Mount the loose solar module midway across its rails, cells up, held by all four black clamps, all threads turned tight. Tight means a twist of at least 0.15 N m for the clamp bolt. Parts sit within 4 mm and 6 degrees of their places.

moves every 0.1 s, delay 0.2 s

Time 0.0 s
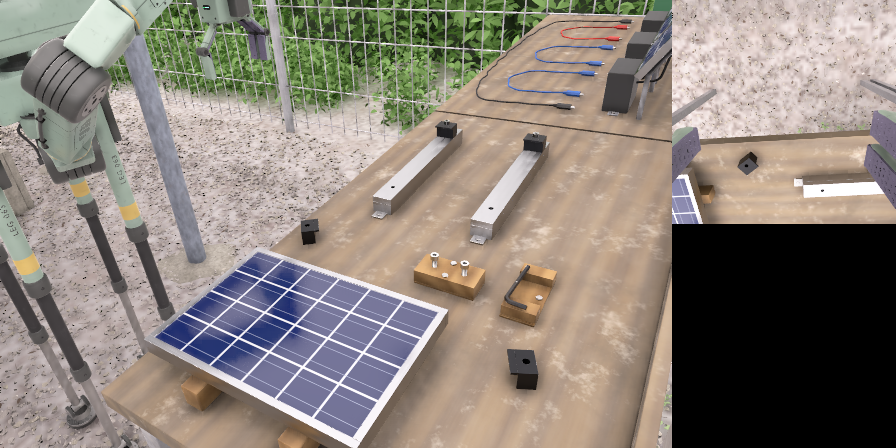C532 R444573508500600500560500580120e393555447

hold
B504497498
B512491493
B525481487
B536472481
B544466476
B546463474
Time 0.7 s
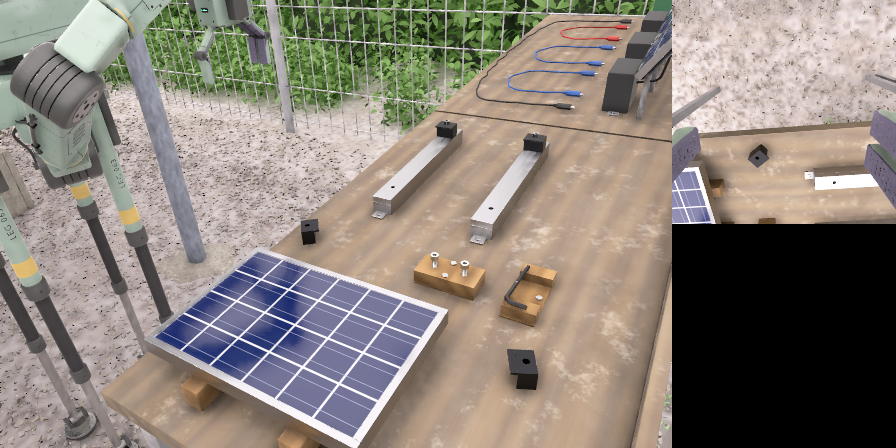C532 R445572501500600499561500579120e393555440

B548462474
B543466476
B536472480
B526480485
B514490493
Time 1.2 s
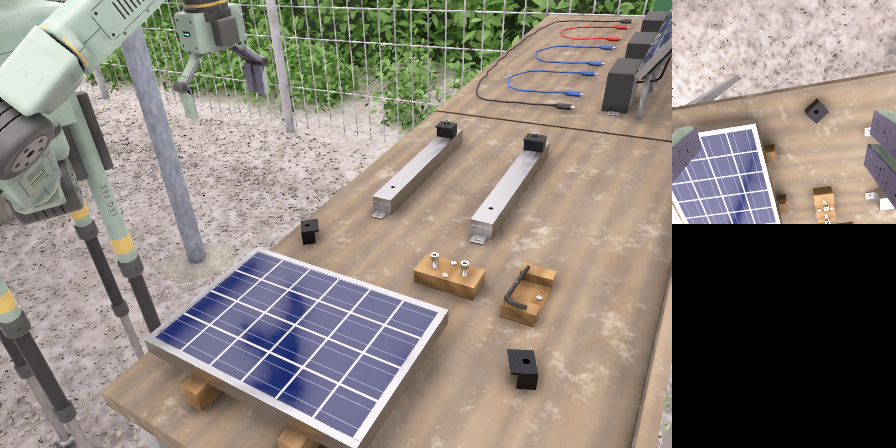C532 R448573455500600500569500572120e391555403

hold
hold
hold
hold
hold
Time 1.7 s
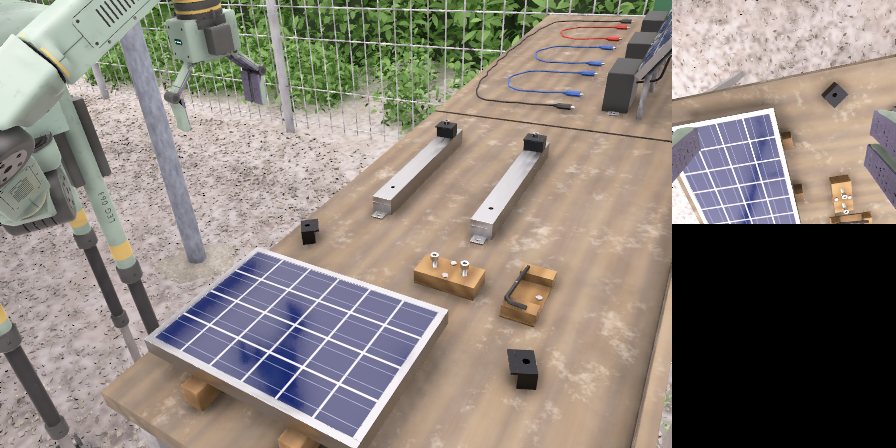C532 R448573446500600500570500571120e390555392

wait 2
R500501499500501501500
R500503497502504503500
R500508493506510506500e497503496
R500512487509516511500e494504494
R499516482512523516500e492506492
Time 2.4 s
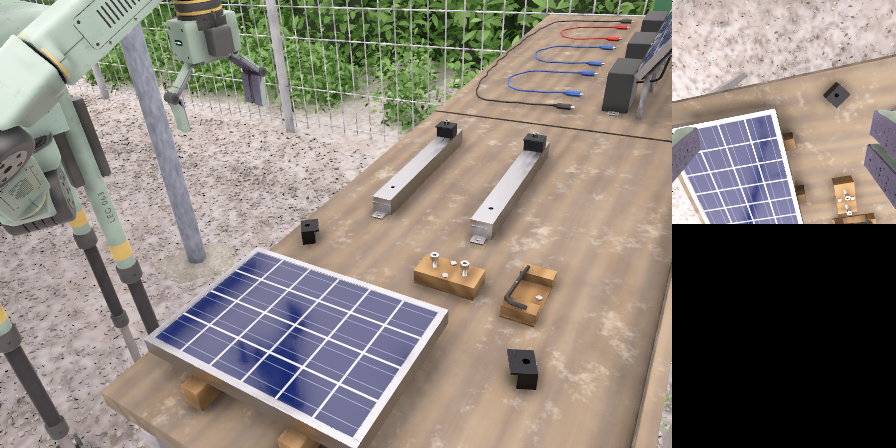C532 R448573446498600501572501570120e390555392

R500517478516530520500e490508489
R501518473518536523500e488510487
R502516467520542526500e485512486
R504514461521545528500e483513485
R507511454523547530500e481514485
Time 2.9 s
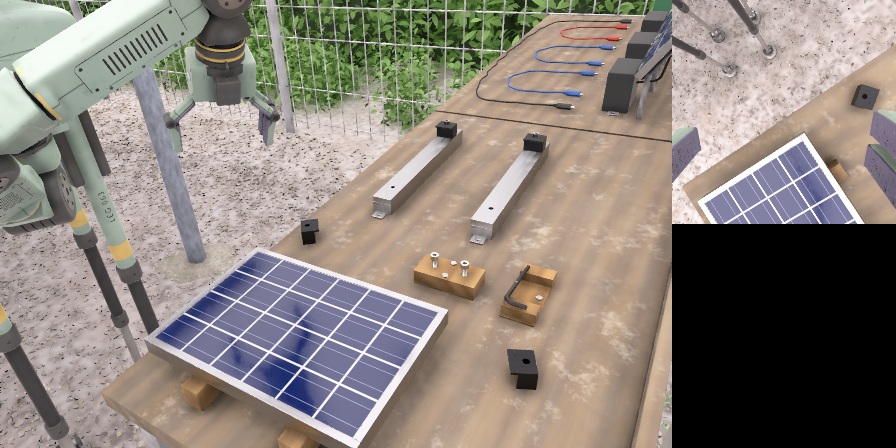C532 R449581436475592530593515532120e386558387

R508509446524548530500e479514485
R508508437524549530500e476515485
R505507428525549530500e474515486
R501506425525545527500e475513488
R497506421524542525500e475513490
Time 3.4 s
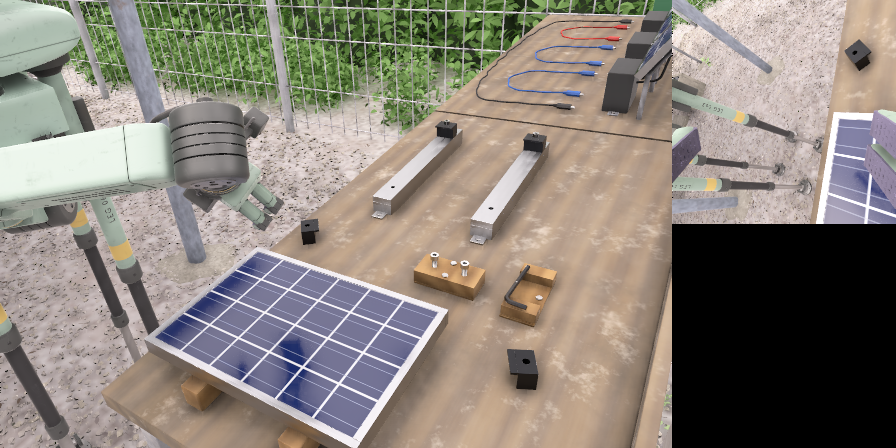C532 R453587410483554582570565471120e376566379

R491506421523538522500e476512491
R487506429520532517500e478510494
R485505437518528514500e480508495
R485504449515522510500e483507496
R487503463510515507500e488505498
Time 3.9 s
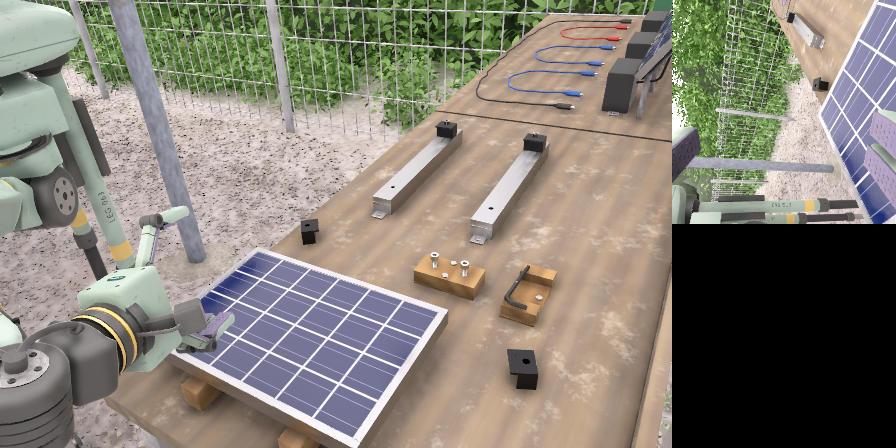C532 R451590370534519592511596476120e364572374

R492501479506509504500e493502499
R497500491
hold
hold
hold
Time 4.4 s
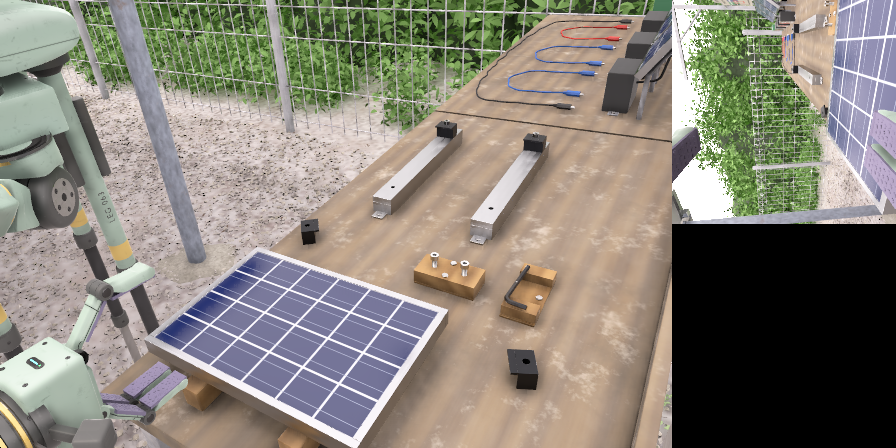C532 R446591352554510583494600492120e358575372

hold
R500499501
R500499502
hold
hold
hold
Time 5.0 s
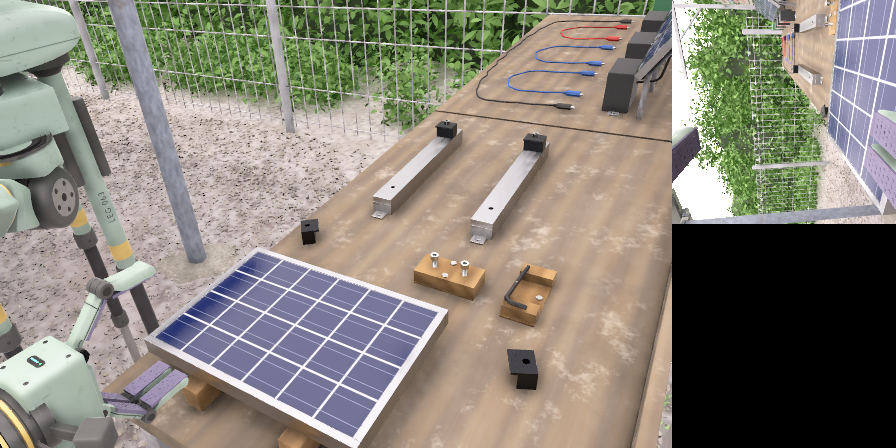C532 R446591353554510584494599492120e358575372

R500511500500500500460
R500522500500500500460e493517494
R500532500500500500460e489525492
R500535500500500500460e491525493
R501534501500500500460e496518496
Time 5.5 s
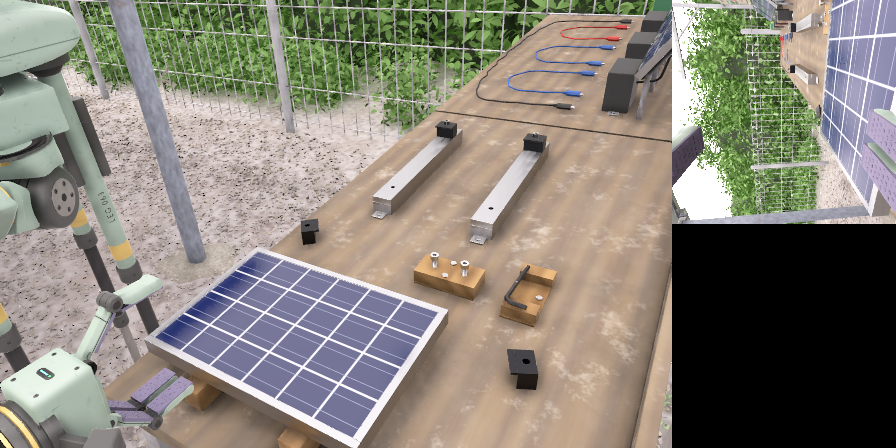C532 R446597353554510584495599492113e357577371

R501530502499500501460
R502525503499500501465
R502520503499500501500
R502520503498500501500
R502519503
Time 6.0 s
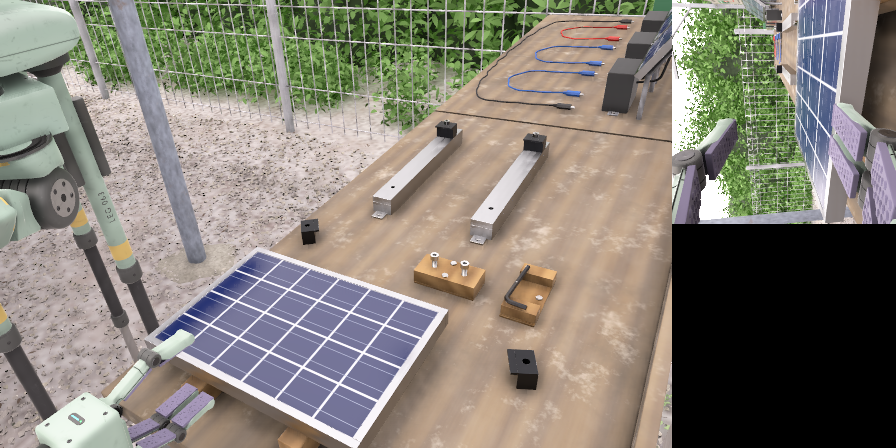C532 R447613354554511584494599491069e355587369

R503519503498501501500
R502518503
R502516503499500501500
R501513502
R501507502499500501500
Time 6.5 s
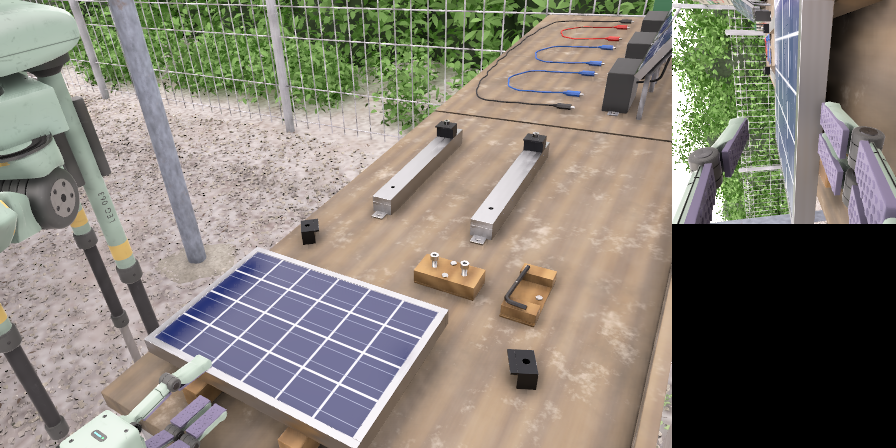C532 R448622355554514583493599488057e354590368

hold
R500500500
hold
R501500501e503497500
R505501506e502495501
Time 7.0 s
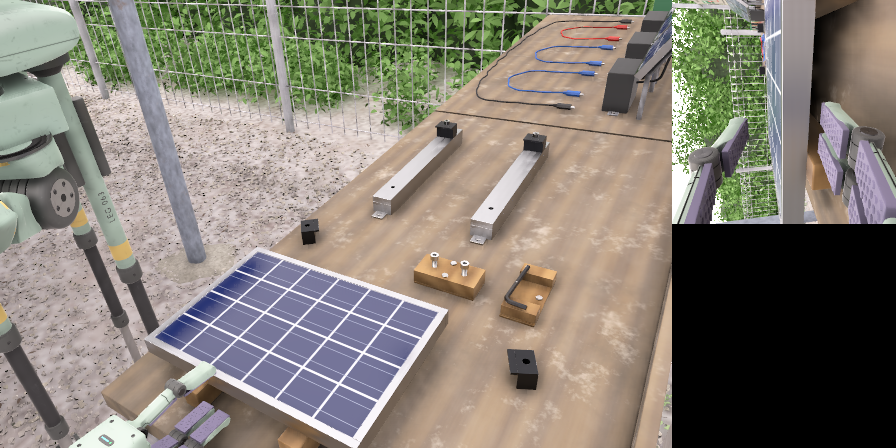C532 R448625356554515583492599487057e354591368

R509502513501500499500
R513503519
R515504522501500499500
R516503523502500499500
R516503523503500499500e502499500
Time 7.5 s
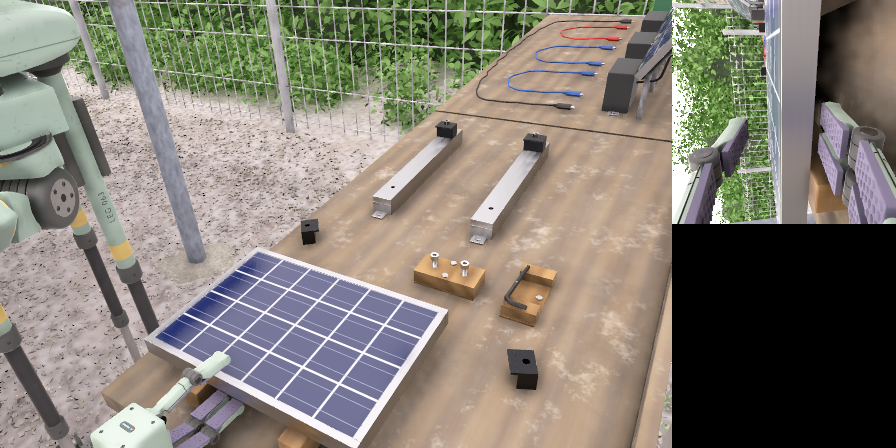C532 R451626361554514583493599488057e355590368

R515501522503500498500e503499500
R514500520503500497500
R513499519504500497500
R513499518505500497500
R511498515505500497500
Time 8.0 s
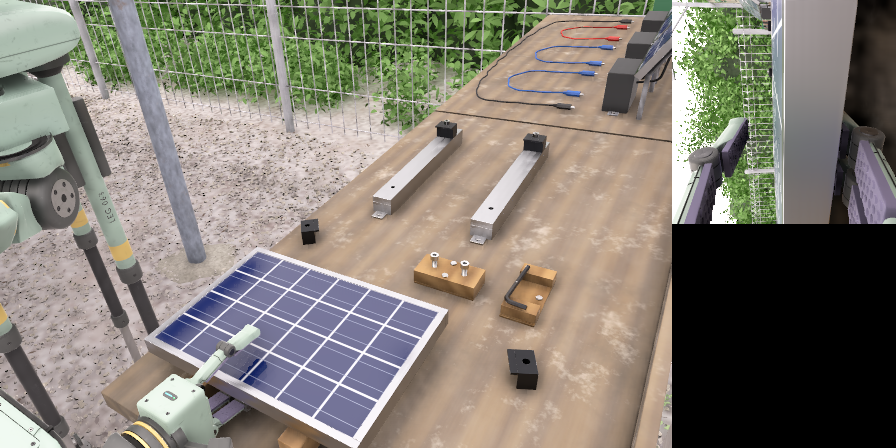C532 R460627374554507584496600494057e355590368

R508499512504500497500
R504499507
hold
hold
R500500499500500500460
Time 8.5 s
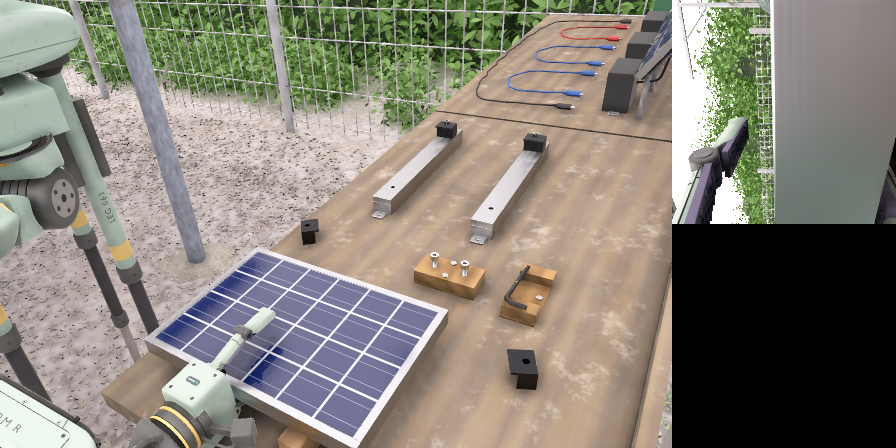C532 R464626380554500584500600500057e356594367

R500501500500500500460
R500501500500500500460
R500500500500500500460
R500500500500500500460
R500500500500500500463
R500500500
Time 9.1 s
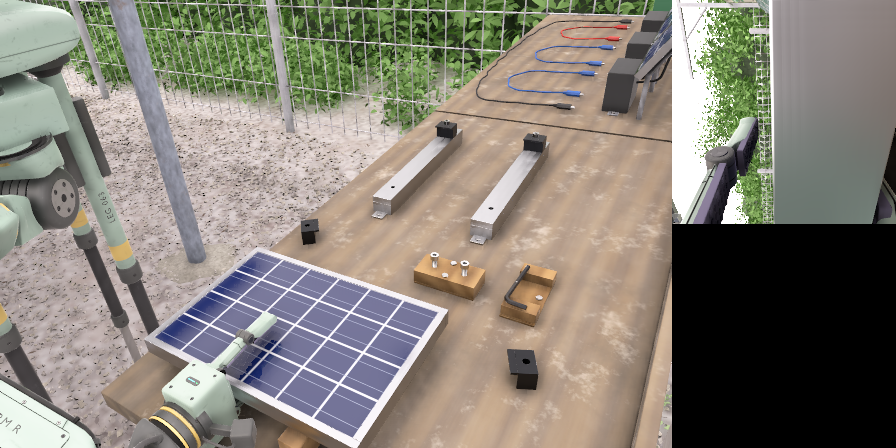C532 R464626380554500584500600500037e356594367

hold
hold
hold
hold
hold
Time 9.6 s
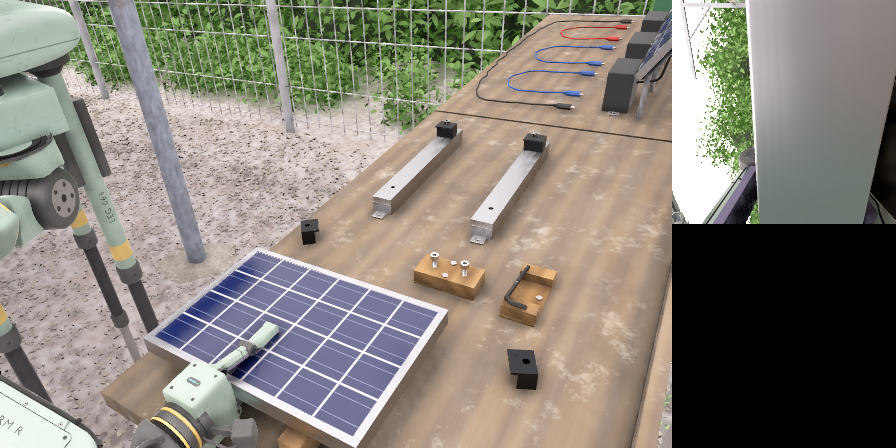C532 R464626380554498584501600501005e356595367

hold
hold
R500493500e500488502
R500487500
R503481504
R506478509
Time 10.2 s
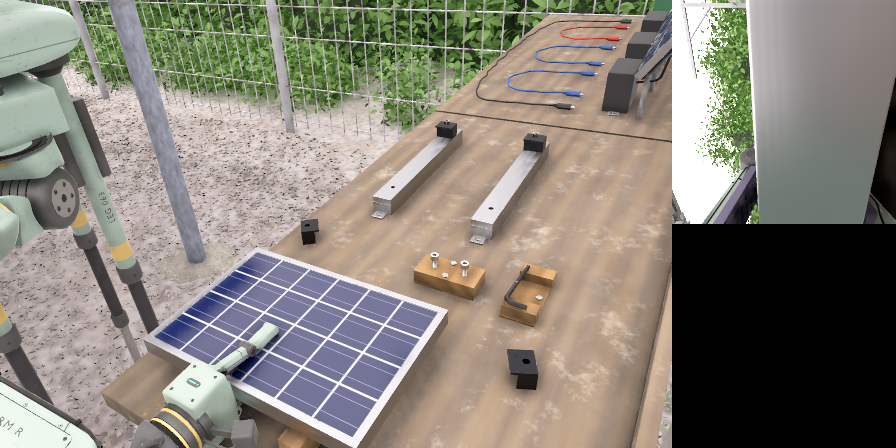C532 R464626380554499584501600501005e356594367

R512478516501500498500
R517479523
R523485532e510492502
R527490538e515496501
R531494542e519499501
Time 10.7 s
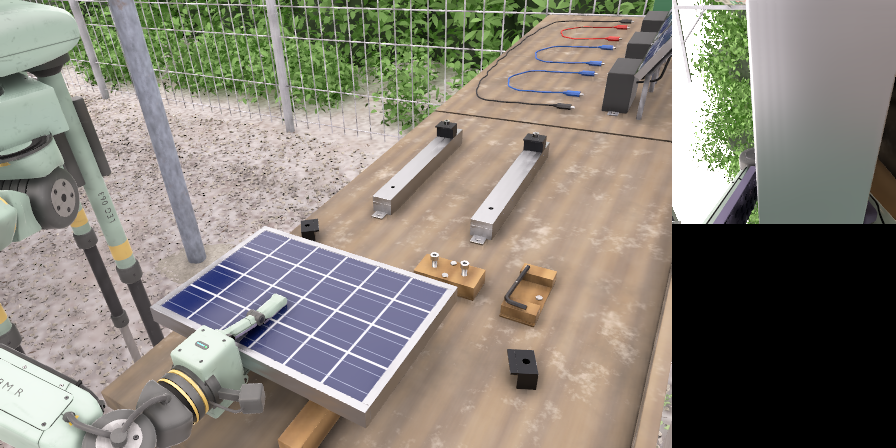C532 R469617386555502583498600499005e356587369

R532496544e522501501
R533498545e524504501
R534498546e527504502
R534498546e529505503
R534497547e531509503
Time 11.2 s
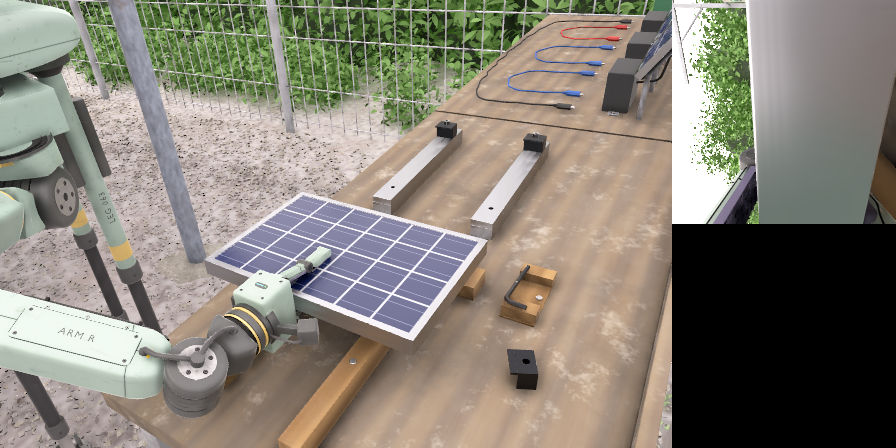C532 R484615408555502583499600499005e366584370

R533497547e532511504
R534497546e535509507
R534498545e536509509
R534497546e538510511
R533497545e536512512
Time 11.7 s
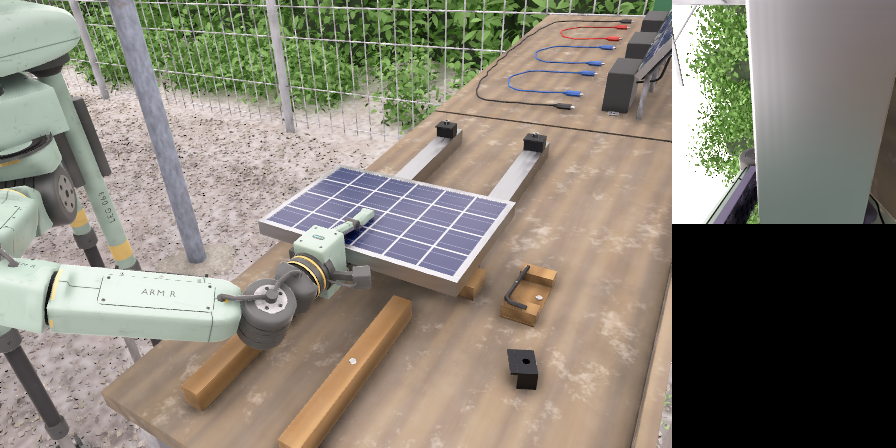C532 R501615432555501584499600499005e382587373

R534497546e539513515
R534498546e538512517
R534497544e538511520
R533497545e537512522
R532498543e536513524
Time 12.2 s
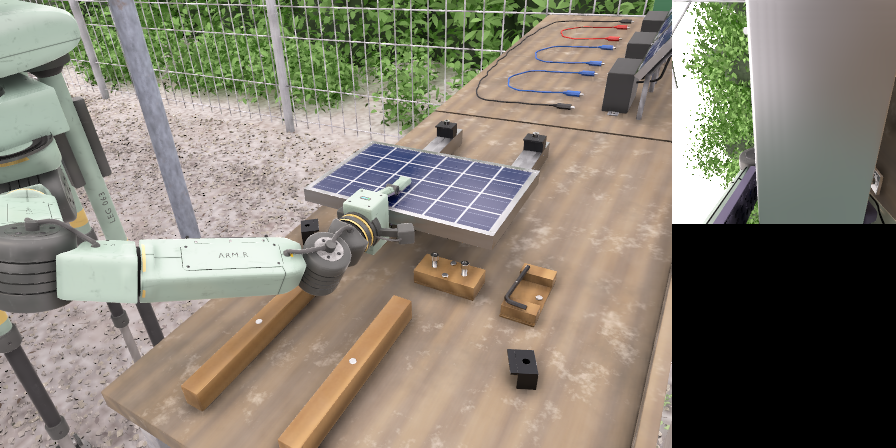C532 R518615456555502584499600499005e401590381

R530499541e534513525
R528501537e530512525
R524502532e527511524
R522502528
R518501524
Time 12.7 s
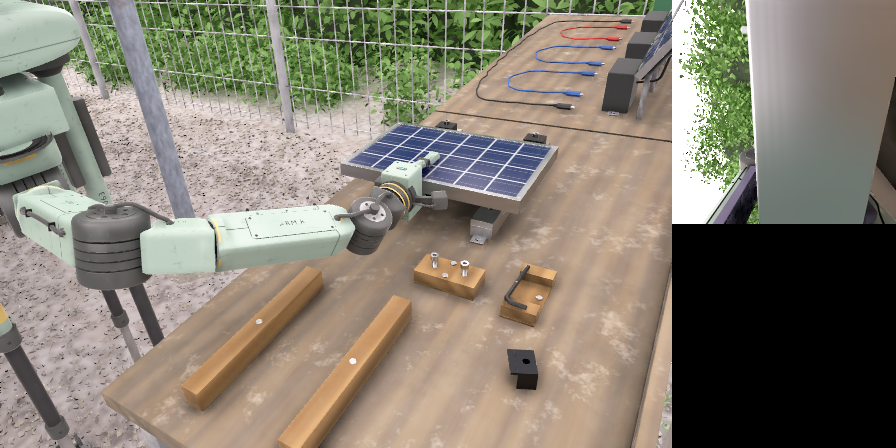C532 R533616477554501584499600499005e419595395

R514501519
R508499510
R503498503
hold
R499497500501500498500
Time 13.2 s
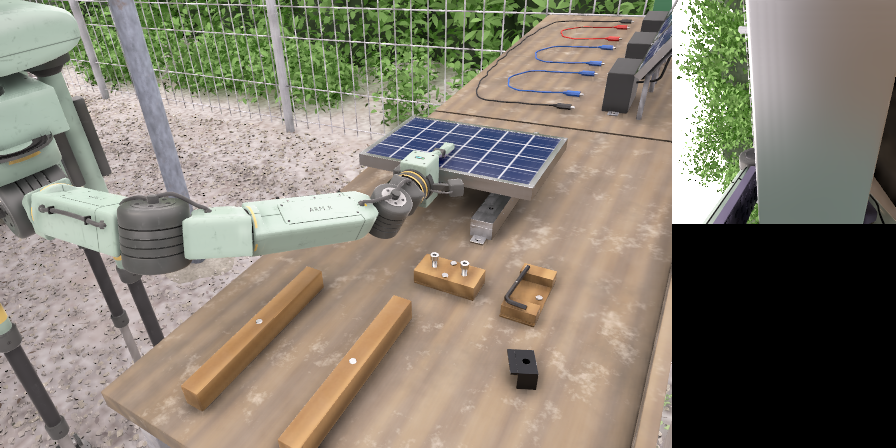C532 R542618491554501584499600499005e427598404

hold
R499502501502500497500
R500507501
R500513502
R500512502
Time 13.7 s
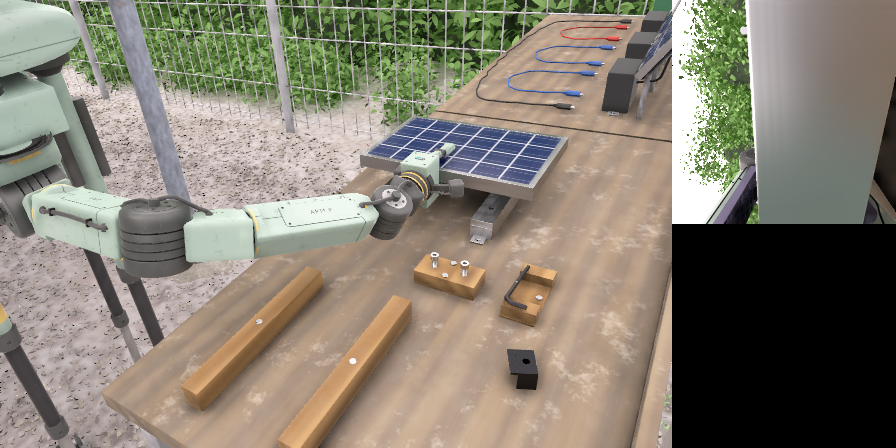C532 R542619491555500584500600500005e427599404

R500511503501500498500
R501507501
R501503502
R501500503
R502499505
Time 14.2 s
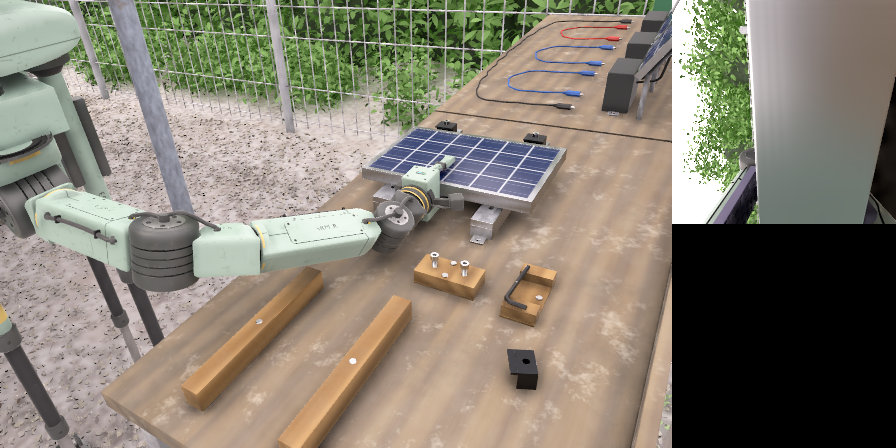C532 R543626492555499584501600501005e428605405

R503499506
R504498506
R503498505
R502498503
hold
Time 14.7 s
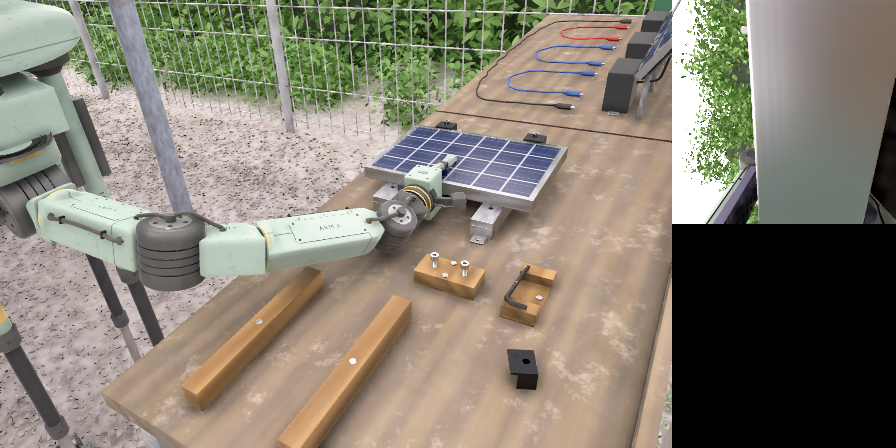C532 R544626494555498584501600501005e430607407

hold
hold
R499499500499500500540
R499499500499500500540
R499500500500500500540
R500500500500500500540
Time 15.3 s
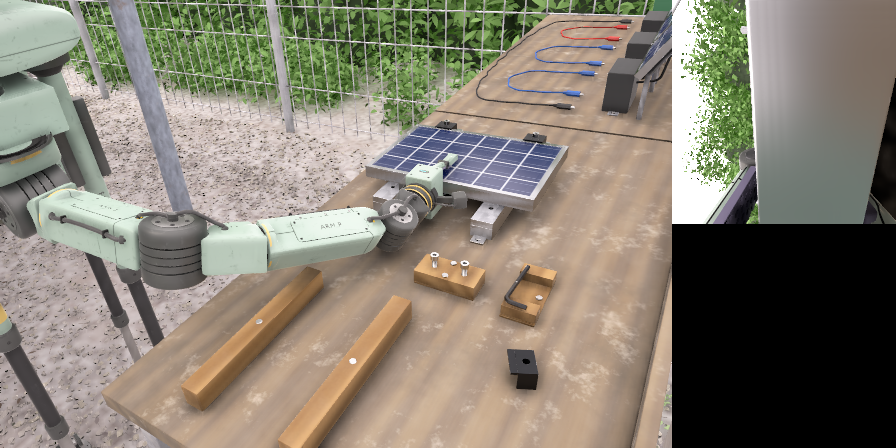C532 R545626495555498584501600501005e430607408

R500499501499500500539
hold
hold
hold
hold
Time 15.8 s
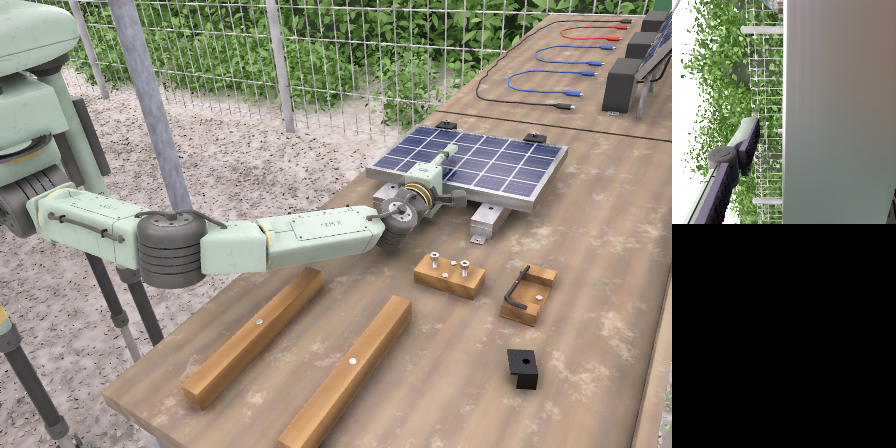C532 R544626495555499584501600501043e430607408

hold
hold
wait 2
R496501494499500501500
R492502487497500502500e494487491
R487502479496500503500e488481485
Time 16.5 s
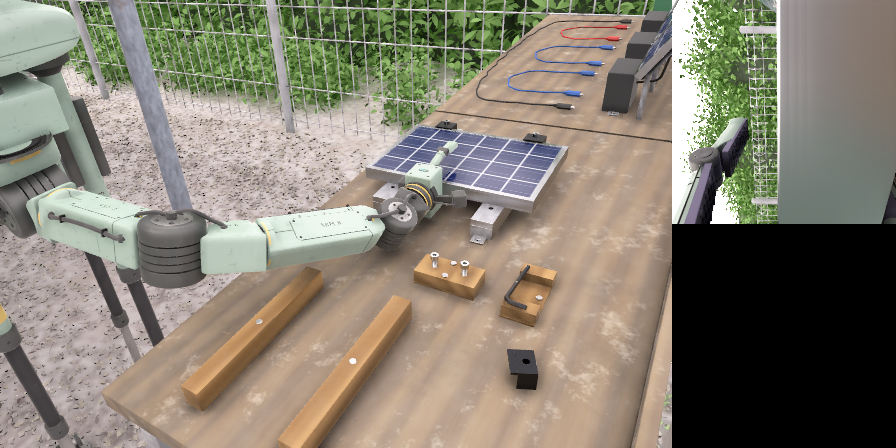C532 R544626495555499584501600501057e430606408

R482501475495500504500e484478481
R479500469495500504500e479477478
R476497466495500503500e476476477
R476495465496499503500e475474480
R476491465495499504500
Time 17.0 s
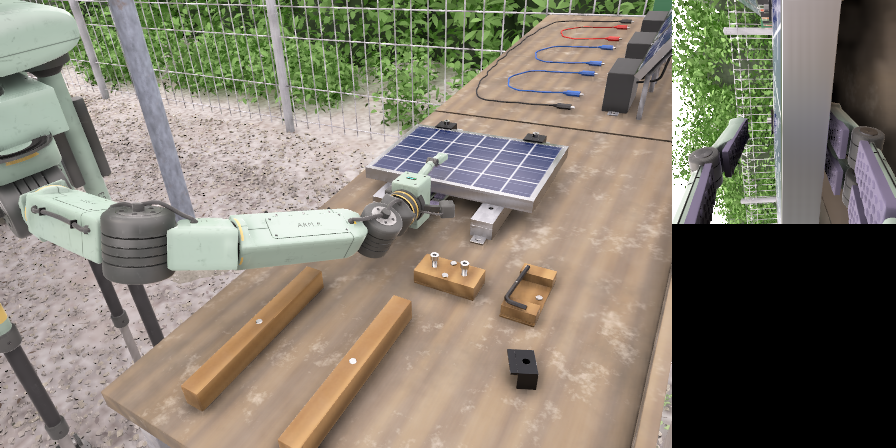C532 R536627482555509583495600493057e423598399

R478482469494500504500
R481473475493500505500
R485464482491499506500e481450506
R486461488487498506500e483451511
R481471493482497506500e482453514
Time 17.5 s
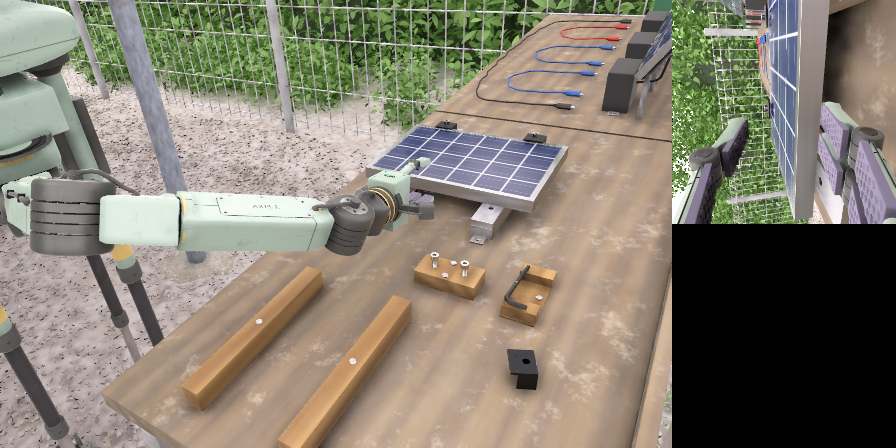C532 R525618466554521581488598482057e410580391

R473485497478495506500e481462511
R467497499475494507500e480478501
R462505499472492507500e482490495
R459510498470491507500e485495494
R453514498468488508500e491497497
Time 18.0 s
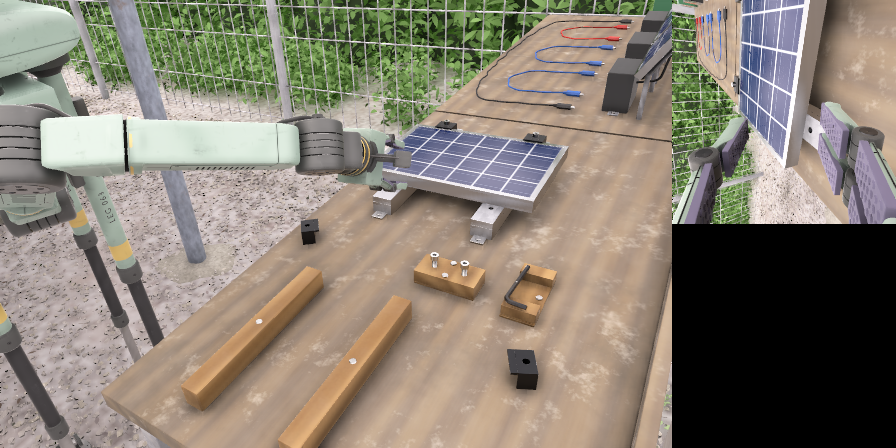C532 R512608463544555571482583447057e400560395

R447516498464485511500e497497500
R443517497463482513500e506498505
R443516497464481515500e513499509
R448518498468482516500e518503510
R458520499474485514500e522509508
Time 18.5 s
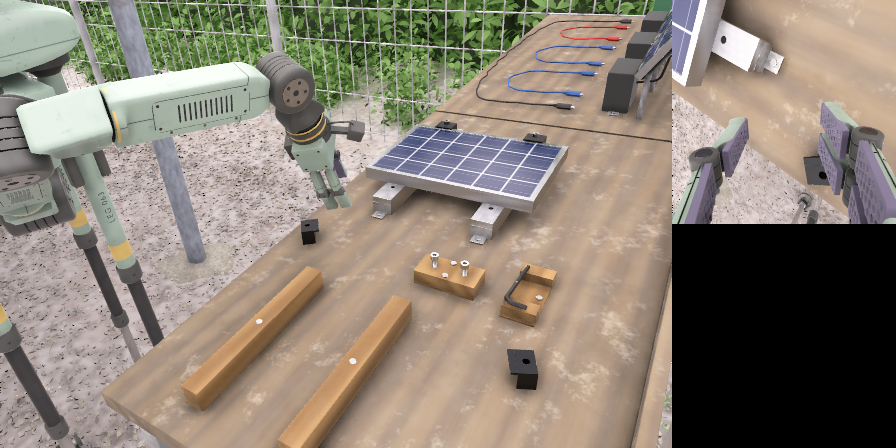C532 R486616460520593532491534406057e396557394

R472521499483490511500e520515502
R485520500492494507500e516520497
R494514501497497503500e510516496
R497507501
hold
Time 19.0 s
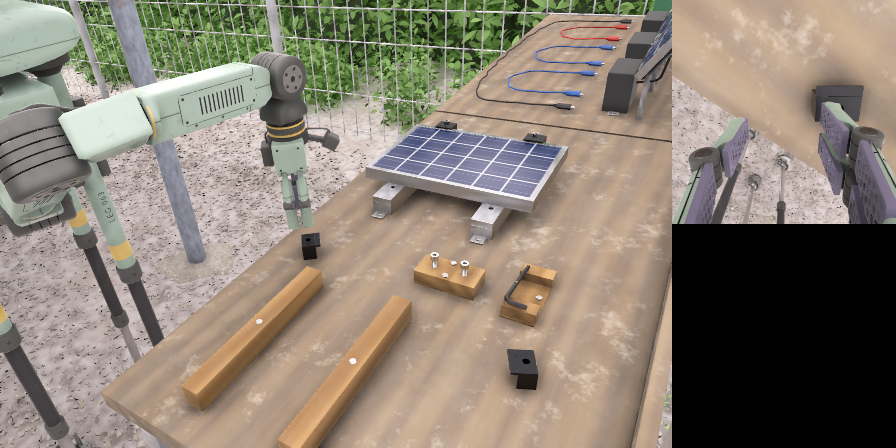C532 R470626459501600500507500400057e404562396

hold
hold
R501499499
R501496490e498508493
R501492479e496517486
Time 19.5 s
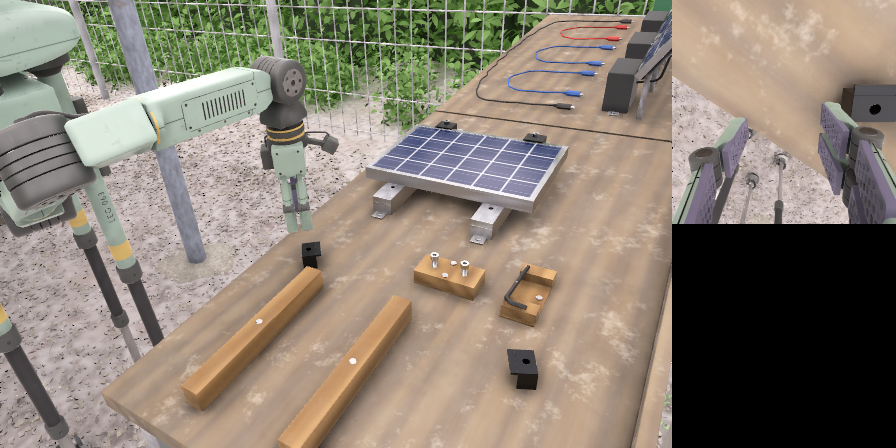C532 R470626459500600500507500400057e405564396

R501490467e494525481
R501491463e490521482
R501497466e489513486
R501504476
R500511487
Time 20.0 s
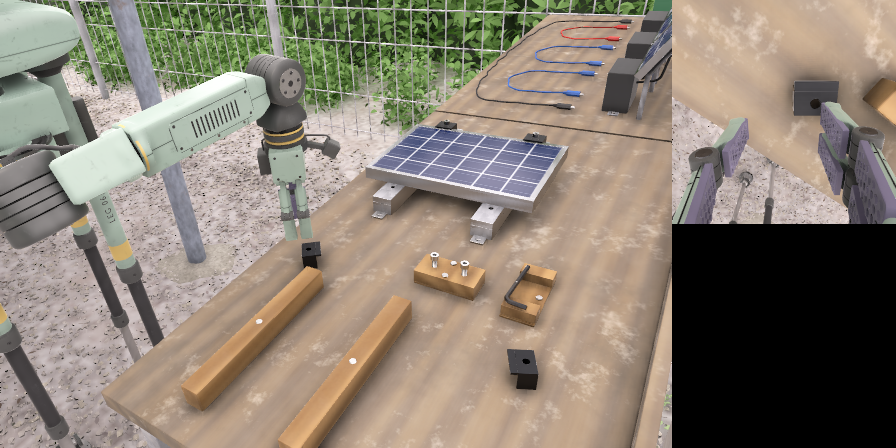C532 R471622445501600500507500400057e402572389

R500513494
R500509498
R500503500
hold
hold
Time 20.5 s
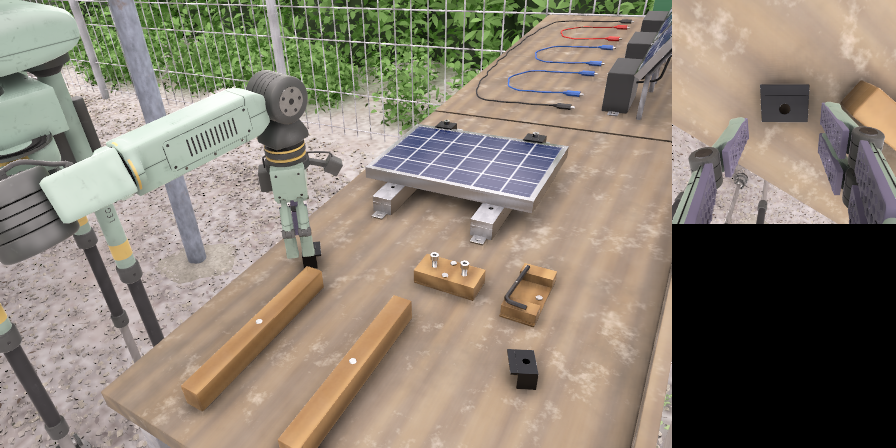C532 R471627440500600500508500400057e399575385

R500504500
R500508500
R500512499
R500513499
R500512500
R500510501
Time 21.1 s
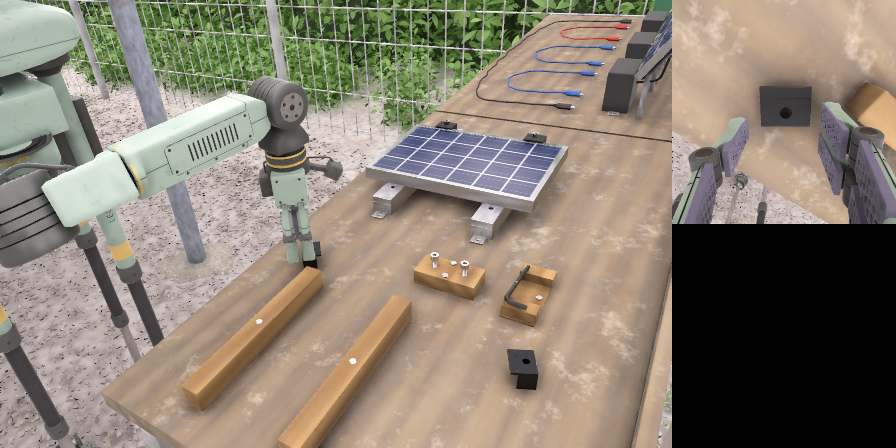C532 R471629440500600500508500400057e400576385

R500506500
hold
hold
R500500500500500500460
R500500500500500500460
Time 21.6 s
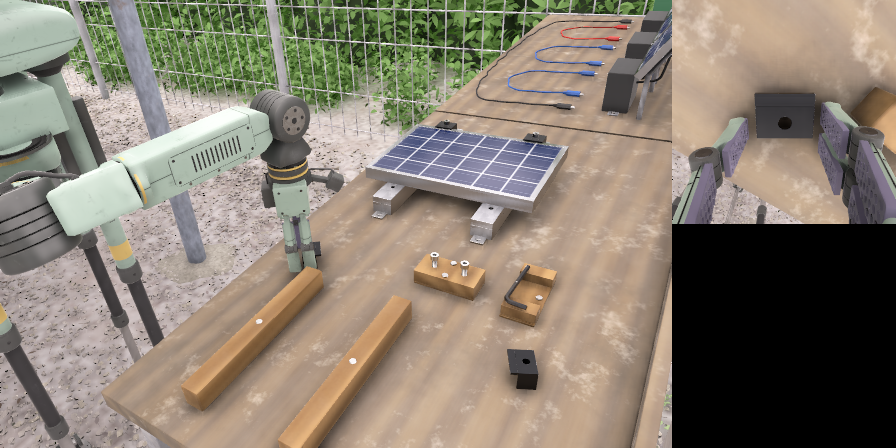C532 R471634440500600500508500400057e400578384

R500500500500500500460
R500500500500500500460
R500500500500500500460
R500500500500500500490
R500500500500500500490
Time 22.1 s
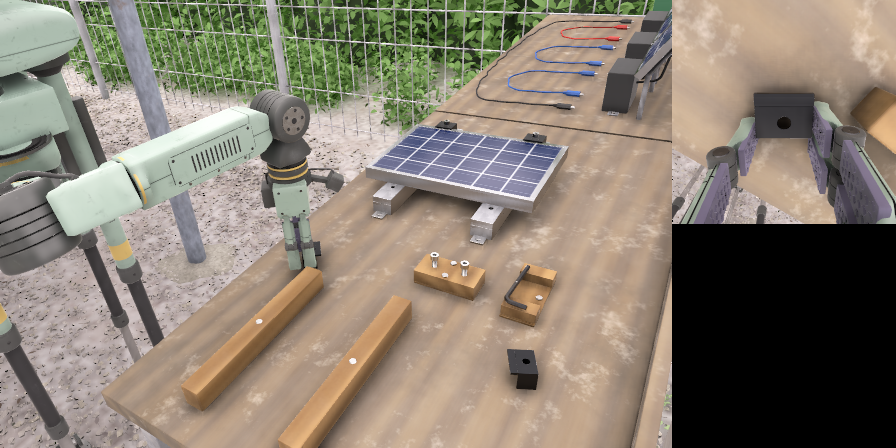C532 R471634440500600500508500400040e400578384

R500500500500500500490
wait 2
R500492501
R500483503500499500500
R500476511500495500500
R499474521500490500500
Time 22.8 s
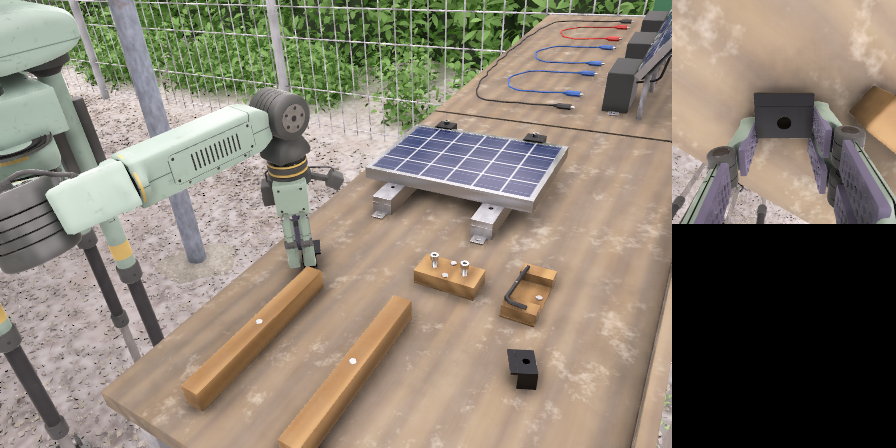C532 R471632440500600500508500400039e400578384

R499477534500484501500
R499481545500479500500
R499486551500477500500
R498489554500475500500
R498492553500475500500
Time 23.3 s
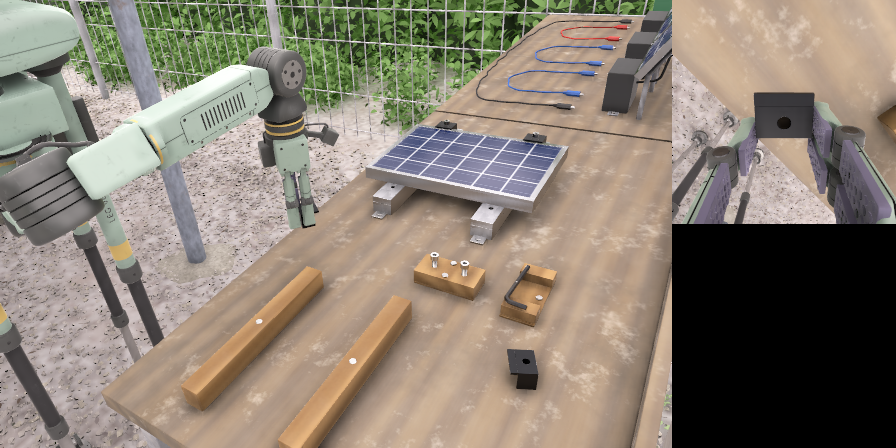C532 R470620456500600500533500406039e406573391

R498492553500475500500
R498490554501474500500
R498490552501476500500
R498491545501479500500
R499493535500484500500
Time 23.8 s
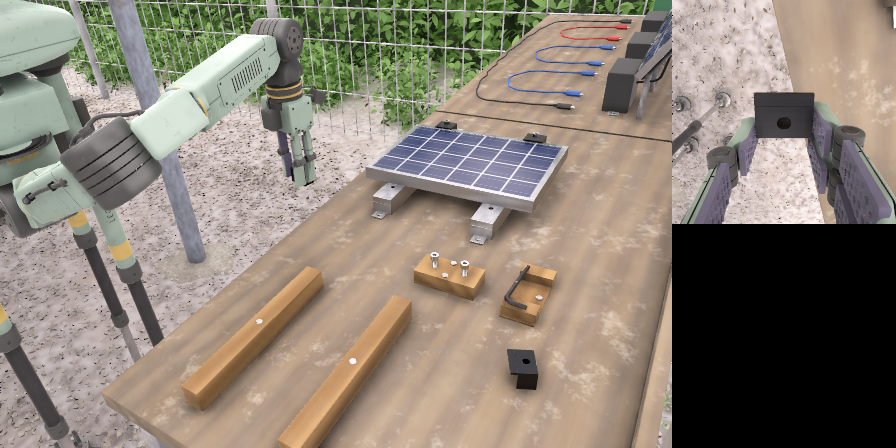C532 R468616484500600500571500430039e420571406

R500495520500491500500
R500498507
hold
R500500499501500500500
R500500500
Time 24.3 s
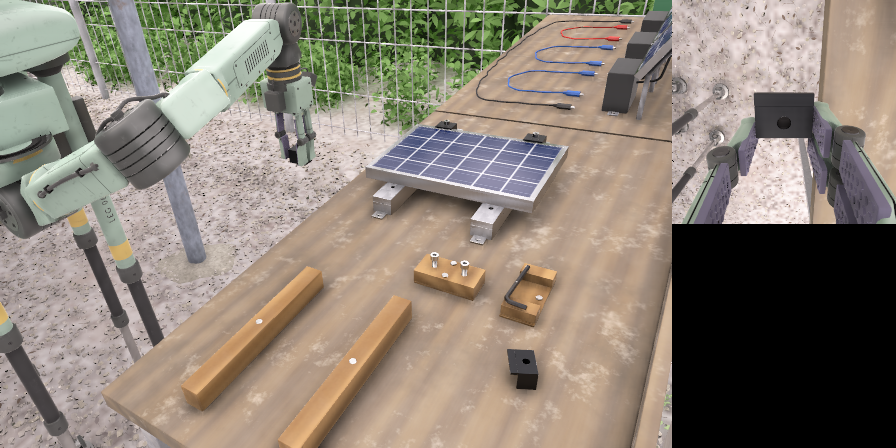C532 R467613496500600499583500445039e427570418

hold
B507504500
B519510500
B533516500
B545521501
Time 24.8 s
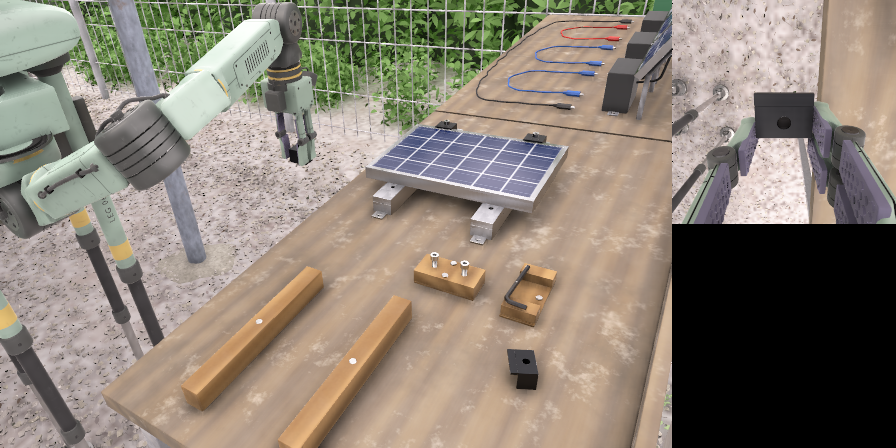C532 R469613496500600500584500445039e428570417

B552525501
B554527500
B553526500
B549524500
B539519501
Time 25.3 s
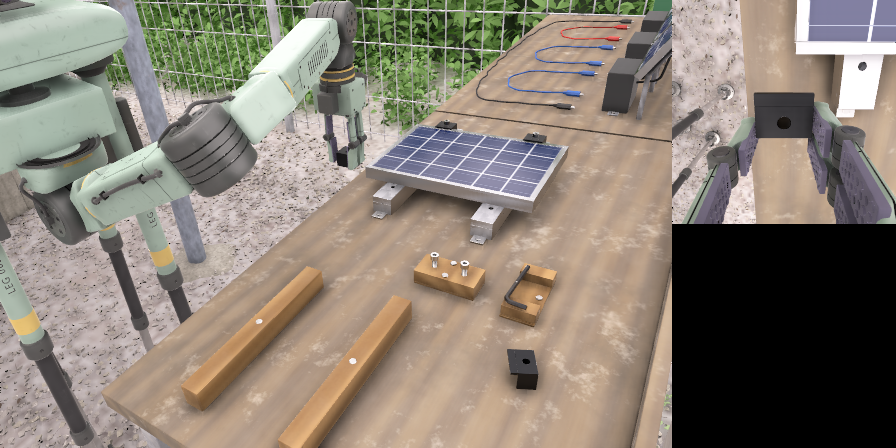C532 R495613487500600500584500445039e451570409

B529514500
B513506500
hold
hold
hold
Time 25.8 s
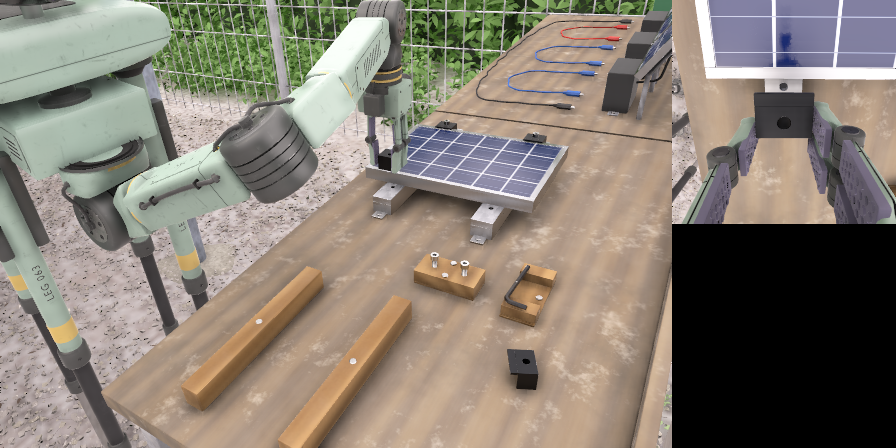C532 R512613481499600500584501445039e471571403

hold
hold
hold
R501503501
R503507501
R503510502499500500500
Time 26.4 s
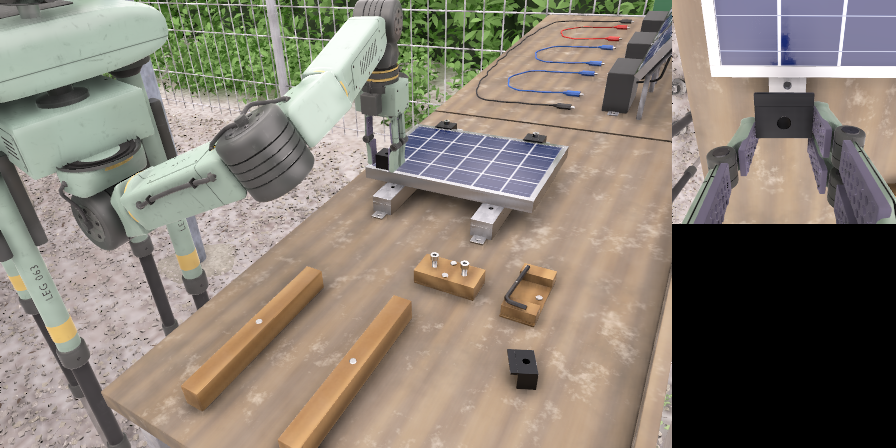C532 R511613482500600500584500445039e470570403

R503512502
R502513502
R502513501
R501512501
R501511502
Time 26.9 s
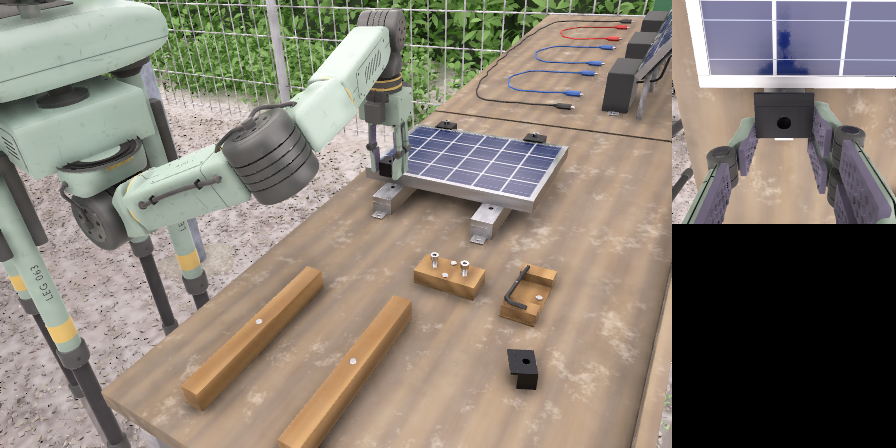C532 R512618483500600499584500445039e472573404

R501510501
R501509501
R500506500
R500503500
hold
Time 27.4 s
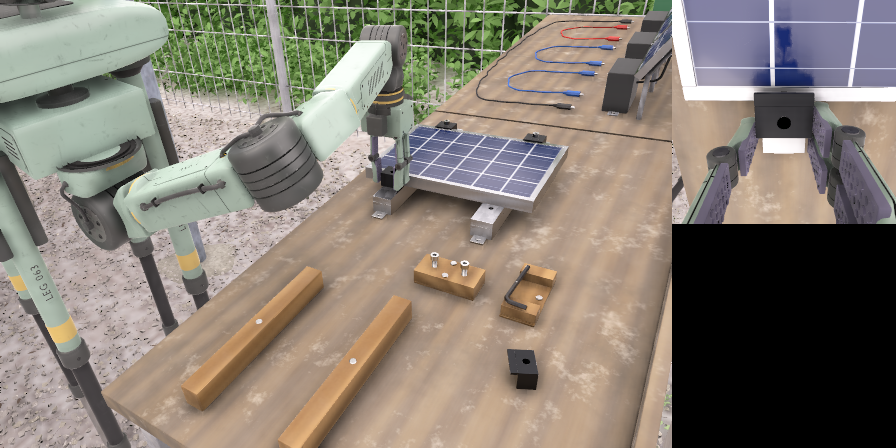C532 R513624483500600499584500445039e473575404

R500501500
hold
hold
R500501500500500501514
hold
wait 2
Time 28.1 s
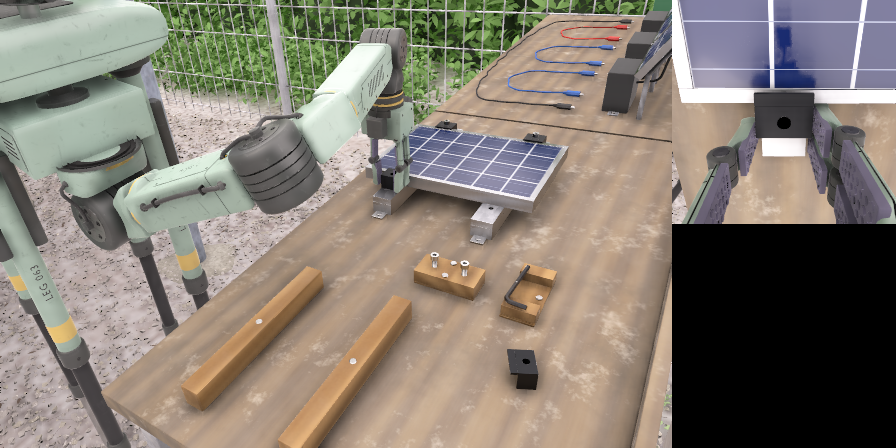C532 R513625483500600499584500445039e473576403

hold
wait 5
R500500499
hold
hold
hold
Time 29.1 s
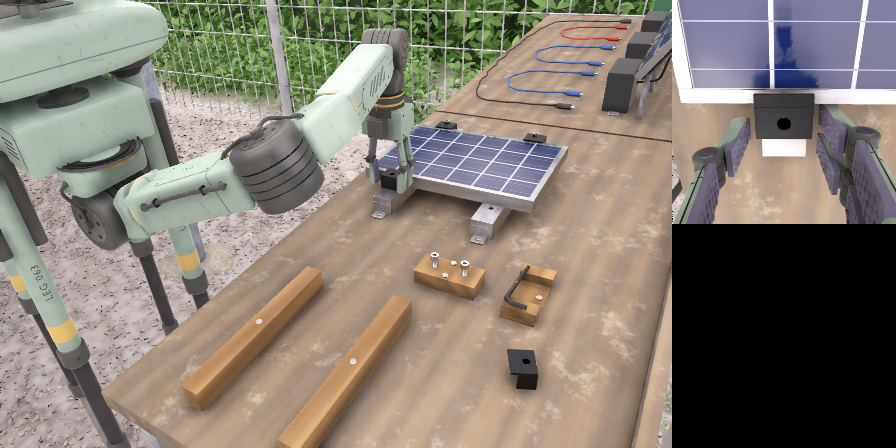C532 R513625483499600499584501445053e473576403

R500491499
R500482497500501500503
R503475489500504500500
R506474478500507500500
R510478465500510500500
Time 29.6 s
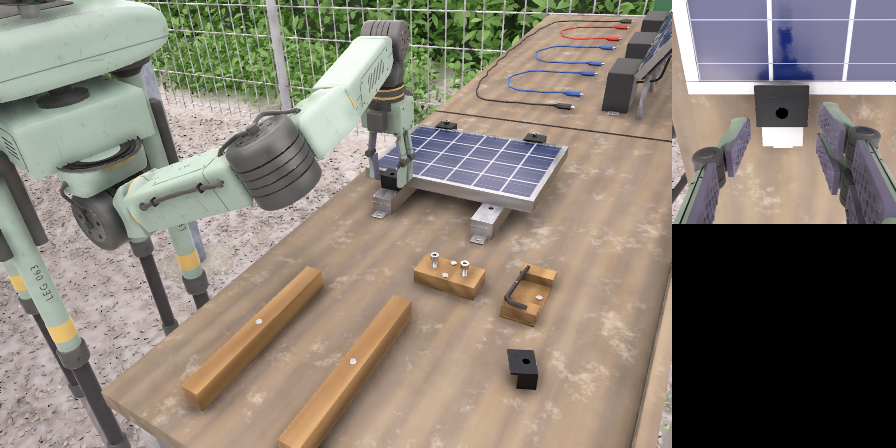C532 R513622482499600500583501445053e472574403

R513484455500512500500
R515491448499514500500
R515496446499516500500
R516499444499517500500
R516501445500516499500
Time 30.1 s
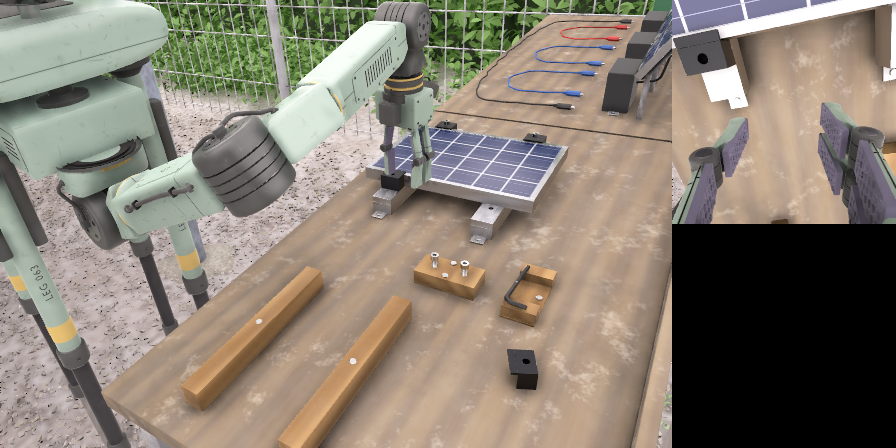C532 R520612461499600499570500428056e465570394

R515501446500515499500
R515500446500515500500
R515500446499516500500
R516501445499516500500
R515501445499516500500
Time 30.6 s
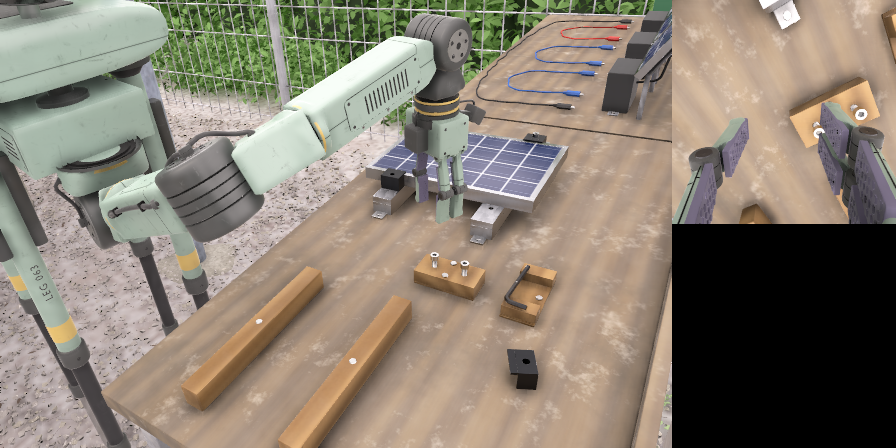C532 R529611432499600500546501411056e457571384

R515500445500516500500
R516500445500516499500
R516500444499516499500
R515502446499515500500
R516504446499515500500
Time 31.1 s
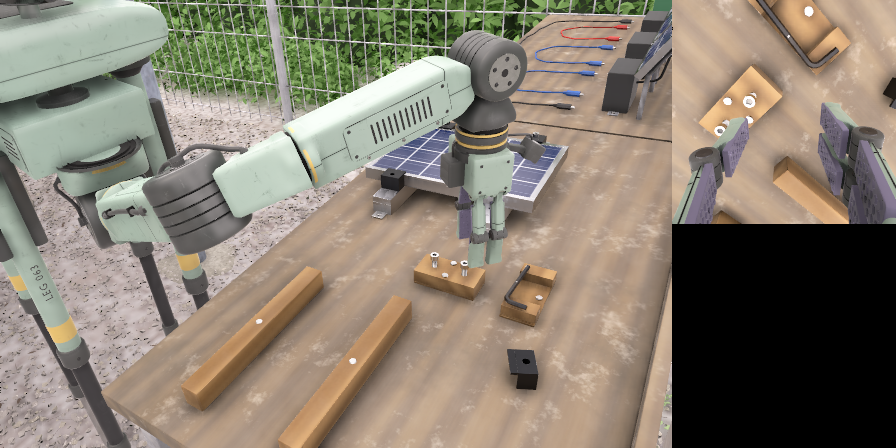C532 R538612404499600501518501402056e454573380

R516509448499515499500
R514515452499515499500
R512522459499512499500
R510527467499509500500
R507526481499506500500
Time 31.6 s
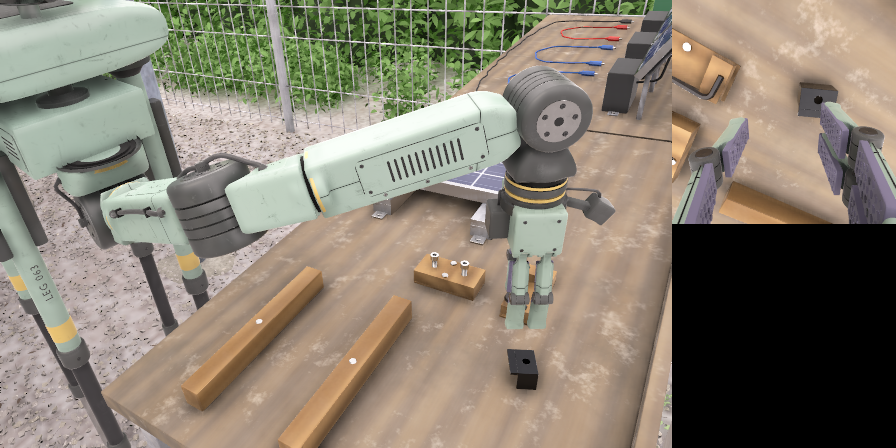C532 R546616377499600501491501400056e458577382

R504522491
R502512498
R501505500500500499500
hold
hold
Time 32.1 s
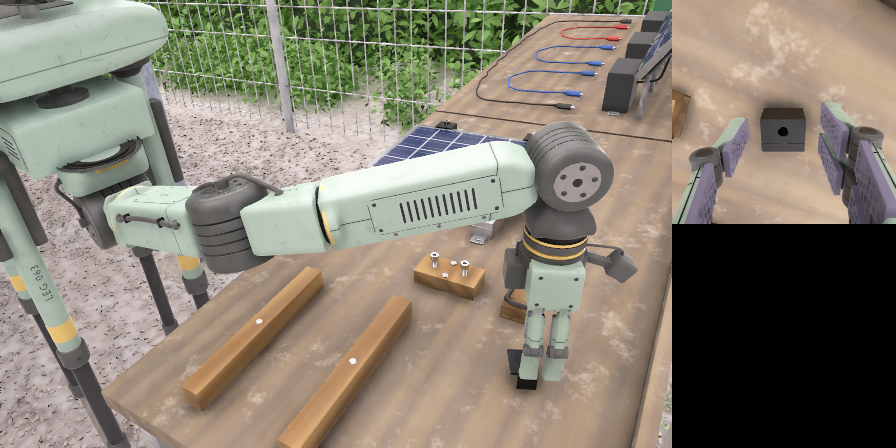C532 R549627369499600500484500401056e462583383

R501503501500499500500
R501507500
R501512500500499500500
R501514500
R500513500
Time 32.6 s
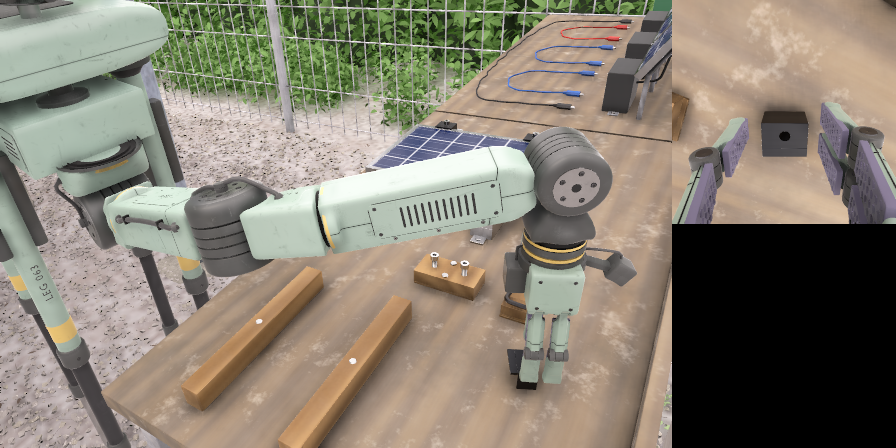C532 R549628369500600500484500401056e461584382

R500511500
hold
R500502500
R500500500
R500500500500500500460
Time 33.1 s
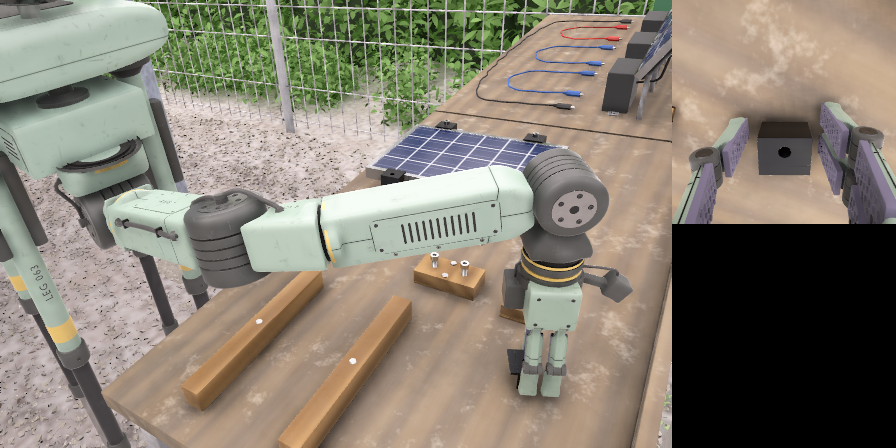C532 R549634369500600500485500401056e461586381

R500500500500500500460
R500500500500500500460
R500500500500500500460
R500500500500500500460
R500500500500500500490
R500500500500500500490
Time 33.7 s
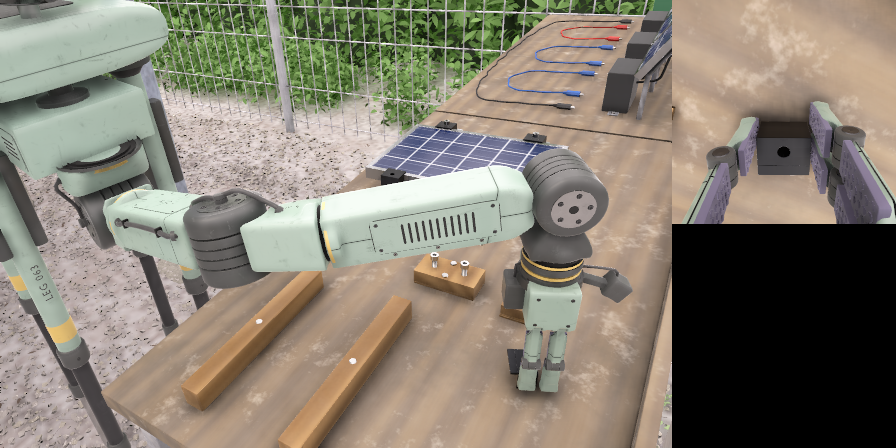C532 R549634369500600500485500401040e461586381

R500500500500500500490
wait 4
R500491501
R500482502500501500500
R501474509500506500500
R502471517500511500500
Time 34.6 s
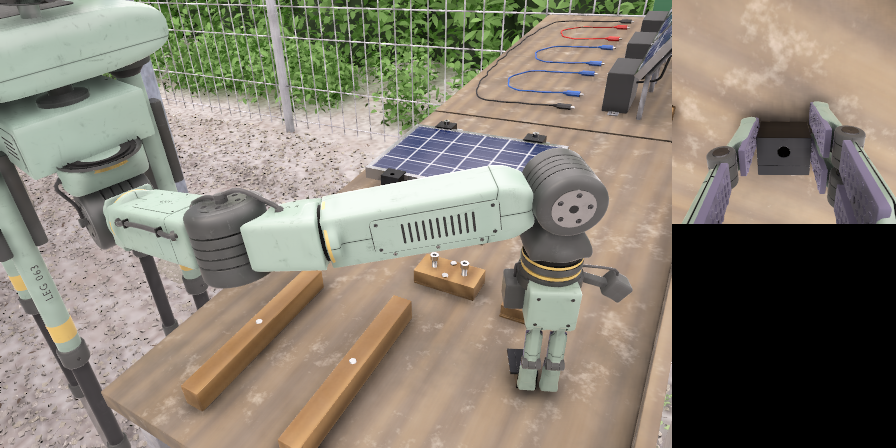C532 R549633369500600500485500401039e461586381

R503470528500518500500
R503474537500525500500
R504483545500530500500
R505491550500533501500
R505497552500534501500
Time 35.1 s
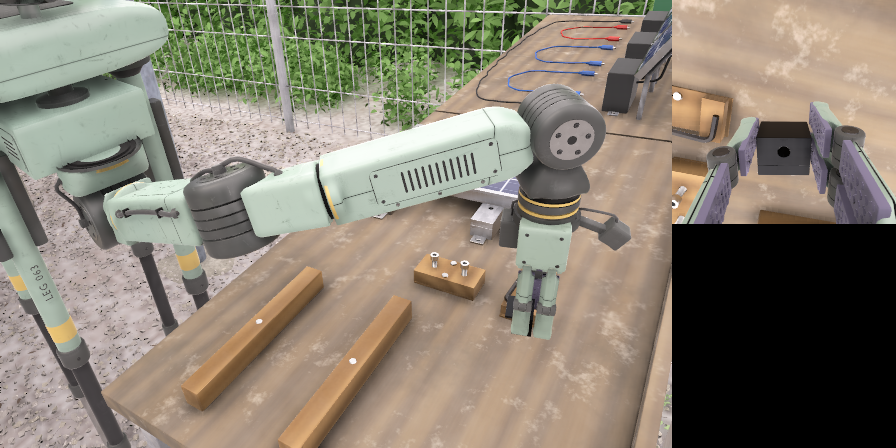C532 R550619380500600500460500408039e462578385

R505499552500535500500
R504499552500536500500
R505499554501536500500
R505500554500536500500
R505500553500536500500
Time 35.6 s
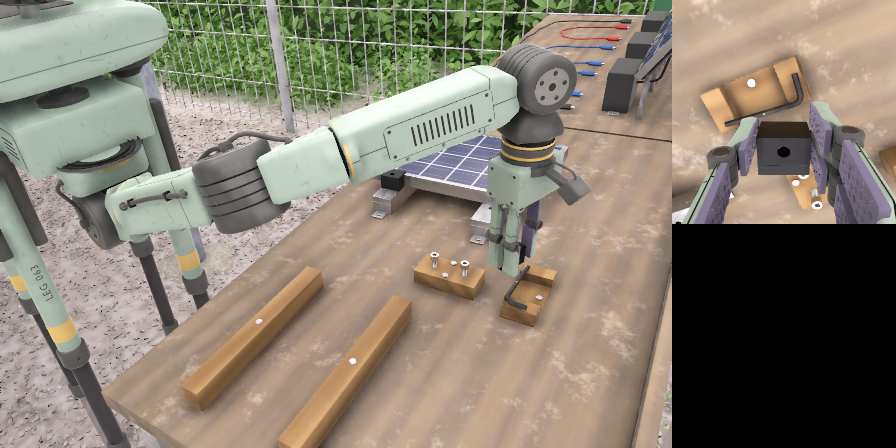C532 R551616407500600500415500448039e465574391

R505499553500537500500
R505499554500537500500
R505499552500535500500
R504499551500534499500
R504498543500530499500
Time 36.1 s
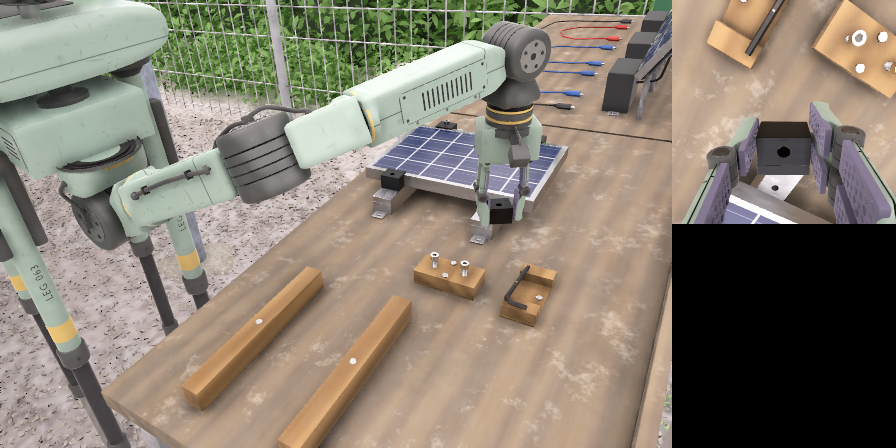C532 R553616435499600500401499510039e471571403

R503499535500524500500
R502499520501514500500
hold
hold
hold
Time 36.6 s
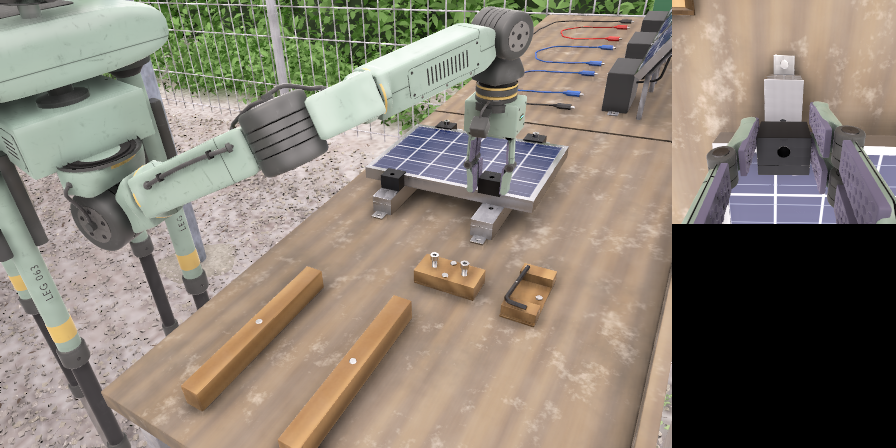C532 R554616456499600500416500554039e475569415

R500504500
R501507500
R501511500
R501512500
R501513501
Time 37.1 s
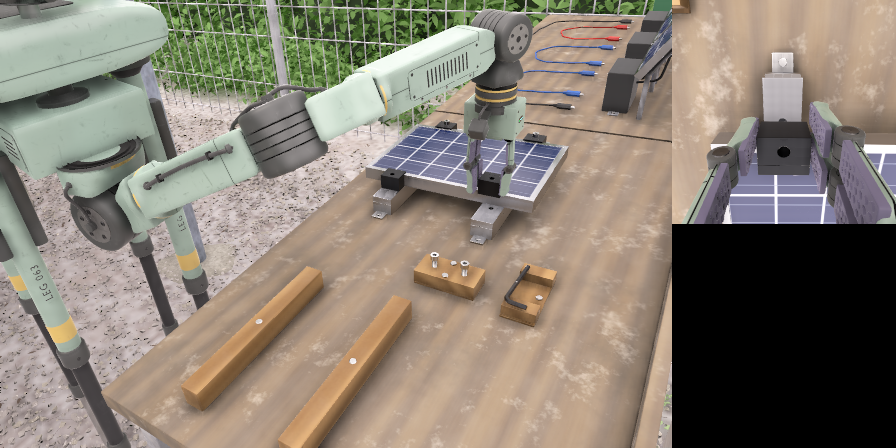C532 R554617456500600500416500555039e475570414

R501512501500499500500
R500510501
R500508501
R501506501
R501504500
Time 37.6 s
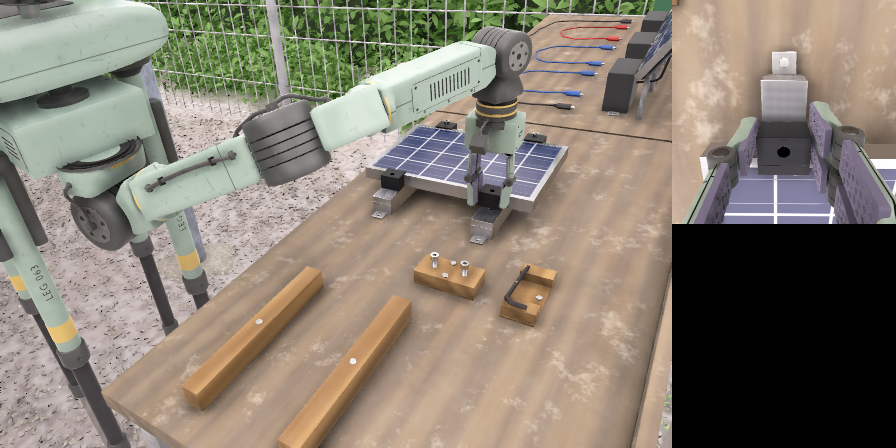C532 R555623456500600500416500554039e476572413

R500502500
hold
hold
R500501500500500501514
hold
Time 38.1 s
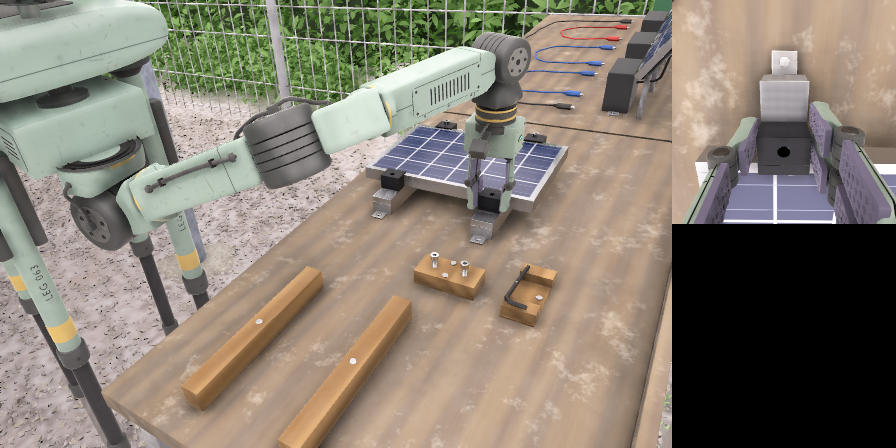C532 R555625456500600500416500554039e476573413

hold
hold
hold
hold
hold
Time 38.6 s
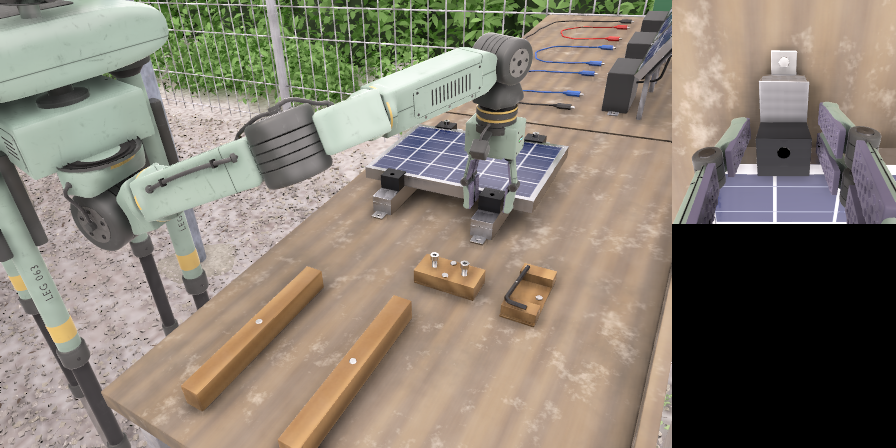C532 R555625456499600500416499554053e476573413

hold
R500492500
R499484499500498500476
R496478496500490499500
R492478492500480500500
R488481487500468500500
R485485484500458500500
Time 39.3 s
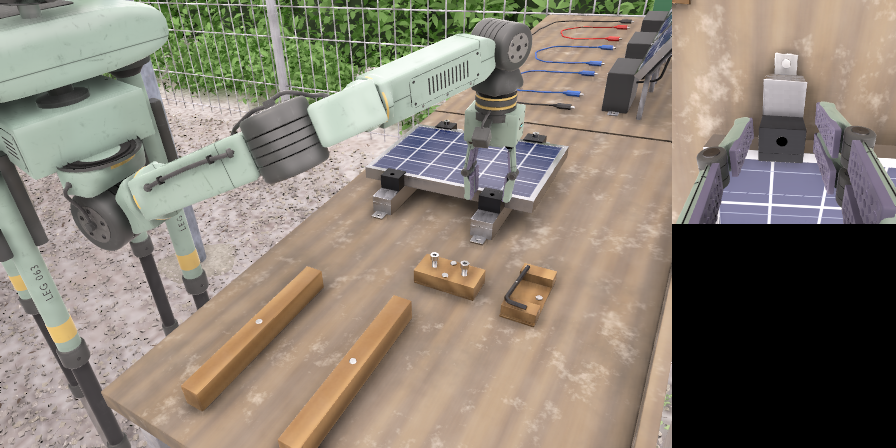C532 R554620456500600500413500549049e476571413

R483489481500452500500
R483492481500451501500
R482495481500450501500e489506476
R481498481500449500500
R482500480501449500500
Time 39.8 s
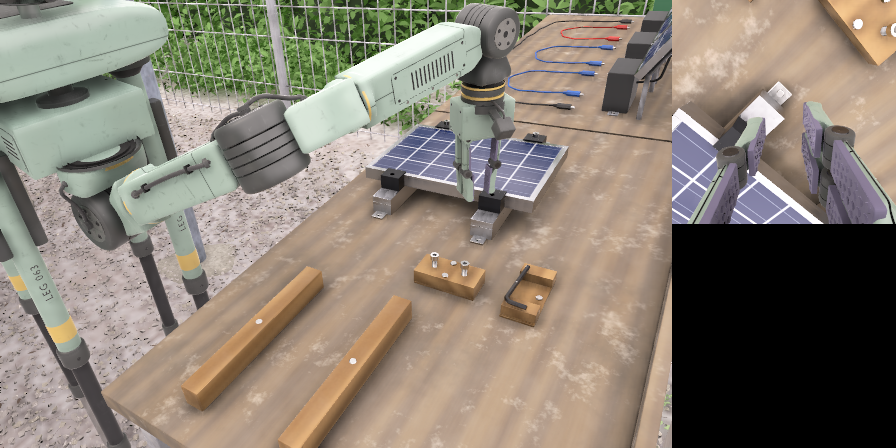C532 R546612446500600500405500470029e470569403

R482500480500449501500
R482501481500450501500
R482502482500451500500
R482505481500451501500
R482509480500449501500
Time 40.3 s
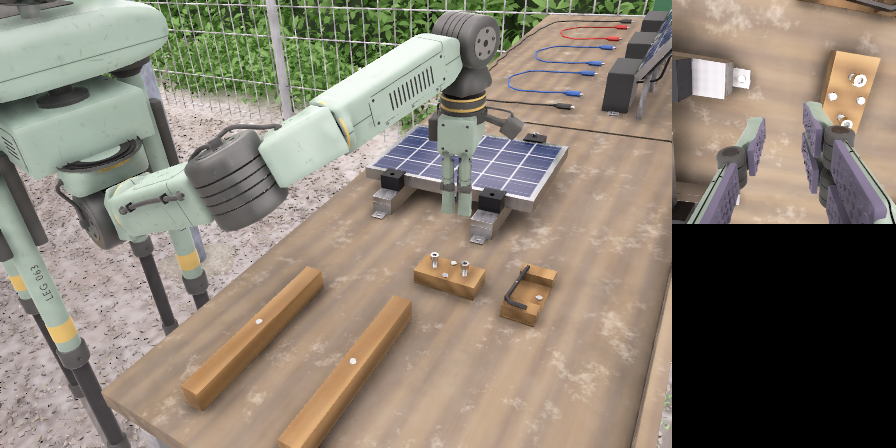C532 R537612436500600500466500406029e463572390

R483512481501450501500
R483514482501452500500
R485513484500458500500e484505484
R488510487500467500500e486499489
R493505493500481501500
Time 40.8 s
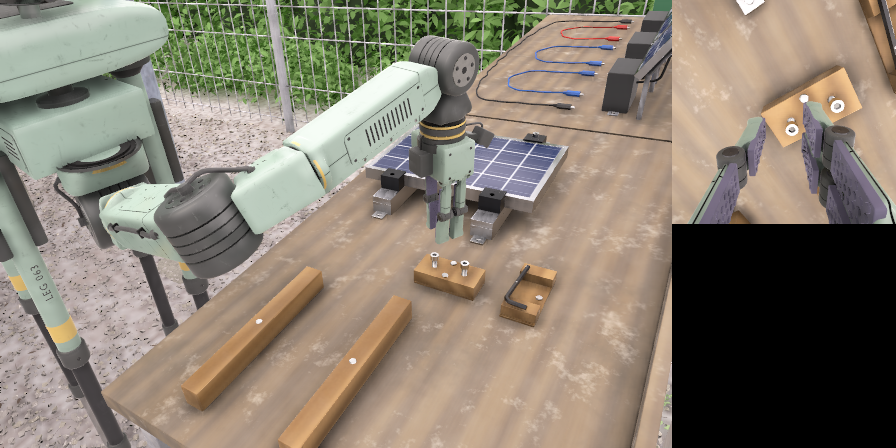C532 R528617425500600500552500414029e456580378

hold
hold
hold
R500504500
R500509500
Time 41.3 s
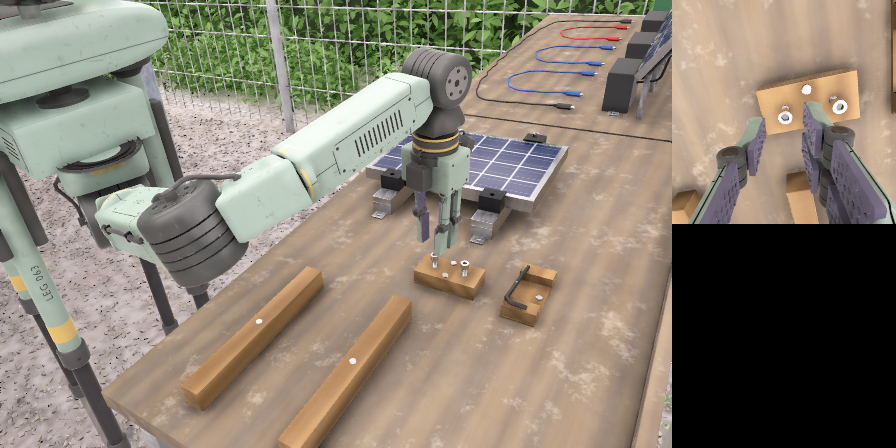C532 R526619423499600500570501429029e452580375

R500513500
R500514500
R500513500
R500510500
hold
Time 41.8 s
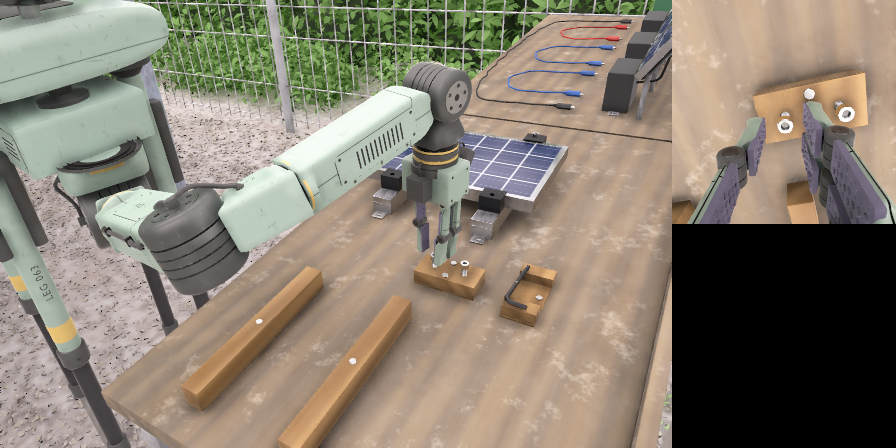C532 R526625423499600500570501429029e452582374

hold
hold
R500500501500500500470
hold
hold
hold
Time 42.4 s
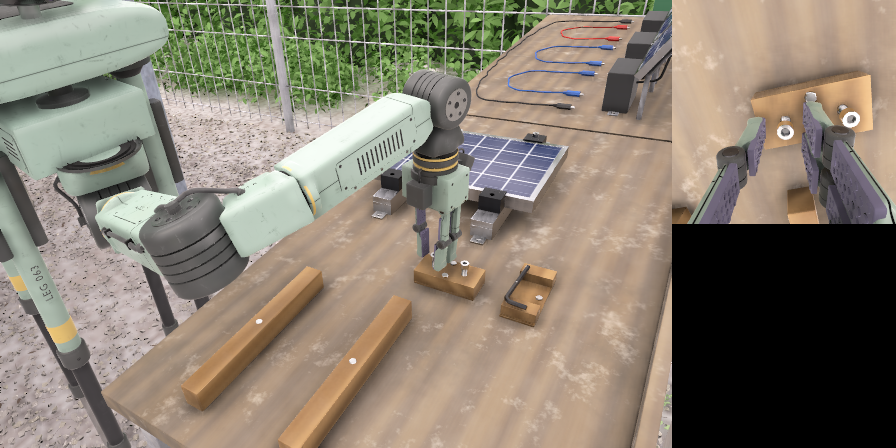C532 R526627423499600500570501428028e452583374

hold
hold
hold
hold
hold
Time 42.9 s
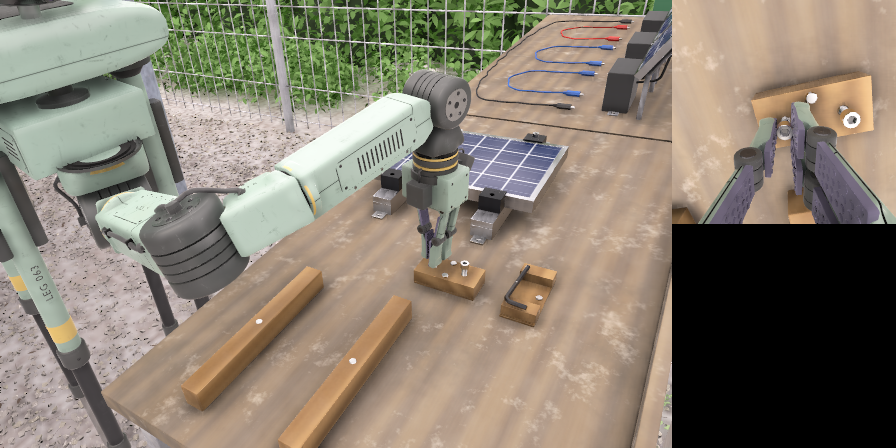C532 R526627423499600500570501428011e452583374

hold
R500494499
R501487500500499500500
R502479502500495500500
R505474506500490500500
R510470511500478500500
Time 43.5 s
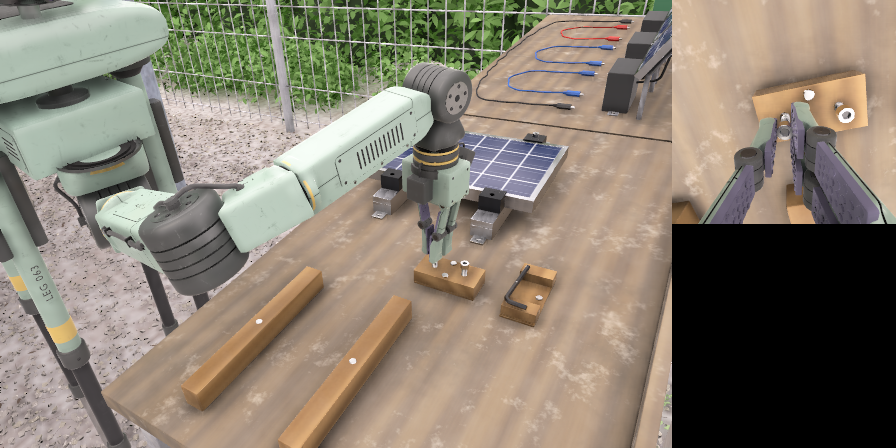C532 R526623423499600500571501429010e452582374

R515468516500467500500
R520470522500457499500
R522477524500452499500
R524486526500448500500
R524494525500448500500e522496529
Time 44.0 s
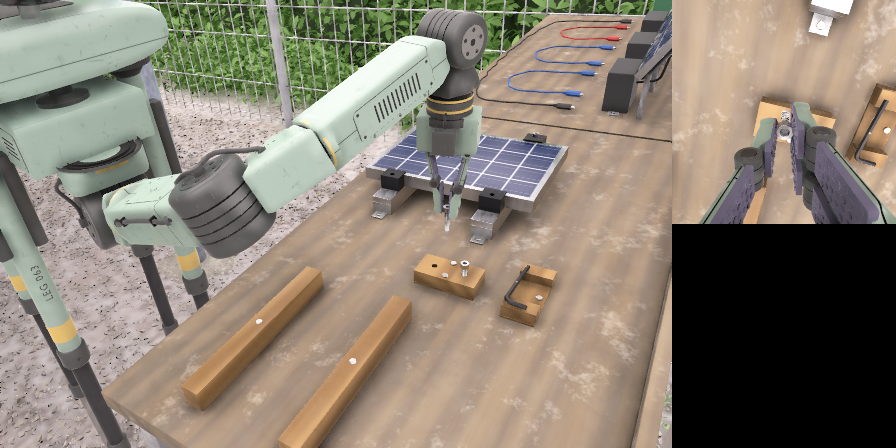C532 R531609430499600500594501467010e459577383

R523499525500449499500e519494528
R523499525500449499500e518497529
R523502526500449499500
R524504526500448500500
R523505524500449499500
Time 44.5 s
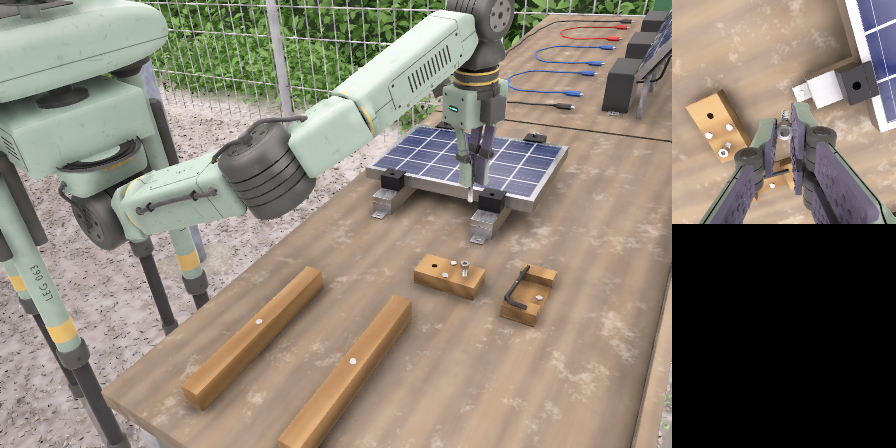C532 R544605445499600500578501563010e471575400

R522506524501451499500
R519506521501458499500
R516505517500465500500
R509503509500479500500
R503501503
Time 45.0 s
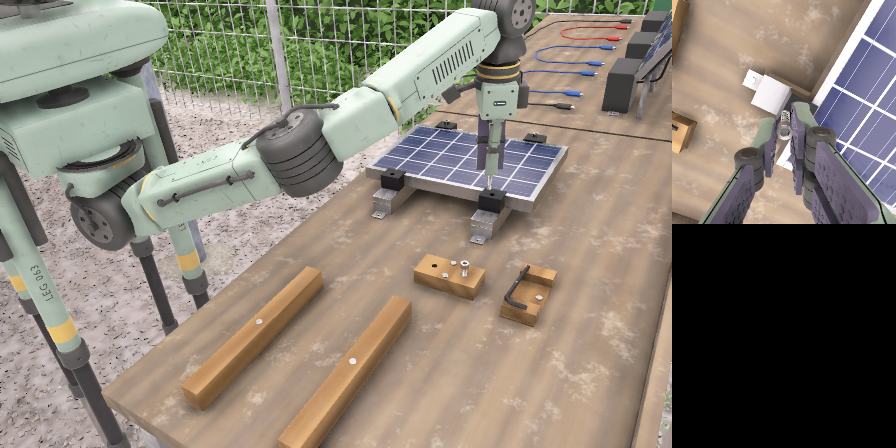C532 R555608457499600500505500600010e479578417

R500500500500499499500
hold
hold
R500502499499500501500
R500505499
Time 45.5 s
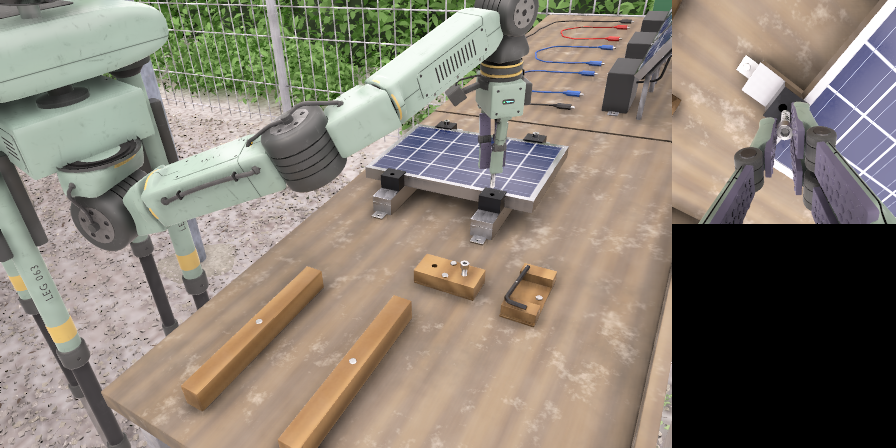C532 R557608459500600500493500600010e481578421

R500508499498500501500
R500509499
R500510500
R500512500
R500513500
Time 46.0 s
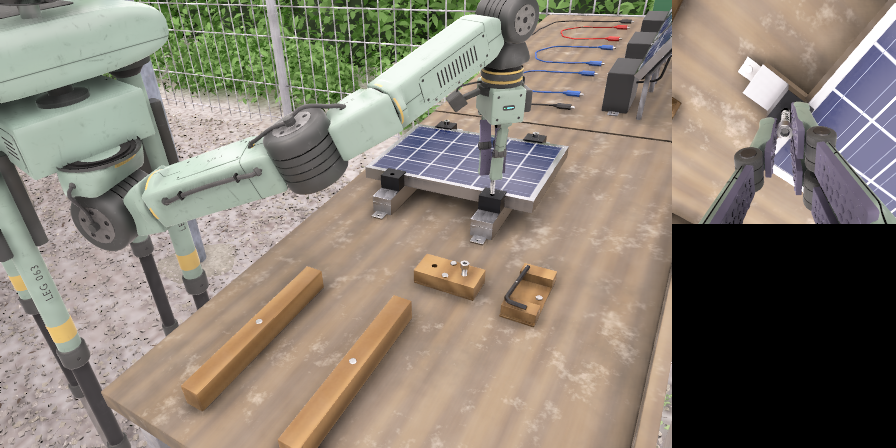C532 R557612458499600498492502600010e481579421

R500513500
R500513500
R500510500
R500507500
R500505500500504500500
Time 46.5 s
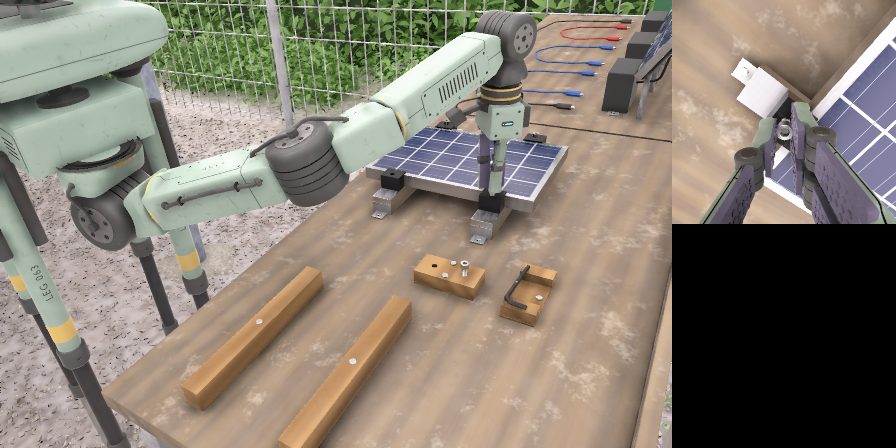C532 R557618458499600498492502600010e481582418

R500503500500524500500
R500503500499545500500
R500503500499557501500
R500503500500559501500
R500503500500560500500
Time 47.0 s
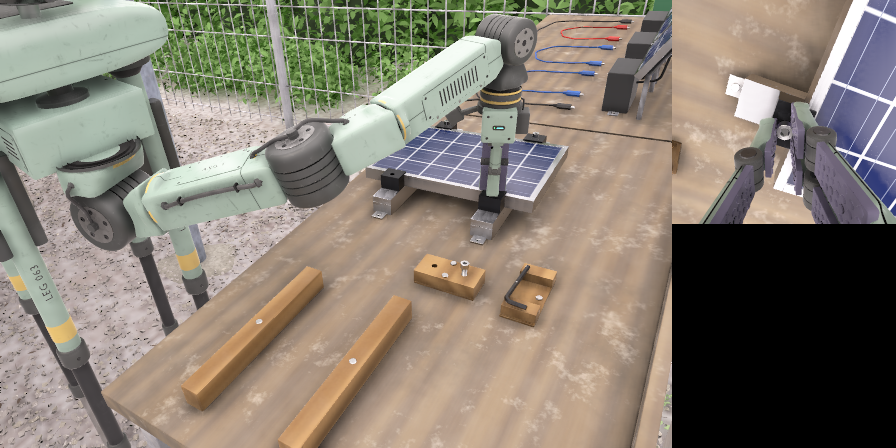C532 R557619458498600498524502597010e481583418

R500503500499560500500
R500503500500560500500
R500503500500560500500
R500503499500559501500
R500503500500559501500
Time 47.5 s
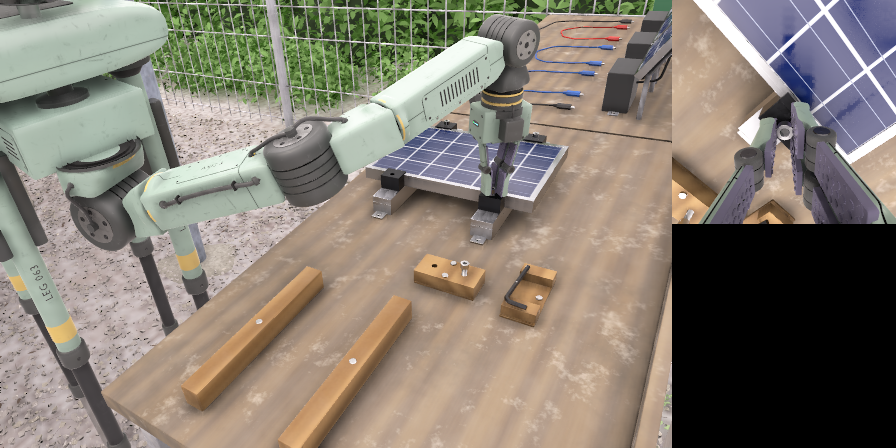C532 R556619458497600501596502527010e481582417

R500503500499559501500
R500503500499559500500
R500503500500559500500
R500503499500559500500
R500503499500559501500
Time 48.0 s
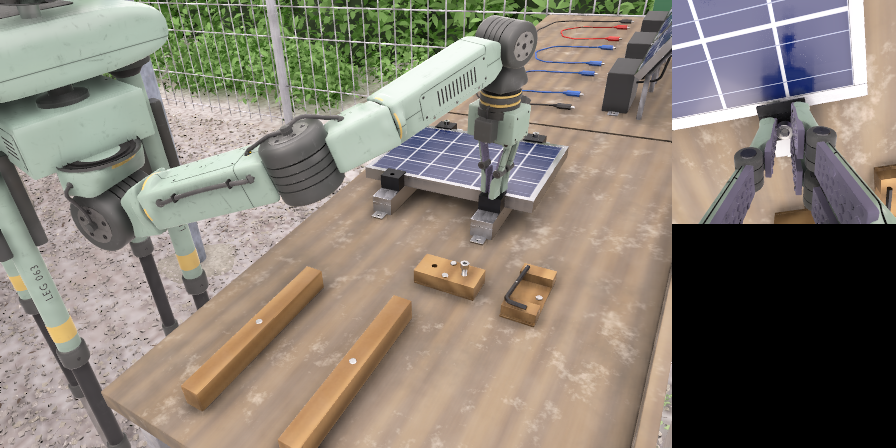C532 R556619459500600503563502422010e480581415

R500503500500560501500
R500502500500559501500
R500502500500558501500
R500502499500559501500
R500502499499559501500e500498502
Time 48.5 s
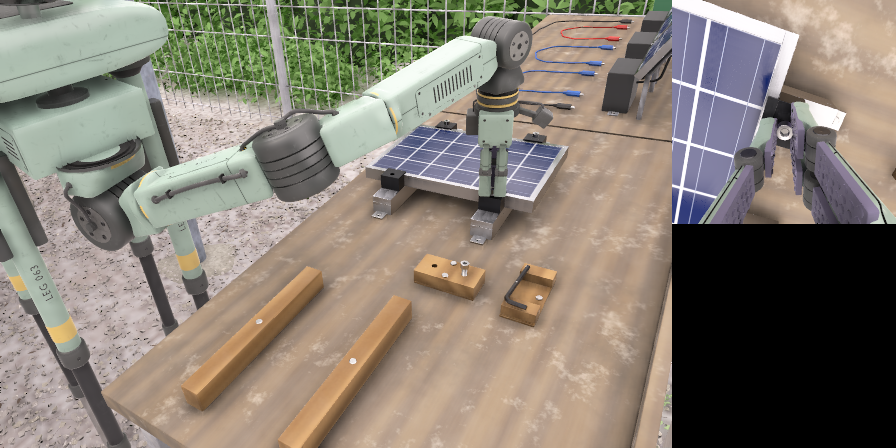C532 R557620459502600502463503407010e478578414

R500502499499560501500
R500502499499560500500
R500502499500560500500
R500502499500560500500
R500502499500559500500
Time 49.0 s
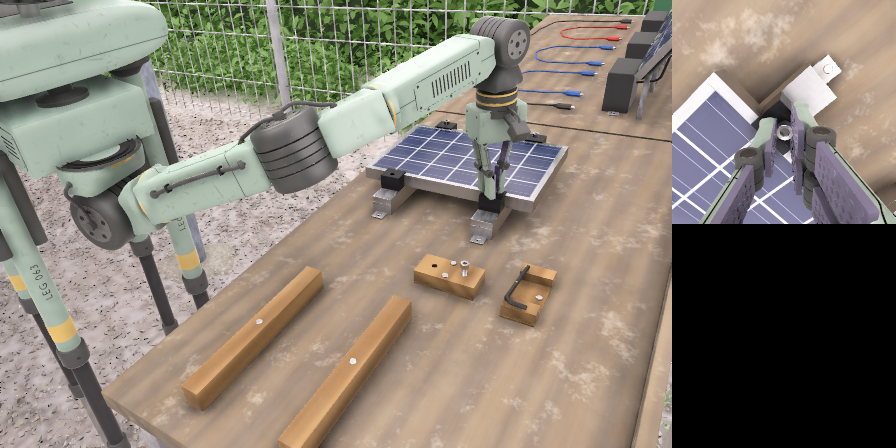C532 R557620459503600499401503486010e478576415

R500502499499556501500
R500502499499536501500
hold
R500502500500503500500
hold
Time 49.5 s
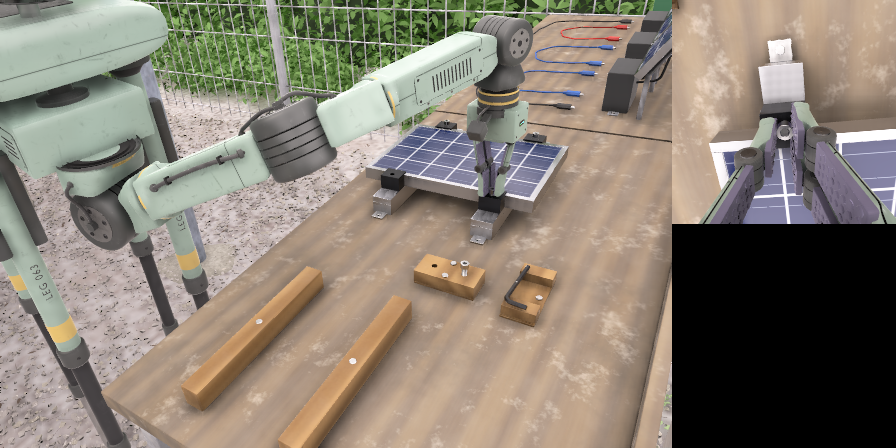C532 R557620458501600497423502564010e478573417

hold
R500502499500500500510
hold
hold
hold
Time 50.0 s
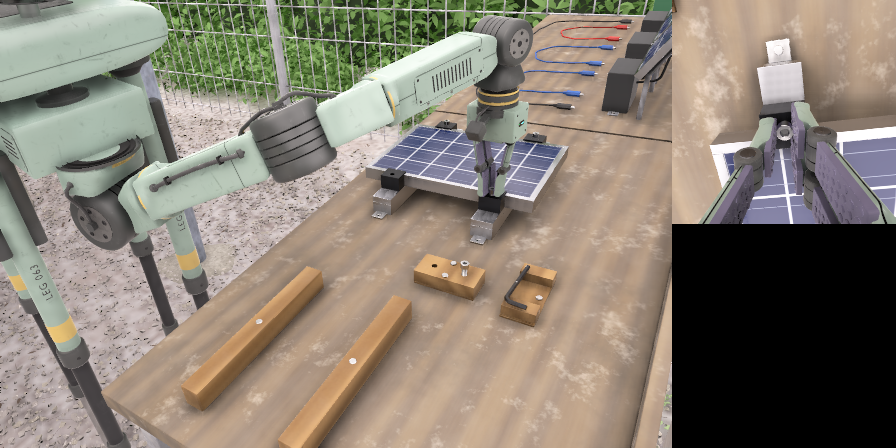C532 R557620458501600498424502565013e478573417

R500500501500496500500
R500497501501476501500
R500495500502453501500
R500496500502442501500
R500499500501440501500
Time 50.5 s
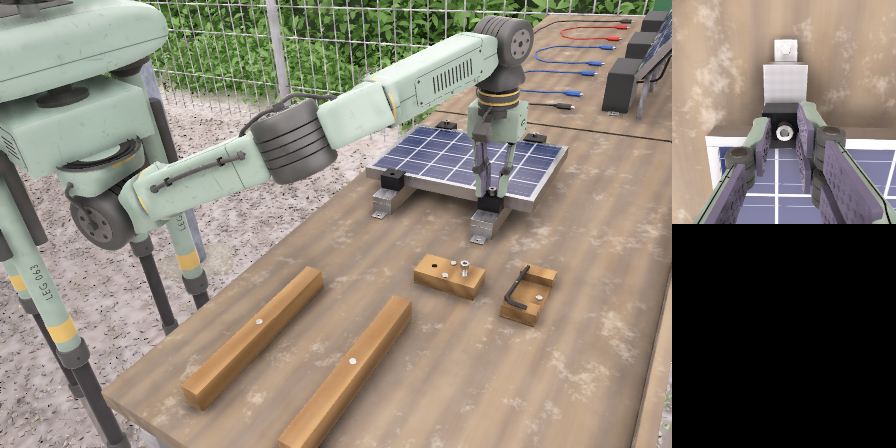C532 R557619458500600499411501546021e478574417

R500501501501440501500
R500500500500439500500
R500500500500439500500
R500500500500439500500
R500501501501438500500
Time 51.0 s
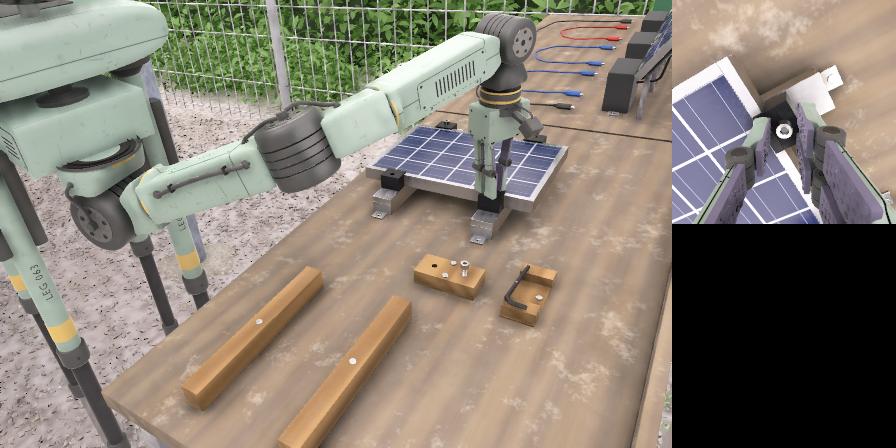C532 R557619458500600500417500444021e479576417

R500500501501440500500
R500500500500440500500
R499500500500440500500
R499500500500439500500
R500500499500439500500
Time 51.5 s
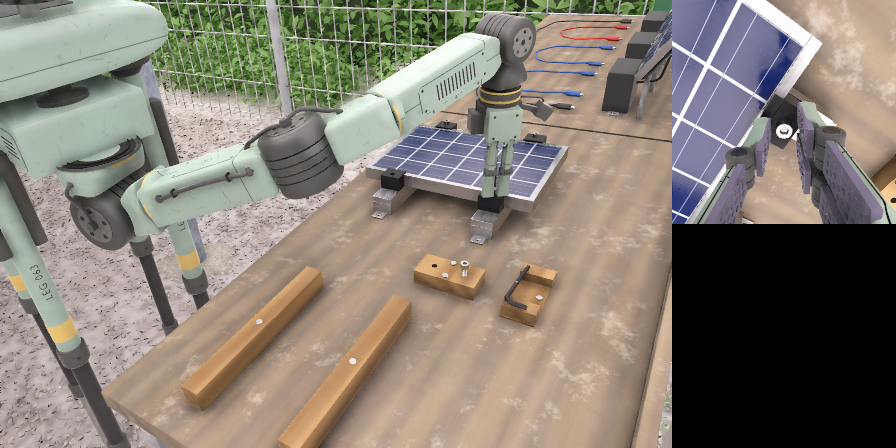C532 R557619459500600500512500401021e480579416

R500500500501438500500
R500500500501440500500
R500500499500440500500
R500500499500440500500
R500500500500440500500
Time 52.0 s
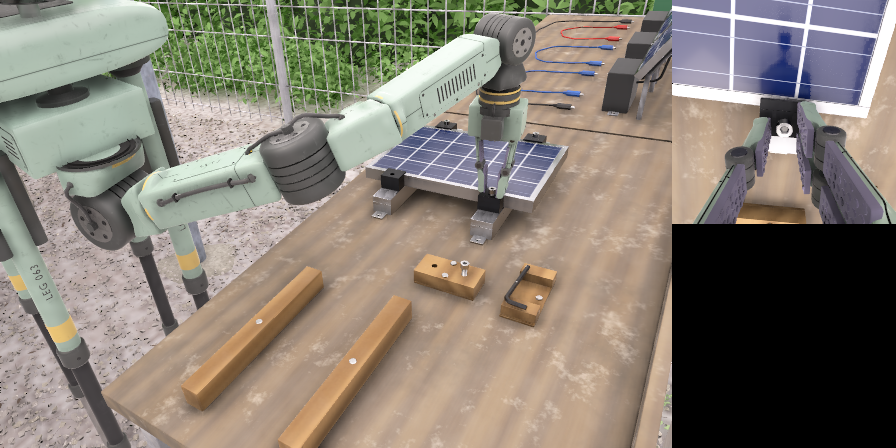C532 R556619458500600500594500466021e480580416

R500500500500439500500
R500501500500439500500
R500501500500439500500
R500500500501438500500
R500500500501444500479
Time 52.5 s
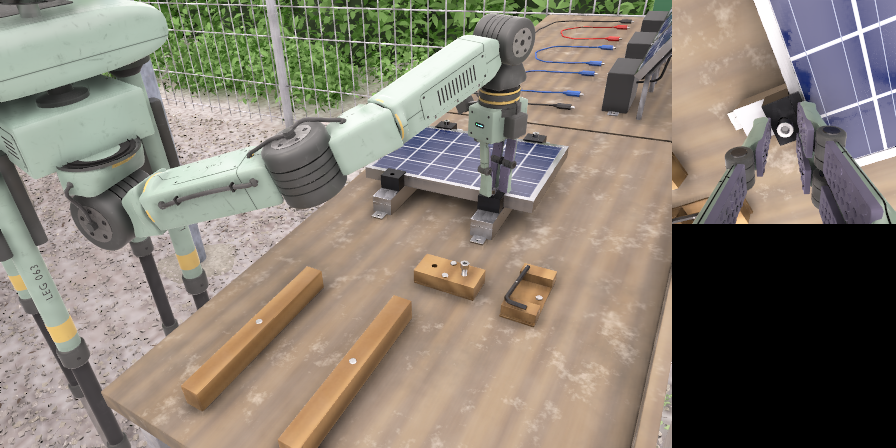C532 R556619458500600500574500567021e481582416

R500501500500464500500
R500501500499486500500
hold
hold
hold
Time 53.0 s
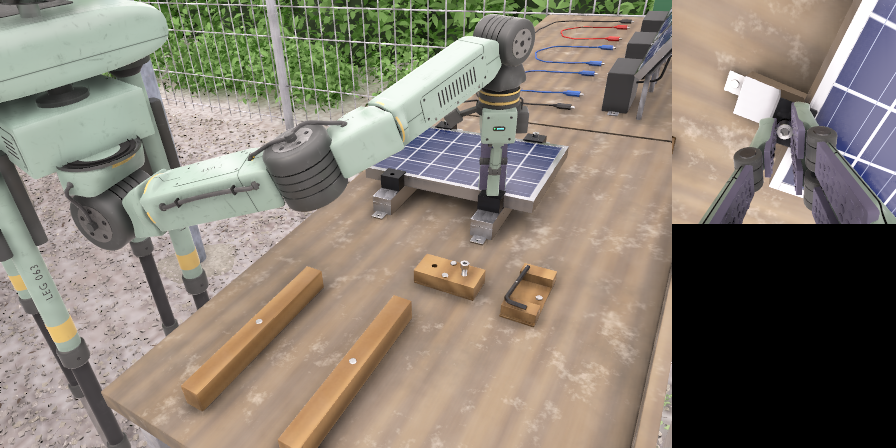C532 R556619458500600500518500598011e481583416

R500500499500504500500
R500500500500524500500
R500500500500546500500
R500500500500558500500
R500500500500560500500
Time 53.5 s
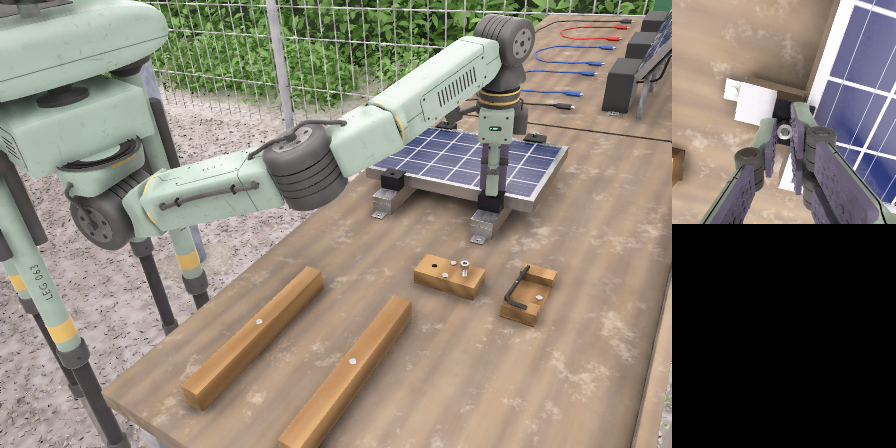C532 R556619458500600500540500592010e481583416

R500500500500561500500
R500500500499561500500
R500500499499560500500
R500500499500561500500
R500500499500561500500e500500500
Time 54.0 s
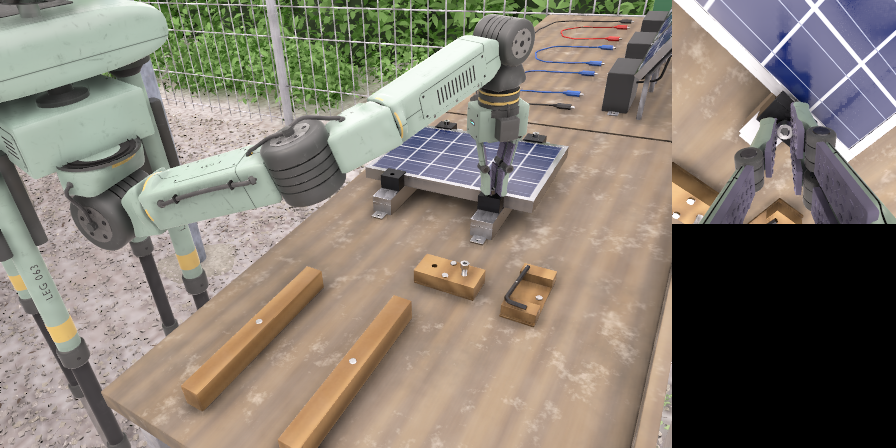C532 R556619459500600500600500508010e480581416

R500500500499560500500
R500500499499560500500
R500500499500561500500
R500500499500562500500
R500500499499561501500
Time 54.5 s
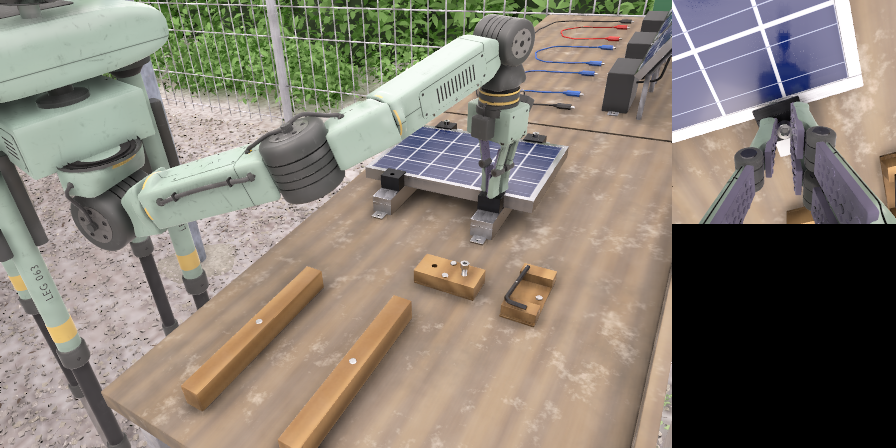C532 R557619459500600500553500415010e480580416

R500500499499560501500
R500500499499561500500
R500500499499560500500
R500500499500561500500
R500500499500561500500
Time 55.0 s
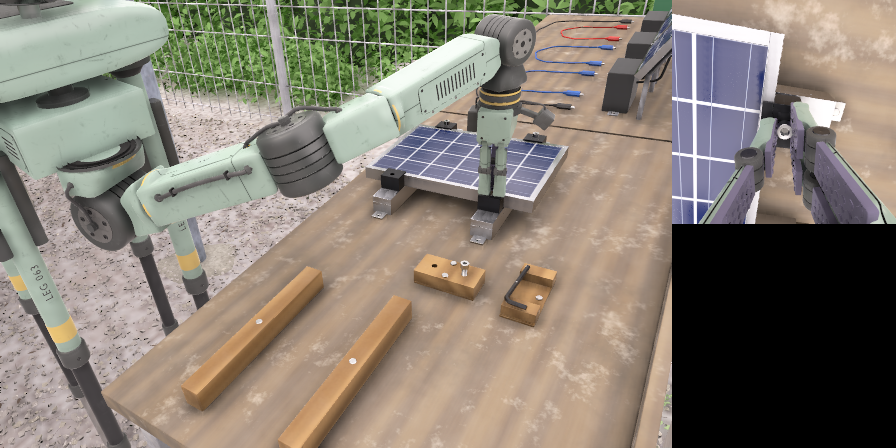C532 R557619459500600500449500414010e479578416

R500500499499561500500
R500500499499560500500
R500500499500560500500
R500500499500560500500
R500500499499557500510
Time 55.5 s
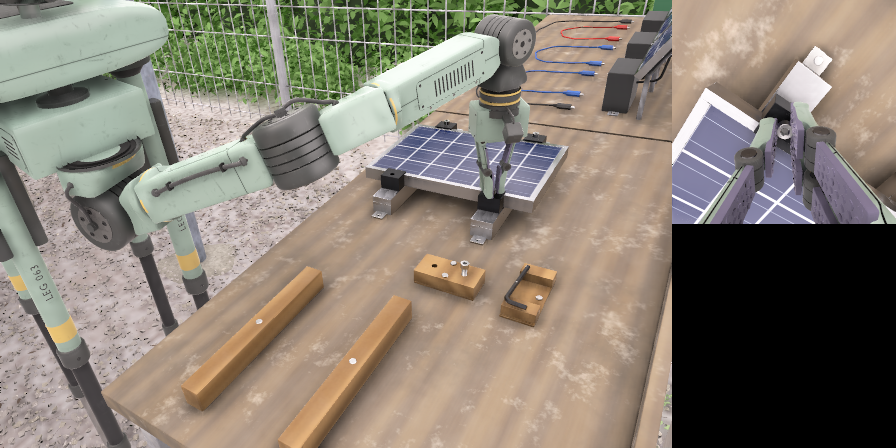C532 R557619458500600500400500505010e478575417

R500500500499536500500
R500500500500514500500
hold
hold
hold
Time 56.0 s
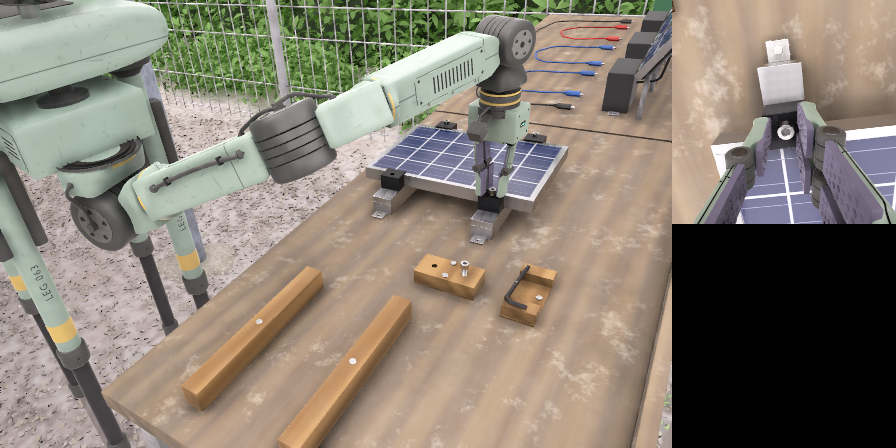C532 R557619458500600500424500565020e478573417

R500500500500477500500
R500499501500454500500
R500499501500443500500
R500500500500443500500
R500501500500443500500
R500501500500443501500
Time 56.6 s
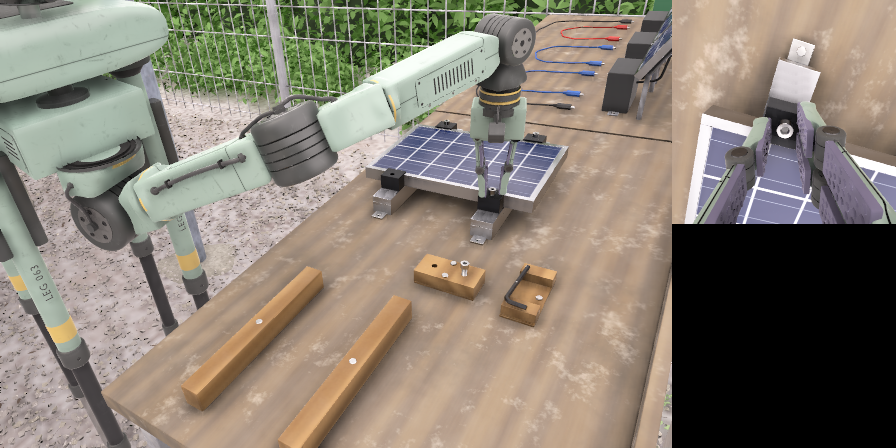C532 R557619458500600500402500518020e478574417

R500500501500443500500
R500500501501442500500
R499500500501442500500
R499500500500443500500
R500500500500443500500
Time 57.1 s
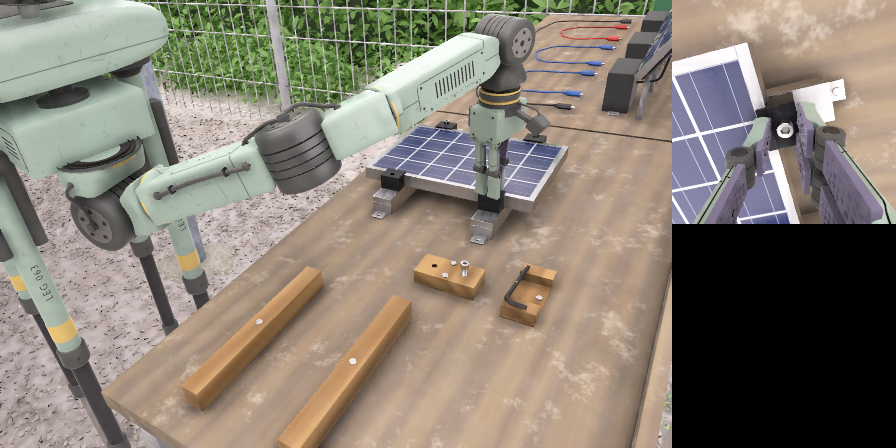C532 R557619459500600500427500432020e479577416

R500500500500442500500
R500500500500442500500
R500500500500443500500
R500500500500443500500
R500500500501443500500
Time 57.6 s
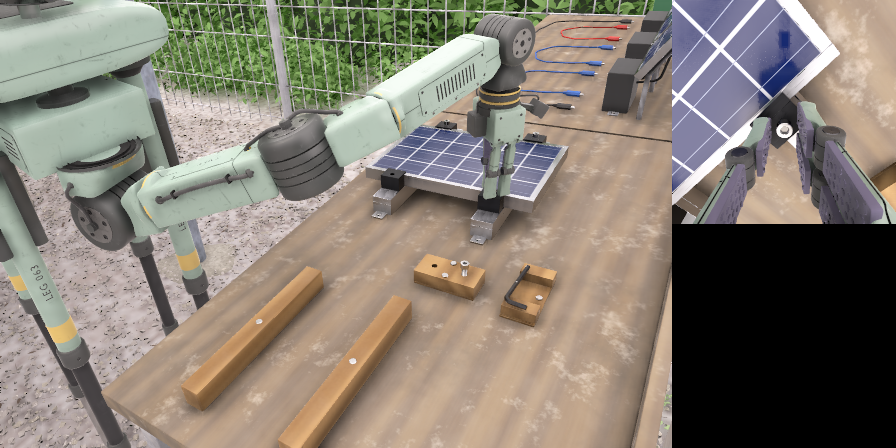C532 R556619459500600500532500405020e480579416

R499500500501443500500
R499500499500442500500
R500500499500443500500
R500500500500442500500
R500500500500442500500
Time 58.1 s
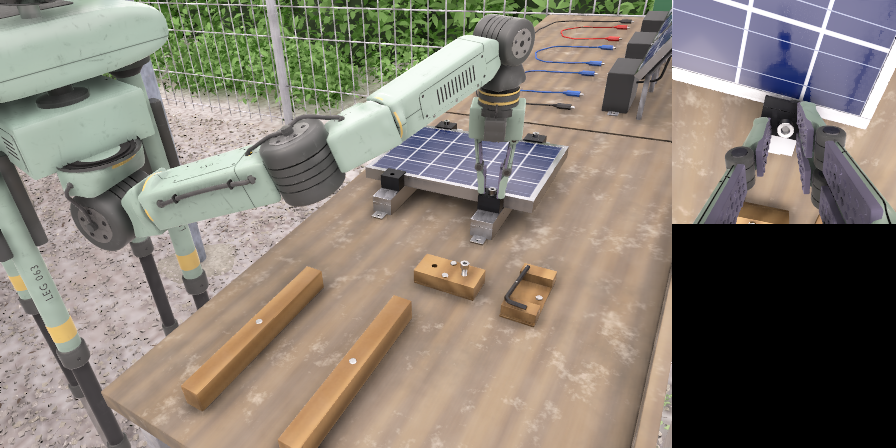C532 R556619458500600500598500479020e480581415

R500500500500443500500
R501500499500443500500
R501500500500442500500
R500500500500441500500
R500501500500447500480
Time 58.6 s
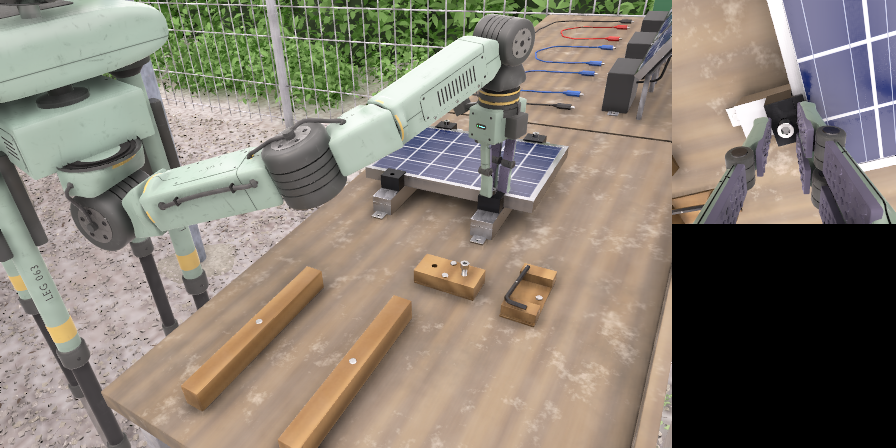C532 R556619458500600500569500573020e481582416

R500501500500465500500
hold
R500500500500498500500
hold
hold
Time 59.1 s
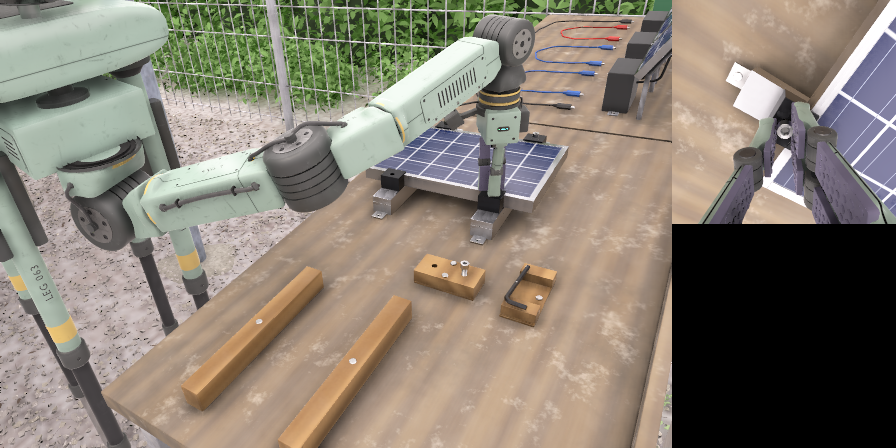C532 R556619458500600500503500600011e481583416

R500500500500504500500
R500500500500523500500
R500500500500544500500
R500500500500555500500
R500500500500557500500
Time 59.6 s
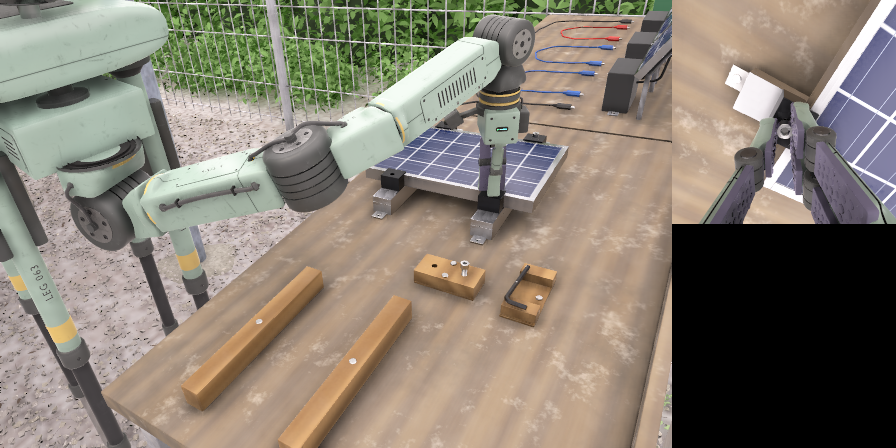C532 R556619458500600500515500599010e481583416

R500500500500558500500
R500500500500558500500
R500500500499558500500e500501501
R500500500499558500500
R500500500500558500500
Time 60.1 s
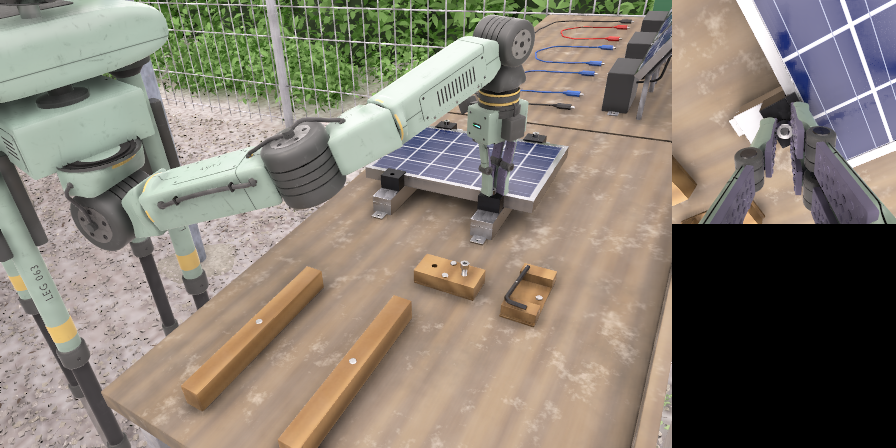C532 R556619458500600500592500540010e480581415

R500500500500558500500
R500500500500558500500
R500500500500558500500
R500500500500559500500
R500500499499558501500
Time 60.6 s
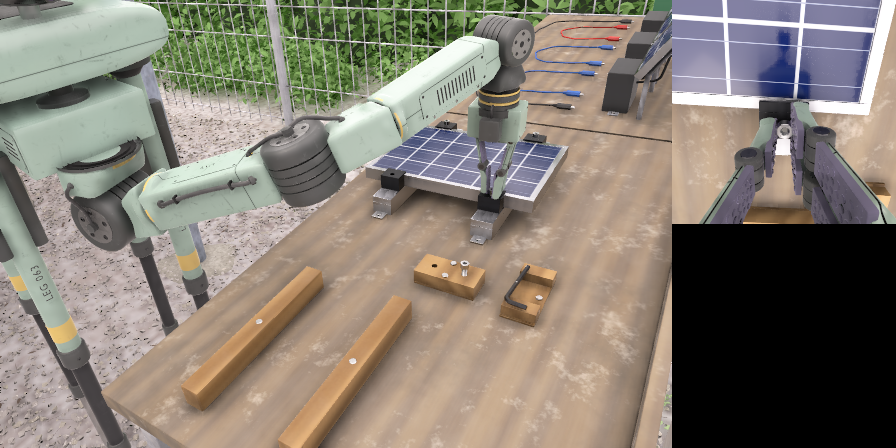C532 R556619459500600500581500441010e480581416

R500500499499558501500
R500500499499557500500
R500500499499557500500
R500500499500557500500
R500500499500557500500
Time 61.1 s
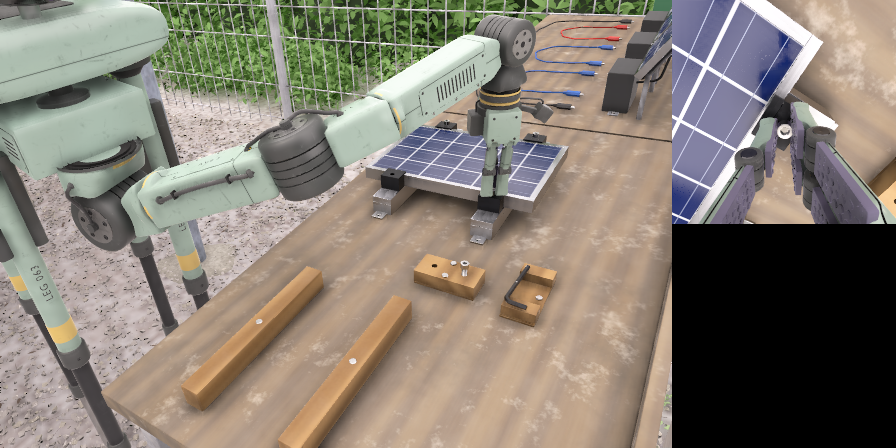C532 R557619459500600500489500401010e480579416

R500500499499558500500
R500500499499558500500
R500500499500557500500
R500500499500557500500
R500500499500557501500
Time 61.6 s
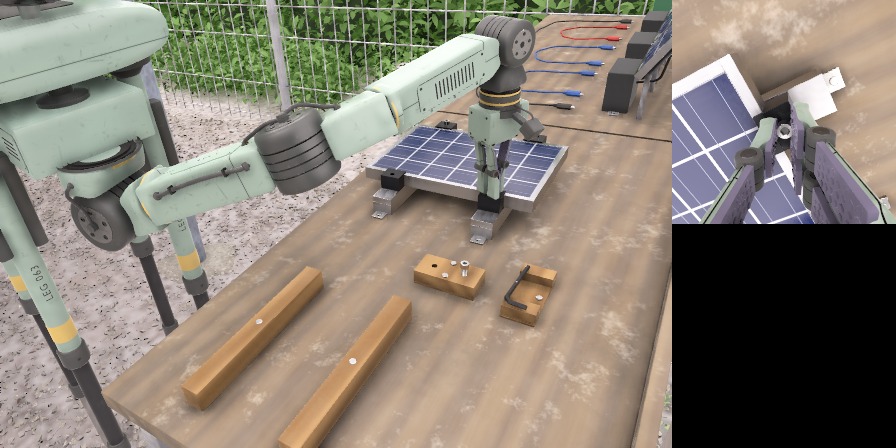C532 R557619459500600500409500458010e479577416

R500500499499557501500
R500500499499555500510
R500500499499535500500
R500500500500513500500
hold
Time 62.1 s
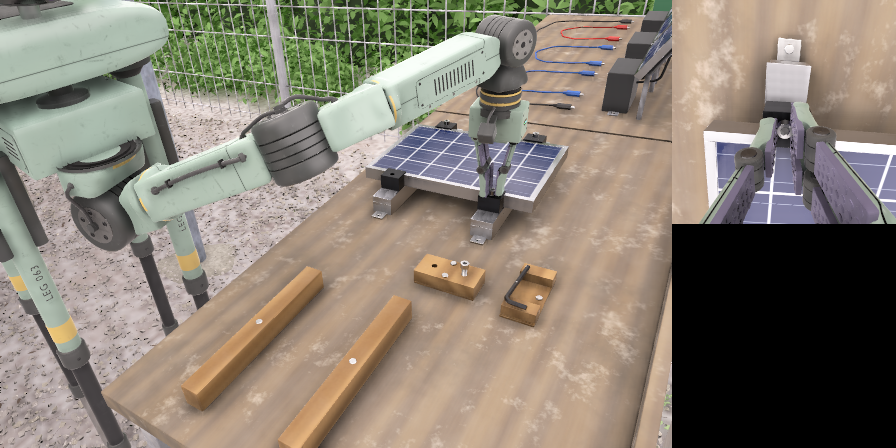C532 R557619458500600500417500555011e478574417

hold
R500500500500500500500
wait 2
R500500500500477500500
R500499500500454500500
R500499500500443500500
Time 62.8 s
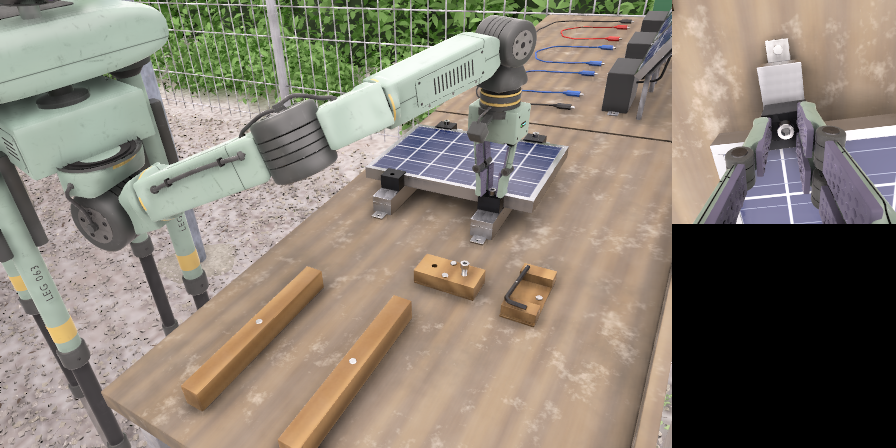C532 R557620458500600500424500565020e478574417

R500500501501442500500
R500501501501442500500
R500500500500443500500
R500499500500442500500
R499500501500443500500
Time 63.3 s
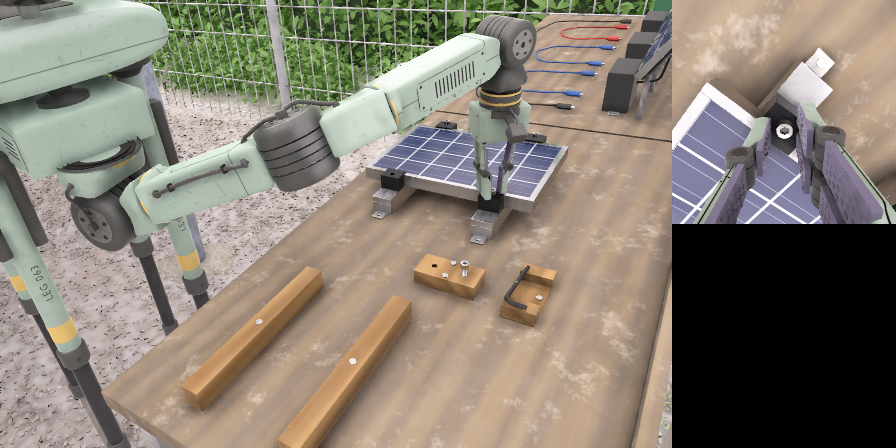C532 R557619458500600501403500478020e479576417

R500501500500443500500
R500500500500442500500
R500499500501443500500
R499500500501442500500
R499501500500443500500
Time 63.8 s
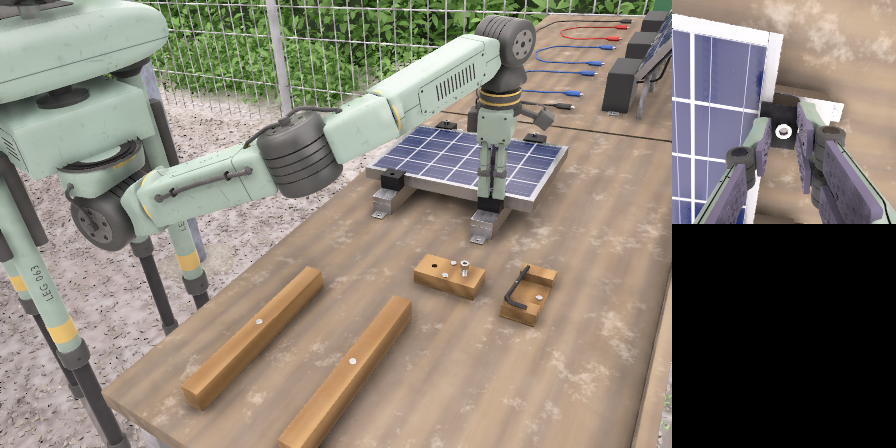C532 R557619458500600500469500405020e479578416

R500501500500442500500
R500500500500443500500
R500500500500442500500
R500499500500442500500
R500500500500441500500
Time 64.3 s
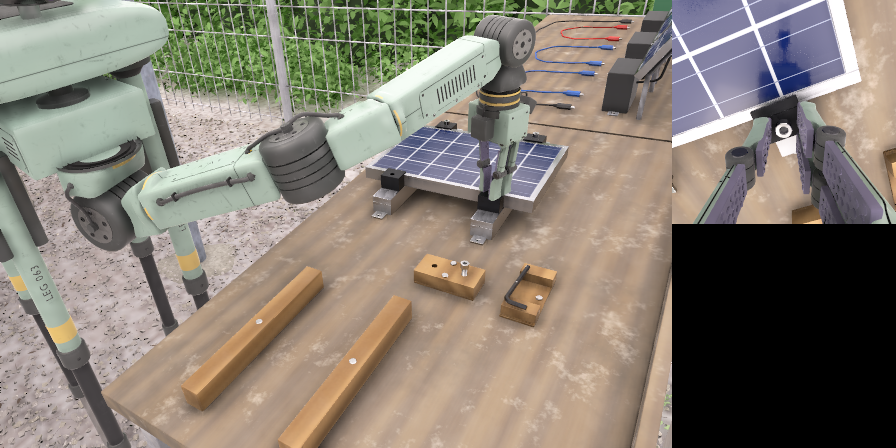C532 R556619458500600500567500425020e480580416

R500500500501443500500
R499500499501443500500
R500500499500442500500
R500501499500442500500
R500500500500442500500
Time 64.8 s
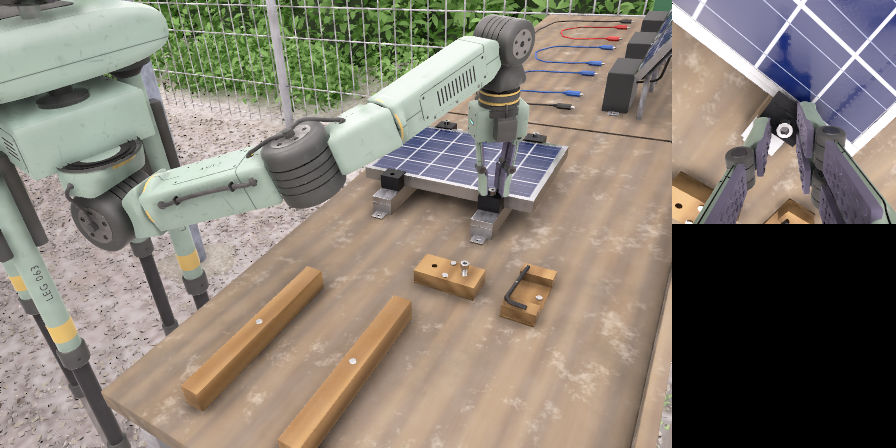C532 R556619458500600501598500519020e480582415

R500500500500443500500
R501500500500442500500
R501501500500445500480
R500501500500466500500
R500500500500486500500
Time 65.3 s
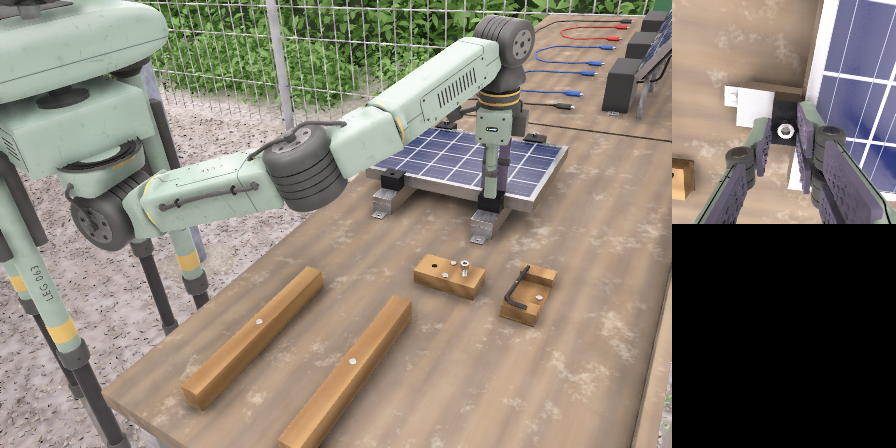C532 R556619458500600500533500595020e481583416

R500500500
hold
hold
R500500500500504500500
R500500500500523500500
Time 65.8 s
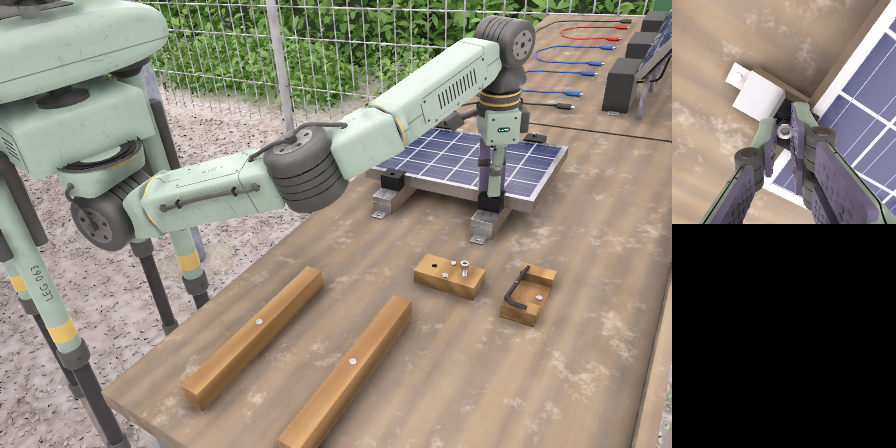C532 R556620458500600500503500600010e481583416

R500500500500544500500
R500500500499556500500
R500500500499557500500
R500500500500558500500
R500500500500558500500
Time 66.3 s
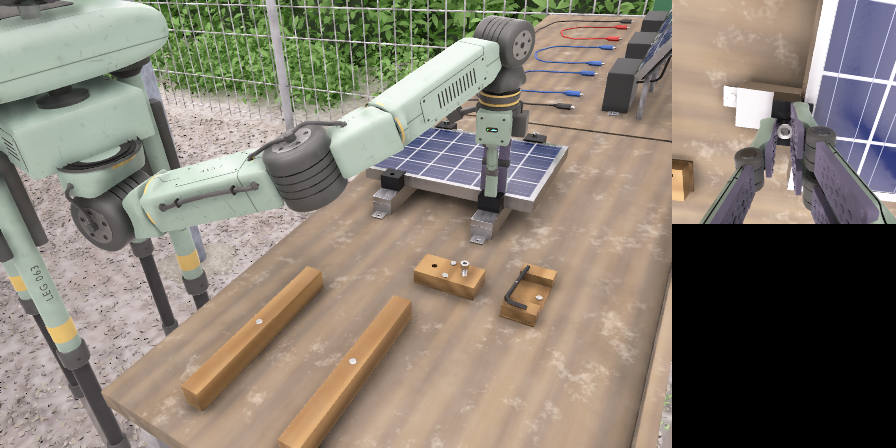C532 R556620458500600500552500586010e481583416

R500500500499558500500
R500500500499558500500e500500500
R500500500500557500500
R500500500500557500500
R500500500500558500500
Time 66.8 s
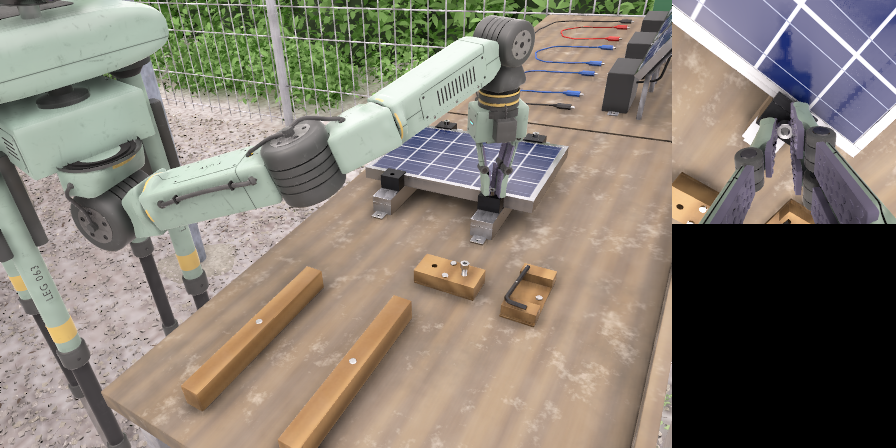C532 R556620459500600500600500498010e480582416

R500500500499557500500
R500500499499558500500
R500500499500558500500
R500500499500558500500
R500500499500558501500
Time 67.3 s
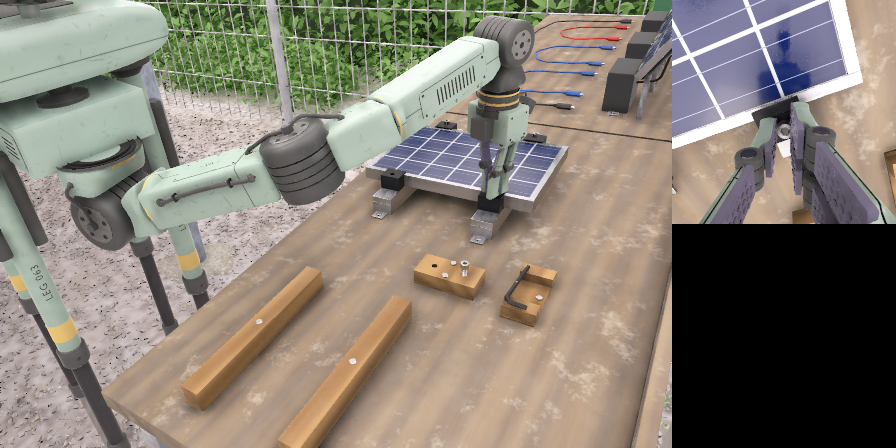C532 R556620459500600500550500413010e480580416

R500500499499558501500
R500500499499558500500
R500500499499558500500
R500500499500557500500
R500500499500558500500
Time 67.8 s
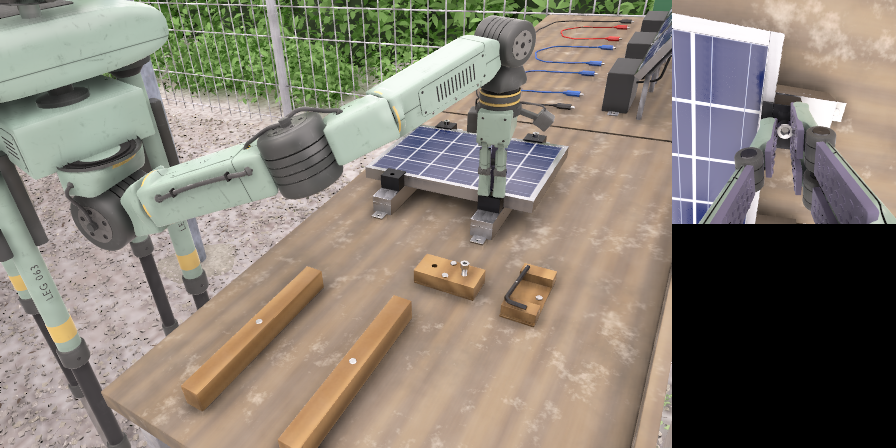C532 R557620459500600500450500413010e479578416

R500500499499557500500
R500500499499558501500
R500500499500558500500
R500500499500557500500
R499500499500553500510
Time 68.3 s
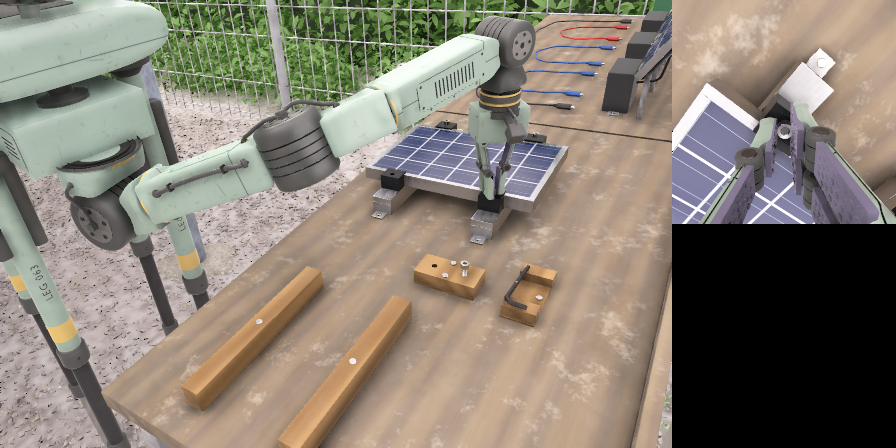C532 R557620458500600500400500499010e479576417

R500500499499534500500
R500500500500513500500
hold
hold
hold
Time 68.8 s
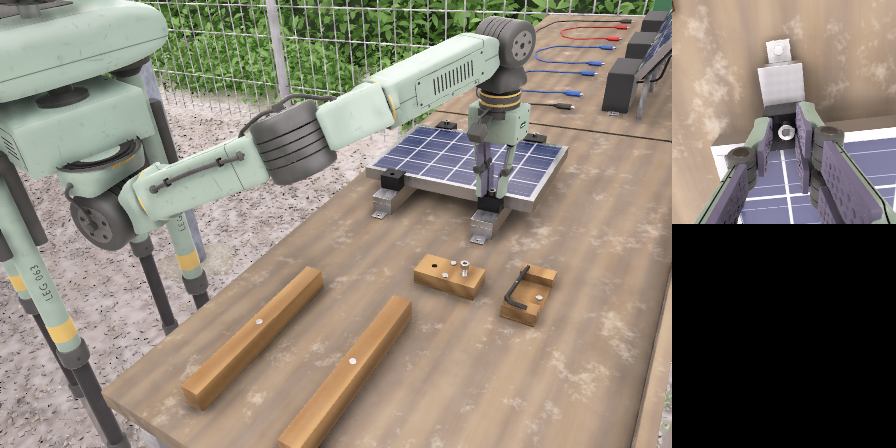C532 R557620458500600500424500565020e478574417

R500500500500475500500
R500499500500451500500
R500499500500439500500
R500500501500438500500
R500501501500437500500
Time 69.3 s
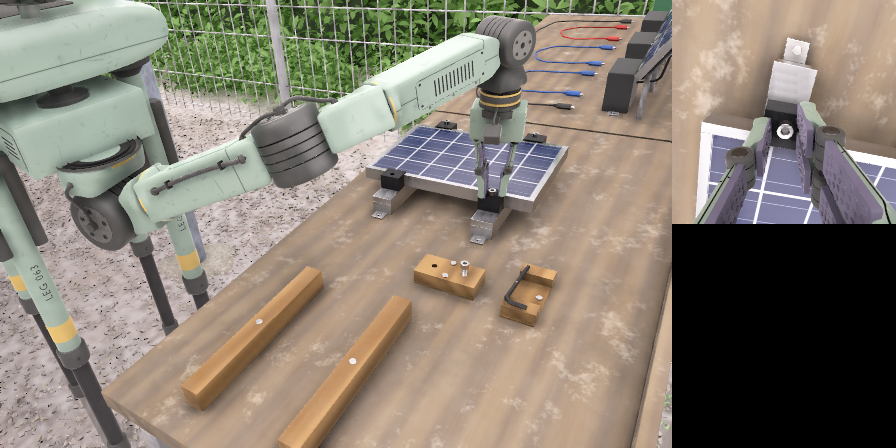C532 R557619458500600500404500526020e478575416

R500500500500438500500
R500500500500438500500
R500500500500439500500
R499500501500439500500
R499500501500438500500
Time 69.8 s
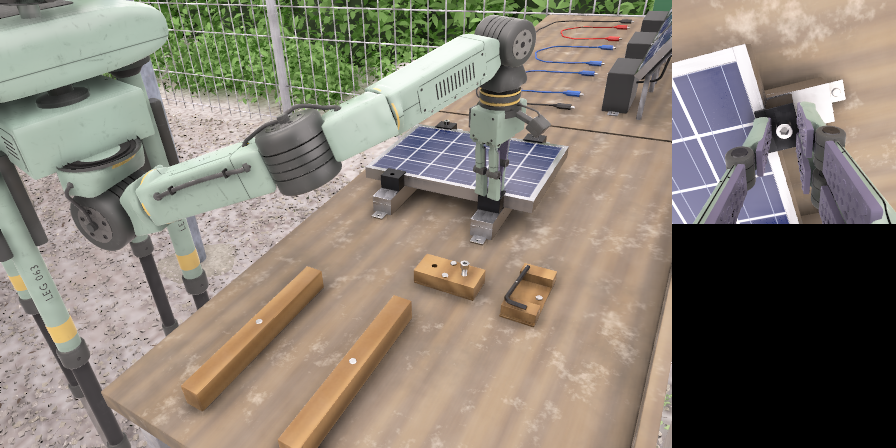C532 R557620458500600500434500424020e479577416

R500500500500437500500
R500500499501438500500
R500500500501438500500
R499500500500439500500
R499500500500438500500
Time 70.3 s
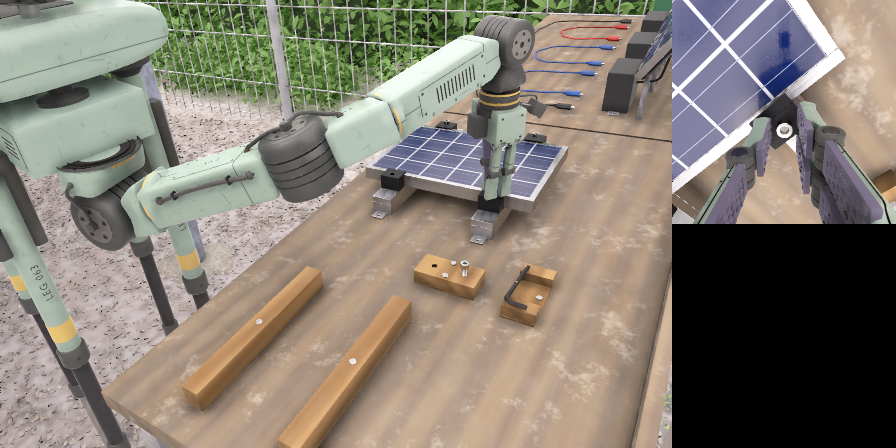C532 R556619458500600500539500408020e480579416

R500500499500439500500
R501500499500438500500
R500500500500439500500
R500500500500437500500
R500500499500437500500
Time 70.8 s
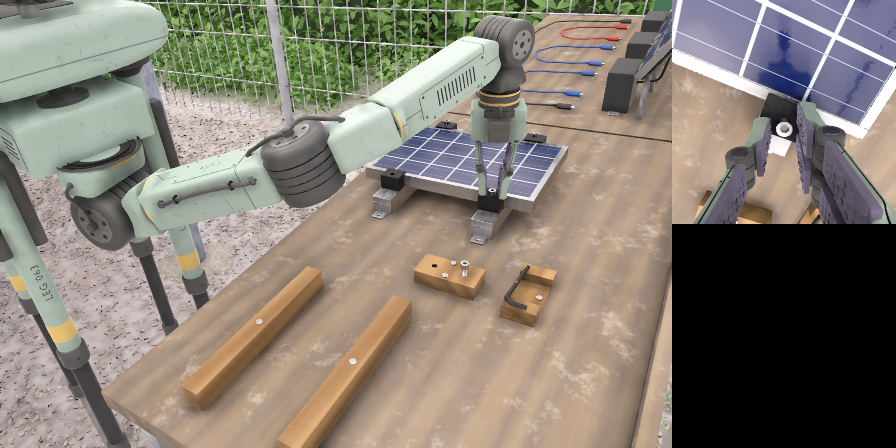C532 R556619458500600500600500493020e480581415

R500500499500438500500
R500500500500438500500
R500501500500438500500
R501501500500443501480
R501501500500462501500
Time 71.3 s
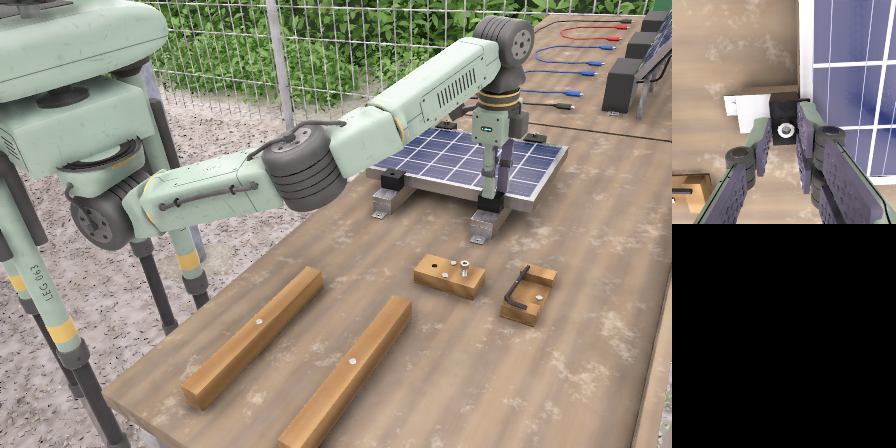C532 R556619458500600500550500587020e481583415

hold
hold
hold
hold
R499500500500504500500
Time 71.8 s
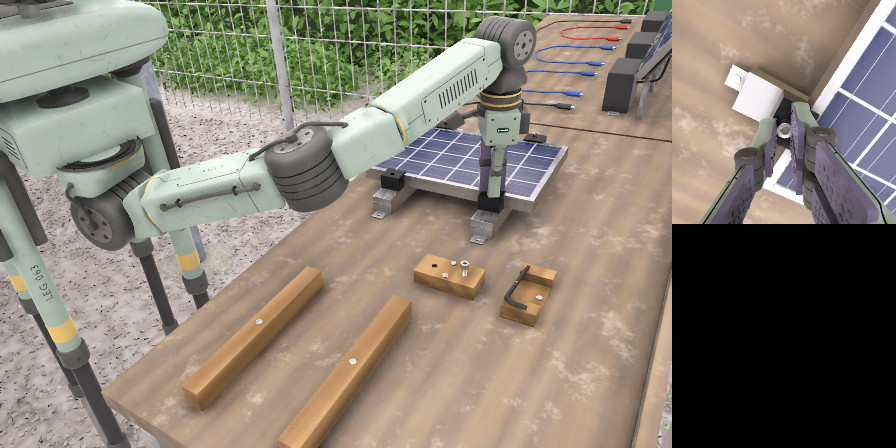C532 R557620458499600500508500600010e481583416

R499500500500524500500
R499500500500547500500
R499500500499559500500
R499500500499561500500
R499500500499562500500e500501500
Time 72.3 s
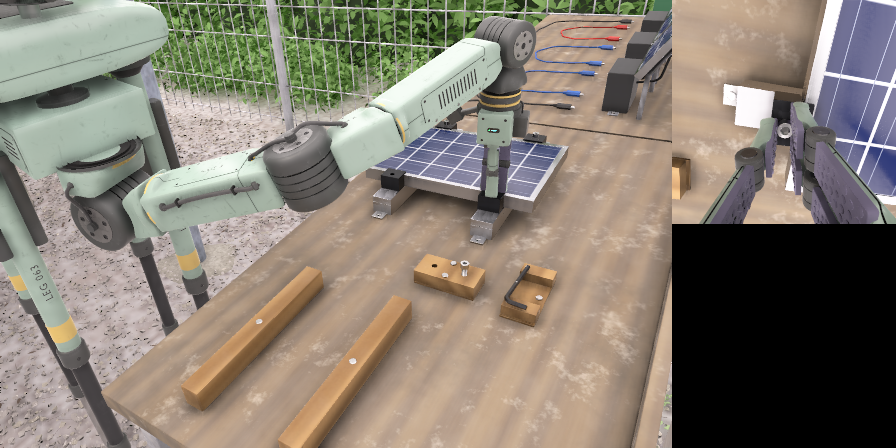C532 R557620458500600501550500587010e481583416

R500500500499562500500
R500500500499562500500
R500500500499562500500
R500501500499561500500
R500501500499561500500
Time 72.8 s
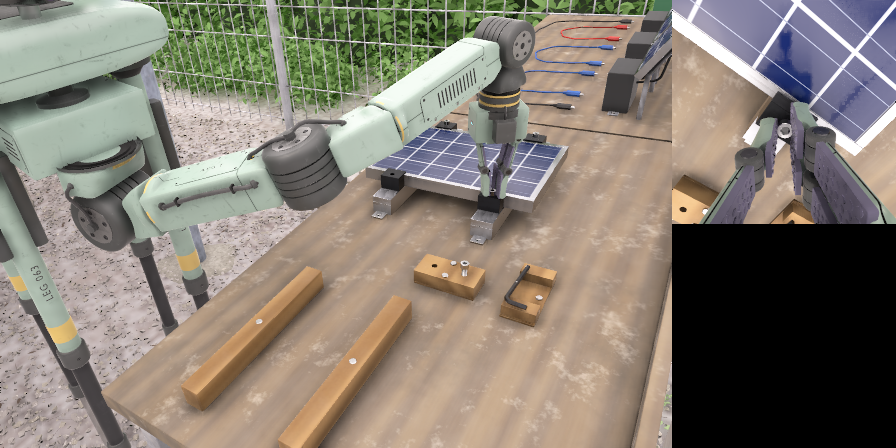C532 R556620458500600500600501494010e481582416

R500502500500562500500
R501502500500560500500
R501502500500553500500
R501502499499546500500
R501502499500543500500
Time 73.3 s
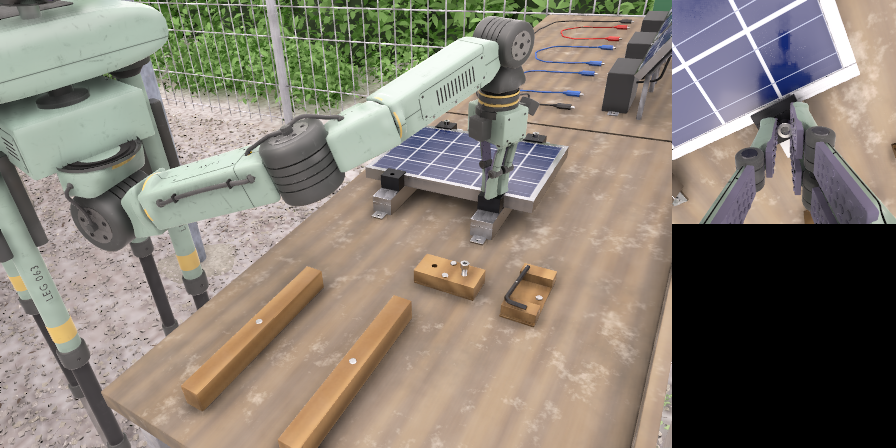C532 R556620459500600500542500409009e480581415

R501502499500541500500
R500502499500541500500
R500503499500541501500
R500503499500541501500
R500503499499541501500
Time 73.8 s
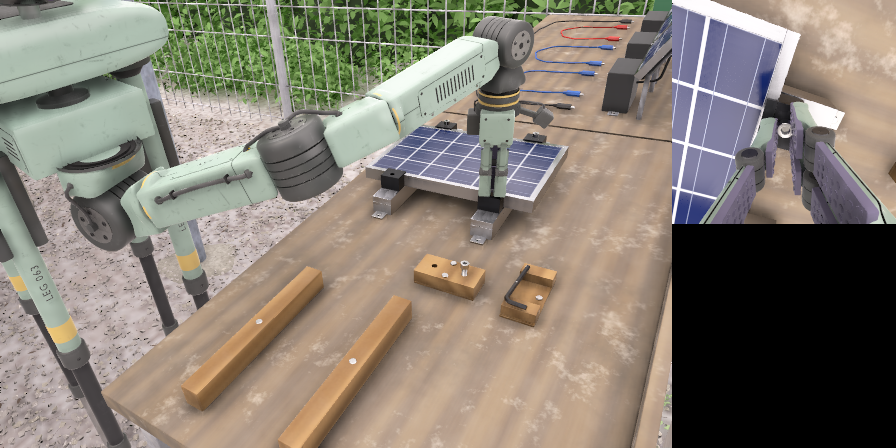C532 R557620459500600500467500405009e479579416

R500503499499541501500
R500503499500541500500
R500503499500541500500
R500503499500540501500
R500502499499533501500
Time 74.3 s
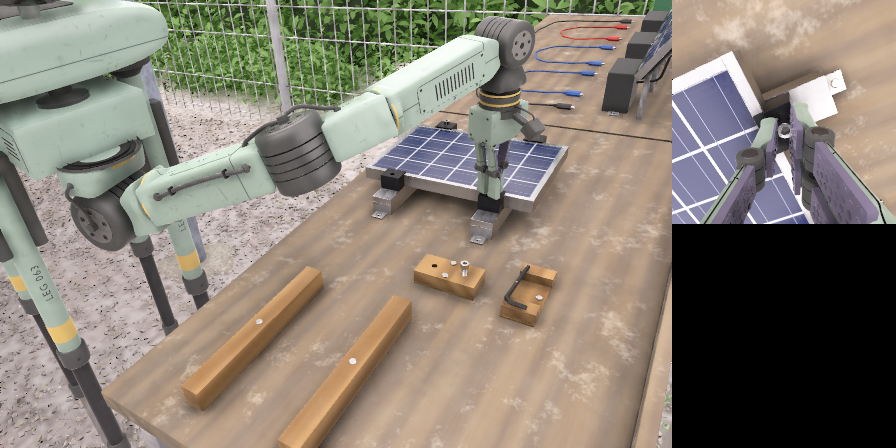C532 R557620459500600501413501451009e479577416

R499501499499521500500
R499501500500512500500
hold
hold
R500501500500500501514
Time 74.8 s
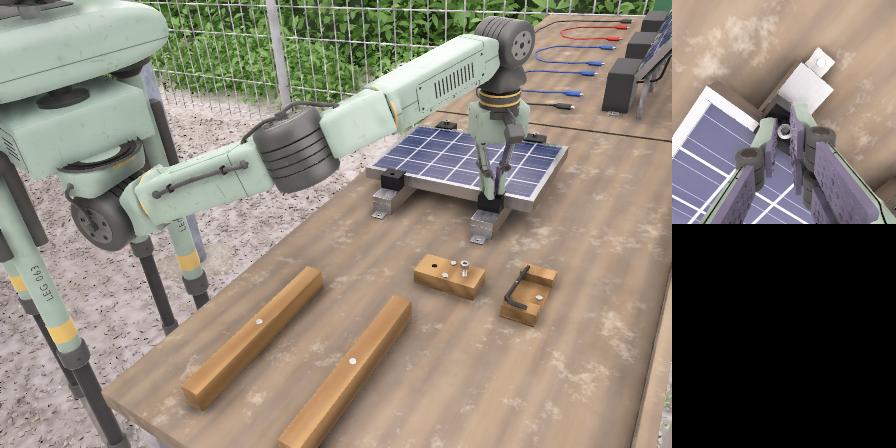C532 R557620458500600500400500492010e479576416

hold
hold
hold
hold
hold
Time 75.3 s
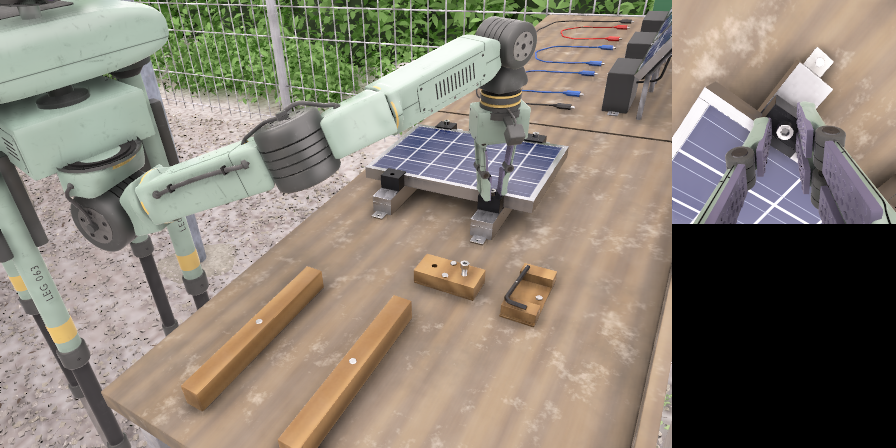C532 R557620458499600500400499492020e479576417

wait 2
R499493499500498500500
R498486498500495500506
R496482493500486500500
R493484487500474500500
R490489479500461500500
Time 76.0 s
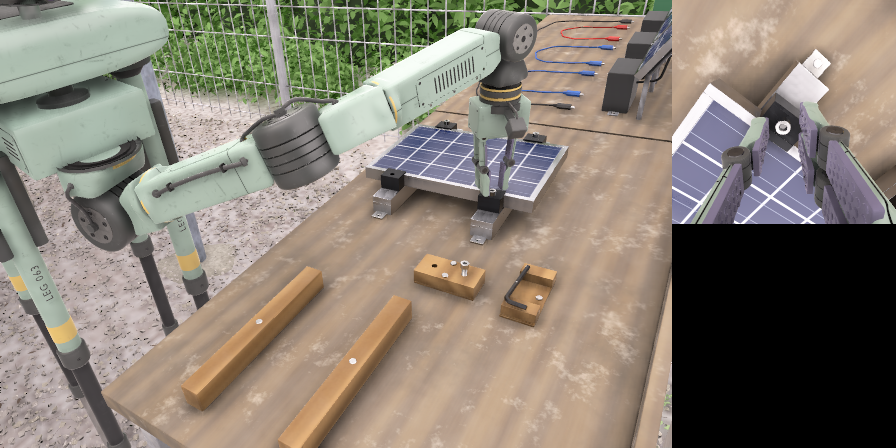C532 R556617458499600500401499488024e478575417

R487494475500452500500
R486497473500447500500
R486498473501445500500
R485499472501444500500
R485500472500445500500
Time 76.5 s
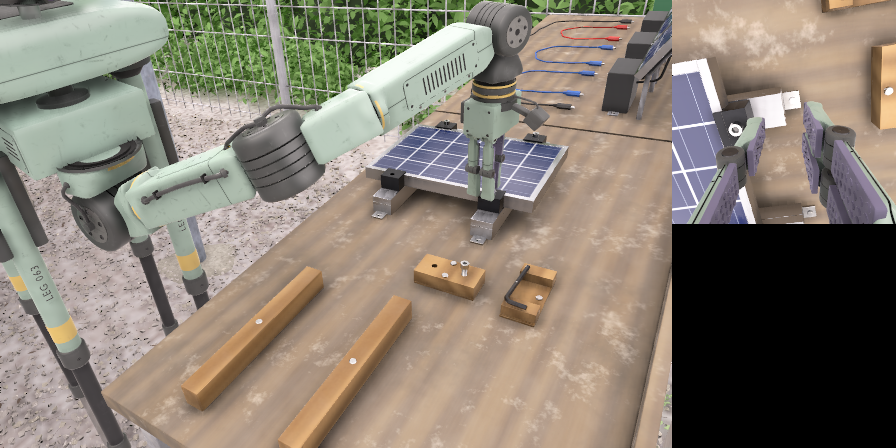C532 R551612446500600500440500420030e474574407

R486501473500446501500
R485502472500444501500e488511476
R485504473500445500500
R485507472500444500500
R486511473500445501500e481504478
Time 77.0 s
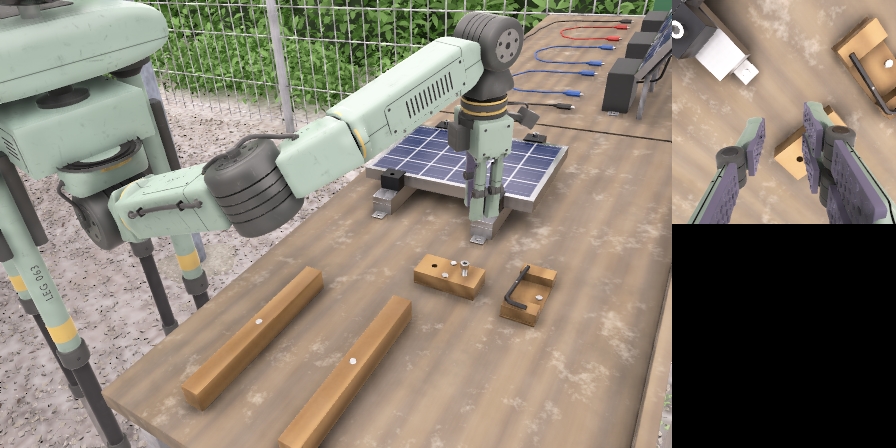C532 R543612431500600500535500406030e467577393

R486515473500447501500e481503479
R488514477500454500500
R490511482500463500500
R495506490500479500500
hold
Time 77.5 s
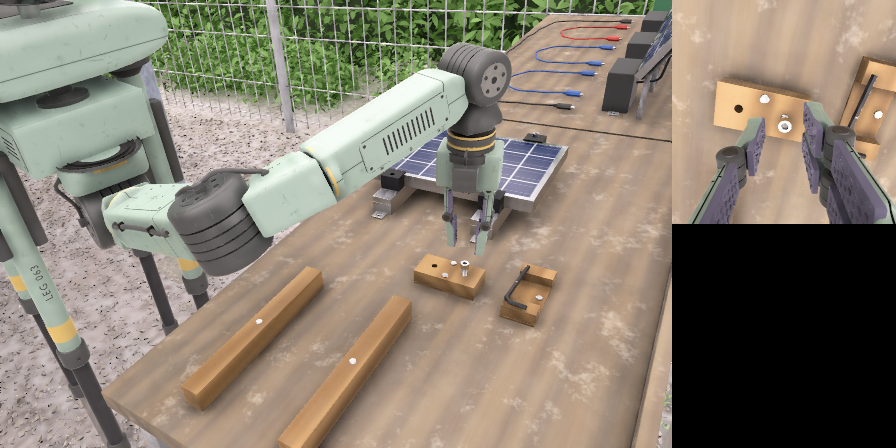C532 R537618418500600500595500470030e459581381

R500500500500499501500
hold
hold
R500504500
R501509500e497497499
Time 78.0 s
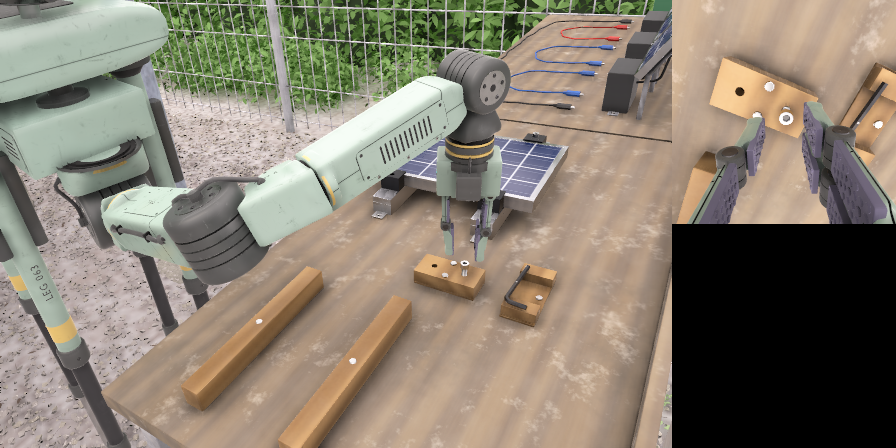C532 R536619416499600500598501482030e457582379

R501514499e495494498
R500514499e496496498
R499512500
R500510500
hold
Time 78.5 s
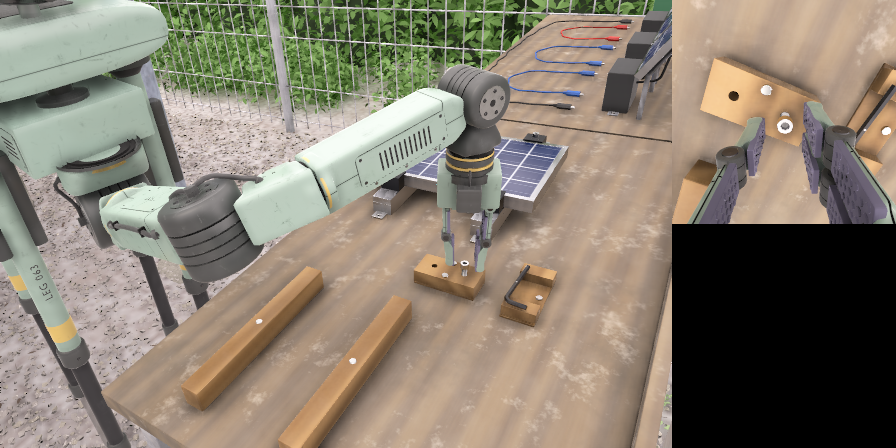C532 R536625416499600500598501482030e456581378

R500502500
R500500500500500500470
hold
hold
hold
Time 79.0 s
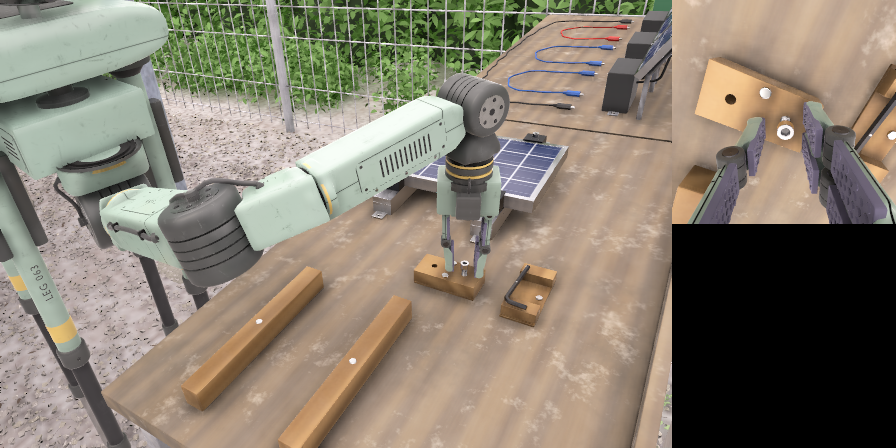C532 R536627416499600500598501482030e456582378

hold
hold
hold
hold
hold
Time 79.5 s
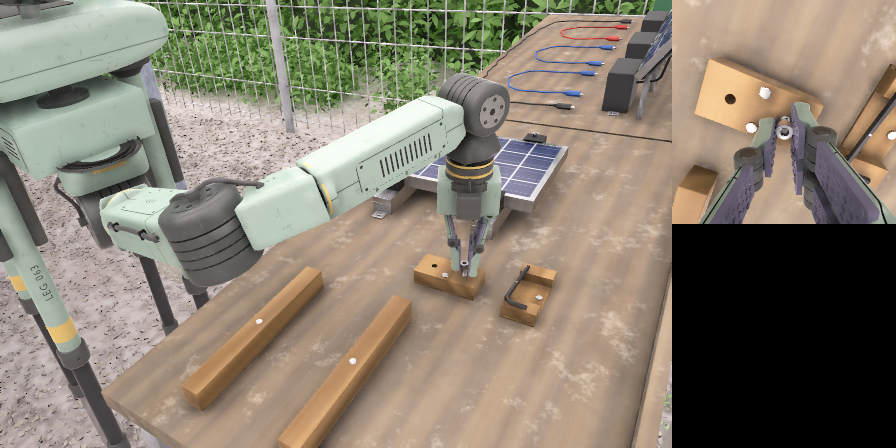C532 R536627416499600500598501482011e456582378

hold
R500493500
R500486501500499500500
R499477505500496499500
R497472509500491500500
R495467518500482500500
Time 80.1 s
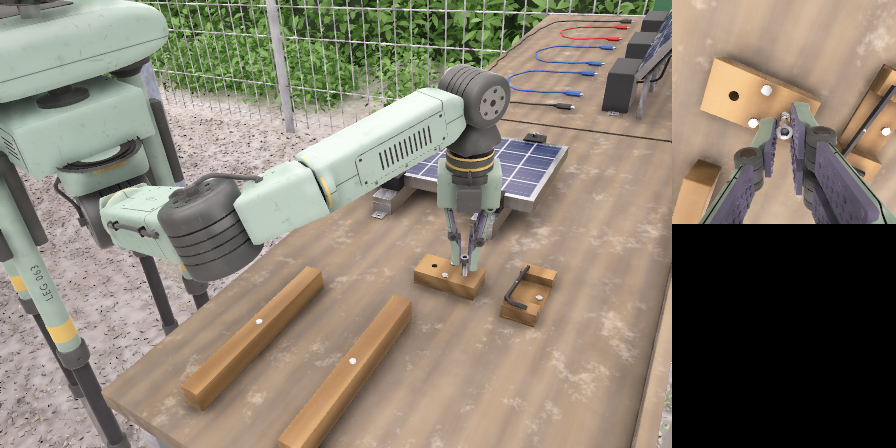C532 R536623416499600500599501483011e456581378

R493466528500472500500
R490471537500463500500
R488479544500456501500
R486488550500450501500
R486495553501446500500
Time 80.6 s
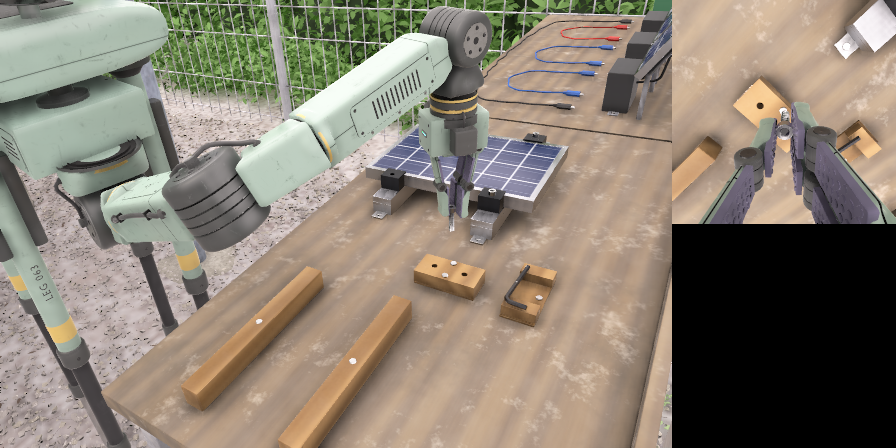C532 R532607429500600500596500529011e458574383

R485500554501445500500
R485501555501444500500e515496520
R486501554500446500500e515494523
R485500554500446500500
R485504554501446501500
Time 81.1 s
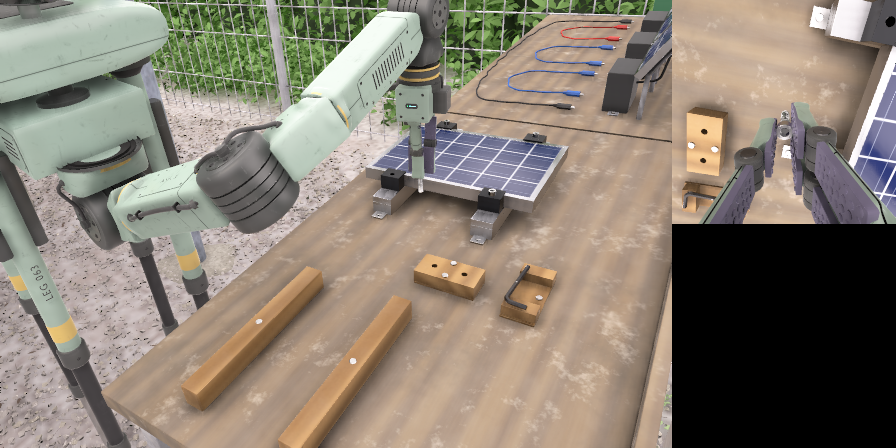C532 R523605457500600500529500596011e466575392

R486506551501447501500
R488507544501455500500
R490507536500464500500
R495504521500478500500
R499501507
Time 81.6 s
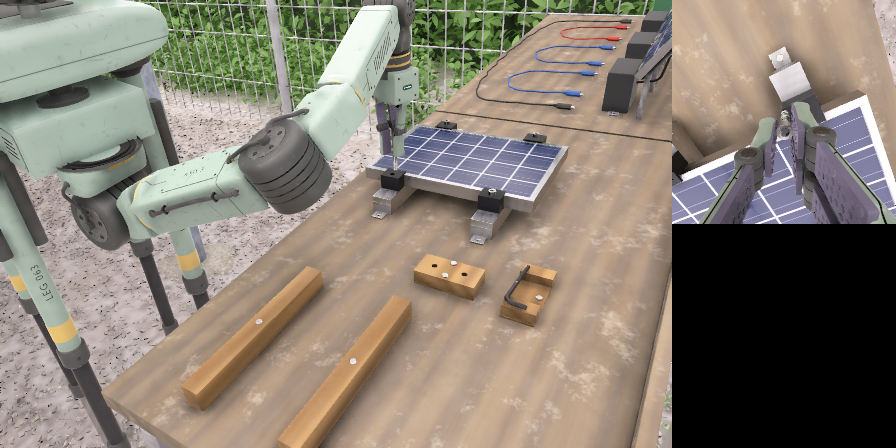C532 R515608482500600500443500582011e475578406

R500500499
hold
hold
R500502500e498496499
R500505499499500501500e497493499
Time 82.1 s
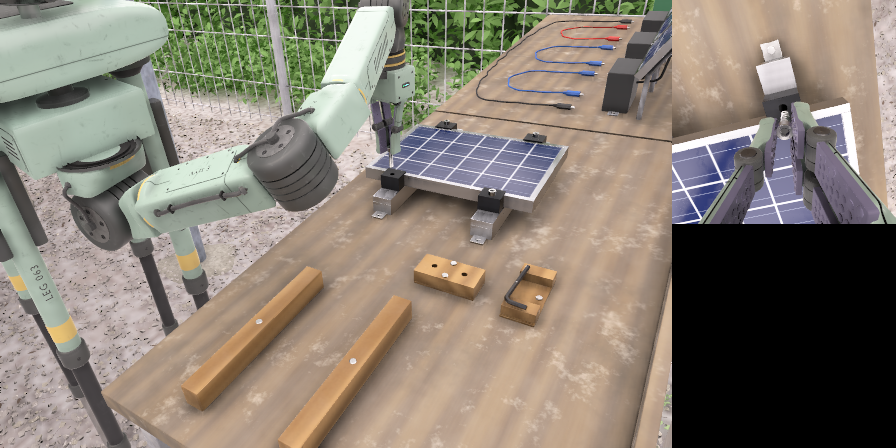C532 R514608486500600500433500574011e477579410

R501507499498500501500e497492500
R501509499e498494500
R500511500499500500500
R500512500
R500513500
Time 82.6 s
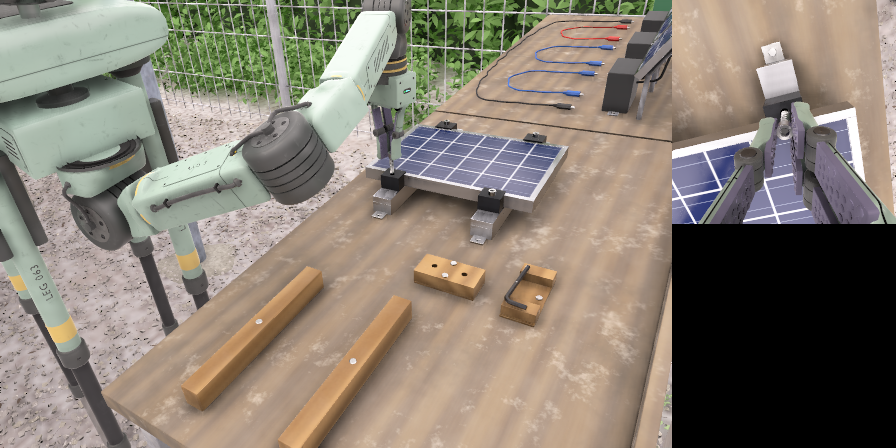C532 R515612486499600498433501574011e476576410

R500513500
R500512500
R500510500
R500507500
R500505500500504500500
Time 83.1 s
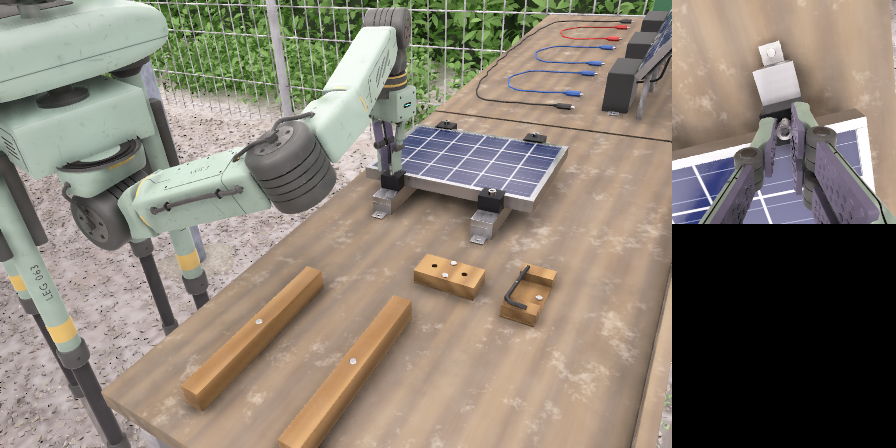C532 R515618486499600497433501574011e477579409

R500503500500524500500
R499501500499546500500
R499501500499558500500
R499501500500560500500
R499501500500561500500e495492497
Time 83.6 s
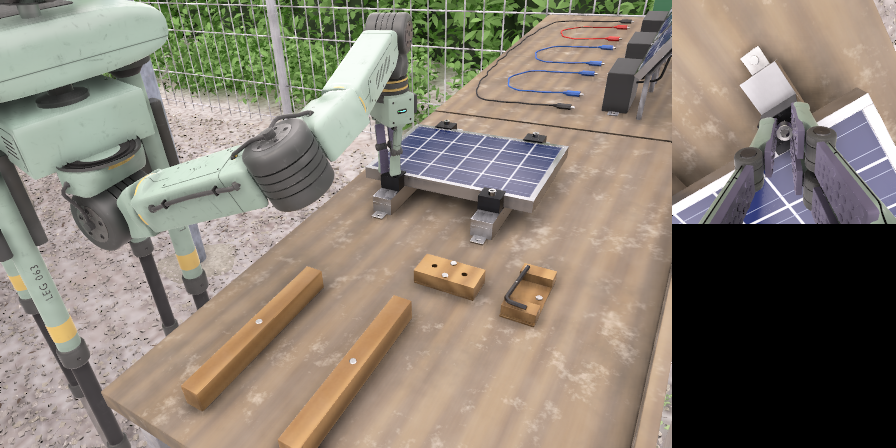C532 R515620486498600498470502595010e476578408

R499501500500561501500
R500501500500559501500
R500501500500559500500e494490498
R500501500499560500500e498500497
R500501500499559500500e500502497
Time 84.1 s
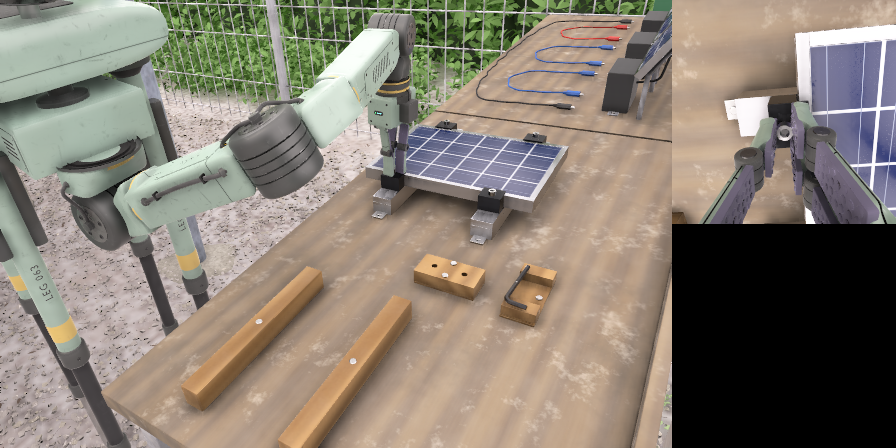C532 R515620486497600501571502571010e473572407

R500501500500561500500e501505496
R500501500500559500500e499501497
R500501500500559500500e500503498
R500501500500560500500e499499499
R500501500500560501500e501503499
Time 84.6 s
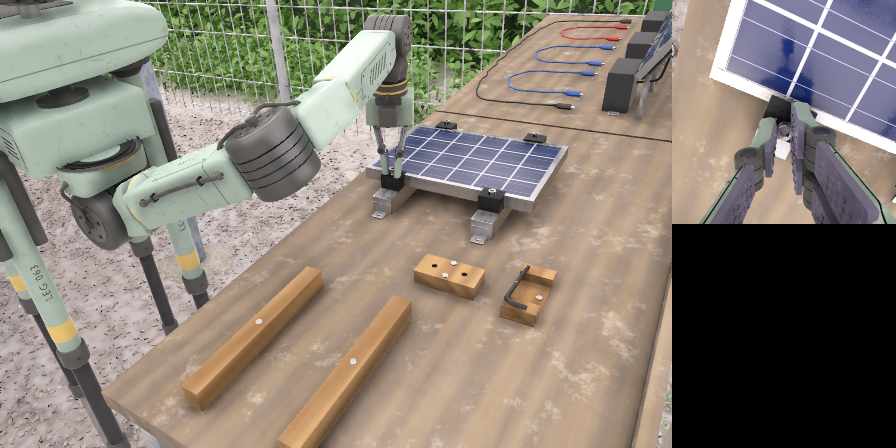C532 R514620486499600503596502472010e472572405

R500501500500560501500e500499500
R500501500500560500500e502503501
R500501500499561500500
R500501500499560501500e501500503
R500501499500560500500e501499503
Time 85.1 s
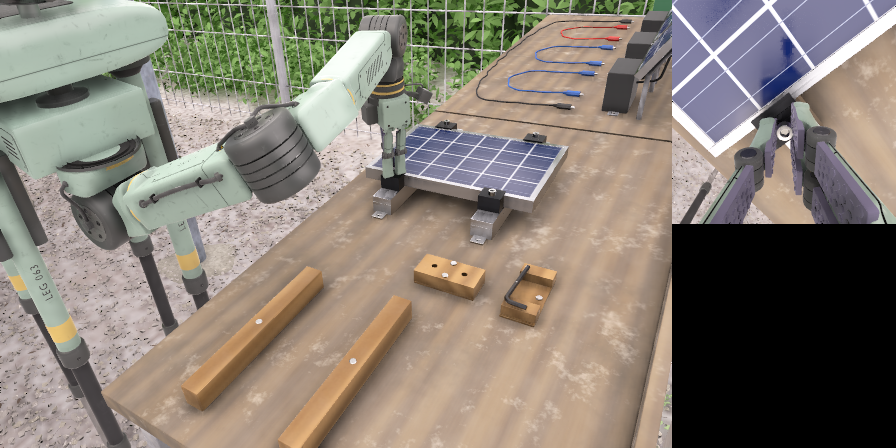C532 R514620486502600503521502402010e472572405

R500501499500559500500e502500503
R500501499500561500500e502500503
R500501499499560500500e501497504
R500501499499560501500e502500504
R500500499500559501500e500497504
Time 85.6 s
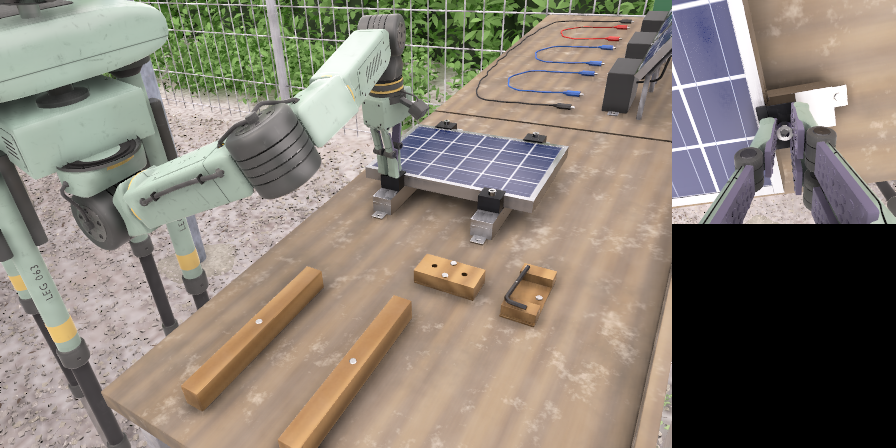C532 R515620486503600499423502436010e473572406

R500500499500556500500
R500500499499537500500
R500500499499515500500
hold
R499500499500500500500
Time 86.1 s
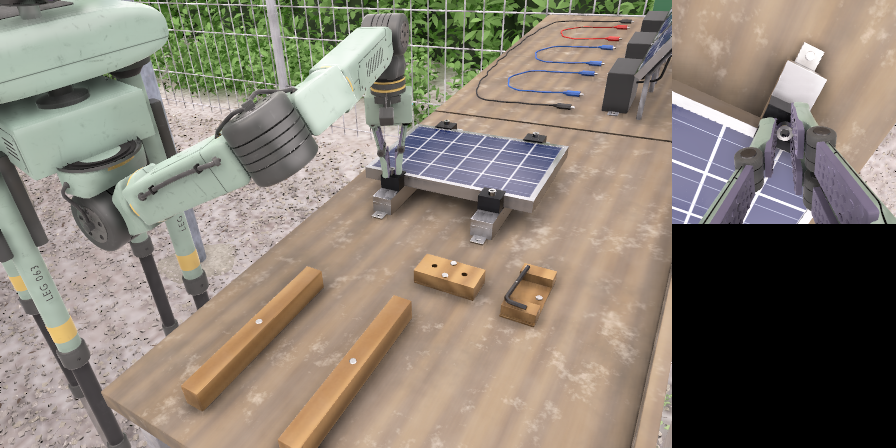C532 R515620486501600497401501515010e472568408

hold
R500500499500500500510
hold
hold
hold
R500500501500495500500
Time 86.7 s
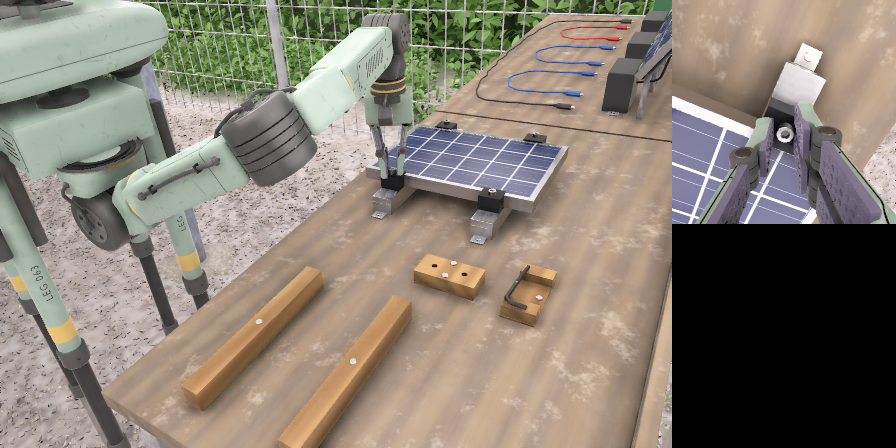C532 R515620485501600497401501516020e472568408

R500498501501475501500
R500496500503454502500e507518495
R500497500502442502500e509522496
R500500500501439501500
R500501501500439500500
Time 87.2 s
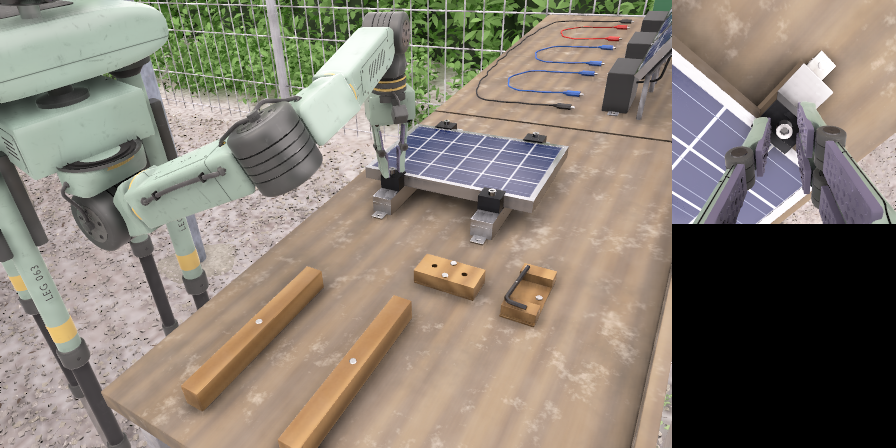C532 R515619486500600500404500472021e473571407

R500500501500440500500
R499500500500440500500
R500500500501439500500e501503500
R500500500501439500500
R500499500500439500500e499498500
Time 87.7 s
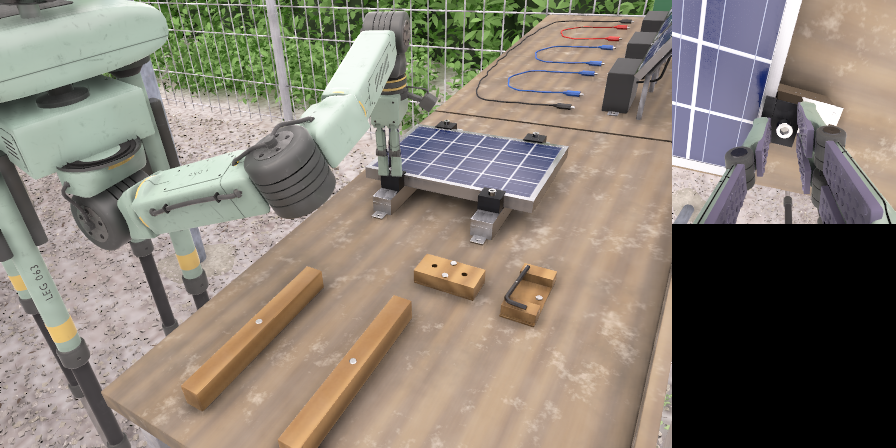C532 R515619486500600500469500405021e477580407

R499500500500439500500e499498500
R499500500500441500500
R500500500501439500500e499498499
R500501500501439500500
R500500499500440500500e500499500
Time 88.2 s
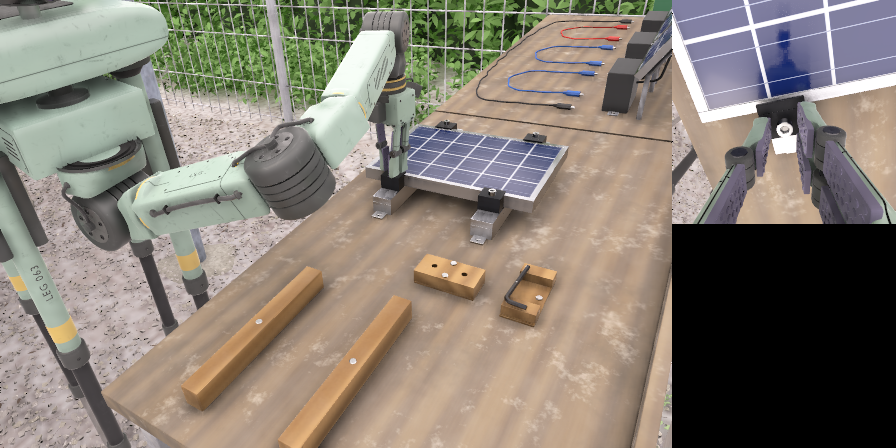C532 R514619486500600500578500438021e477580407

R500500500500440500500e499498500
R500499500500440500500
R500500499500440500500e500500500
R500501499500438500500e500499500
R500500500500440500500
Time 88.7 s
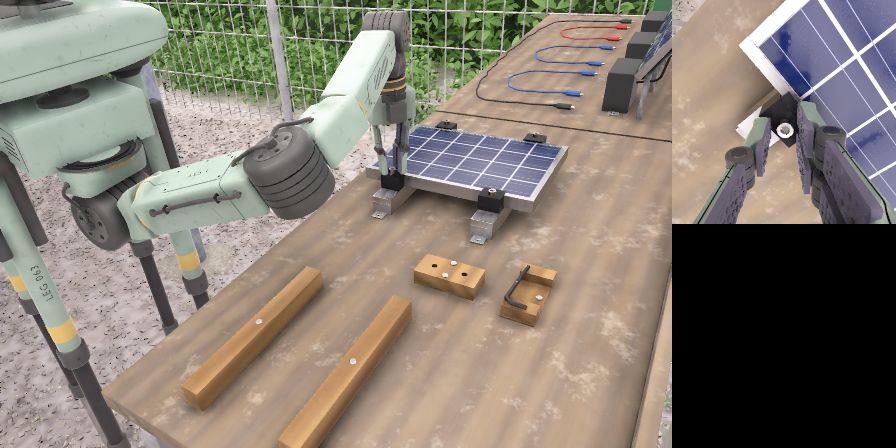C532 R514619486500600500596500529021e476580407

R500500500500439500500e500500500
R501500500501440500500e499499499
R500500500501439500500e499498499
R500501500500443500479e499498500
R500501500500464500500
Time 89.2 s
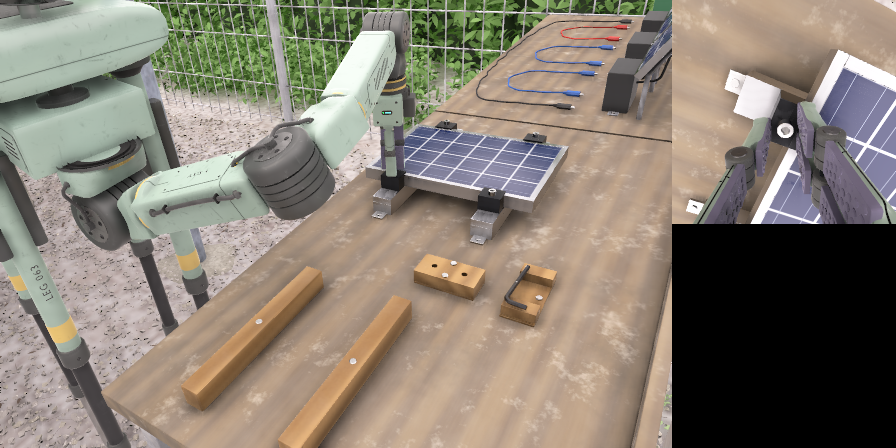C532 R515619485500600500507500600021e476580406

R500500500500486500500
hold
hold
hold
R500500500500504500500
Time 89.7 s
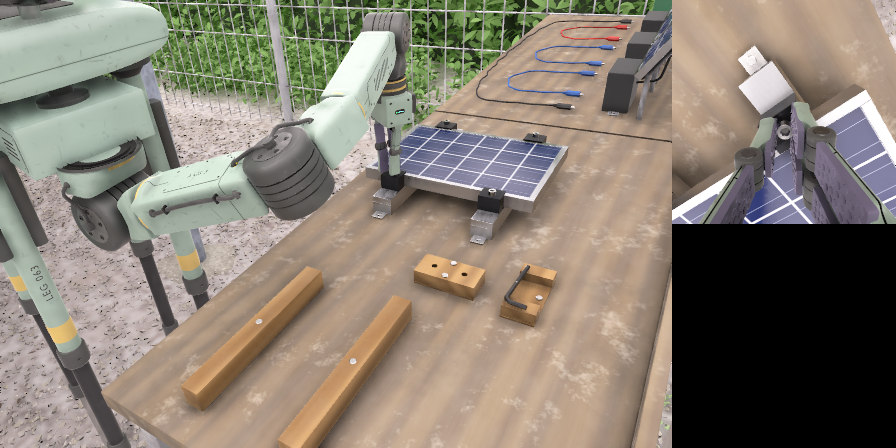C532 R515619485500600500464500593010e476580406

R500500500500524500500
R500500500500547500500
R500501500499559500500
R500501500499561500500
R500501500500561500500e492480501
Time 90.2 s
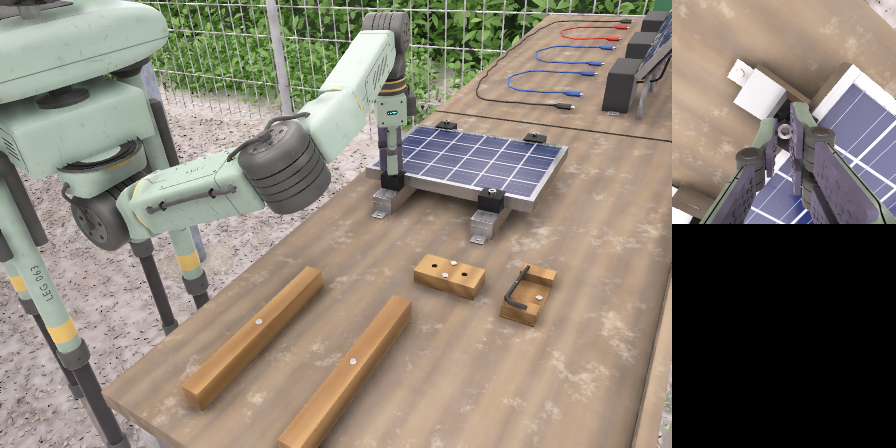C532 R514619486500600500507500600009e475577406

R500501500500560500500e496492499
R500501500500561500500
R500501500500560500500e500500500
R500501500500562500500e500501499
R500501500500560500500e502504500
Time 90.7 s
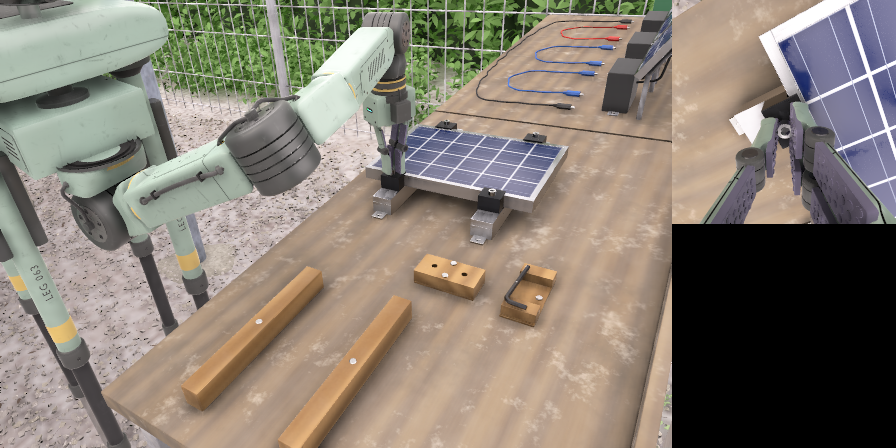C532 R514619486500600500592500540009e473571407

R500501500500561500500e501501500
R500501500499560500500e502503501
R500501500500561500500e501501501
R500501500500561500500e499498500
R500501499500561500500e500500500
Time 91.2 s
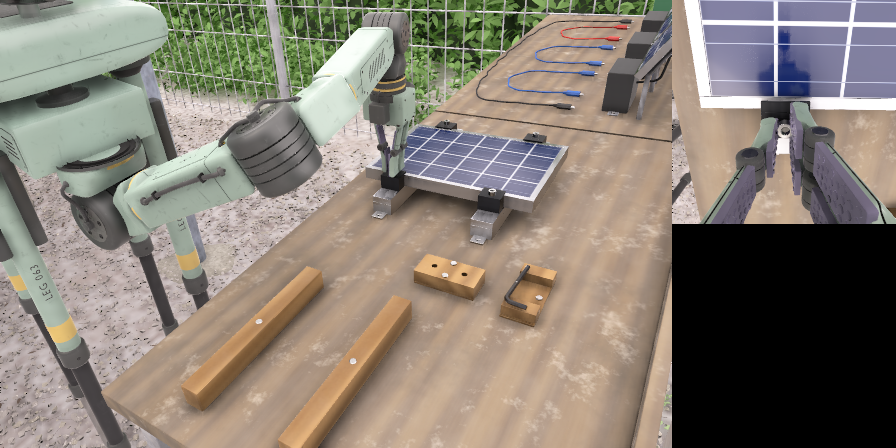C532 R514619486500600500578500437009e473571407

R500501499500560501500
R500501499500561501500e501502501
R500501499499561500500e501500501
R500501499499560500500e503504501
R500501499499561500500
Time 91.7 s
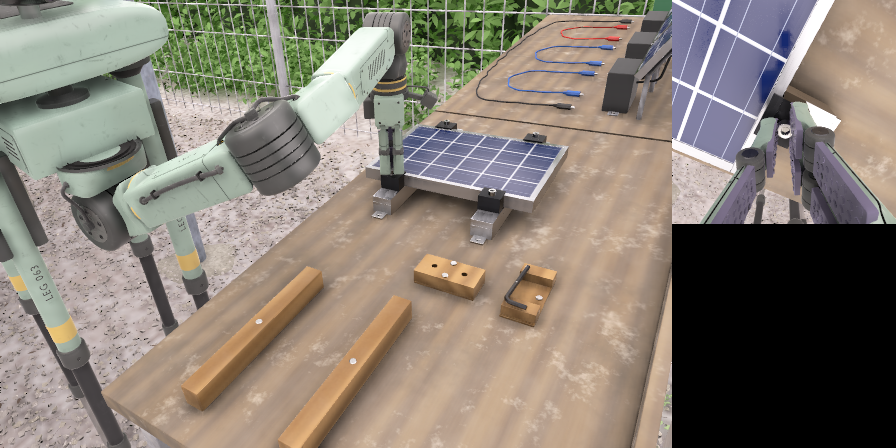C532 R515619486500600501480501402009e472571407

R500501499500561501500e501502500
R500501499500560500500e500501500
R500501499499560500500
R500501499499556500511
R500501499500537500500
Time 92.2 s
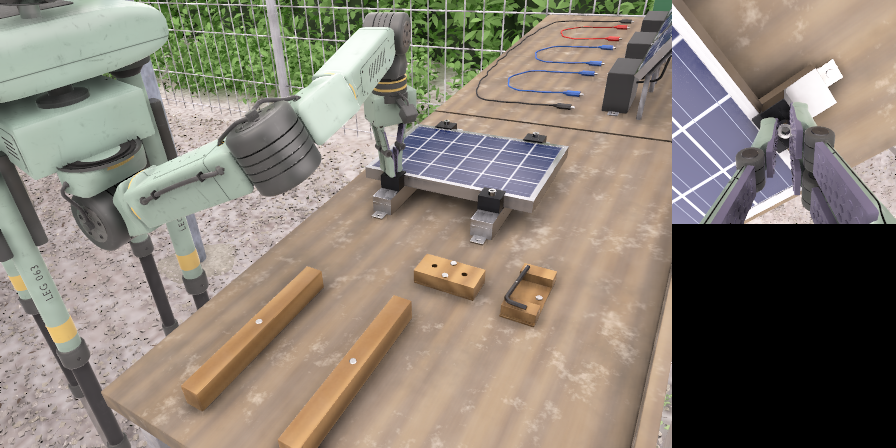C532 R515619486500600500404500473009e473571407

hold
hold
hold
hold
hold
R500499501500476500500
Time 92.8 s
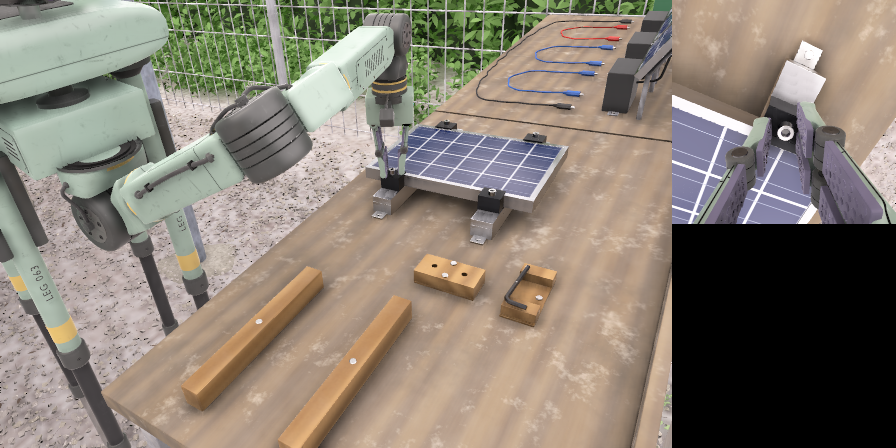C532 R515620486500600500401500516020e470566407

R499499501500452500500e509518498
R500500500500441500500
R500501500500440500500
R500500500500438500500
R500500500500440500500
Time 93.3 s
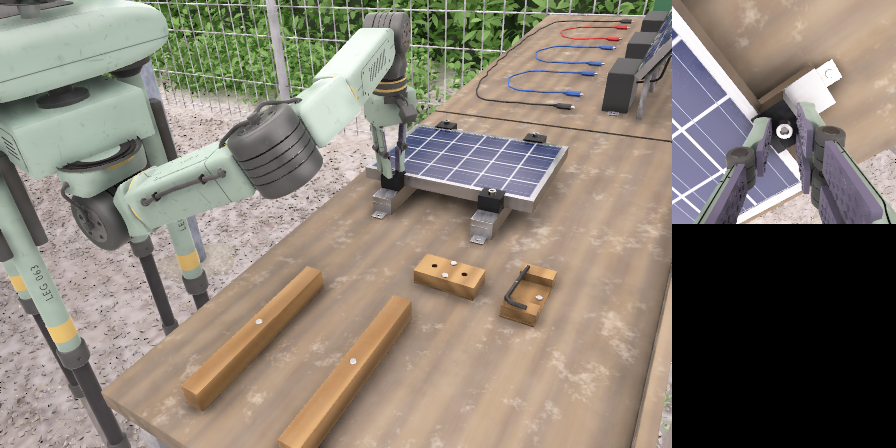C532 R515619486500600500412500452020e473572406

R500500500500439500500
R500500501500440500500
R499500501500440500500e502504501
R499500500500439500500
R499500499500439500500e500501499
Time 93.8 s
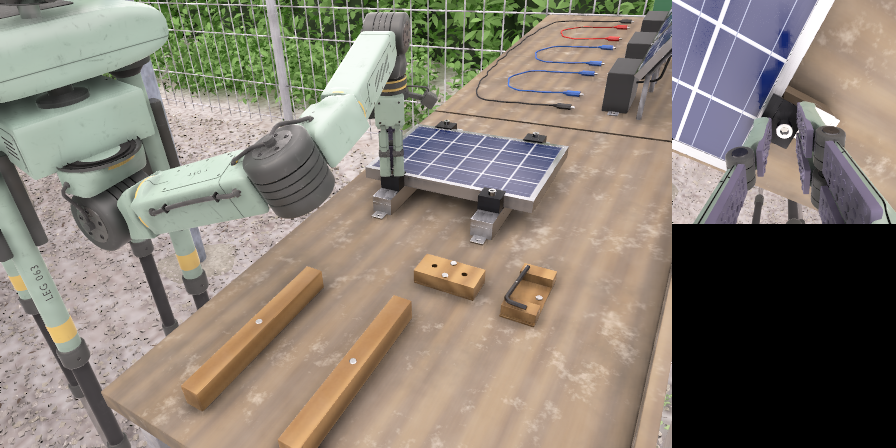C532 R515619486500600500502500400020e476579407

R500501500500439500500e499498499
R500500500500439500500
R500500499500439500500e499499499
R500500499501439500500e499499499
R500499499500439500500
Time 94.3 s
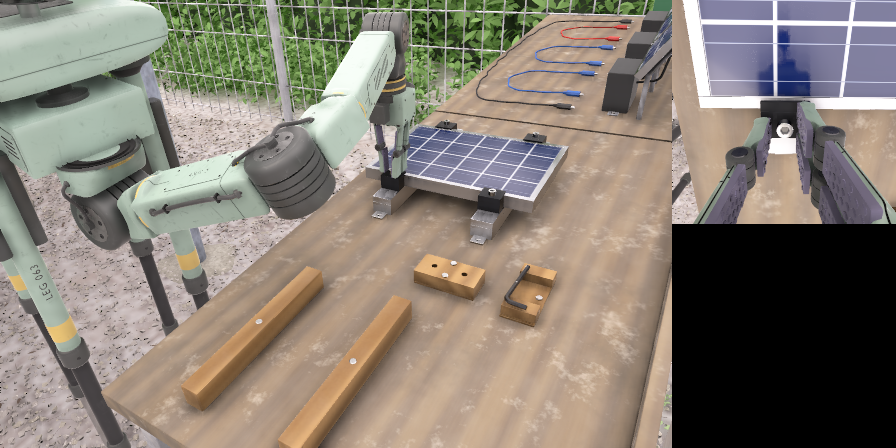C532 R514619486500600500590500455020e477580407

R499500500500440500500e500500500
R500501500500440500500
R500500500500439500500e500500500
R500500500500438501500e499497500
R501499500500439500500
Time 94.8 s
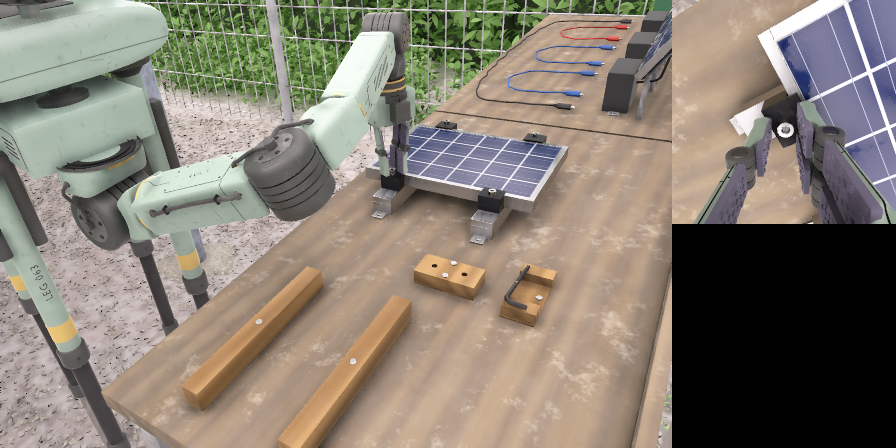C532 R514619485500600500581500558020e476580406

R501500500500440500500e499498500
R500501500500438500500e500500500
R500501500500442500480
R500501500500464500500
R501501500500486500500
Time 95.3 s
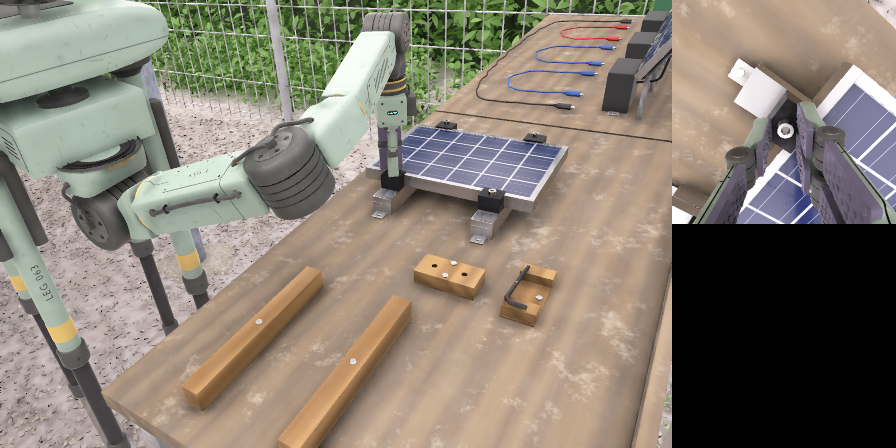C532 R514619485500600500485500599020e476580407

hold
hold
hold
R500500500500504500500
R500500500500524500500
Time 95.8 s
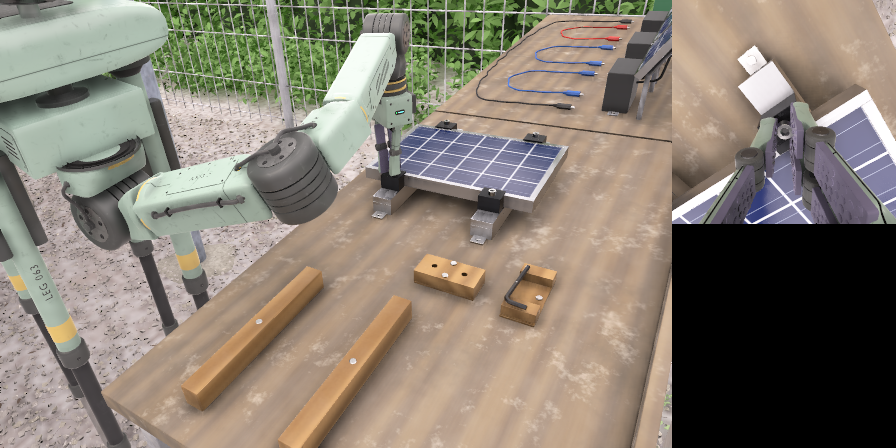C532 R515619486500600500464500593009e477582407

R500500500500546500500
R500500500500558500500
R500500500500560500500
R500500500500561500500
R500500500500560500500
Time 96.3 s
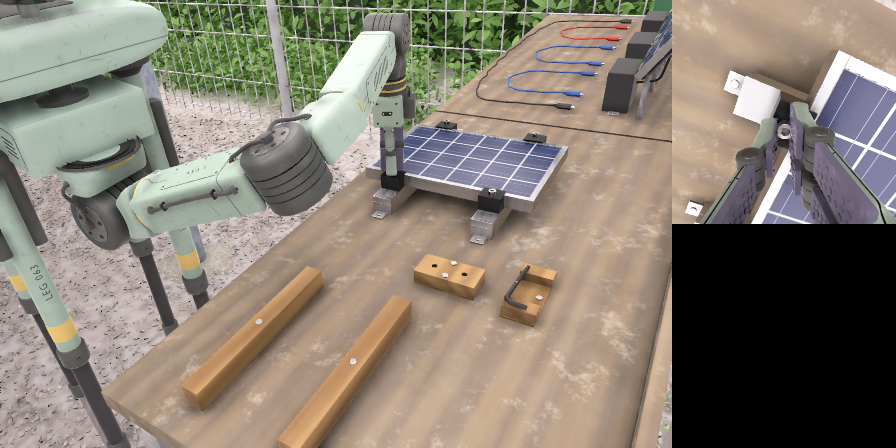C532 R514619486500600500529500596009e476578406

R500500500500561500500
R500500500499561500500e497493501
R500500500499560500500
R500500500499562500500e501502500
R500500500500561499500e500501499
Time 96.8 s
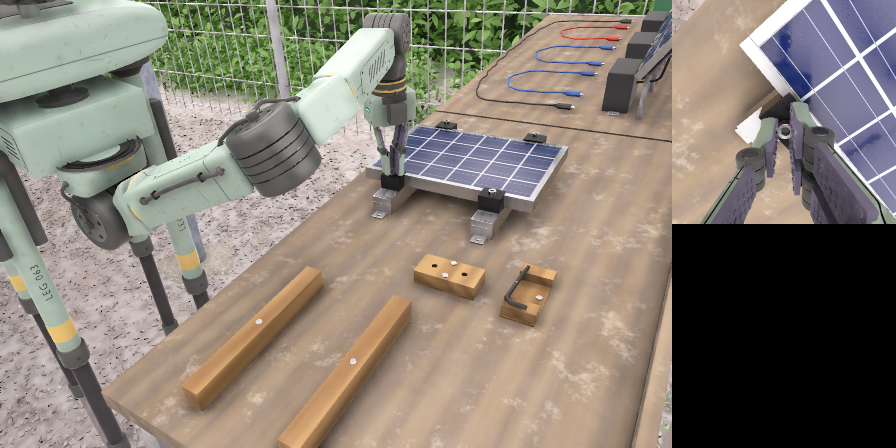C532 R514620486499600500598501519009e473571406

R500500500500560500500e502504500
R500500500500560500500
R500501500499561500500e501501501
R500501500499561500500e500500501
R500501499500561500500e502505500
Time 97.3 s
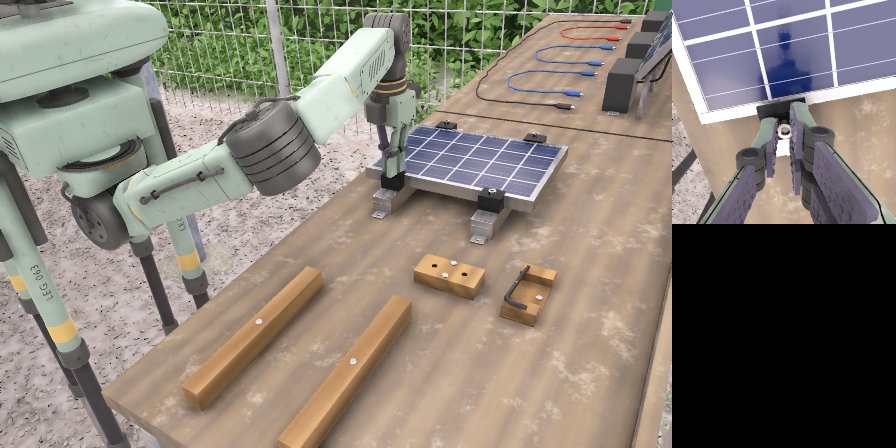C532 R514619486500600501563501422009e473571407

R500501499500561500500e500500500
R500501499500560500500e501501500
R500501499500562501500e500499500
R500501499500562501500e501502500
R500501499499560500500e501501501
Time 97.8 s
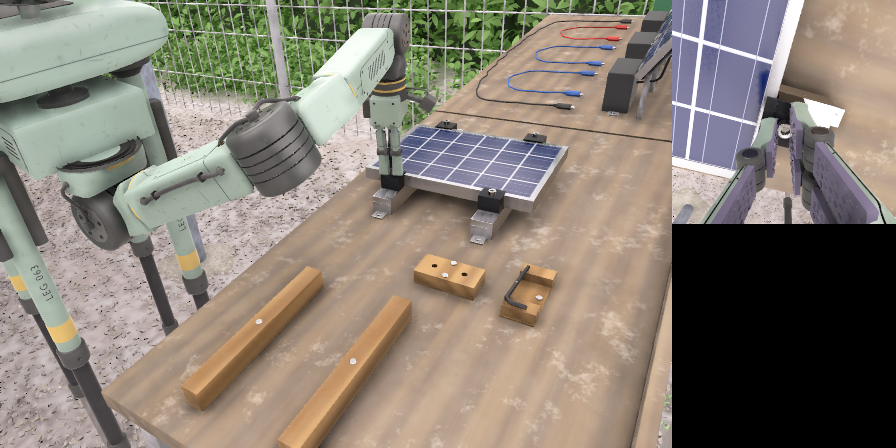C532 R515619486500600500459500409009e473571407

R500501499499560500500
R500501499499560500500e495488502
R500501499500557500511e499498500
R500501499500537500500
R500501500500514501500
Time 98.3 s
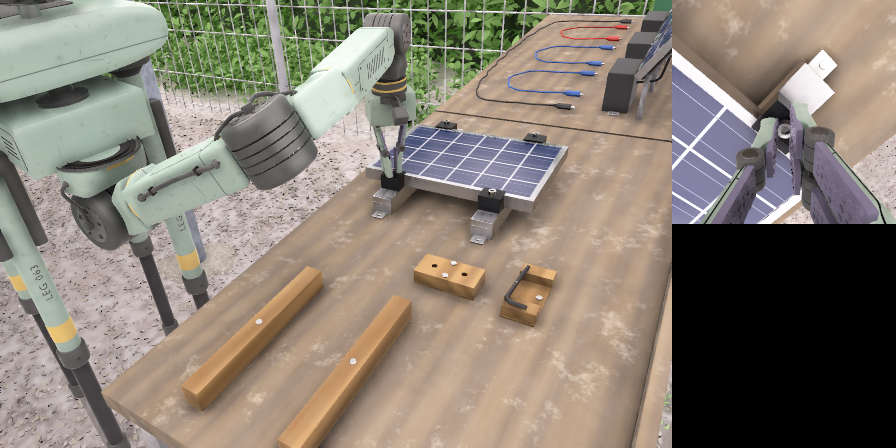C532 R515620486500600500400500494009e472569407

R499501500
hold
hold
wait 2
R500500500500477499500
R500499500500453499500
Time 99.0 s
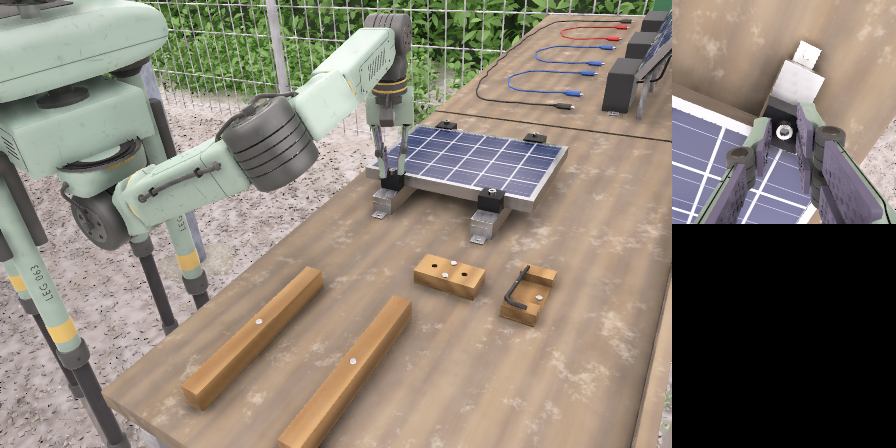C532 R515620486499600500401499516020e472569407

R500500500500441500500e509520499
R500500501500441501500
R500501501500442500500
R500500501500441500500
R499500500500440500500
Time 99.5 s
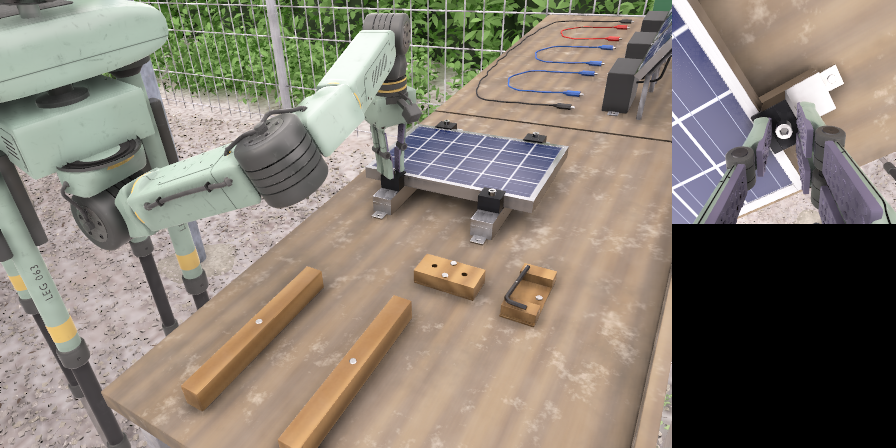C532 R515620486499600500417500445020e475576407

R500500500501441500500e501503500
R500500500500441500500
R500500500500441500500e501502501
R499500500500442500500e499498499
R500500499501440500500
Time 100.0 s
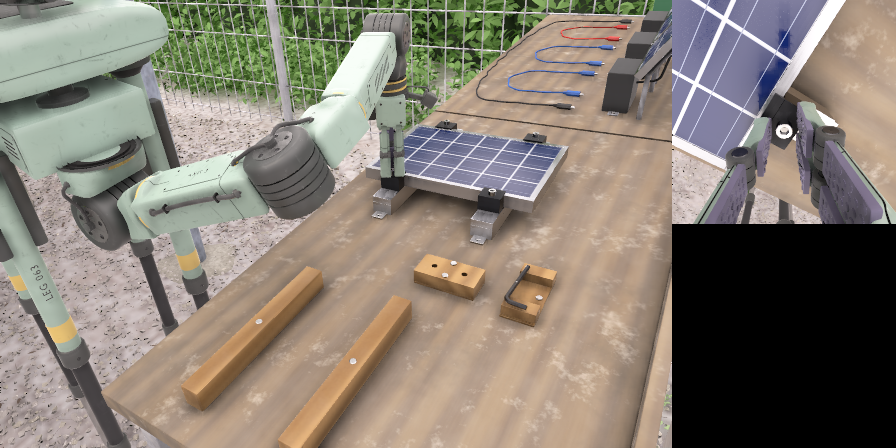C532 R515619486500600500508500400020e477580407

R499500499500441500500e499497500
R500501500500440500500e499498500
R500499500500440500500
R500500500500441500500e500500500
R500501500500441500500e500500500
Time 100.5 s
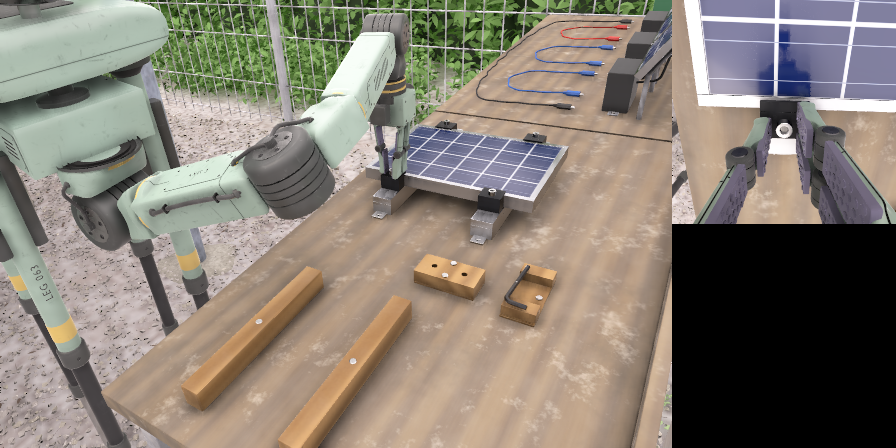C532 R514620486500600500590500457020e476580407

R500499500500442500500e500500500
R500500500500441501500e499498499
R500500499500440500500
R500500499500442500500e500501499
R500501500500441500500e499499500
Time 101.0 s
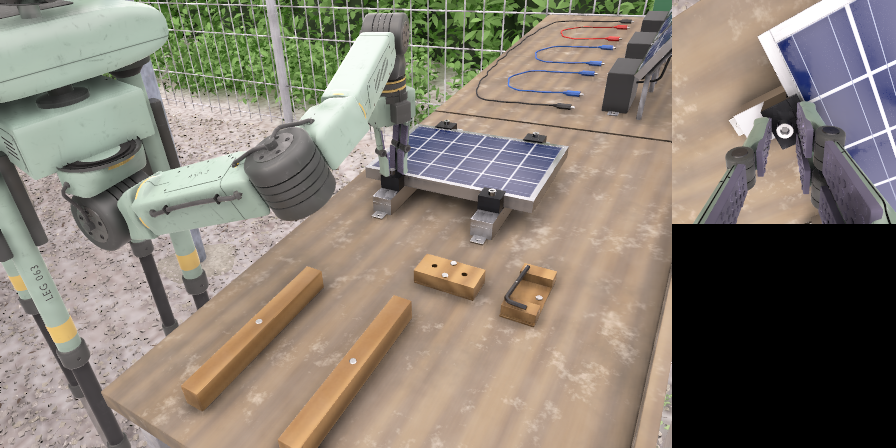C532 R514619486500600500581500559020e476580407

R501500500500441500500
R500501500500445501480e499497500
R501501500500465501500e497491500
R500500500500487500500
R500500500
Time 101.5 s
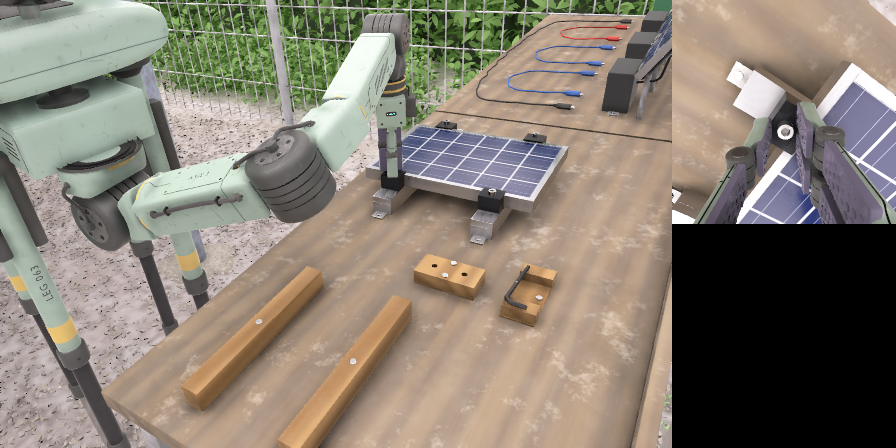C532 R514620485500600500490500600020e476580407

hold
hold
R500499500500504500500
R500499500500524500500
R500499500500545500500
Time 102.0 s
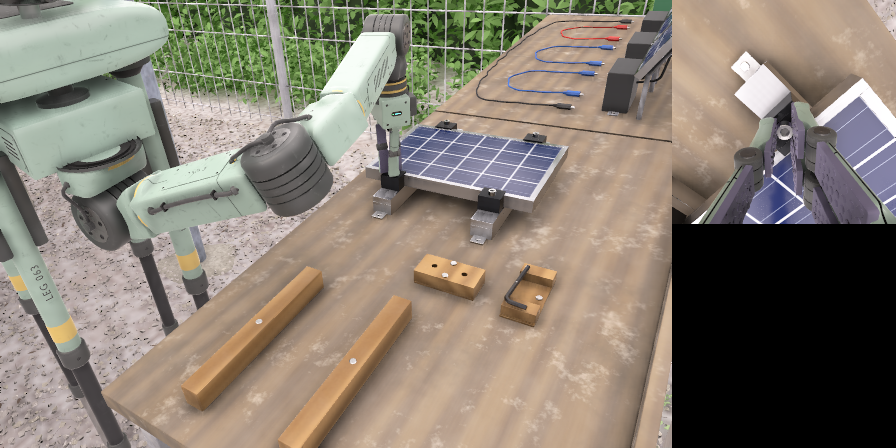C532 R515620486500600500479500598011e476579406

R500499500500556500500
R500499500499558500500
R500499500499559500500e495488501
R500499500499559500500e498495501
R500500500500558500500
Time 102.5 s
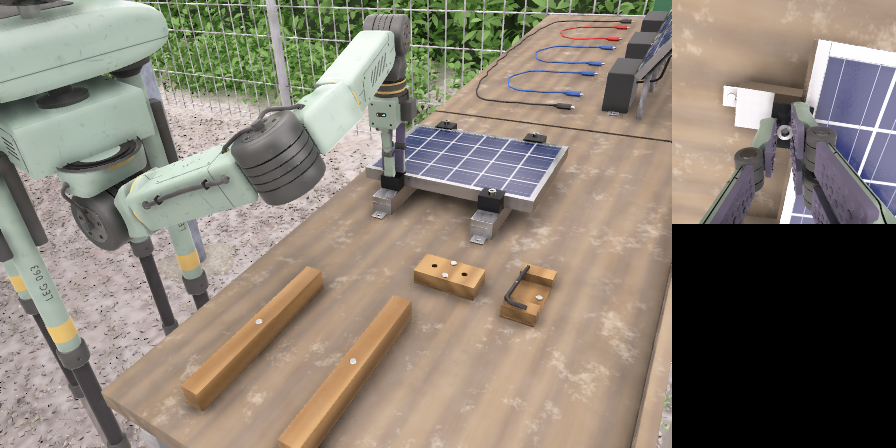C532 R514620486500600500551500586010e473573406

R500500500500559500500e500501499
R500500500500559500500
R500500500500560500500e502504500
R500500500499559500500
R500500500499559500500e501501501
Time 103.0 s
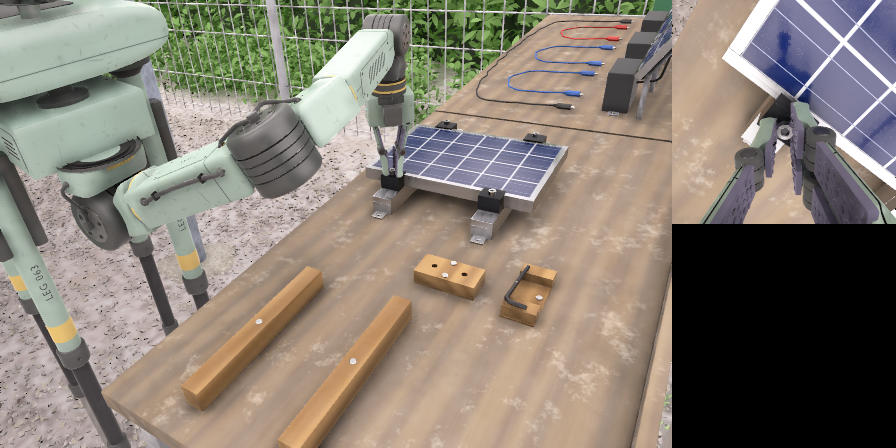C532 R514620486500600500600500498010e473571406

R500500500500559500500e501501500
R500500499500558500500e502505499
R500500499500559500500e501502500
R500500499500559500500e499498500
R500500500500560500500e500500500
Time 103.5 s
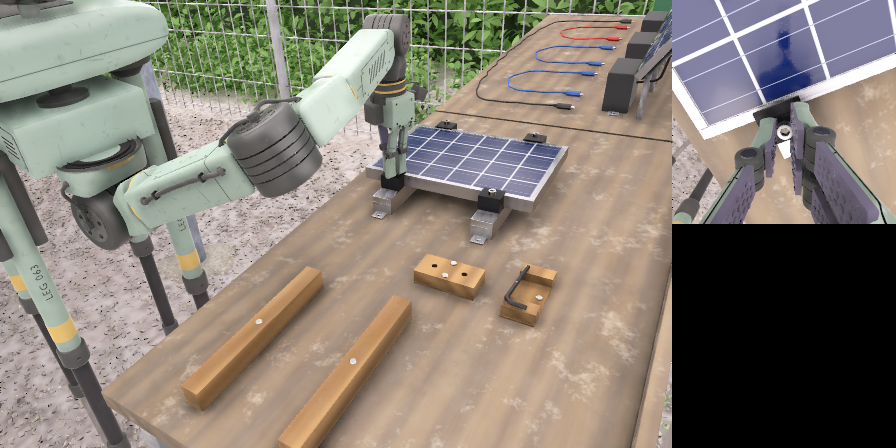C532 R515620486500600500547500412010e473572407

R500500500500560500500
R500500499500559500500e501502500
R500500499500558500500
R500500499500559501500e501503500
R500500500500560501500e501501501
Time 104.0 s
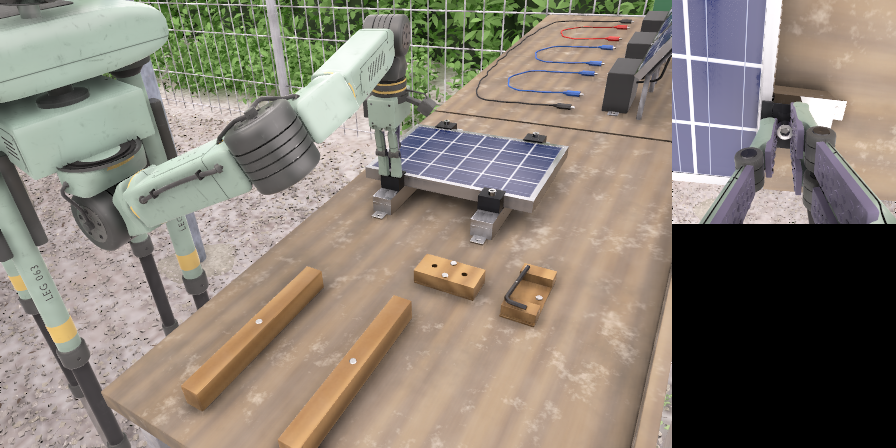C532 R515620486500600500446500416010e473571406

R500500500499559500500
R499500500499554500510
R500500500500535500500
R500500500
R500500500500502500500
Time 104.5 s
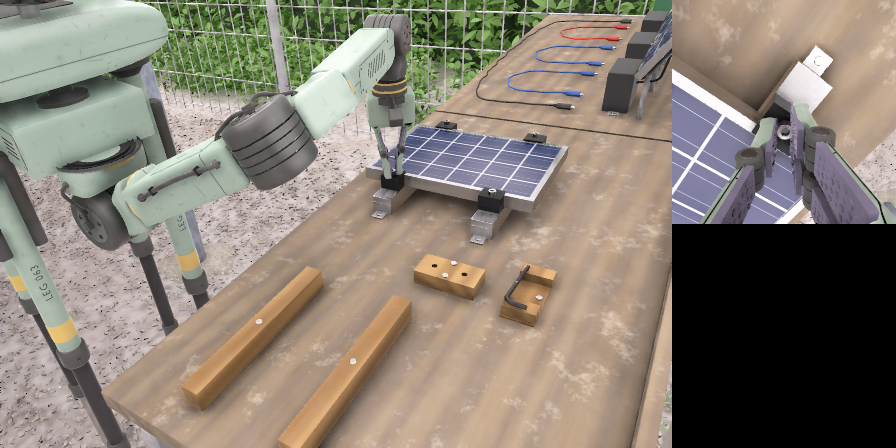C532 R515620486500600500400500504011e471568407

hold
hold
hold
R500500500500476500500
R500499500500452500500e508518498
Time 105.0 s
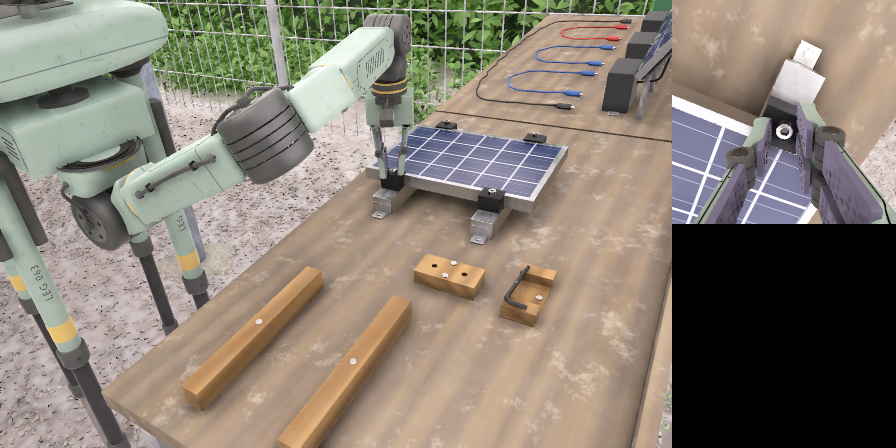C532 R515620486500600500401500516020e471567407

R500499500500440500500
R500500500500440500500
R500500500500439500500
R500501500500440500500
R500500500500439500500
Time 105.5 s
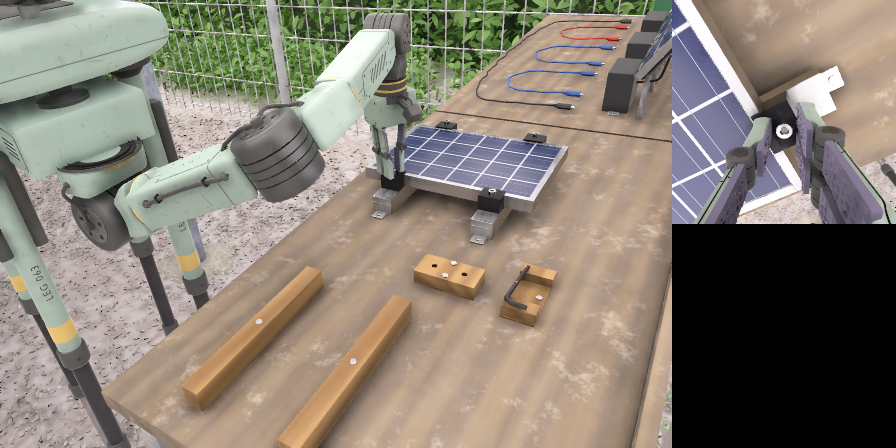C532 R515620486500600500418500442020e474574407

R499500501500440500500
R499500501501439500500e502505500
R500501500500440500500
R500500499500439500500e500500500
R499500500500439500500e499498499
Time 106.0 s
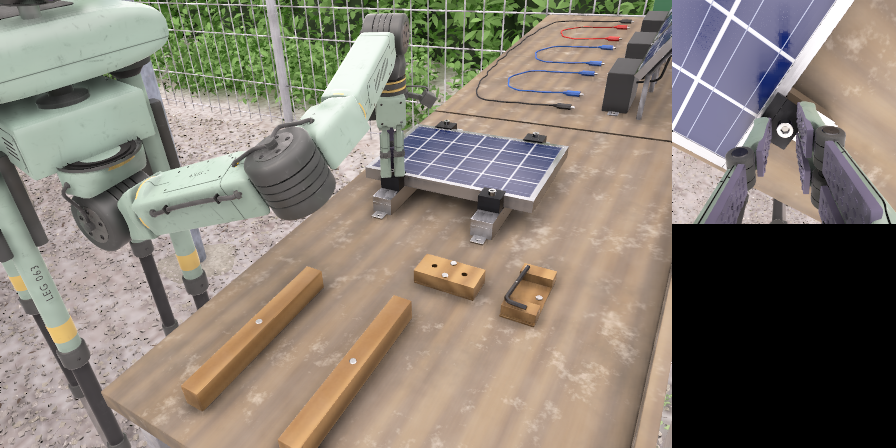C532 R514620486500600500502500400020e476580407

R500499499500440500500
R500500500500439500500e499497500
R500501500500439501500
R500500499500439500500e501501501
R500500500501438500500e499498499
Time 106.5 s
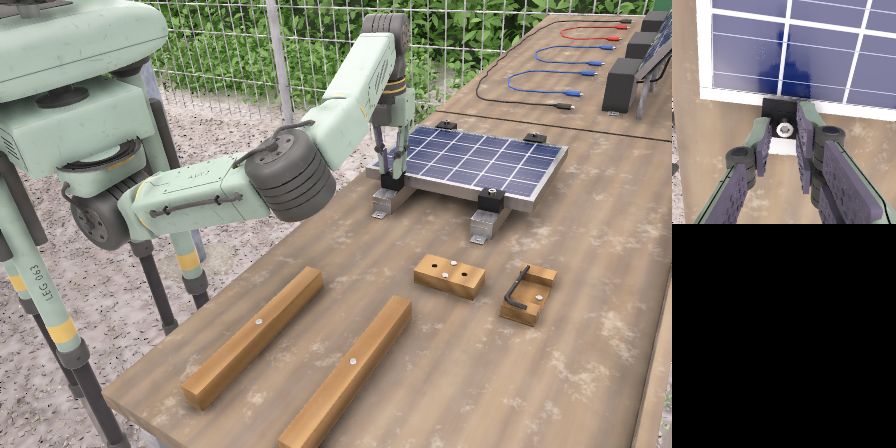C532 R514620486500600500590500455020e476580407

R500500500501439500500
R500500500500440500500e501503500
R500501500500439500500e500500500
R500499499500440500500
R500499499500439500500e499497500
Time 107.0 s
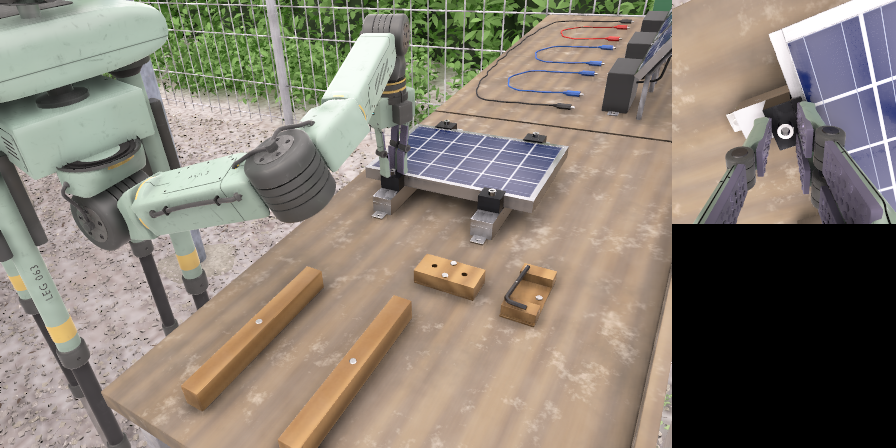C532 R514620486500600500574500568020e477581406

R501501500500439500500e499498500
R501501500500444500480
R500501500500463500500
hold
R500500500500498500500
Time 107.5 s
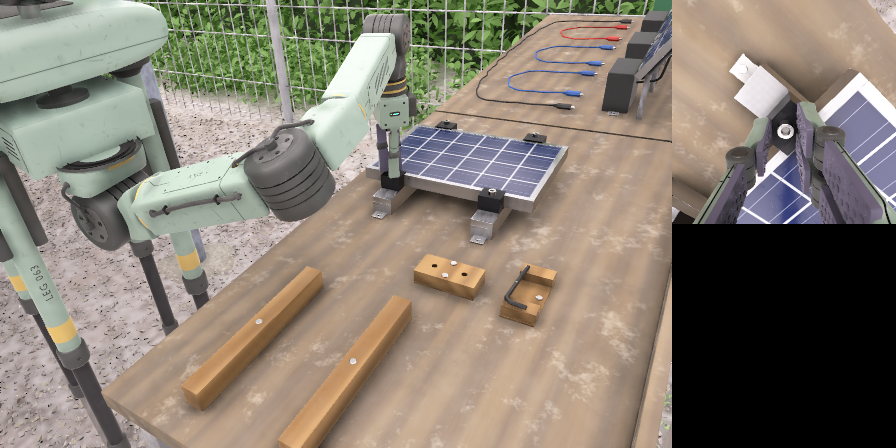C532 R515620485500600500476500597020e477581407

hold
R500500500
R500500500500504500500
R500500500500523500500
R500500500500544500500
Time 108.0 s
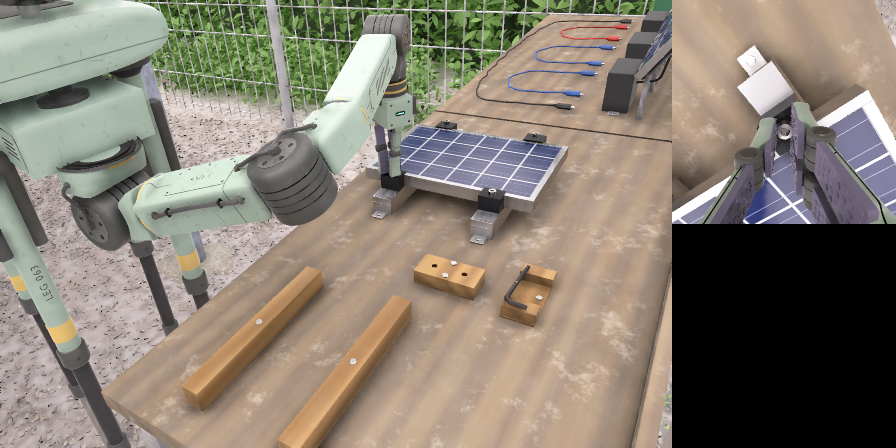C532 R515620486500600500464500593010e477582407

R500500500500555500500
R500500500499558500500
R500500500499558500500
R500500500500559500500
R500500500500558500500
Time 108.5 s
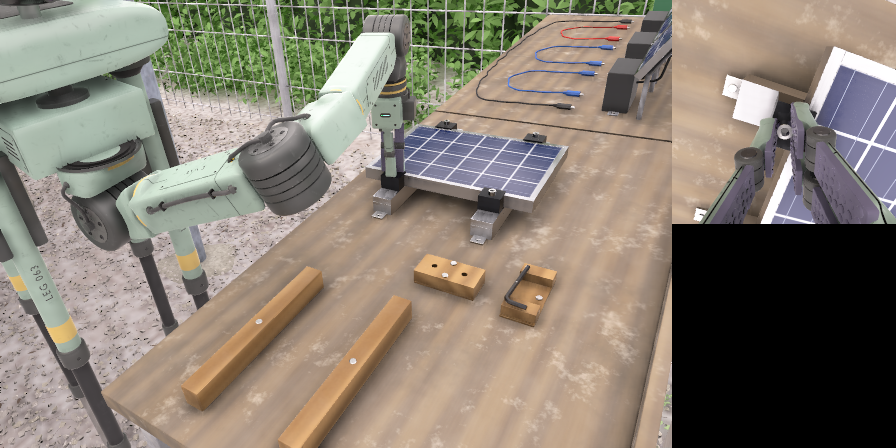C532 R514620486500600500535500594010e475577406

R500500500499557500500e497493500
R500500500499558500500
R500501500499558500500e500500500
R500501500500557500500e501502500
R500502500500556500500e502505499
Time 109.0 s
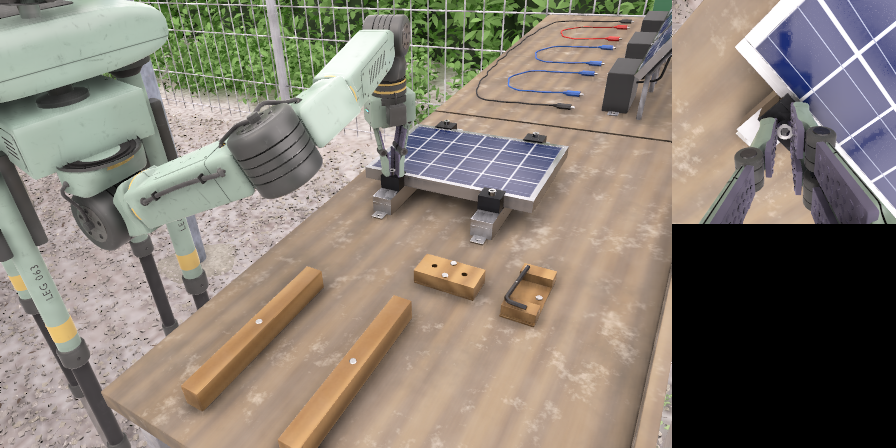C532 R514620486500600500599500517010e473571406

R500502500500550500500e502504500
R500502500500546500500
R500502500500542500500e499499500
R500502500499541500500e502505500
R500502500499542501500
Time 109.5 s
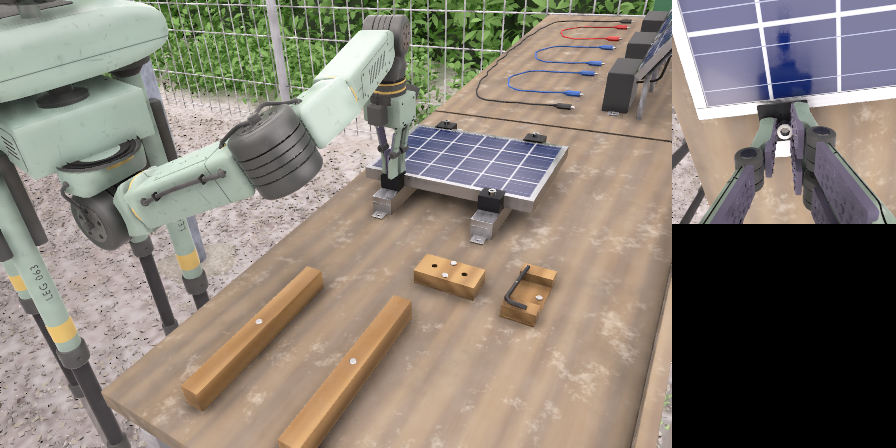C532 R514620486500600500571500429010e473571406

R500502500500540501500
R500502499500541500500e500501499
R500502499500541500500e502505498
R500502499500540500500
R500502500500540500500e502504500
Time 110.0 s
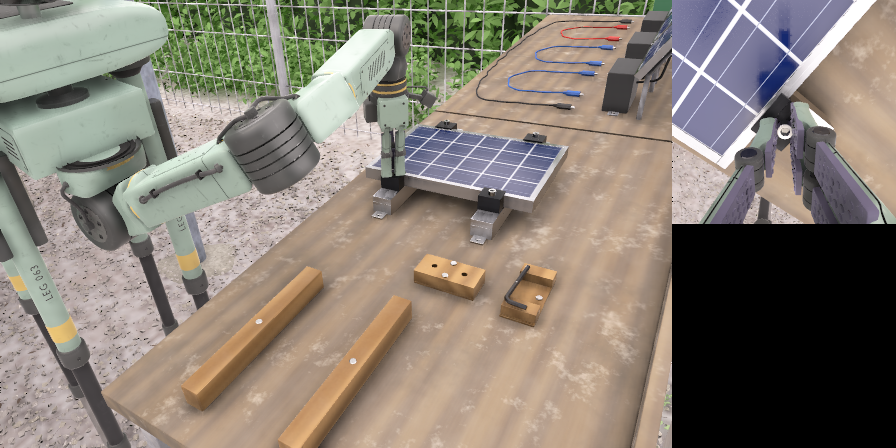C532 R515620486500600500504500400010e473571407

R500502499499541500500e502505500
R500502499500540501500
R500501499500532501500
R500501499500522500500e500501500
R500501499499512500500
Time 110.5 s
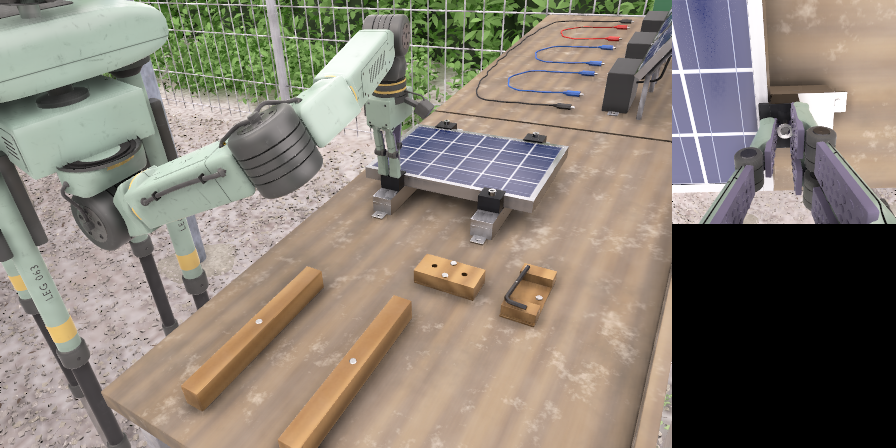C532 R515620486500600500437500422010e473571407

hold
hold
R500501499500499500511
hold
hold
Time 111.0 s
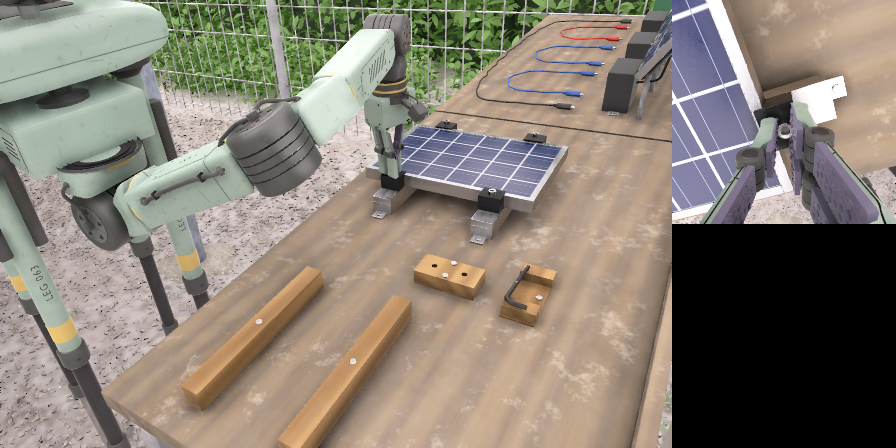C532 R515620486500600500422500437009e473571407

hold
R500500501500496500500
R500499501500479500500
R499499500500460500500
R499499500500450500500
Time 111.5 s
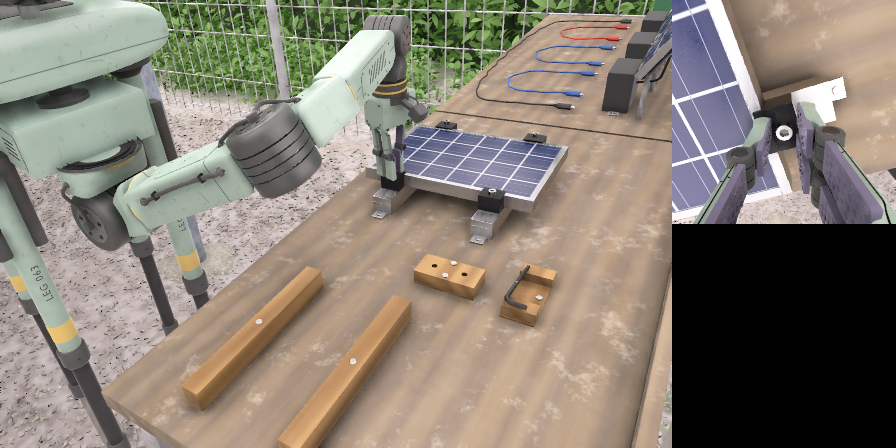C532 R515620486500600500424500435020e473572406

R500500500500449500500
R500500500500448500500e507517500
R500500500500447500500
R499500501500447500500
R499501501500448500500e500499500
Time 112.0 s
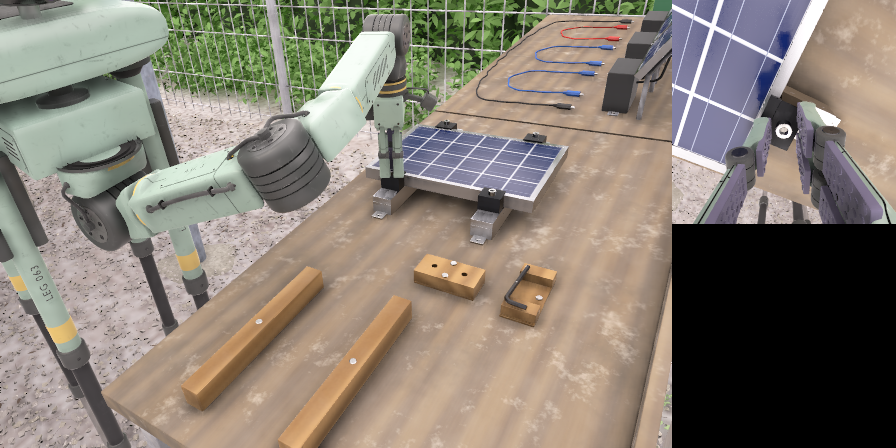C532 R515620486500600500487500401020e476578406

R500501500500448500500
R500500499500451500480
R500501500500469501500
R500500500500487500500
R500500500
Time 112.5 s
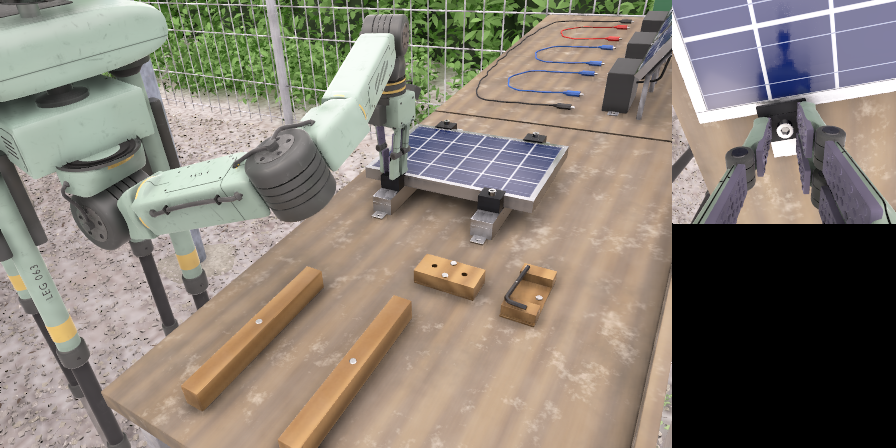C532 R514620486500600500578500437020e477581407

hold
hold
R500501499500504500500
R500501499500520500500
R500502499500539500500
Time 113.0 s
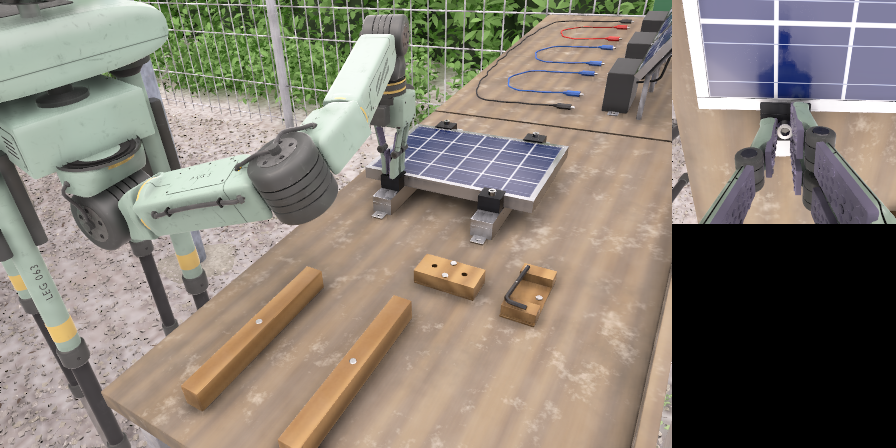C532 R514620486500600500585500447010e477582407

R500502499500549501500
R500502499500551501500
R499503499499548501500
R499503499499544500500
R499503500499542500500
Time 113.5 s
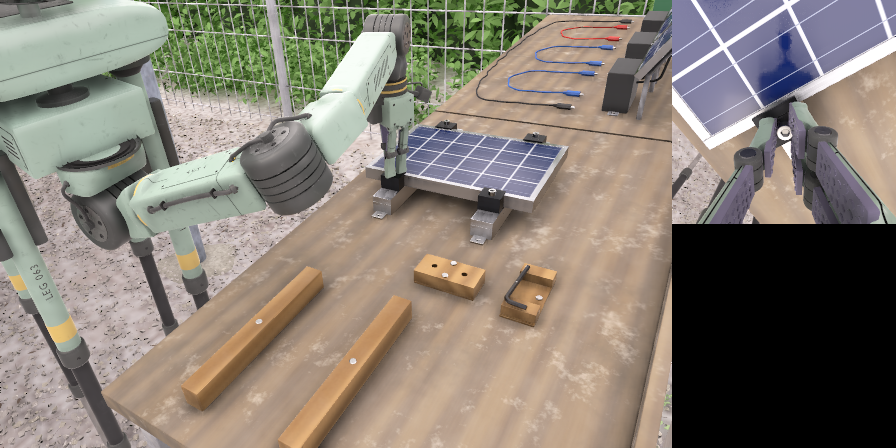C532 R515620486500600501537501407011e475577406

R500503500500542500500
R500503499500542501500
R500503499500543501500e499500499
R499503499499542500500e502506500
R499503500499543500500
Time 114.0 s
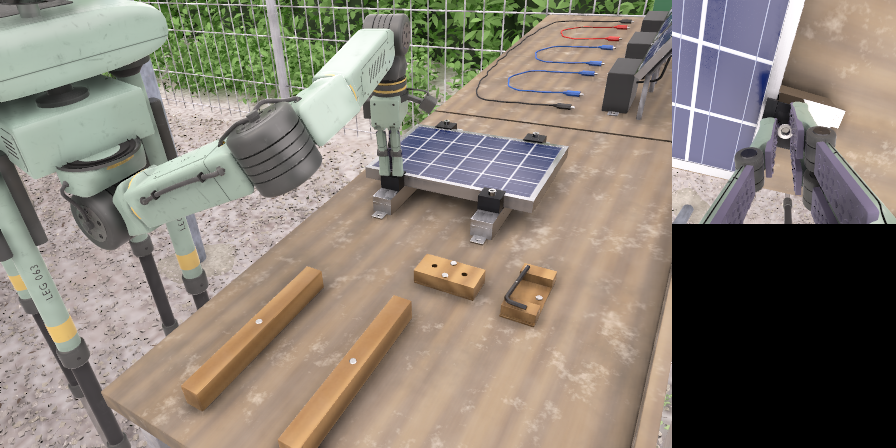C532 R515620486500600500470500405010e473571407

R499503500500542500500e499498500
R499503501500543501500e502504499
R499503501500542500500
R500503500500541500500
R499502500500533500500
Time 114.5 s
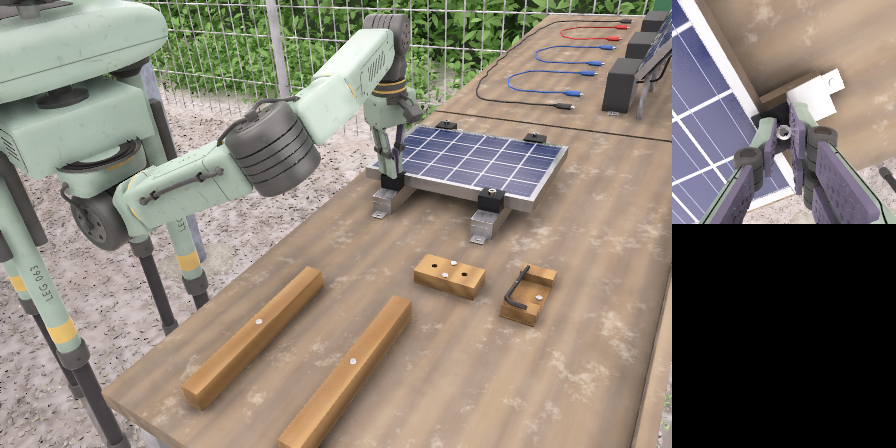C532 R515620486500600500410500456011e473572407

R499502500500523501500
R500501501500512501500
R500501501
hold
hold
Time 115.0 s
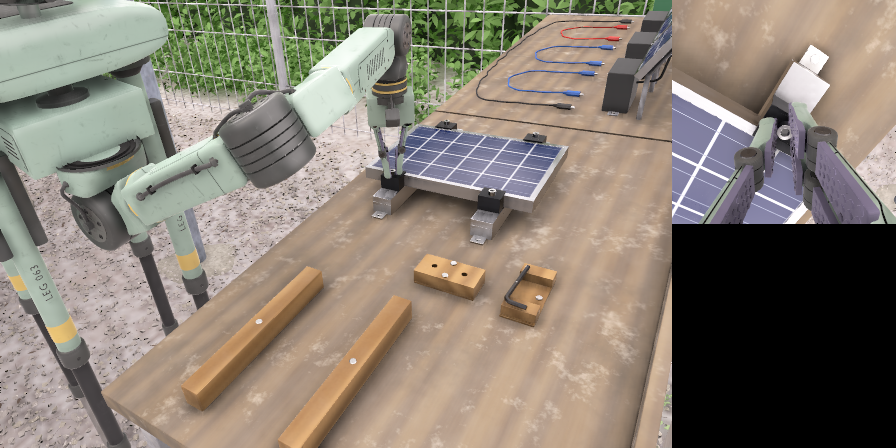C532 R515620485500600500400500503010e471568407

R500501501500501500513
hold
hold
hold
hold
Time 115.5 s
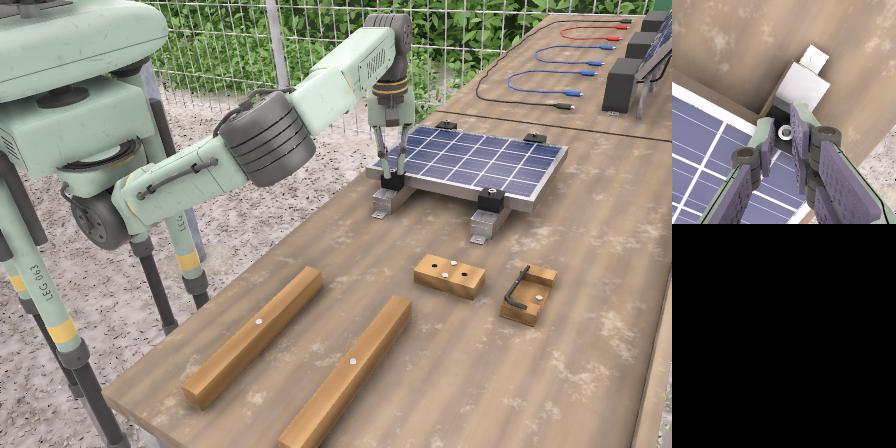C532 R515620485500600500400500504014e471568407

hold
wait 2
R500493500
R499484500500499500540e499497501
R497473499500496500540
R495468498500494500540
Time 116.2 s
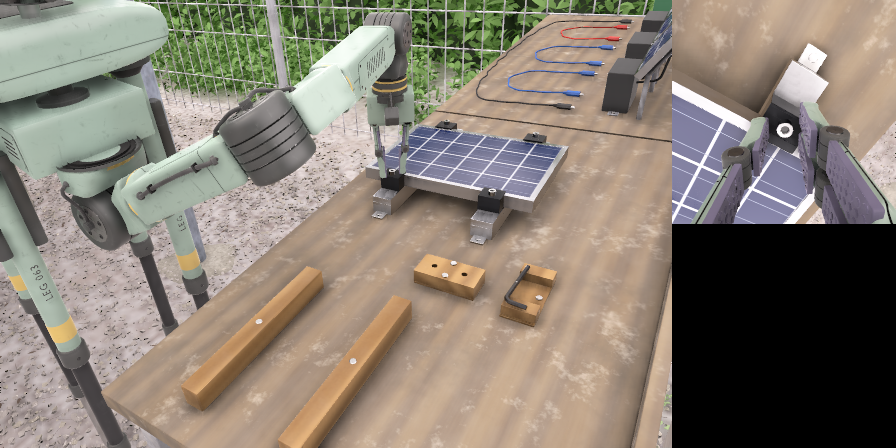C532 R515618486499600500400499504024e471567407

R488464496500490500540
R481465494500488500540
R473468491500487500540
R468473489500487500540
R468478489500488500540e487496485
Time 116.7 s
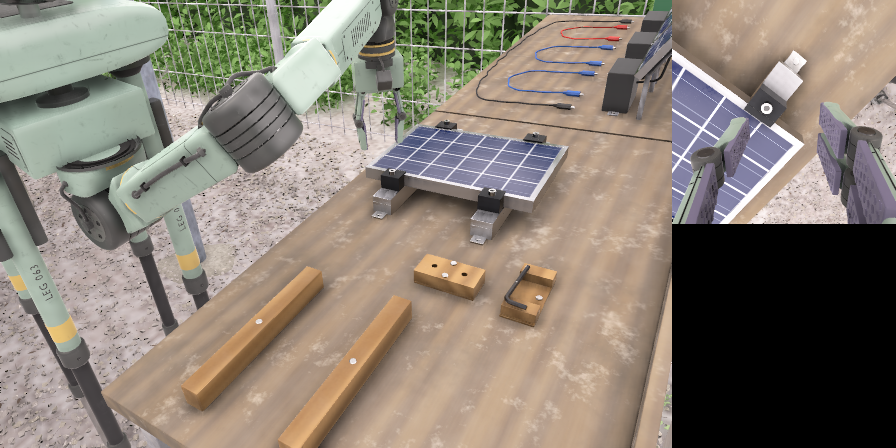C532 R509601483500600500401500489059e468562407

R473484491500491501540
R484492495500495501538
R494497498
hold
hold
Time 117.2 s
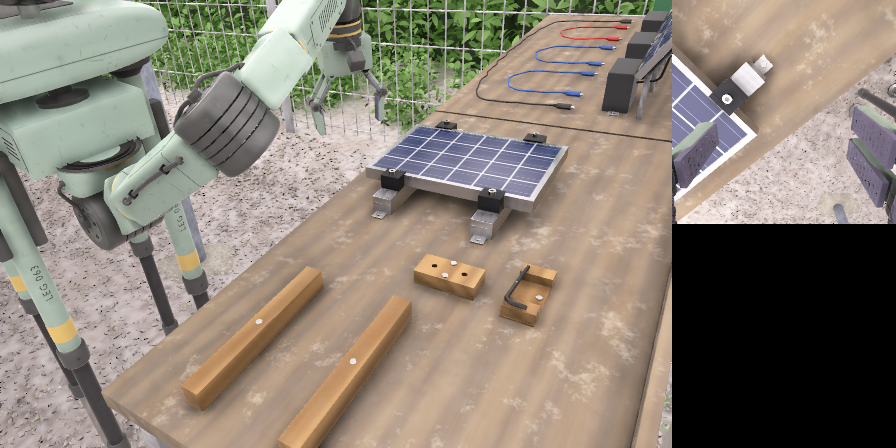C532 R496592479500600500404500473104e462559400

hold
hold
hold
hold
hold
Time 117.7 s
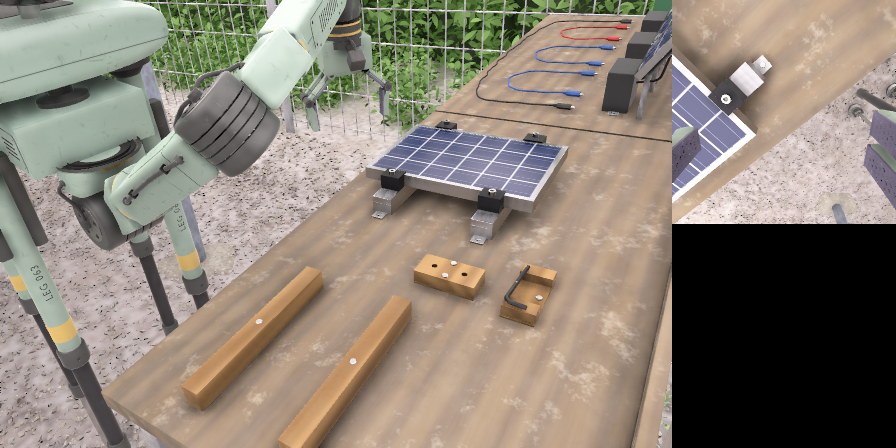C532 R496592479500600500404500473120e462559400

hold
hold
hold
hold
hold
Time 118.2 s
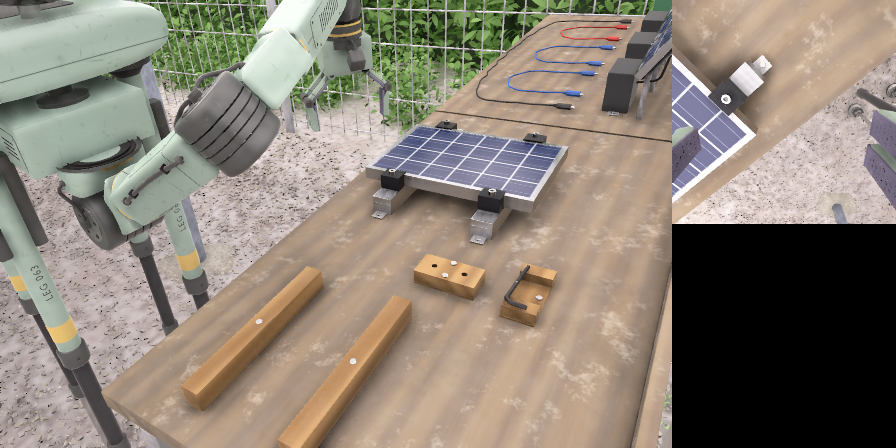C532 R496592479500600500404500473120e462559400

done
